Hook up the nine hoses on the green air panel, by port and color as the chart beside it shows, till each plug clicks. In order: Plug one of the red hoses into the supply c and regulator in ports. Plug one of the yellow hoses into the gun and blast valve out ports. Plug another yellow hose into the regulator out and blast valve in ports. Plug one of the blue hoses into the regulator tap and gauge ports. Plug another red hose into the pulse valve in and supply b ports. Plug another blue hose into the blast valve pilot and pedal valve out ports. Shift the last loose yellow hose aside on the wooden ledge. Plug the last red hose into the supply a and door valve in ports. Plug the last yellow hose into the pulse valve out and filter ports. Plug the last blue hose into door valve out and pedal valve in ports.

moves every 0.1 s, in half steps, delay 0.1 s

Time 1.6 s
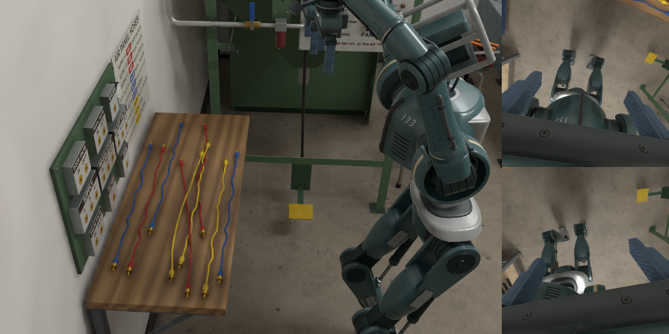C538 R538681635500600500496500600110e591652682 L540659568499600500495500600110e587641522

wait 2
R496500502500500503500
R490500507499502507500
R485502513496502510500
R479502516494502516500
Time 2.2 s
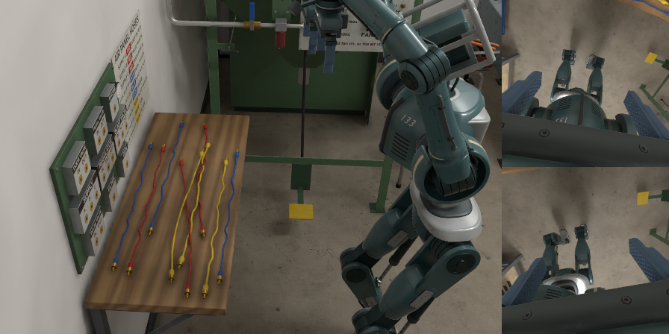C538 R536681636496600499497501600110e592653683 L540659568499600500495500600110e587641522

R472500521494502521500
R466498525494504527500
R459498530493504531500
R453496536493504534500
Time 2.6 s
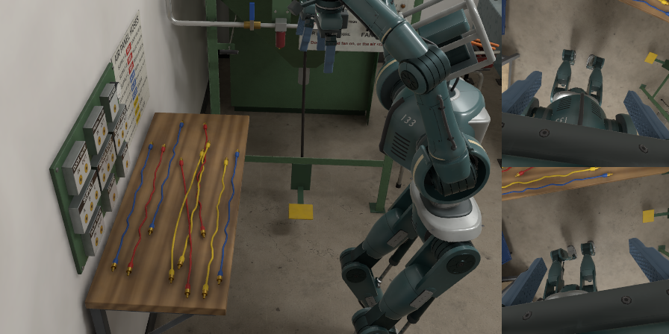C538 R531681640480598495499505600110e594656687 L540659568499600500495500600110e587641522

R449490540492502539500e527528536
R448484544492502544500
R447478546492500550500
R445474547492500553500
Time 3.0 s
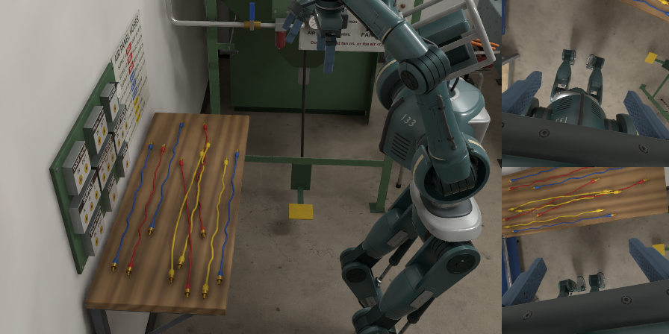C538 R520678649453588490498510599110e599662695 L540659568499600500495500600110e587641522

R445466547494498557500
R449458549495496561500e528562543
R455450546497494565500e526568540
R466440539498492569500e521578539
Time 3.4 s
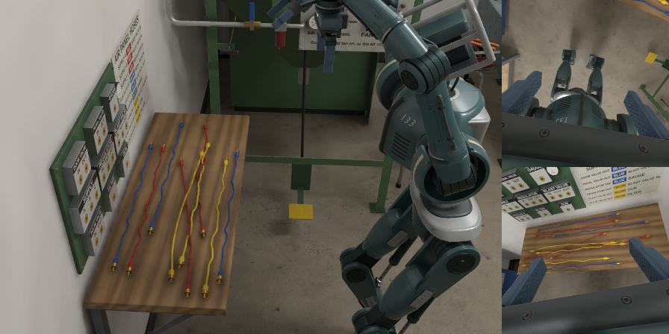C538 R508669660418555484489512599110e605678706 L540659568499600500495500600110e587641522

R476432532500492571500e516586536
R490428523503490573500e510590531
R506424514507488578500e505598527
R515426511517490579500e499590518
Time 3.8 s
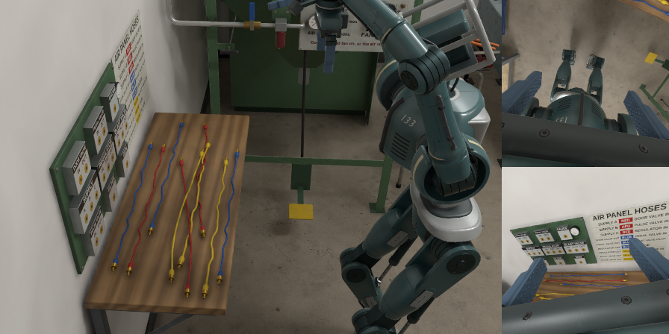C538 R505654665403506478478500597110e607696713 L540659568499600500495500600110e587641522

R510440510531496572500e496568510
R504456501543504565500e493548505
R504470487552506562500
R509480470557504562500
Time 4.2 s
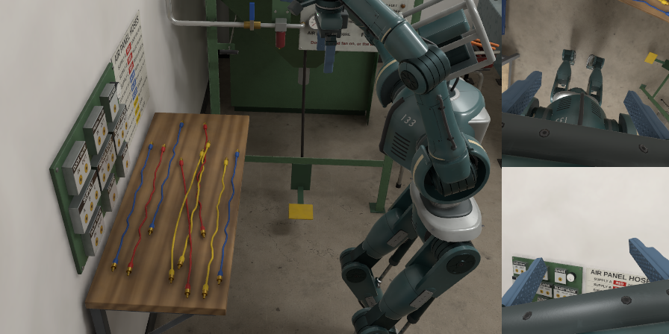C538 R507645666408471474484468593110e607706714 L540659568499600500495500600110e587641522

R518490451560502561500e482534499 Le500498500
R526502428563500561500e476536499
R536514402570496565500e469536498
R538536388573492562500e469530496
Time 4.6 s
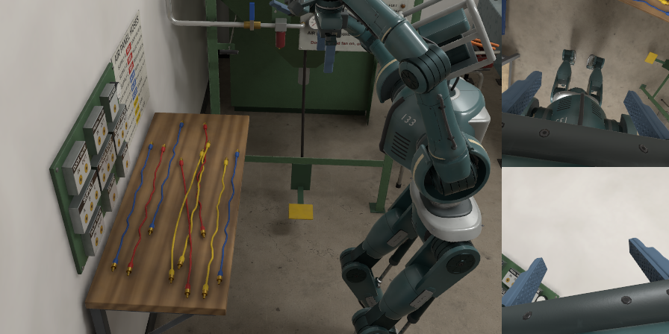C538 R511643654427449455508428569110e604713714 L540659568499600500495500600110e587640522

R544554382572488561500
R551572375573486562500
R556592369576482562500
R559610372577478564500
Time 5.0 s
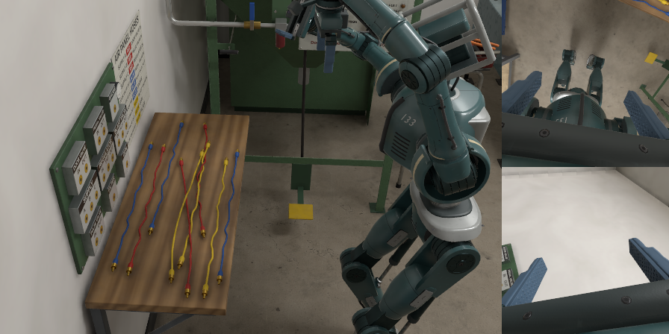C538 R521656628455454423541413528110e596718713 L540659568499600500495500600110e587640522

R562628383579474562500
R560644397577470561500e457502487
R556656416579468559500e458492486
R551664439579466559500e458488483
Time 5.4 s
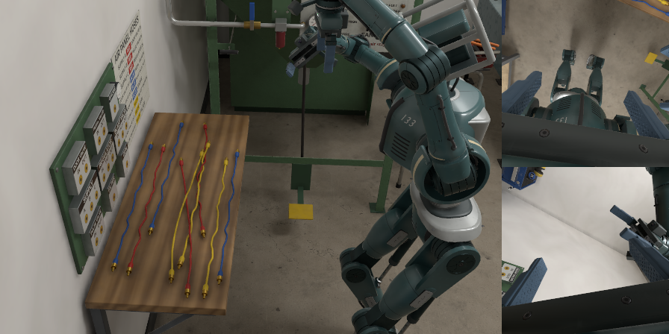C538 R534684605487492401575435495110e588720710 L540659568499600500495500600110e587641522

R544668462579464556500e461488486
R533666485578462554500e460484485
R522658509578462551500e461478483
R511648529577462549500e467472486
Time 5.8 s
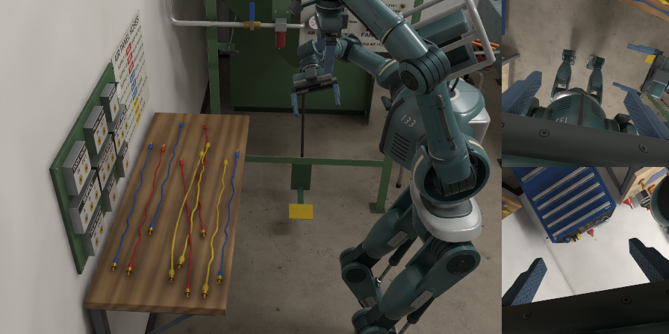C538 R543723599506552415598480495110e577716706 L540659568499600500495500600110e587640522

R499634548577462547500e467472486
R487614564575464542500e470470483
R477594577574468538500e472470483
R471576585572470537500e475468483
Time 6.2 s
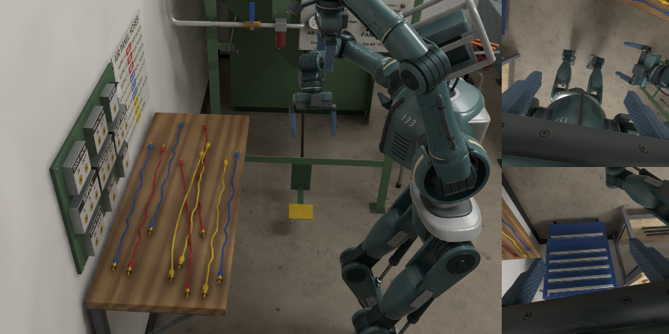C538 R541747611502590456598508519110e571710703 L540659568499600500495500600110e587640522

R465556588569472534500e477468481
R461536589566476531500e481464482
R459518588563480529500e485466486
R462504582559482525500e485470484
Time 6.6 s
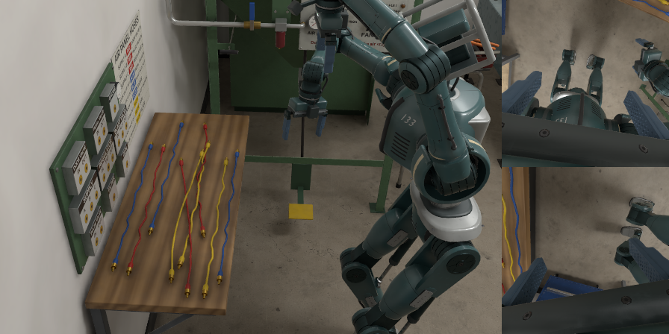C538 R535756628486599496590514540110e569705701 L540659568499600500495500600110e587640522

R465494576556486522500e488472489
R466484569550488519500e490474488
R470478562546490518500e492472488
R474474552540492515500e492476488
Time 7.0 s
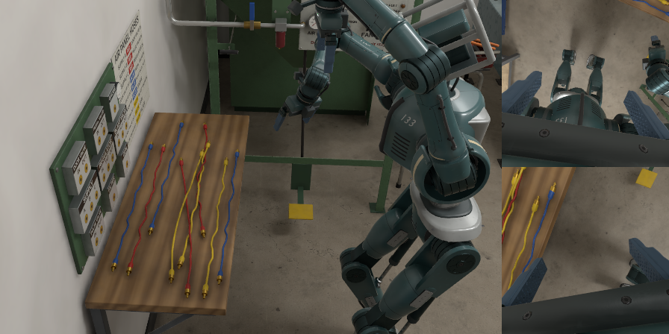C538 R526753645469589534583508556110e566698698 L540659568499600500495500600110e587641522

R478474545536494514500e495480493
R483474539530496512500e497484492
R487478532526498510500e497486494
R490480523520498508500e497488494
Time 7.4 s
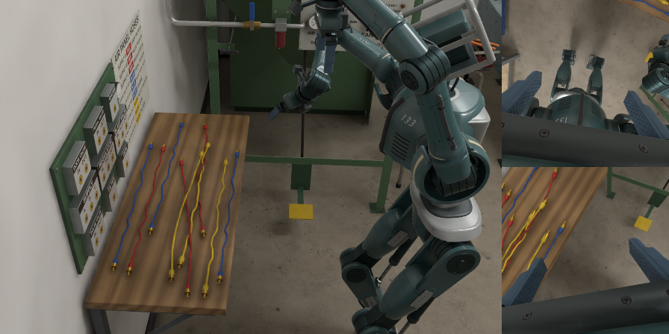C538 R523748653461577550580503560110e566695696 L540659568499600500495500600110e587641522

R494486516514498505500e498490496
R496492510507500504500
R499496504504500501500
hold
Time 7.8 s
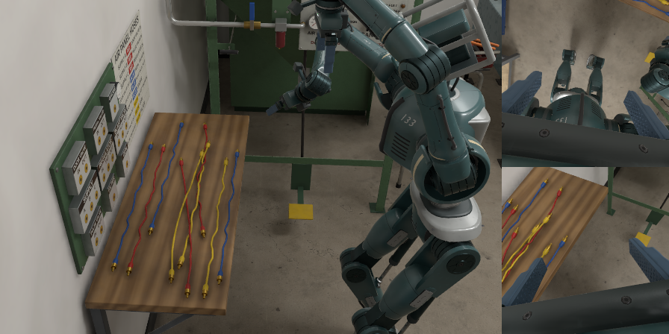C538 R522746656457571556580500560110e565693696 L540659568499600500495500600110e587641522

R500500500500500500500
hold
hold
B504501499
B513503497
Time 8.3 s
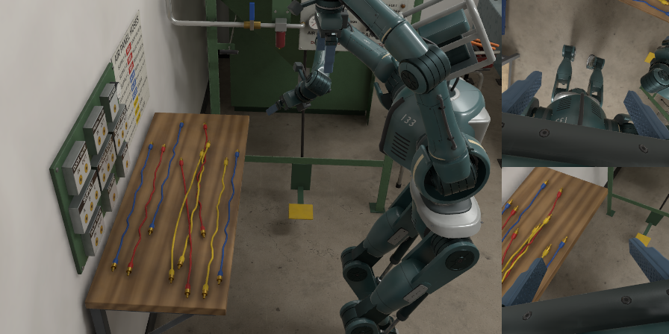C538 R521745656457571556580500560110e565693696 L540659568499600500495500600110e586641522

B525505495
B537507493
B547509491
B556511488
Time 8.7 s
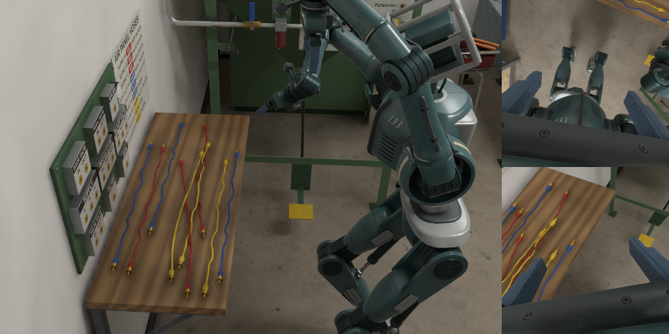C538 R509745655458571557581500559110e554693694 L526659566499600500497500600110e571641519

B562512487
B566512486
B566512487
B566513487
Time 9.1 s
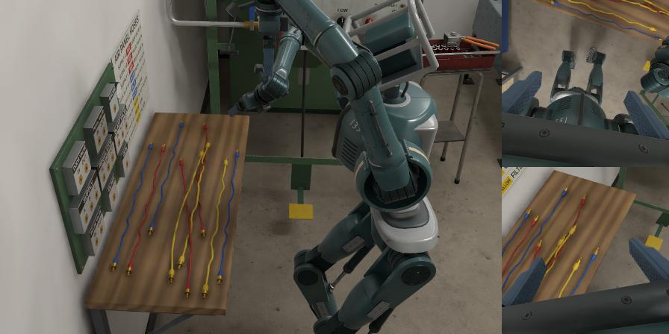C538 R488746653460571559583500556110e537693691 L502659564499600500501500600110e550641516

B561512487
B555511488
B548509490
B539508492
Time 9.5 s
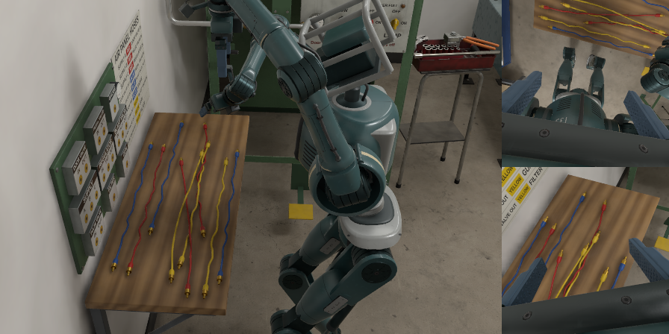C538 R466746652463571560585500553110e516693689 L476659563500600500504500600110e521641513

B528505494
B515503497
hold
hold
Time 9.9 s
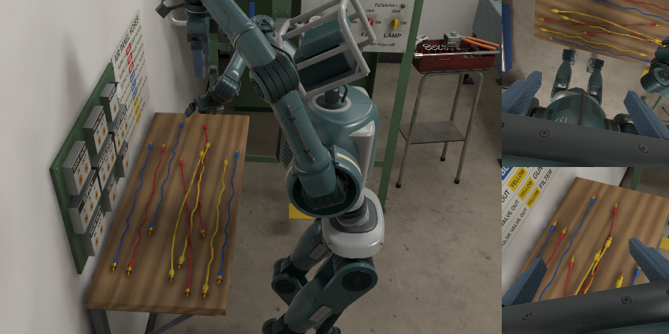C538 R456746653464571561586500552110e505693688 L465659563500600500506500600110e508641512

hold
hold
hold
hold
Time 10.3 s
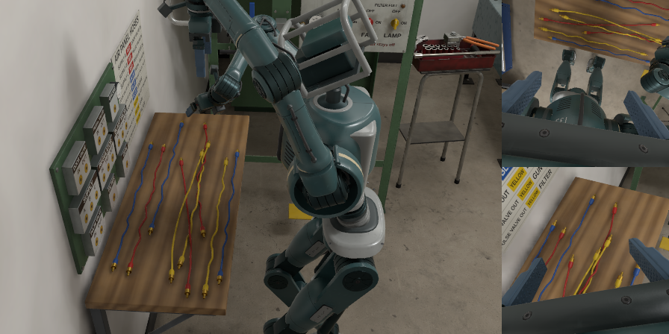C538 R457746652463571561586500552110e505693688 L466659563499600500506500600110e508641512

hold
R496504502500502500500 L494512497499496501500
R492508503500504500500e496492496 L487528493496490504500
R486516506500508500500e490486488 L477552487493482507500
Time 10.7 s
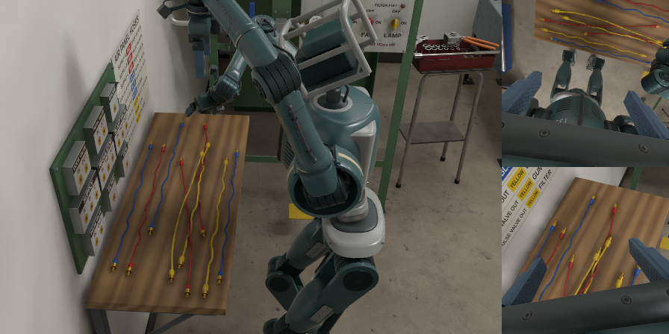C538 R457746653464571561586500551110e505693687 L466661563499600499504501600110e508641512

R478522509500512503500e484492485 L468574481489474512500e493504469
R472528512500516503500 L459596476486466515500e483508465
R468532514499518501460 L454608473485460516460e472514469
R467536513499520501460 L452612472485458519460e464520474
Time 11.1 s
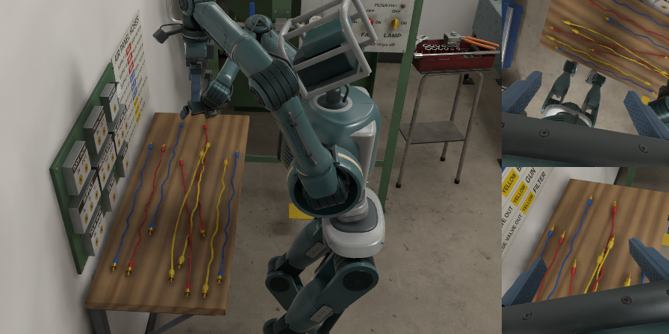C538 R451752655470570565591501541108e500692684 L457680558490599488479510597107e505642505

R467536513499518501460 L452612472485460519460e457524485
R467534513500518503460 L451614471484460518460e457524496
R468534514499518504460 L452612472484460518460e454528506
R468536514497520503460 L454614471485458519460e454532514
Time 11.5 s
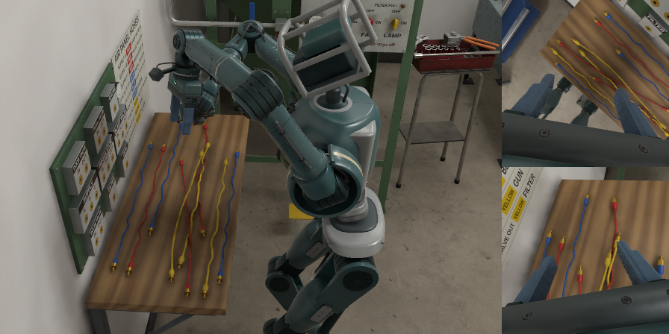C538 R445758658477570568596503529076e496695681 L448701552484595474453515587075e498646503

R467536515499520501460 L455614472485458519460e459530527
R467534513500518503461 L455612472485458519462e450538530
R467534513500518503500 L455612472484460518500e434556524
R467534513499518501500 L455614472484460518500e427572520
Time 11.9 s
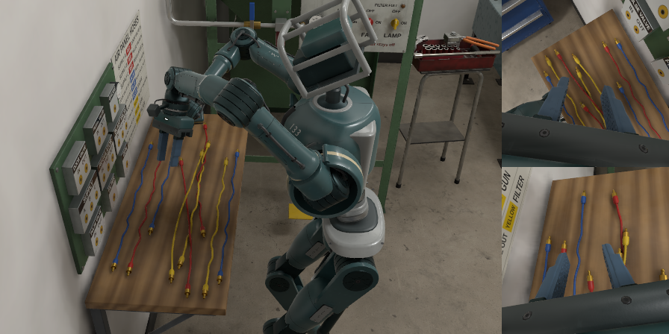C538 R437767661487570570599505514036e489700676 L438728545482588456425516564035e484656509

R467534513499518501500 L455614472485458519500e427584520
R468534514499518504500 L457610473485458519500e434592521
R469534512499518504500 L458610472485460519500e440600523
R468536511499514501500 L458612472484460518500e449604526
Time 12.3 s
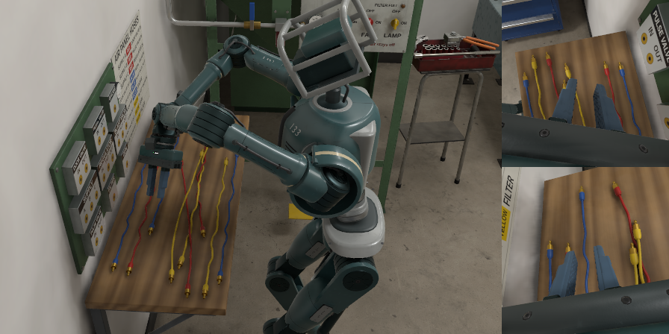C538 R431774664495570571600506500024e484705671 L428752539486580442408511537024e470676514

R466536507500510500500 L457610473485462516500e456610530
R466538504499506501500 L452610478488464516500e466614534
R468538503500504503500 L448606482489470515500e476620538
R470536503 L444594489492478512500e487618543
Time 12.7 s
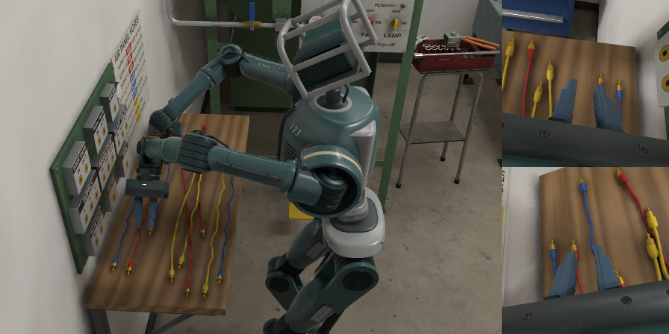C538 R424781665499571571600507494024e481709666 L420772535494573432401504513024e464693519

R476532502 L446578494495486506500
R482522502 L457552499e507584531
R489512500 L472530501
L486512501
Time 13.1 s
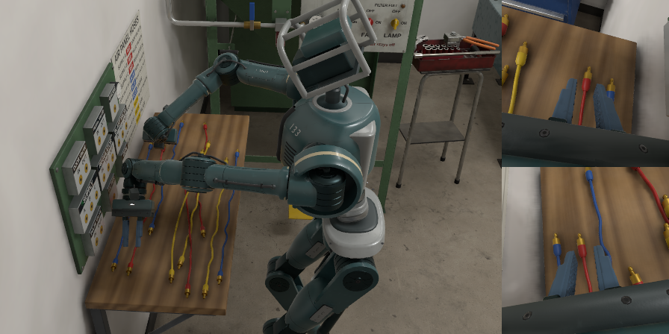C538 R420787666499570571600507494024e478714662 L410787534498571429400501504024e463716527

R500502500 L493502502
hold
hold
R498510511500500497500 L500508492500500503500
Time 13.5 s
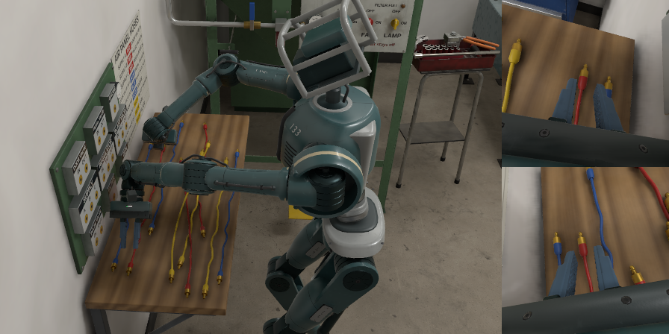C538 R419787666499570571600507494024e478714661 L409787534497571429400500505024e463719529

R492522523500500494500 L501518482500500506500
R490538534500500492500 L500532470500498508500e494512465
R487546540500498492500 L499538466500498508500e496520463
R491548533498498493500 L499542472502500507500
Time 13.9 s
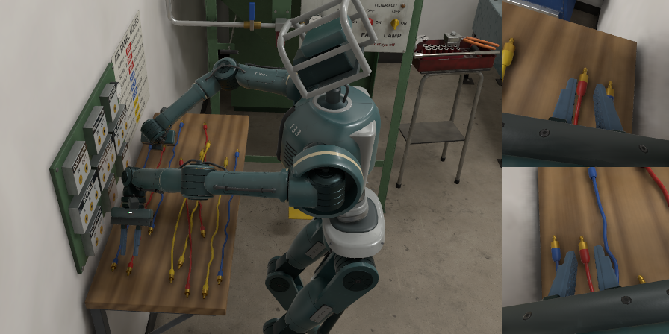C538 R418793671502571571600503494024e477718660 L409792529494570429400496504024e463719525

R494542519498500496500 L498538485500500506500
R497532509 L498532493
R497522503 L499522499
L500512500
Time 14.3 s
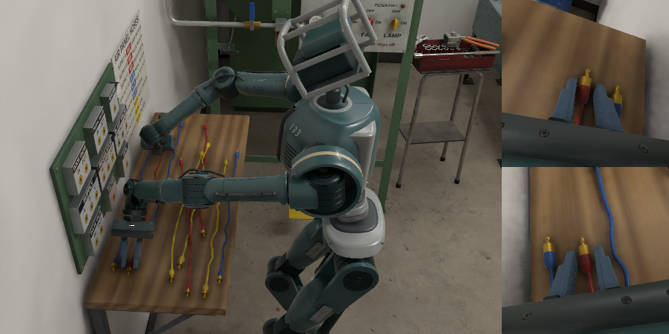C538 R417800675504571570600500494024e476724657 L409799526492570429400493504024e463725523

hold
hold
R500510500500500500476 L500508500501500499476
hold
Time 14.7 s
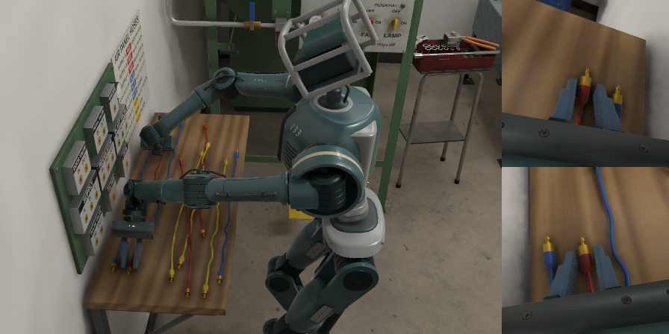C538 R417800675504571571600500494023e476724656 L409799526492570429400493504023e463725523

hold
L494508500
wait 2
R494502500 L497500500
R494490497 L497490503
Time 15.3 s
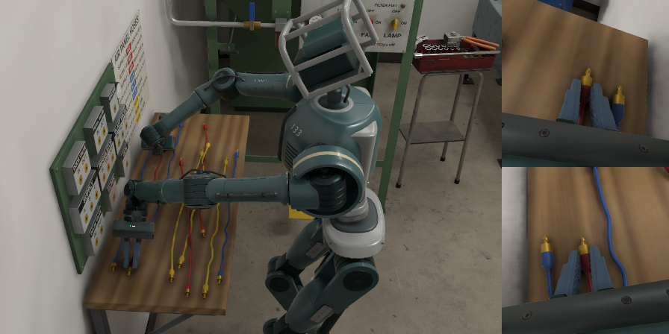C538 R418800675505570571600499494014e476725656 L409799526493570429400493503014e463725523

R497466489 L505466510
R506440479 L518438519
R521420468500498500500 L528416526500502500500
R534412463500496500500 L535408527500506500500
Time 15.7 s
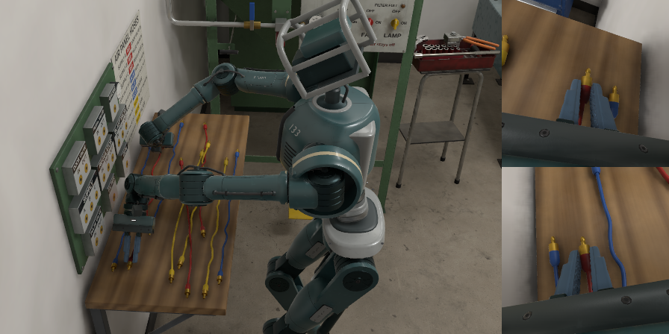C538 R417794672504571571600500495014e477720659 L410793528492570430400493504014e462719520

R544408462500490500500 L532410519499516499500
R545408457501480499500 L526418510499528499500
R531408446501466499500 L512432505497540497500
R512408434501454499500 L499444504497550497500
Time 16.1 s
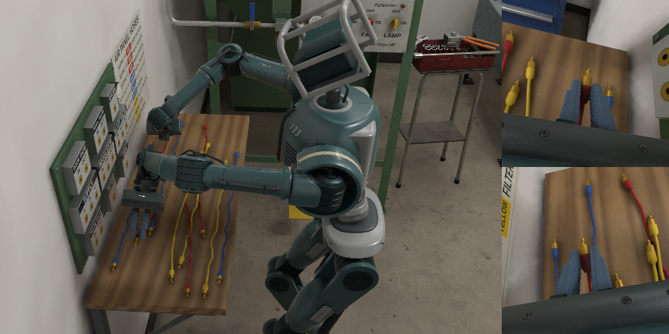C538 R425776664497571571600501503014e481707667 L417775532484570431402493516014e461703514

R499410428500448500500 L492452503497556497500
R493412422500444500500 L492452503499558499500
R493418417501442499500 L492452506499556499500
R491424410501442499500 L492452509499556499500
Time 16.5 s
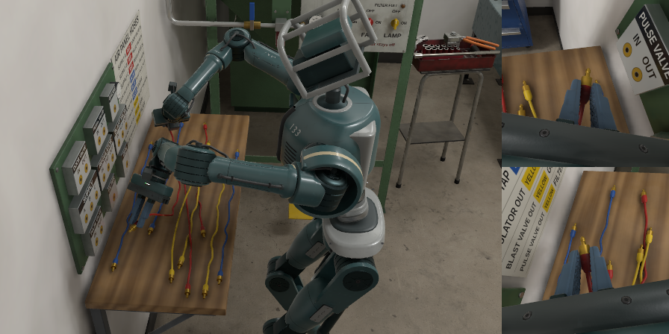C538 R426757650472571565592501538014e485695670 L416764533460569440415495552014e464691505

R492438400500442500500 L493454510497558497500
R493452393500442500500 L495454509499558499500
R493466384500442500500e490472472 L495454509499558499500
R494476380500442500500 L496454510499556499500
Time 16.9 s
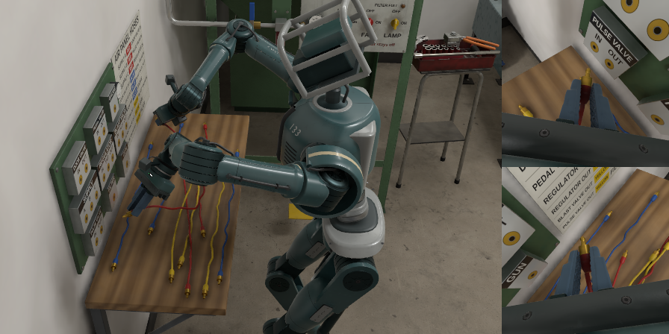C538 R424743629448571548568500573014e486688667 L415754535440569461443497582014e469682494

R495482376500442500500 L498454511499556499500
R497484377500444500500 L498456514499556499500
R499484390499448501500 L495464514499552499500
R498486405499454501500 L489478515499544499500
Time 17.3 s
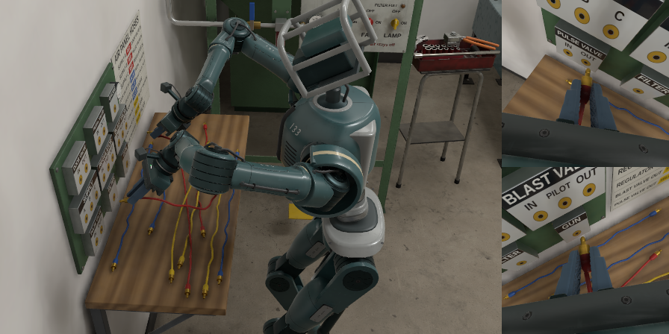C538 R423738600432571521528499596014e482684659 L414743538429570491486499599014e477677477

R500490432499468499500 L482496513499532499500
R500494459499482499500 L476512511499518499500
R499498480500490500500 L479518505500508500500
L485516502
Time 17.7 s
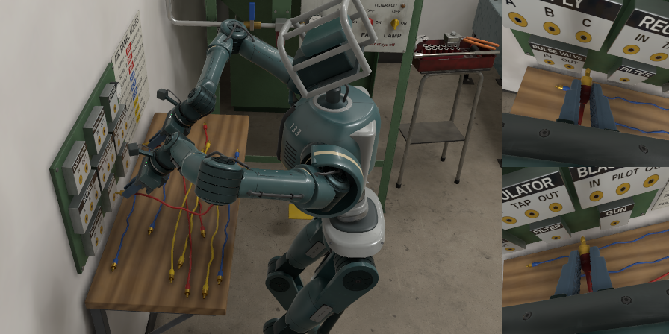C538 R423736588430571506508500600014e481684656 L410743541429571504506500600014e478679475

L492508500
Le500496506
hold
L500500500
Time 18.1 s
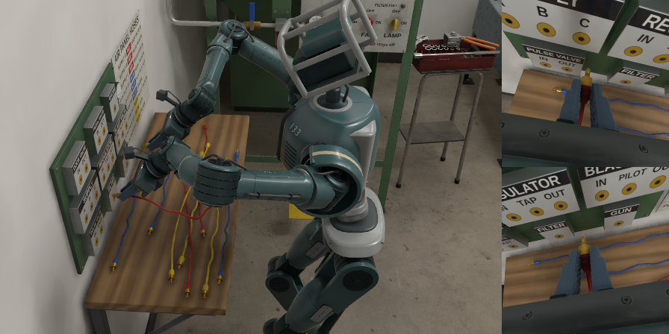C538 R423737587429571505507500600014e481684656 L409745541429570505507500600014e477679475

hold
hold
hold
hold
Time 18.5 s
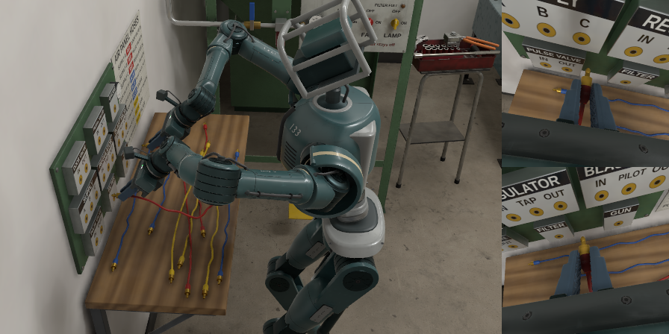C538 R423736587429571505507500600014e481684656 L409745541429570505507500600014e477679475

hold
hold
hold
L493496496
L484492491
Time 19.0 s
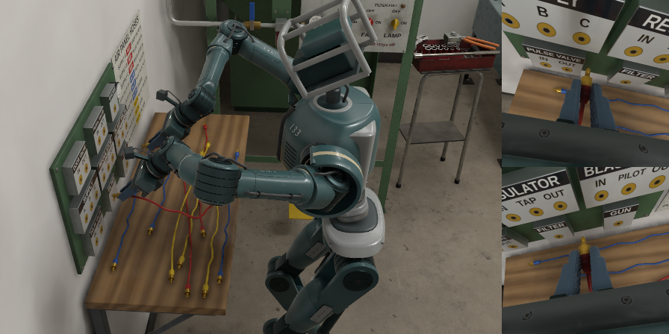C538 R423736587429571505507500600014e481684656 L409745541429570505507500600014e477679475

L475486485
L470484483
L467484486499502499500
L470490491
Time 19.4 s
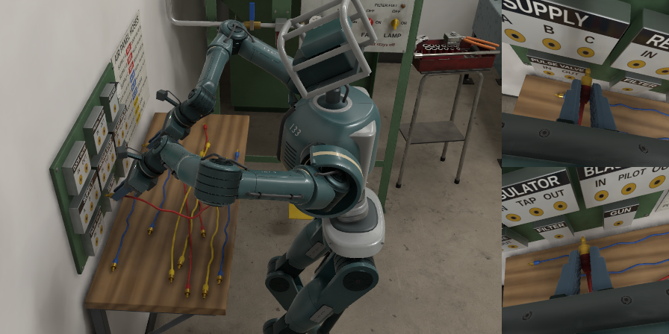C538 R423736587429571505507500600014e481684656 L404742538429570505507500600014e478679474

L473496497500500500500
L473500500
L473500502
L468500503
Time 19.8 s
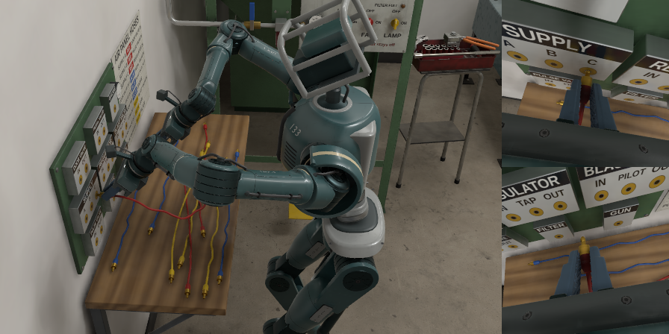C538 R423736587429571505507500600014e481684656 L399741537430571505507500600014e477680475

L469500501
L468500503
hold
L475500501
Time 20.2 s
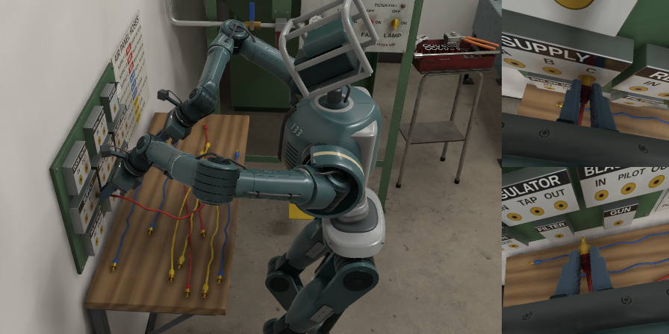C538 R423736587429570505507500600014e481684656 L396741537431572505507500600013e476681477

hold
hold
L490500502
L503500500
L506500500
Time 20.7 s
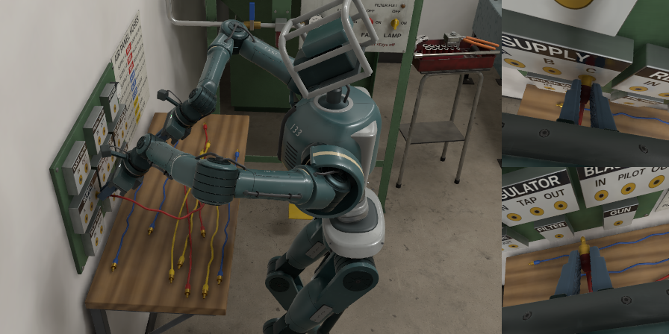C538 R423736587429571505507500600014e481684656 L396741537431572504507500600013e476680477

hold
hold
hold
L506498500500500500511
hold
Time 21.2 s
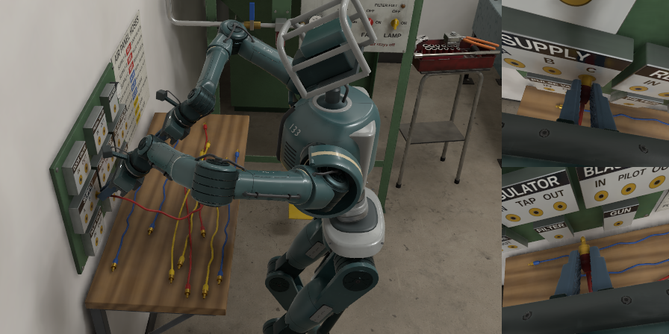C538 R422737588429571505507500600014e481684656 L396741537429571505507500600013e476681476

hold
hold
hold
L501500501
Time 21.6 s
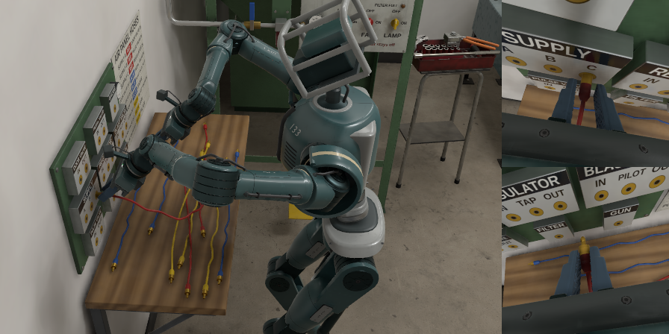C538 R422736587429571505507500600014e481684656 L397741537429571505507500600024e477680476

L504496501
L514484499
R498500496 L525470496e518478489
R496498477 L544450494e530468479
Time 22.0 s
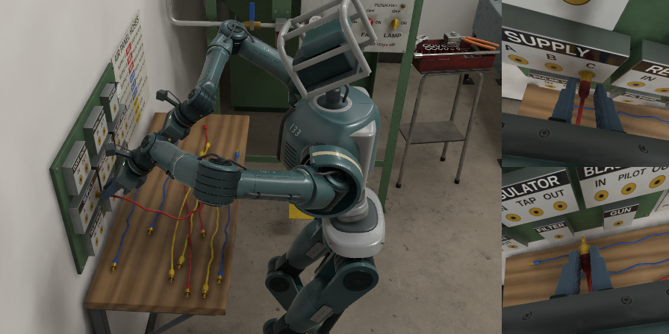C538 R422737587429571505507500600014e481684656 L399739537429571505507500600024e477680475

R493496458 L558436488e541464470
R489496432 L561436469
R483496413 L559448445
R479496399 L546466415
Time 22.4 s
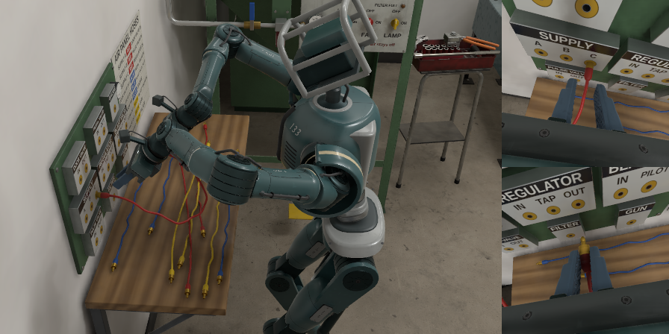C538 R420736577430571505507500600014e478683648 L411726533429570505507500600024e485673469

R478500398 L534482393
R477514407 L527494389
R473526426 L520500402e561560428
R470536453 L513500430
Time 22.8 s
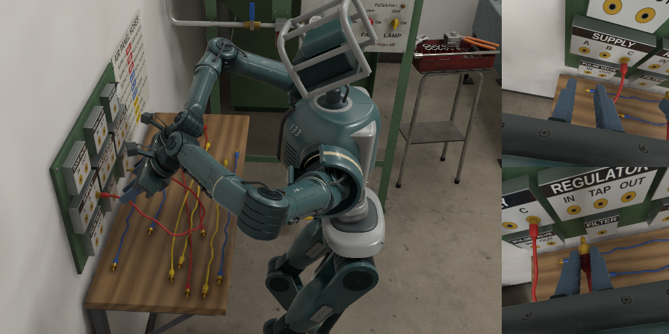C538 R415738555429571506507499600014e472687624 L419723510429571506507499600024e503682448

R468542476 L508500456
R473534491 L504500481
R482520499 L500500494
R492508500 L499500499
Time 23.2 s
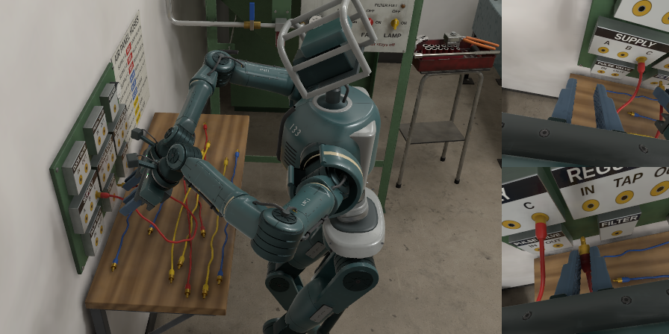C538 R410745552429571505507499600014e471691619 L420723504430571505507500600024e507686444

hold
hold
hold
hold
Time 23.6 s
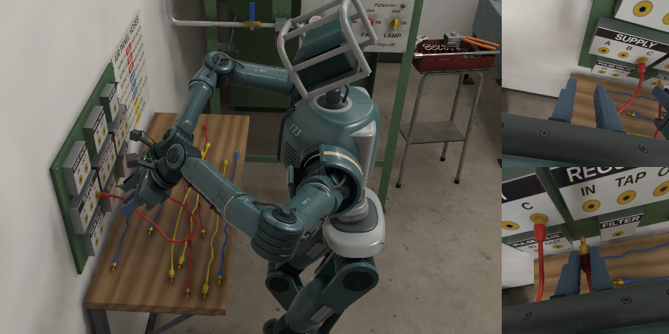C538 R409745552429570505507499600014e471692619 L420723504430571505507500600024e507686444

R495496506499500499500
R486492512
R477488519
R471486522
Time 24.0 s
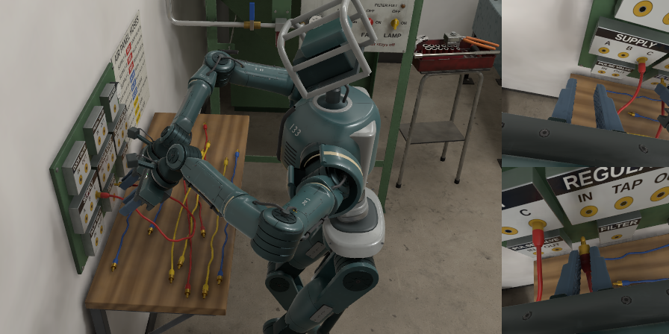C538 R406744554430571505507500600014e471692621 L420723504430571505507500600024e507686444

R468488522
R469492515
R471496508
R473498502
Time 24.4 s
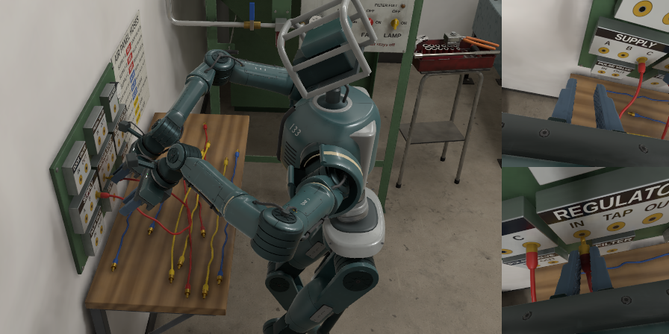C538 R401742558430571505507500600014e471692622 L420723504430571505507500600024e507686444

R473498502
R468500503
R469500504
R468500503
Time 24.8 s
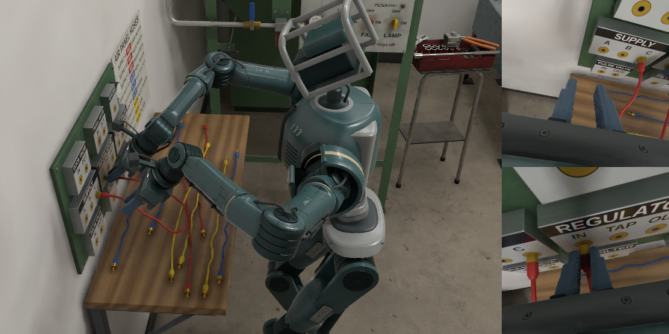C538 R397742558431572505507500600014e471694620 L420723504430571505507500600024e507686444

hold
R475500504
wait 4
R490500502
R504500501
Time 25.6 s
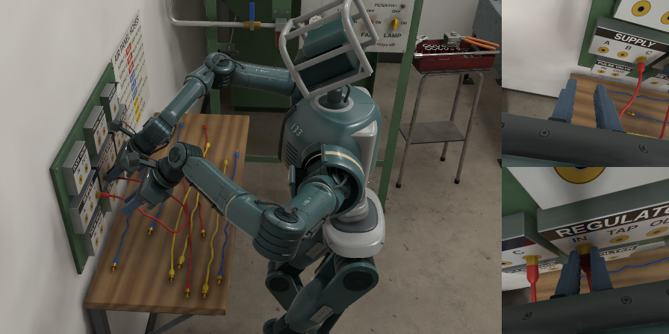C538 R397742558431573505507500600014e471694620 L420723504429571505507500600024e507686444

R507500501
hold
hold
hold
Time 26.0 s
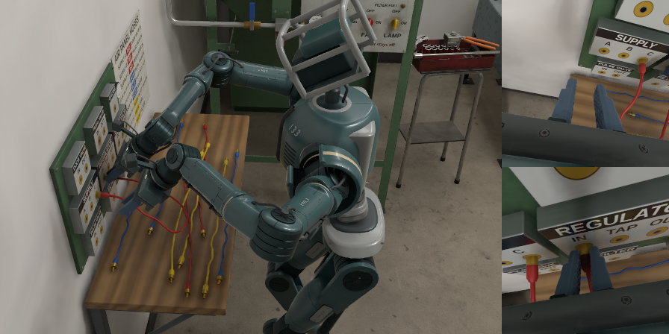C538 R397742558430571504506500600014e470693621 L419723504430571505507500600024e507686444

R506498500501502499511
hold
hold
hold
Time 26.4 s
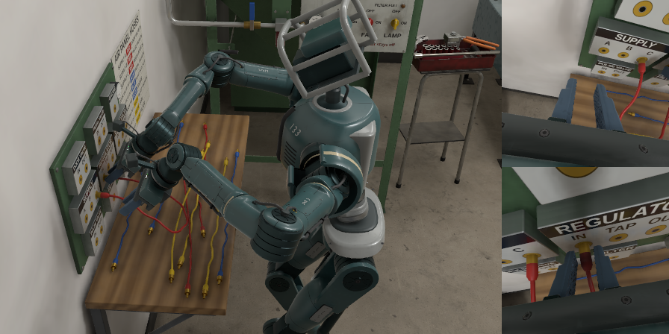C538 R398742558430571505507500600025e471693621 L420723504430571505507500600024e507686444

hold
R503500500
R506496500
R513486498
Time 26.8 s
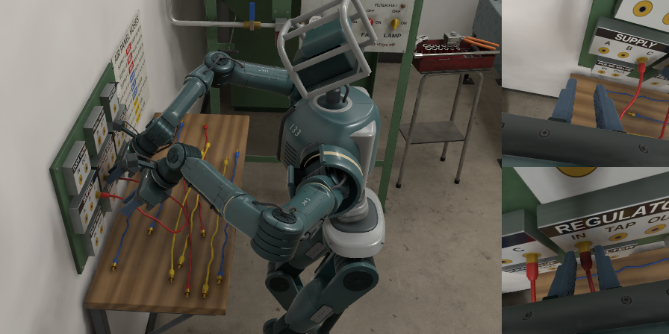C538 R398742558430571505507500600025e471693621 L420723504430571505507500600024e507686444

R524472498 L504502501500498500500
R542456498 L514512502500490500500
R558444502500502500500 L527524506500480500500
R564446513500506500500 L547540511500468500500
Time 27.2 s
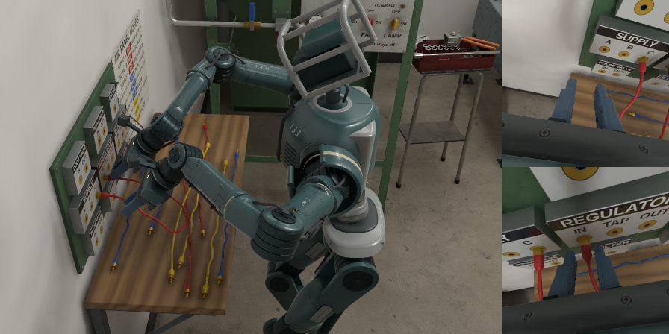C538 R405735558430571505507500600025e473686624 L422725504430571502502500600024e506686444

R563460532500514500500 L563554515499456499500
R557488562500524500500 L576564516499448499500
R549514586500534500500 L580566517500446500500
R539536602500542497500 L581568518500444500500e425470572
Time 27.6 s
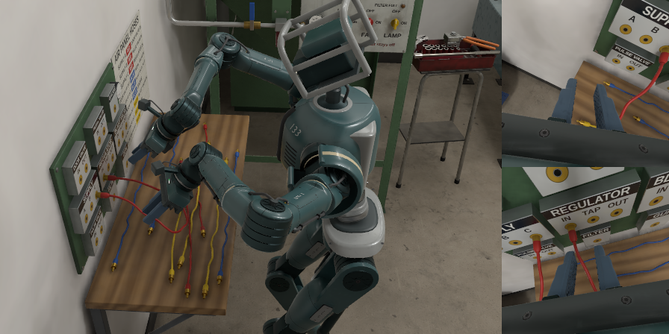C538 R417729566431571514520500598025e475681632 L435736507433571479471500596024e497682452

R537550610501546499500 L584570518500442500500e414474590
R534560613501546499500 L586568519500444500500e413492599
R535566612501548499500 L587570521501444499500e415514601
R535570609500548500500 L581574518501444499500e420534598
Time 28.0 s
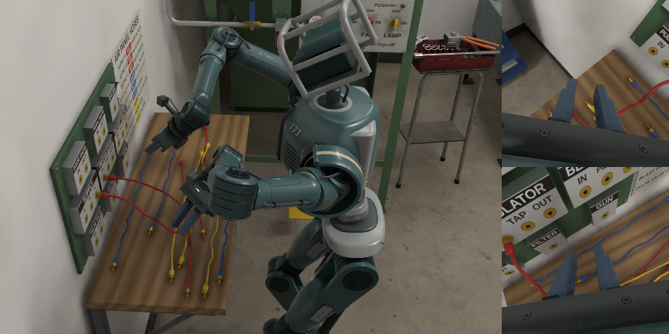C538 R424737586437571532546500589025e476682640 L451749510443570457440500580024e484679466

R535570606500546500500 L574582517501448499500e430552590
R536572605500546497500e504530542 L561594513500454500500
R536572605500548497500 L547606511500462500500
R536570602500546500500 L529612507501468499500
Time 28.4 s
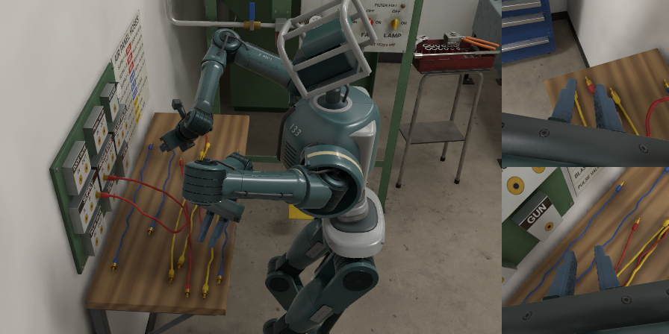C538 R432752609451571551573500569025e476688649 L466766514463570439415500553024e468689486

R538570600500546500500 L512614505501472499500
R538570600500546500500 L482596505501474501500
R539572602501548499500 L454572506501474501500
R538572600501546499500 L418540509503472500500
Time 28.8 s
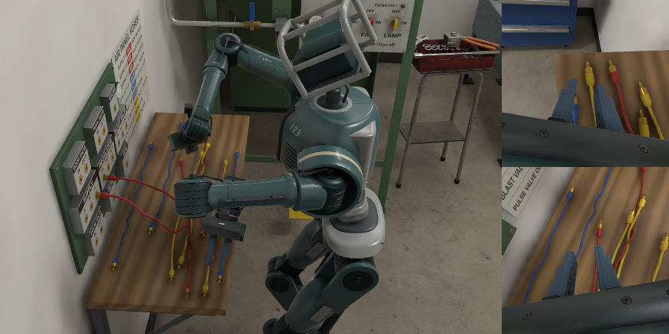C538 R440767630471571564591500541025e478697659 L468788515476570433406500533024e463707494

R538570598500546500500 L396518510501470499500
R534562586500542500500 L393504510501474499500
R530554577500536500500 L404500509500478500500
R522538553500524500500 L431498507501484501500
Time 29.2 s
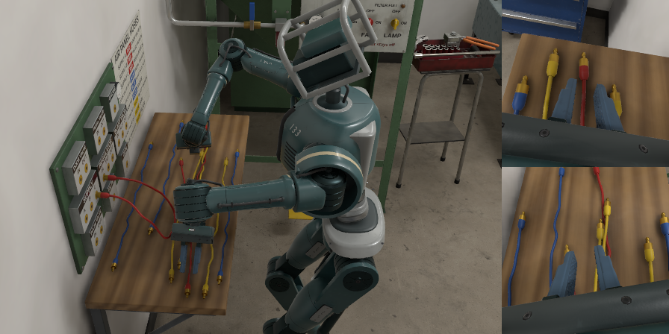C538 R448781650493571570600500509025e483705669 L449794517491570429401501513024e462711496

R514524532500514500500 L456500503501490501500
R506510514500508500500 L480500501
hold
hold
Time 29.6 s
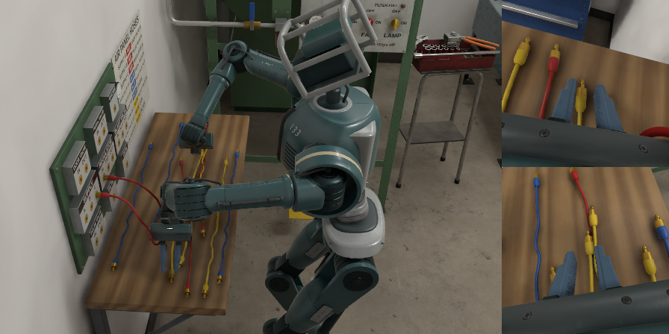C538 R451787658503571571600500496025e485709673 L439794517497571429400500504024e462713499

hold
R499506513500500500488 L499500501500498500497
R498512528500502500500 L499502504500496500500
R499520548500504500500 L500502508500494500500
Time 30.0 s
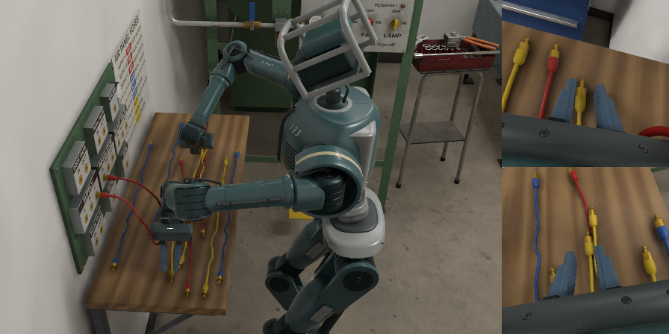C538 R451787659503571571600500496022e485709673 L439794517497571429400500504022e462712499

R498524561500506500500 L502502510500492500500
R498528567500508500500 L499504510500492500500
R497528565500508500500 L500504508500492500500
R498530552500506500500 L502504507500494500500
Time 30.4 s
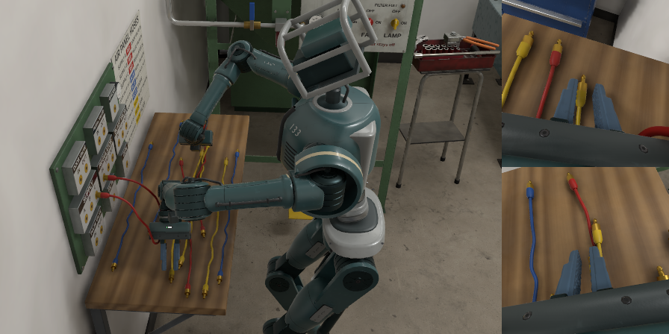C538 R451793672507571571600500491013e490712679 L438794520501571429400500498021e461714501

R500530535 L500502506500496500500
R499528518e504522504
R500526506499500501516e503524503 Le500498506
R501516499e501514501
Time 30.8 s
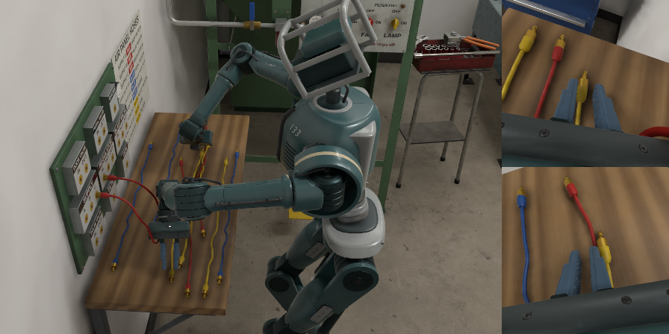C538 R451799679508571570599500489013e492716680 L439795521503571429400500496021e461715502

R507508498e503506500
R515508498
R520508499
R518508498
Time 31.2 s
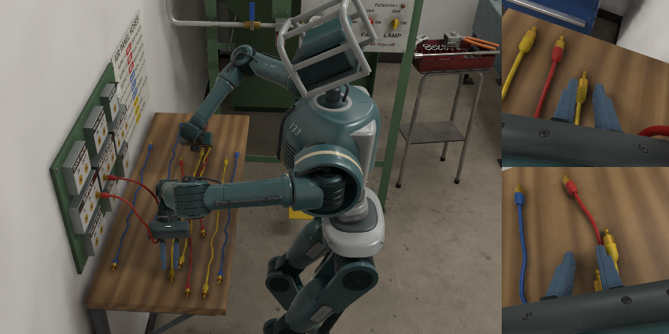C538 R451799679507571571599501489028e492716681 L439795521503571429400500496021e461714503

R518508498
R514508494499502499500 L500500500
R509510487 L500504500
R503510473 L500510500
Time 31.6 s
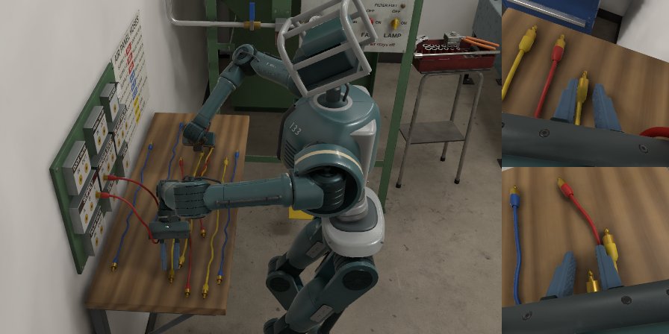C538 R453799678507570571599501489028e493716681 L439795520503571429400500496021e461714503

R500510459 L499516501
R495510452 L499518501
R493510452 L500518500
R494510459 L500514500
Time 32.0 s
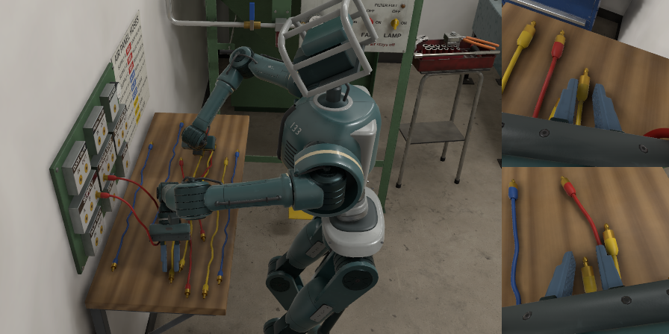C538 R453799672508569572599500489029e489717677 L439798521503571429400500496021e461716504

R497512468 L499512501
R498512479
L501508501
hold
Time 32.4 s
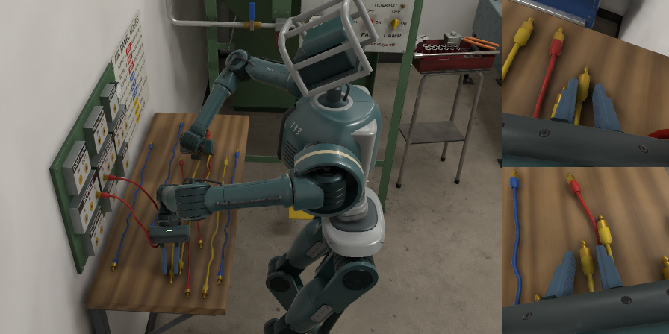C538 R452799668508569572599500489029e487718675 L438799520503570429400500496021e461717504

L501508501
L501508501500498500479
hold
hold
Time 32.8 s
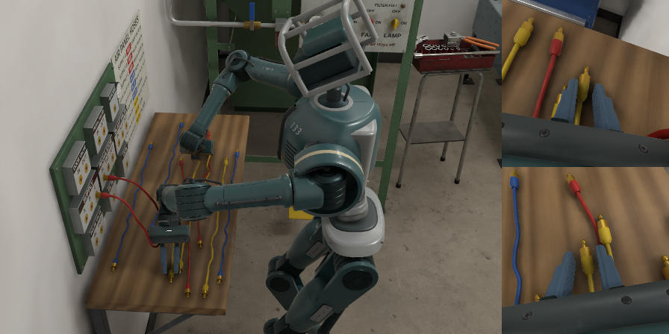C538 R452799668509569572599499489029e487718675 L439799520503570429400500495017e461717504

hold
hold
hold
hold
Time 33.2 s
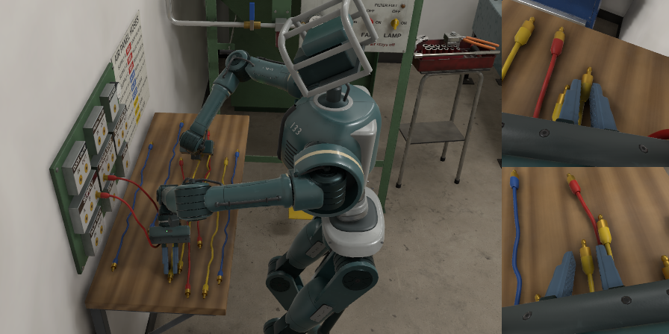C538 R452799668509569572599499489029e487718675 L439799520503570429400500495014e461717504

R500510492496500502495
hold
hold
hold
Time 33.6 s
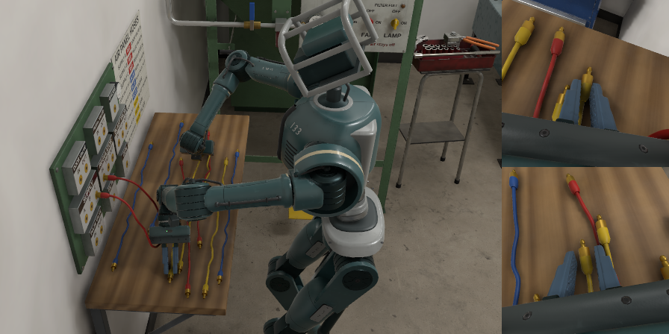C538 R453799667509569572599499489024e487718675 L439799520503570429400499495014e461717504

hold
hold
R497508492494500503500
R495504490
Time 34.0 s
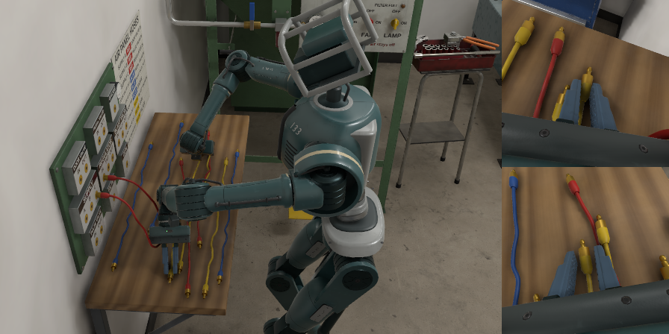C538 R453799667509569572599499489024e487718675 L439799520503570429400499495014e461717504

R495492485
R495472479
R498454476 L500506500503502500500
R498448476
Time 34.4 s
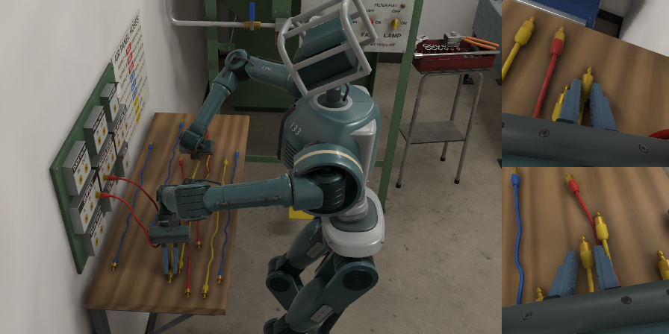C538 R452796664508571570599500489024e487715675 L439799520504570429400500495014e461717504

R499454480
R497468486
R498484493
hold
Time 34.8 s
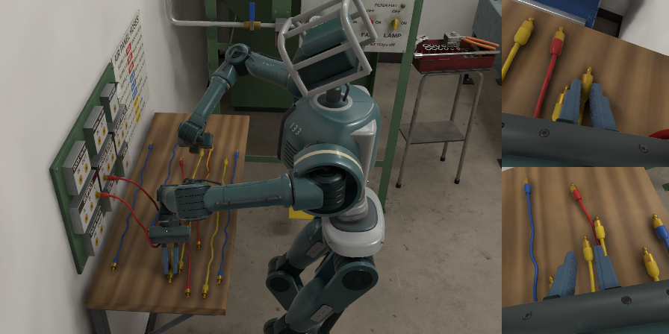C538 R452788661508571570599500489024e487712675 L439799520503570429400500495014e461717504

hold
hold
R499506513500500500489
R500514527
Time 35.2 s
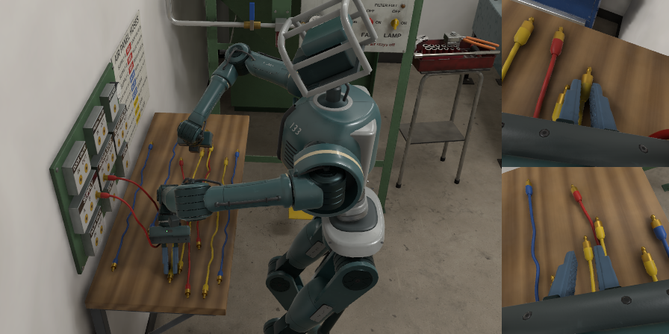C538 R452787661508571570599500489024e487712675 L439799520503570429400500496014e461717504

R503522547
R502528559
R501530564500498500500
R502530559
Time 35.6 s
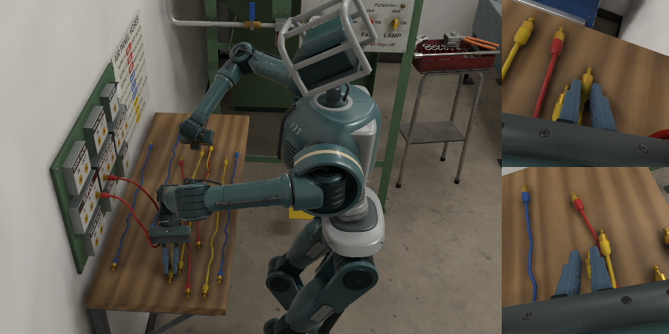C538 R452792672508571570599500489013e492713680 L439799520503570429400500496014e461717504

R502532542
R501532525
R499528510
R500524503500500500516
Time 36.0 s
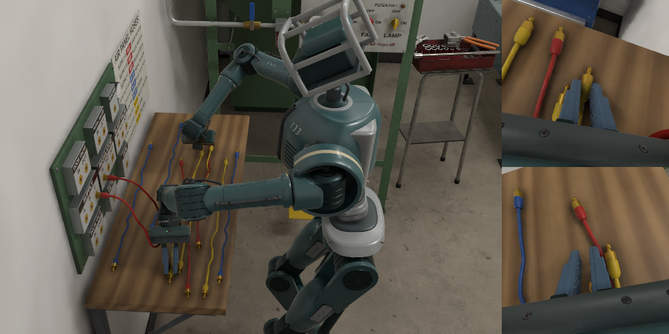C538 R453798679507571570599500490013e494715682 L439799520503570429400500496014e461717504

hold
R501504499
R506506500
R508506500
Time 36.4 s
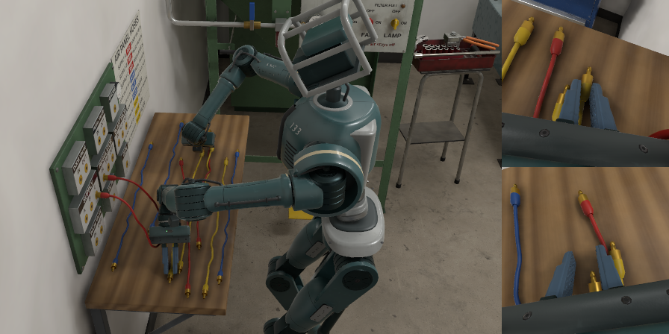C538 R453800679507571571599500490028e493717681 L439799520503570429400500496014e461717504

R510506498
R510506498
R507506493
R504506484
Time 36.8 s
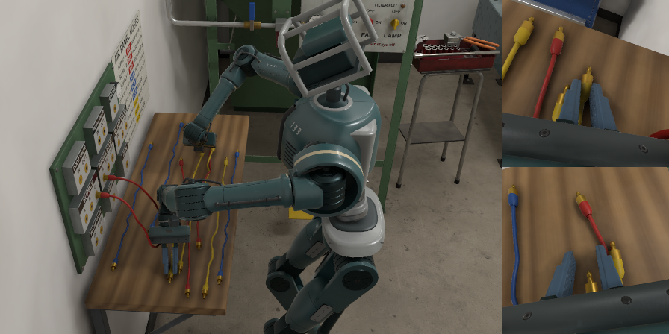C538 R454800679507570571599500490028e494717682 L439799520503570429400500496014e461717504

R499506472
R494502465
R494502459e478498480
R494502459
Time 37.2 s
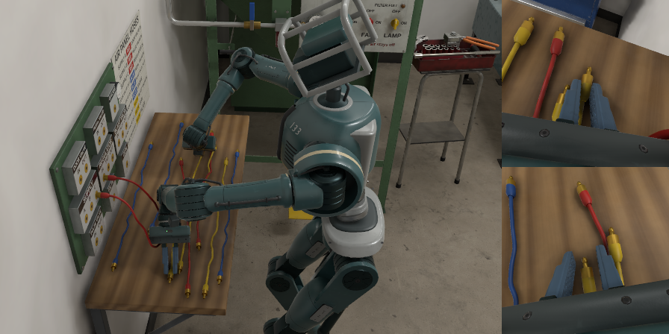C538 R454800673507571570599500490029e492718679 L439799520503570429400500496014e461717504

R494502465
R495502470
hold
R498502493
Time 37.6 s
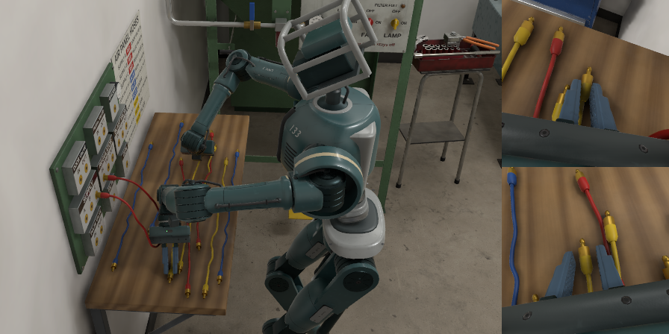C538 R453800667507570571599500490029e487718675 L439799520503570429400500496014e461718503

hold
hold
hold
hold
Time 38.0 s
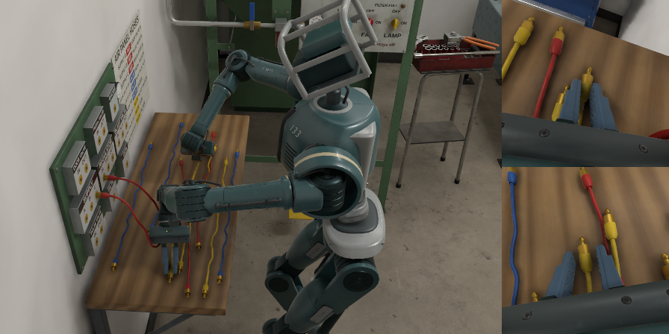C538 R453800667507570571599500490029e487718675 L439799520503570429400500496014e461718503

R499502499500500500471
hold
hold
R496502502499500501500
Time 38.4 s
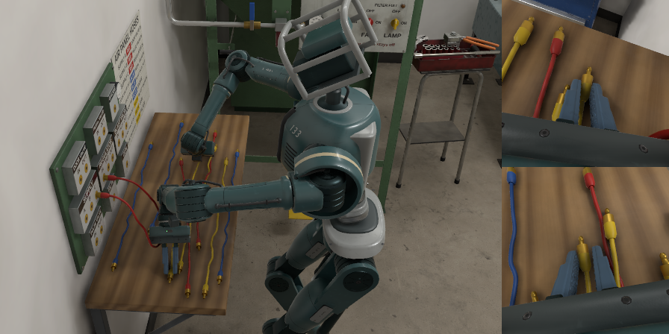C538 R453800667508570571599499490015e487718675 L439799520503570429400499496014e461718503

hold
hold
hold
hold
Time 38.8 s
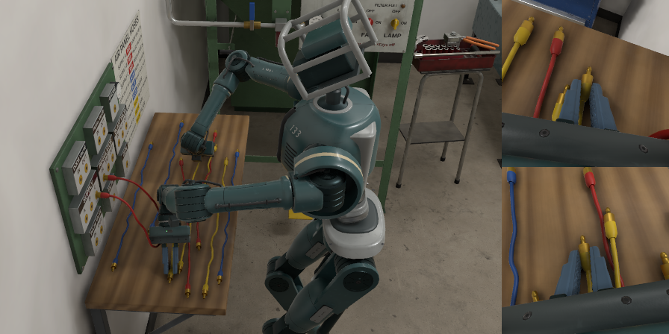C538 R453800667508570571599500490014e487718675 L439799520503570429400499496014e461718504

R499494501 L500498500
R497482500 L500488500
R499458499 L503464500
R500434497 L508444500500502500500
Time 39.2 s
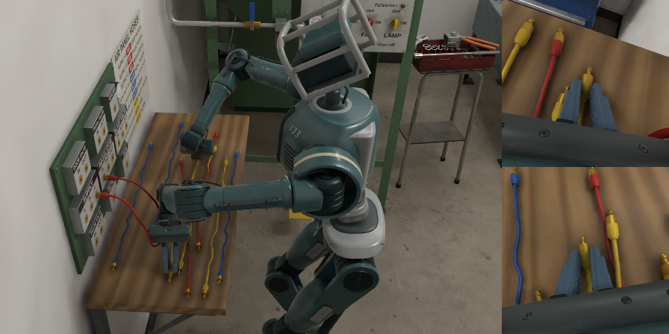C538 R452796666507571570599500490014e488716676 L439796521503571429400500496014e461715502

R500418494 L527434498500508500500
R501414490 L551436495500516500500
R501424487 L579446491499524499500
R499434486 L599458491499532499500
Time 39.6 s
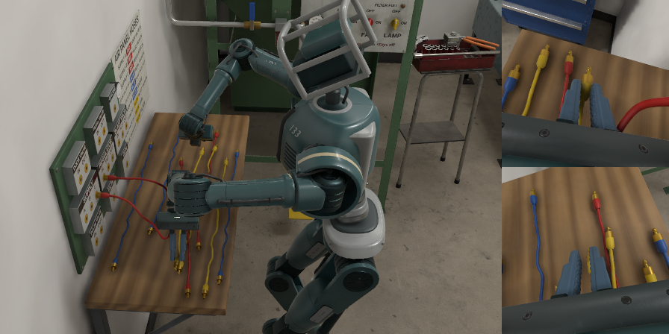C538 R452781665507571570599500490008e490709678 L446784520496571430400499505014e462708498

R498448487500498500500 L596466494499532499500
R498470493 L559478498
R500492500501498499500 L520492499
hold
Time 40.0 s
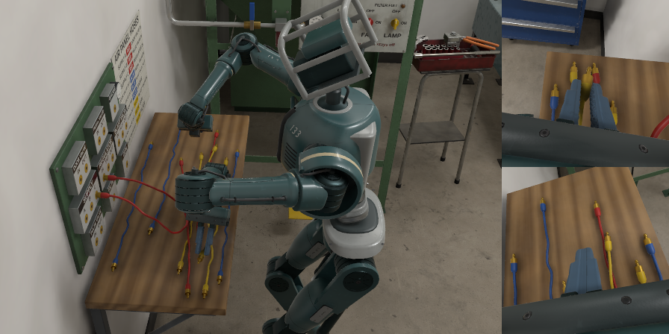C538 R452772663506571570600500491000e491705679 L462778519485571431402500521014e464702493

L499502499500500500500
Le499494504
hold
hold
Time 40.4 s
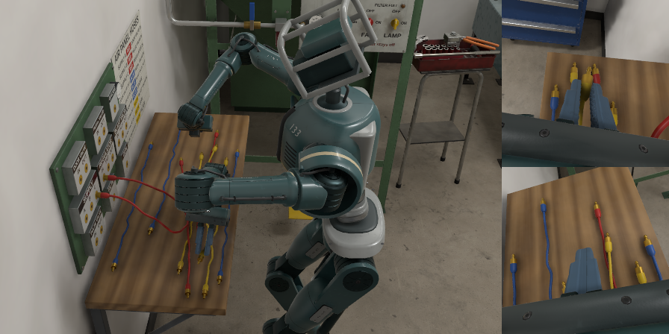C538 R452772663506570571600500491000e491704678 L462778519485571431402500521014e463701494

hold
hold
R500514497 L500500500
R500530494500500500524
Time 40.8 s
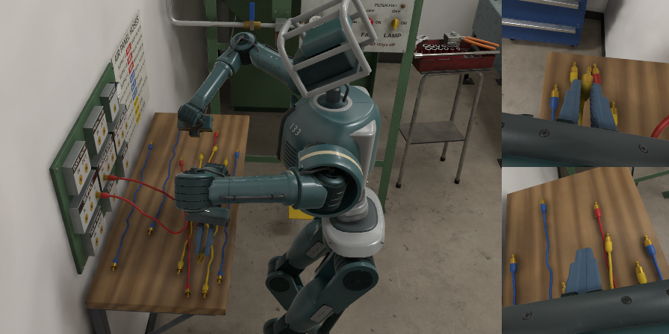C538 R452773663506570571600500491000e491704678 L462779519485571431402500521014e463701494

R501548493500502500500
R500558492
R500554492
R500538494
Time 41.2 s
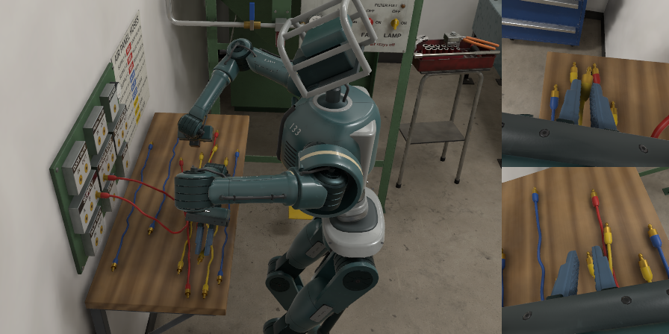C538 R452783661507570571600500490023e488709676 L462779519485571431402500521014e463701494

R500520497
R500506500499502501500
hold
R500500500
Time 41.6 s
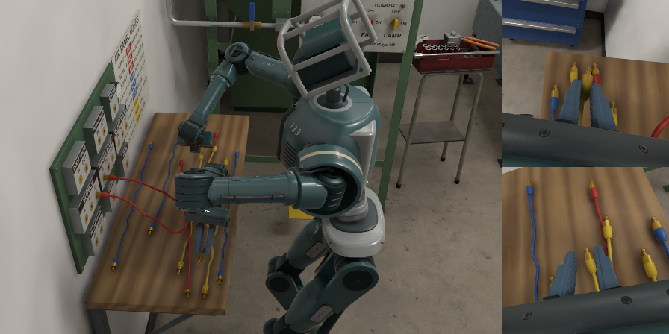C538 R452787661507571570599500489024e487711675 L462779519485571431402500521014e463701494

R499502501500498500489
R500508511500496500500
R501518525500494500500
R502528542500492500500
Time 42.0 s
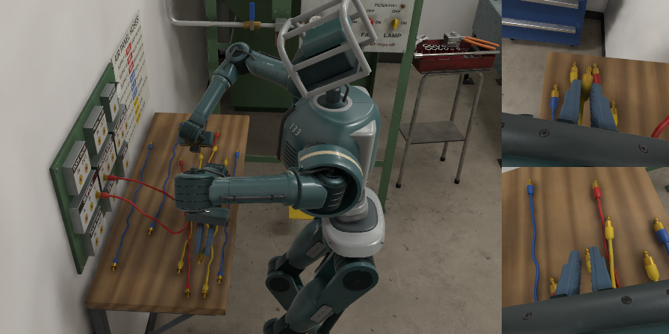C538 R452788662506571570600500491013e487712675 L462779519485571431402500521014e463701494

R499536554500488500500
R500540550500490500500
R501540537500492500500
R499534518
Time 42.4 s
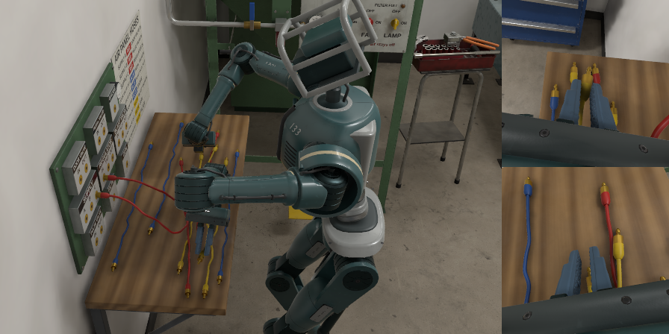C538 R452796673501571571600500499013e492714680 L462779519485571431402500521014e463701494

R500528506500498500516
R500516500
hold
R499502499
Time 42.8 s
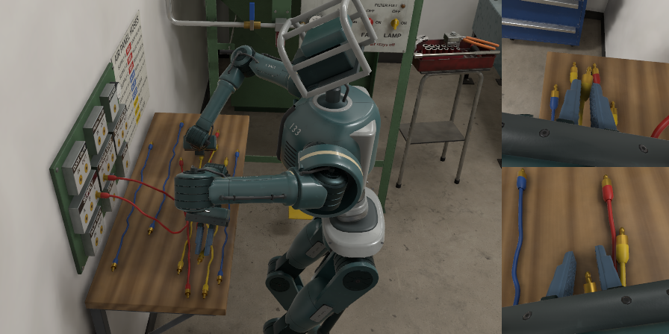C538 R452800674501571571600500499029e492716680 L461779519485571431402500521014e463701494

hold
R501500499
R503500500
hold
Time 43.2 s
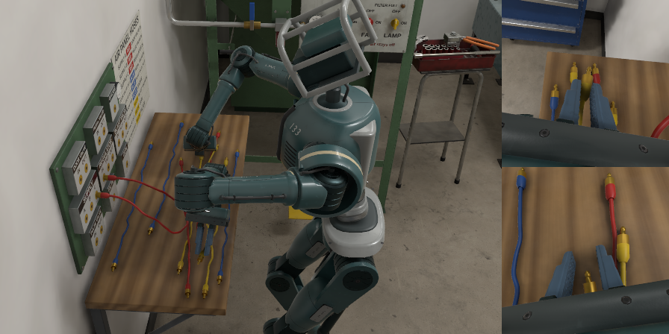C538 R452800674500571571600500499029e492716680 L462779519485571431402500521014e463701494

R503500500
R503500494
R501500487
R499500475
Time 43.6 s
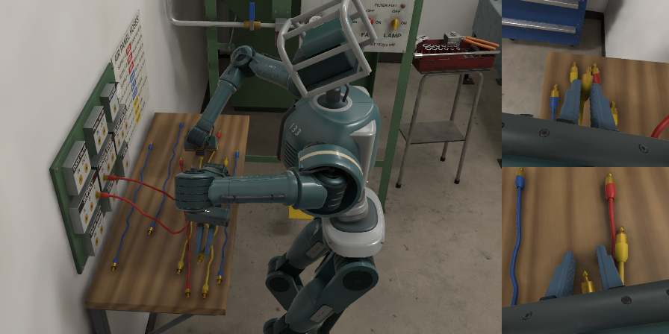C538 R453800672500571571600500500029e491717680 L462779519485571431402500521014e463701494

R497502465
R497502459
R498502458
R499502463
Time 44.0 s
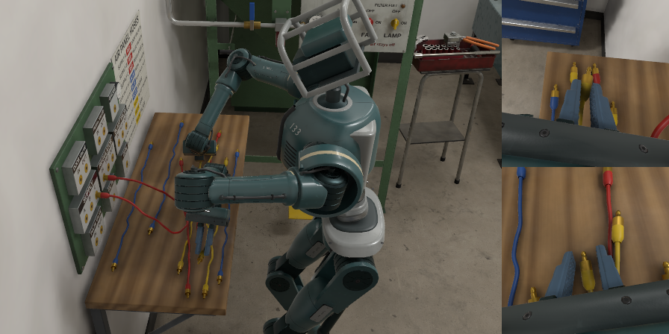C538 R452800666500570571600500499029e489718676 L462779519485571431402500521014e463701494

R500502473
R499502486
hold
hold
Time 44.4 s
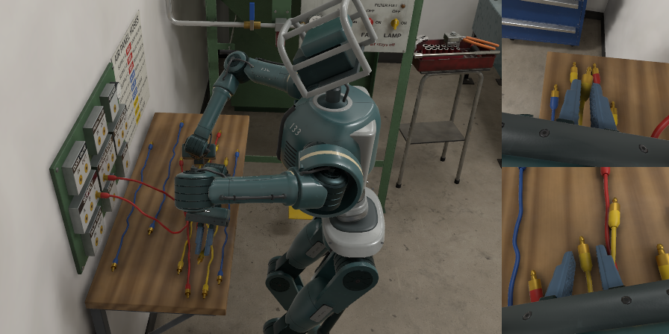C538 R452800662500570571600500500029e486718674 L462779519485571431402500521014e463701494

hold
hold
R500502497499500501471
hold
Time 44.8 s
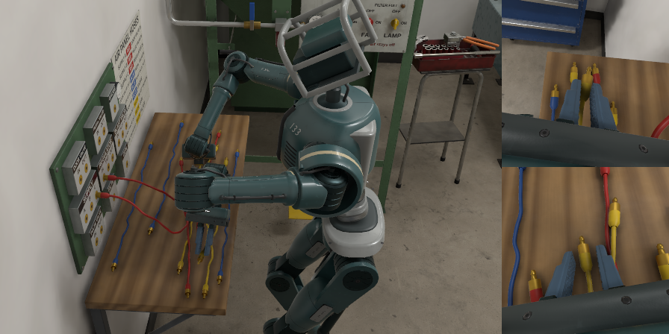C538 R452800662500570571600500500029e486718673 L462779519485571431402500521014e463701494

hold
hold
hold
R497502503
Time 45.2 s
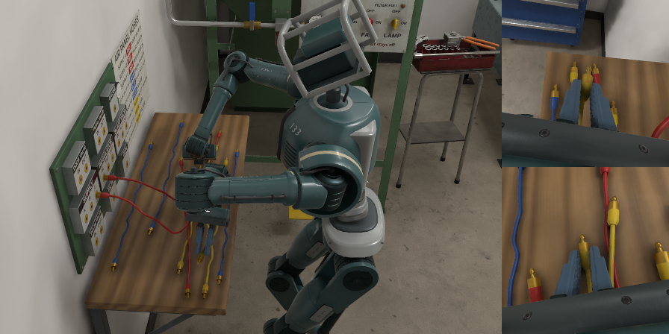C538 R452800661500571571600500500014e486718673 L462779519485571431402500521014e463701494

R497502503500500500500
hold
hold
hold
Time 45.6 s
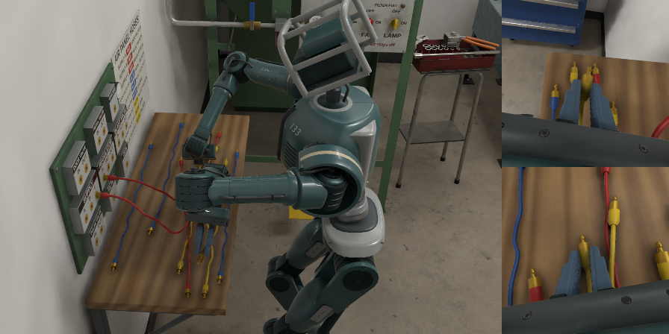C538 R452800661500571571600500500014e486719673 L462779519485571431402500521014e463701494

R499496501
R499484501 L500500500
R498462493500500500500 L503498500
R499442483500496500500 L508494500500502500500
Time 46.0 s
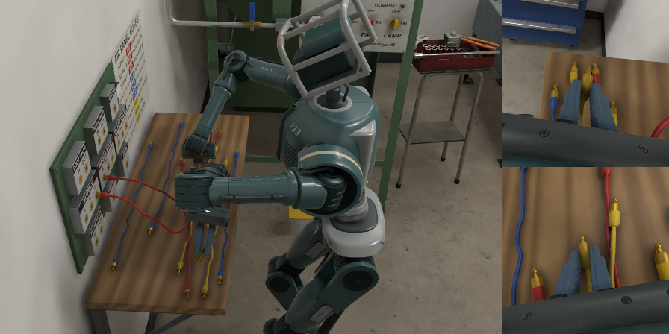C538 R452798661500571571600500500014e486718674 L462779519485571431402500521014e463701494

R496430475500488500500e499458501 L524482501500508500500e502480504
R495424476501482499500 L535468503500514500500e505454515
R491428483501470499500 L536446514501520501500e509436519
R487434493500462500500 L524428527501524501500e518416530
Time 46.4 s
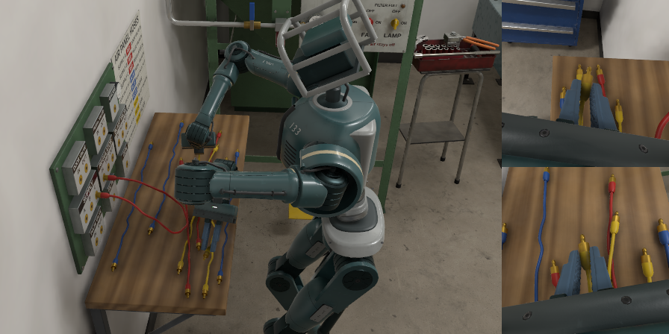C538 R451782656491571570599500513014e487708675 L468772520478571433405499531014e464693496

R484438499501458501500 L495420553501530501500e521418539
R486440501501458501500 L466426578503534503500e525422550
R484442499500456500500 L446438597506538503500e525436556
R484442499500456500500 L435448609507542504500e519454553
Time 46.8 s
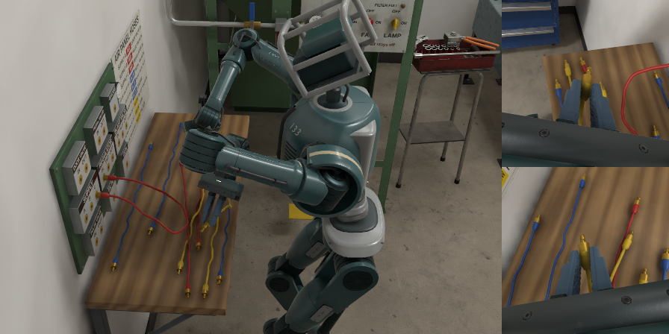C538 R447769655469571564590500544014e495699682 L462757535462572442415497552014e469676506

R484444499500458500500 L432454612507544504500
R483444498500458500500 L431454616507546504500
R483444498501458501500 L429456617507546504500
R483442498501458501500 L431460619509544505500
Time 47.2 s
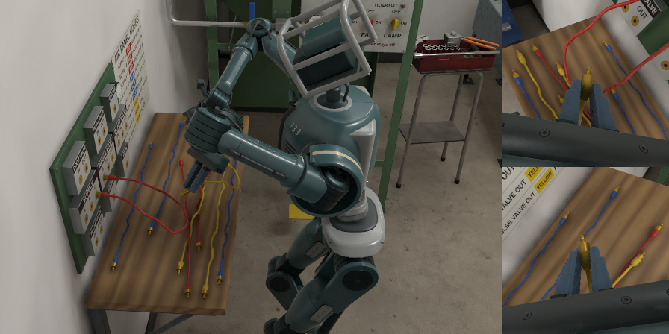C538 R444757655451571551573500569014e506695689 L448747559444573460436492576014e471673514

R480442498500456500500 L431468619509544505500
R479446499500456500500 L434482619507546507500
R475450501501458501500 L436506613507546507500e487536534
R467454500501458501500 L440532608509546505500e483548530
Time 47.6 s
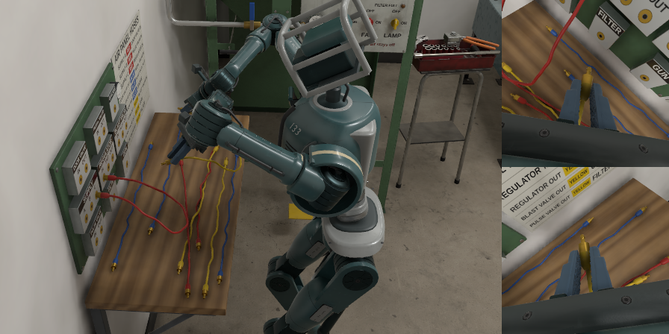C538 R441747655439571536551500586014e516695694 L436742580434572480459487590014e471674521

R459462503500456500500 L444562601510546504500
R455468505500456500500 L448582594509546505500
R456474506500462500500 L451590583507542504500
R461480504500468500500e513494504 L452588570506536503500
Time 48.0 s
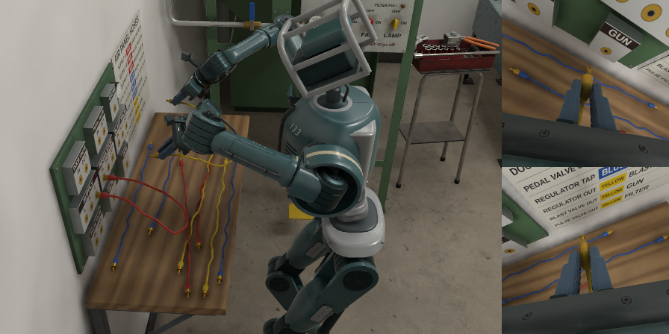C538 R432740655431571516522500597014e524697697 L424756601429571506491482598014e468686528

R472486504500476500500e506494500 L455574548506524503500
R483490501501486501500 L461560530504514501500
R494496500500494503500 L471542514501508501500
L480524504
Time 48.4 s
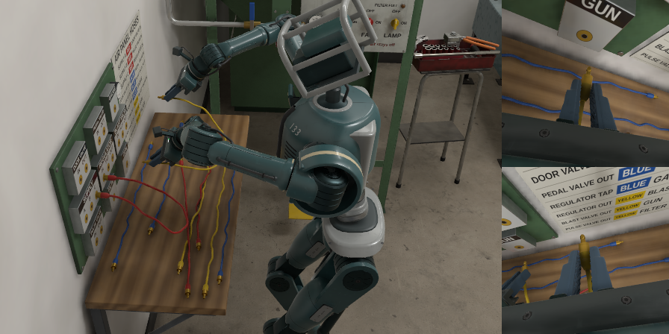C538 R427737656429570505507500600014e526696698 L415770610430569519507480598014e465700534

R500500500500500500500 L492512500
R500500500
hold
L499500499
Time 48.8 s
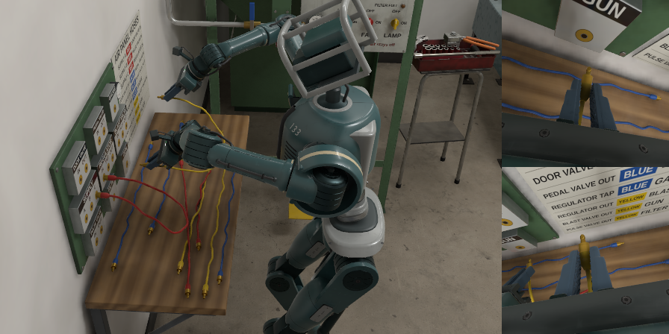C538 R426737656429570505507500600014e526696698 L414772610430569520507479598014e465701534

hold
L493496496
L485492489
L477486484500498500500
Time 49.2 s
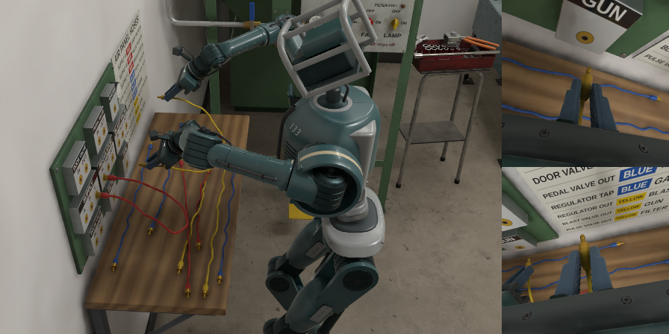C538 R427737656429570505507500600014e526696698 L413771610430569520507480598014e465701534

L470484483501498501500
L467484486
L468490490
L473496497
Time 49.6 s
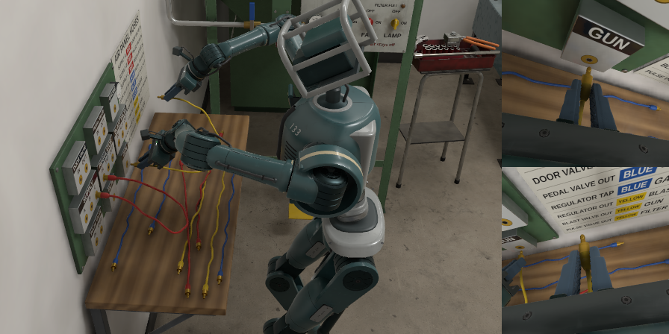C538 R427737656429570505507500600014e526696698 L406768607430569519506479598014e465700531

L475500501
L475500501
L470500503
L470498503
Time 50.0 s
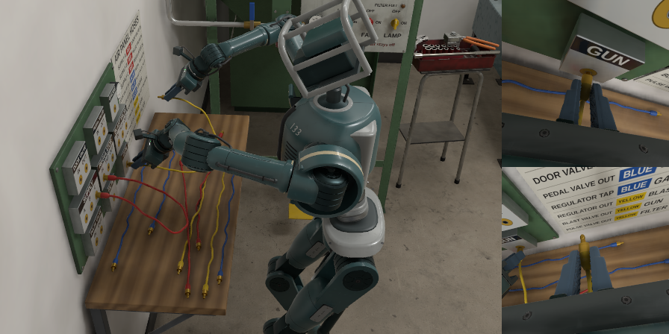C538 R427737656429570505507500600014e526696698 L403768607431570519506479598014e464702531

L469498501
L467498500
hold
hold
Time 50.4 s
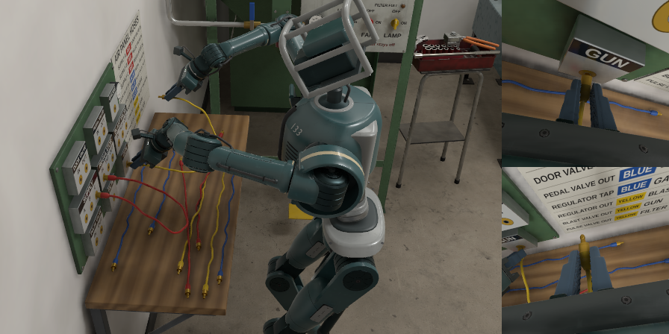C538 R427737656429570505507500600014e526696698 L402768607432571519506479598014e465703532

L489496498
L503496497
L506496497
hold
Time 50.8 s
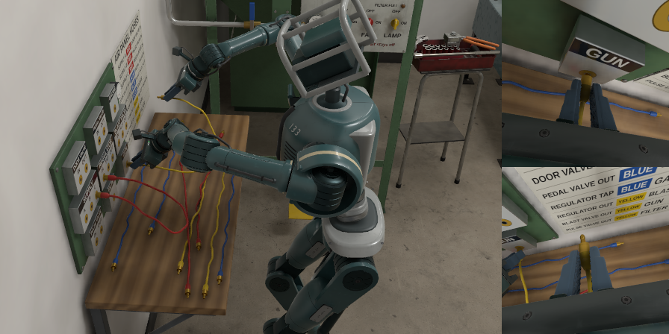C538 R426737656429570505507500600014e526696698 L402768607430569519506479598014e464702531

hold
hold
hold
hold
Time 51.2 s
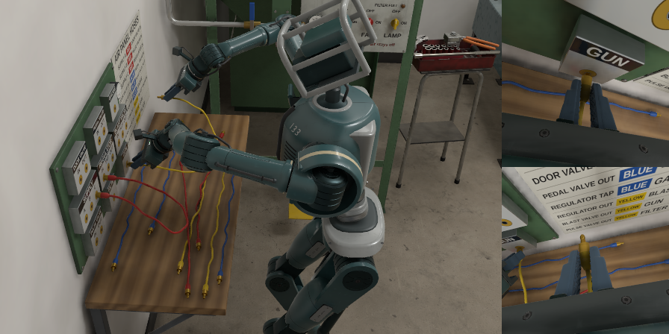C538 R426737656429570505507500600014e526696698 L402768607430569519506479598014e464702531

L513498498
L521498498
L525498496
L521500498
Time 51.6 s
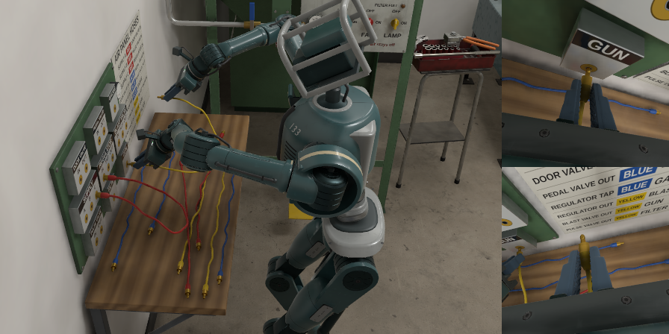C538 R427737656429570505507500600014e526696698 L405768606430568519506479598014e464701531

L513502498
hold
hold
hold
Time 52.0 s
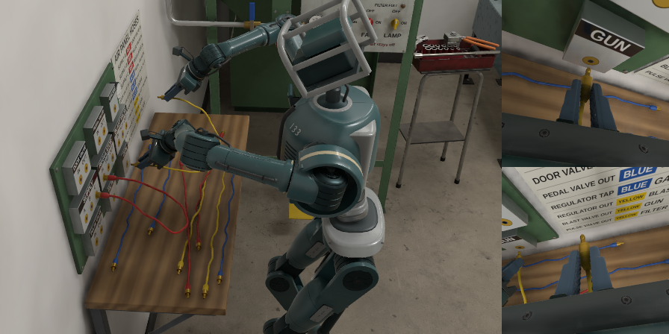C538 R427737656429570505507500600014e526696698 L407768606430569519506479598014e464700530

hold
L509506508
L519512515
L522514518499502499500
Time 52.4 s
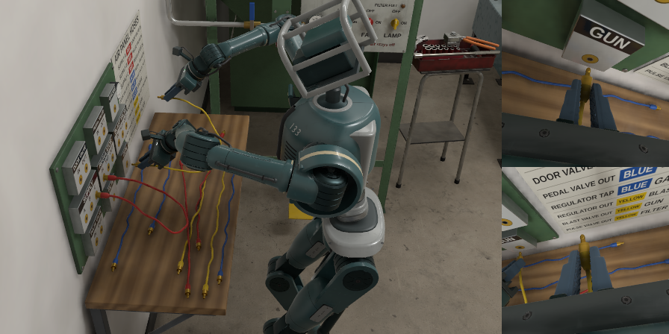C538 R427737656429570505507500600014e526696698 L409769607430569519506479598014e465700531

L520514516
L512508511
L504504504
hold
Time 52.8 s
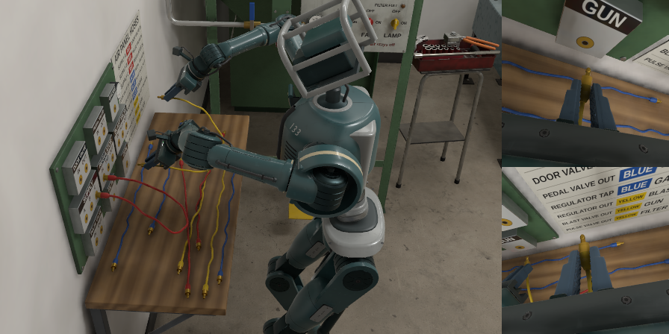C538 R427737656429570505507500600014e526696698 L412771610430569519507480598014e465701533

hold
hold
hold
hold
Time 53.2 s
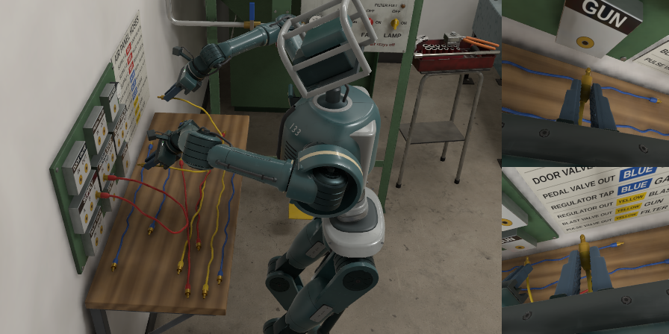C538 R427737656429570505507500600014e526696698 L412771610430569520507479598014e465701533

hold
hold
L496496496
L487492491
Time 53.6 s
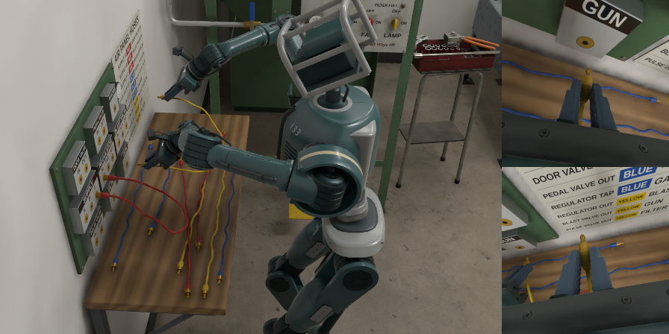C538 R427737656429570505507500600014e526696698 L412771610430569520507479598014e465701533

L480488487
L474486484
L473488488
L474494495
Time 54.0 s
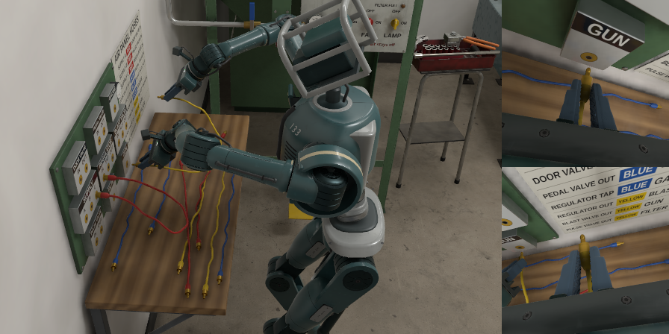C538 R427737656429570505507500600014e526696698 L406768607430569520507480598014e464700530

L476498499
L476500502
L476500502
L472500501501498501500
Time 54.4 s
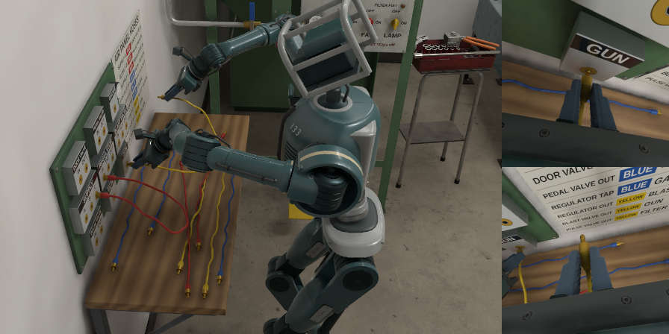C538 R427737656429570505507500600014e526696698 L403768607431570519507480598014e464701531

L473500502
L472498501
L472498501
hold
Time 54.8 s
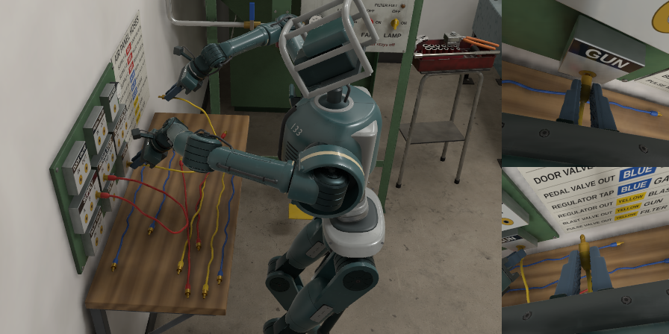C538 R427737656429570505507500600014e526696698 L402768607432571519506480598014e465703532

hold
hold
L480498501
L490498499
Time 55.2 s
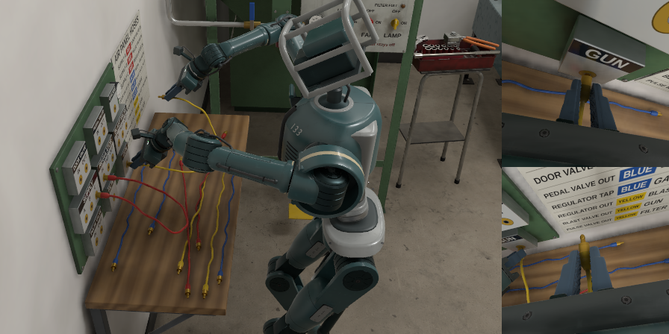C538 R427737656429570505507500600014e526696698 L402768607432571519506480598014e465703532

L499498499
L506498497
L507498498
hold
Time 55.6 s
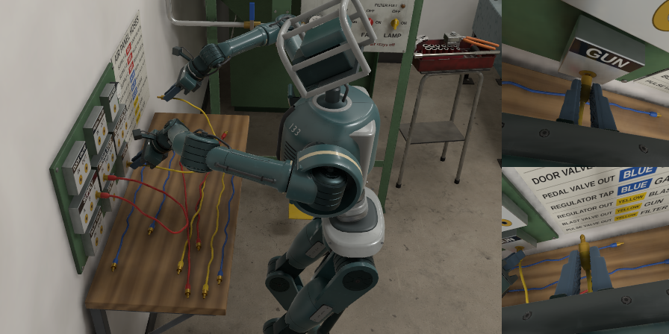C538 R426737656429570505507500600014e526696698 L402768607430569519506479598014e464702531

hold
hold
L511498500
L521498498
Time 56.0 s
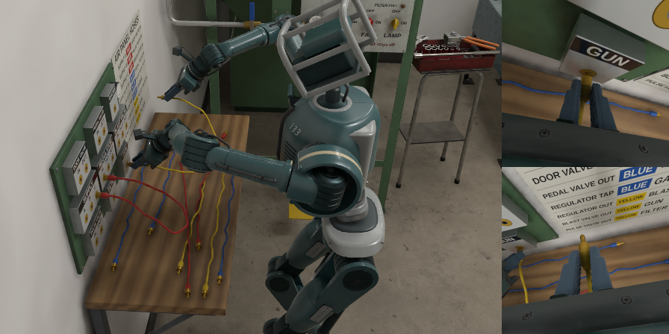C538 R426737656429570505507500600014e526696698 L403768607430569519506479598014e464702531

L527498498
L521500498
L513500498
hold
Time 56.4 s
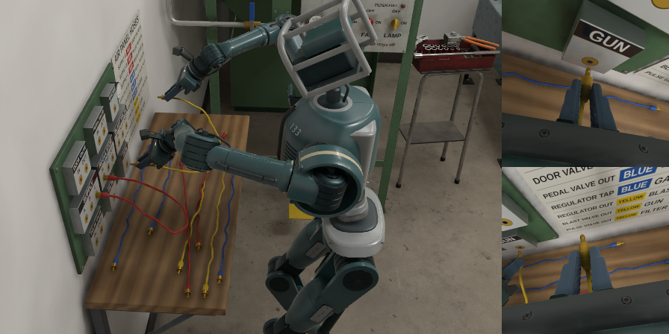C538 R427737656429570505507500600014e526696698 L407768606430569519506479598014e464700530

hold
hold
hold
hold
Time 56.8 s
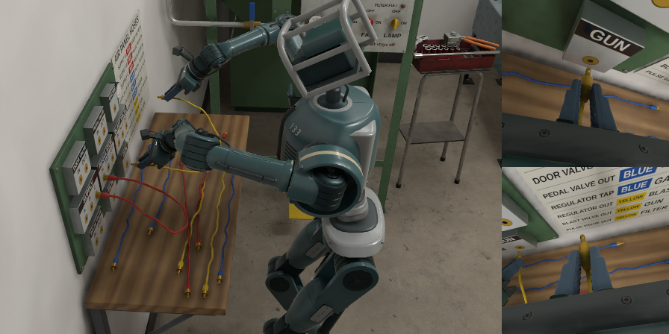C538 R427737656429570505507500600014e526696698 L407768606430569519506479598014e464700530

L493500502
L485500502
L479502502
L476500502
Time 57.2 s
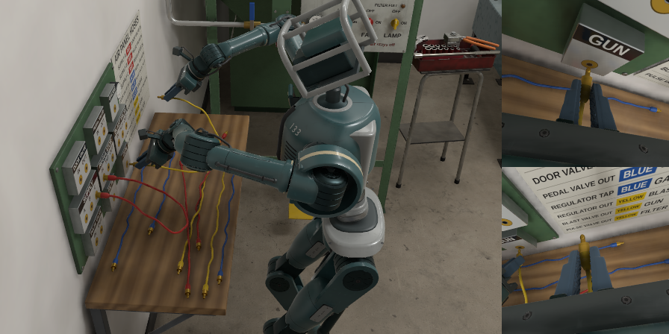C538 R427737656429570505507500600014e526696698 L405768606430569519506479598014e464701530

L475500501
L475498501
L472500501
L475500501
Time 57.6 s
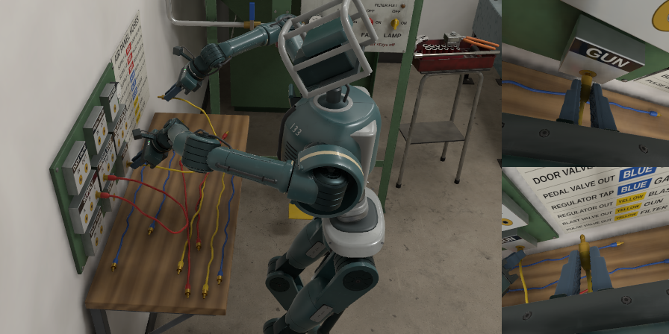C538 R427737656429570505507500600014e526696698 L402768607431570519506479598014e465703532

hold
L476498499
hold
L476498499502500504500
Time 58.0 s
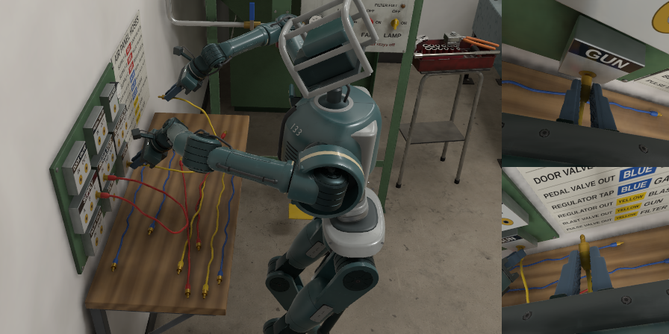C538 R427737656429570505507500600014e526696698 L402768607432571519506480598014e465703532

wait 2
L475500501
L475502501
L473504502
L473506502
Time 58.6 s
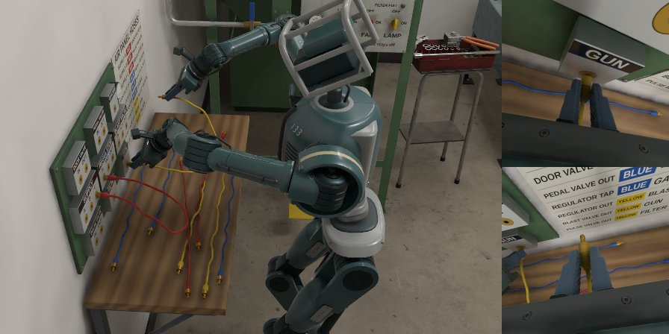C538 R427737656429570505507500600014e526696698 L402768607432571519506479598014e464703532

hold
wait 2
L472506504
L470506503
L469506504
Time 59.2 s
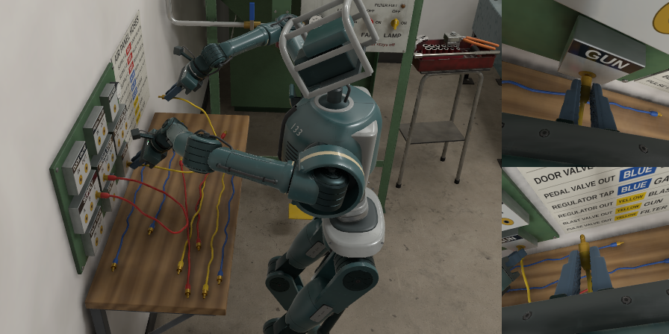C538 R427737656429570505507500600014e526696698 L402769607432571519506480598014e465703532

L468506503
hold
hold
L476504502
L486502501
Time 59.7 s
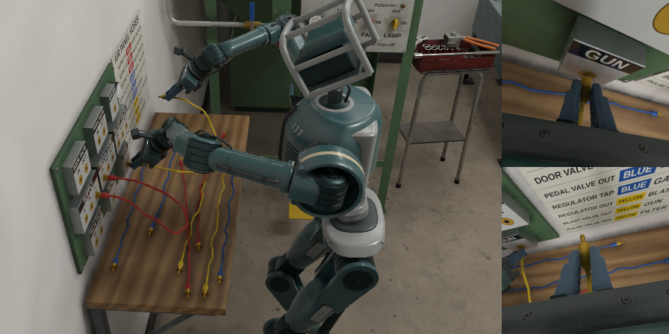C538 R427737656429570505507500600014e526696698 L402769607432571519506480598014e465703532

L496498499
L504496498
L506496497
hold
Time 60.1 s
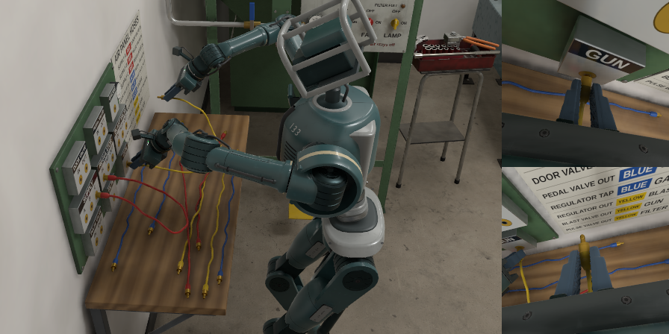C538 R426737656429570505507500600014e526696698 L402769607431570520506479598014e464702531

hold
hold
hold
L504498498
L506500500e502494504
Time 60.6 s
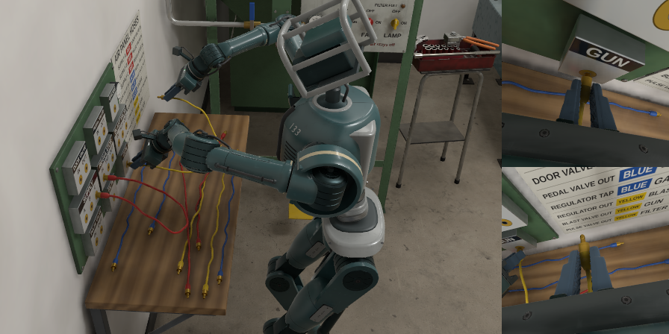C538 R426737656429570505507500600014e526696698 L402768607431569520507479598014e464702531

Le502494504
hold
hold
L503500500500500500510
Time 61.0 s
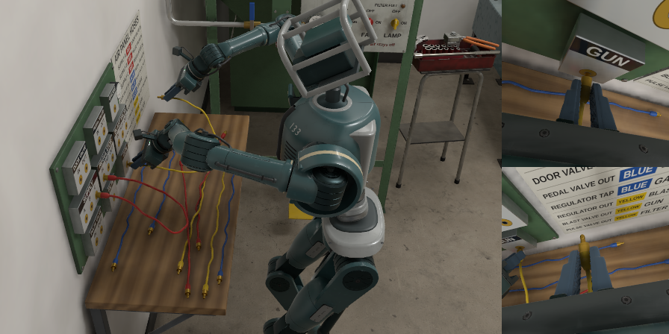C538 R426737656429570505507500600014e526696698 L402768607430569520506479598014e464701531

L500500500500500500507
hold
hold
hold
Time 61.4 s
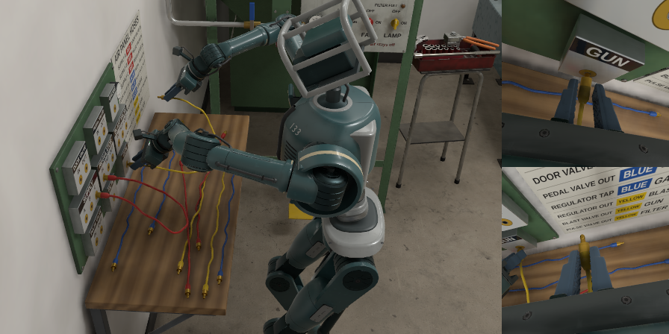C538 R427737656429570505507500600014e526696698 L402768607430569520506479598021e465702531

hold
L501504501
L500506503
hold
hold
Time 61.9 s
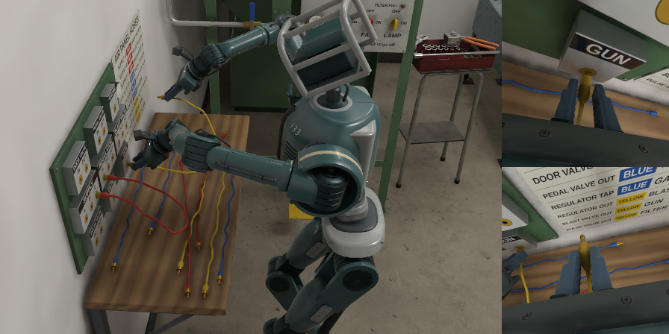C538 R427737656429570505507500600014e526696698 L402769607430569520506479598021e465702532

L499500499
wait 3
L503500500
L506500500
hold
hold
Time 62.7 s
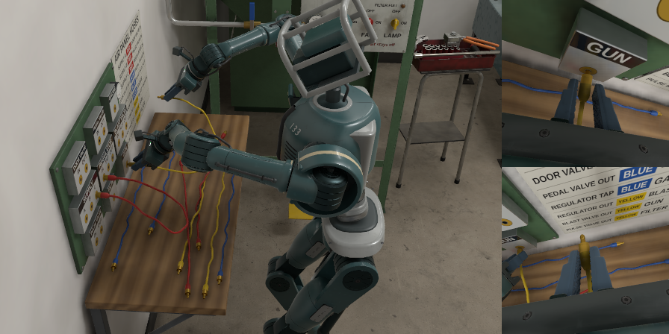C538 R427737656429570505507500600014e526696698 L403769607430569520506479598021e465702532

hold
L500500500500500500479
hold
hold
hold
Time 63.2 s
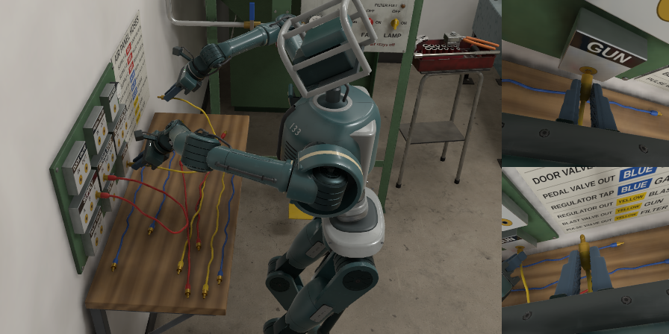C538 R427737656429570505507500600014e526696698 L403769607430569520506479598014e465702532

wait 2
L493500502
L485500502
L476500502
L469500501
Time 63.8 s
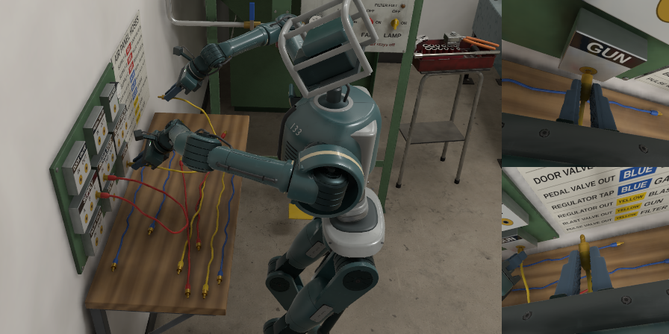C538 R427737656429570505507500600014e526696698 L403769607431570519506479598014e465703532

L469500501
hold
hold
L469502501
L465504503
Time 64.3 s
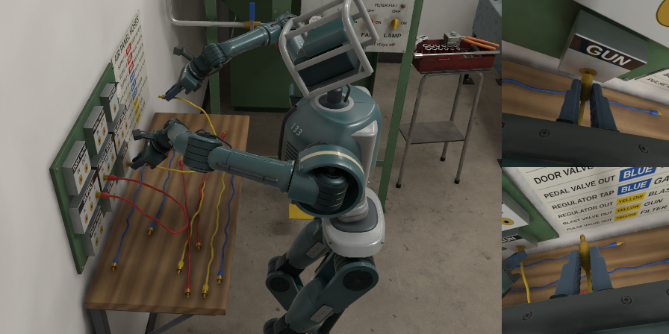C538 R427737656429570505507500600014e526696698 L402769607432571519506479598014e465703532

L463506504
L462506503
hold
hold
L470504503
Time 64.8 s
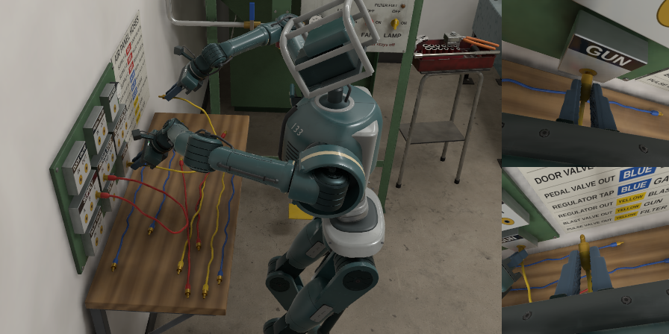C538 R427736656429570505507500600014e526696698 L402769607432571519506479598014e465703533

L480504501
L497502500
L513500498
L532500497
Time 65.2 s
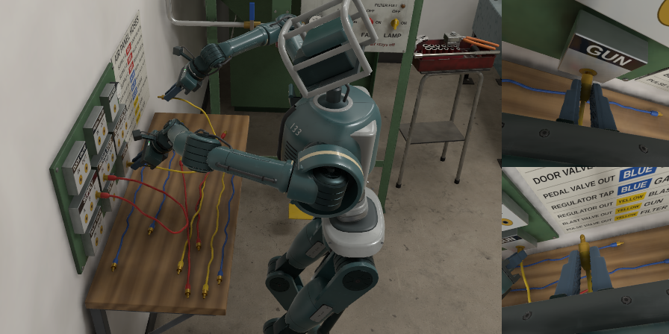C538 R427737656429570505507500600014e526696698 L402769607431570519506479598014e464702532

L554498495
L572496496
L571494495
L569496493499500499500
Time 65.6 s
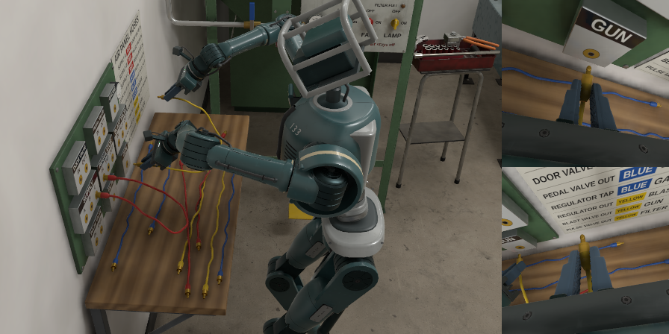C538 R427737656429570505507500600014e526696698 L411769606430569520507479597014e464699530

L559496495
L533500500
L500506508
L469512515
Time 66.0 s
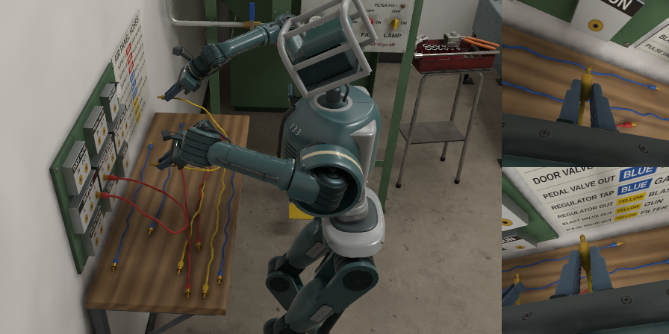C538 R427737656429570505507500600014e526696698 L423768606430569520507479598014e465696529

L453518522
L454518520
L467514515
L481506509
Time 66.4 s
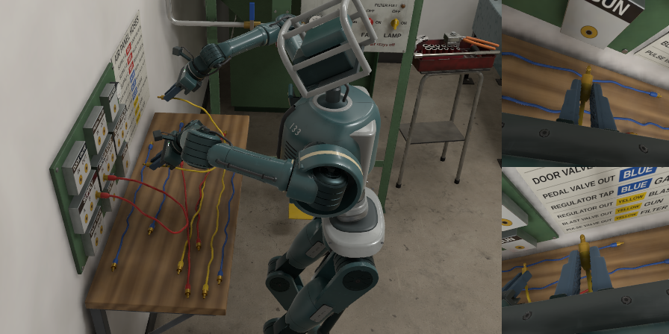C538 R427737656429570505507500600014e526696698 L415771609431569519506479598014e465700533

hold
L500500500
hold
hold
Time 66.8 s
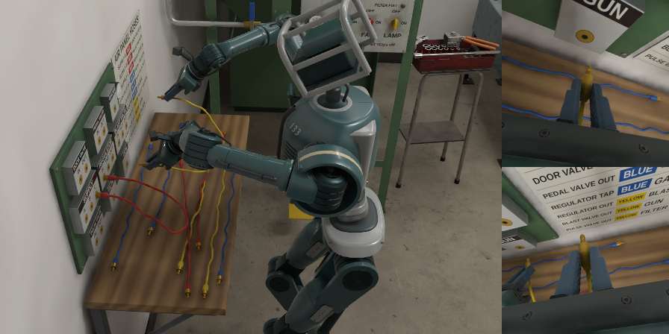C538 R427737656429570505507500600014e526696698 L413772610430569520507479598014e465702534

L493496496
L487492491500502497500
L480486487
L475486483500500494500
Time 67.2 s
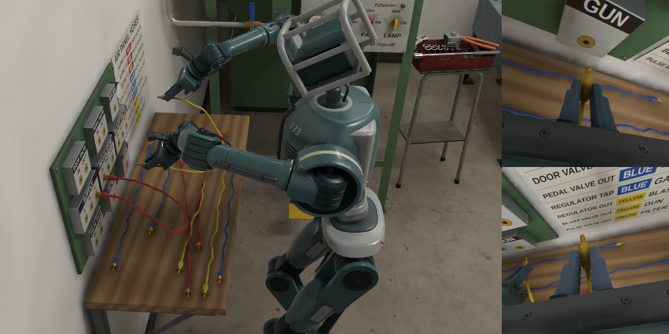C538 R427737656429570505507500600014e526696698 L411771609431570520507479598014e465702533

L473488485
L476492491
L479496497
L479498499500502500500
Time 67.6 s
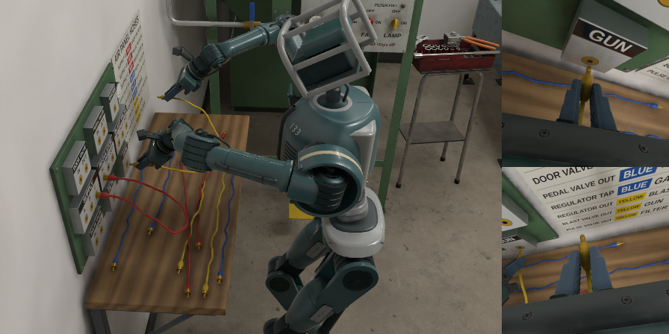C538 R427737656429570505507500600014e526696698 L406769607433571520507479598014e464701530

L479500502
L480500504
L476498502
L473500502
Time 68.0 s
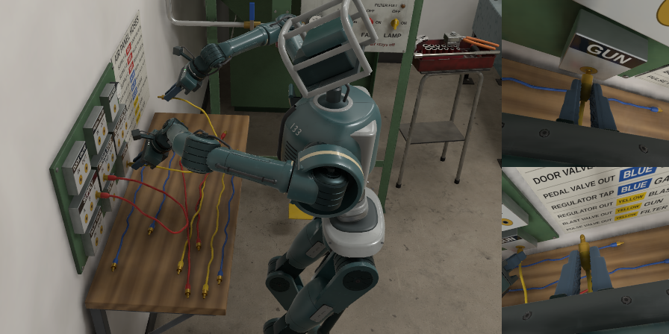C538 R427737656429570505507500600014e526696698 L402769607434572520507479598014e464703531

L473500502
L472500501
hold
hold
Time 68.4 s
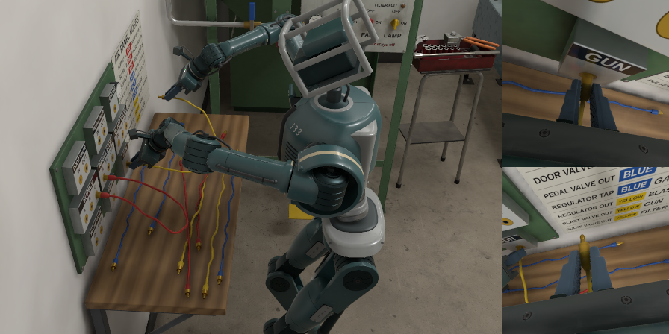C538 R427737656429570505507500600014e526696698 L401769607434573520507480598014e464703532

L477500501
hold
L492500500
L504500498
L507500498
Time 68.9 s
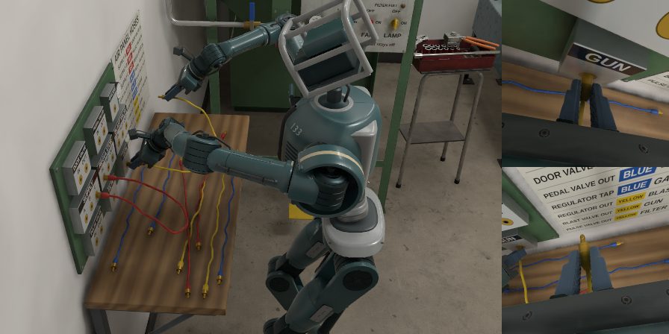C538 R427737656429570505507500600014e526696698 L401769607434573520507479598014e464703532

hold
L506498500
hold
L506498500500498500511
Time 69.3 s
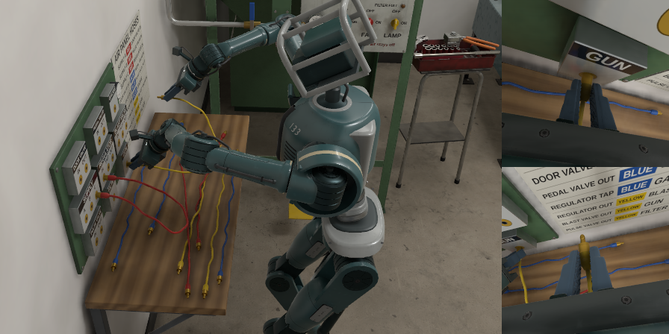C538 R426737656429570505507500600014e526696698 L401769607433571521508479597014e464703531

hold
hold
hold
hold
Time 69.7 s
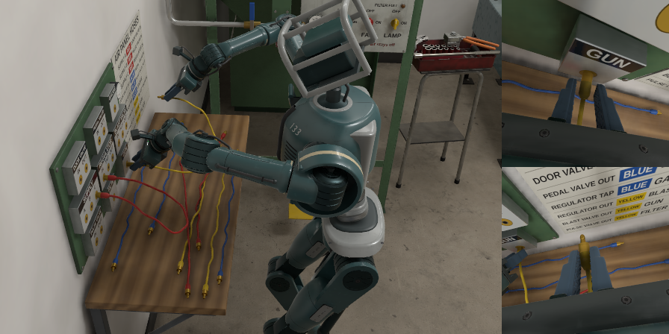C538 R427737656429570505507500600014e526696698 L402769607433571520507479598025e464702531

L503498500
L506496500
L514484497
L524470492e502464486
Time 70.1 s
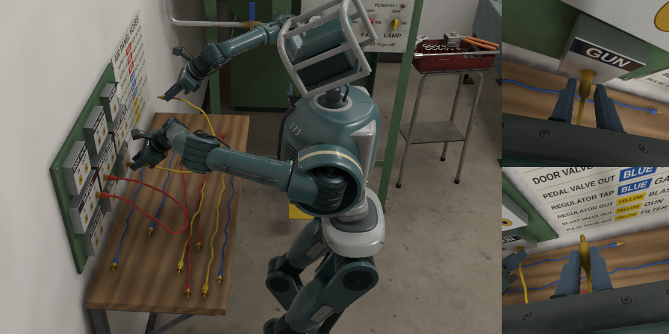C538 R427737656429570505507500600014e526696698 L403768607433571520507479598025e464701530

L542450487
L557434482
L563418474499500499500
L555410461
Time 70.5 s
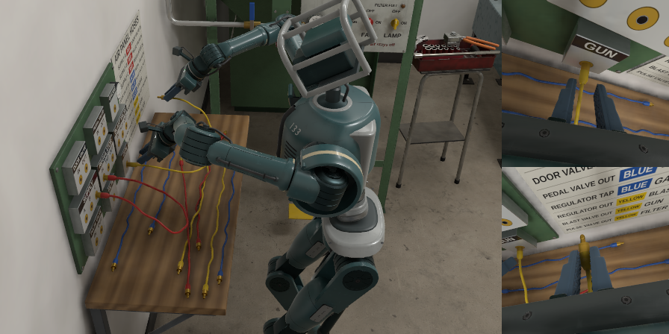C538 R427737656429570505507500600014e526696698 L411759605433571520507479597025e465692526

R498500490 L542410446
R498502476 L530418432
R492504449 L520438426
R489506421 L514460426
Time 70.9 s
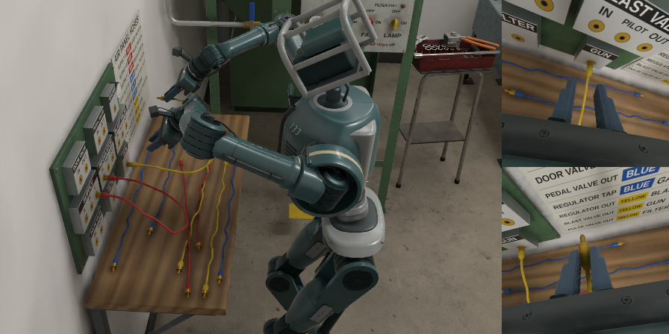C538 R426738653429570505507500600014e522694696 L421739592433571520507479598025e469676509

R483506394 L511482426
R481508379500500497500e406456440 L510498430500500500500
R477514383e407460430 L509504437
R474518402 L508504447
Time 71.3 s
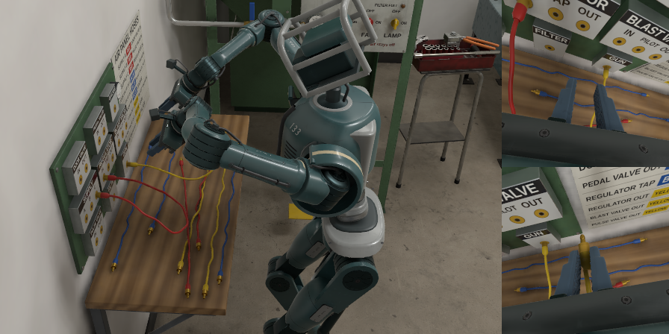C538 R422739631430571506508499600014e504686685 L424736577433571520507479597025e472674494

R469526430499498501500 L507504463e513494466
R467528459 L503502479
R472524483 L503500491
R483516495
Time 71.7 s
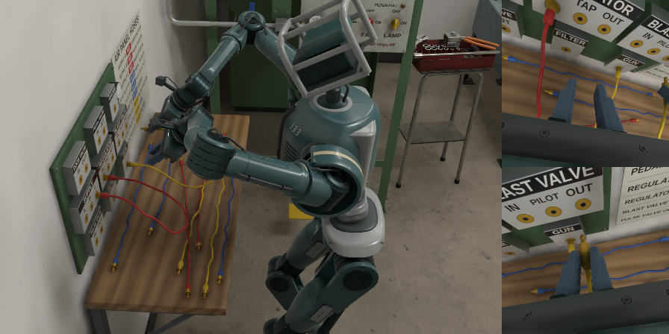C538 R417744618429571505507500600014e495686677 L425736571433571520507479597025e474674490

R492508500
hold
hold
hold
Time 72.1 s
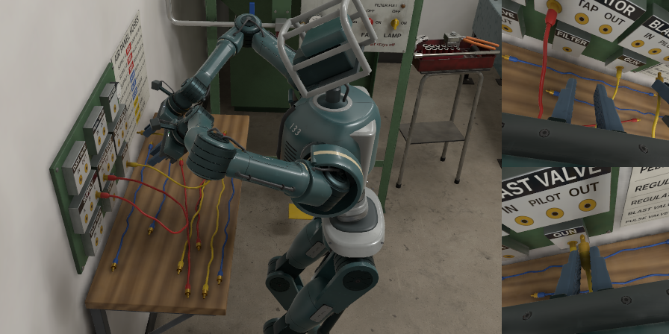C538 R414746618429570505507500600014e493687676 L425736570433572520507479598025e474674489

hold
hold
R493496505
R486492509
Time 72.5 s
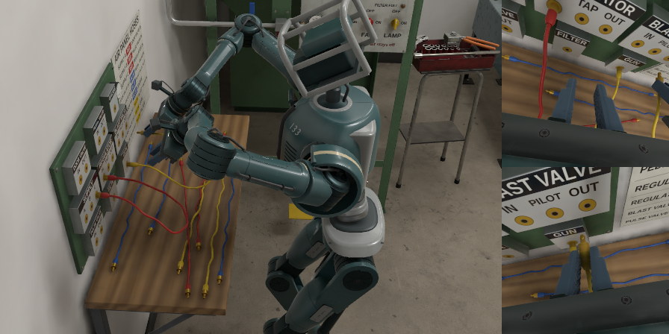C538 R414746618429571505507500600014e493687676 L425736570433572520507479598025e474674489

R478486515
R472484518499502499500
R470486518
R472492512
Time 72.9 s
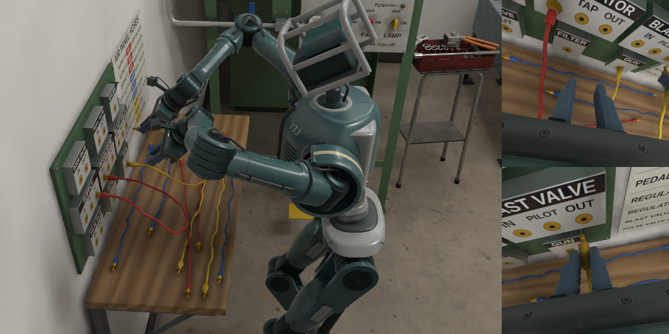C538 R409743621430571505508500600014e493687676 L425736570433572520507479598025e474674489

R473496505
R473498502
R475500501
R470500503
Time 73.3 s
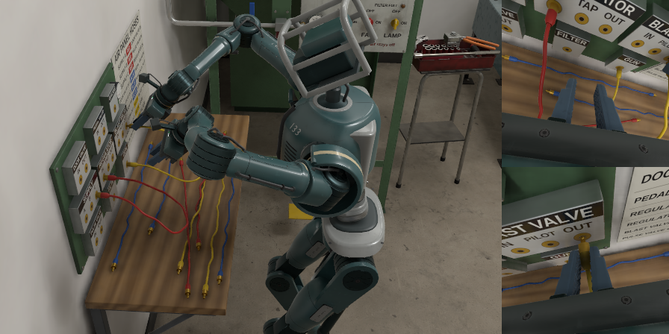C538 R405742622430571505508500600014e492687674 L425736570433571520507479598025e474674489

R472500504 L497502500
R472500504
R477500504
hold
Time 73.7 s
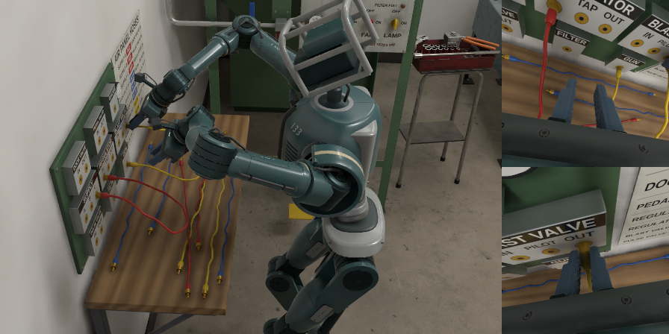C538 R403742622431572505508500600014e490687673 L425736570433571520507479598025e474674489

hold
R493500502
R504500501
R508500500
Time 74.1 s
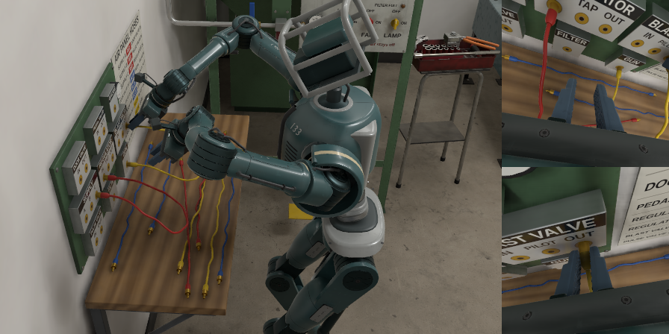C538 R403742622431572505508500600014e490688673 L425736570433572520507479598025e474674489

hold
hold
hold
R507500501501500499511
hold
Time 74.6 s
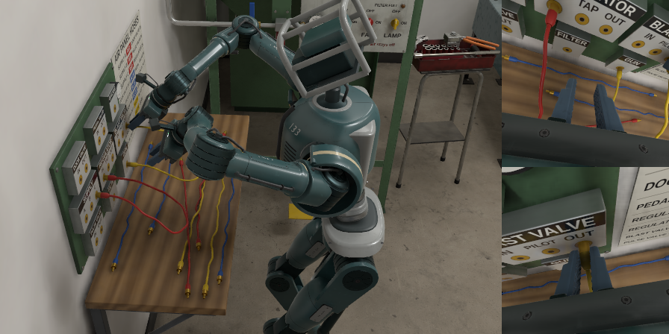C538 R403742622430571505508500600014e491688674 L425736570433572520507479598025e474674489

hold
R500500500
hold
R501498499
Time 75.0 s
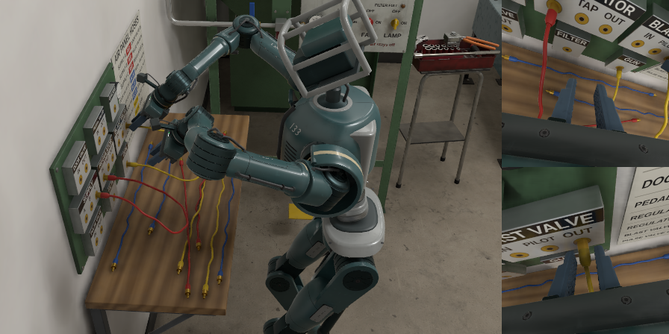C538 R404742623430571505508500600025e491688674 L425736570433572520507479598025e474674489

R504496498
R513486498
R525472499e517480508 L501502496500498500500
R544452500 L512506484497492500500
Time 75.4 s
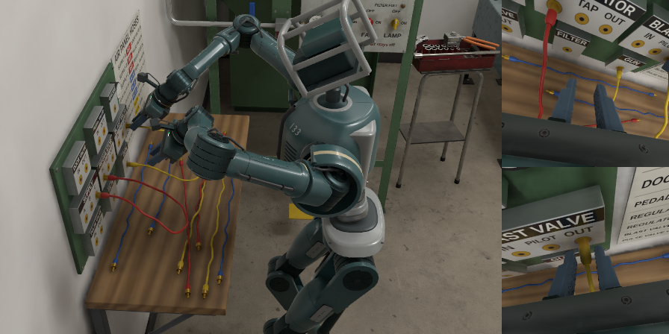C538 R405741622430571506508500600025e492687674 L425736570433572520507479598025e474674489

R561442499500502500500 L523510469496482499500
R574450503500512500500 L536516452494470497500
R582470511500522500500 L547522435494460497500
R587500521500534500500 L557528424493452496500
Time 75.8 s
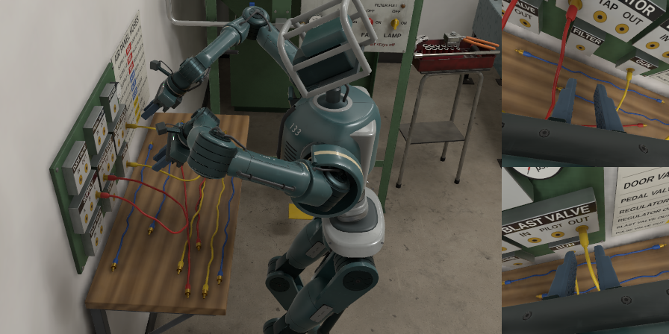C538 R416731622430571508511500599025e499681678 L429738564432573510495481598025e475673489

R589528531501546499500e508486500 L561530420493450496500
R591550538500554497500e495490490 L562534418491448495500
R591560538500556500500 L562536418490448496500
R591564538500558500500 L562538421490448496500
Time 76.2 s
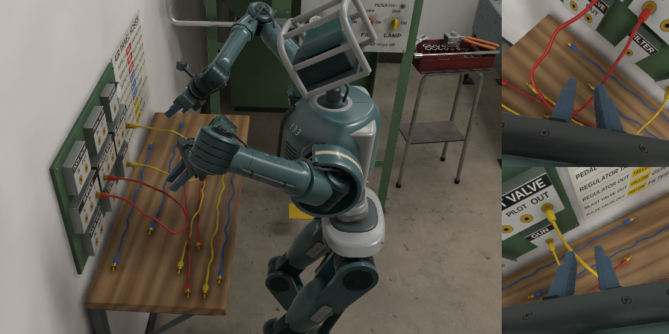C538 R435734628435571528540500592025e501679679 L442744548435574483461486591025e475671490

R595564539501558499500 L562542421491448495500e491508516
R593562538500558497500 L562542424491450495500
R595564536501558499500 L565542424491448495500
R595566536500558500500 L564544428491450495500
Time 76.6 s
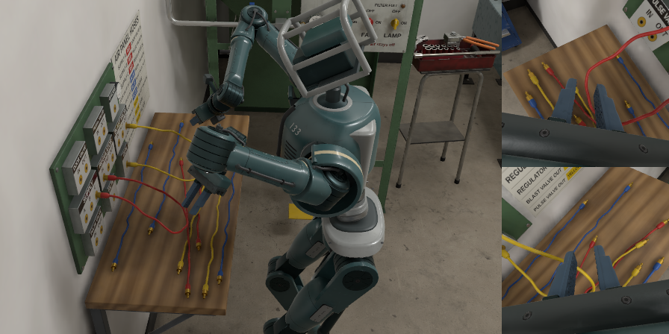C538 R454747635451571551573500569025e496681676 L455753532448574457430492571025e474672493

R590568532500556500500e470534486 L560550433491452495500
R585580529500552497500e470548488 L553564440493456496500
R569590523500546497500e468560490 L542578452494462497500
R539598517500542500500 L521586468496466499500
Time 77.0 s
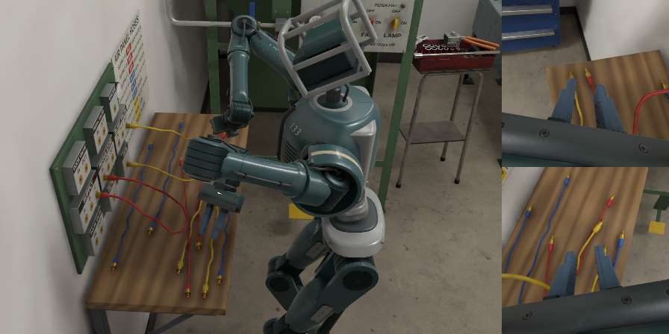C538 R473762642475571566594500535025e490689673 L467764518468572438410498544025e470680493

R513598512500538500500 L501588482497466497500
R488586508500536500500 L480576492499466499500
R473564505499534499500 L467554497499468499500
R470540503497528500500 L469534501500476500500
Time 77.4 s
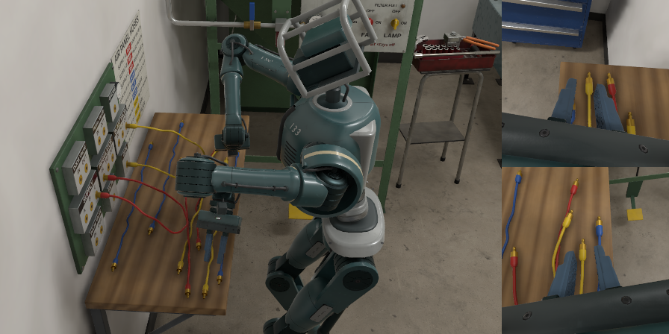C538 R477781645495570571600500508025e484703670 L468781513486571431402500520025e464694495

R477520501499518501500 L479518502500484500500
R487508499 L490506502501492501500
hold
hold
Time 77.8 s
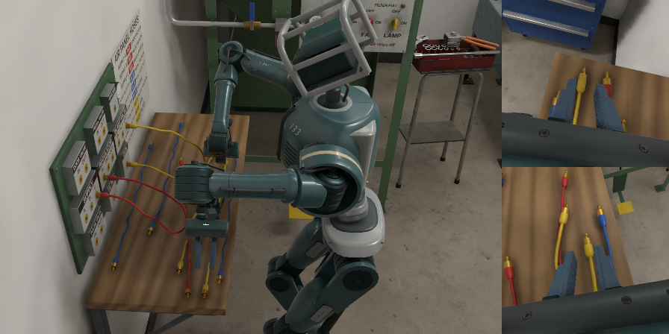C538 R473787646505571571600500493025e482707668 L463786513495571429400500506025e463698496

hold
R502510510 L498510493
R502522521 L499522486
R505536532 L499536477e499534480
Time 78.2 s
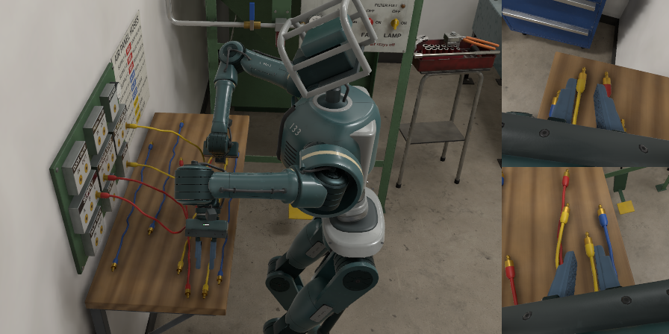C538 R473788647504571571600500493025e483708670 L463787512495571430400500507025e463699495

R507544537500502500500 L499544475e500546473
R504546528 L501546479
R502540515 L500540489e500538492
R502530507 L498530496500500500500e501538490
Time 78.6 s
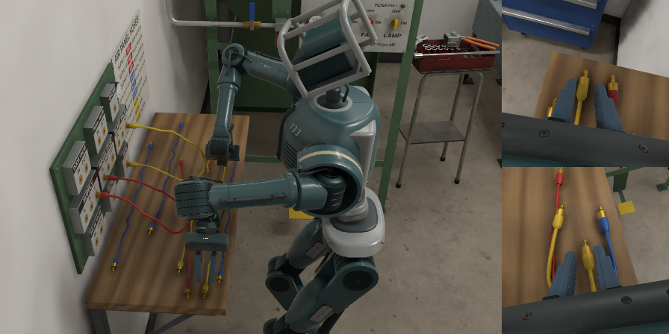C538 R474796653505571571600500492025e485711672 L463795508495571429400500507025e463706491

R499520501 L500522500e501532490
R499510499 L500510500
hold
L500500500
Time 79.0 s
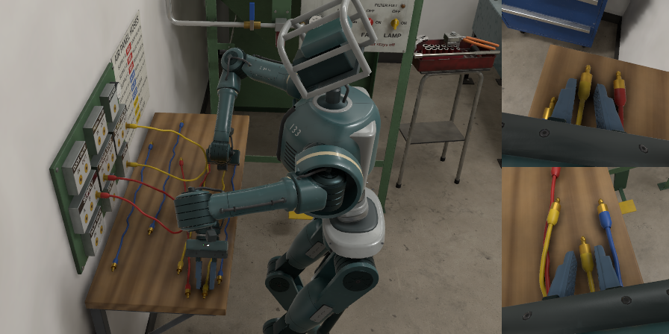C538 R474800654505570571600500493025e484714671 L463800507495571429400500507025e464712490

R500502500499500499475 L500500500500500500475
hold
hold
hold
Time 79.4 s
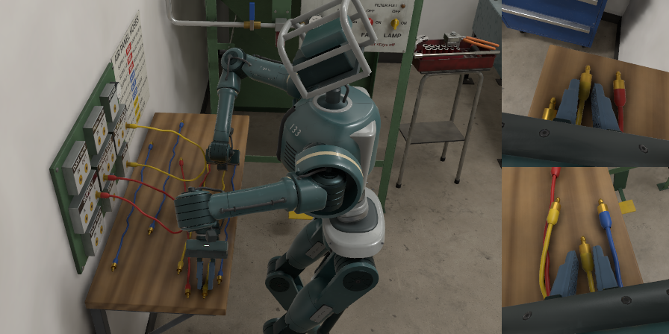C538 R474800654505571571600500493015e484714671 L463800507495571429400500507014e464712490

hold
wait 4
R500496500 L500494500
R500484500 L500482500
R501460499500498500500 L501460501
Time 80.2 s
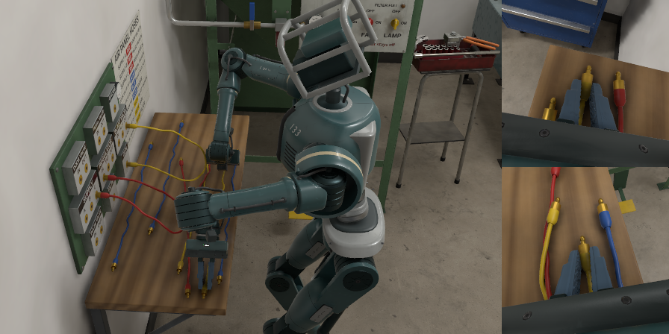C538 R474800654506571570600500493014e484713672 L463799507495571429400500507013e464711489

R507442495500496500500 L506442500500502500500
R514428494501490501500e512450514 L513428498500510500500
R522424493501484501500 L523424496499518499500
R528426493500478500500 L528426499499524499500
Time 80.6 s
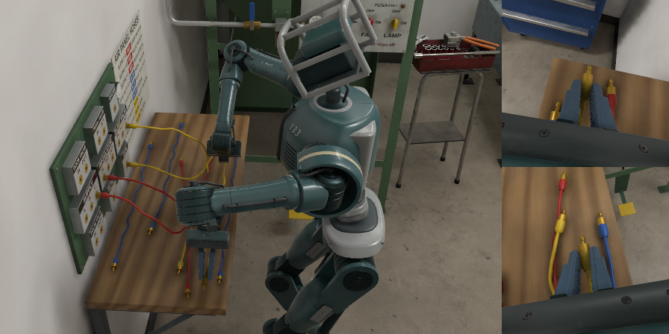C538 R476787652501571571600500498014e487704675 L465786507492571430401500511013e465701486

R527430495501472499500 L530428503500528500500
R513422495501470499500 L515420514500530500500
R494414492503472500500 L495412526499530499500
R471410487500468500500 L471408546499534499500e519424521
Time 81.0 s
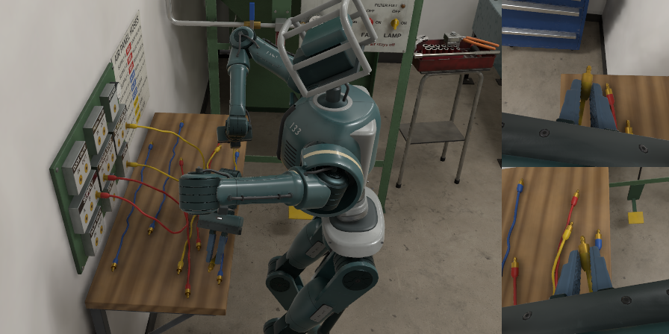C538 R479771651487571569598500518014e493694679 L469770509478571433405500532013e469689484

R453414483500464500500 L453412563499540501500e523412537
R441424481501458501500 L439424577499548501500e521426539
R437432477501452501500 L431432589500554500500e517448532
R434440474501448501500 L426442595500554500500
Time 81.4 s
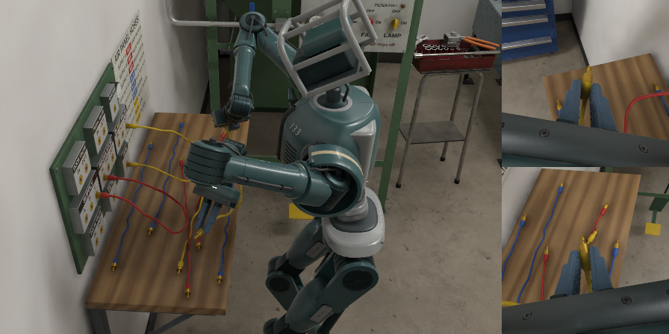C538 R471756648472571565592500540014e498686680 L461754521461571441416500555013e472677490

R431446474500446500500 L426448598501554501500
R428454472500446500500e535486519 L426460600501554501500
R422462469500446500500e527490515 L425468605501556501500
R418470465501448501500e519498512 L425474608501556501500e489510520
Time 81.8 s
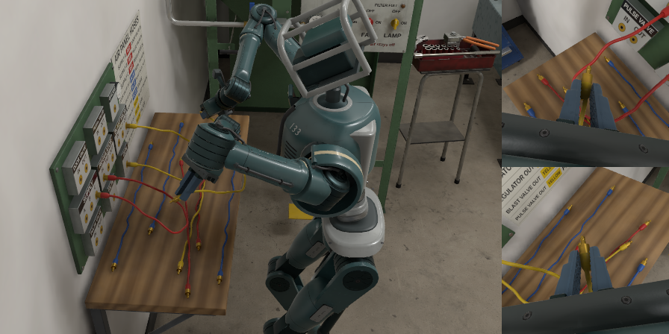C538 R457744642450571549570500571014e505682683 L446743541442571460444500583013e473672496

R417476464501448501500e512504511 L423478609503556500500
R417478464500448500500e507510510 L423482609501556499500
R417478464499448501500e506508508 L426486606501554501500
R424482467499452501500 L430502596501544501500
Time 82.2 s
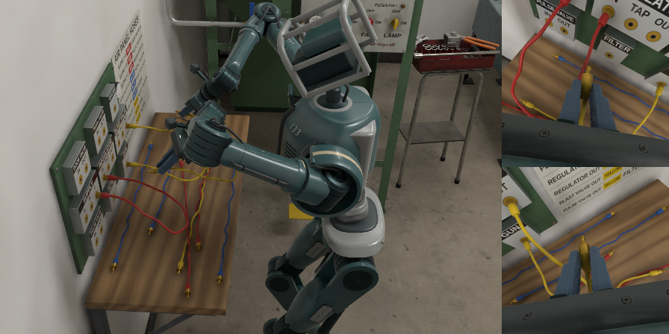C538 R439739635435571528539499592014e508682685 L430738563431571486480501598013e471674501

R437486471500460500500 L435520579501534501500
R457490479500472500500 L444534554503522500500
R474494487500482500500 L454542531
R490496493 L468534514
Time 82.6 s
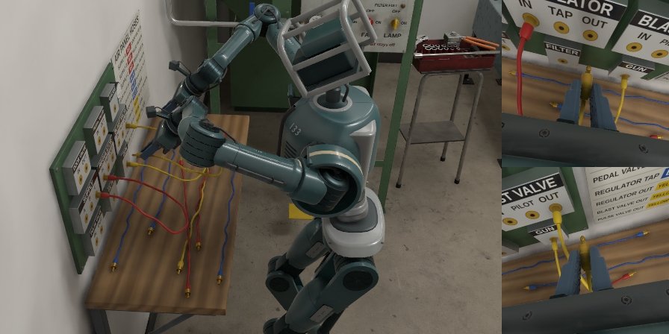C538 R426735629430571508511499599014e507683685 L416740580429571504506500600013e468680507

L479524505500502500500
R500500500
L499504499500500500500
hold
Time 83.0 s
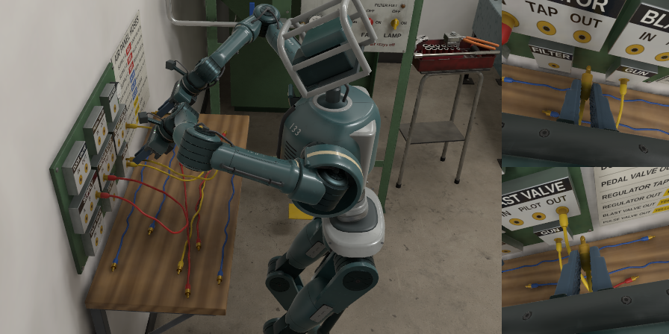C538 R424735629429571506507499600014e507683685 L411745582430571505508500600013e466684510

hold
L493496496
L485490489
L477484484
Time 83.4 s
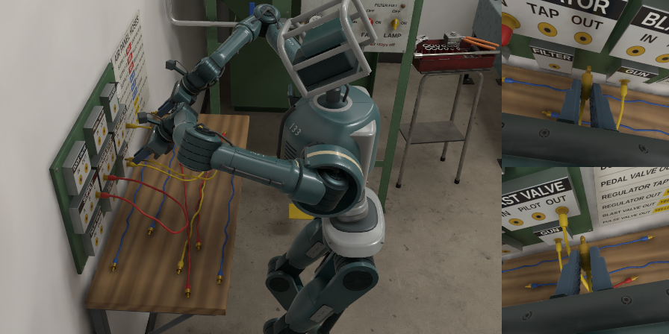C538 R424735629429571506508500600014e507683685 L410744581430571505507500600013e466684509

L472482483501498501500
L468484487
L470490491
L473496497
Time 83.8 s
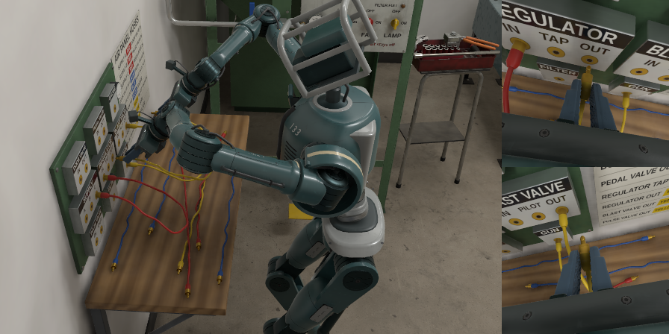C538 R425735629429571506508500600014e507683685 L404741578429570505506499600013e466684507

L475498501
L472500501499500501500
L467500500
L467500500
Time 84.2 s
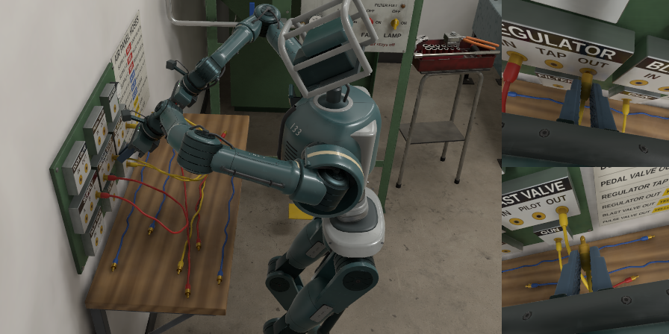C538 R425735629429570506508499600014e507683685 L401741578430571505507500600013e466685508

L465500500
hold
hold
R494504500499498499500
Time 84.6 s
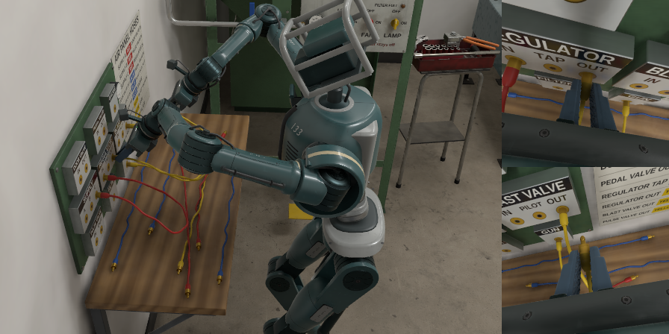C538 R425734629429570506508499600014e507683685 L400741578431572504507500600013e465686509

hold
hold
L489500498
L503500497
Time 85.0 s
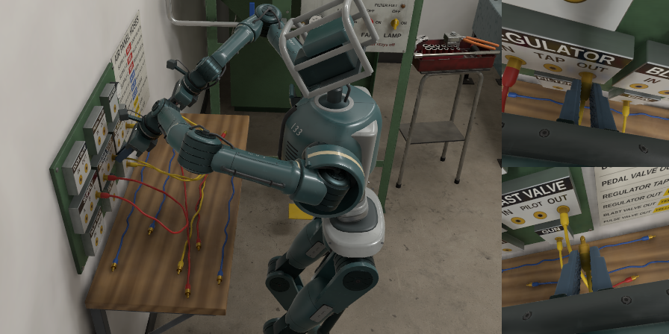C538 R425734628429571505507500600014e507683685 L400741578431572504507500600013e465686509

L506500497
R500500500 L506500497
hold
hold
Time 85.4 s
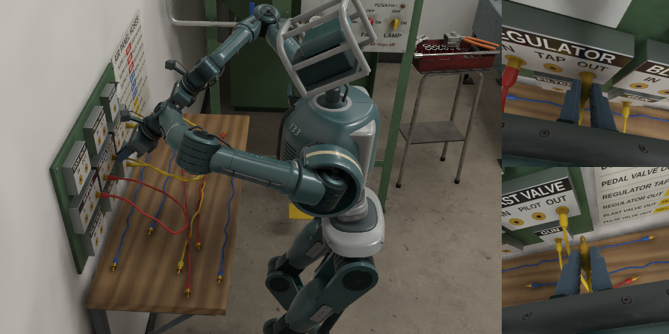C538 R424735629430571505507500600014e507683686 L400741578429570505507500600013e465685508

L506500497500498500512
hold
hold
L501498501
hold
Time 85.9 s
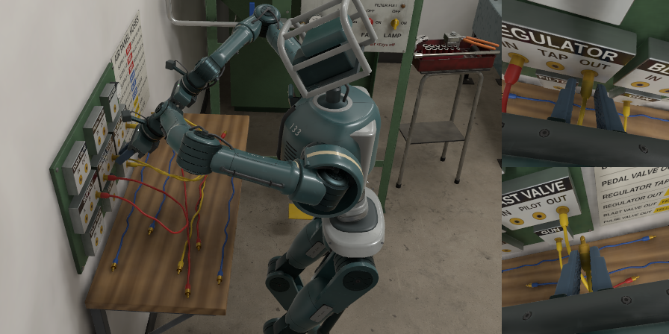C538 R425735629430571505507500600014e507683685 L401741578429570505506500600025e466685508

L501498501
L508492500
R501500499 L518480498
R500500489 L534462496
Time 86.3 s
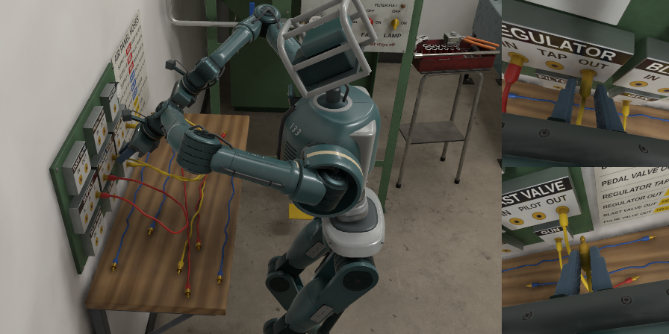C538 R424735629430571505507500600014e507683686 L402740578429570505506500600025e466683507

R496500472 L549444494
R490498449 L559436481
R487498425e448474447 L559438462499500499500
R484500409e438470426 L553454434
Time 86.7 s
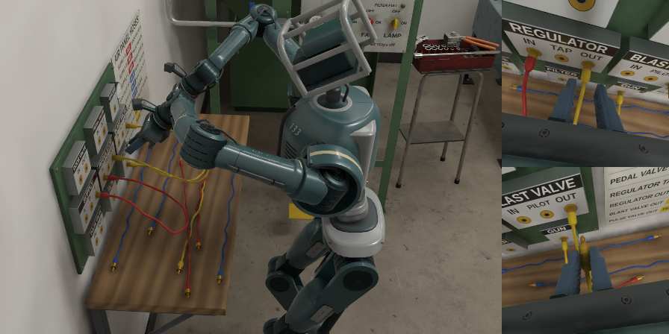C538 R423735623430571505507500600014e503682682 L411730576429570505506500600025e469677503

R483502397 L542472405
R479512405 L531488393
R477526419 L523496396e542500399
R474540443 L517500417
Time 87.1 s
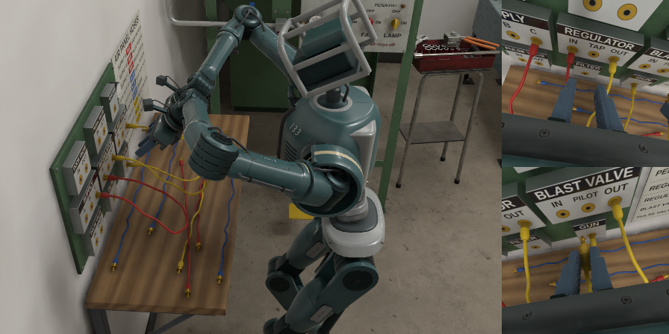C538 R420736603430571505507500600014e490677666 L420723559429570505506500600025e476673485

R470544467 L511502444
R471540487 L505500472
R477526498 L501500490
R487514502 L501500499500500500500
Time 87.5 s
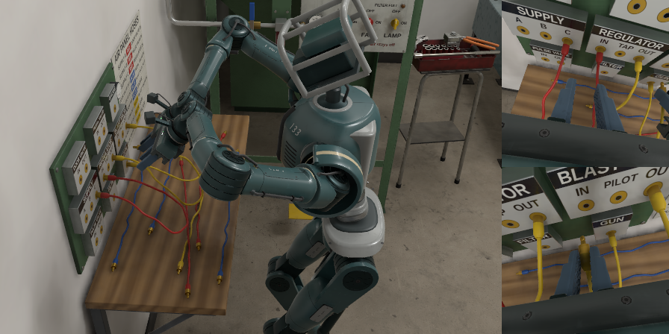C538 R413745595429571505507500600014e482682657 L423723546429570505507500600025e482674473

hold
hold
hold
hold
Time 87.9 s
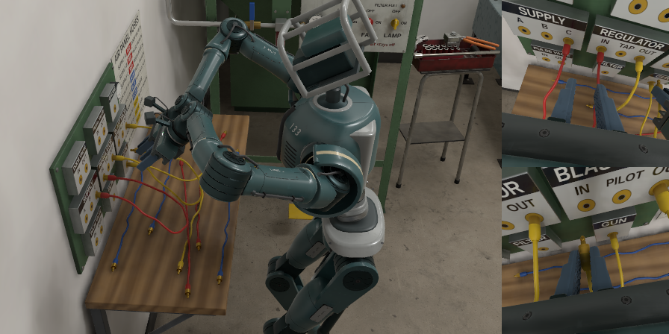C538 R412746595429571505507500600014e481683657 L423723546429570505507500600025e482674473

hold
hold
hold
R492496503
R485490508
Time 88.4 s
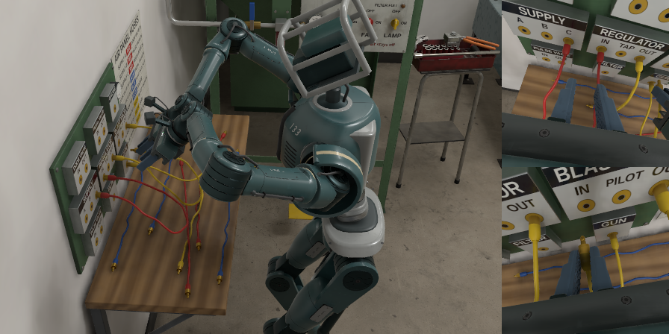C538 R412746595429571505507500600014e481682657 L423723546429570505507500600025e482674473

R476486514
R472482518499502499500
R469486515
R472490510
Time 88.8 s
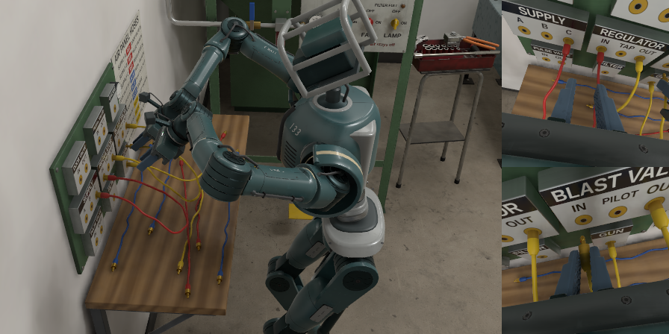C538 R407743598430571505508500600014e482682657 L423723546429570505507500600025e482674473

R475496504
R473498502
R475500501
R470498503 L499502499
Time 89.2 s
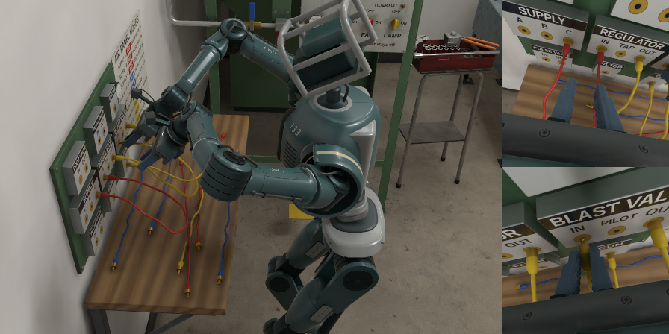C538 R403742599430572505508500600014e481683656 L423723546429570505507500600025e482674473

R472500501
R470500503
hold
R477498501
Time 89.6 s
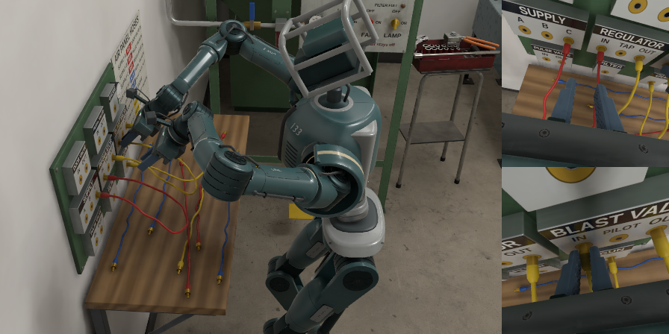C538 R400742599431572505508500600014e480684655 L424723546429570505507500600025e482674473

hold
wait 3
R492498500
R503500500
R506498500
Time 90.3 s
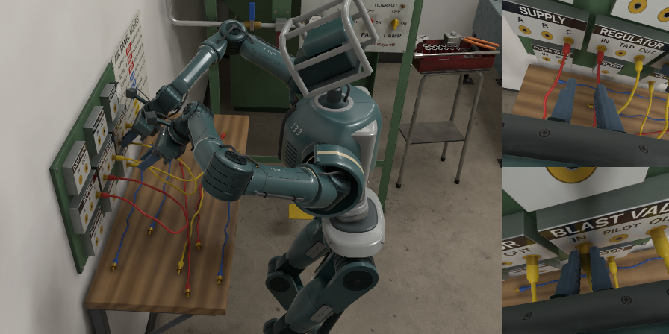C538 R400742599431572505508500600014e480684656 L423723546429570505507500600025e482674472

hold
R504498498
hold
R504498498500500500511
hold
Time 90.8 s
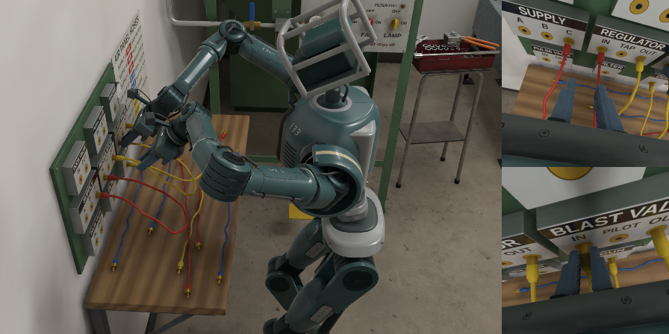C538 R400742599430571505508500600014e481684656 L423723546429570505507500600025e482674472

hold
hold
hold
R503500500
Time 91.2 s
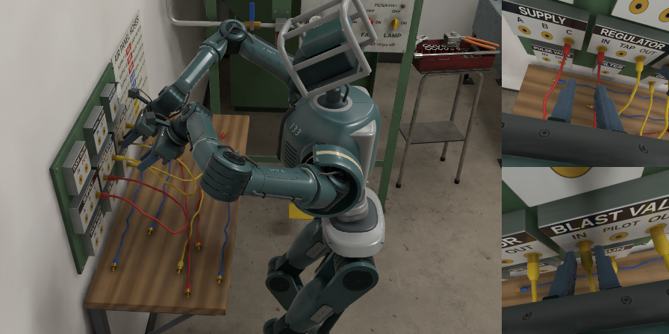C538 R401742599430571505508500600025e481684656 L423723546429570505507500600025e482674473

R506496500
R514484499e508480500
R525470499e514474505 L501500499500498500500
R545452498 L508506488500492500500
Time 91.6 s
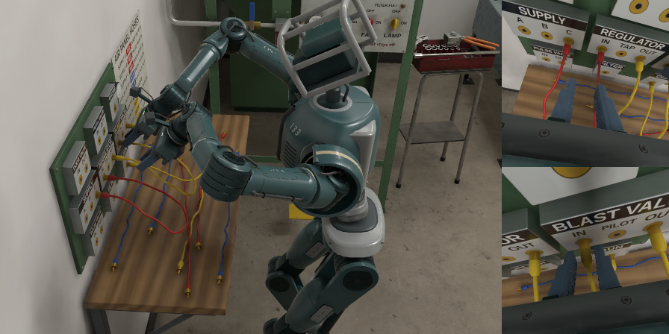C538 R403740599430571505508500600025e482682656 L423723546429570505506500600025e482674473

R562442500500502500507 L515512478500484500523
R575446513503510500500 L523520464500474500500
R584460527501522499500 L529526454500464500500
R588490549500536500500 L536532446499458499500
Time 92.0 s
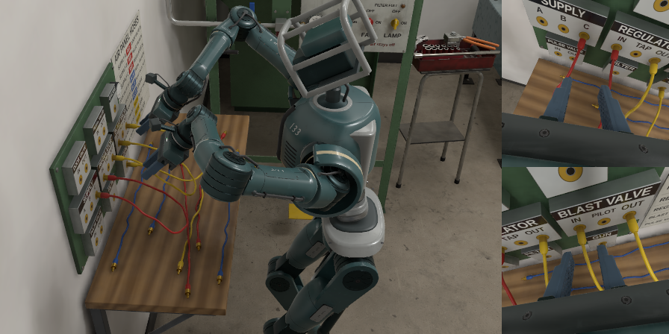C538 R419728602430571510515500599032e489673662 L427727539429570492489499599045e482674472

R589514569500546500500 L540534445499456499500
R587532580501554499500e520488516 L540534445499456499500
R587540583501556499500e515492511 L540532445499456499500
R581540578500554500500 L536530449500460500500
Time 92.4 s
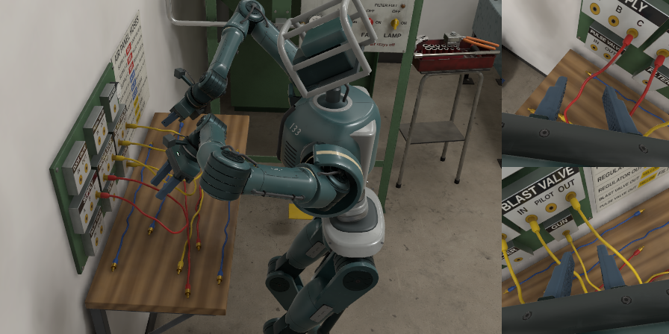C538 R437733617438571534548500588032e494671665 L436734528436571470458500591048e482674473

R569534567500546500500 L531526458500466500500
R550524549501534499500 L523520469499476499500
R532516530501522499500 L515512481499486499500
R516508515 L507506490500492500500
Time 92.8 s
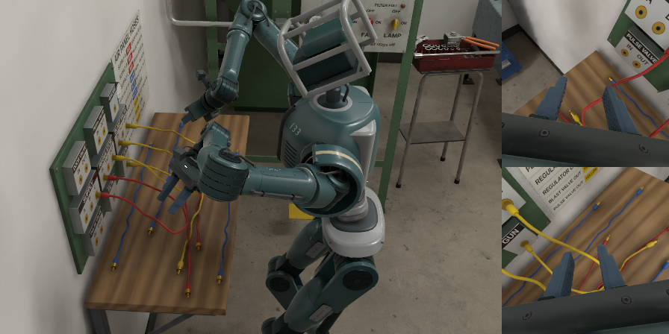C538 R448738626447571547567500574032e495672668 L441738521442570459443500582048e481675473

Le503494503
hold
hold
hold
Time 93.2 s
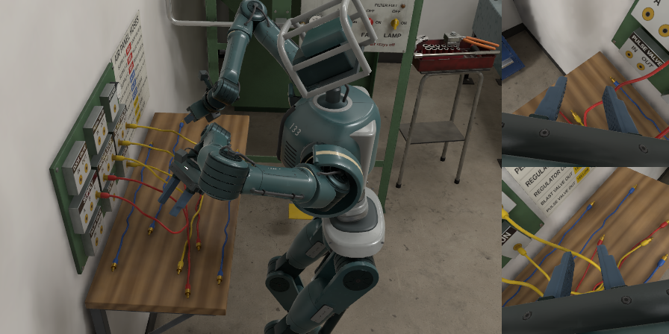C538 R449738628449571549569500572032e495672668 L441738521443570458441500581048e481674474

B494505500
B485513500
B477521500
B474523500
B478519500
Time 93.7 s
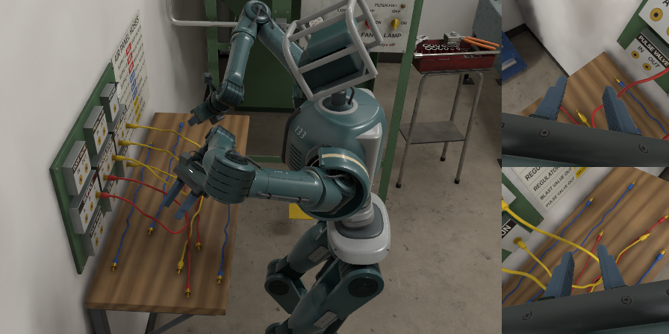C538 R455738621449571549569500572032e503672660 L448738514443570458441500581048e488674466

B488510500
hold
hold
hold
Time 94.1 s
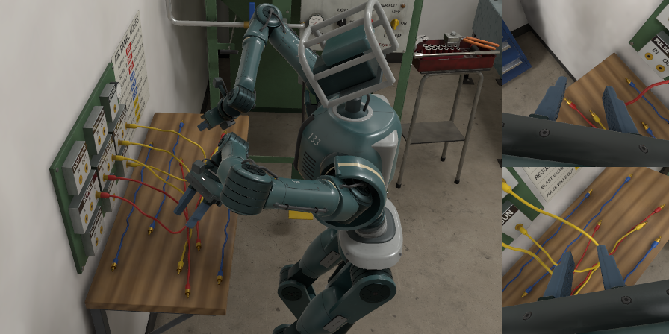C538 R460738617449570549569500572032e506672657 L452738510442570458441500581048e492674463

hold
R501500499
hold
hold
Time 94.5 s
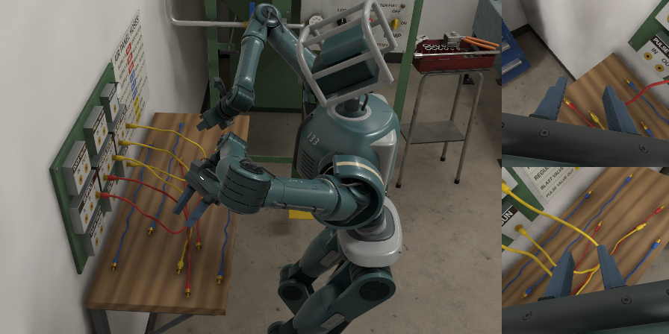C538 R459738617449570549569500572032e506672658 L452738510443570458441500581048e491674464

hold
R506506511500504500500 L507510504501494501500
R512516525499508501500 L516522509503488503500
R522532550497516503500 L533544520503476506500
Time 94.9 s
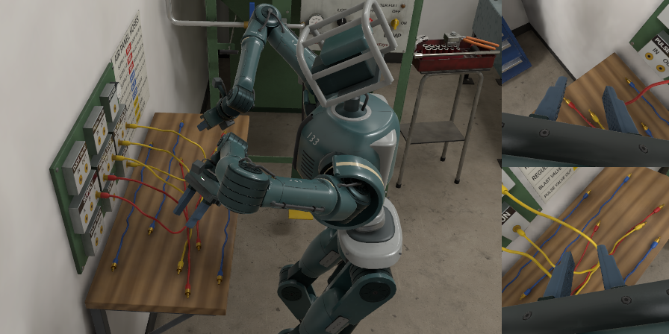C538 R460739619450570550570500571032e506672658 L453740511443570457439499579048e491674464

R531546572497522506500 L549564526505466507500
R542558593497528506500 L559582533507458510500e447530595
R548564602496532507500 L561594535509454511500e453530609
R549570603496536507500 L554604531507458510500e456550601
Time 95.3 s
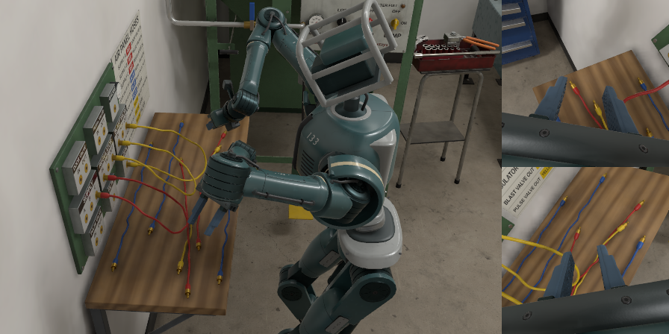C538 R467749635456570556581504558032e510679667 L463754517451569447421492561048e482679478

R548578599496536507500e551580566 L543610524507464507500e460576578
R540584589496534507500e553600563 L527616515506472505500e467588556
R536592582496534504500e553602552 L513618509504478504500e475590545
R514586570497530506500e534578528 L486602509504488504500e484576526
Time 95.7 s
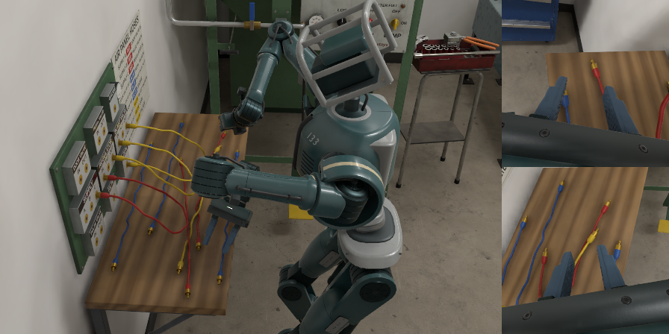C538 R477767655468570564593511535032e521695681 L470778521461569439410485540048e474693496

R485576557497524506500e510552512 L458582507e492564503
R446558540499516504500e477526492 L424554509504506501500
R410538526499508501500 L396528510503512500500
R385522516 L377510512501518501500
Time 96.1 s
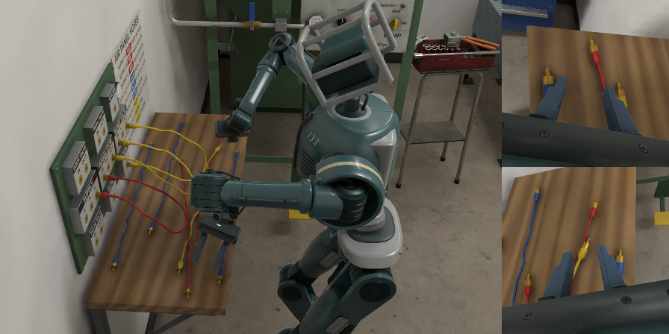C538 R468782667476570568597514520032e520707682 L456793523460569440410483540048e471707499

R372512509 L370502513501522501500e500510489
R366506506499496501500 L367498513501524501500e499526477
R366504504 L370498513501522499500e499526486
R366506504499496501500 L369498512500522500500e497518506
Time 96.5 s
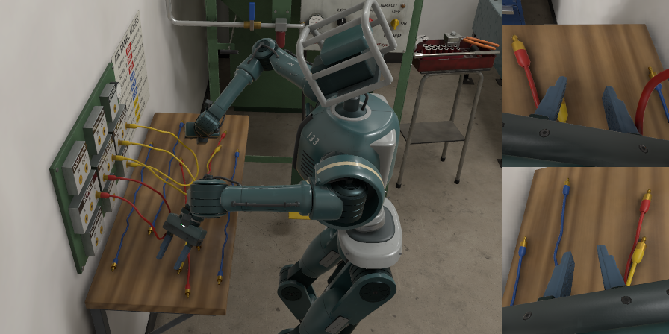C538 R445784669476570568597514520032e509708675 L433794525453569446416483551048e471709497

R367508505500496500500 L372498515501522501500
R377506506500496500500 L382498513501520501500
R394504503499496501500 L399498512501518501500
R425500501499496501500 L428496510501514501500
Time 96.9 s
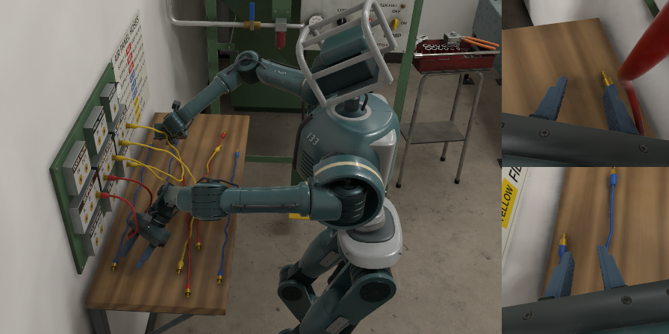C538 R419786671476570567597513521032e495712662 L407794527446570452423483562048e471714500

R452498499 L455496507
R476498497 L477496504501504501500
hold
L499500501500502500500
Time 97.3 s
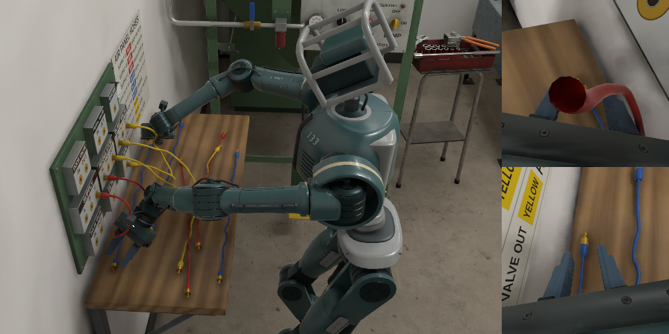C538 R410786671474570567596514523032e489716653 L399793528443569456427482566048e471717504

L501500501
hold
hold
R493510510500502500497 L497500500
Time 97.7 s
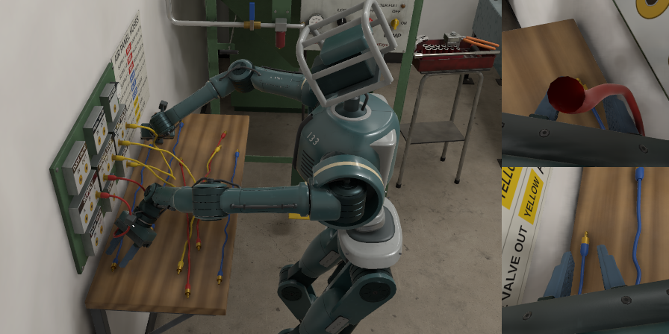C538 R410786671474570567596514523032e489716653 L399793528443570456427483566048e471717504

R488522519499504499500 L494502503500502500500
R481538529500506497500 L492508506500504500500
R476544535500508497500 L490510507500504500500e502516504
R480546528 L492516506e503528503
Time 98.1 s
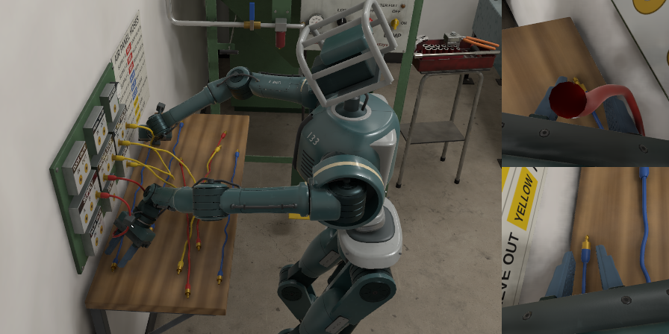C538 R407792675477570568597513520029e488720650 L398794529443569457428483567048e472717504

R486540515500502500500 L493524505
R495530506 L494524503
R497522500 L496518502
L499510501
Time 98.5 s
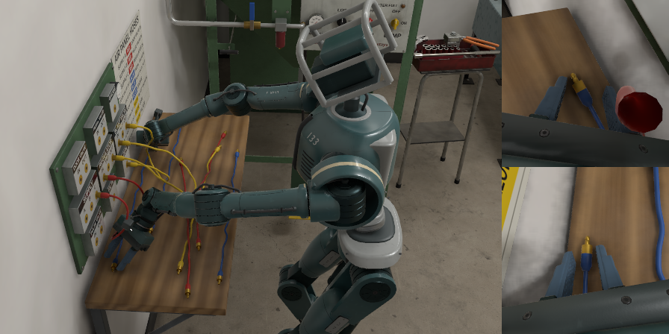C538 R405799678479570568598512518029e485729641 L396798530443569457428483568049e472723506

R499506499
hold
R499502501500502500471 L499510501503502500460
L499510501503502500460
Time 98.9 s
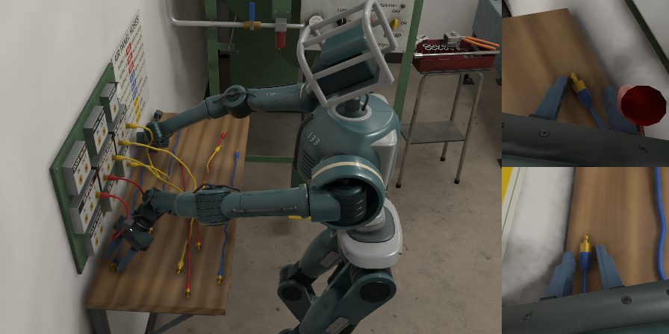C538 R405800678479570568598513518026e485731639 L396798529443569456428484568045e472723506

L497508503503502500460
L497508503503500500464
hold
L500506500
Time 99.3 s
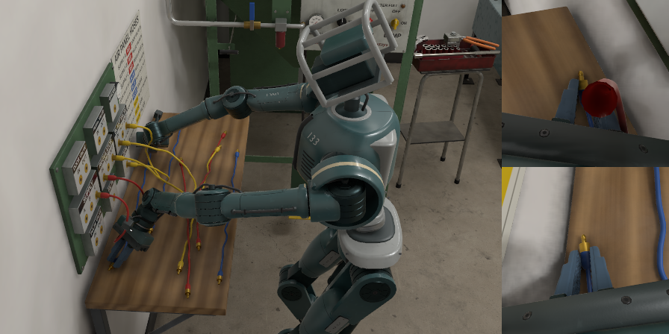C538 R405800678479570568598513517014e485731639 L396799530442570457429483568016e472724506

hold
hold
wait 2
R500494503 L500498497
R501484501 L503486497
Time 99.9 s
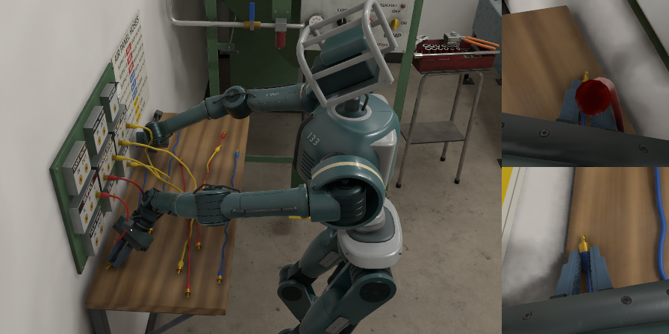C538 R405800678479570568598513517014e485731639 L396799530442570457429482568014e472724506

R506460500 L507462495
R515440498 L513442495
R534434496 L532436495499494501500
R558442494501500499500 L555442494500490500500
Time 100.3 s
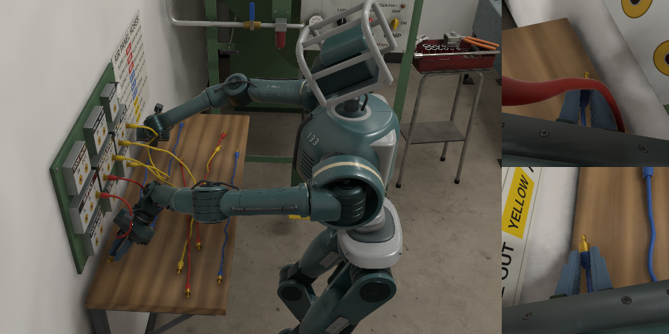C538 R407791677479570568598513517014e486724646 L398790530442570457429482568014e472718503

R583456493 L580458493499486499500
R606472492 L600474489499482499500
R624482493 L616482487499480499500
R631486494 L625484485499478499500
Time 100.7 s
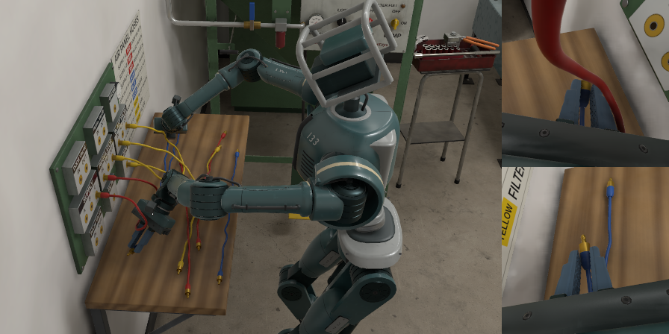C538 R425783675478570568598513518014e496712663 L416783528447570452422482560014e471709496

R638486492e582472571 L633486487499478499500
R637488491500500500500e579480559 L633488487499478499500
R638488492 L633488487499476499500
R638488492501500499500 L634486488499476499500e500484511
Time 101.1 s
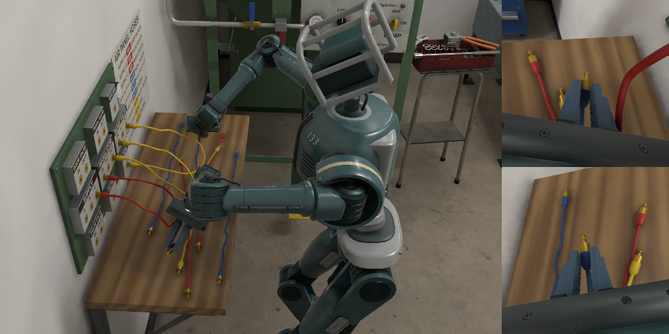C538 R453780673478570568597513519014e513706678 L443780526455570444414482548014e472705491

R623482488501496499500e592522542 L621480490499480499500e502462524
R598470482501492499500 L603466492497486500500e505444530
R557448471503482497500 L568444500496496499500e512426531
R508428459503470497500 L527426512497508497500e521414522
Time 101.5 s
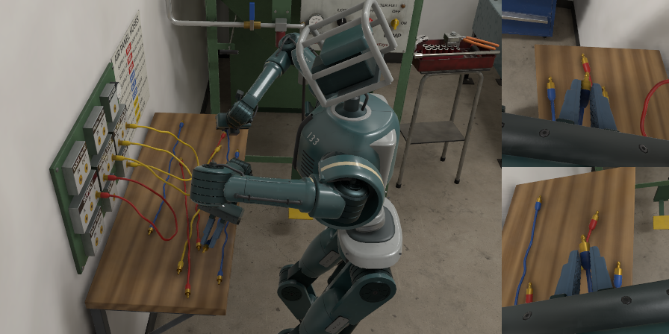C538 R476775670475570567596512523014e531709687 L467774524461569439409482538014e473698495

R468412449504460496500 L488416527497522497500e530404517
R444400443506452497500 L459412541496536496500e533416509
R431398436506450497500 L438416552493548496500e528438499
R424398432504448498500 L426424559493554496500e522454491
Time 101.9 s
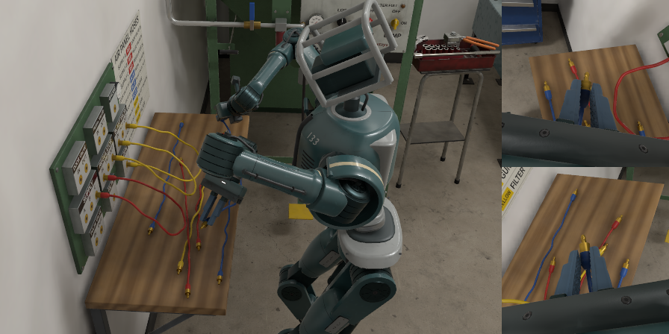C538 R467754657455569557583508555014e532702687 L461754532449568448421487559014e479677498

R421406429503450497500 L422438564496556496500
R419410425503448497500 L419446570496556496500
R416416422506448497500 L416456572494556497500e500500492
R415416418504448498500 L411464578494558497500
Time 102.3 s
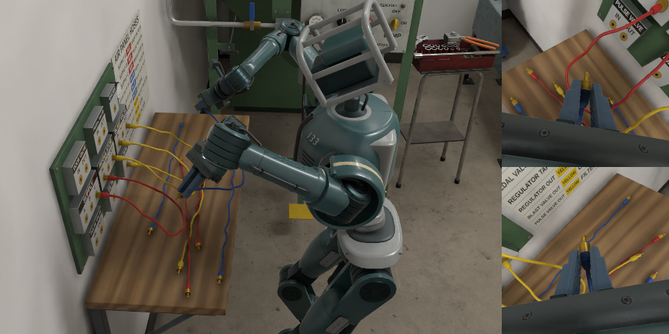C538 R452737644441570541561505579014e527695684 L446743544436569465445491583014e482673497

R415418418504450498500 L410474580493558496500
R416420420503450497500 L412478580493558496500
R421422424503452497500 L416488575496554496500
R431430430504456498500 L419504567497548497500
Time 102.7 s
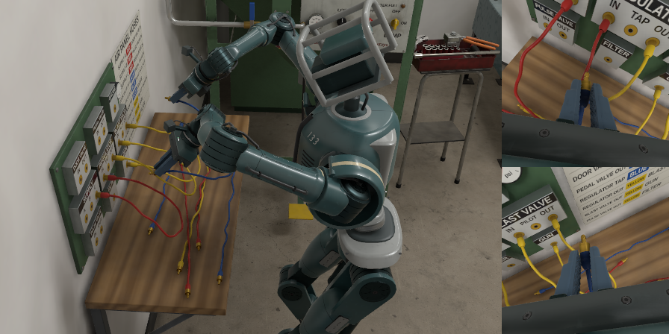C538 R434720627432570520529502596014e518686677 L428737560429569489482498598014e480675497

R448448447503466500500 L428522551497538497500
R466468466500478500500 L442534533499526499500
R482484484500488500500 L461534518500514500500
L475528509
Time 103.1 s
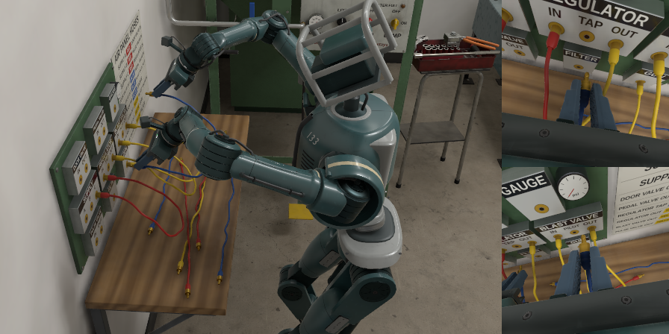C538 R424710617430571506508500600014e512682671 L414742569429571504506500600014e477682499

R499498499 L487516502
hold
L500502500
hold
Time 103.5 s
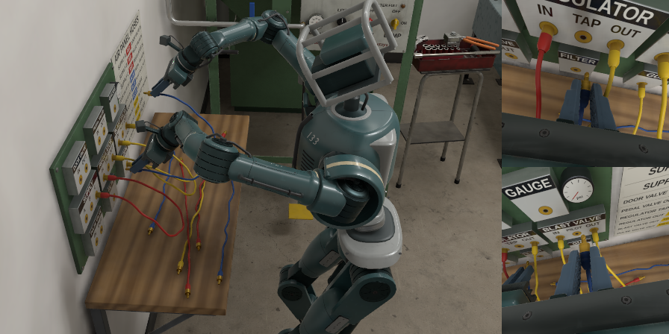C538 R424710617429571505507500600014e511682670 L411744570429571505507500600014e476685500

hold
hold
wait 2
L491496497
L483490492500502500500
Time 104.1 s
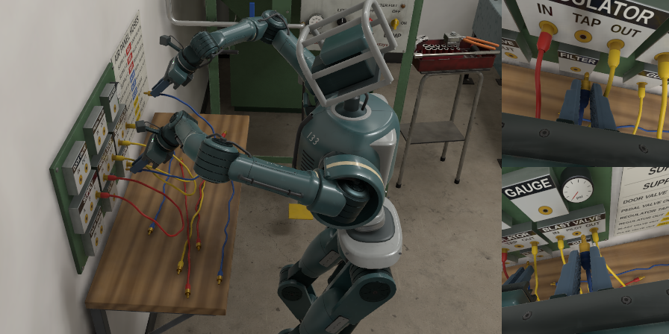C538 R424710617429571505507500600014e511682670 L411744570429571505507500600014e476685500

L473486488
L466484487500502500500
L461484489500502500500
L464488491500502500500
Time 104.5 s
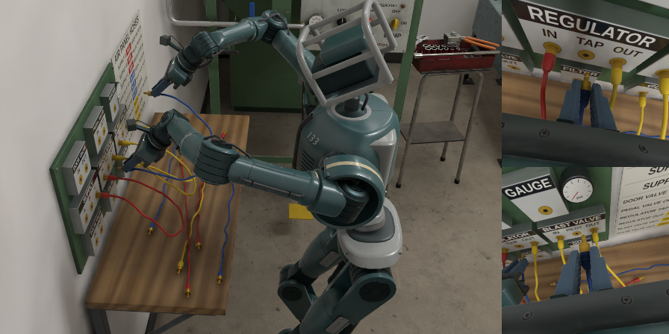C538 R424710617429571505507500600014e511682670 L405742568430571506508500600014e476685499

L469494496
L472498501
L473500502
L472500504
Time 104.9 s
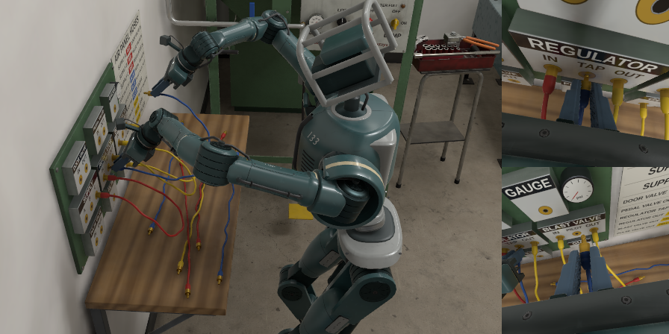C538 R424710617429571505507500600014e511682670 L399740567430571506509500600014e475687500

L472500504
L472500504
L475500504
hold
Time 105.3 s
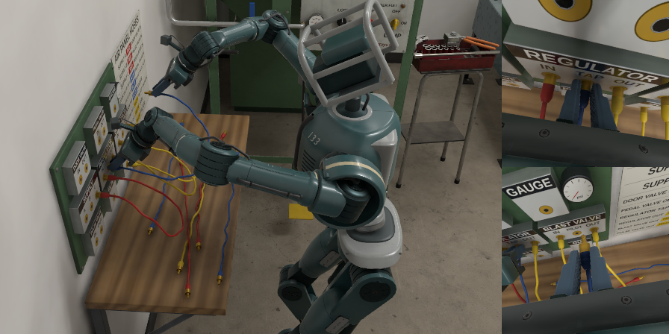C538 R424709616429571505507500600014e511682670 L397740567431572505508501600014e475689503

hold
L493500502
L506500500
L507500501
hold
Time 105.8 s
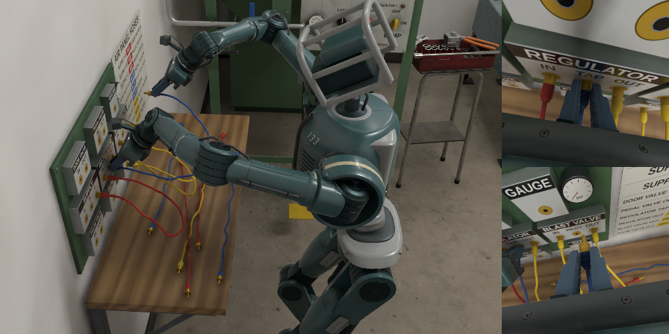C538 R424710617429571505507500600014e511682670 L397740567430571506509500600014e475688502

hold
hold
L507500501499502499511
hold
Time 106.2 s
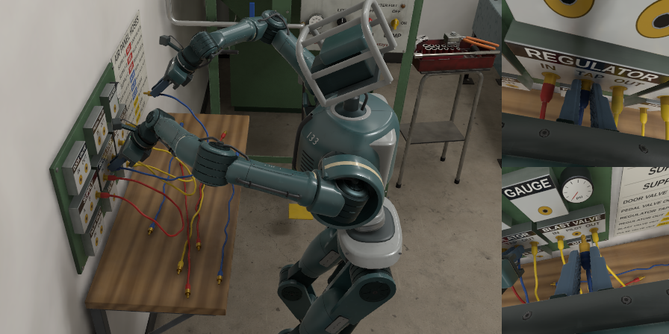C538 R424710617430571505507500600014e511682670 L397740567429571506509500600014e475688501

hold
hold
L500500500
L501498501
L508490500
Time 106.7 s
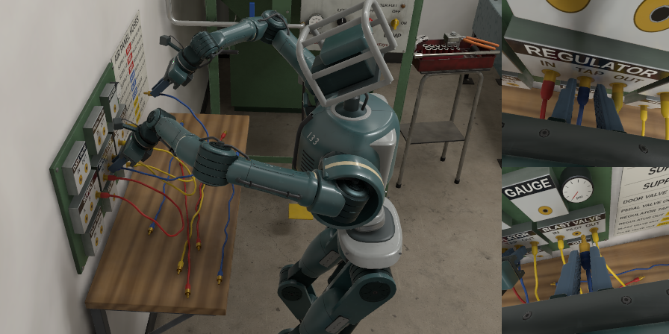C538 R424710617429571505507500600014e511682670 L398740567430571506509501600025e475688501

L520478499
R498500490 L534460496
R495502479e491488486 L555444494
R492504462 L569438482
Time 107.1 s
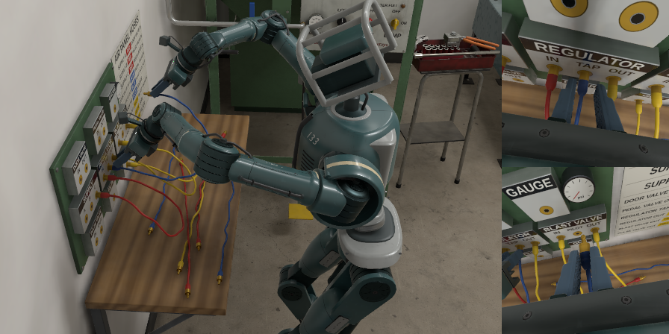C538 R424710615429571505507500600014e511682670 L403734567430571506509500600025e476684499

R487504447 L575440466
R481510438 L570454448e533454435
R474516437 L561472434
R470522450 L544488437
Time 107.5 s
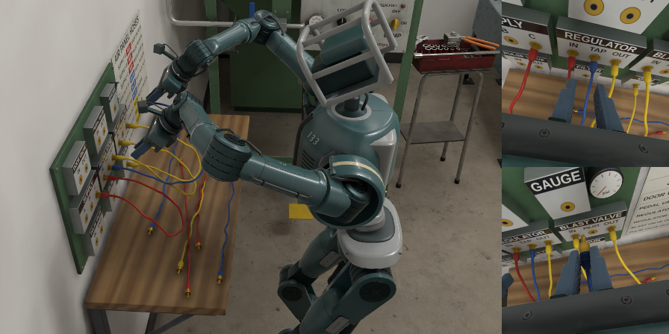C538 R420712605430571505507500600014e505679663 L418723559430571507510500600025e482674488

R468526467 L525498452
R470528486 L512500473
R477522495 L505500488
R489512500
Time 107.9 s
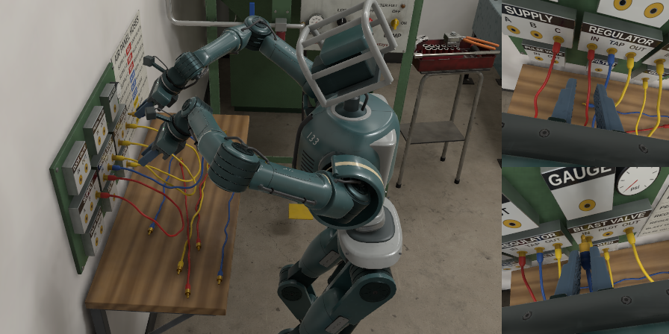C538 R413717598429571505507500600014e498681655 L423722550430571507509500600025e486672477

R496504502
hold
hold
hold
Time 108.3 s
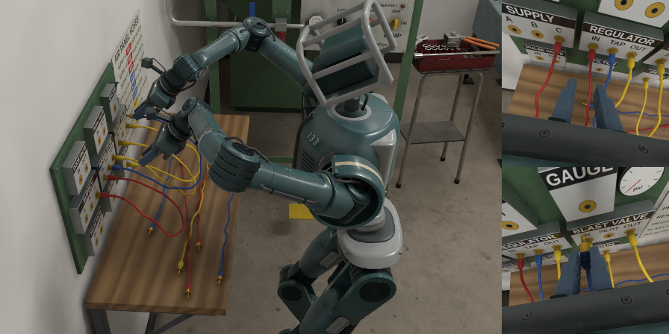C538 R413718599429571505507500600014e498681655 L424722550430571506509500600025e486672477

hold
R493496505
R486492509
R478486515499498499500
R472484518
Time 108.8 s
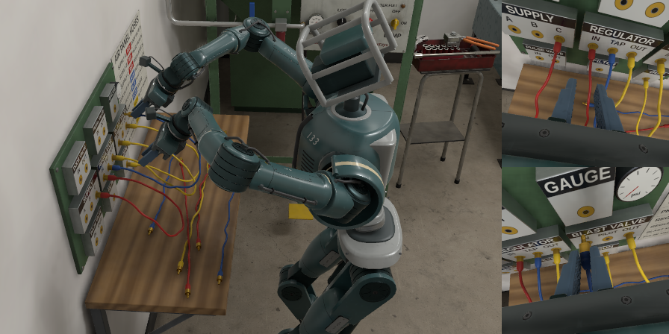C538 R410716600430571505507500600014e497681655 L424722550430571506509500600025e486672477

R469486515
R471492511
R472494507
R473498502500498500500
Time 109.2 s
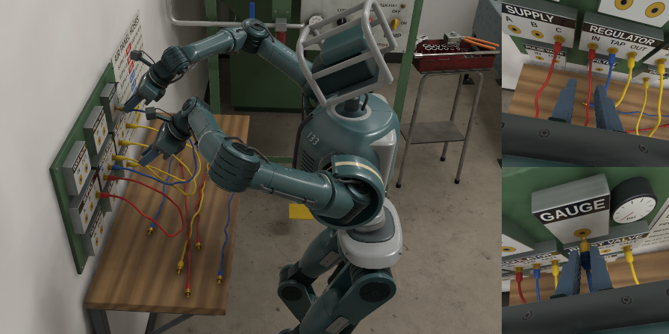C538 R405715603430571504506500600014e496682654 L424722550430571506509500600025e486672477

R473498502
R468500503
R470500503
R468500503
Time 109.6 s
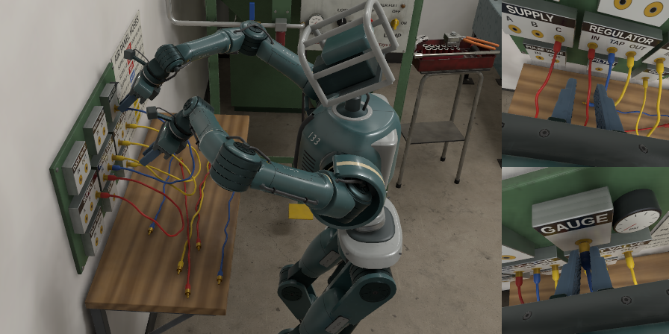C538 R401714603431573504506500600014e494683651 L424722550430571506509500600025e486672477

hold
hold
hold
R492500500
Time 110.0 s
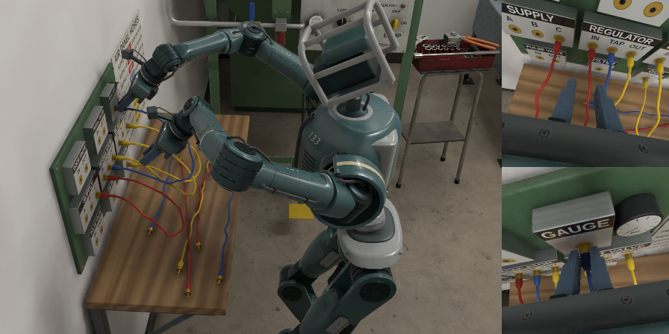C538 R401714603432573504506500600014e494683650 L424722550430571506509500600025e486672477

R506500500
R507500498
R507500498
hold
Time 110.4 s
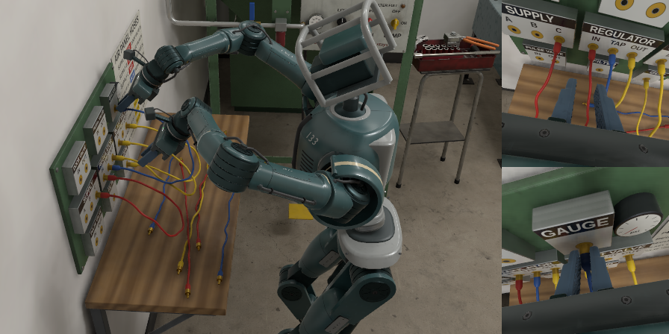C538 R401714603430571504506500600014e495683652 L423722550430571506509500600025e486672477

hold
R507500498501500499511
hold
hold
hold
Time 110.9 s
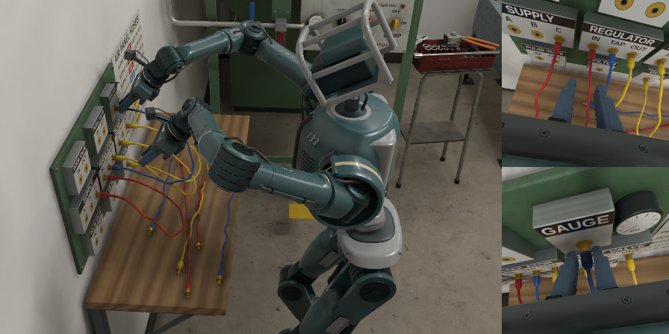C538 R402714603430571504506500600025e495683652 L424722550430571506509500600025e486672477

hold
R501498501
R504494501
R514482499
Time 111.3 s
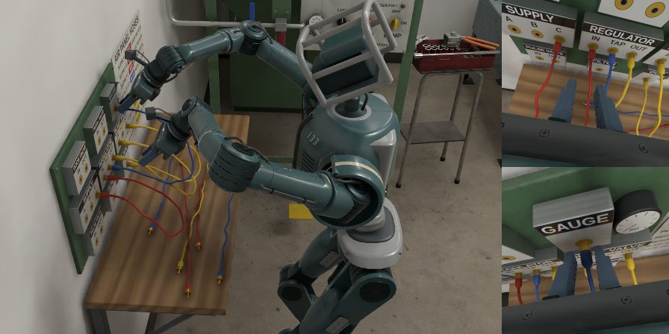C538 R402714603430571504506500600025e495682652 L424722550430571506509500600025e486672477

R528470499 L501494499
R550450500500502500500e527468515 L507478493500498500500
R569440502500504500500 L515462487500496500500
R585452511500512500500 L529456472500490500500
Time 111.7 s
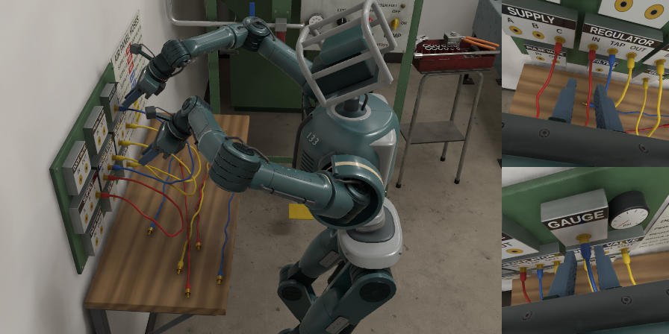C538 R409706603430571505506500600025e500677655 L424719550430571506509500600025e488670476

R594478525500522500500 L541462459500482500500
R601514544499532499500 L554486441500468500500
R604544558500542497500 L568512430500458500500e529476481
R603564568501548499500 L572536425499454499500e524482486
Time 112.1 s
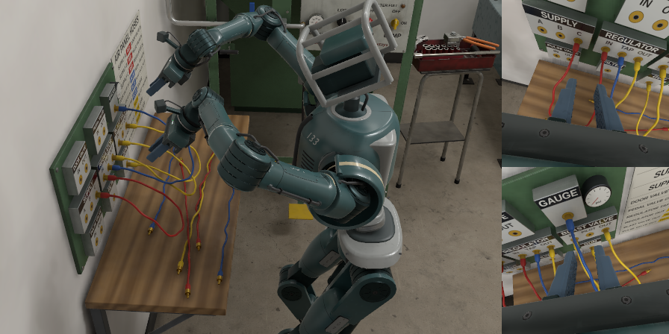C538 R427703608431571514520500598025e507674661 L432714542430571497496500600025e492666472

R605570570501550499500 L571552427499452499500e511490494
R606572571500550500500 L565570430499450499500e497500506
R605574570499552499500 L560582438500448500500
R602580567500552497500 L556592446499448499500
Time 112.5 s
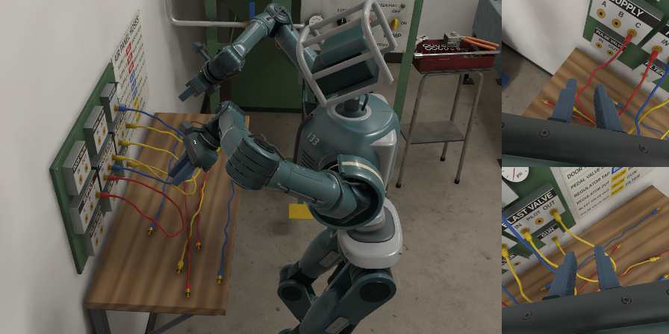C538 R449716622439571536551500586025e515676669 L447723527434571474463500593025e495664470

R593586562500552497500e512508514 L552596447499450499500
R580600552501552499500e496504499 L552600450499450499500
R565612541500552500500e471518490 L553600451500450500500
R551624531500550497500e450540483 L549602456500452500500
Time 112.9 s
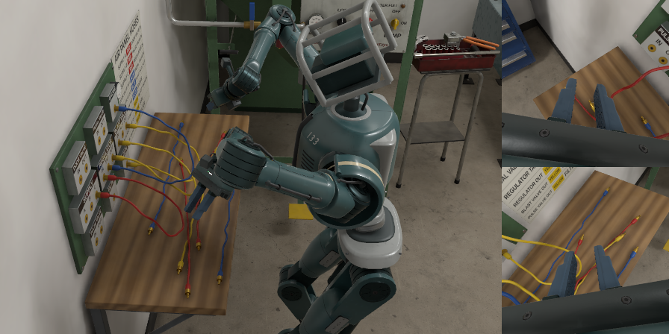C538 R468734634456571556579500562025e517679673 L458743516448571452432500574025e488669476

R539630523499548499500e441554481 L542602460500456500500
R532636519500542500500e441566478 L536606468500462500500
R522628515500534500500e450568481 L527606476500470500500
R499614513499524499500e460568482 L519610485501476499500
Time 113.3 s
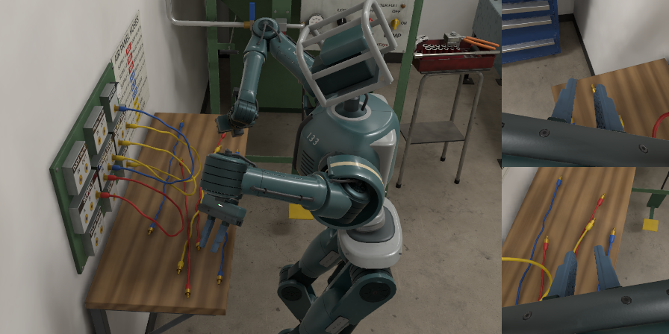C538 R477760640477570567595500532025e506690669 L467765507465570438413500549025e480682482

R471596511499516499500e468562484 L511608491501478499500
R434570512500510500500e472548480 L495594493500476500500
R401546509499508501500e472528474 L479576497500472500500
R379524507499506501500e467514462 L455546499501464501500
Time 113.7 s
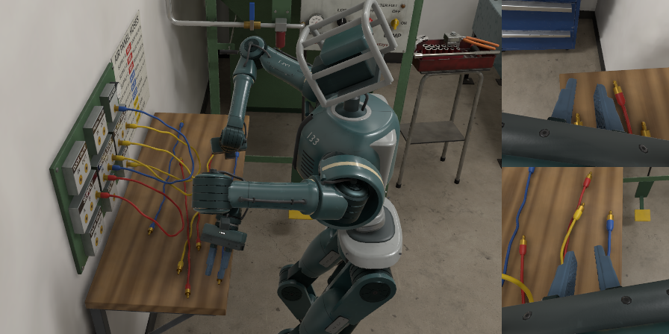C538 R472781642487570570598499518025e498702665 L470787505477570433405500533025e474698487

R370516508499504501500 L439524504503458500500
R376510507497504500500 L435510505503458500500
R394508505 L441502505501464499500
R424504503499500501500 L455500505500474500500
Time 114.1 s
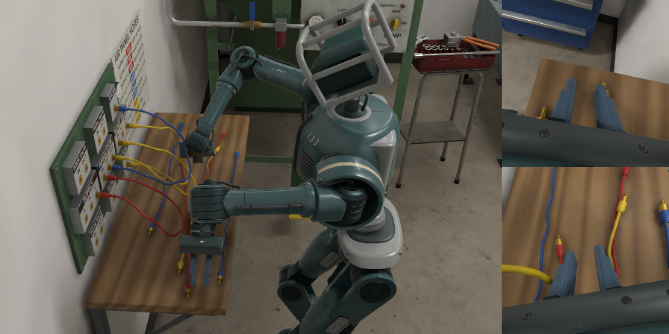C538 R444786645491571570599499513025e489707653 L457794505499571429400500501025e472707489

R450500500 L472498504500484500500
R476498499 L487500502
hold
R499498499500500500500
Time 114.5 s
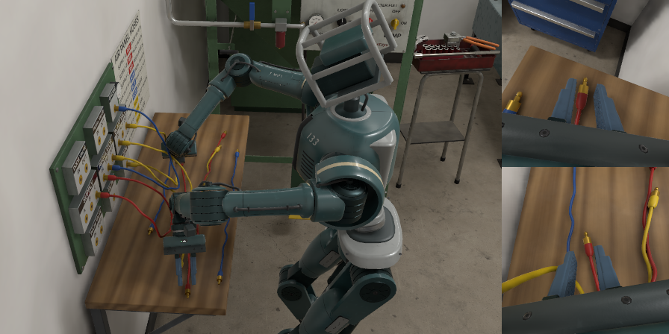C538 R435787645491571570599500513025e488709650 L452793505507571430400501491025e472709490

hold
R500500500
L500498500
L499492507
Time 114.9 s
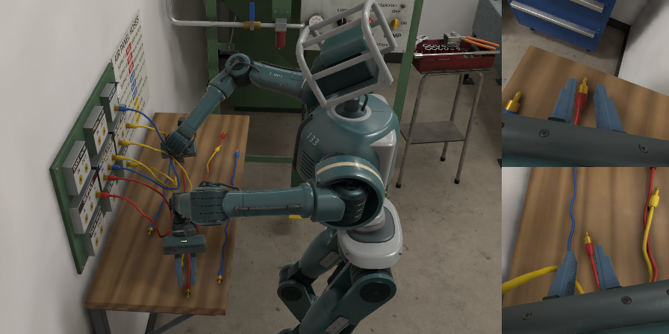C538 R435786645491571570599500513025e487709650 L452794505507571430400500491025e472709490

L499484516500498500500
L498474528
L499466537
L498470534500498500500
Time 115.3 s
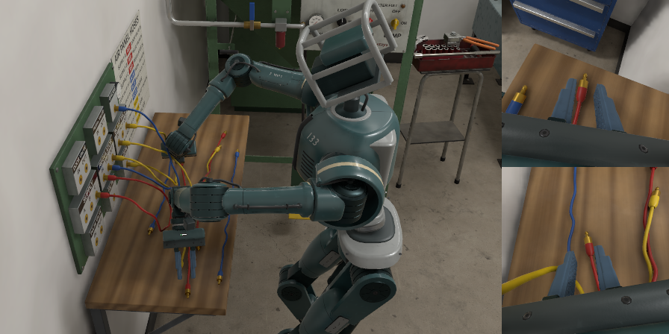C538 R435787645491571570599500513025e487709650 L451789510507571430400500490025e472706493

L498478523
L498490511
hold
L500500500
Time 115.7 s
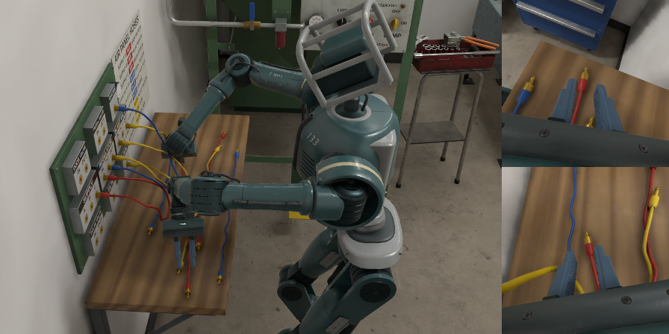C538 R435787645491571570599500513025e487709650 L451786514508571430401500489025e472705495

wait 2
L500506492
L501514484500502500500
L503528470
L503534462500504500500
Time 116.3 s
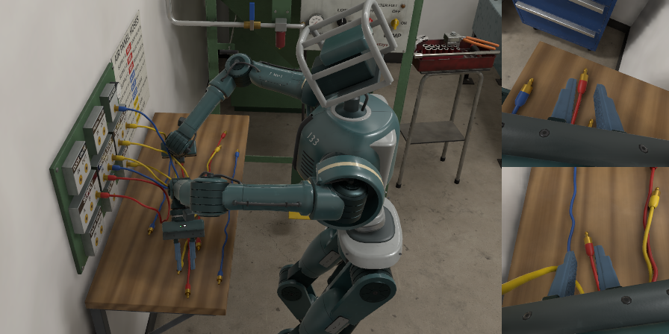C538 R435787645491571570599500513025e487709650 L451788511507571429400500490025e472707493

L502532466
L502522477
L501510490
hold
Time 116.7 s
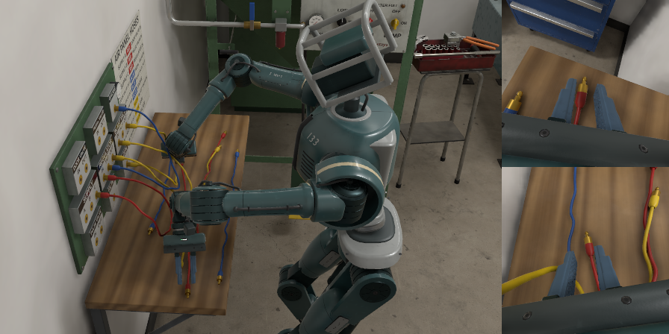C538 R435787645491571570599500513025e487709650 L452793505506570429400501492025e472709490

hold
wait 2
L499494507
L498484517
L497472530500498500500
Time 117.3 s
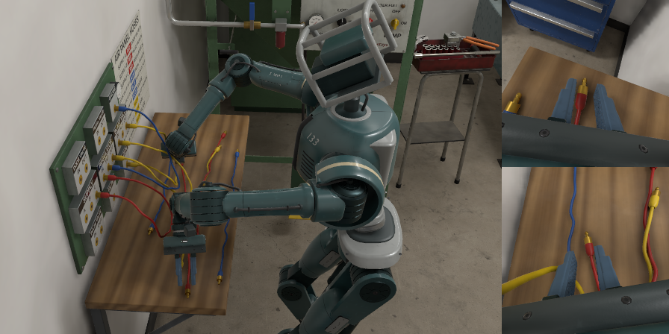C538 R435787645491571570599500513025e487709650 L452793505506571429400500492025e472708490

L497466538500496500500
L498470534
L499480524500498500500
L499490510
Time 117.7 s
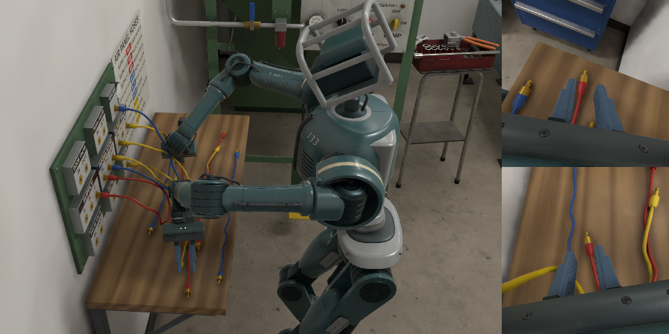C538 R435787645491571570599500513025e487709650 L451786513507570429400500490025e472706495

hold
hold
L500500500
R499502501 L500502500
R499510510 L500510494
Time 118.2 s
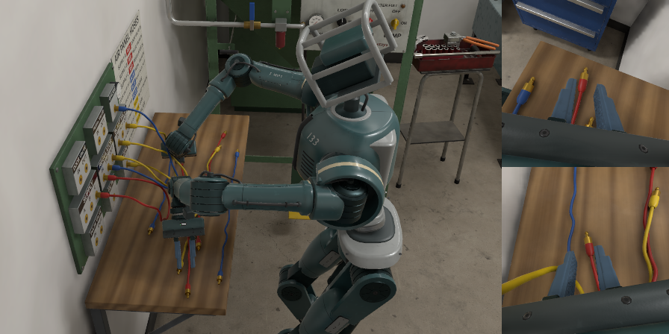C538 R435787645491571570599500513025e487709650 L451786513508570429401500490025e472706495

R499522518 L499522486501502501500
R500536530 L501536476
R500546535500502500500 L502544472500504500500
R500546530 L502546477
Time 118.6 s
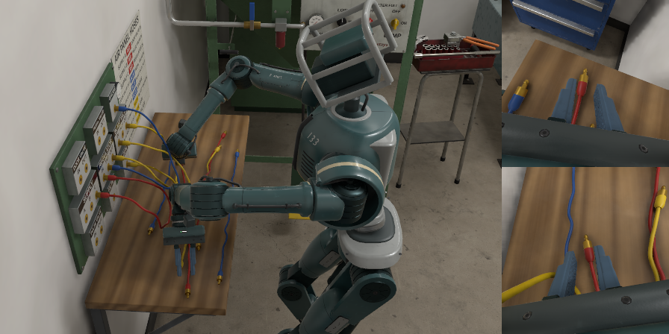C538 R435792650491571570599500512025e488711651 L451791510506571430400500491025e472708494

R501540517 L501540487
R500530506 L501530496
R499522501 L500520500
hold
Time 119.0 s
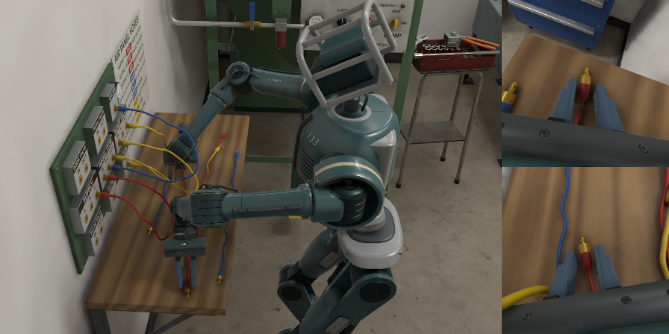C538 R435800653492571570599500512025e488716651 L451799507506570429400500492025e472713493

R500504500
hold
R501500499500500500475 L500500500500502500475
hold
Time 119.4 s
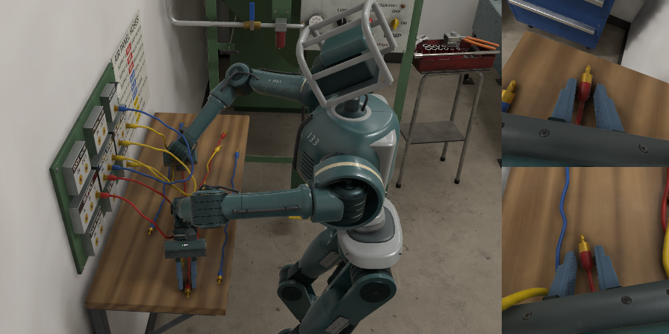C538 R435800653492571570599500512025e488717650 L451800507506571429400500492025e471713493

L500500500500500500500
hold
hold
hold
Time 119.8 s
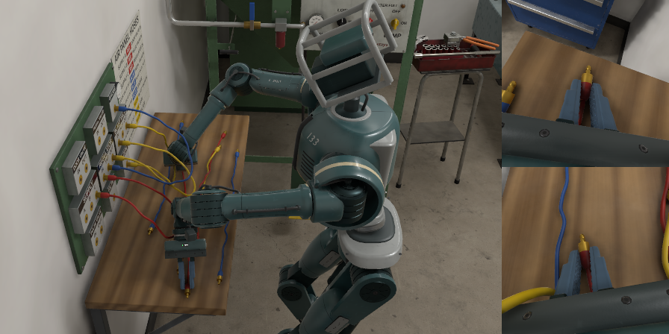C538 R435800653492571570599500512014e488717650 L451800507505571429400500492014e471713493

hold
hold
hold
hold
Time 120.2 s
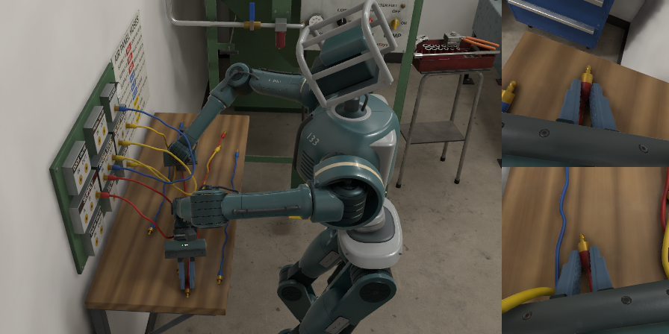C538 R435800653492571570599500512014e488717650 L451800507505571429400500492014e471713493

hold
R500492500 L500492500
R500482500 L500482500
R504460498 L501460501500502500500
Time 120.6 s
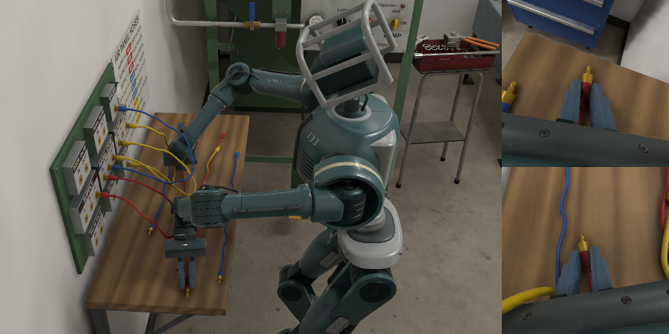C538 R435799653492571570599500512014e488717651 L451799507505571429400500493014e471713493

R513442495 L506442500500504500500e502454489
R535434494500498500500 L515434498500508500500e505444483
R563436493 L527436495500514500500e508444480
R596452496500496500500 L541450494500522500500
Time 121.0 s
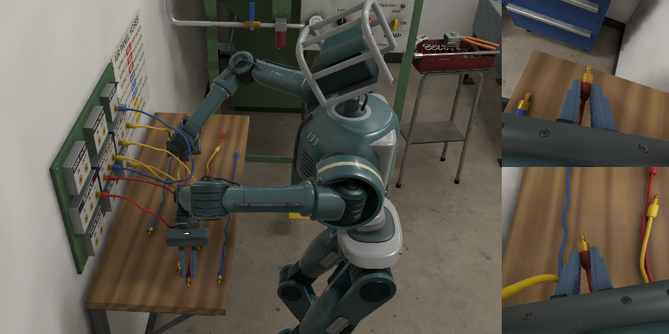C538 R442786652490571570599500513014e492707658 L454785507500571429400500499014e473702489

R617468497500496500500 L551466495499528499500
R629476499501496499500 L555476497499530499500
R629476499501496499500e550478549 L555476497500532500500
R613464496501494499500 L544464497500532500500
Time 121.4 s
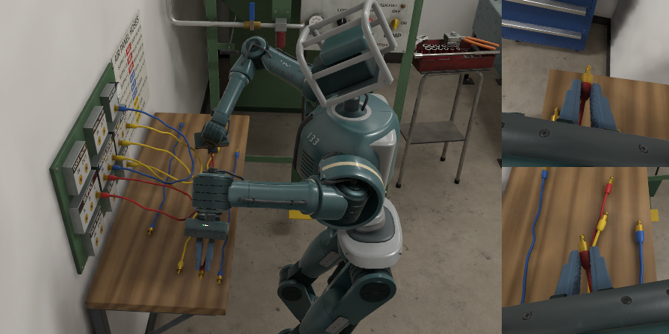C538 R467780651487571569598501518014e503701670 L465779507485571431402500521014e474694486

R590448491500492500500 L528448499500530500500
R550424484499488501500 L503430503499530499500
R513404474497484503500 L479416508499534499500
R483388462493476505500 L457412514500542500500
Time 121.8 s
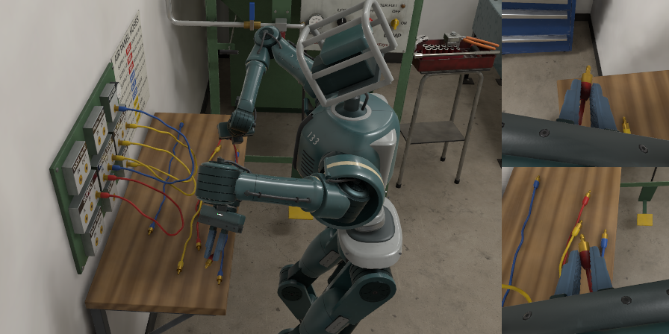C538 R479768648481571567597502525014e510697675 L468768507472571435408500540014e477687483

R466384452492468506500 L441416516500548500500
R455384445492462509500e527444498 L431424518499552501500
R450386440490460510500e524446492 L426432521500556500500
R445394433490458510500 L422442526500556500500
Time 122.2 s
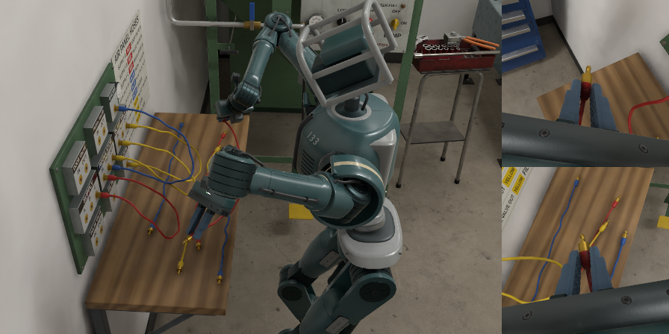C538 R472744638463574556588509546014e516686676 L456751511451571449428500569014e485675475

R442400424490456510500 L416448529501558501500e532484456
R435418415489458509500 L413460529501558501500e527496457
R426432404488458510500 L408468529501558501500e520506458
R420446395488458510500 L406474530500558500500
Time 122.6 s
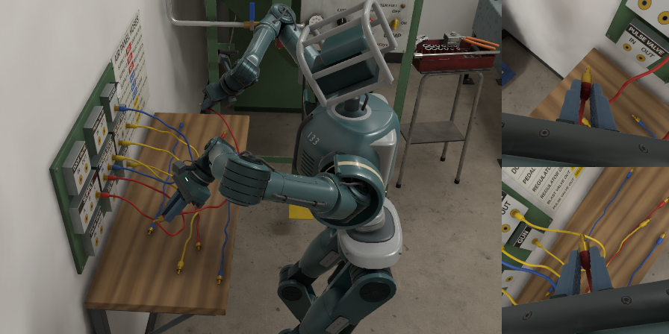C538 R459724621444575536570519569014e517678672 L438741516435571473462500592014e491672466

R418456391489456512500 L411482529500556500500
R418462388488456510500 L423504527501548501500
R418464386488458510500e456496454 L436532522501538501500
R418468386488458510500e457500452 L455570516500524500500
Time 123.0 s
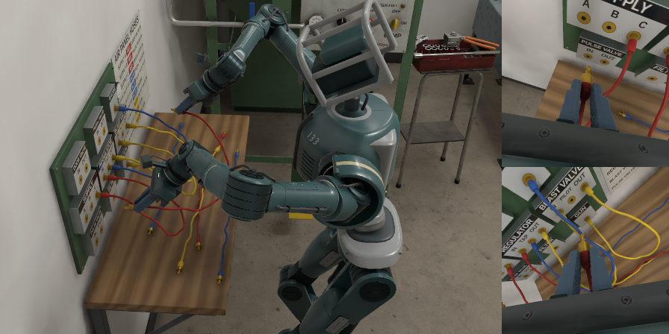C538 R442715599432572511544529585014e509675663 L421739522429571498497500600014e492676460

R419470387489458512500e456506451 L469600510500514500500e465562506
R425474398488462510500 L476616508e461580507
R436478413489468509500 L476614505e464576513
R455486437493476507500 L473598505e468562522
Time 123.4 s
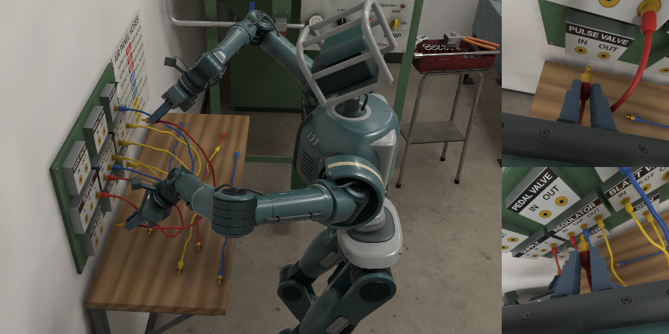C538 R426709576427567485516538591014e500675653 L413759524429571504507501600014e486688461

R473492461496486504500 L472574504e477544522
R488498483 L477548504
R496500496499498501500 L485526502
L493510502
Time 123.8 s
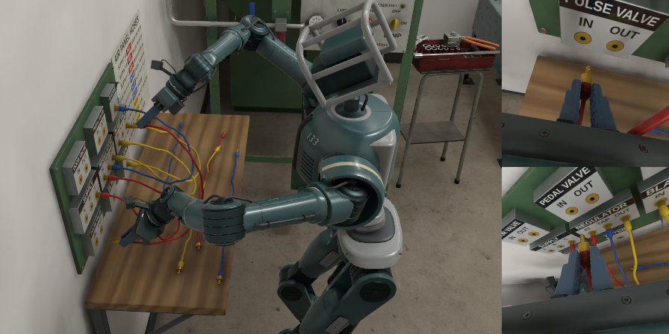C538 R421707569427565477507540591014e496677648 L408772525429571504507501600014e481698465

hold
L500502500
hold
hold
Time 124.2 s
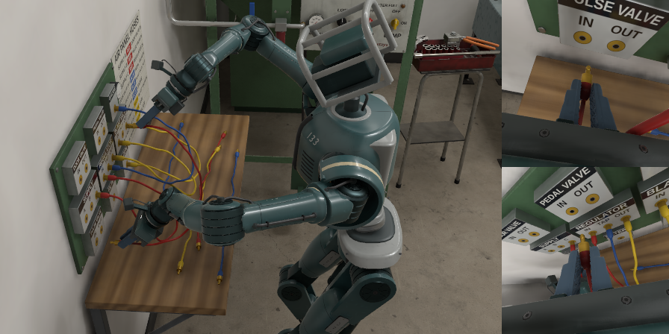C538 R421707569427564477507541591014e496677648 L407773525429571504507500600014e480699466

hold
hold
hold
hold
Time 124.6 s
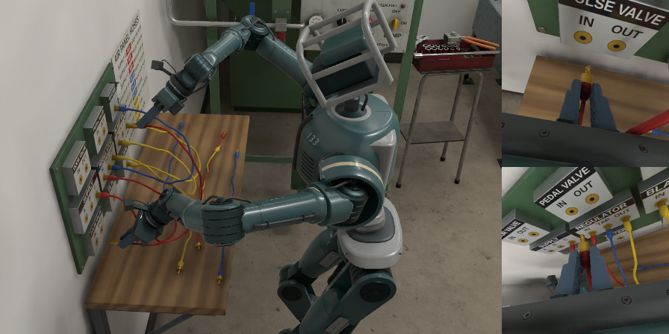C538 R421707569427564477507541591014e496677648 L407773525429571504507500600014e480699466

L494494497
L486490492
L475484485501502501500
L470480483
L470482486
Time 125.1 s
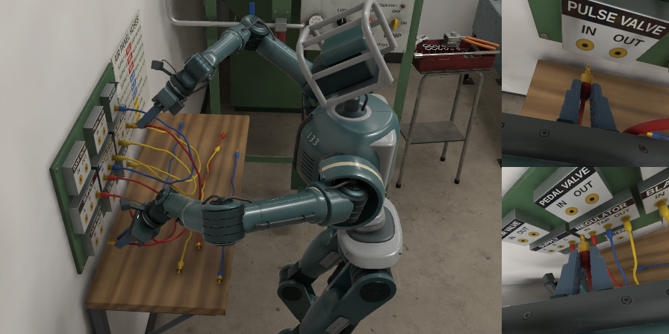C538 R421707569427564477507541591014e496677648 L405771523429570505507500600014e481698465

L471488493
L473494500
L475498504
L470500503
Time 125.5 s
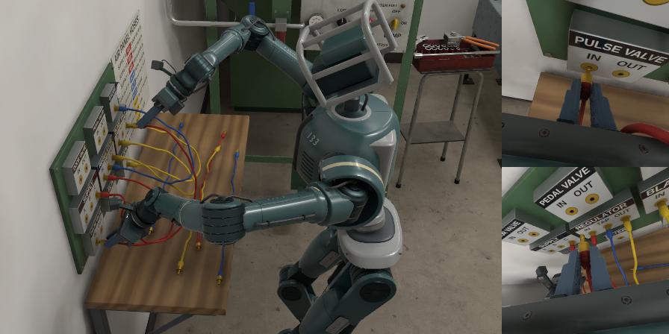C538 R421707569427564477507541591014e496677648 L399769521429570506508500600014e480697466

L468500503
L468500503
L465500503
hold
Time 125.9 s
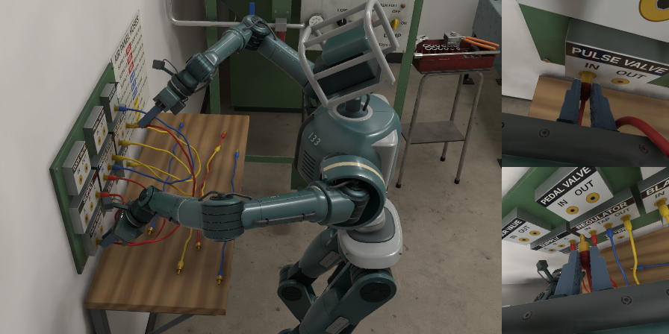C538 R421707569427564477507541591014e496677648 L396769521430572505507500600014e479698469

L472500501500500506500
hold
hold
hold
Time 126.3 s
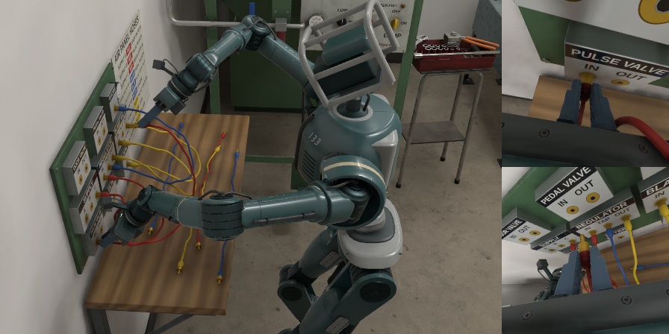C538 R422707569427564477506541591014e496677648 L396769521431572505507500600014e479698469

L489500500
L503500500
L506498500
R500498500 L506498500
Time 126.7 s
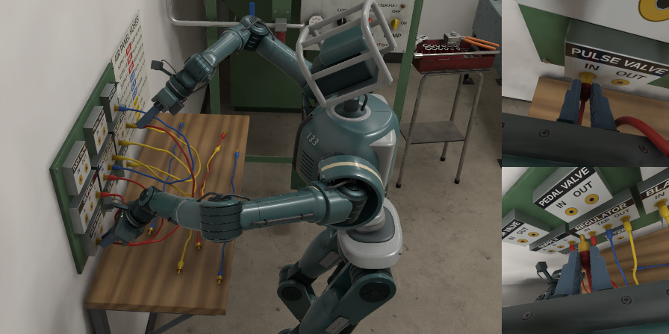C538 R420707569427564477507541591014e496677648 L396769521429570505507500600014e479698468

hold
hold
hold
hold
L506498500500500500511
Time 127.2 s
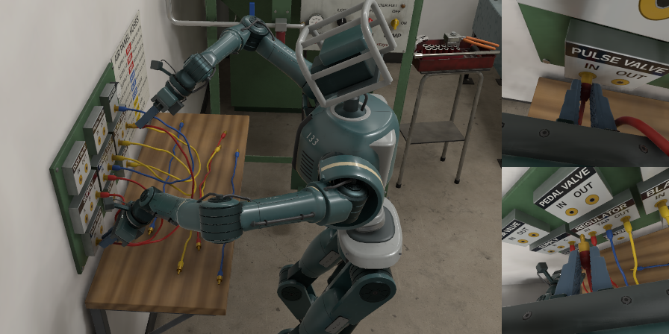C538 R420707569427564477507541591014e496677648 L396769521429570505508500600014e480698467

hold
L506498500
hold
hold
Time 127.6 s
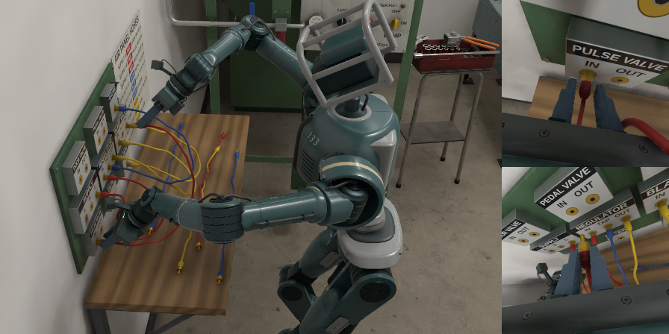C538 R421707569427564477507541591014e496677648 L397769521429570505508500600024e480698467

hold
L506496500
L514486499
L527474498
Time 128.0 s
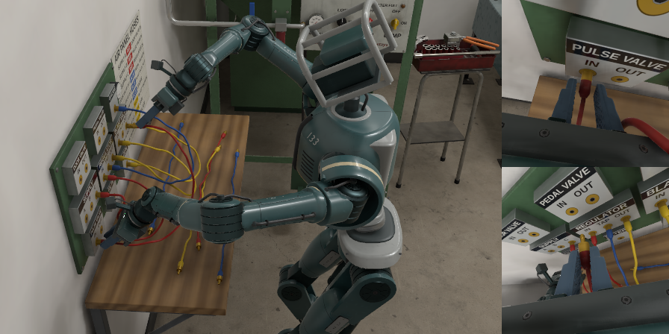C538 R420707569427564477507541591014e496677648 L398768521429570505508500600024e480697466

L551468495500500497500e520468475
L576468494500500494500
L600476492498500490500
L620488491498498487500
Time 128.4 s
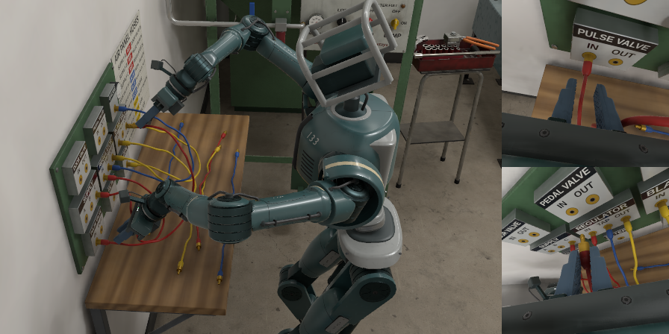C538 R421707569427564477507541591014e496677648 L410762520430572505508500600025e484692461

L630498489498498485500e538496450
R500500497 L633502489498500485500e536506452
R498500482 L620494486499500486500
R496498463 L601480482498500487500
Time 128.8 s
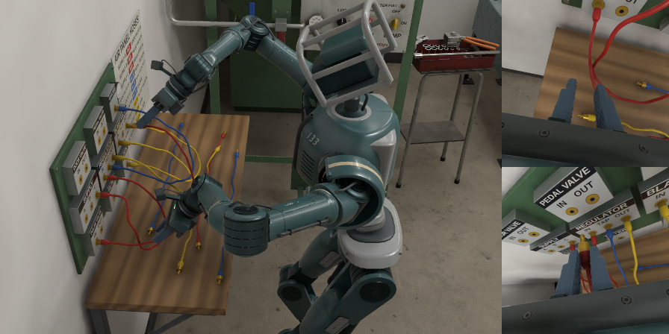C538 R420707569427564477507541591014e496677648 L436761518437578505508500600025e492691451

R490500434 L568466473498500490500
R487500406 L537458463
R484500385 L513462444
R483502375 L502472428
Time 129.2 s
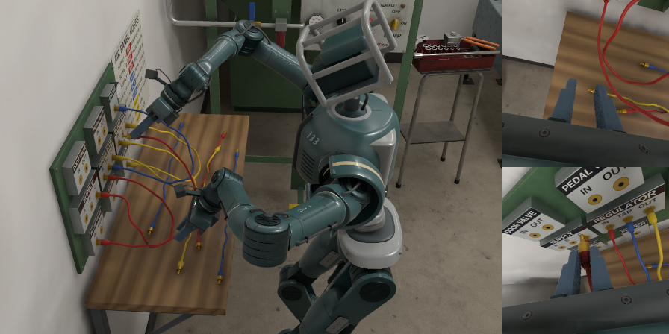C538 R418707553427565477507540591014e491676636 L449753512441581504508500600025e501689443

R484520385 L494486415
R486544403 L492498408
R489576427 L491502404
R491600448 L492504405
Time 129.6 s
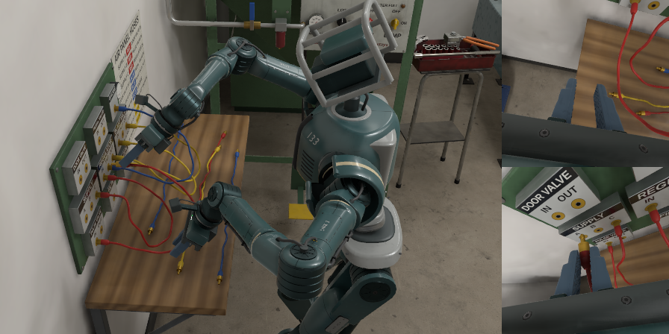C538 R415713531427564477507540591014e486678613 L448751494442581504508500600025e518696430

R489614462499498499500 L494502412
R483610471 L494502427
R477594481 L495502446
R473572491 L497502465
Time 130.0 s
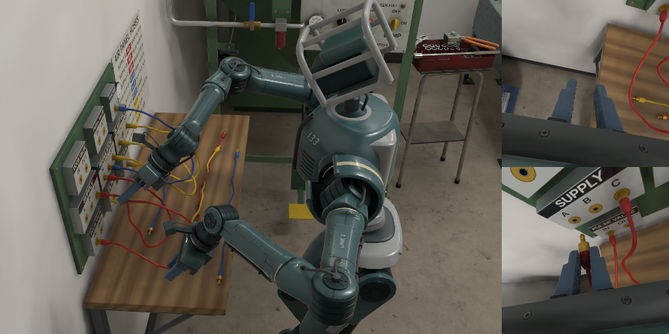C538 R412736523428565476506541591014e482689605 L447751477442581505508500600025e532706424

R476544497 L499500483
R483524501
R492508500
hold
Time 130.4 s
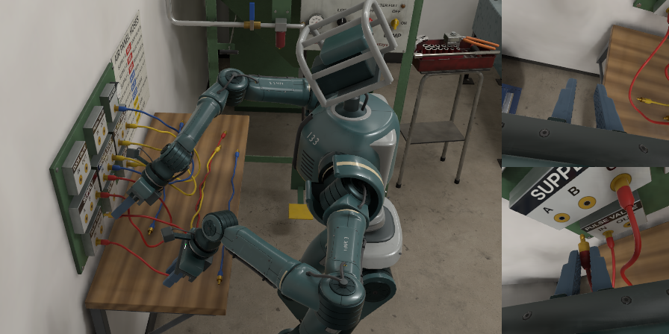C538 R408745522428565476506541591014e481696601 L447752474442581504508500600025e536709423

hold
hold
hold
hold
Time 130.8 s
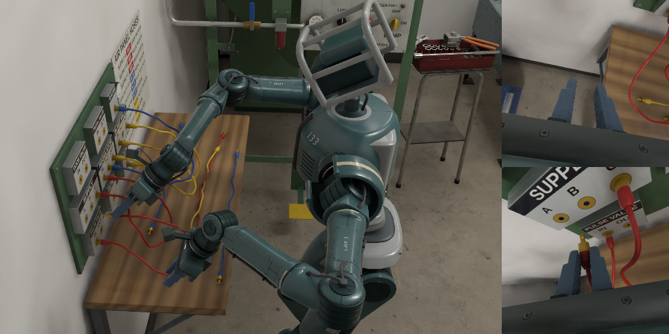C538 R407745522428565476506541591014e481697601 L447752474442581504507500600025e536709423

hold
R493498507
R485494513500502500500
R477492522
R473490524
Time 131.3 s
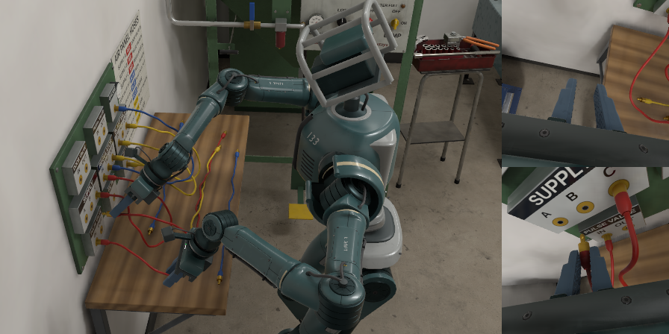C538 R406744524427565476507541591014e481697602 L447752474442581504507500600025e536709423

R471490519
R471492514
R473496508
R473500505
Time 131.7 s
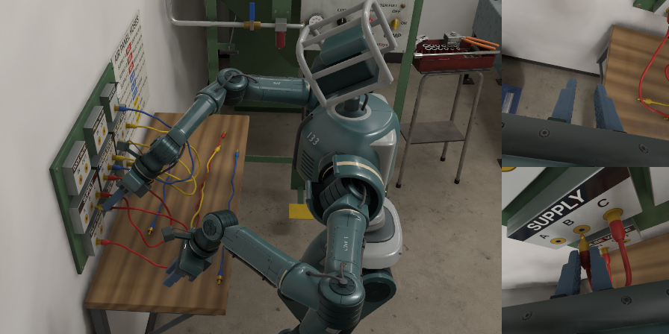C538 R400742528428565477507541591014e481697603 L447752474442581504507500600025e536709423

R473500502
R468500503
R469500504 L497502500
R468500503
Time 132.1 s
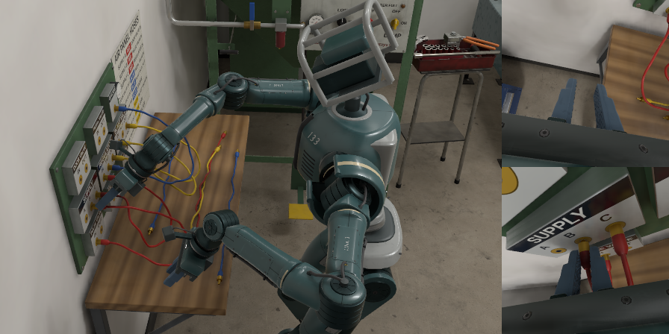C538 R396742528429566477507540591014e481700599 L447751474442581504507500600025e536709423

R475498504
hold
hold
R492500503
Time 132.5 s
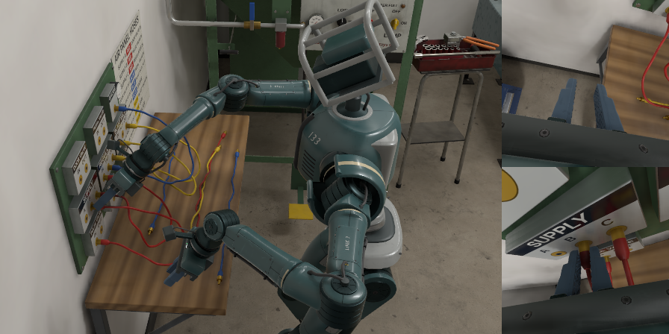C538 R396742528429567476507540591014e481700599 L447751474442581504507500600025e535709423

R503500503
R507498501
hold
hold
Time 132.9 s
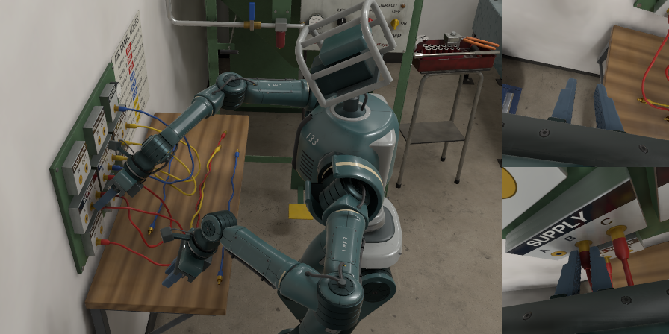C538 R396742528428565476507541591014e481699601 L446752474442581504507500600025e535709423

hold
R504498501500500500511
hold
R504498501
hold
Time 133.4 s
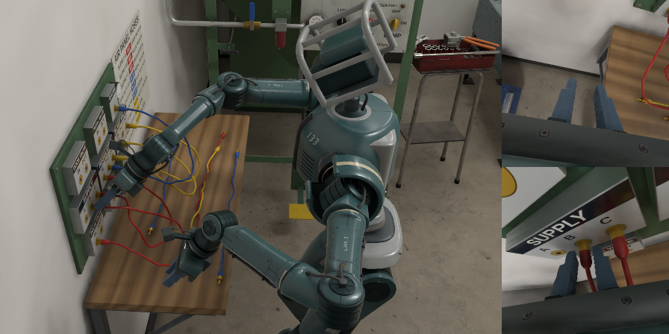C538 R396742528428565476506541591025e481699601 L447752474442581504507500600025e535709423

hold
R503498500
R507494501
R516484506
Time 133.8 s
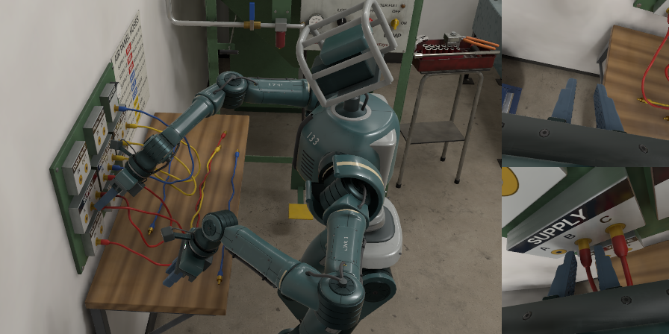C538 R397742528428565476507541591025e481699601 L447752474442581504507500600025e535709423

R529470510 L500498503500498500500
R547448511 L502490510500494500500
R561428510e513436533 L503482517500490503500
R563408512 L504474528499486504500
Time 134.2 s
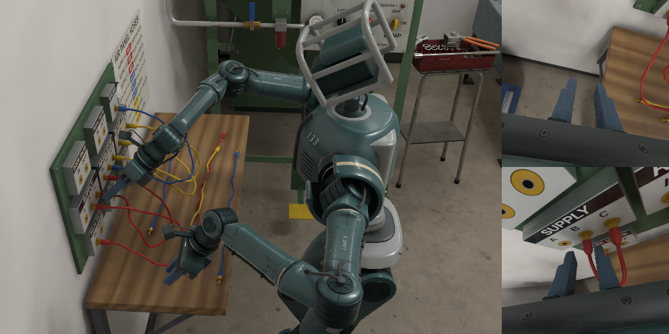C538 R404734530427564476506541591025e481693607 L447750475442581503505500600025e534708424

R557398515501502499500 L506468535499482504507
R551400533504506498500 L504462542499478504500
R546416556508510497500 L506460544499476504500
R547450585510518495500 L507460542497478506500
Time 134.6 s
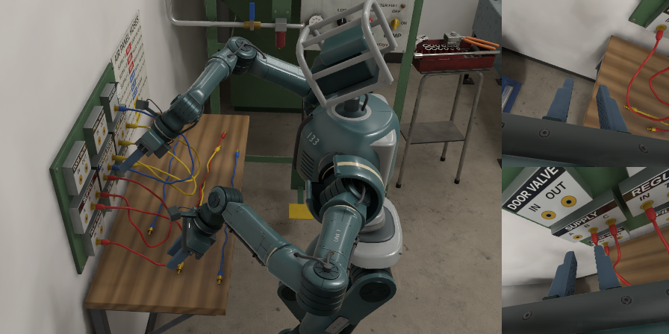C538 R416713535427565479509539591025e486679614 L448743483439579493491501600032e527702426

R553478604512524492500 L506460544497478506500
R561500619515528492500 L506460544499478504500
R564512628518530492500 L507462542499478504500
R566520632519530491500 L507462542499478504500e452442548
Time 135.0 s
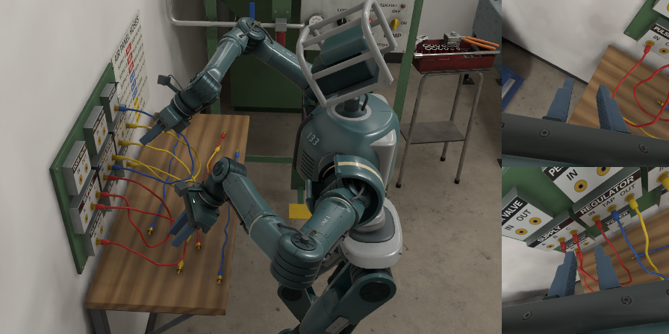C538 R430710561428569501529529591025e494669631 L449734493438576481473502596032e513689435

R567518631518530489500 L507462542499476504500e455440551
R567516631517532491500 L507460542499478504500e458444557
R570518633518532489500 L507460542499478504500
R570518633519532491500e548488563 L507462542497478506500
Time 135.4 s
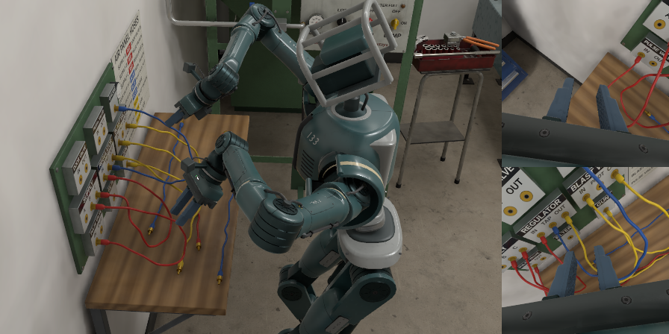C538 R442712584434572521547517587025e500666642 L451727501439574472459501591032e506680443

R569516629518532492500e549494559 L509464541497478506500
R564514616517530491500e545500555 L508466538499480504500
R555512600514524491500e537506548 L507470531500482503500
R539508572511518494500 L504478523500488503500
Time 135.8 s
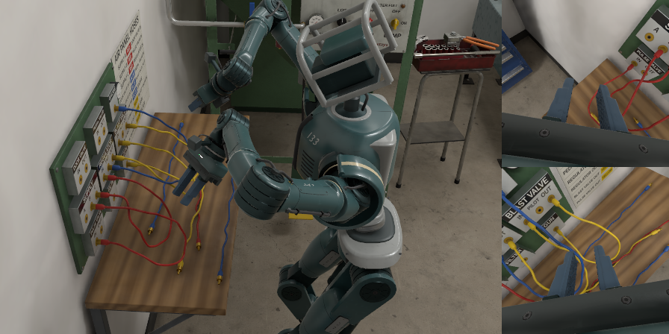C538 R457716612445571544565504576025e512665657 L452718509442571460444501583032e499669459

R526506546507512495500 L502486513500492503500
R512504522 L500494506
R502502507501504499500
hold
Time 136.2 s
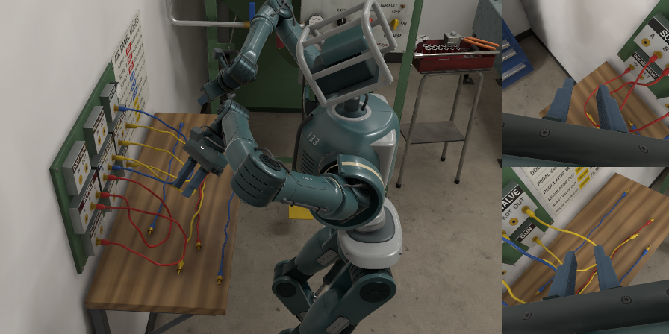C538 R460716618449571549569500572025e514666660 L453716511443571458441500581032e498667462

hold
hold
B501495500
B503488500
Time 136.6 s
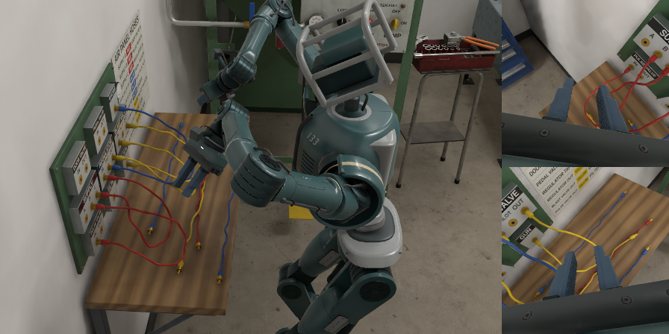C538 R460716618449571549570500572025e514666660 L453716511443571458441500581032e498667462

B504480500
R500502506 B505474500
L501500501 B506469500
B506468500
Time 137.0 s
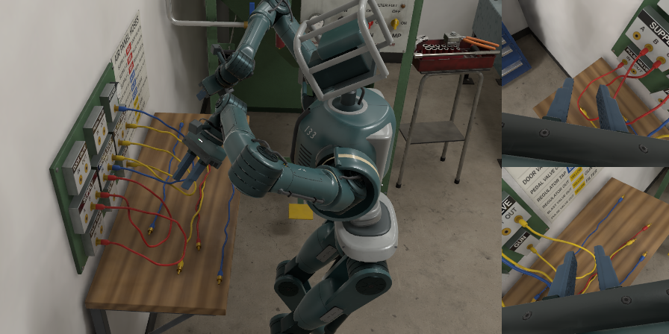C538 R459716628449571549570500572025e512666671 L451716522443571459441500581032e496667472

B506470500
B505474500
B504480500
B502488500
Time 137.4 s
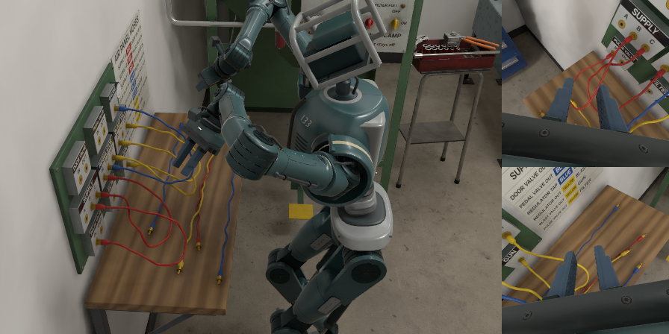C538 R458716639449571549570500572025e511666680 L450716533443571458441500581032e495667482

hold
hold
hold
hold
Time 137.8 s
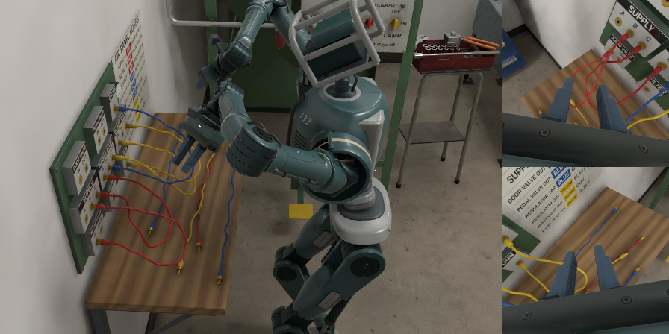C538 R458716641449571549570500572025e511666683 L450716534443571458441500581032e495667485

hold
hold
hold
R497506506500502500500 L509506508500496500500e502486515
R494514516500506500500 L518514519501490501500e501472534
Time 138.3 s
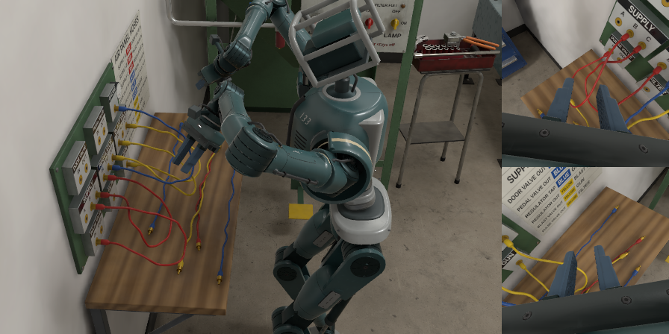C538 R457716641449571549570500572025e511666683 L450716534443571459441500581032e495667485

R488526530500512500500 L534528540503482503500e497458565
R483536542500516500500 L550540555503476503500e488458595
R478548553500520500500 L563552570502468504500e476470620
R474554560500522500500 L571560577503464503500e483474639
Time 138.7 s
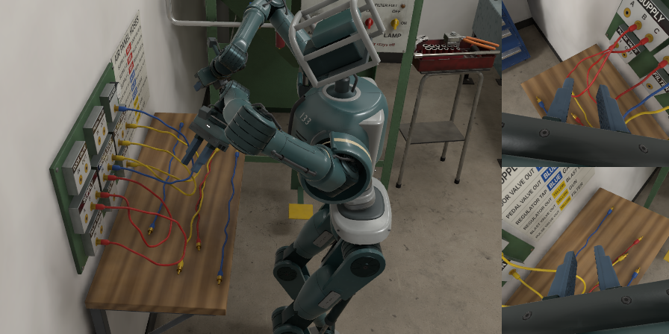C538 R455723648454571554576500565025e509670686 L458723544448570452430497571032e492658504

R474558563500522500500 L565572571504466504500e484492635
R474558563499524501500 L557584559504468504500e478516621
R474556560499524501500 L540600540503474503500
R474556560500524500500 L524614525504480501500
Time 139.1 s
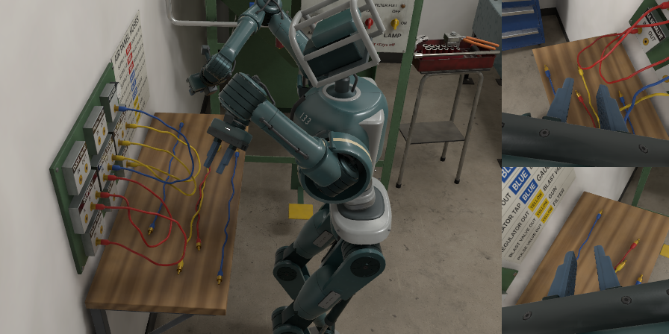C538 R449735661464571561586500551025e507677689 L471739558458570442415493552032e488661530

R475556562500522500500 L513622512504484501500e453578560
R474556560500522500500 L510626507501486501500e454588556
R474556560500524500500 L509628505501488501500e462592552
R473556562500524500500 L505628507504488501500e460610534
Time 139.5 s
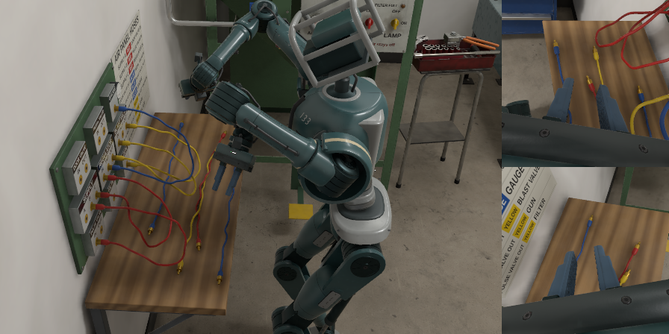C538 R445745673474571566593500537025e505682691 L473761560464570438410492543032e480674540

R474558563500524500500 L493618507504488501500e458622510
R473558562500524500500e482548505 L476604508501490501500e467614500
R473560562500524500500e480554504 L447578508501492501500e481588488
R474562566500524500500 L418552512e488556486
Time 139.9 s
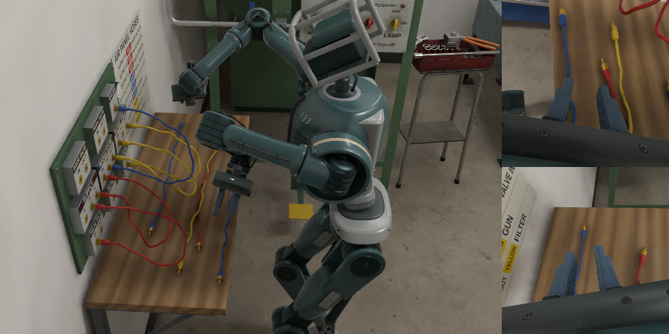C538 R439757686486571569598499520025e501690691 L472786561469570436407490535032e473697544

R474560563500524503500 L391526511e489546476
R474558558500522503500e478548488 L377508512e491532481
R475560550500520500500e477558487 L369500509501502501500e498526490
R476562543500516500500 L370498511501504501500
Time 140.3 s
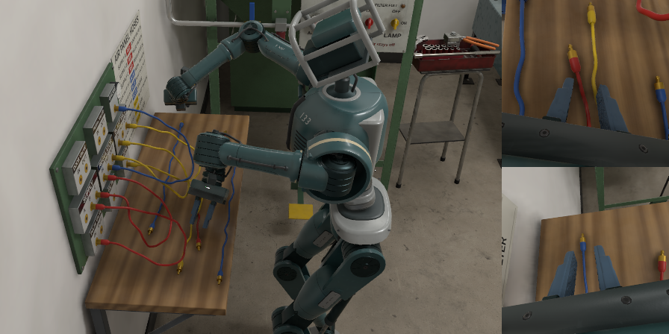C538 R433772700500570571600500501025e496704689 L448794563470570435406490533032e470710541

R478564529500510500500 L382498510
R481556515499506501500e488524483 L398496509e503546508
R486544506e487530482 L425496507e503548503
R490528502 L452498502
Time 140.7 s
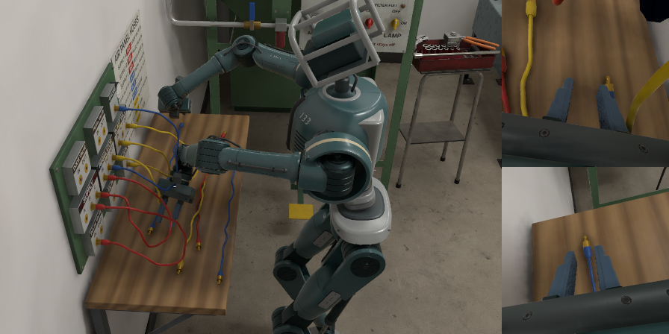C538 R429784706505571570600500493025e491712684 L425794565470570436406490533032e471718543

R496514499 L477496504
hold
L499498501
hold
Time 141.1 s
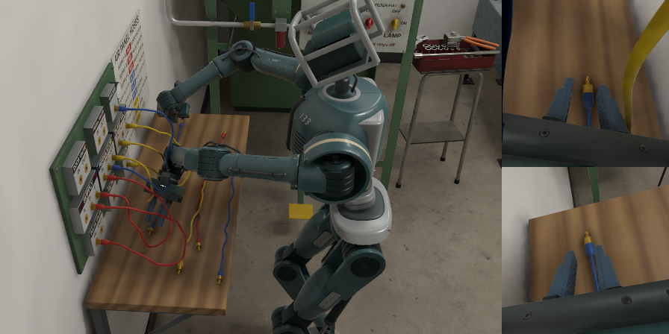C538 R429787706505571570600500493025e491713683 L421793565469570436407490534032e472719544

R500502503
R502510510 L497500503500502500500
R504522520 L494502503500506500500
R505536532 L490506505500508500500
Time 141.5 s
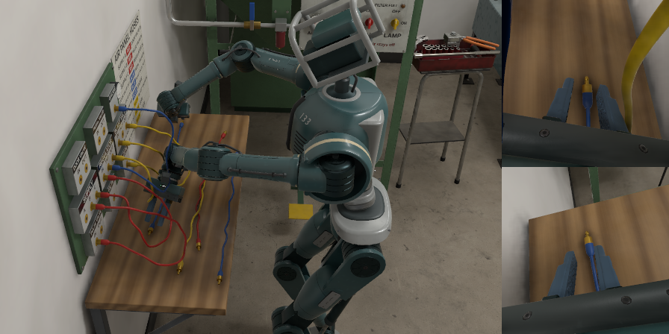C538 R429788707505571570600500493025e491715683 L420793566468570436407489535032e472719544

R507546537 L487510505500510500500
R505544530 L490518505
R502540515 L494524503500504500500e504526501
R500530506 L496524502e506530497
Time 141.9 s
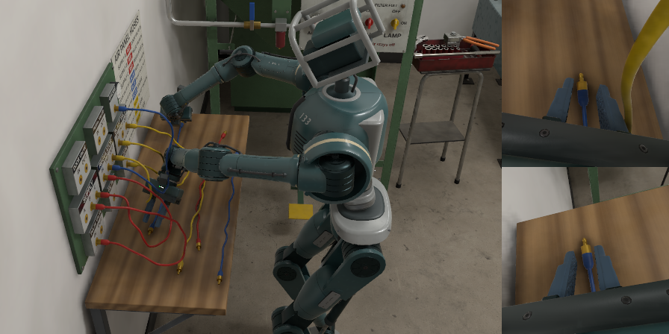C538 R430797714505571570600500493025e491720683 L418796566465570438409490540032e472722545

R500522500 L497520500
hold
hold
R500502500
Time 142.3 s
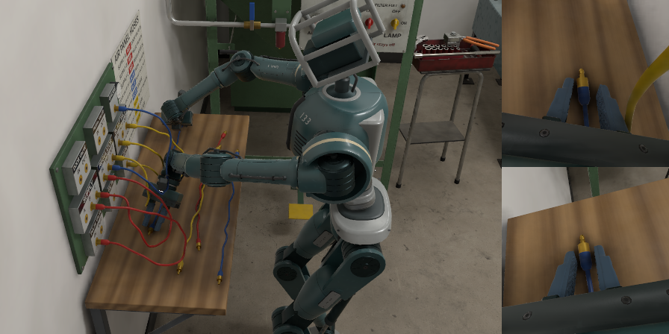C538 R430800714505571571600500493025e491722682 L418799566464570438409490541032e473725545

R500502500500502500475 L501504501501500499468
hold
L499504501
L496502502501500501500
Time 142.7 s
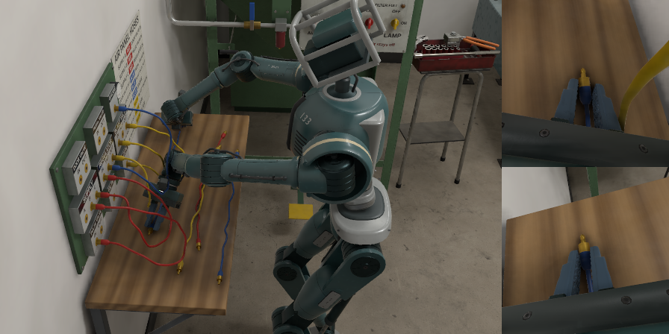C538 R430800714506571571600500492014e491722682 L418799567465570438409490541017e473725545

hold
hold
hold
hold
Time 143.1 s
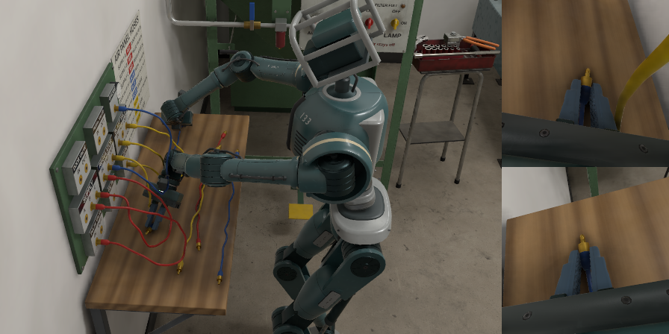C538 R430800714506571571600500492014e491722682 L418799567464570439409489541014e473725545

hold
R499494501 L499494499
R499482501 L501484499
R500456500 L504462498
R504434496500498500500 L510444498
R512422492500496500500 L528436496
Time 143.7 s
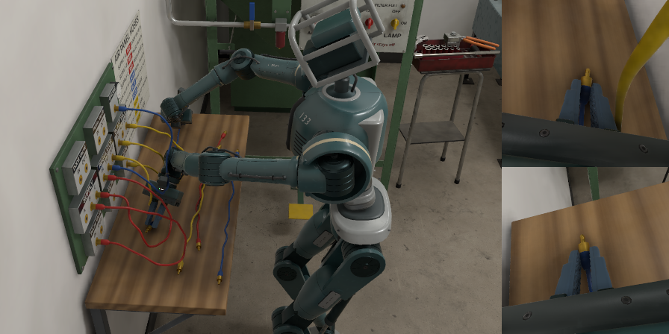C538 R430797714505571570600500493014e491719683 L418796567464571439409489541014e472722543

R525424491500492500500 L554440495499498499500
R538434489500488500500 L586452493499496499500
R548448487501486499500 L611466492500494500500
R553460487501486499500e557480547 L627476490500492500500e496466477
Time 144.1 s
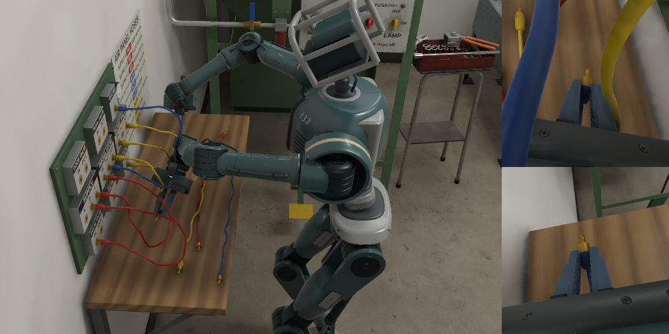C538 R436780711500571570600501500014e501706695 L432783566465571439409489540014e469710534

R555464488501484499500e563490550 L634480491499492499500e504452504
R555464488500482500500 L634482488497492497500e506450514
R552462482500480500500 L631478488499494499500e512444528
R536456468499478501500 L609466489499498499500e514444524
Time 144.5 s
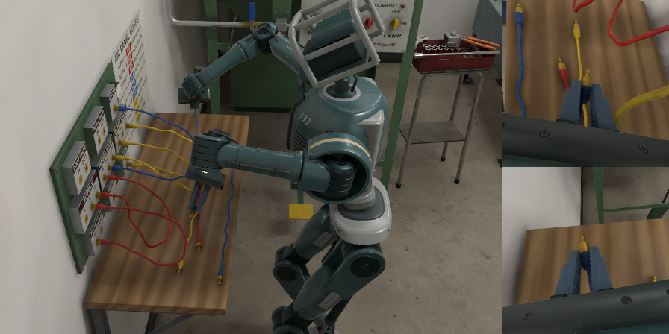C538 R447772708491571570599500513014e515704704 L459779564468571437407489536014e470699536

R518446451496474504500 L582450491499502499500e521432525
R495434429495468506500 L544432494497506497500e523422508
R477424413492462506500 L515416498497512497500e531408499
R465418399489460509500 L497404500499516499500e535410483
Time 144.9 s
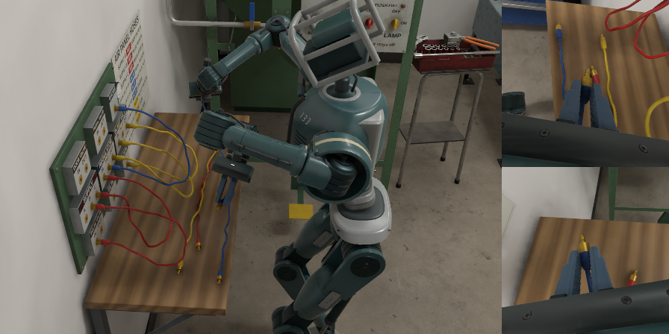C538 R449760696474572564594504533014e520699706 L473767562466570438408490539014e475683538

R464416395489458509500 L492400500499518499500e542410476
R462414394489458509500 L487400499499520499500e547412470
R462412391488456510500 L483400501497520500500e545422466
R463414392488456510500 L476410499497524500500e547432464
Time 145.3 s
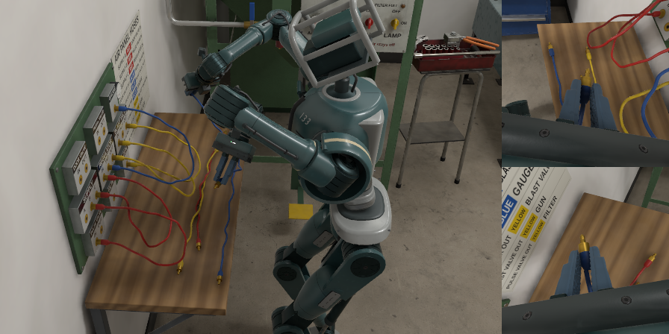C538 R442744677455574549582512556014e518694704 L472748562459570442414491550014e482669533

R463414392489456512500 L463420499499528499500e545444457
R465414391488458510500 L450432498499534499500e531462446
R463414390489458509500 L438442497496540499500e516482439
R463418390489458509500 L430450496496542499500e510494436
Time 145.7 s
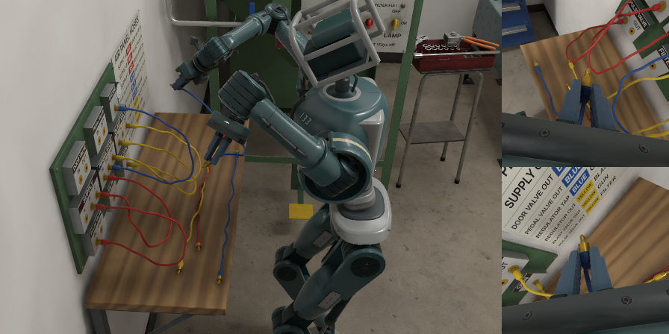C538 R435726655437574526559524577014e515687700 L465731562449570450425492566014e490657524

R465424385489456512500 L428452496497544500500e509500432
R464440377488456510500 L426454497499544499500e507506430
R464460374488458510500 L423456497497546497500e499520428
R466496384489464509500 L422460496496546499500e496526431
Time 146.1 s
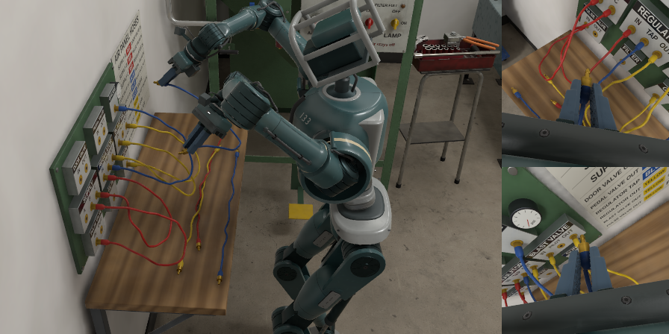C538 R427710631428570499531533589014e508681693 L450721561437570466449495586014e492657510

R471532402492470509500 L422464496497544500500
R479572429495478506500 L422464499497546500500
R484600455496488502500 L425468499499544499500
R485616475497496500500 L431472498499540499500
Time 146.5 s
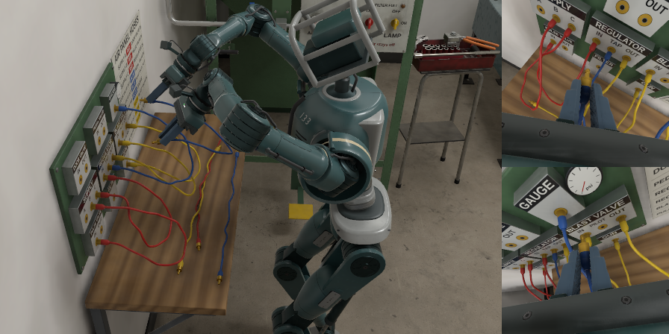C538 R420718608427565478508540591014e497687685 L432712560429570489483498599014e491664494

R483614487499498501500 L440478497497534500500
R479600494e478544491 L456484497497526500500
R474574498e483532489 L474490498500516500500
R476544499e488520492 L489494500500508500500
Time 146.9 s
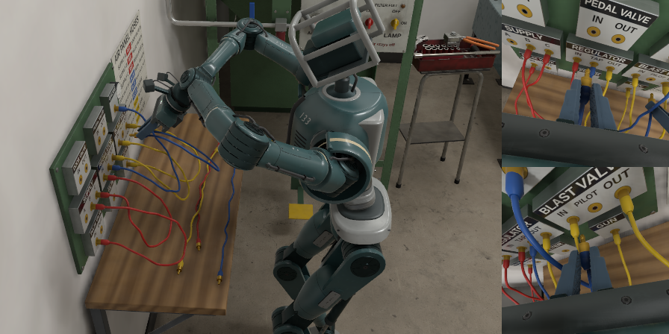C538 R417738605427565476506541591013e493695684 L421708560429571503504500600014e491668490

R483524501
R490508502
hold
hold
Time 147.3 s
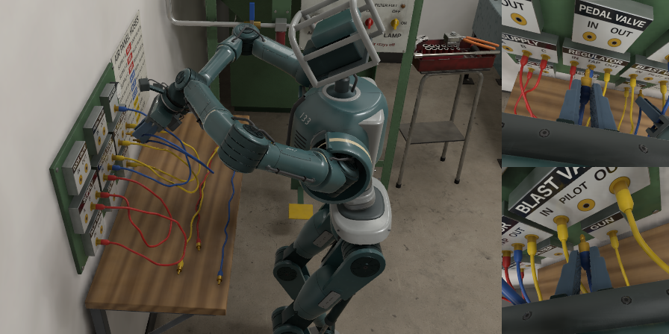C538 R413745605427564476506541591013e491698682 L420708560429571505507500600014e491669489

hold
hold
hold
hold
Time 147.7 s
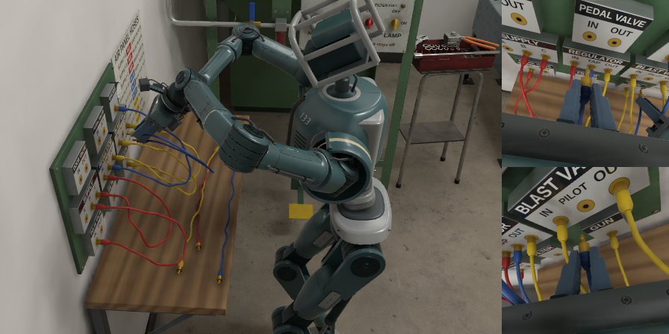C538 R413745606427564476506540591013e491698682 L420708560429571505507500600014e491669489

R495498506
R486494512
R477492519499500499500
R472490521
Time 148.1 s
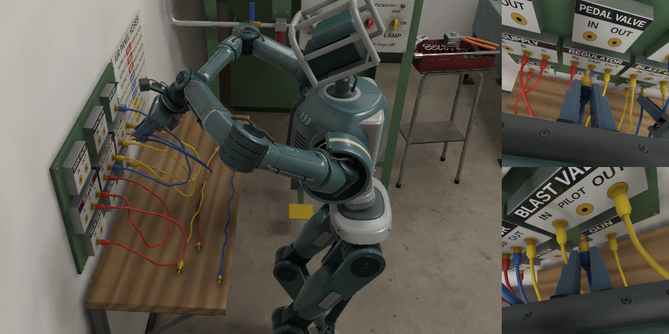C538 R412744607427564477506540591013e492698682 L420708560429571505507500600014e491669489

R471492519
R472494512
R473498505
R473500502
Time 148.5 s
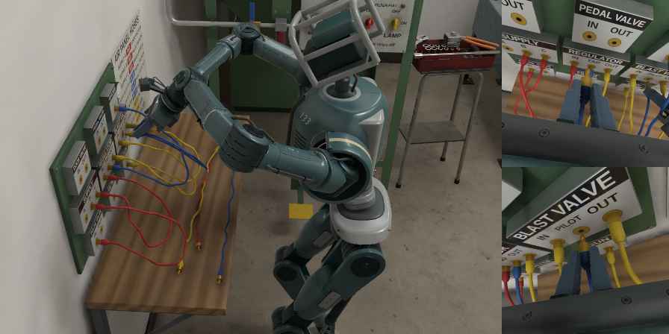C538 R406743611428565476507541591013e492698682 L420708560429571505507500600014e491669489

R473500502
R469500504
R470500503
R469500504
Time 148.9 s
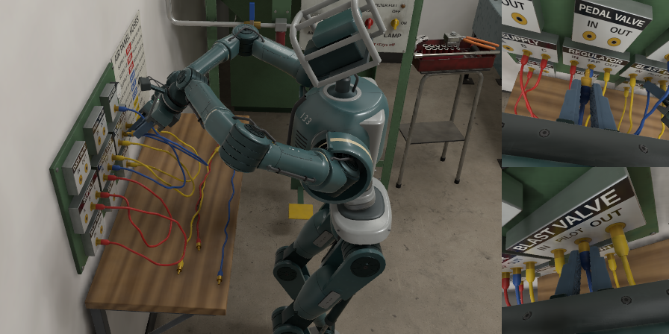C538 R403742611429566475506541591014e490698680 L420707560429571505507500600014e491669489

hold
hold
hold
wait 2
R492500503
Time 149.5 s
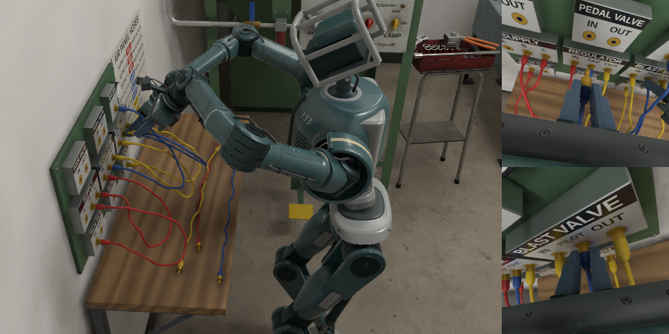C538 R402743611429566475507541591013e490698680 L421707560429570505507500600014e491669489

R504500501
R507500501
hold
hold
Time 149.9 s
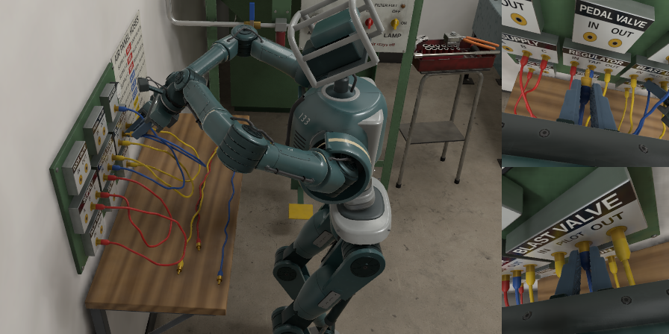C538 R402743611428565476506541591013e490698681 L419708559430571505507500600014e491669489

hold
R507500501501500499512
hold
hold
hold
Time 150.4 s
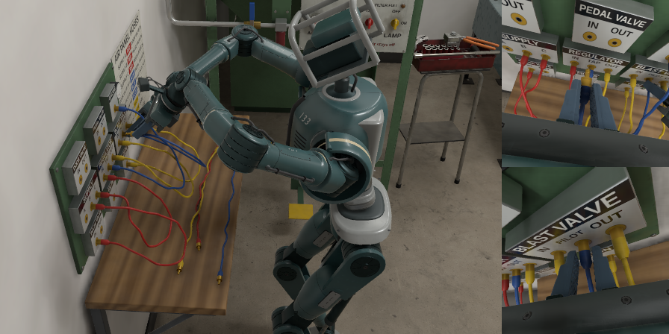C538 R402743611428565476506541591024e490698681 L420708560429571505507500600014e491669489

hold
hold
R503498500
R511488502
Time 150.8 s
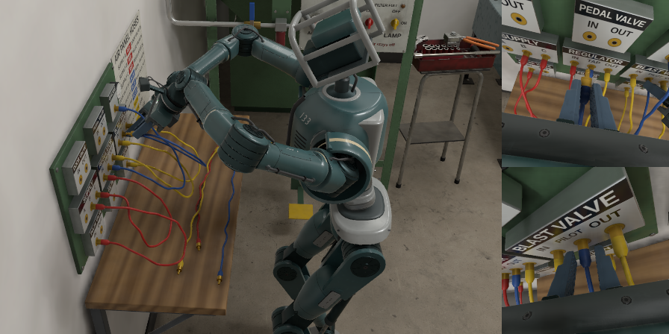C538 R403743611428565476507541591025e491698681 L420708560429571505507500600014e491669489

R523480508
R543472510
R564472510500500497500e532476533
R588478505500500492500e537474534
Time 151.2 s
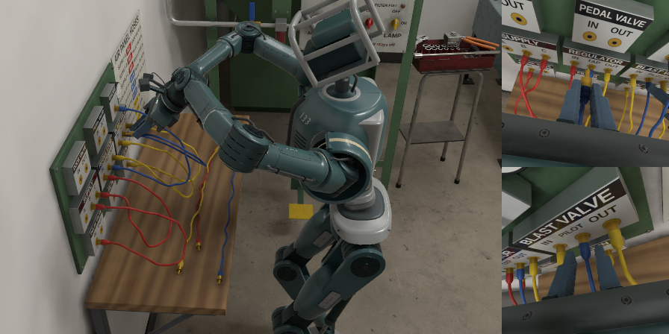C538 R408739612428565476507541591025e493696684 L420708560430571505507500600014e491669489

R606486500500500489500e539478534
R617496494500500489500
R621502493499500486500
R619500493499500486500 L499498504
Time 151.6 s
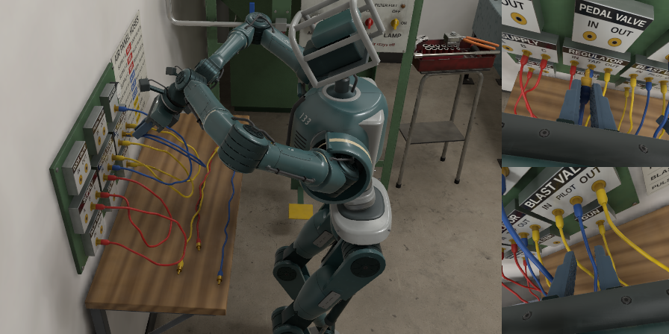C538 R429735612432569476509541591025e501692691 L420708560430571505507500600014e491669489

R614492494499500486500 L498500511
R593472499500500489500e532474516 L496502531
R568454506500500492500 L492506550
R537446518 L485518560
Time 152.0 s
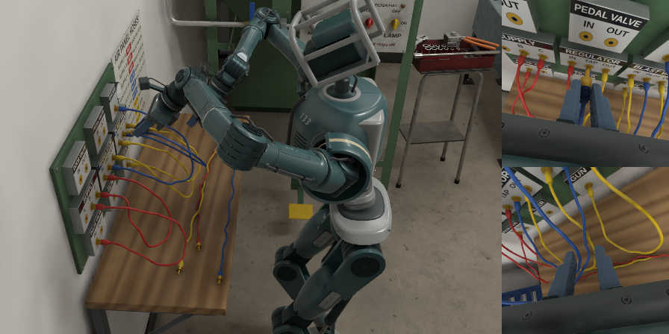C538 R453731611439575475513541591025e510687697 L419708564430571505507500600014e488668495

R518450528 L475530559
R505466527501500499500 L470540544
R501484520 L471542525e481514532
R499496510 L476532508
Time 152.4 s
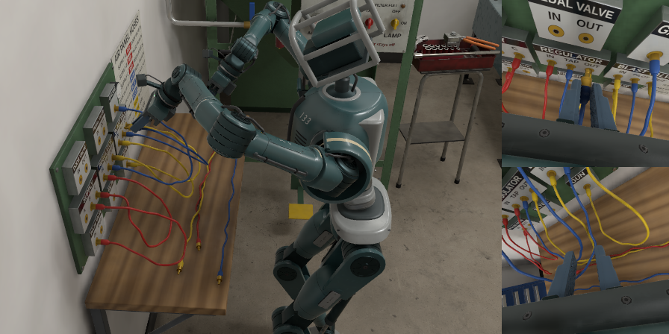C538 R457723616440576475513540591025e515686700 L415713574430571505507500600014e484670503

L483518503
L492508500
R500500500
hold
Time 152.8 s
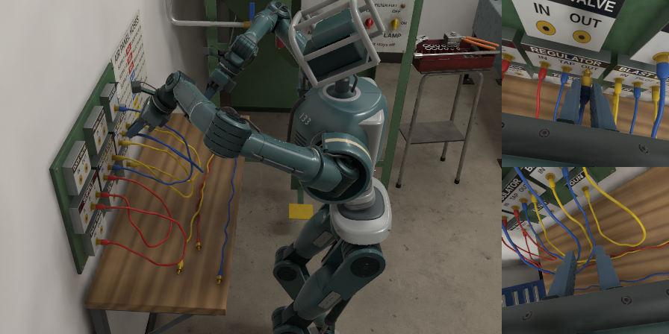C538 R457722617440576475514540591025e516687701 L411718575429571505507500600014e482671505

hold
hold
L494494497
L486488492
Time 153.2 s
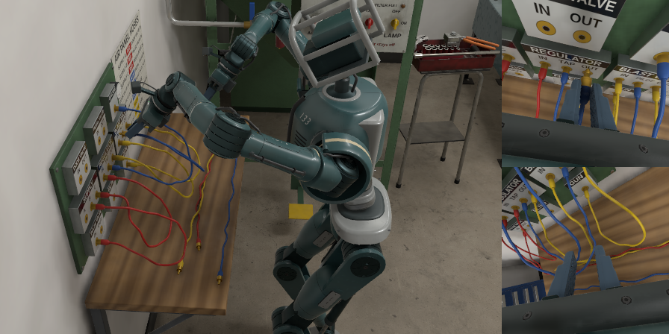C538 R457722617440576475514540591025e516687701 L411718575429571505507500600014e482671505

L478482485
L472480483
L471484487501502499500
L471488493
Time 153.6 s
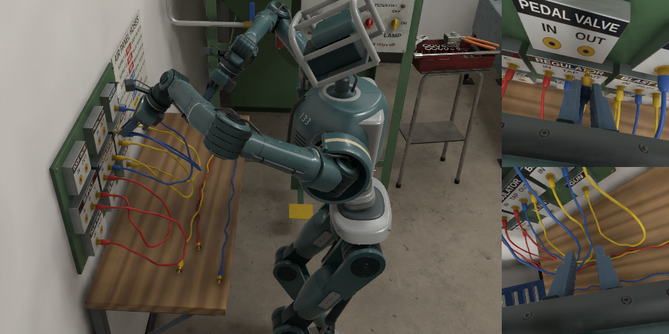C538 R457722617440576476514540591025e516687701 L407715572429571505507500600014e482672504

L473494497
L475498501
L473500502
L472498504
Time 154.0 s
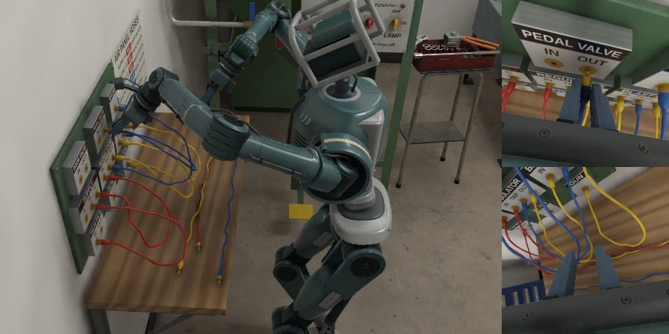C538 R457722617440576476514540591025e516687701 L401713571431572506508500600014e480674507

L473500502500500503500
L473500502
hold
hold
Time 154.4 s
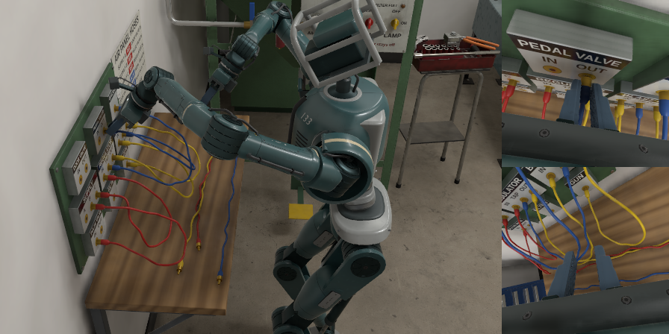C538 R457722617440576476513540591025e516687701 L399713571431572505508500600014e479675508

hold
hold
L479500502
L476500502
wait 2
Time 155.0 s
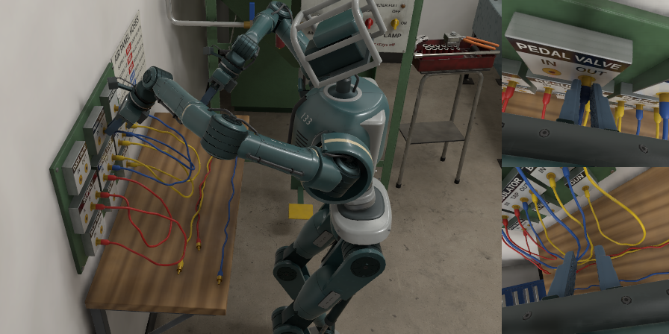C538 R457722617440576476513540591025e516687701 L399713571431573505508500600014e479675509

L492500500
L506500500
L507500501
L507498501
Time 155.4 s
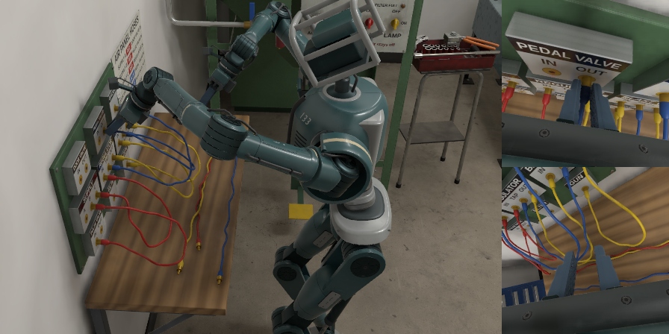C538 R456723617440576476514540591025e516687701 L399713571430571506508500600014e480674507

hold
L507498501
L507498501499500499511
hold
hold
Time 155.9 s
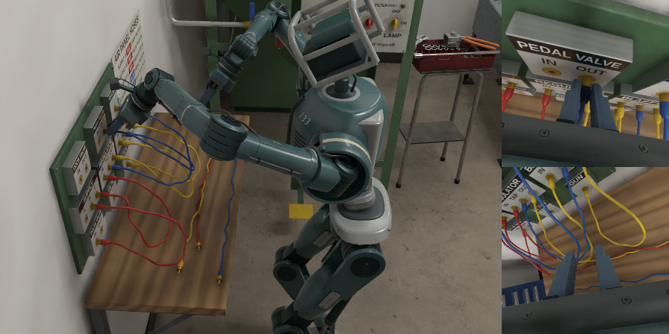C538 R456723617440576476514540591025e516687701 L399714571430571505508500600016e480674507

hold
hold
L501498499
L506494500
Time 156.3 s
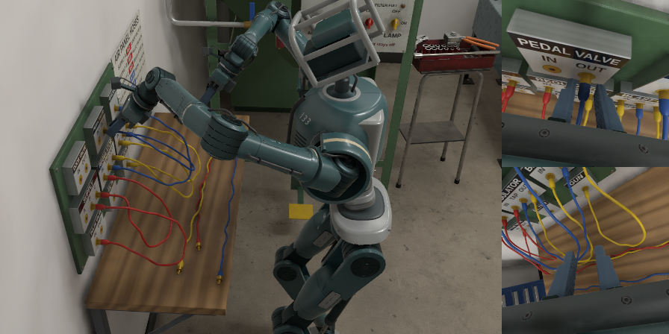C538 R457722617440576475514540591025e516687701 L399713571430571505508500600025e480674507

R501500501 L514484499
R503502506501502499500 L527470498
R508506518503508497500 L548450493
R515510533504516498500 L566440488500496500500
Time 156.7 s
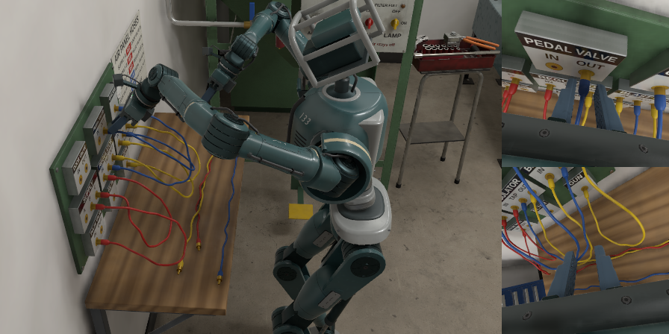C538 R457723618440576476514540591025e516687701 L402710571430571505508500600025e482672506

R523516551508526497500 L581454477500486500500e540456472
R531524567513534495500 L589478463500476500500e543458472
R528534570514540497500 L591516446499464499500
R520542567514544497500 L592546430500454497500
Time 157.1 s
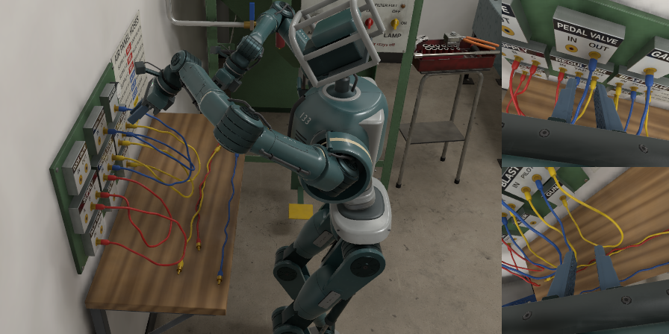C538 R461726628439579491530534589025e520687703 L418701567429571499499500600025e489664500

R511554559514548494500e481494488 L591564423500448497500
R509564552515552492500e464490480 L593570420499446499500
R513568545514552494500e454496473 L593572420499446499500
R520572543514550494500e451506474 L595574419499444499500
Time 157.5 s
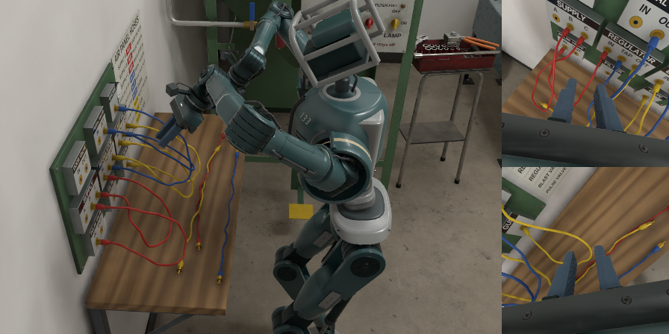C538 R465737640444580519560524576025e517687702 L438712552434571476465500594025e495661494

R526576543514544494500e455514475 L596574420499444499500
R531576543512540492500 L595576424500446500500
R536576544512534492500 L587586430500448500500
R537574542514528494500 L571596444499454499500e471520517
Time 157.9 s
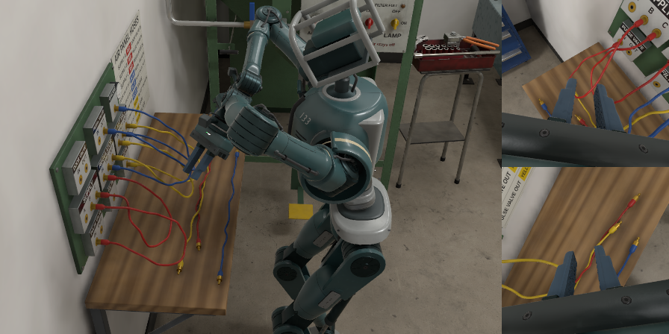C538 R470752650458579544583514554025e508690697 L458727536447571453433499574025e495661493

R537576542514524494500 L552612461500462497500e453534533
R533574541514524494500 L533622476500472497500
R528572540514526494500 L521630486499476499500
R523570537513530495500 L512634492500480500500
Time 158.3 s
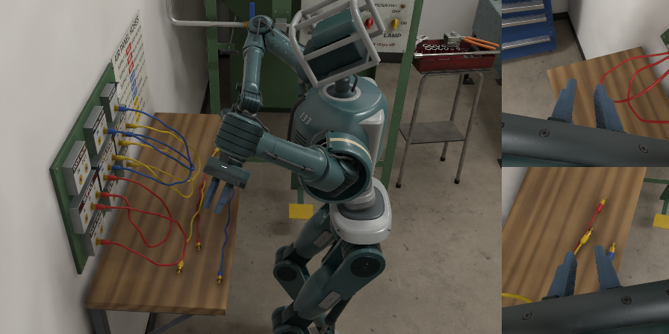C538 R478770660473575560593505536025e502700695 L470753526464571439414500551025e482672501

R511560532510534495500 L510634495501482499500
R494548524507538495500 L507632495501482499500
R475534515504540498500 L490618496501480501500e464606513
R459524509501542499500 L470598500501478501500e477602498
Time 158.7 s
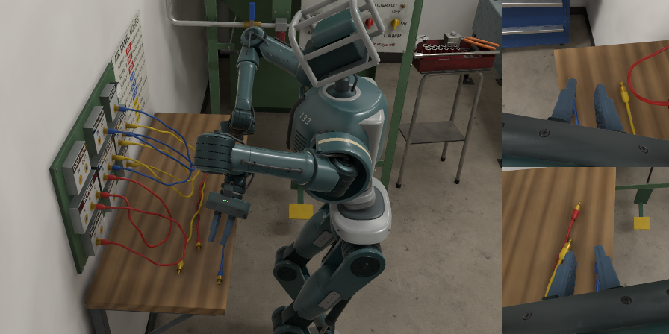C538 R480781666489571569599500515025e499706692 L471778525472570435408501540025e473688508

R449516505500542500500 L438568502503474500500e490580485
R446512502499540501500 L411540505501474499500e495552490
R451512503499536501500 L398518507500476500500
R458510502499532499500 L403504508500480500500
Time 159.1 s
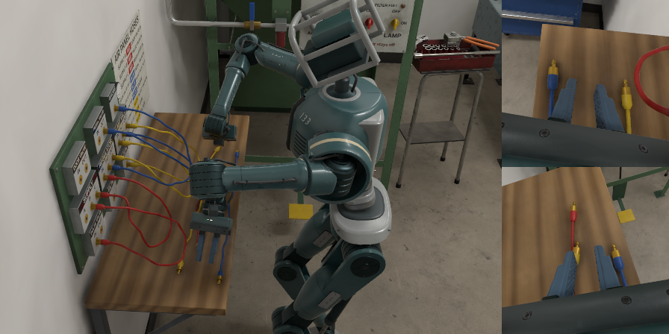C538 R469785667513571570598500482025e493711686 L457794525486570430402500520025e470707508

R469508501500522500500 L427496508501486501500
R480504501500512500500 L455498505501492501500
L479500502
R497500500500502500500
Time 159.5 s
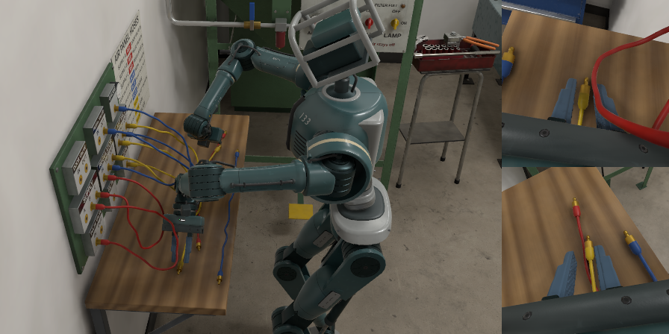C538 R464787667523570567595500468025e491712683 L444794526492570429401500511025e469708511

L500498500500500500500
R500500500 L500498500
hold
R501502501499500501488
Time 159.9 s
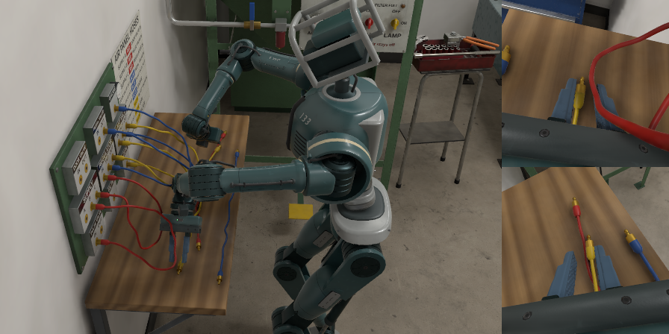C538 R463787667524570567594500467025e491712683 L443794526492570429401500511025e469709511

R506506511
R514512524500502500500 L501502501
R526520540500504500500 L502502504500498500500
R532526551500504500500 L503504506
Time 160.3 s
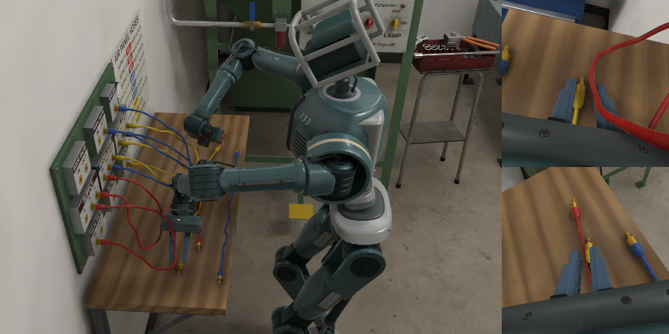C538 R465788671524571566594500466013e494713687 L443794527492571430401500511025e469709511

R535528557500506500500 L506504505501498499500
R533530553 L506504505501498499500
R527534541501504499500e519508518 L503502503500498500500
R522538532e509508508
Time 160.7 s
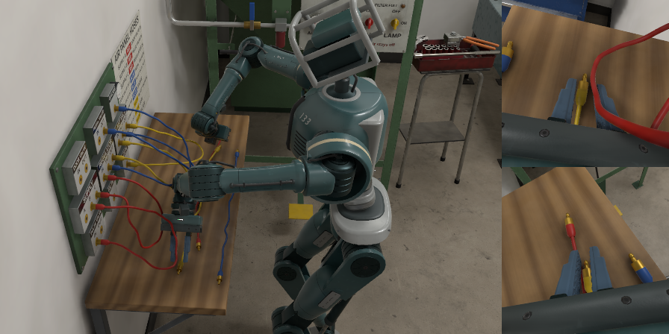C538 R471794681525572565593501463013e499714693 L444795528494571430400500509025e469709512

R519538523 L500500503
R521536519505498494516
R519528521 L500496503
R518522522
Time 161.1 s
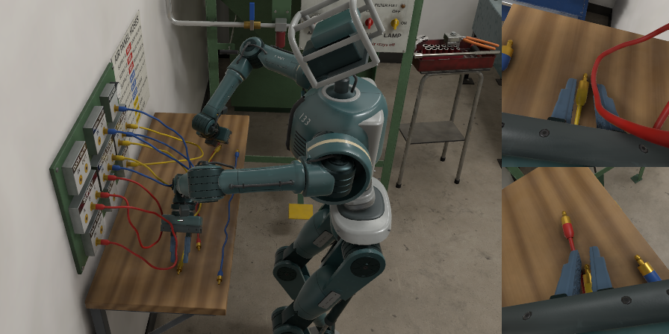C538 R471798681526574563592502460017e499715693 L444795527494571430400500509025e469710512

R514518524
R512516525
R511516524
R509516522
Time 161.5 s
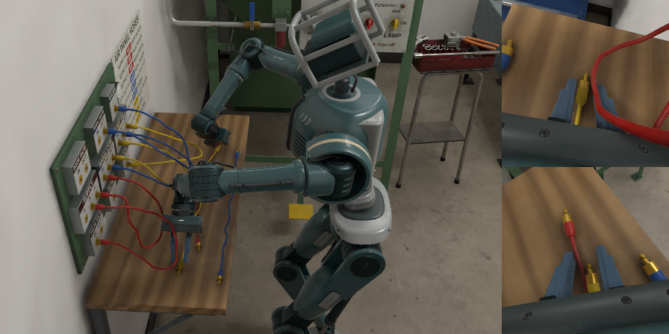C538 R470798682526574562592501460029e499716693 L444795528494571430400500509025e469710512

R510514515 L500500503
R510514507 L500504503
R507514493 L501510501
R504512481 L501514501
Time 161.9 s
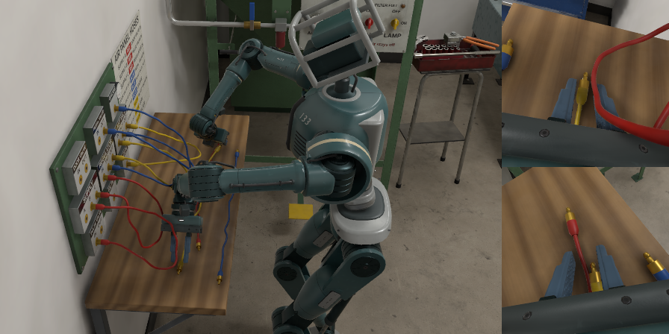C538 R468799682526573563592501460029e497716691 L444796528494571430400500509025e469710513

R499510475 L499516501
R495508470 L499514501
R495506473 L501512501
R496504477 L501510501
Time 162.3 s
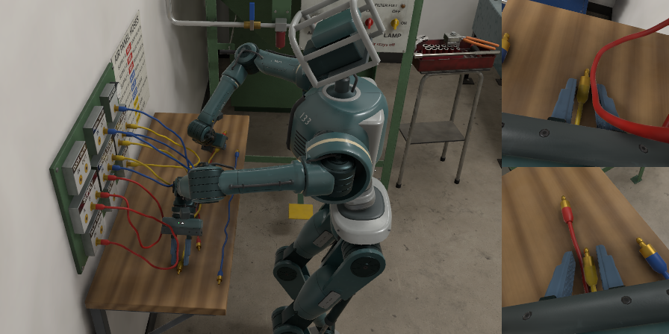C538 R467800676527572564592500461029e493718686 L444799528494571429400500509025e469713513

L500506500
hold
hold
R500502497500500500471 L499502499500500500475
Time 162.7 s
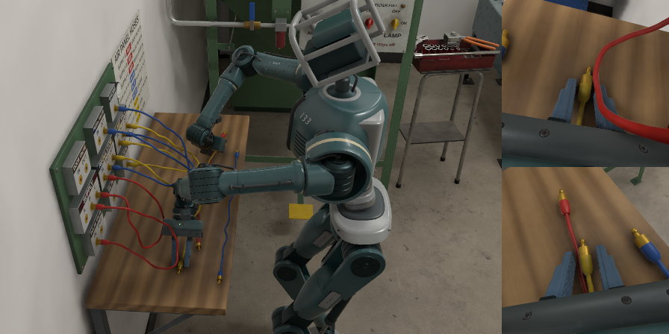C538 R467800674527571565592500462029e492719685 L444800528494571429400500509025e469713514

hold
hold
hold
hold
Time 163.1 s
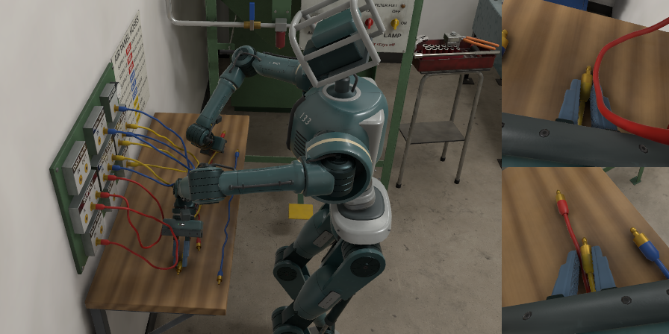C538 R467800674527571565592500461018e492719685 L444800528494571430400500509014e469713514

hold
hold
hold
hold
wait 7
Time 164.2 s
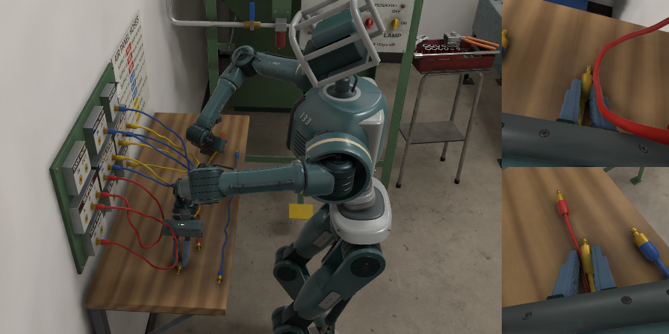C538 R467800674527571565592500461018e492719685 L444800528494571429400500509013e469713514

hold
hold
hold
hold
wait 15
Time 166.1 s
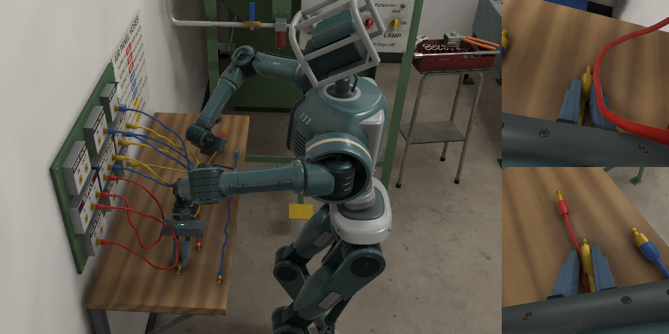C538 R467800674527571565592500461018e492719685 L444800528494571429400500509013e469713514

hold
hold
hold
hold
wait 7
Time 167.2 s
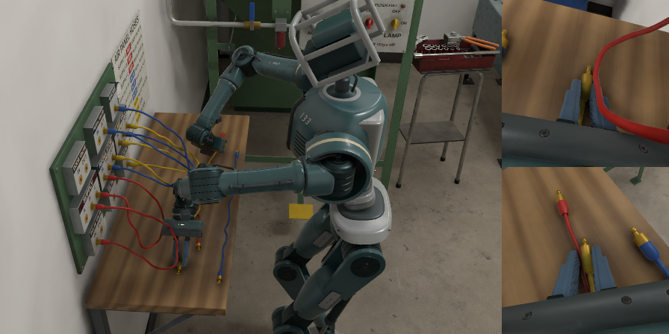C538 R467800674527571565592500461018e492719685 L444800528494571429400500509013e469713514

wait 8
R500502500500498500510
R500502500500498500506
hold
R499502501501500499500
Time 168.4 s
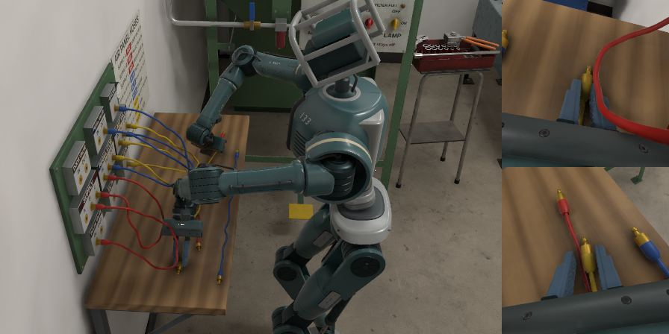C538 R467800674527571565593500462025e492719685 L444800528494571429400500509013e469713514

hold
R499498499
R497492497
R495476490
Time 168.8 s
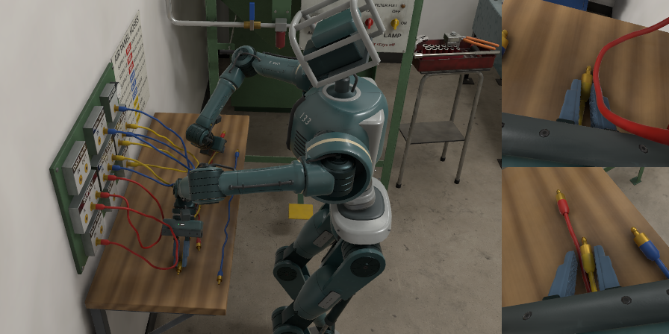C538 R467800673527571565592500462024e492718685 L444800528494571429400500509013e469713514

R494460483
R492450479
R489448479
R491460483
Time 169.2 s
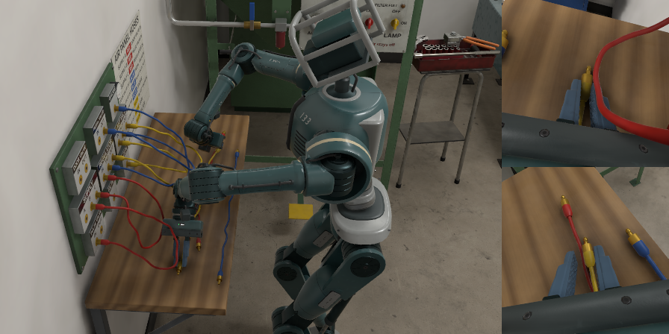C538 R466793671527571565593500462024e492715684 L444800528494571429400500509013e469713514

R494472489
R498486493
hold
R500500500
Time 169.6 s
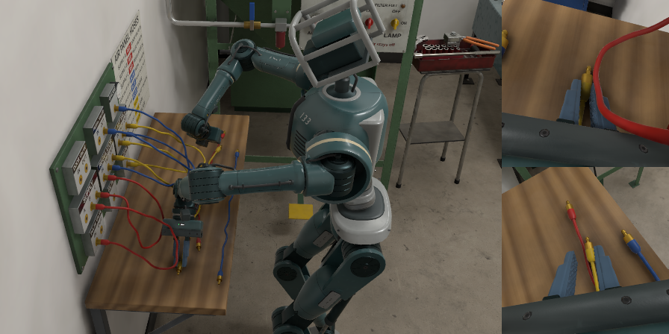C538 R464787668527571565593500462024e491712684 L444800528494571429400500509013e469713514

hold
R500502503500500500489
R506506511
R512512522500498500500
R523522537
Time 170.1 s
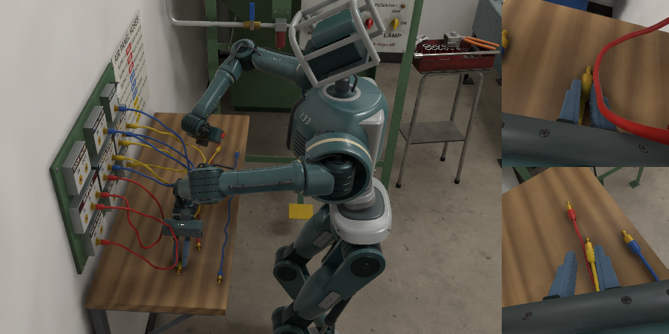C538 R465787669527571565593500462024e491713684 L444800528494571429400500509013e469713514

R529528548500498500500
R532530554500498500500
R529530551
R523532540500498500500
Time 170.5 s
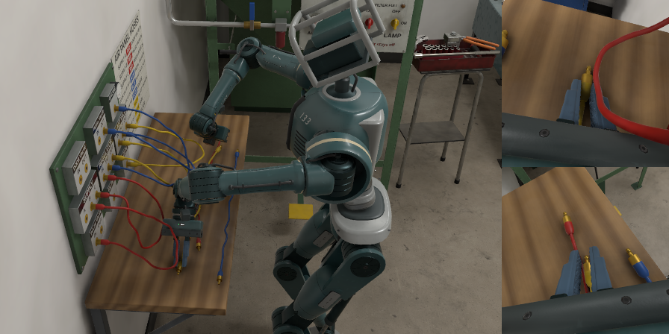C538 R471793679526571566593500464013e499714692 L444800528494571429400500509013e469713514

R518536528
R516536518
R516534515504496496516
R515526516
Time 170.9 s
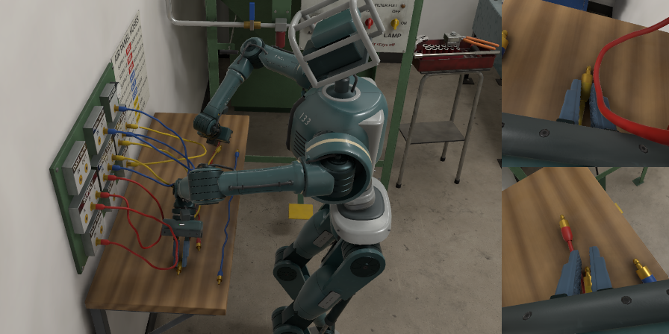C538 R471798682525573564593501462014e499716693 L444800528494571430400500509013e469713514

R515520519507494495500
R511516521
R509514522
R508514521
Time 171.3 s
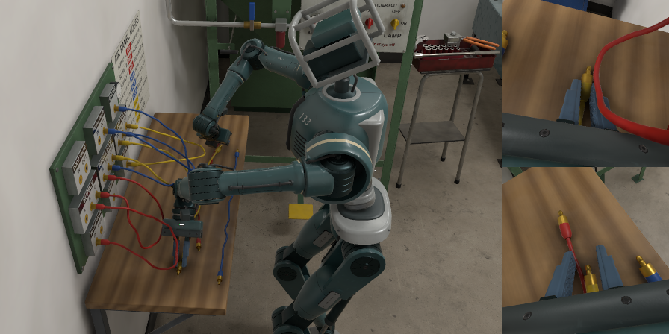C538 R471799682525573563592501462029e499716693 L444800528494571429400500509013e469713514

R506514520
R508514512
R507512504
R505512491
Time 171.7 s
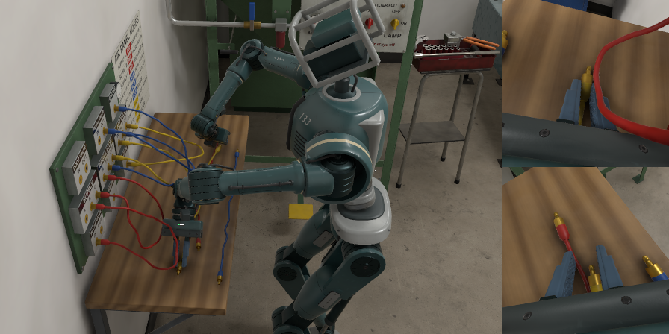C538 R469799683525573563593501462029e499717692 L444800528494571429400500509013e469713514

R501512479
R497512470
R494512465e475504471
R494512465
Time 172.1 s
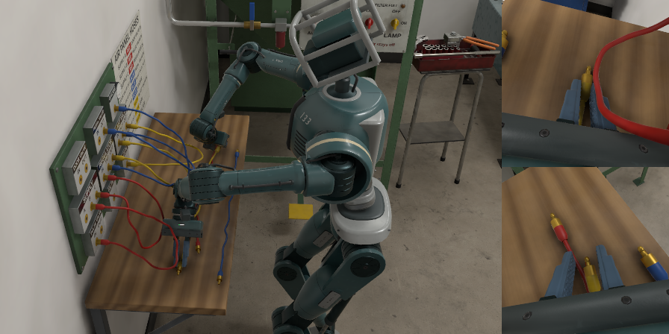C538 R469799679526571566593501463029e496718689 L444800528494570429400500509013e469713514

R495512470
R496512480
hold
hold
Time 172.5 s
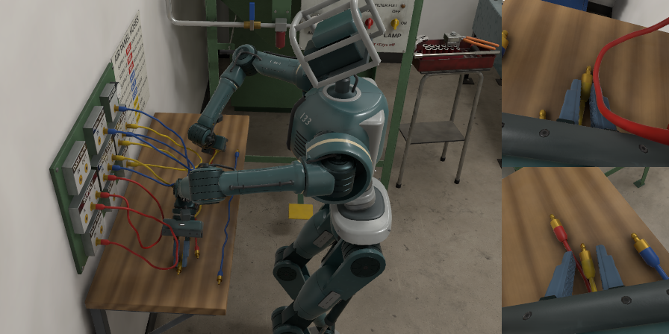C538 R467799675525569567593501464029e493718685 L444800528494570429400500509013e469713514

hold
R498508490
R501502490494498497489
R504500490
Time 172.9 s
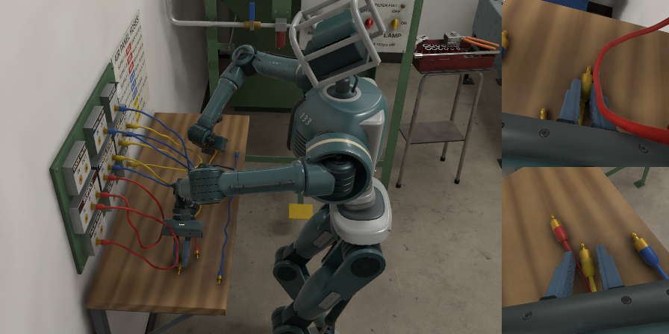C538 R467799674525570567593501464029e492718685 L444800528494571429400500509013e469713513

R508498491
R512498492
R514500494
R510502495
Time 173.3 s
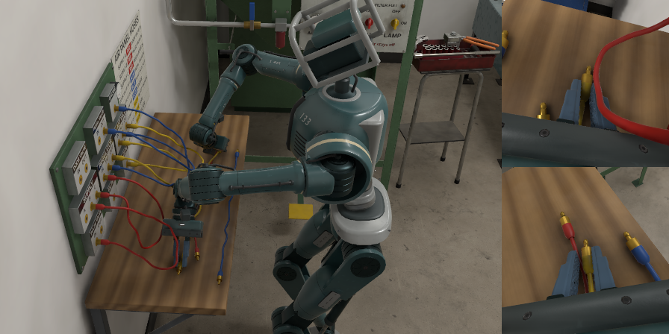C538 R470799672525571566593500464018e493718686 L444800528494571429400500509013e469713513

R506506497
R503510500
R500512500
R503512500
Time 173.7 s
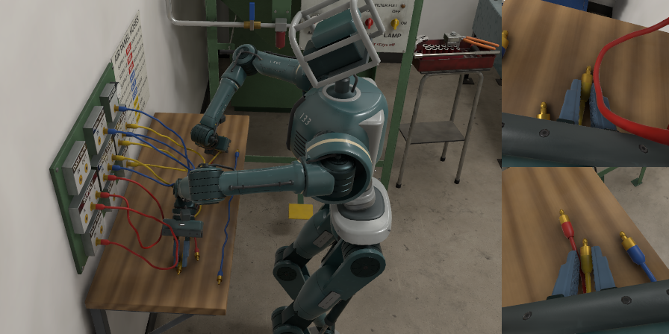C538 R470799672525571566593500464018e493718686 L444800528494571429400500509013e469713513

R503512500500498500482
hold
hold
hold
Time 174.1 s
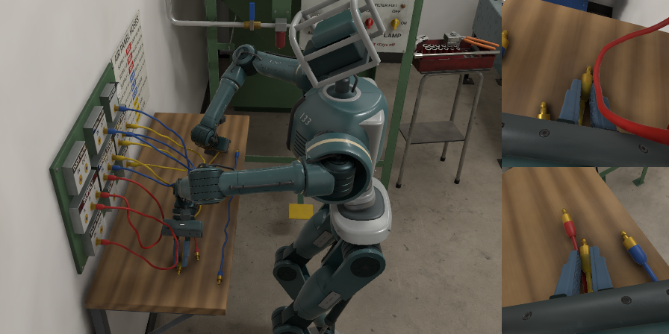C538 R470799672524570567593501464014e493718685 L444800528494571429400500509013e469713513

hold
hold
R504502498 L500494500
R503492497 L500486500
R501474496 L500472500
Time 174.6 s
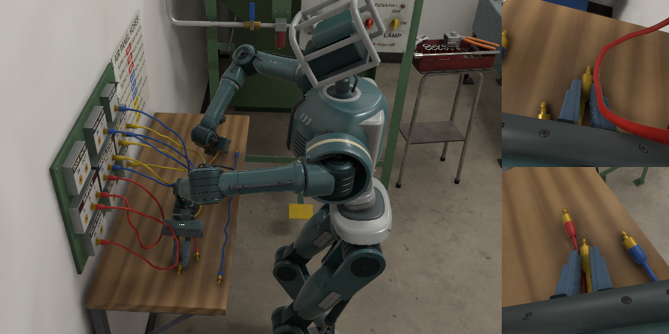C538 R470799672524571567593501464014e493718686 L445800528494571429400500509013e469713513

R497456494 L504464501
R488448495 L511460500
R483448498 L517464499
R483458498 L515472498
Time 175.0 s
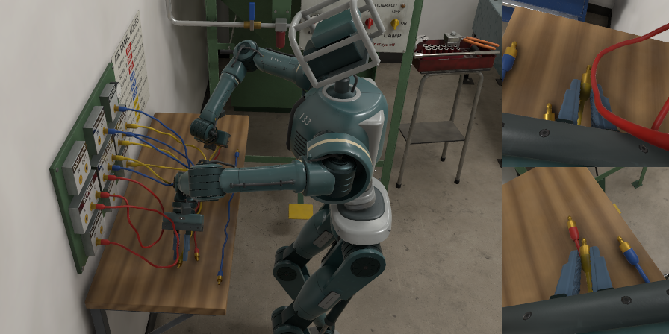C538 R469792671525571566594500465014e494714687 L446793528494571430400500509015e469708511

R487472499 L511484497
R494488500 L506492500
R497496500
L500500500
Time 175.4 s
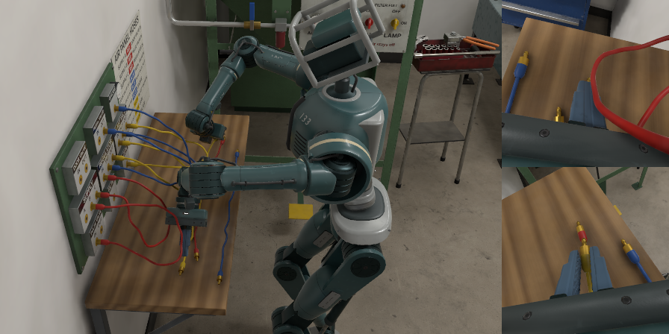C538 R467785671525571566594500465014e493711687 L448789528494571430400500509000e470705509

hold
R500500500 L500500500500500500524
L499506499
L494512495500502500500
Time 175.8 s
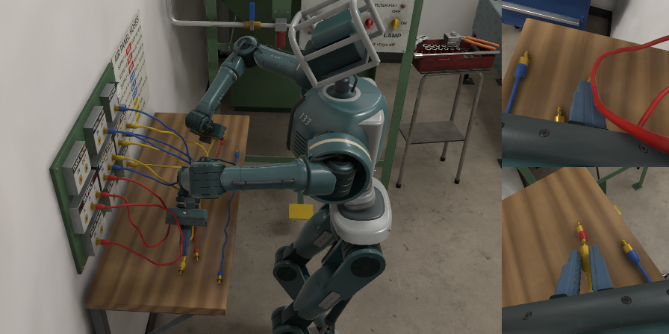C538 R466785671525571566594500465014e493711687 L448789528494571430400500509006e470705509

L493518490
L491518489500504500500
L491518489
L493516490500502500500
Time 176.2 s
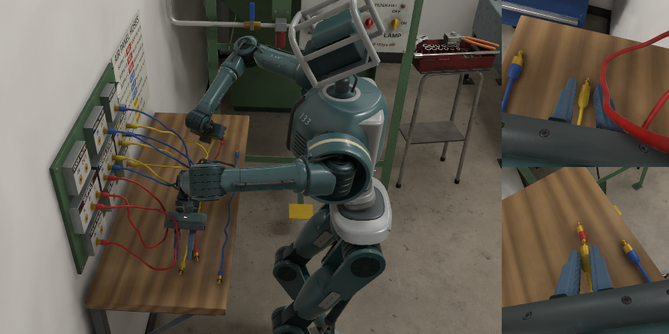C538 R466785671525571566594500465014e493711687 L447792526493571430401500510024e470707509

L494510495
hold
L500500500
hold
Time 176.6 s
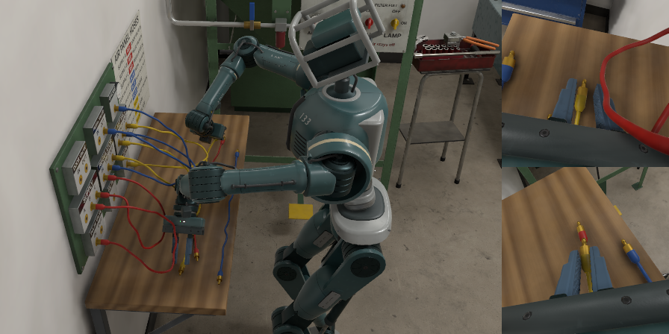C538 R466785671525571566594500465014e493711687 L446794525492571430401500511024e470708509

L501500501
L500504508
L502512515
L502520515
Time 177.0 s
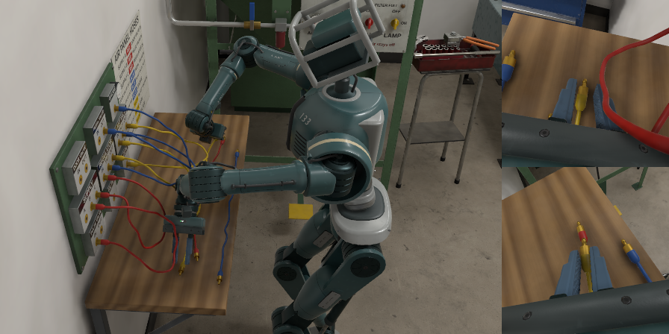C538 R466785671525571566594500465014e493711687 L446794525492571430401500511024e470708509

L502526510
L500524503
L501518501
L501510501
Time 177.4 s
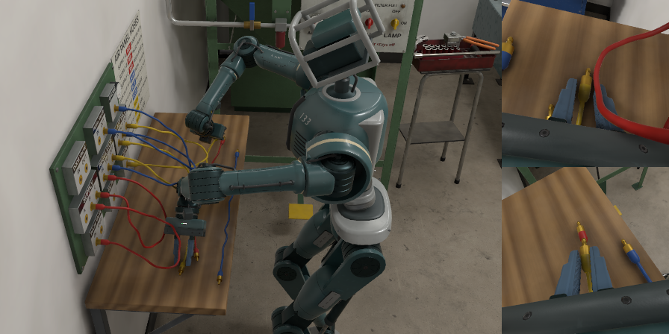C538 R466785671525571566594500465014e493711687 L446799527492570429401500511024e469712512

hold
L500502500
L500502500501500499476
hold
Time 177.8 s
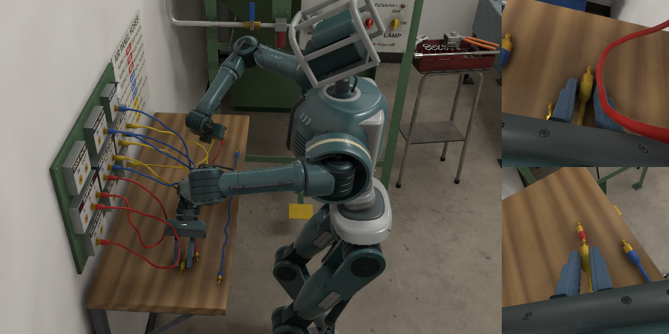C538 R466785671525571566594500465014e493711687 L446800528492570429401500511024e469713512

hold
hold
L501502499500500500500
hold
hold
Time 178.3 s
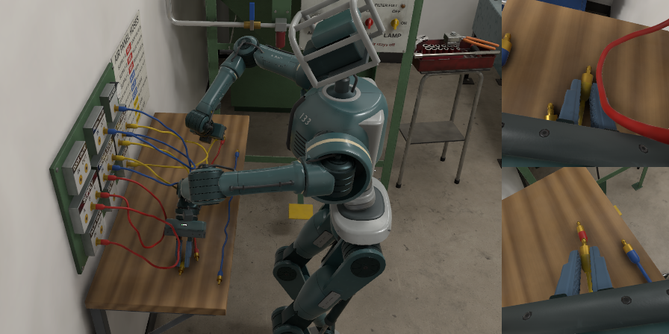C538 R466785671525571566594500465014e493711687 L446800528492571430401500511014e469713512

R501498499500494500500 L503496500
R503494497500486500500 L503486500
R504490496500476500500 L504472501
R505486494500468500500 L509462503500498500500
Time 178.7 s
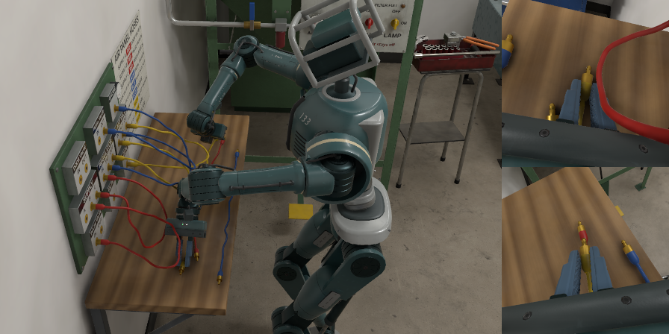C538 R467784670520571568596500471014e494710687 L446798528492571430401500511014e469711511

R505486494500462500500 L511460502500496500500
R504484498500460500500 L516462504500494500500
R503490508500464500500 L523470510499492499500
R499494521500470500500 L533478520499492499500
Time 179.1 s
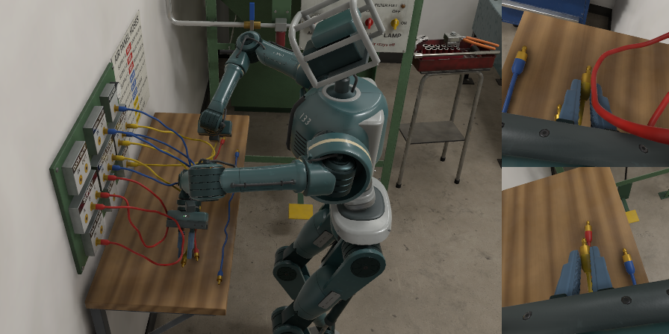C538 R468781670501571571600500498014e497707691 L449790528494571430400500508014e470706510

R493500543500480500500 L542488534500488500500
R489508558 L548496542500486500500
R482518560503490500500 L548504542500486500500
R475530550 L544510535500488500500
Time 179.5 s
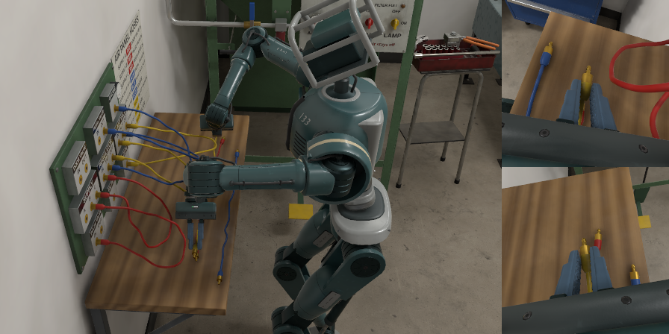C538 R465781677496572570600501506014e502706695 L457788534499571430400500501014e469707513

R465542538 L535516524500492500500
R460550526501492499500 L526522516499494499500
R465552517 L517526511
R476550511503498500500 L512528508500496500500
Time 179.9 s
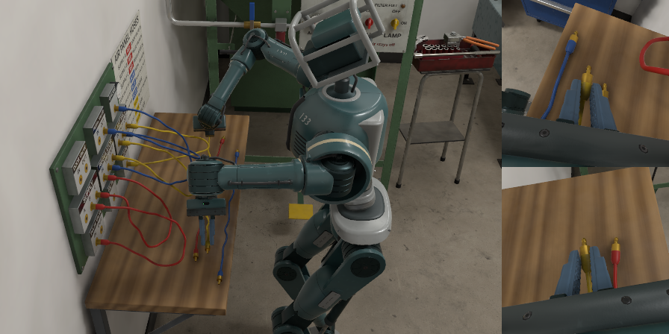C538 R458788684495571570600500507014e501709695 L464791540504571429400500495014e468711518

R490544507 L507530504
R499540504 L503530503
R503532506e501522501 L501524501
R506524505e504524504 L499516501e500506508
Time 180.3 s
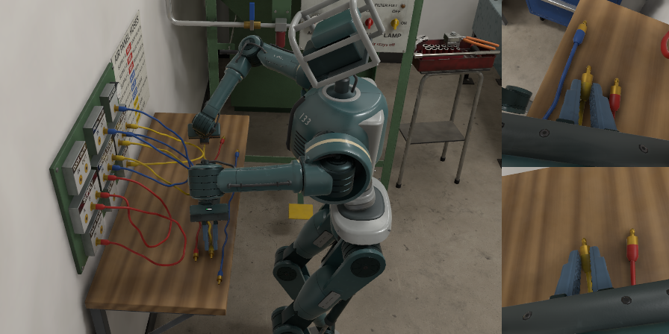C538 R454796685495571570600500507014e498713691 L466798541505570429400500493014e468715520

R506516508 L499506501e500498506
hold
hold
R509510508
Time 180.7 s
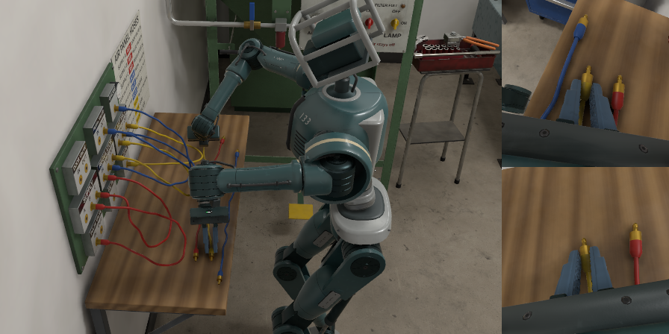C538 R453798684495572569600501506014e498716692 L466800541505571429400500493014e468716521

hold
hold
hold
L500498503
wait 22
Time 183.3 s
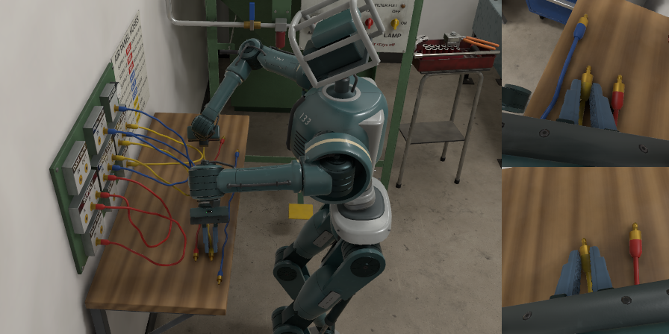C538 R454798684495572569600501506014e498716692 L466800541505571429400500493014e468716521

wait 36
R507510510504494498511 L501500501500500500511
hold
hold
hold
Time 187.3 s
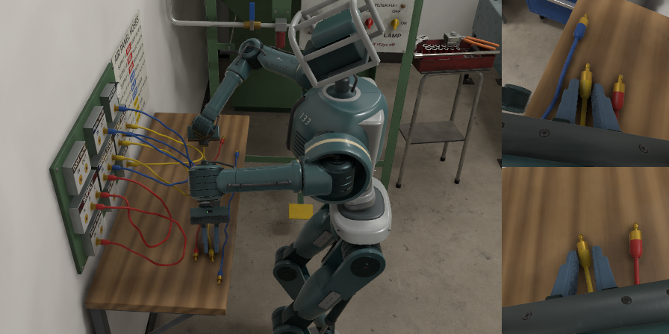C538 R453798684495573568600501506024e498716692 L466800541505571429400500493023e468716521

R509508508 L500498500
R509506508 L500496500
R507500501 L499488501
R504490490 L499476501500502500500
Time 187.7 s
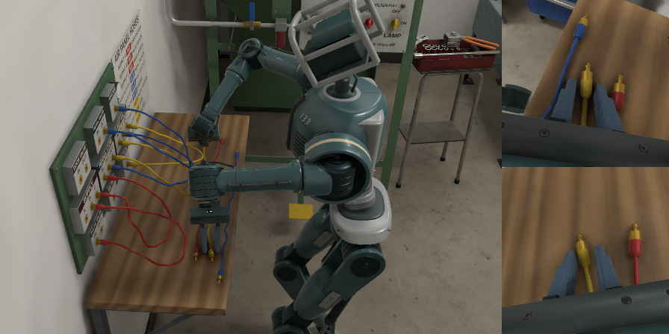C538 R454798684495573568600501506025e498716692 L466799541505571429400500493025e468716520

R501478476501496499500 L490468499500506500500
R499464463492500500500 L476470497500512500500
R497456453482502499500 L462482497500518500500
R498450449472506498500 L453496498500522500500
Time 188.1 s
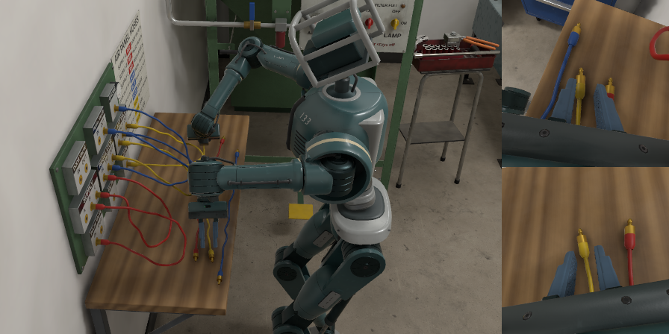C538 R454793679496575567600500507025e498713691 L463794541502571429400500497025e468712519

R504448449466508498500 L455504496500520500500
R510446454463510499500 L470504497499512501500
R513452463467508500500 L487502499499506501500
R509464476477506501500 L496500502
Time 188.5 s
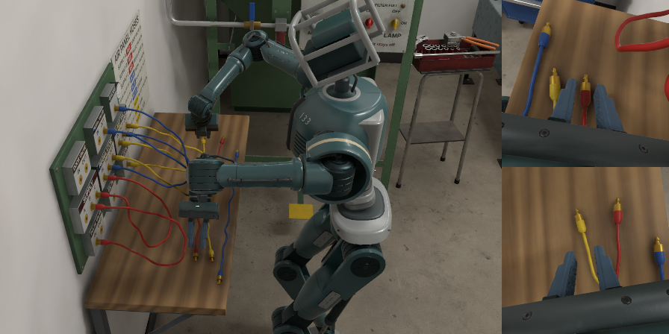C538 R454783669499588548600500501025e502709695 L455793540493571429400500510025e468710520

R507480487487504499500
R503490494
hold
hold
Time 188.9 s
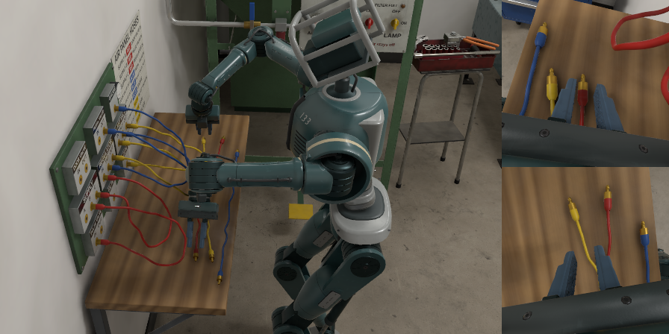C538 R456777665501593538600500498025e505707698 L455793540492570429401500511025e468710520

hold
hold
hold
L500502497
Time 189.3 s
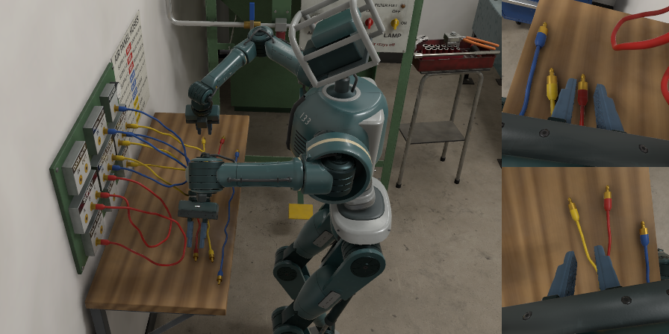C538 R456777665501593538600500498025e505707698 L455793540492570429401500511025e468710520

hold
hold
hold
hold
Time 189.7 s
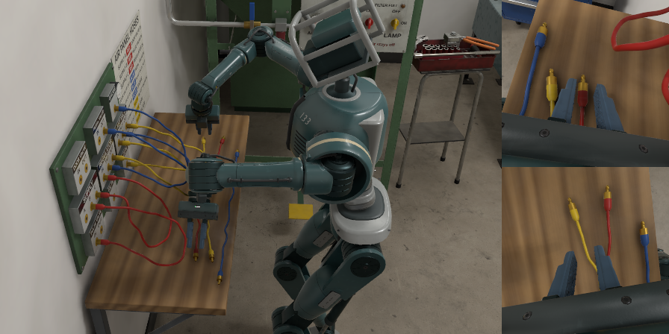C538 R456777665501593538600500498025e505707698 L455794540492570429401500511025e468710520

hold
R505502510503500500500
R512506522508502500500
R524510544514506499500
R533514558521508498500
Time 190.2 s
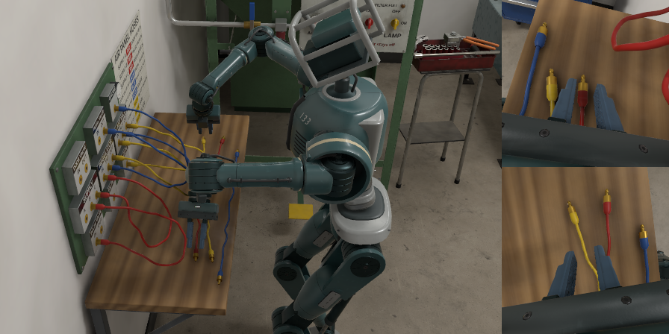C538 R457778667501592540600500498025e505707698 L455794540492570429401500511025e468710520

R538518562527508498500
R538522557530508497500
R534526540532510497500
R529530524532510497500
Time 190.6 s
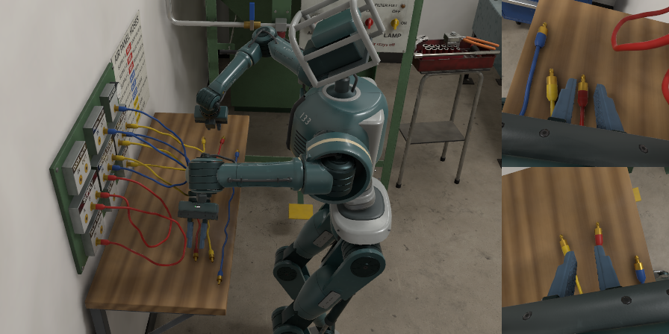C538 R464781679505583555600500492025e509709701 L455794540492570429401500511025e468710520

R520524511524508498500
R514516505515506498500
R507508501508504500500
hold
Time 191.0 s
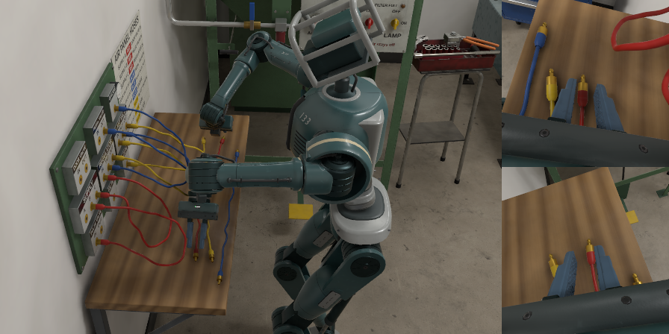C538 R469786683510571570599500486025e504713697 L455794540492570429401500511025e468710520

hold
hold
R500512506500502500500 L500502503501494499500
R500526511500504500500 L500504503501488499500
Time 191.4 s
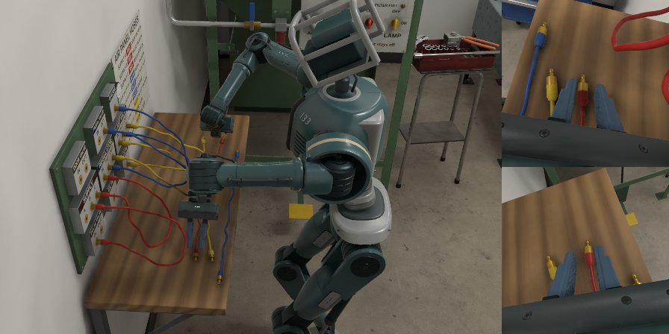C538 R470787683510571570599500485025e504713697 L455794540492570429401500511025e468710520

R502540515500506500500 L499508504500482500500
R502548515500508500500 L499512504499480501500
R503546511e491514492 L502518504500484500500
R500538506 L501524501
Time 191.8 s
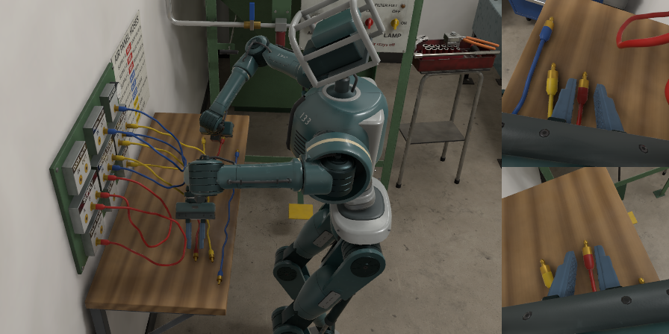C538 R470794686513570570598500481025e503716696 L454795541501571429400500499025e468713521

R499524501499502501500 L500522500500498500500
R500518500 L499518499
hold
R500504500 L500504500
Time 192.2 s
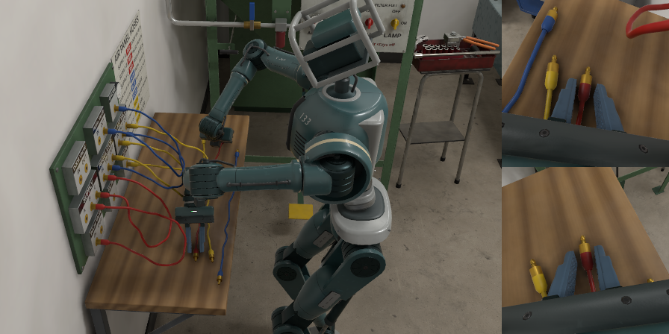C538 R470800686514571569598500479025e502718695 L454799541503570429400500496025e468716522

hold
R500502500499500499475 L500502500500500500475
hold
hold
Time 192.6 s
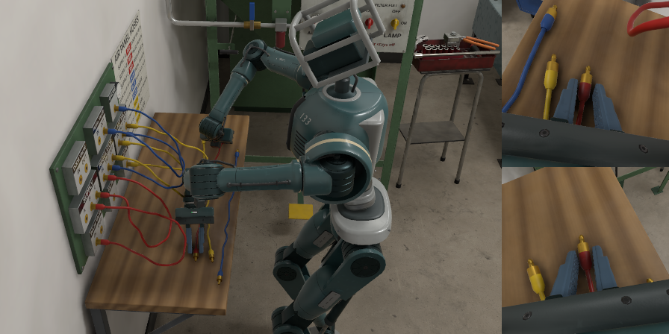C538 R470800686515571569598500479016e502718695 L454800541503570429400500496017e468717522

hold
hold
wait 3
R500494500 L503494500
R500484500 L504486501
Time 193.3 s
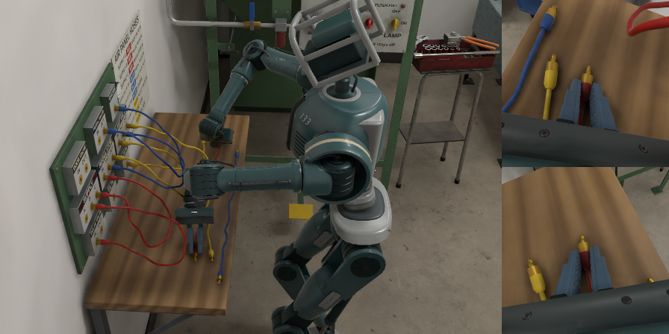C538 R470800686515571569598500479014e502718695 L454800541503570429400500496014e468717522

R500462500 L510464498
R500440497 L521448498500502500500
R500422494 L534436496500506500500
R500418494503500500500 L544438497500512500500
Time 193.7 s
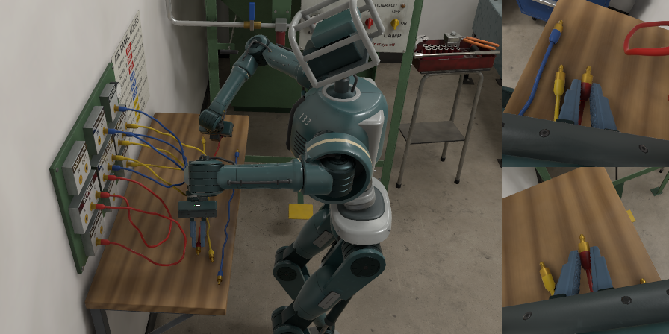C538 R470791686514571569598500479015e504715697 L458792541502571429400500497014e468712520

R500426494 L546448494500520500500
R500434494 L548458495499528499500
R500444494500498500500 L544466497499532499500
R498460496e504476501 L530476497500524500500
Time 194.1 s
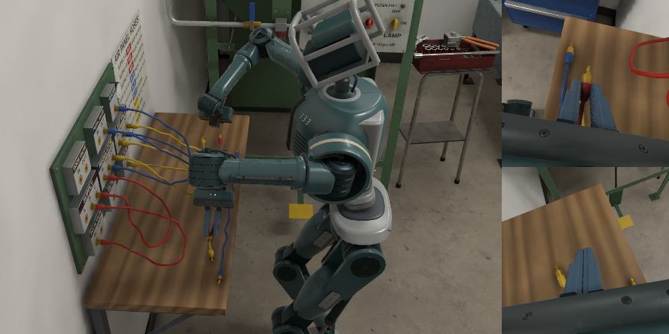C538 R470775684514571569598500480000e507707699 L468781540488571430401500517014e469702516

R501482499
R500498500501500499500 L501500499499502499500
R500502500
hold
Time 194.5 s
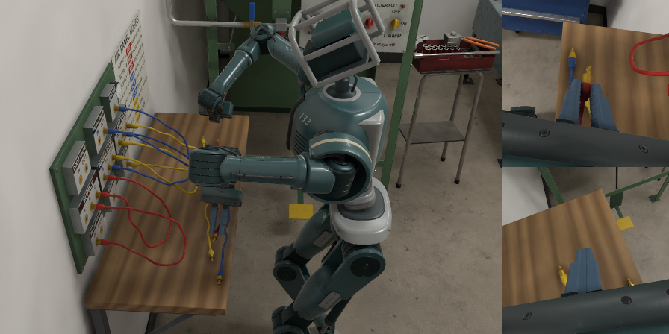C538 R470772684514571569598500480000e507705699 L470779540485571431402500522014e469701515

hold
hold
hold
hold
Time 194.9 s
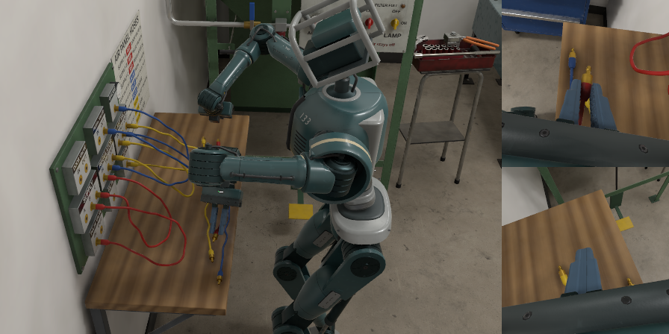C538 R470772684514571570598500480000e507705699 L470779540485571431402500522014e469701516

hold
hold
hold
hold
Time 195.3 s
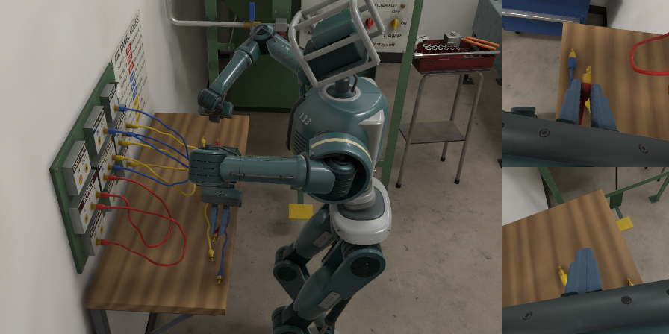C538 R470772684514571570598500480000e507705699 L470779540485571431402500522014e469701516

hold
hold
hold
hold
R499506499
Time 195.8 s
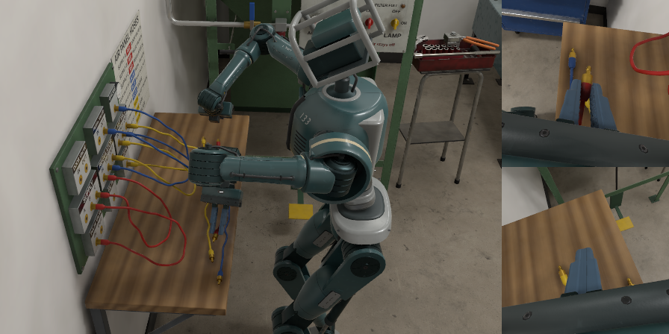C538 R470772684514571570598500480000e507705699 L470779540485571431402500522014e469701516

R498516496500500500524
R500532492
R498544487
R497550486
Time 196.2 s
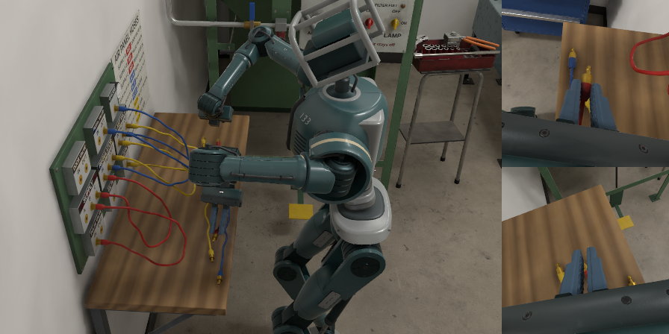C538 R470777683514570570598500480011e505707698 L470779540485571431402500522014e469701516

R497548486500502500500
R498538490
R498524493
hold
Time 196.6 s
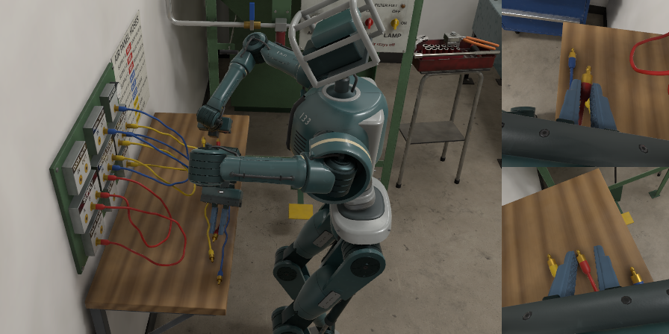C538 R469786680515570570598500480024e501712695 L470779540485571431402500522014e469701516

hold
R500500500
hold
R500502500
R497508503500494500500
R494516503500486500500
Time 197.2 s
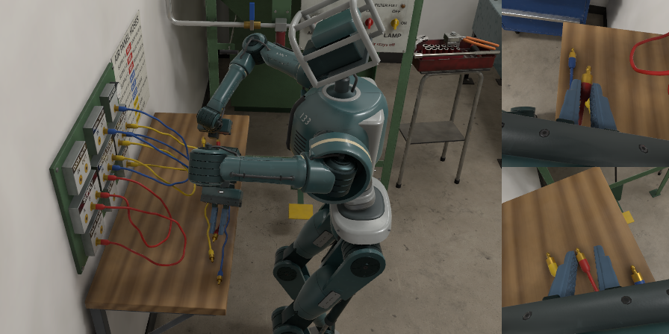C538 R469787680514570570598500480024e501712695 L470779540485571431402500522014e469701516

R493524505500478500500
R492532506500474500500
R490536507500472500500
R490536505500476500500
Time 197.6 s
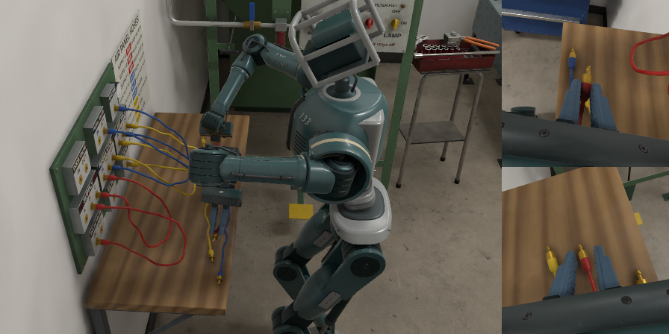C538 R468791681505570571600500493024e501714695 L470779540485571431402500522014e469701516

R494534503500484500500
R497530500
R499522501
R500516500
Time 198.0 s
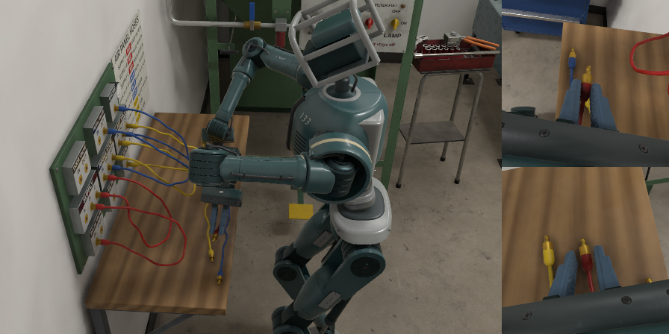C538 R466799682496570571600500506024e501716695 L470779540485571431402500522014e469701516

R500508500
hold
R500502500499500501476
hold
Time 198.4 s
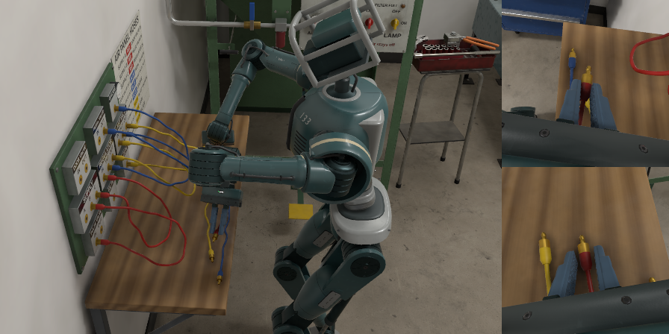C538 R466800682496570571600500506024e501717694 L470779540485571431402500522014e469701516

hold
hold
hold
hold
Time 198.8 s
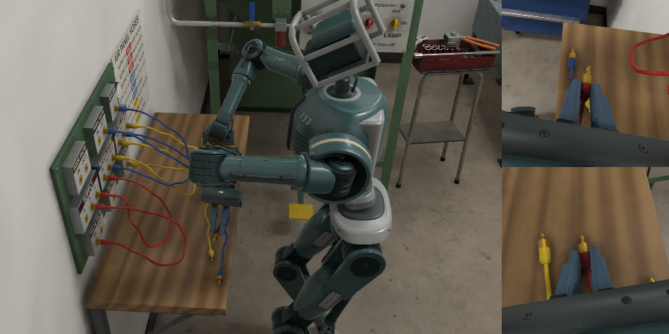C538 R467800682496570571600500505014e501717694 L470779540485571431402500522014e469701516

R497494500
R497484500
R503462500500498500500
R511442500
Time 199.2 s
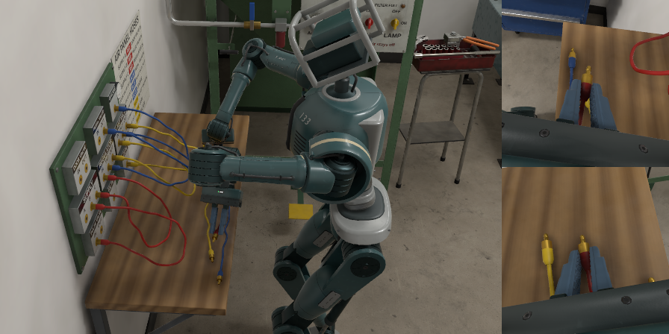C538 R466797682495571571600500506014e502715695 L470779540485571431402500522014e469701516

R528430499500494500500
R547424497501490499500e541460532 L500498500e500502500
R562426492501484499500e548462534 L500488500500502500500e501492496
R565428486501480499500 L499472499500506500500e506472497
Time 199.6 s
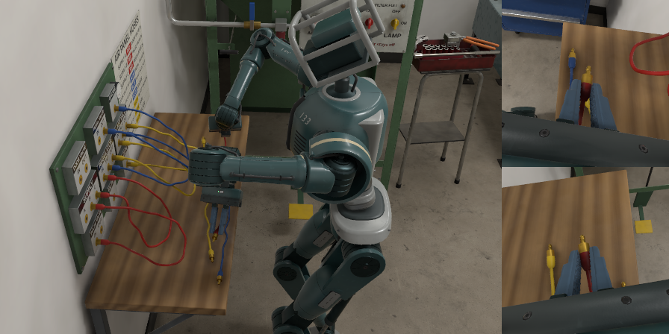C538 R475782681490571570599500514014e510708702 L470778540485570431402500522014e469700515

R546420477501476499500 L496446499500510500500e513436501
R519408468501474499500 L494420500500514500500e521418495
R491396459501474501500 L492398500500518500500e534398490
R474392451501474501500 L491386497500520500500e544396479
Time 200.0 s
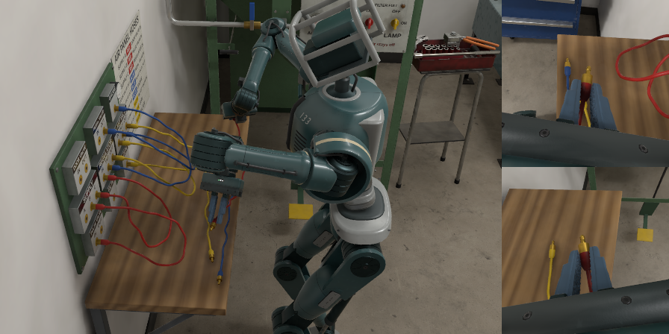C538 R481766675479571567596500529014e516703705 L469766540479571433405500530014e472690515

R463390446501472499500e485422472 L489380498500520500500e559390478
R460396441501472499500e486402459 L487382496499522499500e564404472
R457400435500472500500e488402454 L480388495499526501500e569416466
R455404431500472500500e492410449 L470394491499532501500e569430455
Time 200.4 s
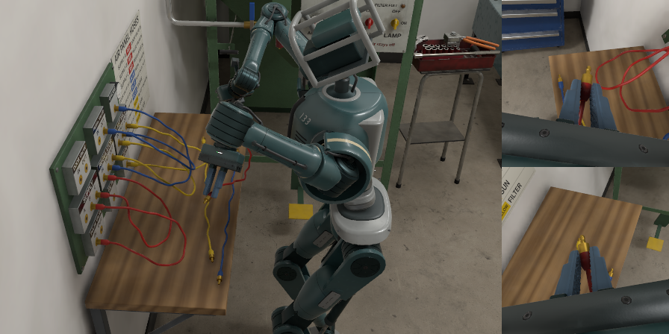C538 R473743664466571562588500548014e514687700 L467741539469571437411500545014e483668510

R452406425500472500500e491426451 L456404486500538500500e561454440
R450408424500472500500e491440451 L443416482500544500500e550482426
R455418431500474500500e501440452 L438430481500544500500e540500425
R462430441500478500500e504448457 L446442482499540501500
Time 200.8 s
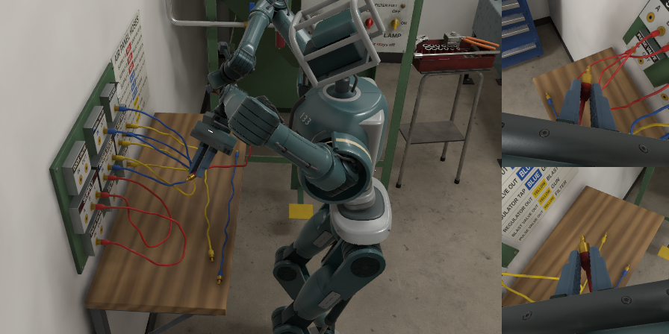C538 R462722647454571553575500566014e513668687 L455720536450571450430500571014e498658494

R473450459499484501500 L461458489499530501500
R482470475499490501500 L476474494499518501500
R491486489 L487488499500508500500
hold
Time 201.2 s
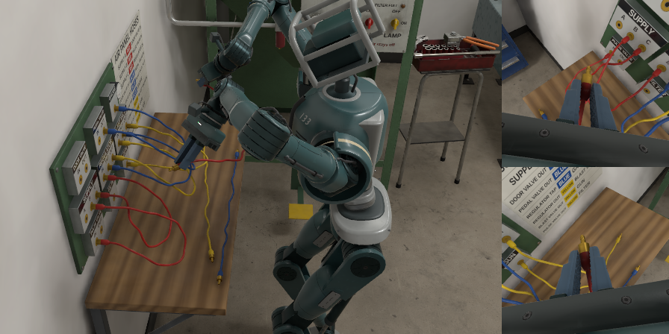C538 R457714640449571549569500572014e513664683 L450714534443570458441500581014e501659487

hold
hold
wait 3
B500502500
B499507500
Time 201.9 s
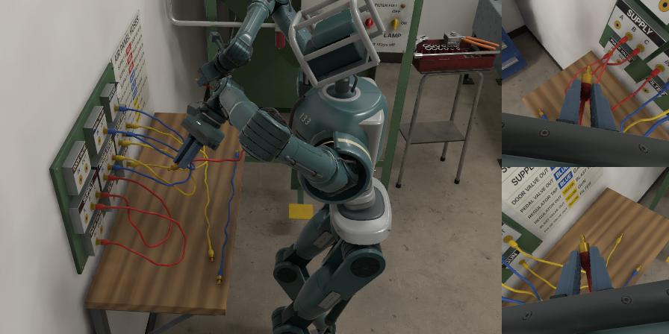C538 R457714640449571549569500572014e512664682 L450714534443571458441500581014e501659486

R500500500 B498514500
B498521500
B497526500
B497531500
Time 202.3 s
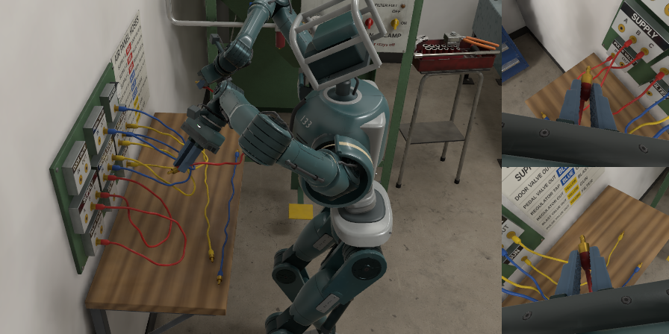C538 R458714636449571549569500572014e513664678 L450714529443571458441500581014e502659482

B496534500
B496535500
B496534500
B497530500
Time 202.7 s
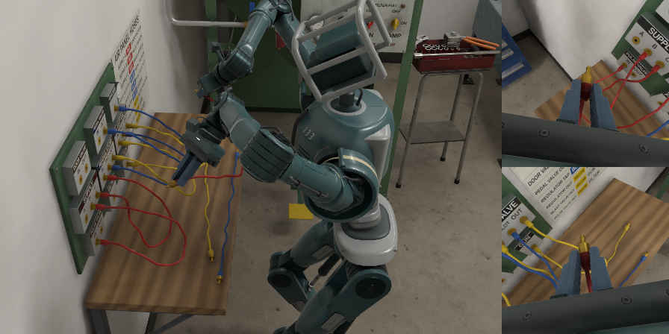C538 R458714622449571549569500572014e513664664 L450714515443571458441500581014e502659468

B497527500
B498521500
B499514500
B499507500
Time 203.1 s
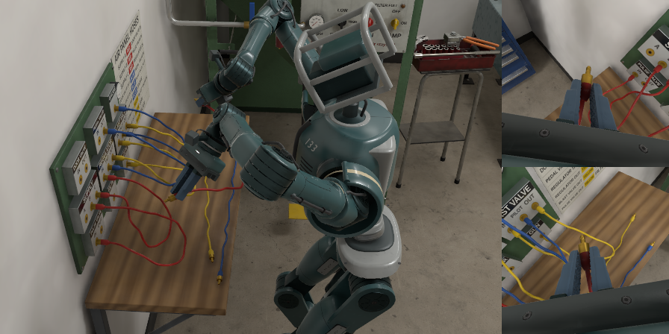C538 R459714609449571549569500572014e514664651 L451714502443571459441500581014e503659455

hold
hold
hold
hold
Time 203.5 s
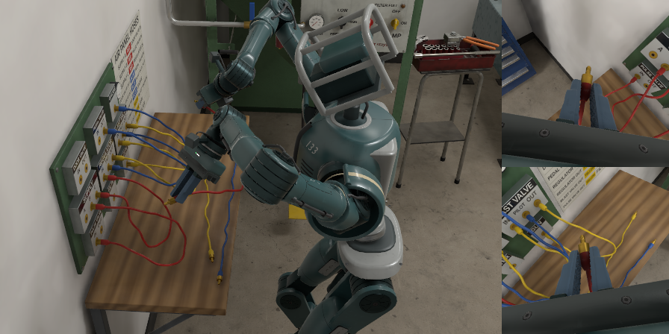C538 R459714608449571549569500572014e514664650 L451714502443571458441500581014e503659454

hold
hold
R491498489497496500500 L490506505500504500500
R478496474494488503500 L478514509500512500500
R456494448489478506500 L455526516500522500500
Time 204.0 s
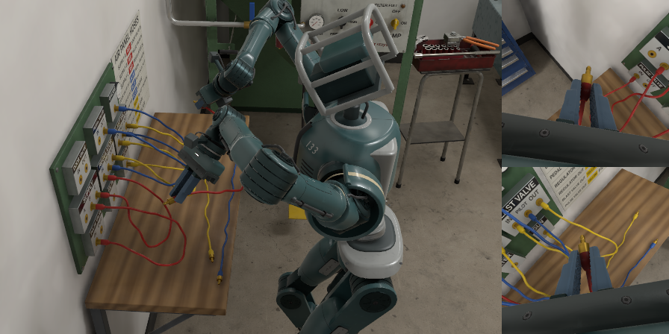C538 R458714607448571547568501573014e514664650 L450715502442571460443500582014e503660454

R436490425482468508500 L437538521500532500500
R419486405476460511500 L420548530500540500500
R408484393474454511500e465518481 L411554534501546501500
R407482386472452512500e462522479 L408556537501550501500
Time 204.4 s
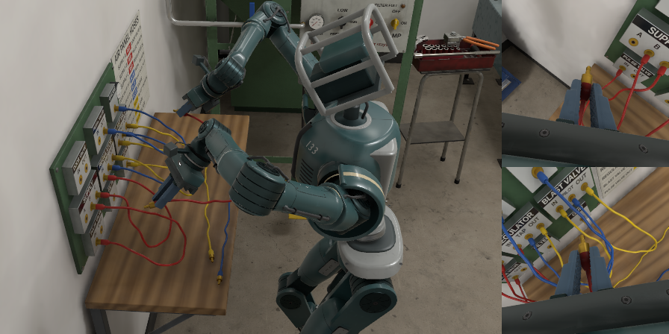C538 R444712591435572524549516586014e509666647 L436723507434571474464501593014e497666453

R409480386474452514500e460528479 L409558536501550501500e471546493
R418482397475456512500e461532480 L414560534501544501500e470544500
R430484413478462512500e465530481 L420560530501538501500e469544504
R451488438483472509500 L433556522501528501500e471540508
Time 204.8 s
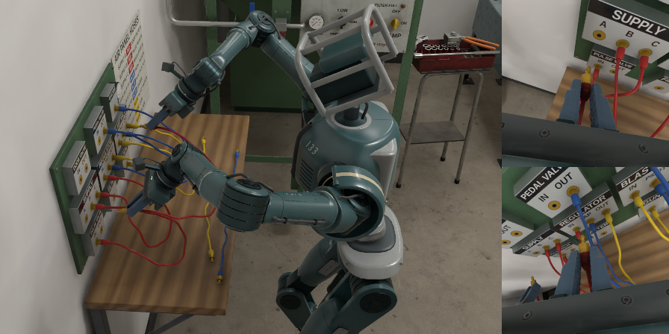C538 R425708568428568489518534592014e500671642 L417736514430571497496500600014e491675452

R472492460489482506500 L450548513501518501500
R487494482 L466534507
R497498494 L479522505
hold
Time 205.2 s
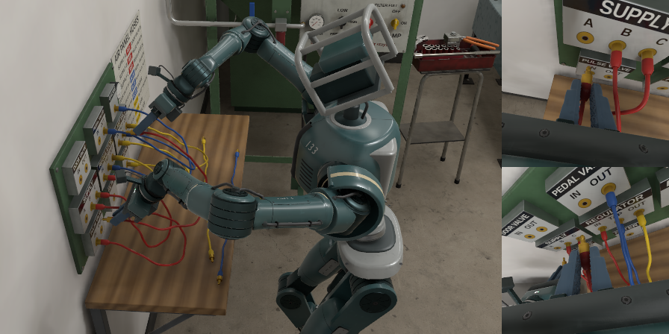C538 R420707561427565476507541591014e496675640 L408745517429571505507500600014e486682454

L497502500
hold
hold
L494496497
L486490492
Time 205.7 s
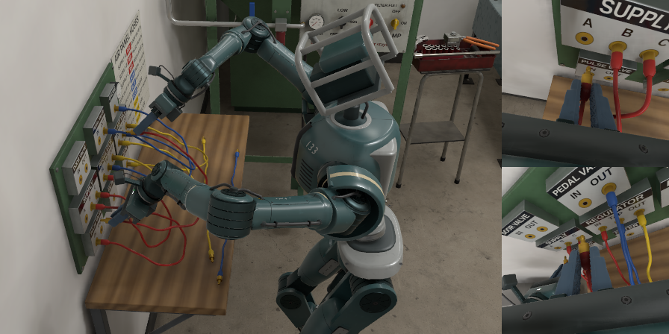C538 R420707561427564476507541591014e496675640 L407746517429571505507500600014e485683455

L477482487
L470480486
L468484490
L470490494
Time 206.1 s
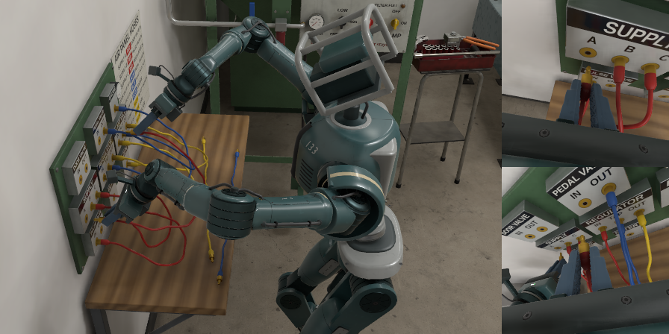C538 R420707561427564476507541591014e496675640 L402743514429571505507500600014e485683455

L473496497
L475500501
L472500501
L468500503
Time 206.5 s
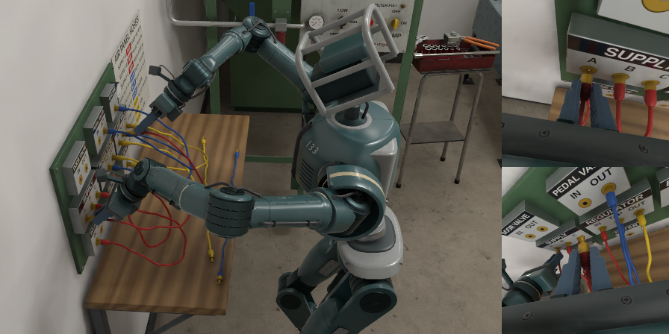C538 R420707561427564477507541591014e496675640 L397741514430571505507500600014e483684457

L466500501
L469500501
L470500500
hold
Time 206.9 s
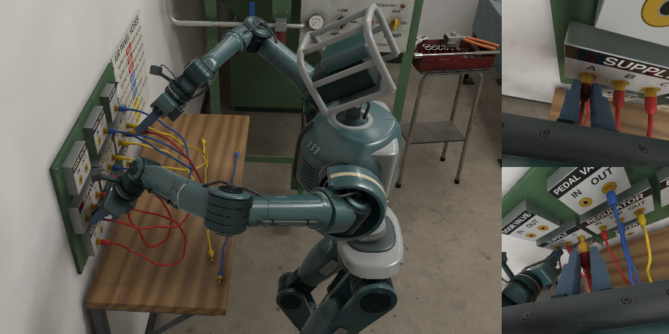C538 R421706561427564476506541591014e496675640 L396741514431573505507500600014e482684459

hold
L479500499
L489500500
L499500499
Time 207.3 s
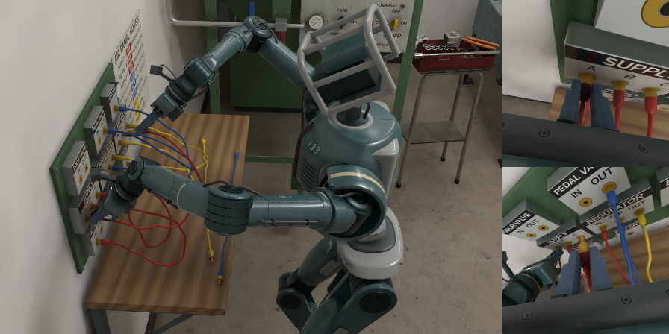C538 R421707561427564477506541591014e496675640 L396741514431573505507500600014e482684459

L504500498
L506500500
hold
L506498500
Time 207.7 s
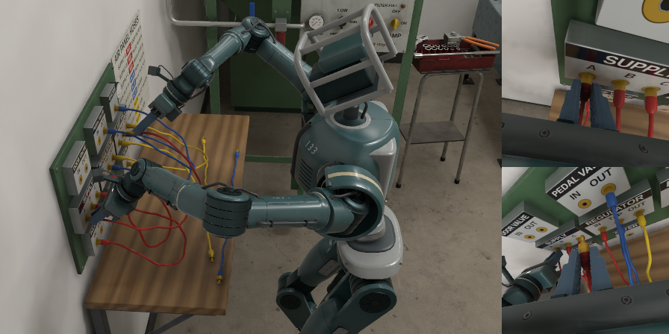C538 R420707561427565477507541591014e496675640 L396742514429571505507500600014e483684457

hold
L506498500500500500511
hold
L504498498
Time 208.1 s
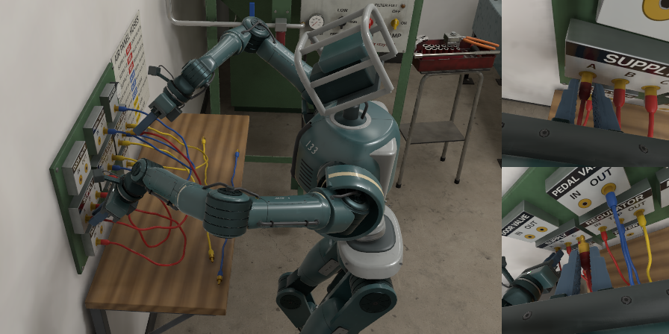C538 R420707561427565476507541591014e496675640 L396741514429570505507500600024e483684457

hold
hold
hold
L503496500
L511486500
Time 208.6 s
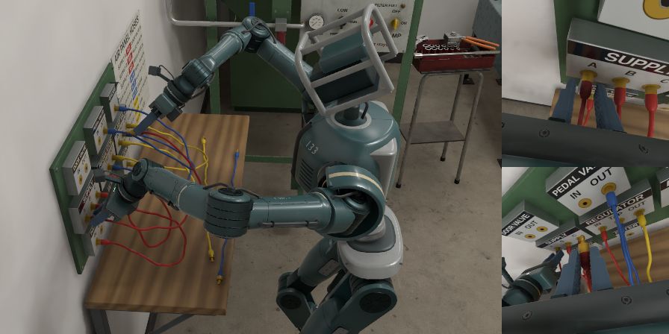C538 R420707561427564476507541591014e496675640 L397741514429570505507500600025e483684457

R498500496 L524472498e515476492
R498500482 L541454494e526466483
R496498463 L553440490e536466470
R492498438 L557436471
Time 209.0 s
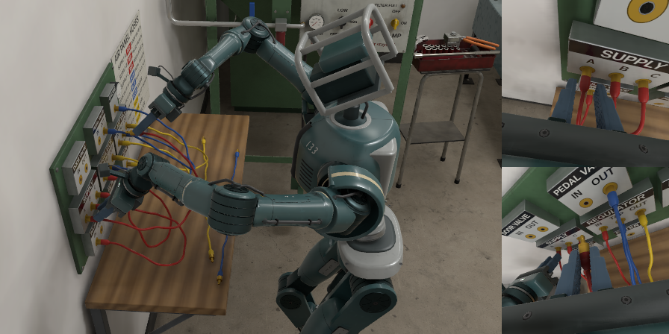C538 R420707559427565476507541591014e495674636 L403734513429570505507500600025e489678453

R488498418 L553444448
R485500401 L541462421
R485502396 L530480397499500499500
R485508393 L521492380
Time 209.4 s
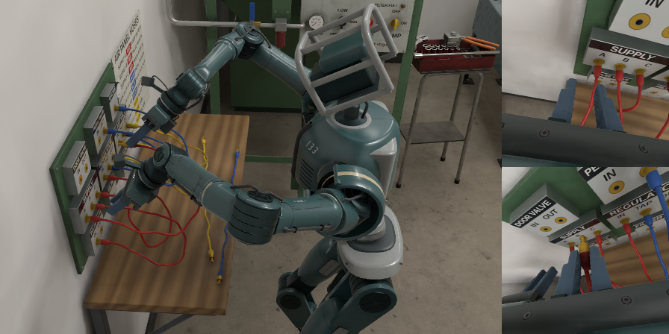C538 R417707544427565477507540591014e490673624 L412724504429570505507500600025e497677443

R483512397 L517498376e569540428
R481520409 L513500386e564546437
R477528424 L511500403e549552450
R471532449 L507500433
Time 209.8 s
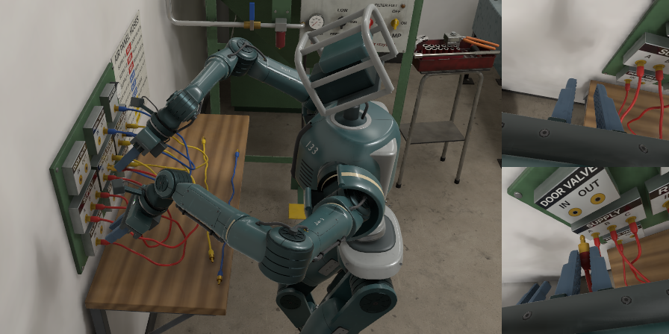C538 R413710521427565477507540591014e486677599 L417723477429571505508500600025e514688425

R468532470 L504500460
R474526490 L502498483
R483518498
R492506500
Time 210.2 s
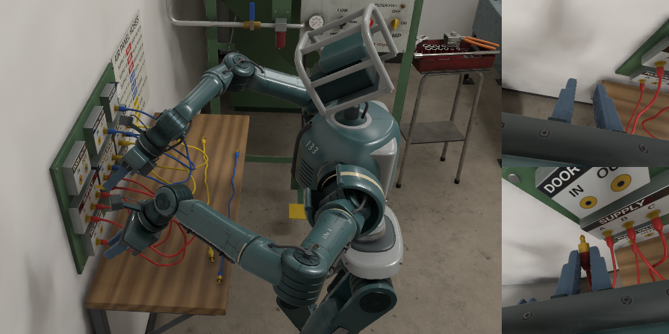C538 R408716515427565477507540591014e484681594 L418723469430571505508500600025e517691422

hold
R500500500
hold
hold
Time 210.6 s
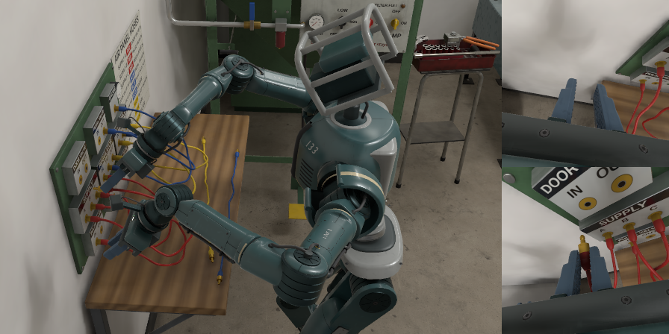C538 R407717515427564477506541591014e484682593 L418723469430571505507500600025e517691422

hold
hold
hold
hold
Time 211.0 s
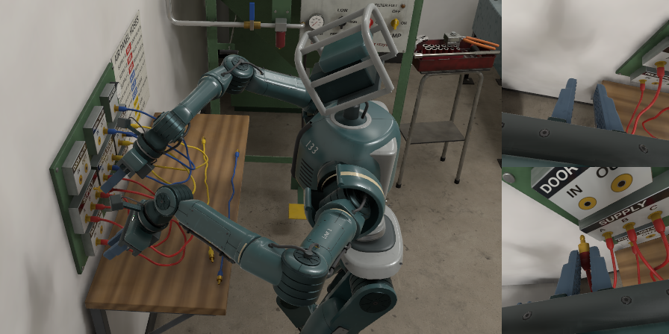C538 R407717515427564477506541591014e484682593 L418723469430571505507500600025e517691422

R493498507
R486494515
R478492521
R474490525
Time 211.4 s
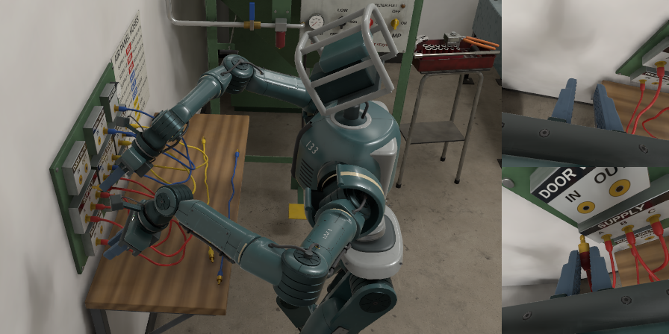C538 R405716517427564477507541591014e484682594 L418723469430571505507500600025e517691422

R472492521
R474494514
R472498507
R473500502
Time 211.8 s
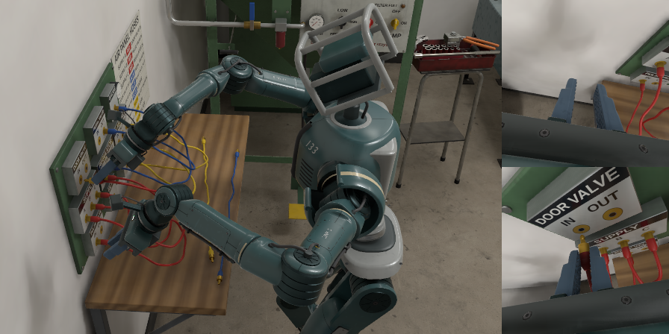C538 R400715521427565477507541591014e483683595 L418723469430571505507500600025e517691422

R475500501
R473498502
R470500503
R470500503
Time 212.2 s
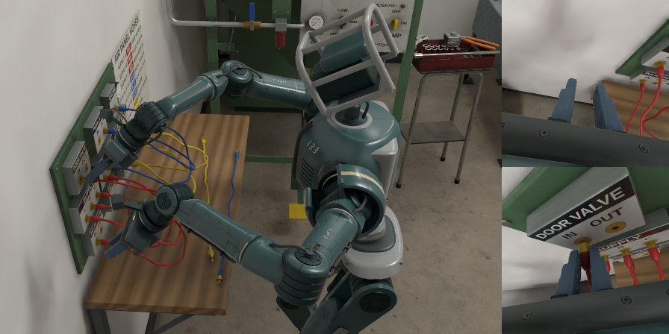C538 R396715521428566477507540591014e483686592 L418723469430571505507500600025e517691422

hold
hold
hold
hold
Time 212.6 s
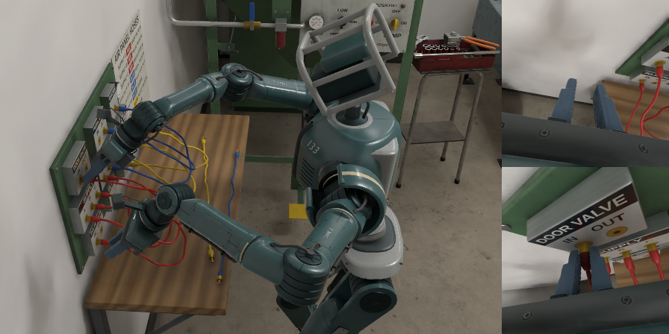C538 R395715521429566477507540591014e483687590 L418723469429571505507500600025e517691422

R493500502
R504500501
R507500501
hold
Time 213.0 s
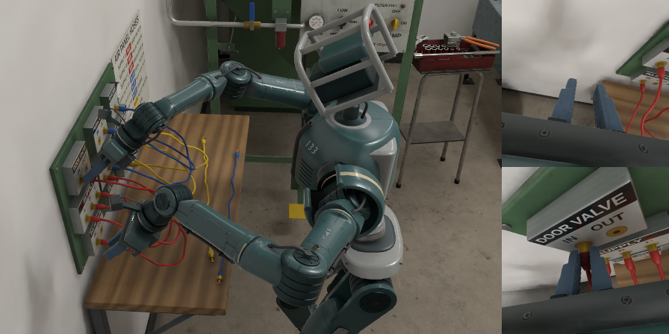C538 R395715521427564476506541591014e483686592 L417724469430571505507500600025e516691422

hold
hold
R506500500500500500511
hold
hold
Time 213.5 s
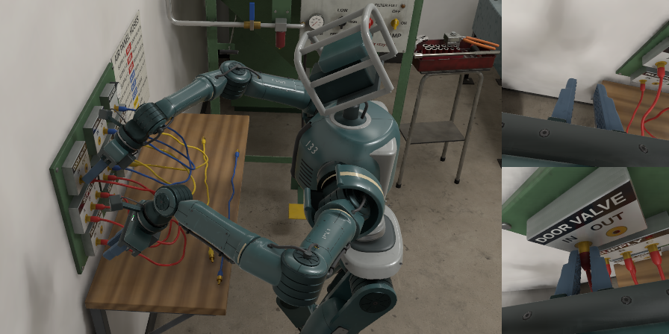C538 R395715521427564476506541591014e483686593 L418724469430571505507500600025e516691422

R501498501
hold
R503498500
R504494501
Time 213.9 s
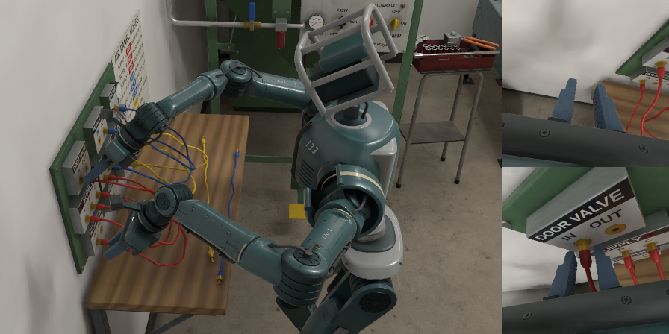C538 R396715521427564476506541591025e483685593 L418723469430571505507500600025e517691422

R514484505
R527472509 L503496503500498500500
R547454514 L509486514500492500500
R562444522501502499500 L518474528500486500500
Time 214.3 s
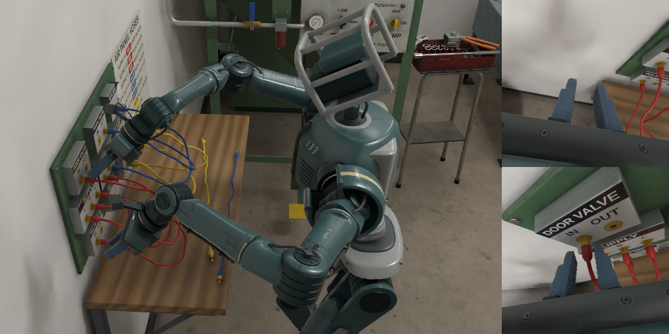C538 R400711523427564476506541591025e483683596 L418723469430571504506500600025e517691422

R568444541503508497500 L531464546500478500500
R565458563504514496500 L542458558500470500500
R553480590505520494500 L549468568500466500500
R544498614504524493500e530468580 L554484574499464499500e464436557
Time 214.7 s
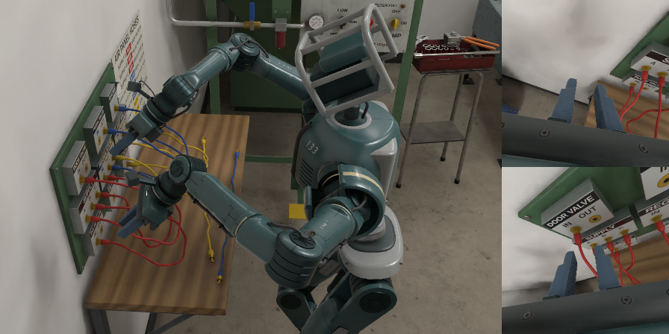C538 R414700533426565483513539591025e488672606 L425715479430571492488500599025e513684427

R535512630505528491500e531476584 L555504579499466499500e460436567
R533518637508530491500 L557516580500466500500e453442577
R532520639508530491500 L560524580501464499500e449446587
R532520639508530491500 L560528580501464499500e450452598
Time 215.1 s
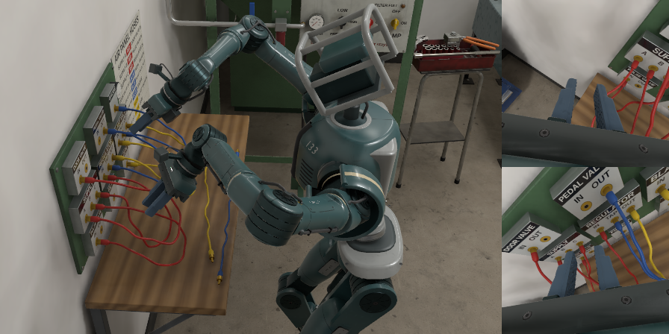C538 R421702559428569500533534588025e494667624 L437716496434570474464500593025e505671440

R532520639507530493500 L558530581501466499500e453460606
R532520639507532493500 L558530581500466500500
R534520640508532491500 L560532580500464500500
R532520639508530491500 L560532580501464499500
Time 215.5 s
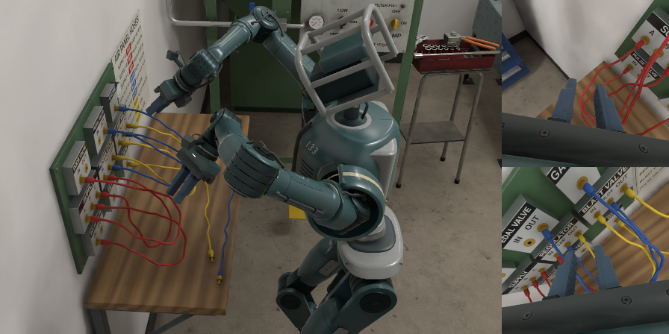C538 R428706588433572518552528580025e502667641 L449722513442570458442500581025e495662462

R533518637508530491500 L561534578501466499500e482484625
R533518637507532493500 L560534580500466500500e499480630
R536520637507532493500 L561534578500466500500e505492627
R535522636507530493500 L559536577501466499500e514498620
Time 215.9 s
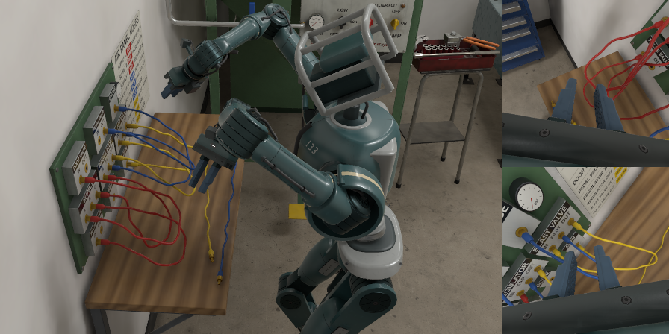C538 R436710616443574535570522568025e512671655 L462729530455570445423500564025e490659489

R532532628510530493500 L551548566501470499500e511512606
R533546620510530493500 L540560554500474500500e500530588
R530566609507530493500 L527578536500480500500e483548566
R526584601507532493500 L518594522501484499500e471562549
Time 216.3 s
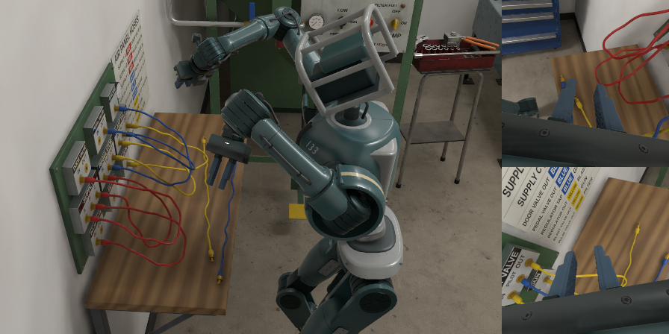C538 R443718643456575550584514553025e521678666 L471740543467570437411500546025e492662511

R525594591507530493500 L510602512501486499500e469566539
R526602587507530493500 L507604507501488499500e463580531
R526602584507530493500 L507602507501488501500e461588521
R526604584507530493500e499552516 L506602508501486501500e462596517
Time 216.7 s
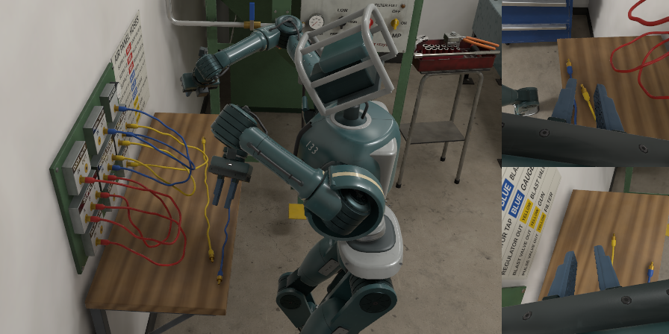C538 R449740664475574563595506531025e524689672 L474763545475570434407500536025e483681522

R523606581507528493500e498564517 L500594506500482500500e468600508
R523610576505526494500e495560512 L493582505501478499500e476590505
R518614557506522497500e487556505 L480564504501472499500e481576496
R514618541506516497500e480552498 L472546504501466501500e484570494
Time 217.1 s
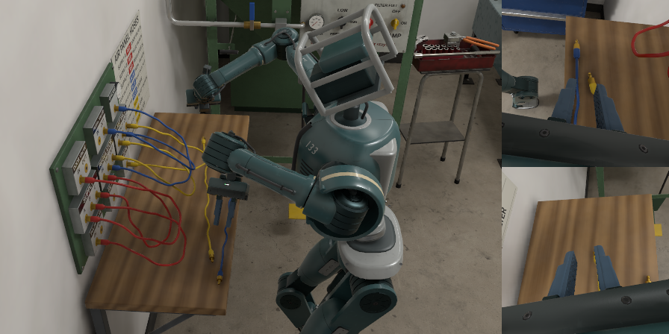C538 R454760678489572569599502514025e524698675 L473780546484571431403500523025e479696523

R507614522503508497500 L468530503500464500500e490556490
R503600508 L470520503500466500500
R500572500499502501500 L476512502500474500500
R500544497 L487508502500484500500
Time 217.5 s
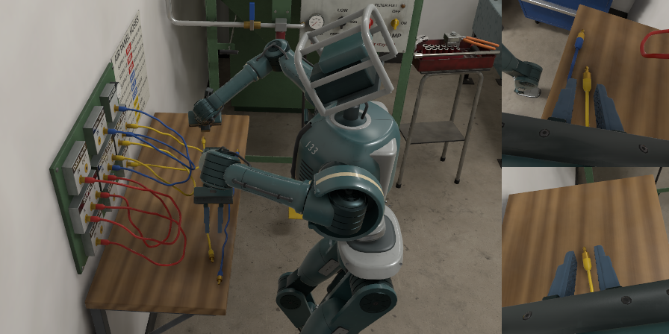C538 R455784683494571571600500508025e517709673 L466786547503570429400500496025e477709523

R500520497
L499500501
hold
hold
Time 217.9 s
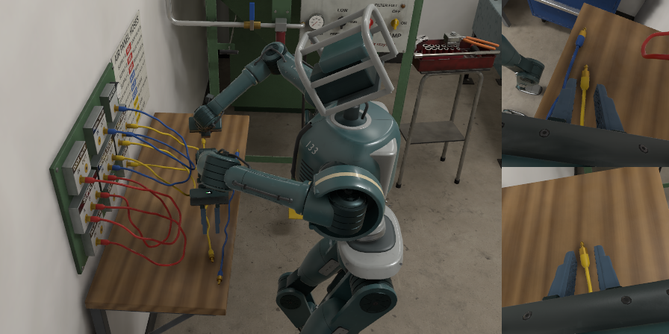C538 R455787682494571570600500508025e517710672 L465786547505571429400500493025e477710523

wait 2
R496510504 L500510489500496500500
R493522507500498500500 L499524480500492500500
R491538513 L499538469500488500500
R489546515e490530493 L497544465500488500500e495514485
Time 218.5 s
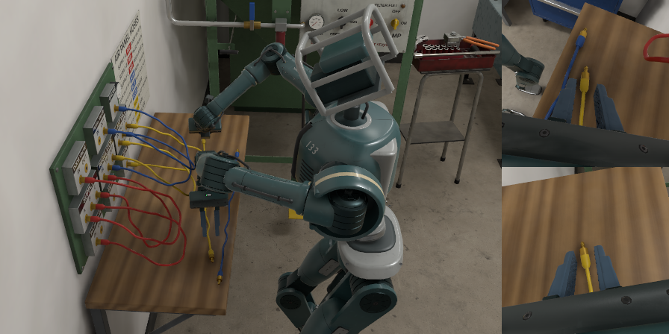C538 R455789683494571570600500509025e516711672 L465789545507571429400500491025e476712521

R492548512 L500546470500490500500e494528480
R495540506 L499538483
R496528502 L500530494
R500520500 L499520499
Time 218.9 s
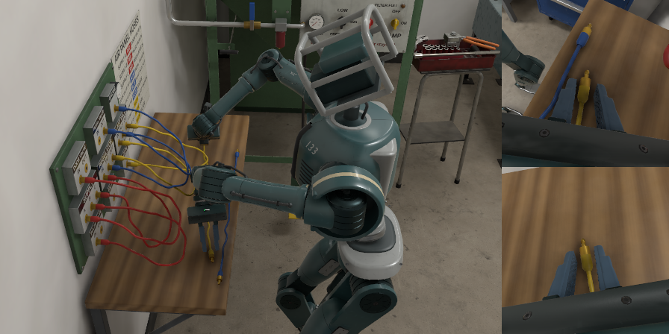C538 R453798686494571570600500509025e513716670 L465797539512571430401500484025e475717518

R501512501 L501510501e500516497
R500504500 L500504500e500508494
hold
hold
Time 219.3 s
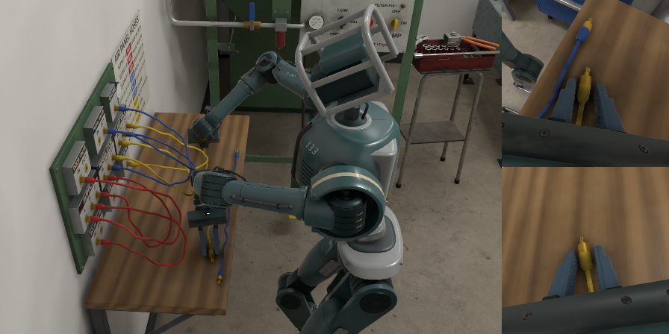C538 R453800686493571570600500509025e512717670 L465800539511571430401500484025e475720518

hold
R500502500500500500475 L500502500500498500475
hold
hold
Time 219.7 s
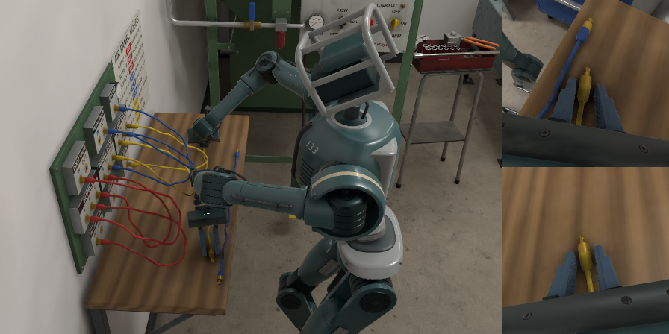C538 R453800686493571571600500509025e512717670 L465800539511570430401500484024e475720518

hold
hold
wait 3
R499494499 L503496500
R499482499 L504484501
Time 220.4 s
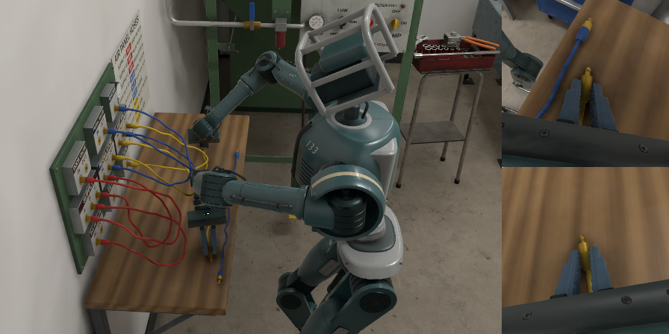C538 R453800686493571571600500509014e512716670 L465800539511570430401499483013e475719518

R500456497 L508464500
R503432494 L515444498500502500500
R508412491 L524432495500508500500
R514402491 L531428496500514500500
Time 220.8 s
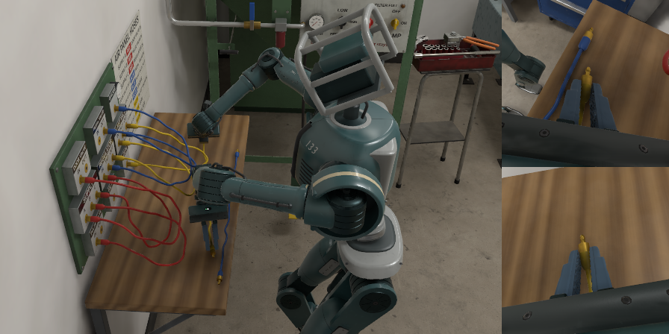C538 R453792685493571570600501509014e515713672 L467793539511571430401500484013e474714516

R524404492501498499500 L531432496499524499500
R531410490 L527436498499534499500
R530422482501494499500 L517440497498540496500
R526426472500488500500 L506440497497546494500
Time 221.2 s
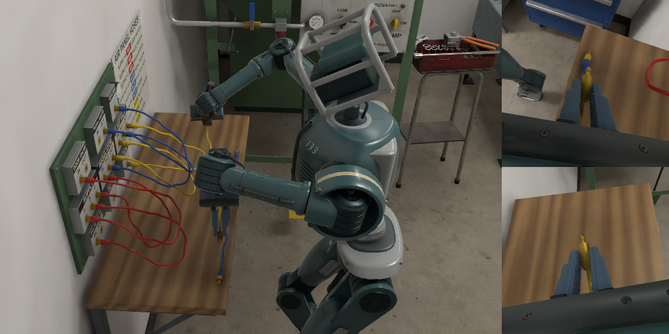C538 R458771682492571570599500511014e526706677 L474777539497571429400500505013e474700513

R521432457500480500500 L491438497494550492500e513440498
R516434447500476500500 L483436501493554490500e521426503
R513436441501474499500 L479436502493556490500e523426496
R512438440501474499500 L479438502493556490500e519436485
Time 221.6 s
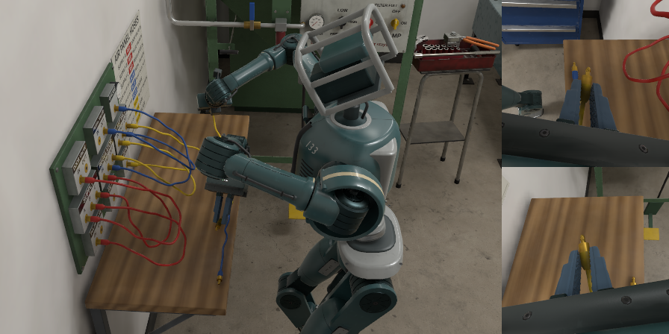C538 R462758674483571568597501524014e532705679 L472766538478569431407506536013e476690513

R512436437500474500500 L477438501494556489500e528426482
R512438437500472500500 L477438504492556488500e529428478
R513438439500472500500 L476442505491556489500
R512442437500472500500 L473454505488556489500
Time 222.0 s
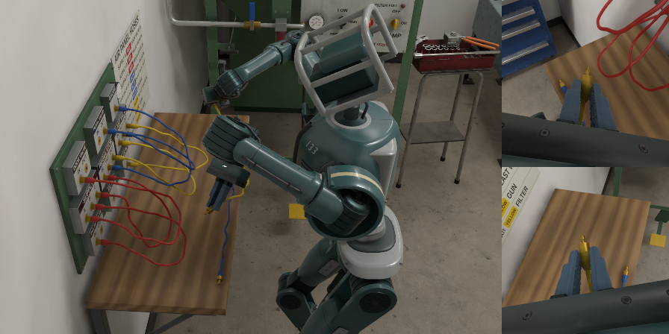C538 R465743660468571563589500545014e534701679 L467751539455569443434517573013e482672507

R506446432501470499500 L468468505484554491500
R502454428501468499500 L464480510480554492500
R494466424500468500500 L461492510476552494500
R490474417500464500500e472468483 L455500510474552495500
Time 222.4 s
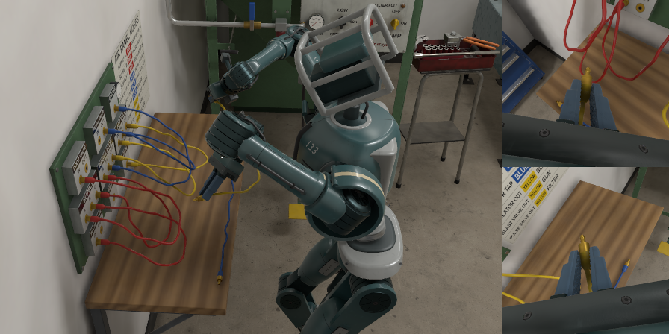C538 R466733647457571556579500561014e532697678 L461745540441566454463528589013e484669503

R487482411500462500500e470464480 L449504510476548494500
R487484411500462500500 L441508511479542494500e489512479
R485486410500460500500 L423514513484534496500
R484486411499460499500 L404522509490522499500
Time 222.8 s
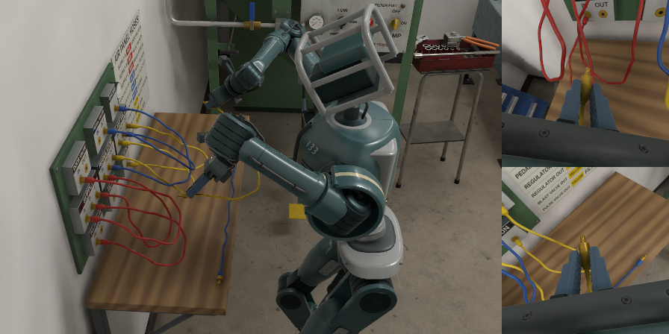C538 R463729629444570543561500580014e526690674 L451746542430562465496545589013e483670500

R484486409499460499500 L390532504494512500500
R485486410499462501500 L385544497
R487486414499464501500 L396558483
R489486424500466500500 L410568471
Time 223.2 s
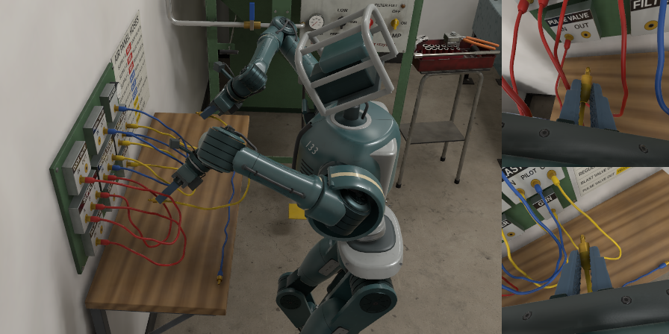C538 R460726610434571526536500593014e518686668 L429752543427561469506551586013e478678499

R492490441500474500500 L428572466e472568474
R496494461500482500500 L444570467e475570471
R496498480 L461560472e482560475
R500498494499496499500 L471548478e488548483
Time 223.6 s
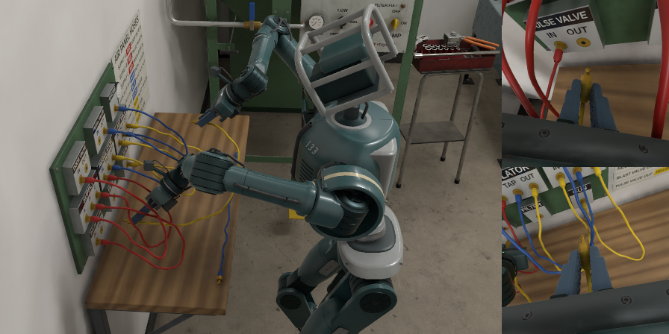C538 R458723597430571512517500599013e513683663 L412768536427561469506551586013e472694494

L481532488e494530489
L488520492e495524490
R500500500
L499504499
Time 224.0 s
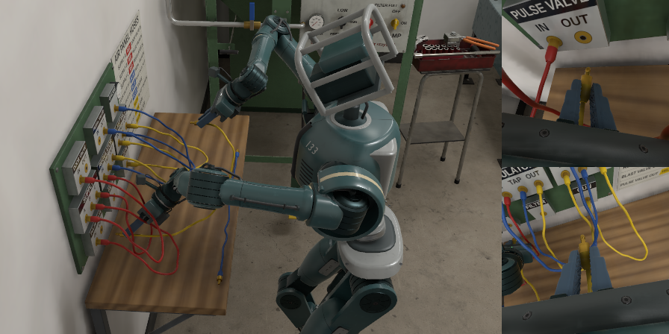C538 R458723597430571511516500599013e513683664 L408774533427561469506550586013e471699492

hold
hold
hold
hold
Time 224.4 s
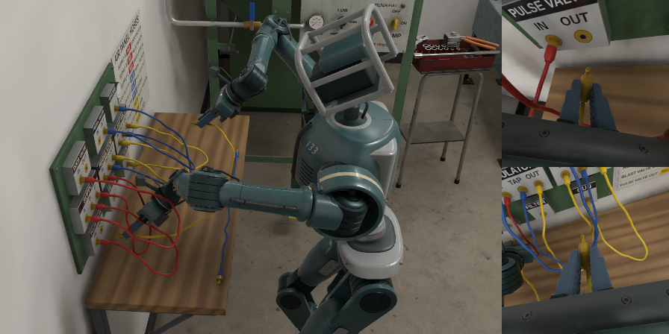C538 R458723597430571511516500599013e513683664 L408774533427561469506550586013e471700492

hold
hold
hold
hold
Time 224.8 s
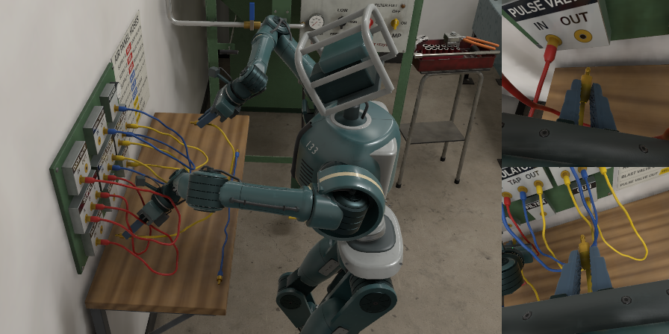C538 R458723597430571511516500599013e513683664 L408774533427561469506550586013e471700492

hold
hold
hold
hold
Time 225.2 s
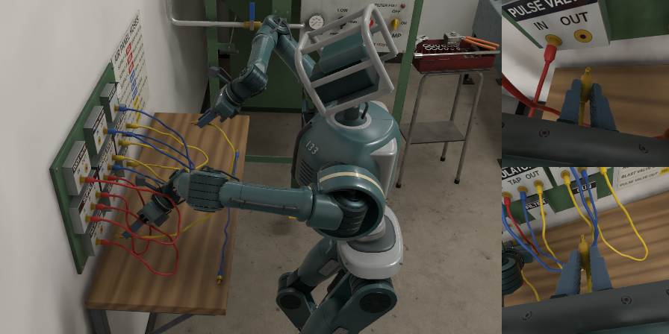C538 R458723597430571511516500599013e513683664 L408774533427561469506550586013e471700492

L493494499
L486486498
L477478498501502501500
L473474497
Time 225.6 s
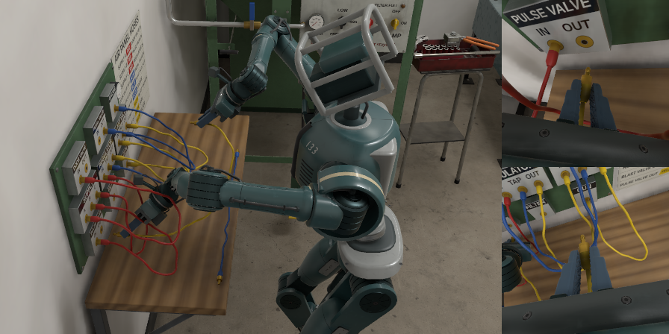C538 R458723597430571511516500599013e513683664 L406773533427561469506550586013e471699492

L470478497
L472486498
L472494501
L473498502
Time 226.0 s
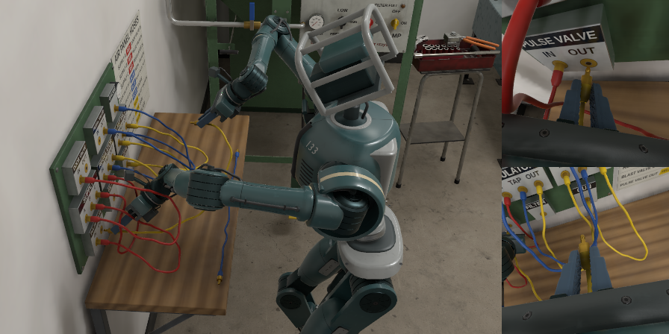C538 R458723597430571511516500599013e513683664 L400769532426561470506550586013e471698491

L473498502
L470500503
R497502500500500500500 L470500503
L472500501
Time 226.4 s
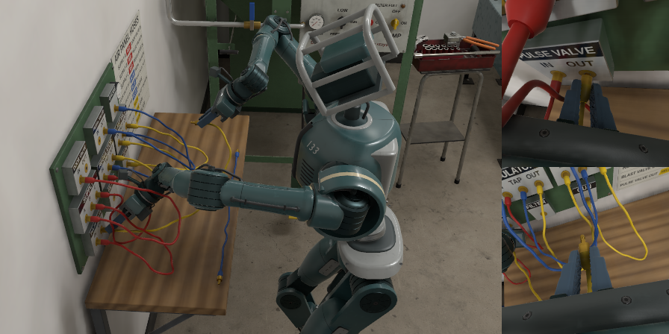C538 R459723596430571511516500599013e513683664 L397769533427561470506550587013e471699493

L476500502
hold
hold
hold
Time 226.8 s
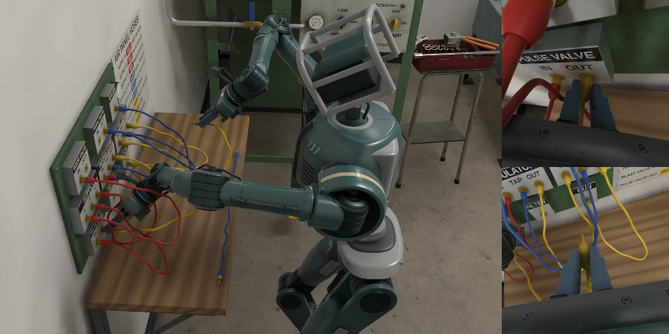C538 R459723596430571511516500599013e513683664 L396769533427561469506550587013e471700494

hold
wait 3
L493502502
L506502500
L508500500
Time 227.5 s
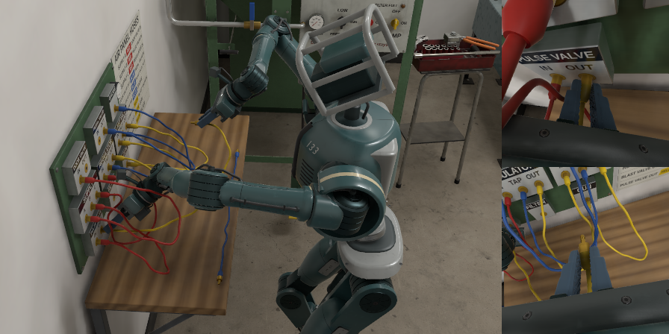C538 R458723596430571511516500599014e513683664 L396769533427561470506550587013e471700494

L507500501
hold
hold
hold
hold
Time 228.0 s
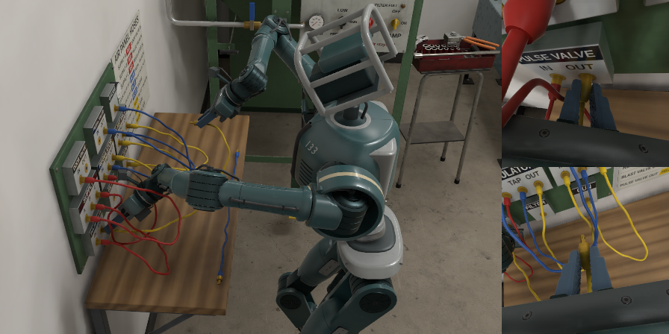C538 R458723597430571511516500599014e513683664 L396769533426560471506550587013e471699493

L507500501499500499512
hold
hold
hold
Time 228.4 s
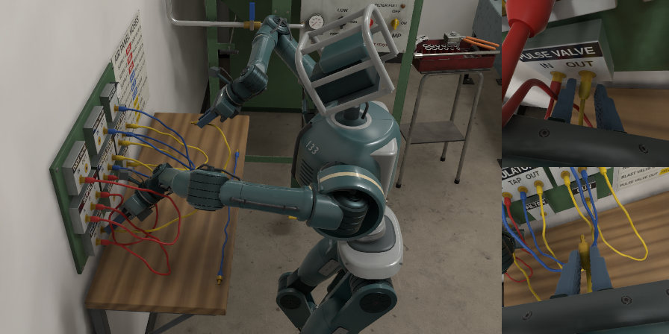C538 R458723597430571511516500599014e513683664 L397768533426560470506550586025e471699493

hold
L501500501
L504498501
L513488507
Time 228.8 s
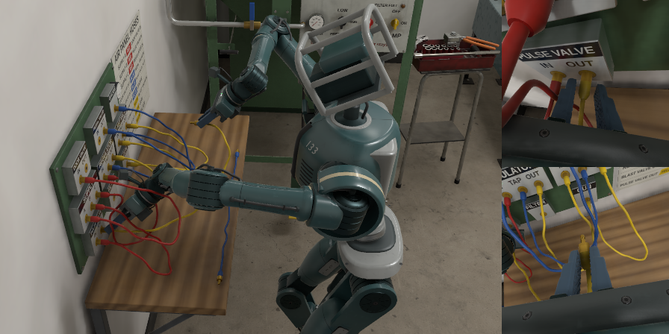C538 R458723597430571511516500599014e513683664 L398769533426560470506550586025e471699493

L525478512
L545464520
R499500499 L568452527
R498500496 L588442532500498497500
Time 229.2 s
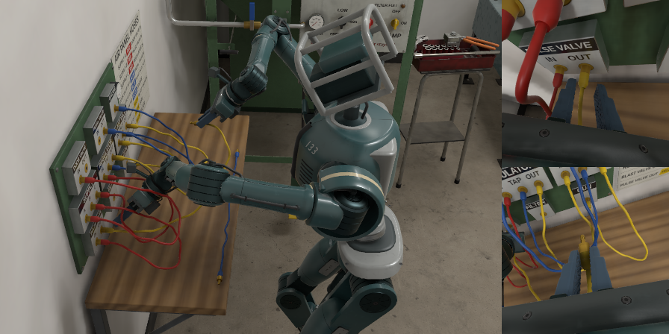C538 R458723596430571511516500599013e513683664 L406762537426560470506550586025e472693492

R498502496500498500500 L599440535
R498502496 L607440529501498499500
R497504494 L613444520501496499500
R495502493 L618450508504492498500
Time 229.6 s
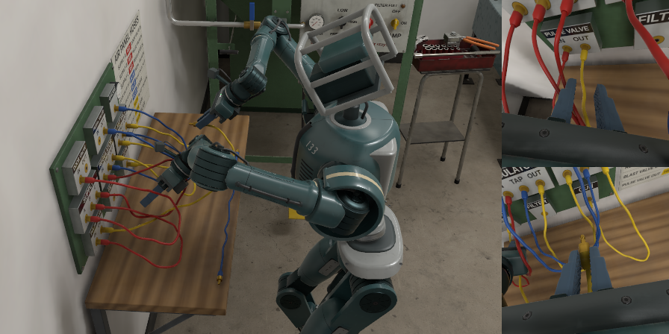C538 R457724596430571511515500599014e512683663 L425751542427561470506549587025e475684493

R497504492500498500500 L620456497508488500500
R497506486e491492489 L609462476513482501500
R496512477503498500500 L593466455517476502500
R493516466506496500500 L573468434524468503500e522464450
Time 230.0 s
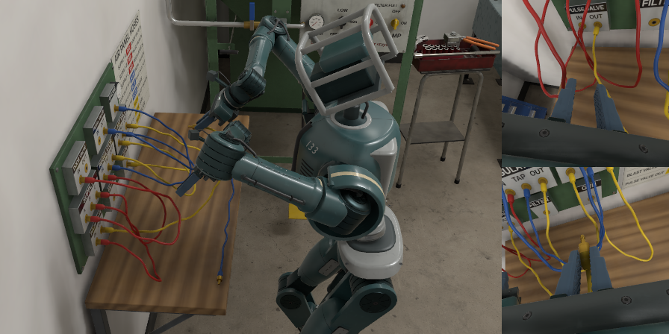C538 R457725593430571510514500599014e510683662 L449742540429563468497542591025e479676492

R493522458506496500500 L553468416528460505500e533456432
R491524451507496498500 L536474400531456504500e535466410
R491526448507496498500 L521482389530456506500
R492526447508496500500 L504496378524456506500
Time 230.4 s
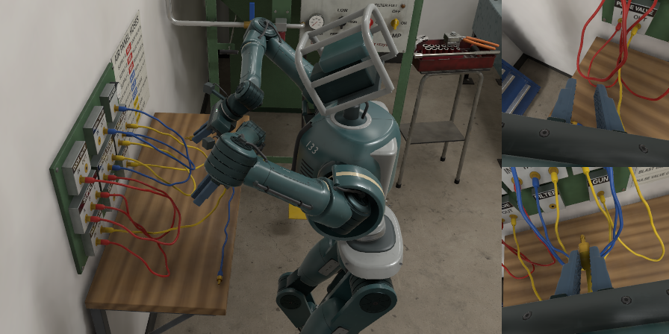C538 R455729584430571512511495599013e502681653 L459735522436568464471522593025e484668477

R492528447508496500500 L491506372520456508500
R491526448507496498500 L482514372516460509500
R490528449507496498500 L478518373513462509500
R487542452508496500500 L482516393510468507500e546534415
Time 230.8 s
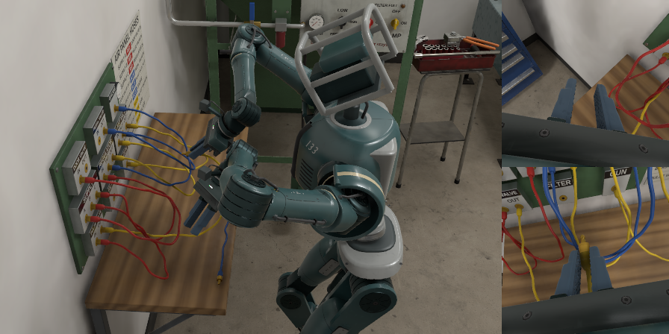C538 R453735573430570514509489599013e493680640 L458737496444570456444507582025e492673453

R481558455510498501500 L486514416509476505500e543526436
R470580461511498500500 L490508449504484504500e525518461
R458594469510498498500 L493504475501492501500e511510483
R438596481507498498500 L497502492
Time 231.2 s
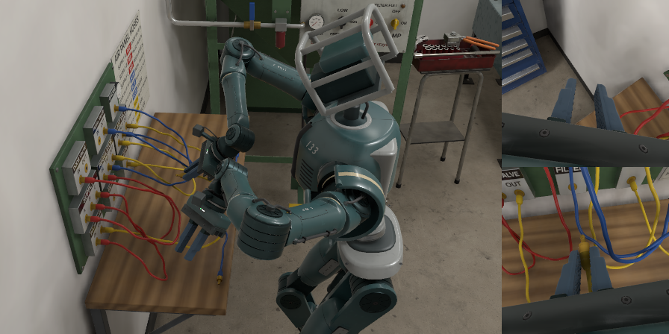C538 R448749564430569519507481598013e485685627 L455740481449571451431500573025e500679438

R423586494506500500500
R408568505
R400552511
R404538512
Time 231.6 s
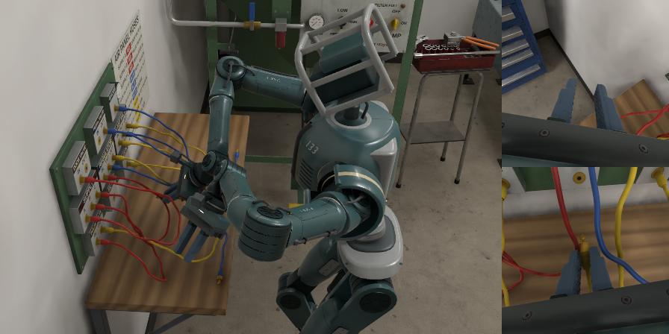C538 R431766563431569522507477597013e480696619 L455740480449571451431500572025e501679438

R414530510
R430524508
R446518505
R462512503
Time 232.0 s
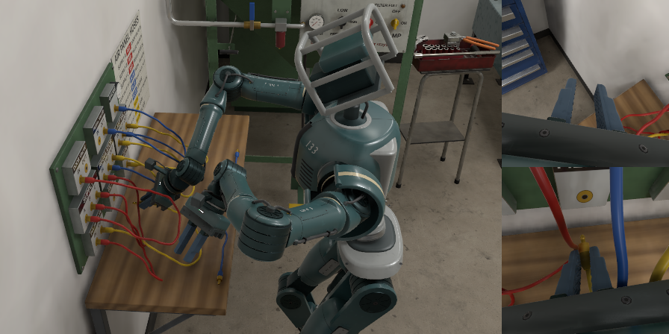C538 R414773565431569521507477597013e478703616 L455740480449571451431500572025e501679438

R476506502
R489504500
hold
hold
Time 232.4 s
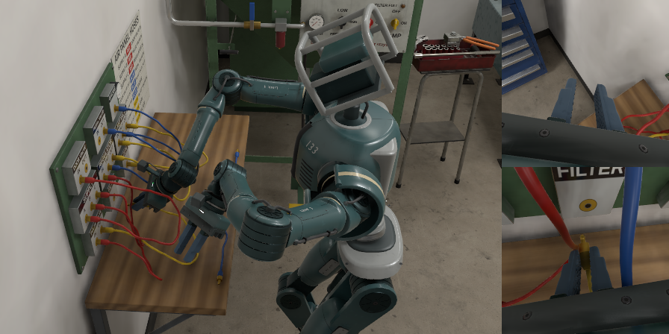C538 R410774565431569521507477597013e478705615 L455740480449571451431500572025e501679438

R499500501
hold
hold
R502496504
R505490510
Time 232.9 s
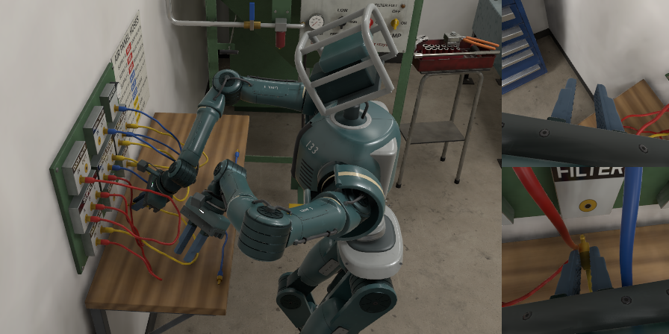C538 R410774566431569521507477597013e478705615 L455740480449571451431500572025e501679438

R506484517
R505482518
R493484513
R479490508500500503500
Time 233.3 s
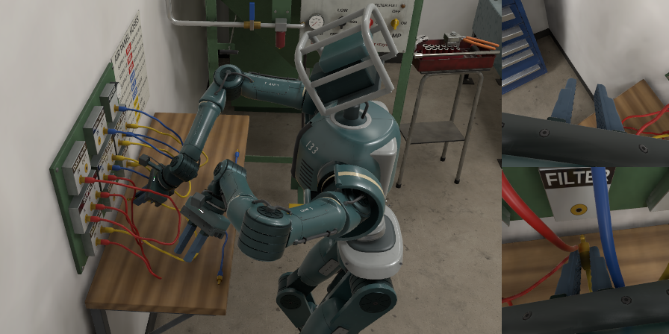C538 R411771569431569521507478597013e479702619 L455740480449571451431500572025e501679438

R468496503
R463500499500500500500
R466498498
R470498500
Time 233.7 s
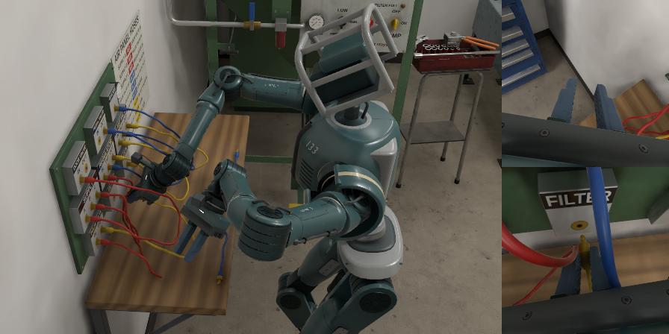C538 R405770569430568521508477597013e479703617 L455740480449571451431500572025e501679438

R472498501
R470498503
R472498501
R468500503
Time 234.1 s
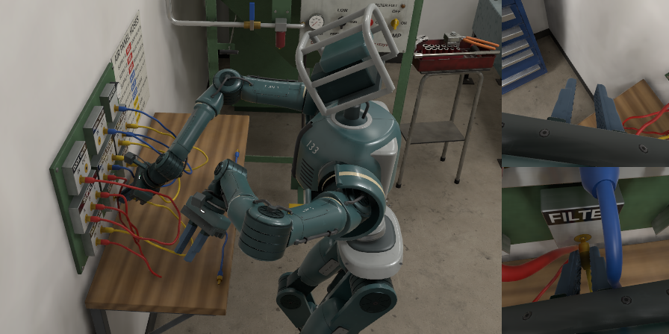C538 R401770569430568521508478597014e478704615 L455740480449571451431500572025e501679438

R470500503
R468500503 L496502499
hold
hold
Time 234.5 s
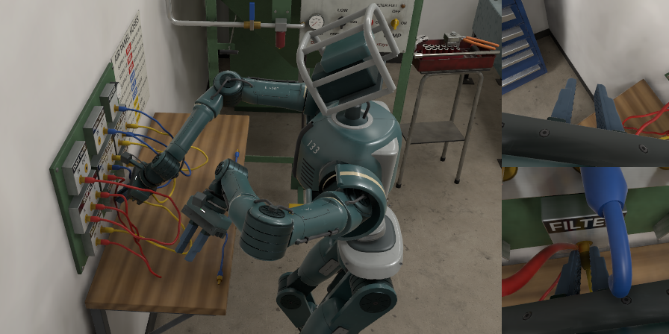C538 R399770569430568521508477597014e478705614 L456739480449570451431500572025e501679438

hold
hold
R490500502
R504500501
R506500500
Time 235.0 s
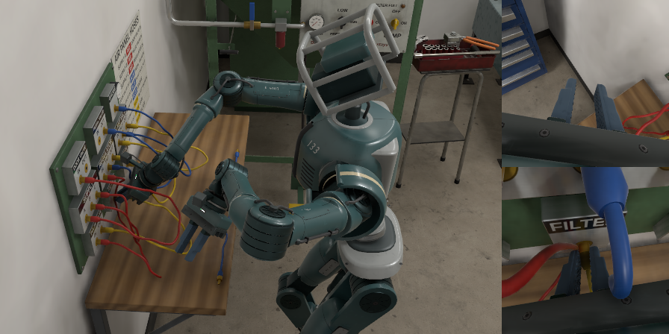C538 R399770569430568521508477597014e478705614 L455739480449571451431500572025e501679438

hold
hold
hold
hold
R506500500500502497512
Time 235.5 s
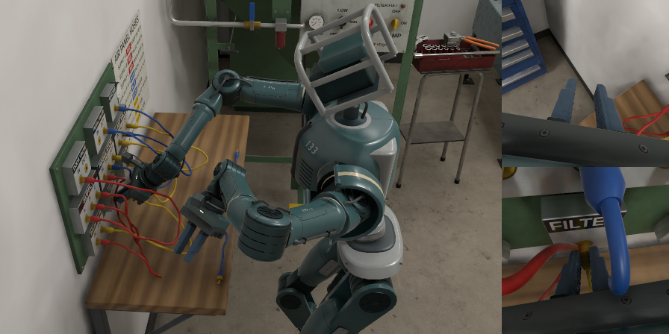C538 R399770570429567521507478597014e478705615 L455740480449571451431500572025e501679438

hold
hold
hold
hold
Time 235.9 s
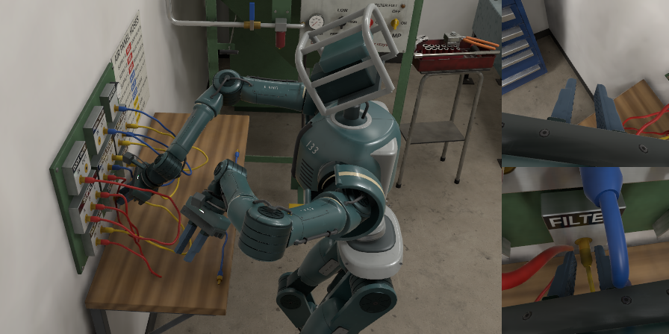C538 R400770569429568521508478597025e478704615 L455740480449571451431500572025e501679438

R500498500
R503494500
R513484495
R527472492
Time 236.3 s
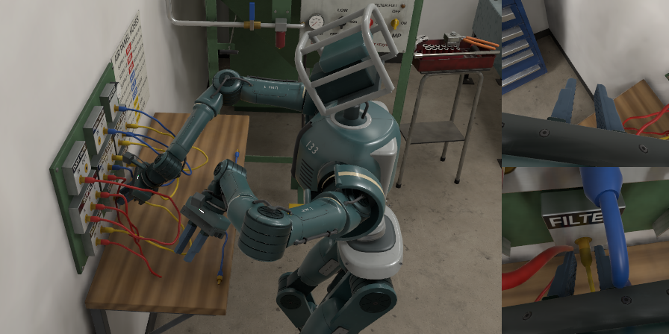C538 R400769569430568521508478597025e478703615 L455740480449571451431500572025e501679438

R549460485
R571452479499500499500
R595454477496498499500
R614458475493498499500
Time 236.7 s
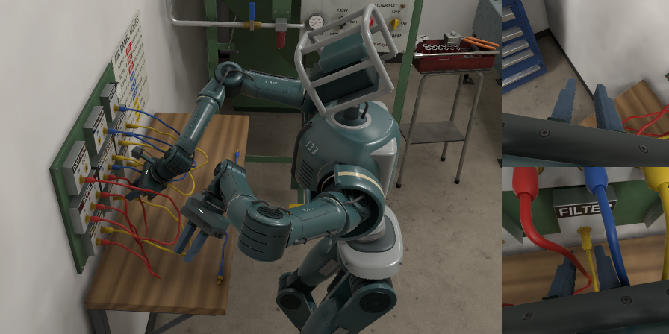C538 R409762566430568521508478597025e479698618 L455740480449571451431500572025e501679438

R620458480490500499500
R620454483487502499500
R610442496482502499500
R598432512479500499500
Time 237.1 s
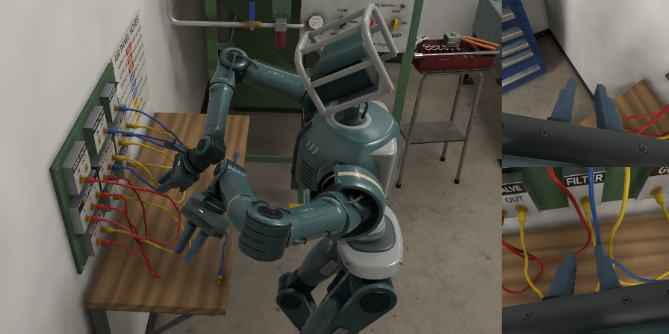C538 R433753561430569515507486599026e483690623 L455740480449571451431500572025e501679438

R581428537475500501500
R562432560475500501500
R537446586472500501500
R521462607469500501500e605522646
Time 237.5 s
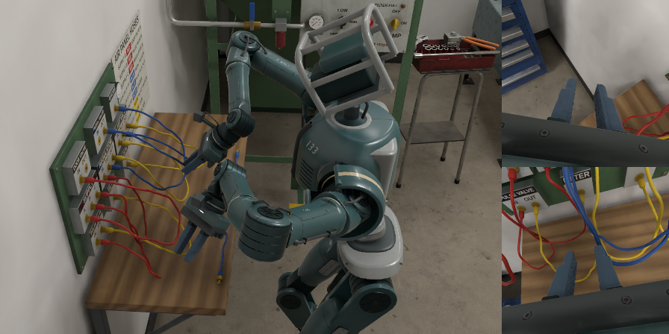C538 R450738568429570503507503600026e491684639 L455740480449571451431500572025e501679438

R509486617469500501500
R502506619470500503500
R493530613473500502500
R483546607476502502500
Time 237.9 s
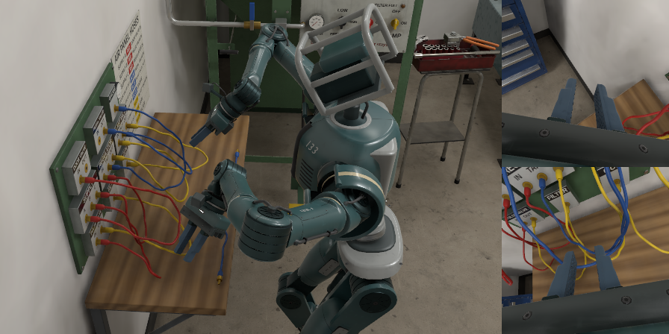C538 R453735594428568485506528596026e523698674 L455740480449571451431500572025e501679438

R465556590480502501500
R445560569486500501500
R424562541492500500500
R410562523e451502485
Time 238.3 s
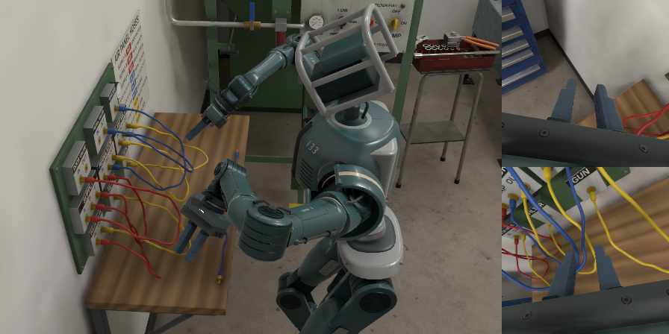C538 R444747611428565477506540591026e533707679 L455740480449571451431500572025e501679438

R407552506
R408538499
R413530493
R420522492
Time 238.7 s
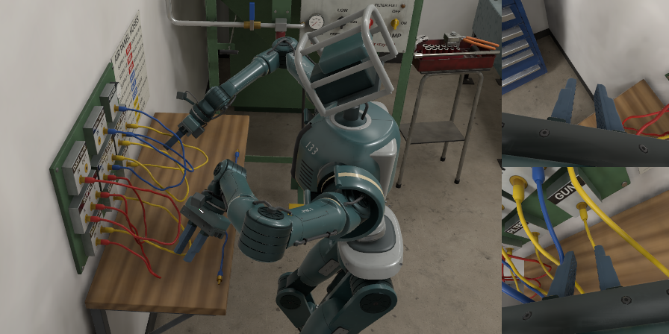C538 R427757613428565476506540591026e522707675 L455740480449571451431500572025e501680438

R427516490
R437514491
R456510495
R473506497499500501500
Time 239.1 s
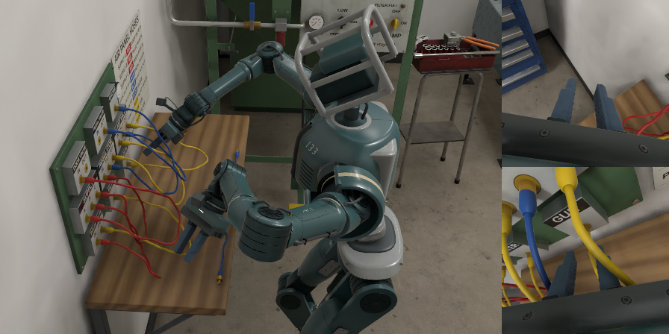C538 R412761612428565477507540591026e510708668 L455740480449571451431500572025e501680438

R487500499
hold
R499498499
hold
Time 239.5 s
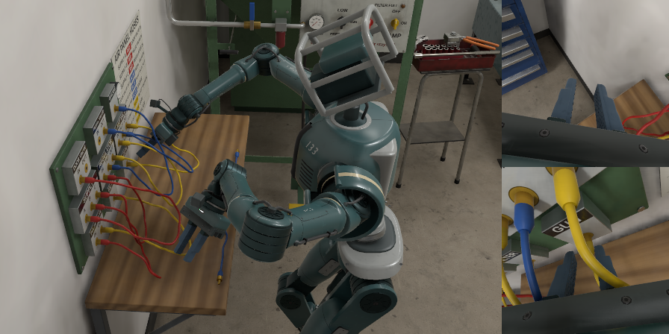C538 R409762612427564476506541591026e508708667 L455740480449571451431500572025e501680438

hold
hold
hold
hold
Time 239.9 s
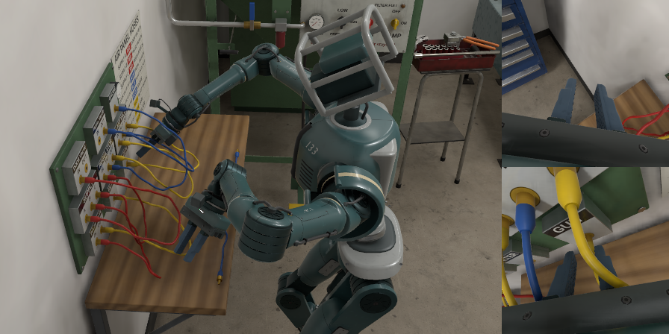C538 R409762611427564476506541591026e508708667 L455740480449571451431500572025e501680438

hold
hold
hold
hold
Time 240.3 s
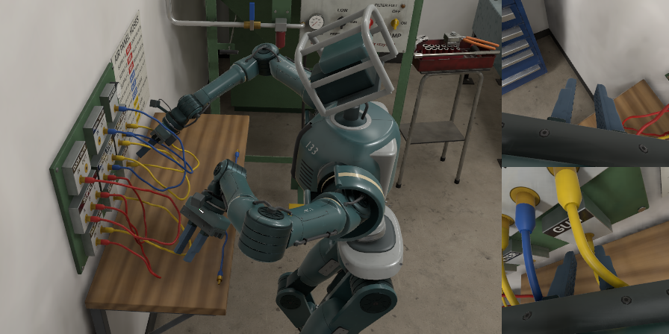C538 R409762611427564476506541591026e508708667 L455740480449571451431500572025e501680438

hold
hold
hold
hold
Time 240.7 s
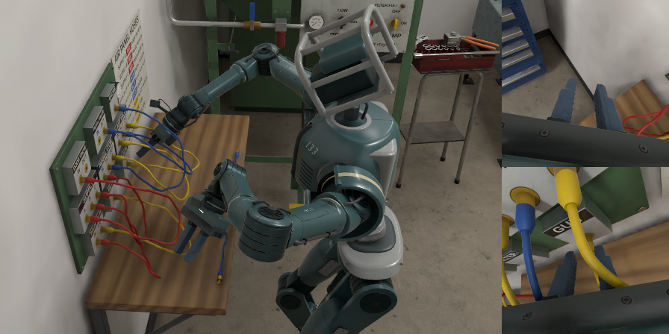C538 R409762611427564476506541591026e508708667 L455740480449571451431500572025e501680438

hold
R492506500
R482512499
R472518498
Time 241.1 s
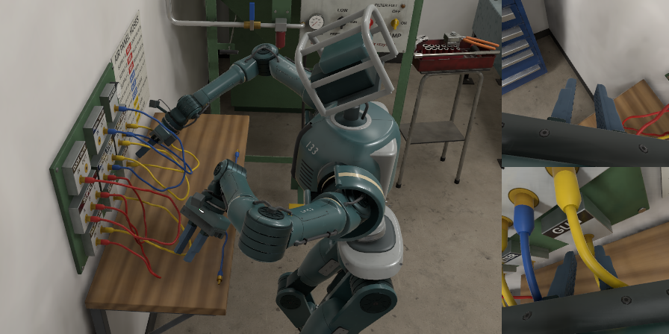C538 R407763611427564476506541591026e507708666 L455740480449571451431500572025e501680438

R467522497
R473526494e474506478
R481526491e482502484
R488524492e487504488
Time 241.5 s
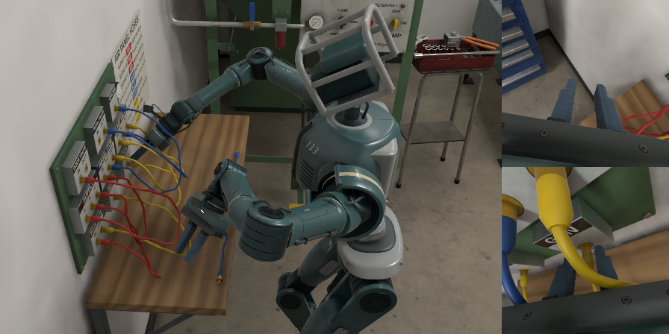C538 R403767610426563476506541591026e503710662 L455739480449571451431500572025e501679438

R491524492
R494520495
R496518496500500494475
hold
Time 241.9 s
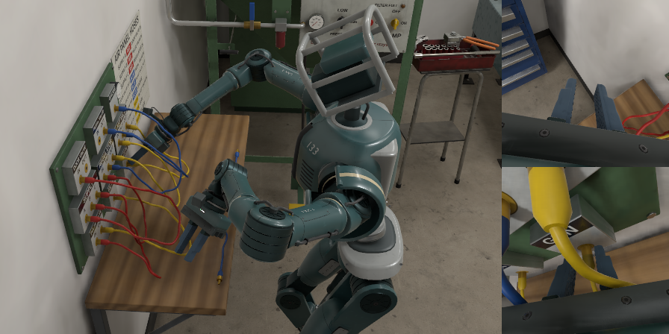C538 R402768610426563477506541591020e502711662 L455739480449571451431500572025e501680438

hold
hold
hold
hold
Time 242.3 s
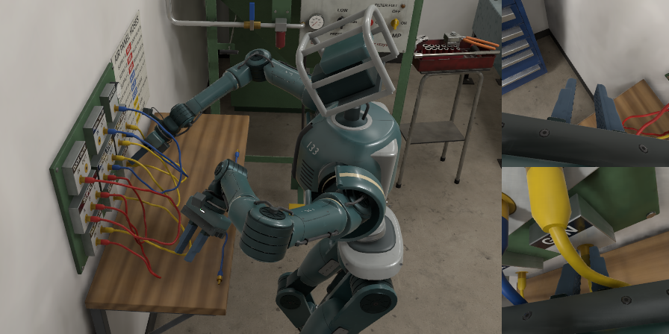C538 R402768610426563477506541591013e502711662 L455739480449571451431500572025e501680438

hold
hold
R491516495
R486516495
R480516498501498496500
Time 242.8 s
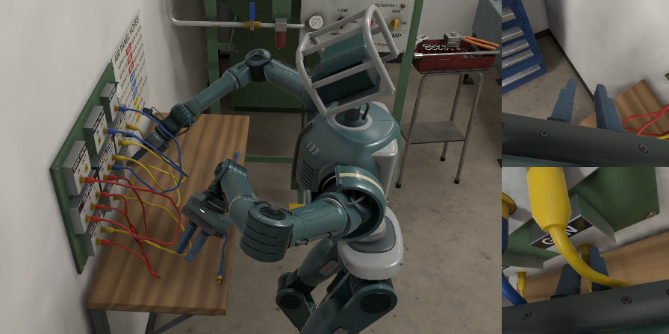C538 R402768610426563477507541591013e502711662 L455739480449571451431500572025e501680438

R476516497
hold
hold
hold
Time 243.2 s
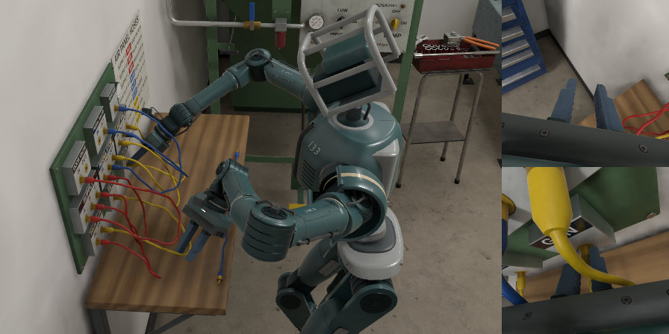C538 R402768610427564477506541591013e501710661 L456739480449570451431500572025e501680438

R491514497
R504514496
R507516495
hold
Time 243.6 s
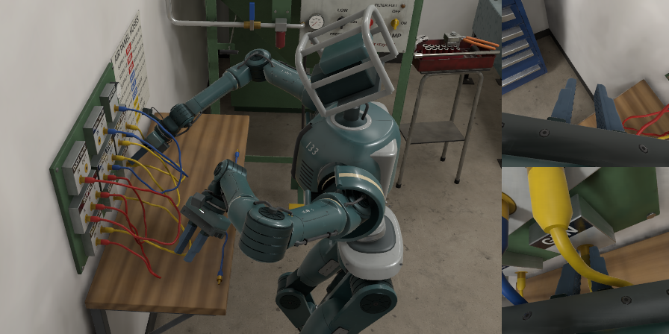C538 R402768610425563477506541591013e502711662 L455740480449571451431500572025e501680438

R505516494
hold
R505516494500498494512
hold
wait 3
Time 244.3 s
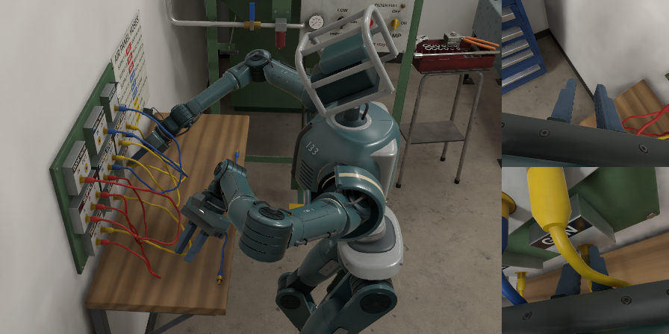C538 R402768610425562477506541591013e502711662 L455740480449571451431500572025e501680438

hold
hold
hold
hold
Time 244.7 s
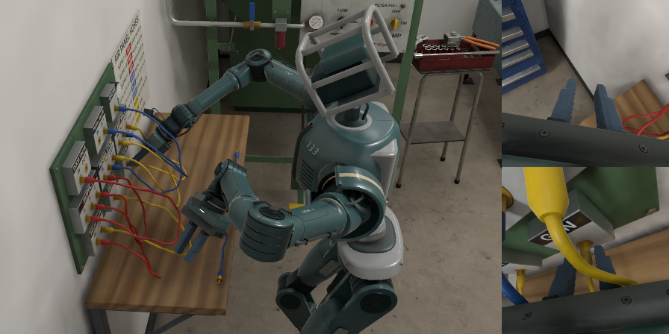C538 R403769610426563477506541591025e502711662 L455740480449571451431500572025e501680438

R501510499
R506506500
R517500502498500496500
R527494503491500497500
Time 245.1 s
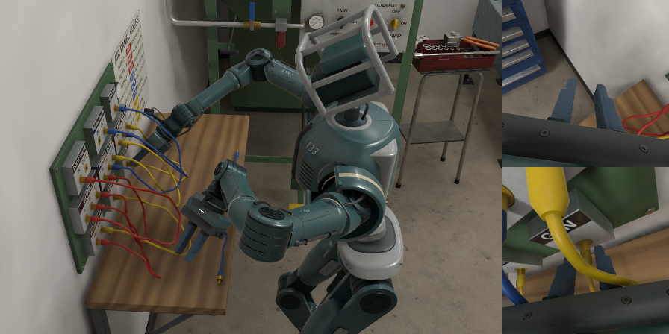C538 R403769610426563476506541591025e503711662 L455740480449571451431500572025e501680438

R527496503479500499500
R517502502466498501500
R506506500460498501500
R496508499465500503500
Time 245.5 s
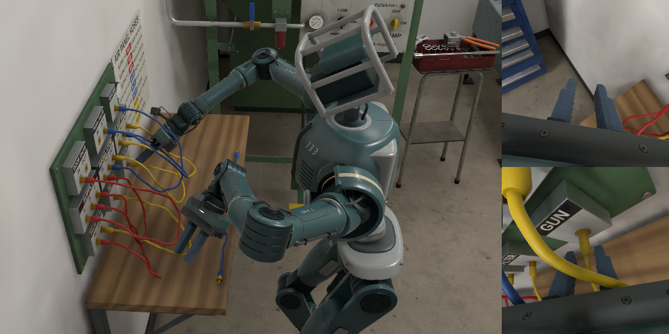C538 R408768610427557463506559580025e509713667 L455740480449571451431500572025e501680438

R481510496479500502500
R469510496492500500500
R467506497
R476504497e484506485
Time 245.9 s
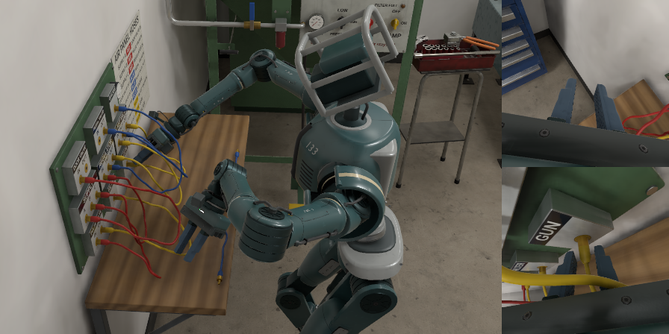C538 R403770610426552458505567574025e505713665 L455740480449571451431500572025e501680438

R487502499500500500500
hold
hold
hold
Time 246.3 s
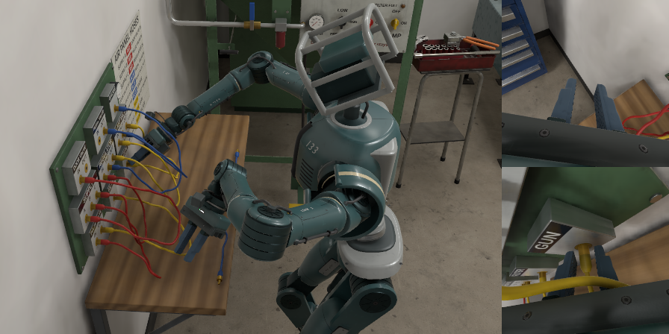C538 R401770610426552458505567574025e505714664 L455740480449571451431500572025e501679438

hold
R500504494
hold
R500506494
hold
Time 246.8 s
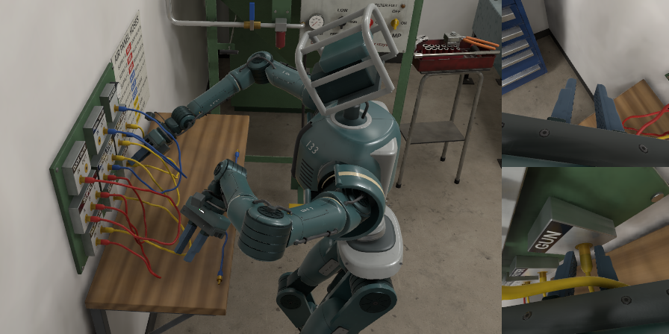C538 R401770609426552458505567574025e504714664 L455740480449571451431500572025e501679438

R500504497501500499475
hold
hold
hold
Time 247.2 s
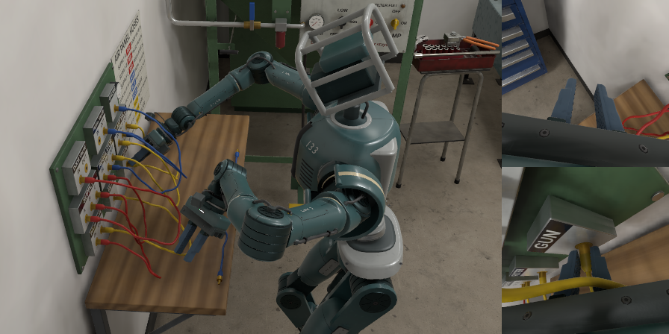C538 R401771609426552458505567574015e504714664 L455740480449571451431500572025e501679438

hold
hold
hold
R494504497
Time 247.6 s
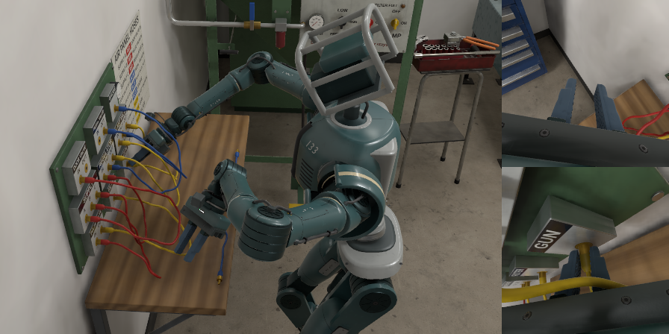C538 R401771609426552458505567574014e504714664 L455740480449571451431500572025e501679438

R489502498
R484502499
R479504499
hold
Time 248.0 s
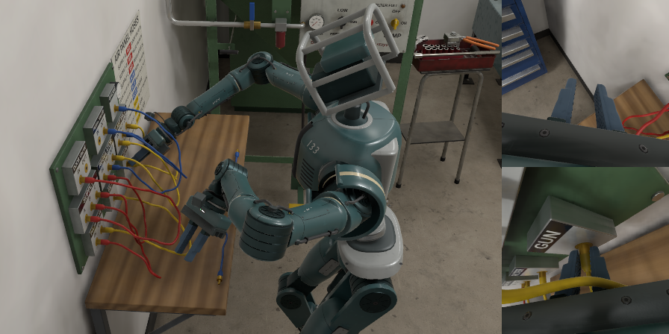C538 R401770609426552457505567574014e504714663 L455739480449571451431500572025e501679438

hold
R479504499
hold
hold
R493504499
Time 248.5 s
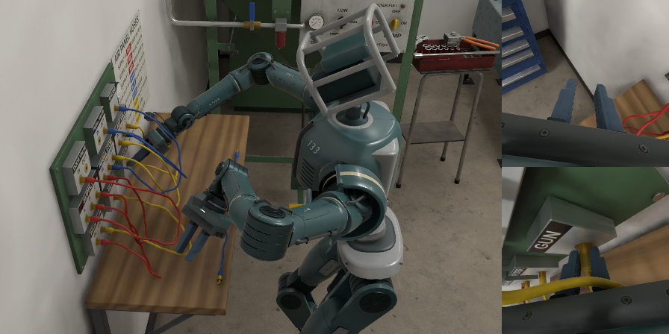C538 R401770609426552457505567574014e504715663 L456739480449571451431500572025e501679438

R506504497
R507504495
hold
hold
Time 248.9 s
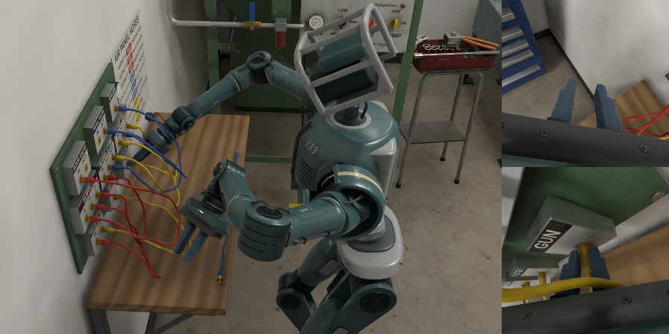C538 R401771609425552458505567574014e504714664 L455740480449571451431500572025e501679438

hold
R506502497501498499511
hold
hold
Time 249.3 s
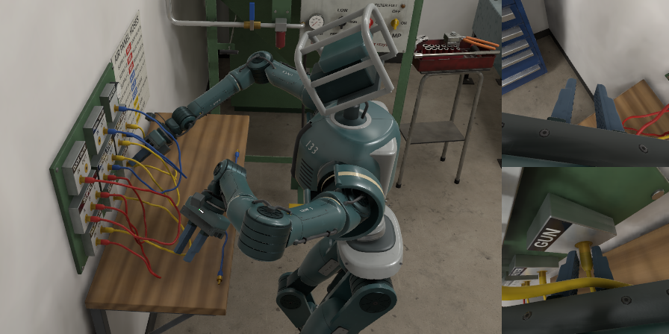C538 R402770609426552458505567574023e504714664 L455740480449571451431500572025e501679438

hold
hold
hold
R504500501
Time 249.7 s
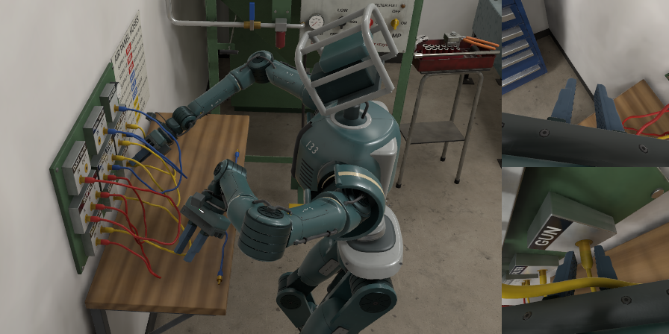C538 R402770609426552458505567574025e505713664 L455740480449571451431500572025e501679438

R514492508
R528480517501500499500
R548462522507500498500
R568446527513500498500
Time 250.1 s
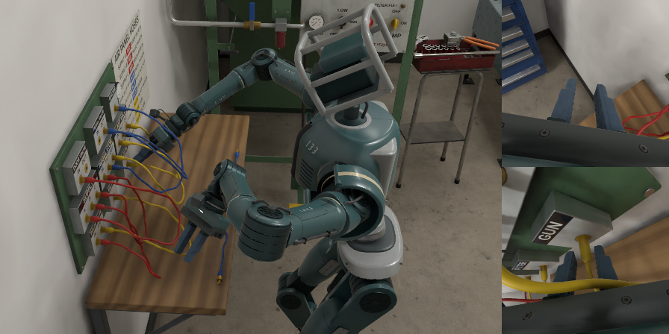C538 R407768611426553458505566575025e508713667 L455740480449571451431500572025e501679438

R577430528520500499500
R573418530528500499500
R552406532534500499500
R524400533535500497500
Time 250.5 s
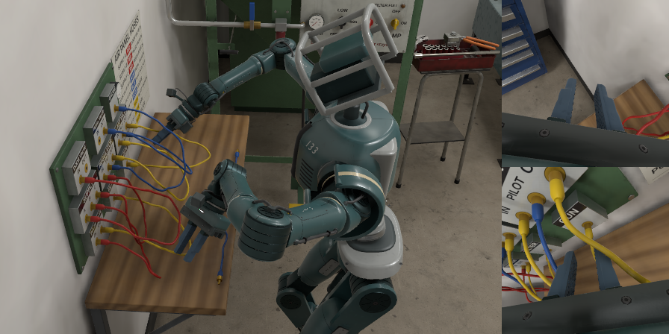C538 R422752618426560468506553584025e522707675 L455740480449571451431500572025e501679438

R488410530530500497500
R458428524523500496500
R443458515514500497500
R442480506508500500500e458480475
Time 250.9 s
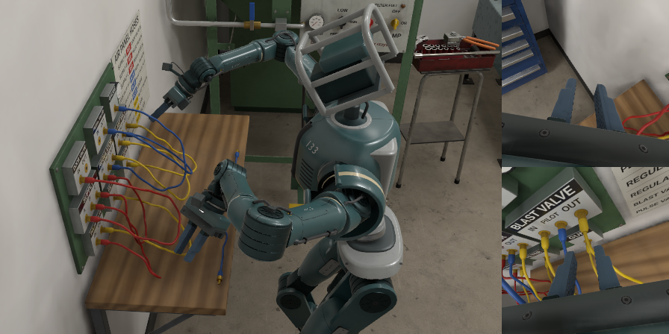C538 R416735624428566480507535593025e520699673 L455740480449571451431500572025e501679438

R456496503e471488481
R473500502e481494488
R489502500
R496500499
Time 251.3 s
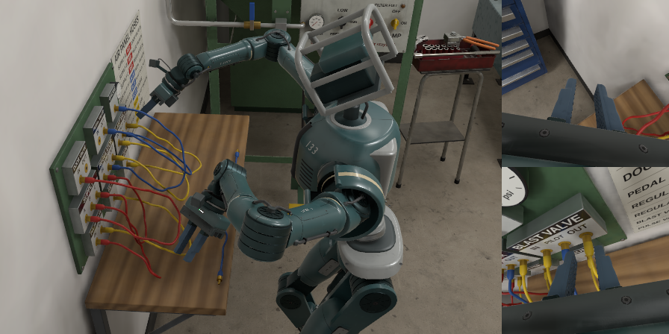C538 R410735624428567481507534594025e515697670 L455740480449571451431500572025e501679438

hold
R500500500
hold
hold
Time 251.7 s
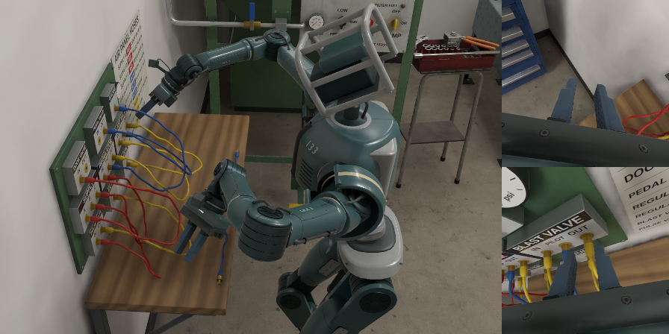C538 R410734624428566481507534594025e515697670 L455740480449571451431500572025e501679438

R492506500
R483512501
R473518500
R469522498
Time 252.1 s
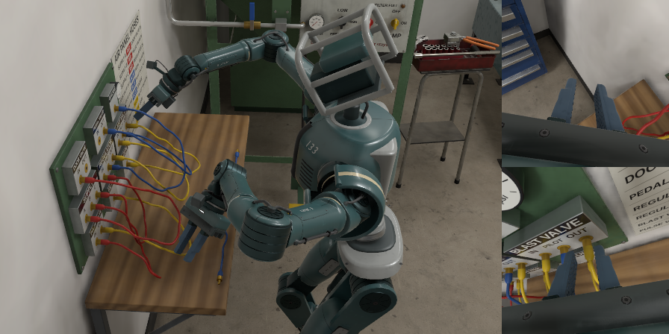C538 R407737624428567481507534594025e513698669 L455740480449571451431500572025e501679438

R474526495
R484526494
R493522493
R497516494
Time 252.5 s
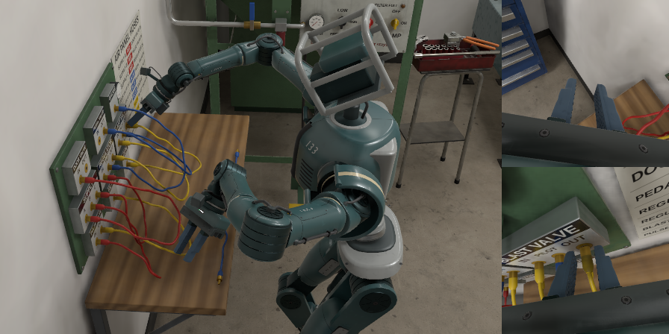C538 R403741623428567481507534594025e510699667 L455740480449571451431500572025e501679438

R500508497
hold
R500500500
R500500500500500500475
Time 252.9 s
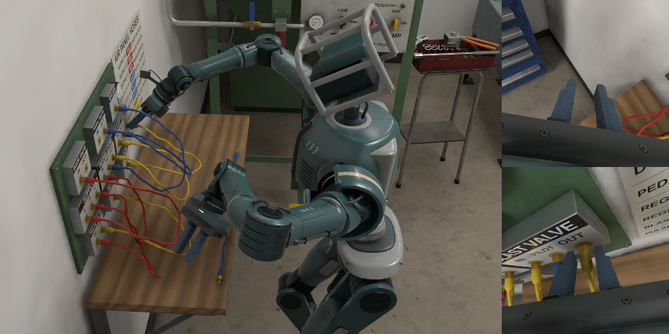C538 R403743622428566481507534594025e509700666 L455740480449571451431500572025e501679438

hold
hold
hold
hold
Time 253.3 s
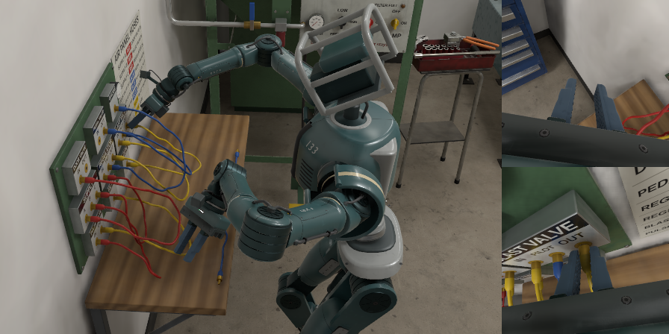C538 R403743622428566481507534594014e509700666 L455740480449571451431500572025e501679438

hold
R494500500
R489500500
R482500502
R479500502
R482500502
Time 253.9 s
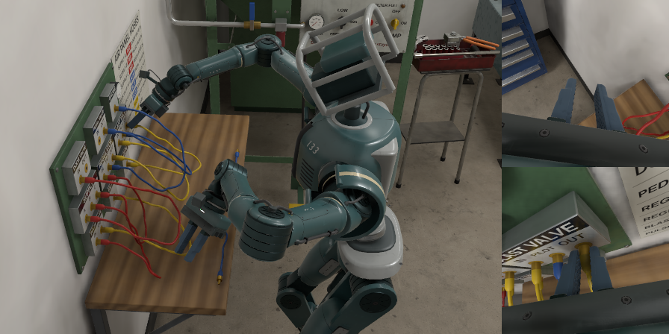C538 R402743622428567481507534594014e508700666 L455739480449571451431500572025e501679438

hold
hold
R479500502
R476500502
hold
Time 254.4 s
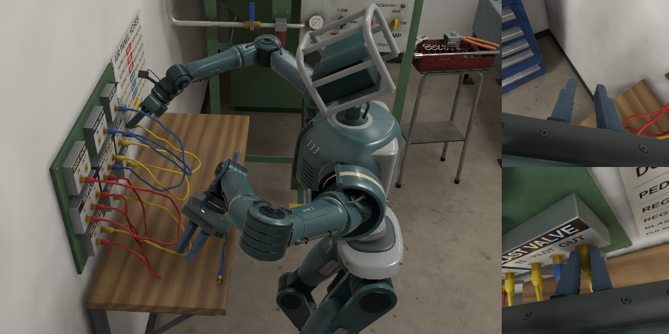C538 R402743622429568481507534594014e508700665 L455739480449571451431500572025e501679438

hold
R492500503
R504500501
R507500501
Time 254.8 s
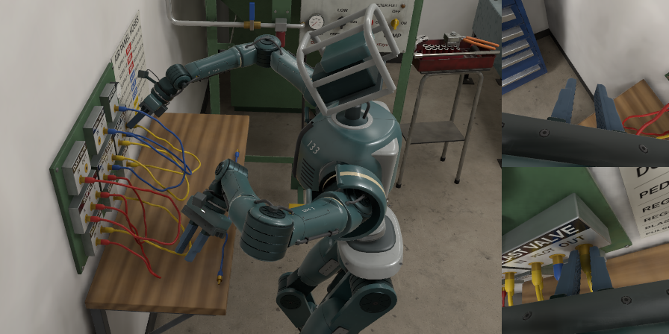C538 R402743622429567481507534594014e508700666 L455739480449571451431500572025e501679438

hold
R506500500
hold
R506500500499500499511
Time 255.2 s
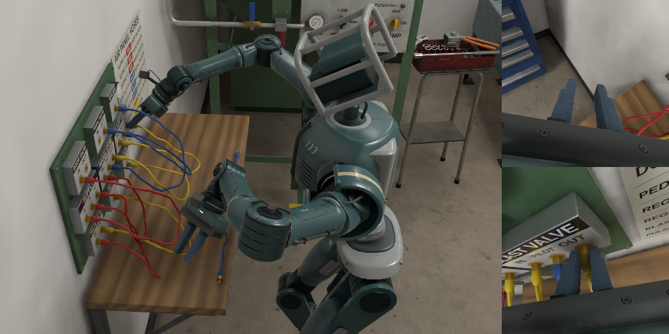C538 R402743622427566481507534594014e509700666 L455740480449571451431500572025e501679438

hold
hold
hold
hold
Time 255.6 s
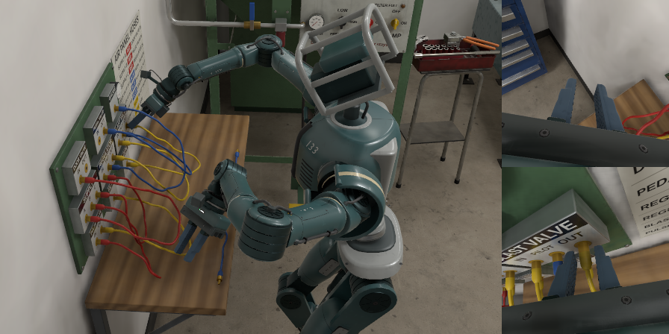C538 R403743622428566481507535594025e509700667 L455740480449571451431500572025e501679438

R501498501
R501494501
R506482505
R509468508
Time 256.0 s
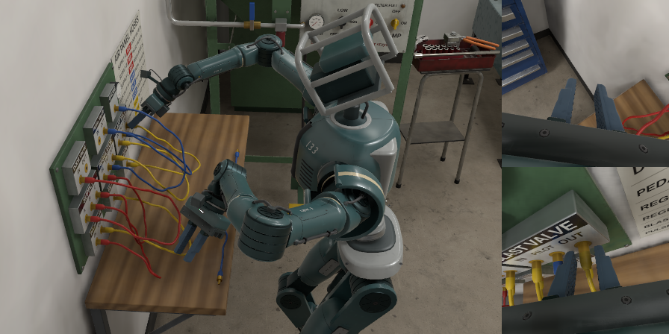C538 R403742623428566481507535594025e510700667 L455740480449571451431500572025e501679438

R511462500492500500500
R509466484483500501500
R507482466475500501500e507498504
R505494453470498503500
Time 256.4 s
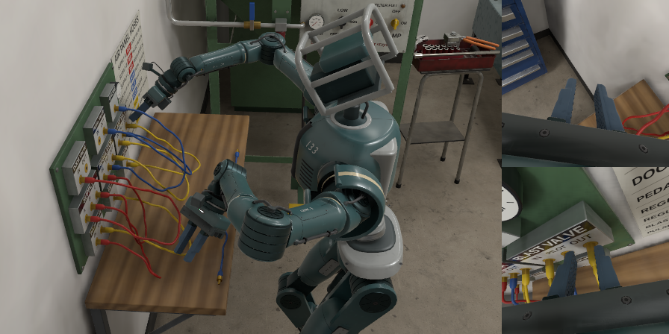C538 R405736622428565477507540591025e512699668 L455740480449571451431500572025e501679438

R503500459476498502500
R502500474483500501500
R501500487492500500500
hold
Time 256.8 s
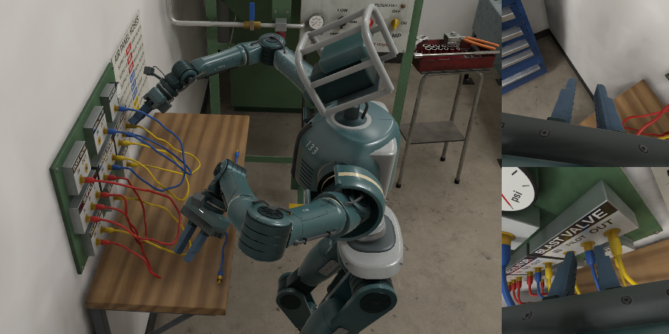C538 R405735614427559466506555583025e512700668 L455740480449571451431500572025e501679438

hold
R500500500
R500502500
R496506499
R490514499
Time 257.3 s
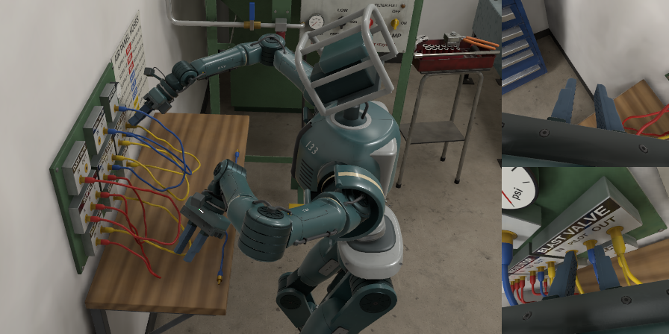C538 R405735614427559465506556583025e512700668 L455740480449571451431500572025e501679438

R486522498
R486528495
R488526492
R494522489
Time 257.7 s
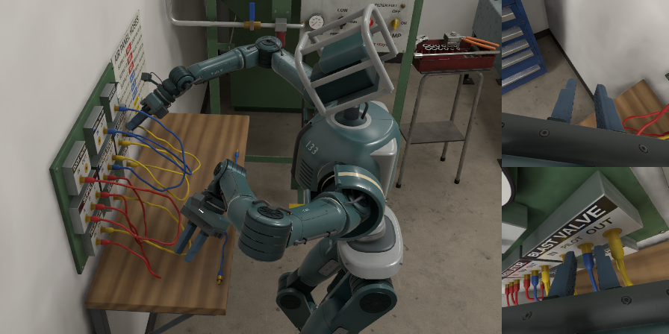C538 R403740613427559465506556583025e509702667 L455740480449571451431500572025e501679438

R497516489
R497512492
R498508496
hold
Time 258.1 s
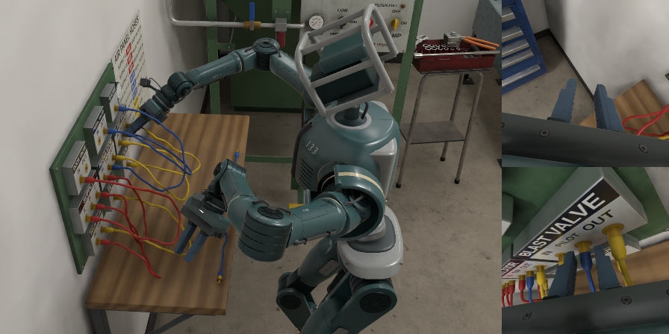C538 R402743611427559466506556583025e507703666 L455740480449571451431500572025e501679438

hold
R500500500500500500475
hold
hold
hold
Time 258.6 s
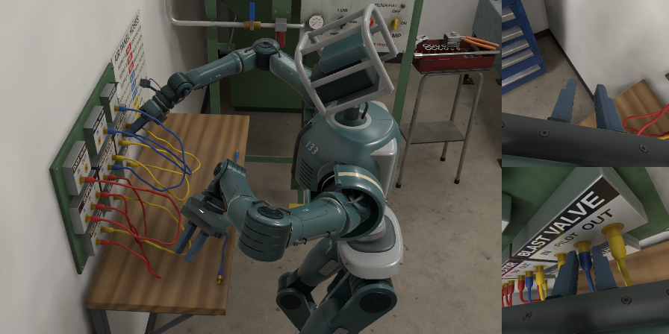C538 R402743611427559465506556583016e507703666 L455740480449571451431500572025e501679438

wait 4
R500502503
hold
hold
R494502503
R489502503
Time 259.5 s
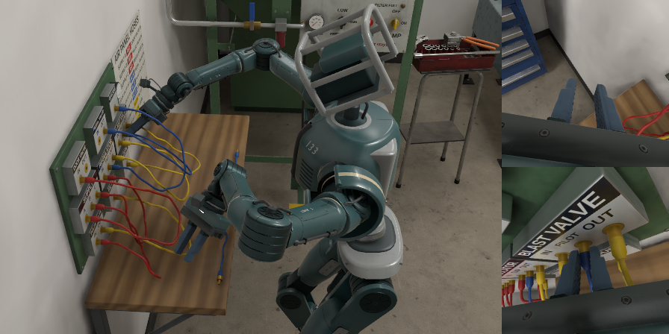C538 R402743611427559465505556583014e507703666 L455740480449571451431500572025e501679438

R482502505500502500500
R476502505
hold
hold
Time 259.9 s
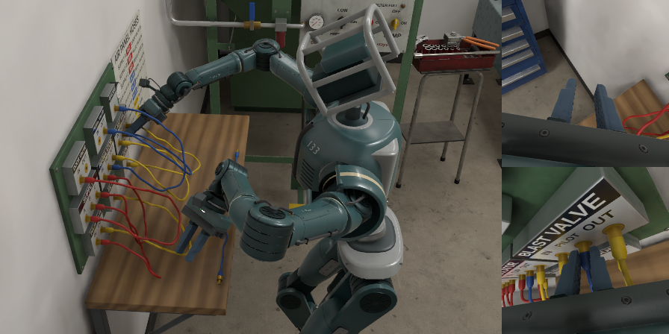C538 R402743611428560465506556583014e507704665 L456739480449571451431500572025e501679438

hold
R493502505
R506502503
R509502503
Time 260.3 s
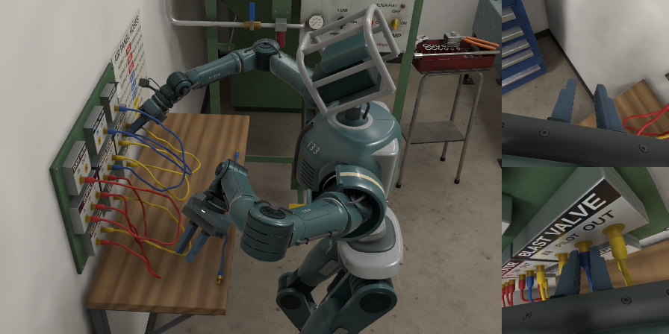C538 R402743611428559465506556583014e507703665 L455740480449571451431500572025e501679438

hold
hold
hold
R506502503501500499511
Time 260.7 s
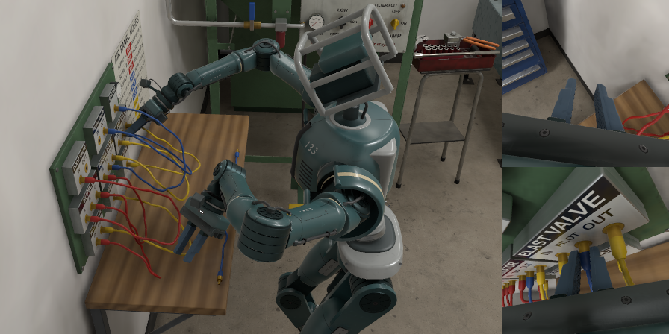C538 R402743611426558465505556583014e508703666 L455740480449571451431500572025e501679438

hold
hold
hold
R500498497
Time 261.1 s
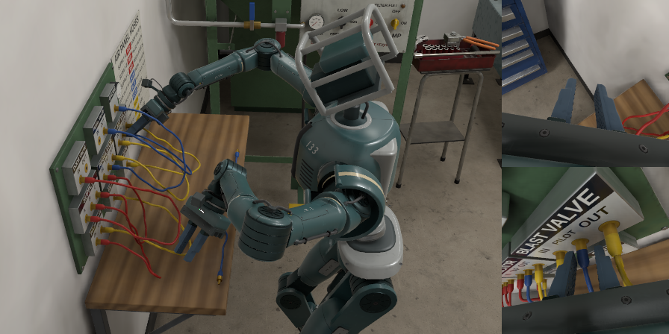C538 R403744611427559466506556583025e508703666 L455740480449571451431500572025e501679438

R501498499
R506496503
R515486511 L501500501501498501500
R526474519500502500500 L502502504
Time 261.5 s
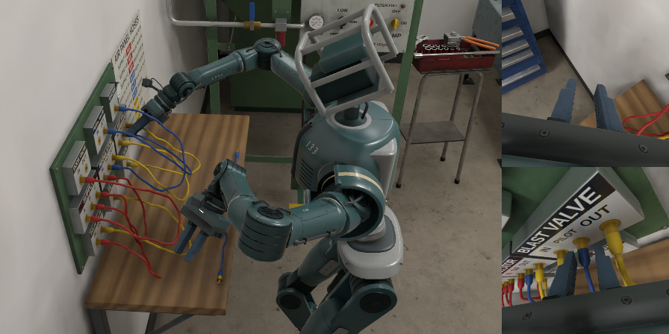C538 R404743611427559466506556583025e509703667 L455740480449571451431500572025e501679438

R545462537501506499500e548480528 L506506511500492500500
R560456556504512496500 L512512519499486499500
R571462574505522491500 L521520530500476500500
R578472586508532488500 L528528543500468500500
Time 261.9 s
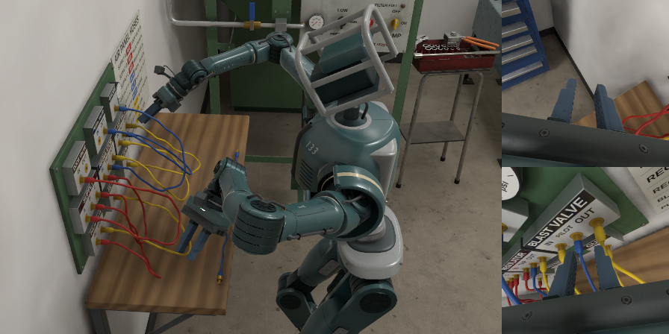C538 R414735620426561472512554583025e518700672 L457741483453571447426500567025e498679441

R584496589511540485500 L533532550500464500500e441492587
R587520586512546484500 L534534551500464500500e450484595
R589544577513550483500 L533534550500464500500e458492589
R590558570515552481500 L532538551501464499500e464498589
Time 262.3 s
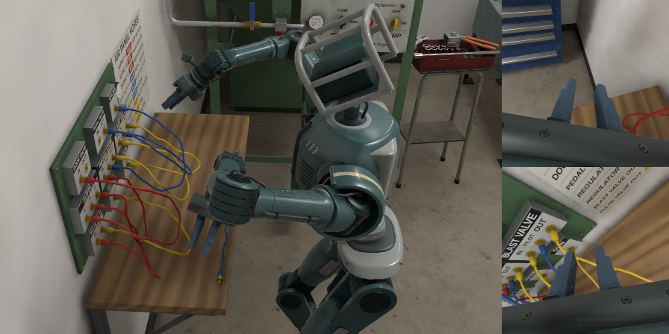C538 R432735638428569498541545579025e533701679 L463748493467570437411500546025e486677458

R592568566515554481500 L526544551501470499500e471502587
R592570563516556482500 L522552553500476500500e471516582
R591576555516556482500 L518560552500480500500e469536572
R585582541515554481500 L515564552501484499500
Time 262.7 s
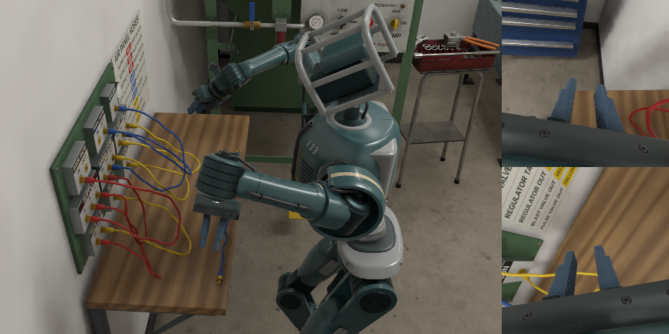C538 R451748651442575532573530561025e540705681 L469758504481570431403500526025e479678477

R580592528515556478500 L512570552501486499500
R576598518516556480500 L510570553500488500500
R574598511515556481500 L510570553501488501500
R572596507515554481500 L512568552503488500500
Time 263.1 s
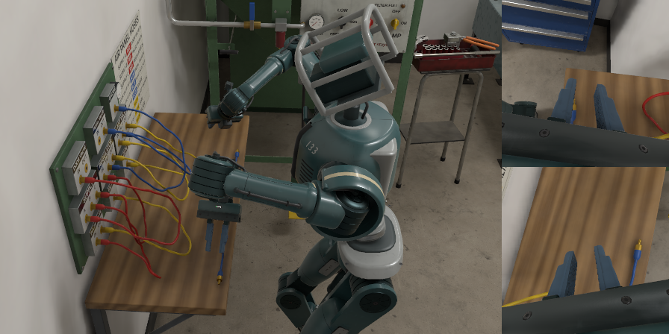C538 R467767657470576558594514530025e534707680 L471772515489570430401500516025e473689491

R567588505513548483500 L512562546501488499500
R557574504512542487500e442520474 L510554539500490500500
R540552501507530490500e460514482 L508538529501494501500
R525532499504518493500 L504522520501496501500
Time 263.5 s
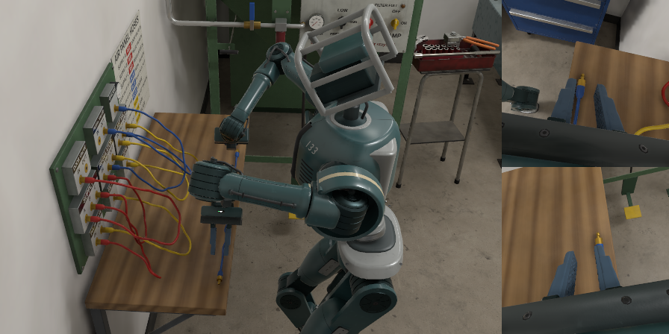C538 R480784658500571570600502498025e521711675 L473784524494570429400500508025e471701502

R514516499 L500510508
R506506500501504499500
hold
L500500500
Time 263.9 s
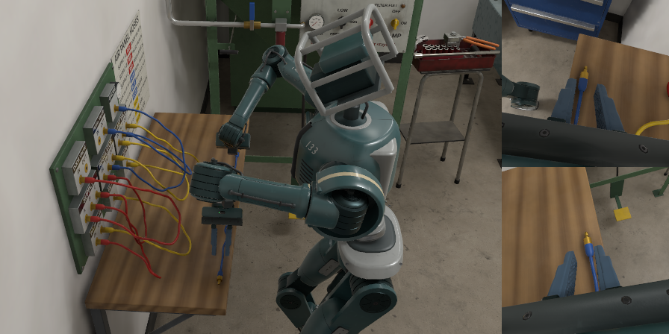C538 R483787658506570571600500492025e517713673 L473786526495571429400500507025e472703505

hold
hold
R500510511 L500510492
R502522521 L498522482
R505536532 L496536472500498500500
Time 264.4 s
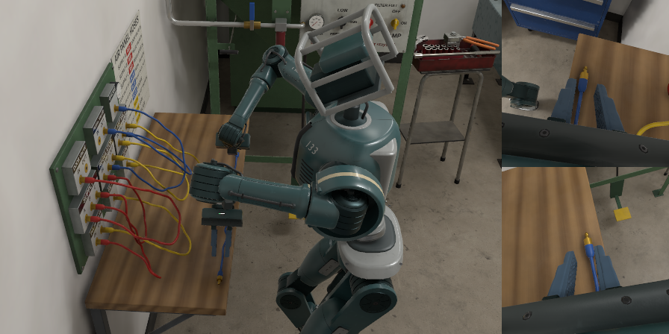C538 R483788659506570571600500492025e518713673 L473788525495571430400500507025e471704504

R507544537 L496544469500496500500
R505546530499502501500 L498546476
R502540515 L499540486
R500530506 L500530494
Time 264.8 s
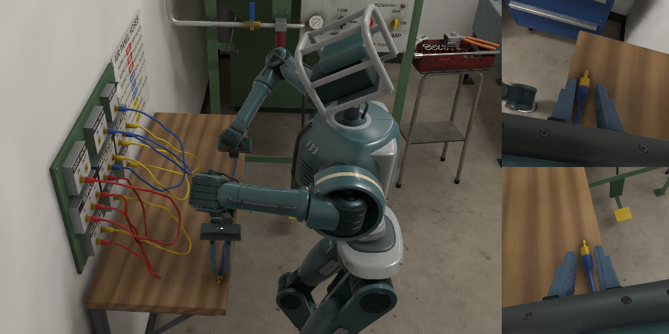C538 R484797666506571571600500491025e521716674 L472797519496571429400500505025e471709502

R499520501 L500520500
R500512500 L499510501
L500504500
hold
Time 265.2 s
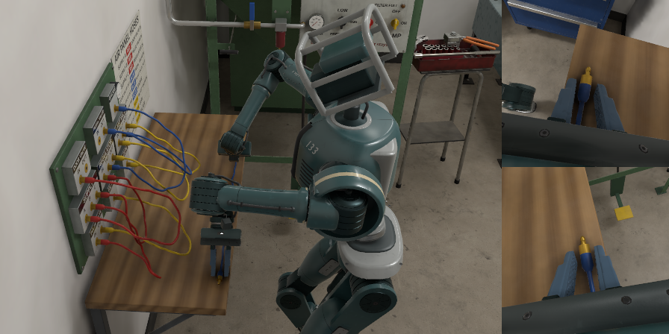C538 R484800666506570571600501491025e519717674 L472800519496571429400499505025e471712502

R500504500499500499475 L500504500501500499475
hold
hold
hold
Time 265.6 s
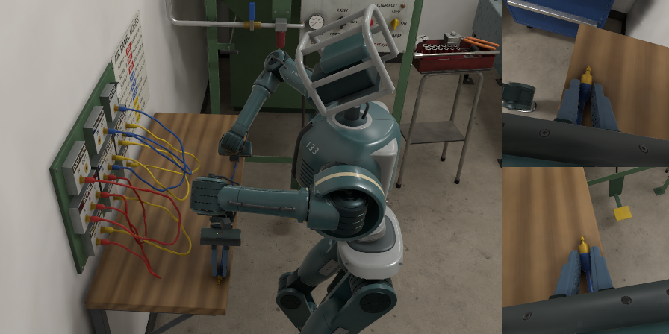C538 R484800666507571571600499491014e519717674 L472800519496571430400500505014e471712502

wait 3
R497502500
hold
hold
R497496500 L503496500
R497484497 L503484503
R498460487500498500500 L500460511500500500500
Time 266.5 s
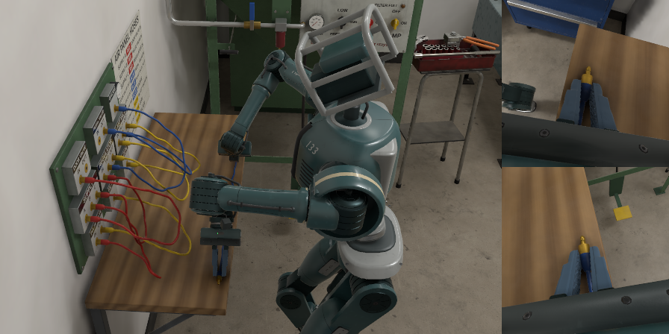C538 R484800666506571570600500491014e519717674 L473800519496571430400500505013e471712502

R496436475500496500500 L499436521499502501500
R489412462500488500500 L498410526500508500500
R481394455500478500500 L494390527500514500500
R473382453501468501500e503454500 L491378519500520500500e515412492
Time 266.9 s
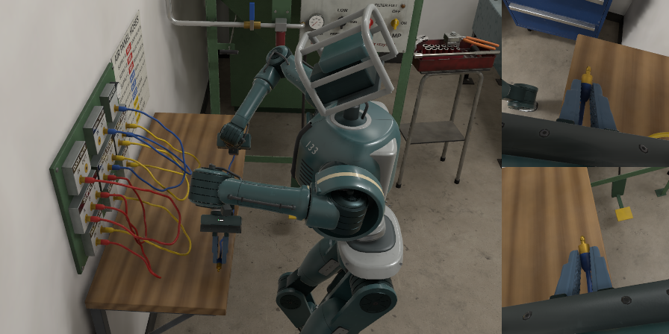C538 R483788661503571570600500496014e521713675 L472787523494571430400500507013e471703502

R467376456503462500500 L488372508499524499500e527394492
R463374458501458499500 L486368501499526499500e538384489
R462374456501456499500 L486368501497526500500e552378488
R462374456501454501500 L482372502499528501500e556392481
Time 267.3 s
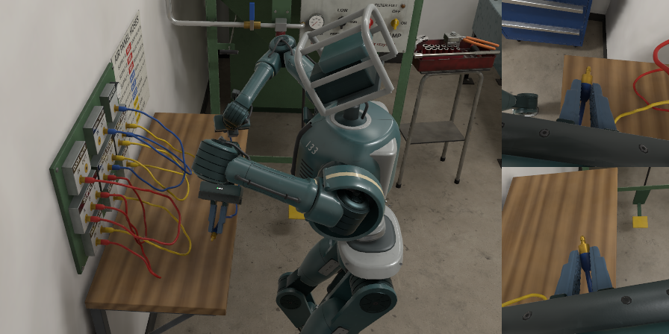C538 R476763651485571569598500522014e523703675 L470761525483571432403500524013e476682500

R460376455501454501500 L475380504500532500500e561402478
R456380448501454501500 L461392504500538500500e554424468
R452392440500454500500 L446408505499544501500e540450460
R444412429501456499500 L429428505500550500500e522476452
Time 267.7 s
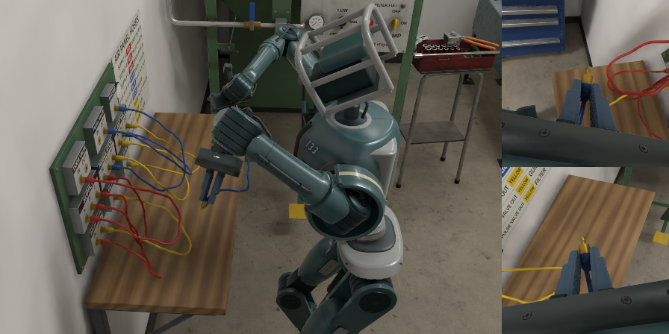C538 R467736641463571560585500553014e524694674 L465735526467571438411500546013e488661495

R430426413500454500500 L417438510500556500500
R424444400501454501500 L414446510500556500500
R421454394500454503500 L413450512499558501500
R418460388499454501500 L409452513500558503500
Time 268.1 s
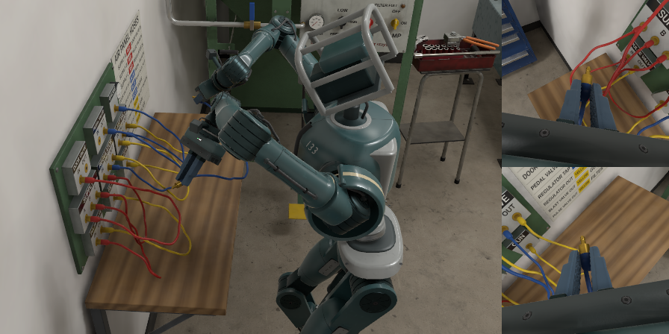C538 R454720624446571545564499577014e516685667 L449721528447571454435500576013e492658484

R417464387500454500500 L409458513501558501500
R416470384500454500500 L409464513500558500500
R419474387499456501500 L411474513500558500500
R425476395499458501500e457490444 L414490513501552501500
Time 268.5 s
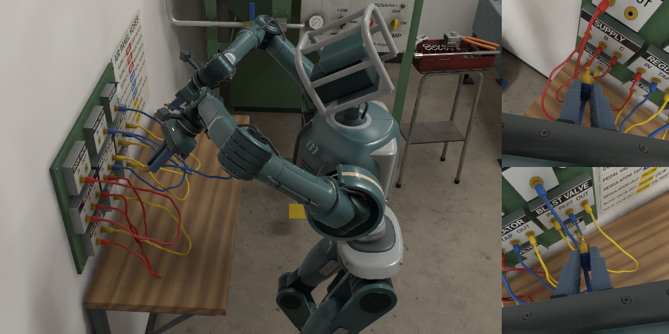C538 R437713601434571526535499594014e504680654 L430712530433571479471500596013e491662472

R436480410499464501500e467492450 L421510511501544501500
R452484437499474501500 L434528510501534501500
R470492461499484501500 L448536509500522500500
R487496485499492501500 L466532507500510500500
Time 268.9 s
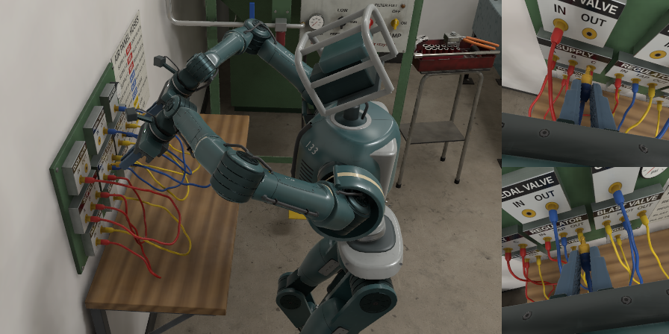C538 R423708581430571507509500600014e496678643 L412714532429571503505500600013e486671465

L482522505
R499500501 L493510502
R500502500 L497504500
hold
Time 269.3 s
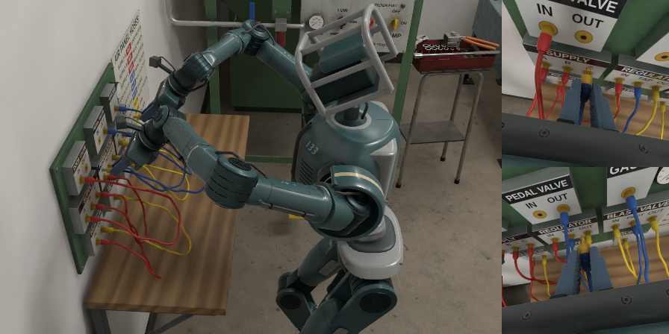C538 R422708580429570505507500600014e496678643 L409718533429571505507500600013e485673466

hold
hold
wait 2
L494496497
L486492492
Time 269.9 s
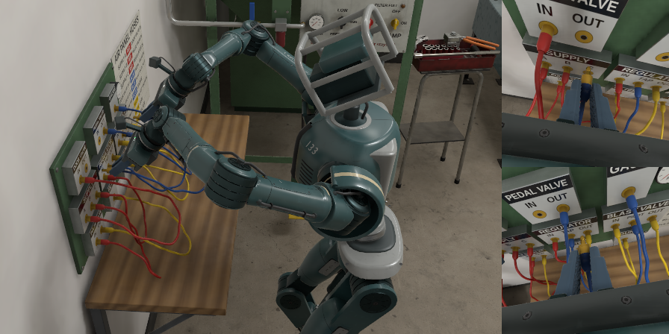C538 R422708580429571505507500600014e496678643 L408718533429571505507500600013e485673466

L475486488
L468482484
L468484487
L471490493
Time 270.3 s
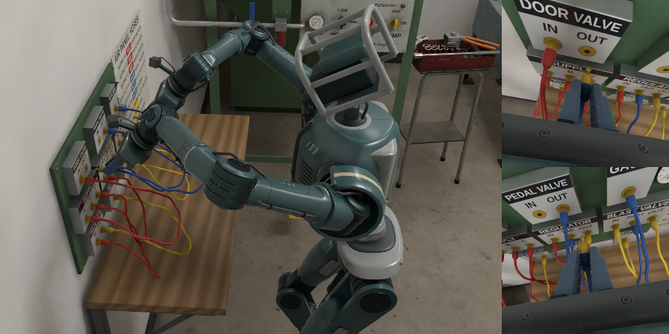C538 R422708580429571505507500600014e496678643 L404715531429571505507500600013e484674466

L473496500
L475500501
L473500502
L468500503
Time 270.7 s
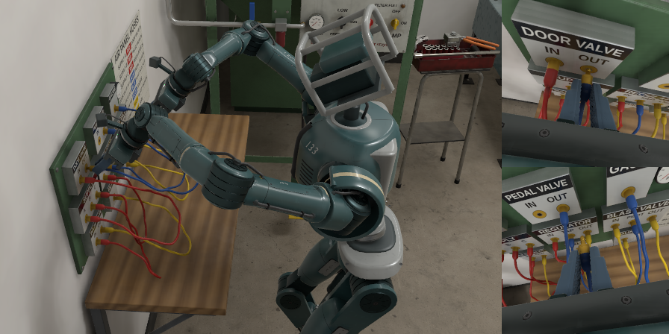C538 R422708580429570505507500600014e496678643 L399714530430571505507500600013e483675468

L470500503
L469502501
L475502501
hold
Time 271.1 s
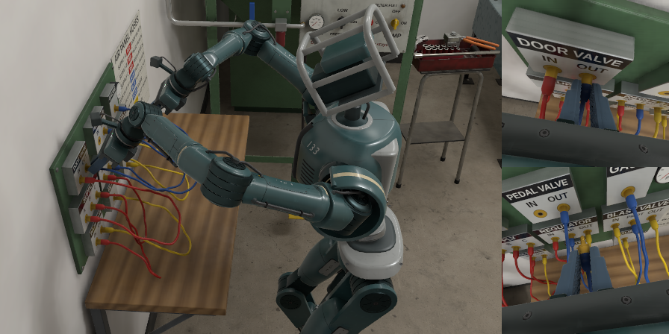C538 R422707580429570505507500600014e496678643 L396714530431572504507500600013e482676471

hold
L492502500
R493504502 L506502500
L508502500
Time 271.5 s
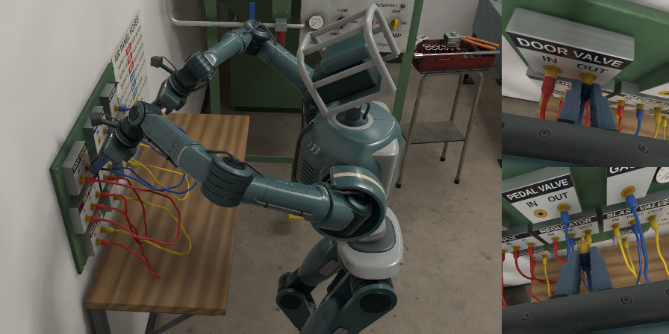C538 R422707580429570505507500600014e496678643 L396714530431572504507500600013e482676470

hold
hold
hold
L507500501500500497512
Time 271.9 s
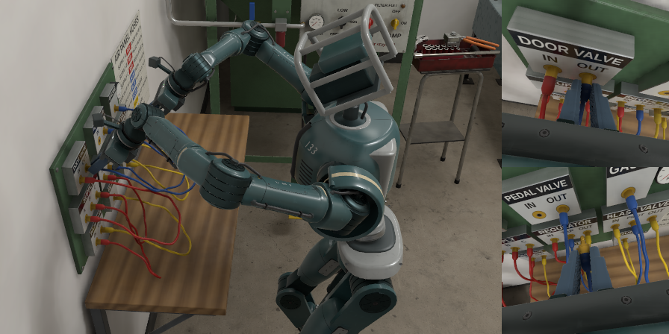C538 R421708580429571505507500600014e496678643 L397714530429570505507500600013e482676469

hold
hold
hold
hold
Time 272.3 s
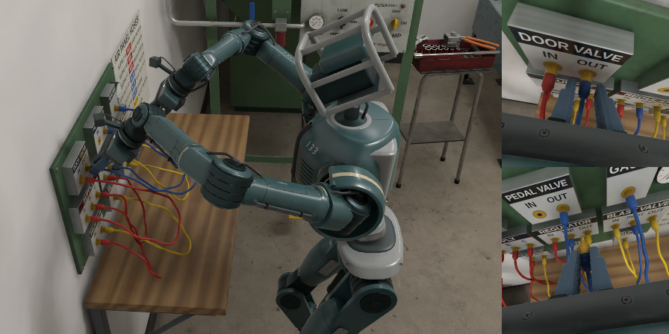C538 R422708580429571505507500600014e496678643 L398714530430571505507500600025e482675469

L501500499
L504494498
R500500497 L515482498
R498500493 L527468498
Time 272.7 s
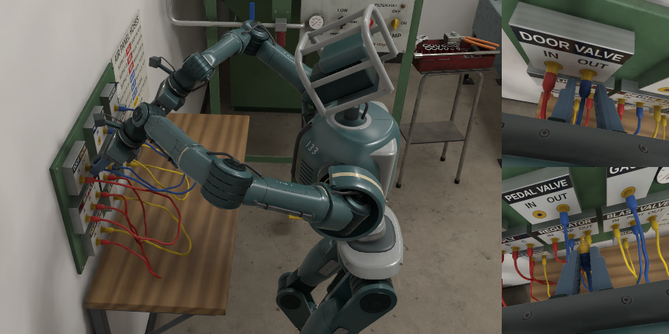C538 R422708580429571505507500600014e496678643 L398714530430571505507500600025e483675469

R495498479 L545450493
R492498462 L559436486
R486500435 L567434466e545464454
R481504420 L564446445
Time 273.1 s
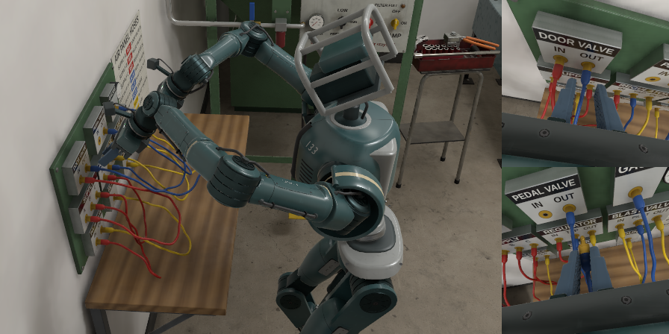C538 R420708576429571505507500600014e494678639 L407704529430571505507500600025e487670464

R476518420 L554468424
R471532435 L542486419
R467542459 L527496435
R470542480 L517498458
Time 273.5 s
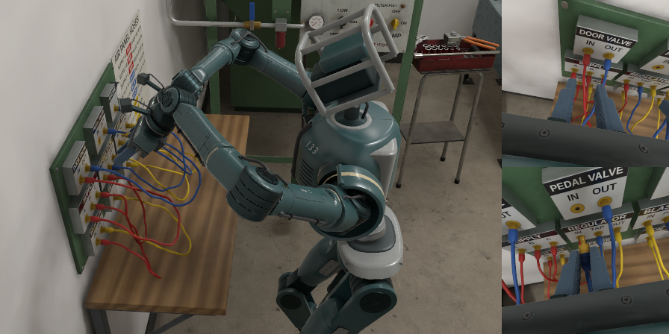C538 R416711560429571505507500600014e488678624 L418696515430571505507500600025e497668450

R476534494 L506500481
R482520499
R492508500
hold
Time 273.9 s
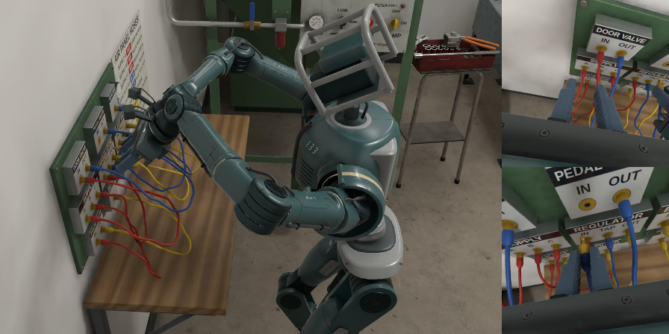C538 R410718558429570505507500600014e485682621 L420696510430571505507500600025e500670446

hold
hold
R500500500
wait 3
R493496505
R486490509 L501500499
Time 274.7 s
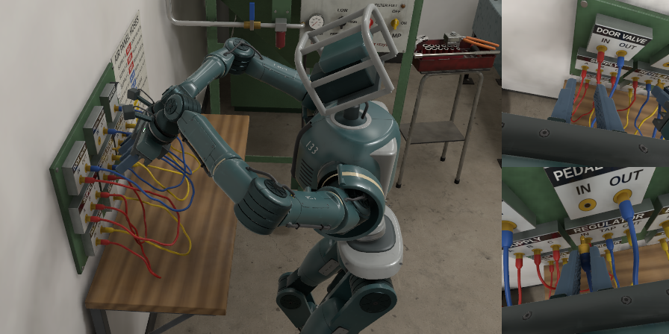C538 R410718558429570505507500600014e485682621 L420696510430571505507500600025e500670446

R476486514
R471484517
R468486517500500497500
R471492511
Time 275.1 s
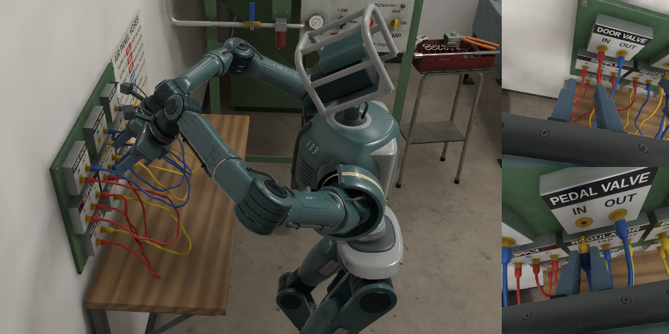C538 R405715561430571505507500600014e485682621 L421696509430571505507500600025e500670446

R473496505
R475498504
R475500504
R472498501500500503500
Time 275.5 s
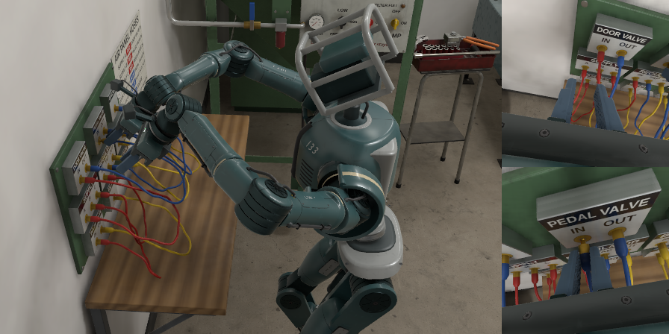C538 R399715562431572505507500600014e484684618 L421696509430571505507500600025e500670446

R472498501
R470500503
R475500501
hold
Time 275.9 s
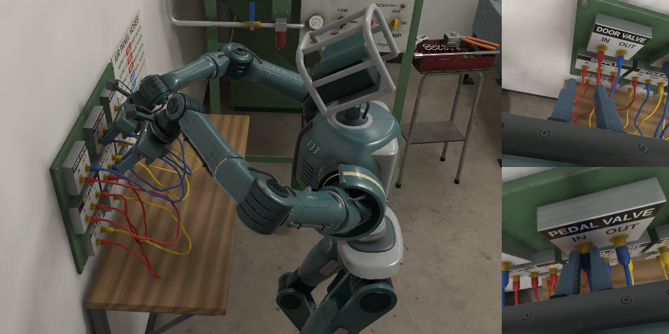C538 R398715563432573506508499600014e483684616 L421696509430571505507500600025e500670446

hold
hold
R492500500
R504500498
R507498498499500504500
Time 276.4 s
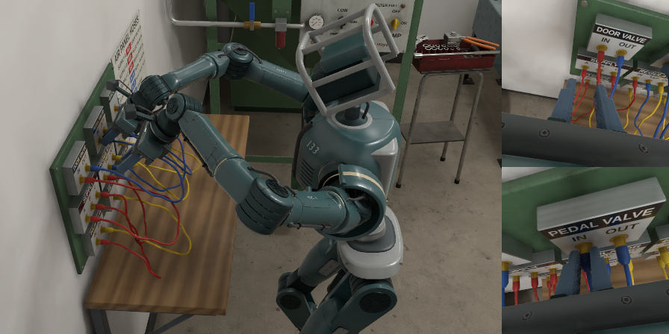C538 R398715563430572506508499600014e483684617 L420696509430571505507500600025e500670445

hold
hold
hold
R506498497500500500511
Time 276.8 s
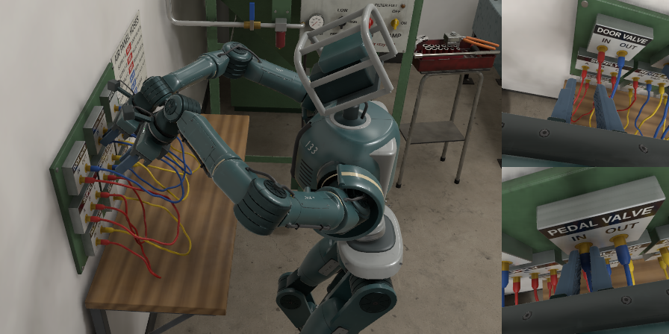C538 R398715563430571506508500600014e483684617 L420696509430571505507500600025e500670446

hold
hold
hold
hold
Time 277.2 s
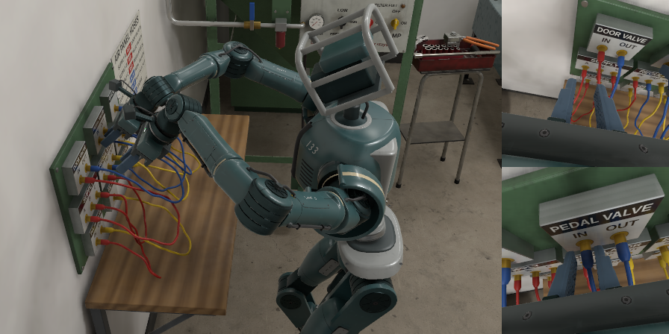C538 R399715562430571506508500600025e484683617 L421696509430571505507500600025e500670446

R501500501
R504496501
R511486500
R523474499 L501500501
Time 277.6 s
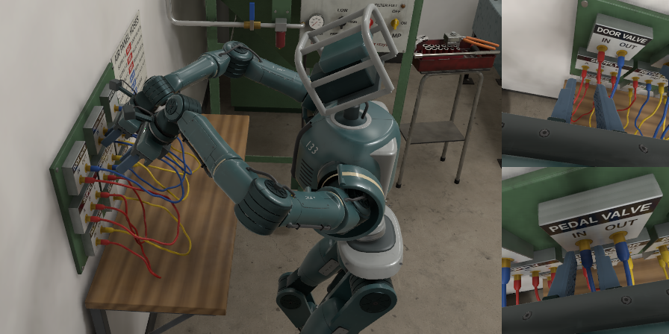C538 R399714562430571506508500600025e484683618 L421696509430571505507500600025e500670446

R542456498 L508500500
R561440496 L520498499
R579442494 L535498497
R593454494500500500535 L545500495500500500535
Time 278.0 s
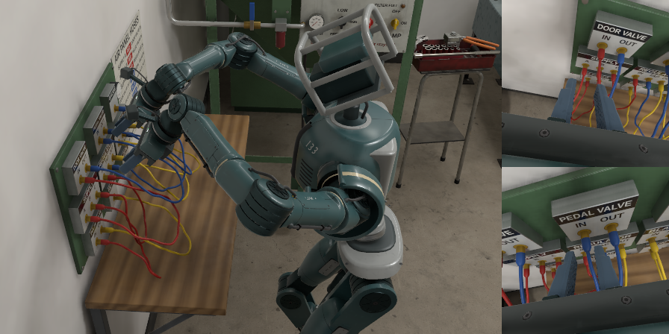C538 R409704562430571505508500600025e487678621 L423696509430571505507500600025e501670445

R606480492 L552500494e528496479
R613502493 L556500495e530494479
R610518493 L554500495
R596522494500500497500 L547500497
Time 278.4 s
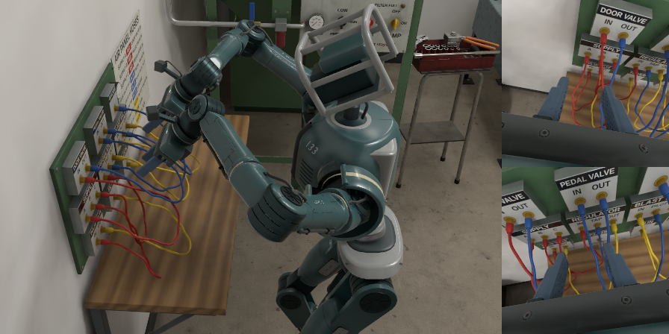C538 R434701560429570505507500600057e493671629 L436696508430571505507500600053e507669440

R568520495 L531502499
R542514498 L518502498
R520508499
L503500500
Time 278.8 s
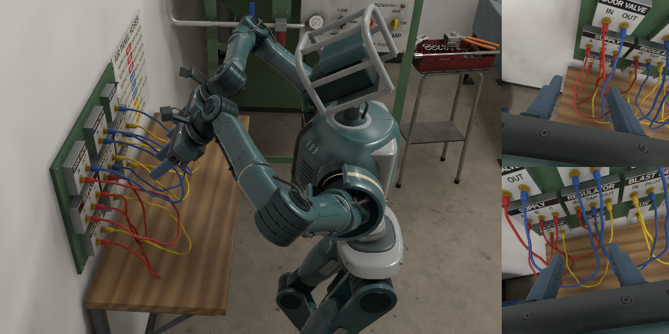C538 R444704559430571505507500600060e495670630 L440696508430571505507500600060e509669438

hold
R500500500
hold
hold
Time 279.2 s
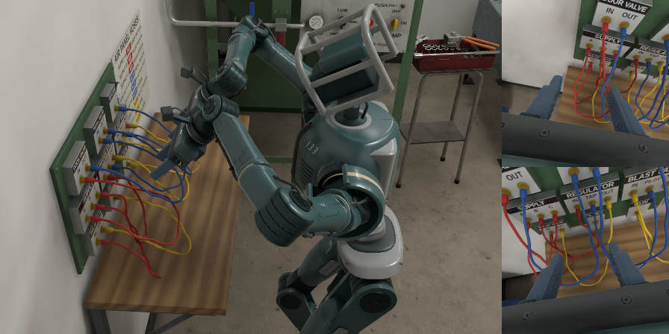C538 R444704559430571505507500600060e495670630 L441696508430571505507500600060e509669438

hold
hold
hold
hold
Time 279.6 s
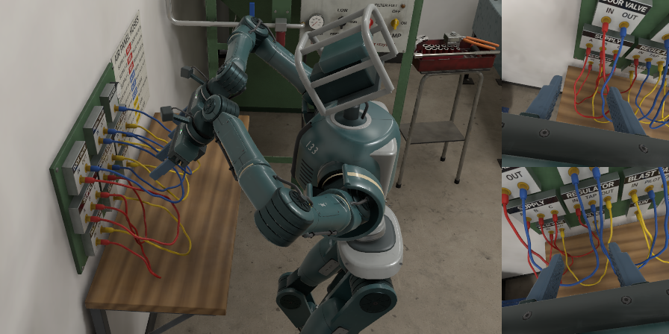C538 R444704559430571505507500600060e495670630 L440696508430571505507500600060e509669438

done
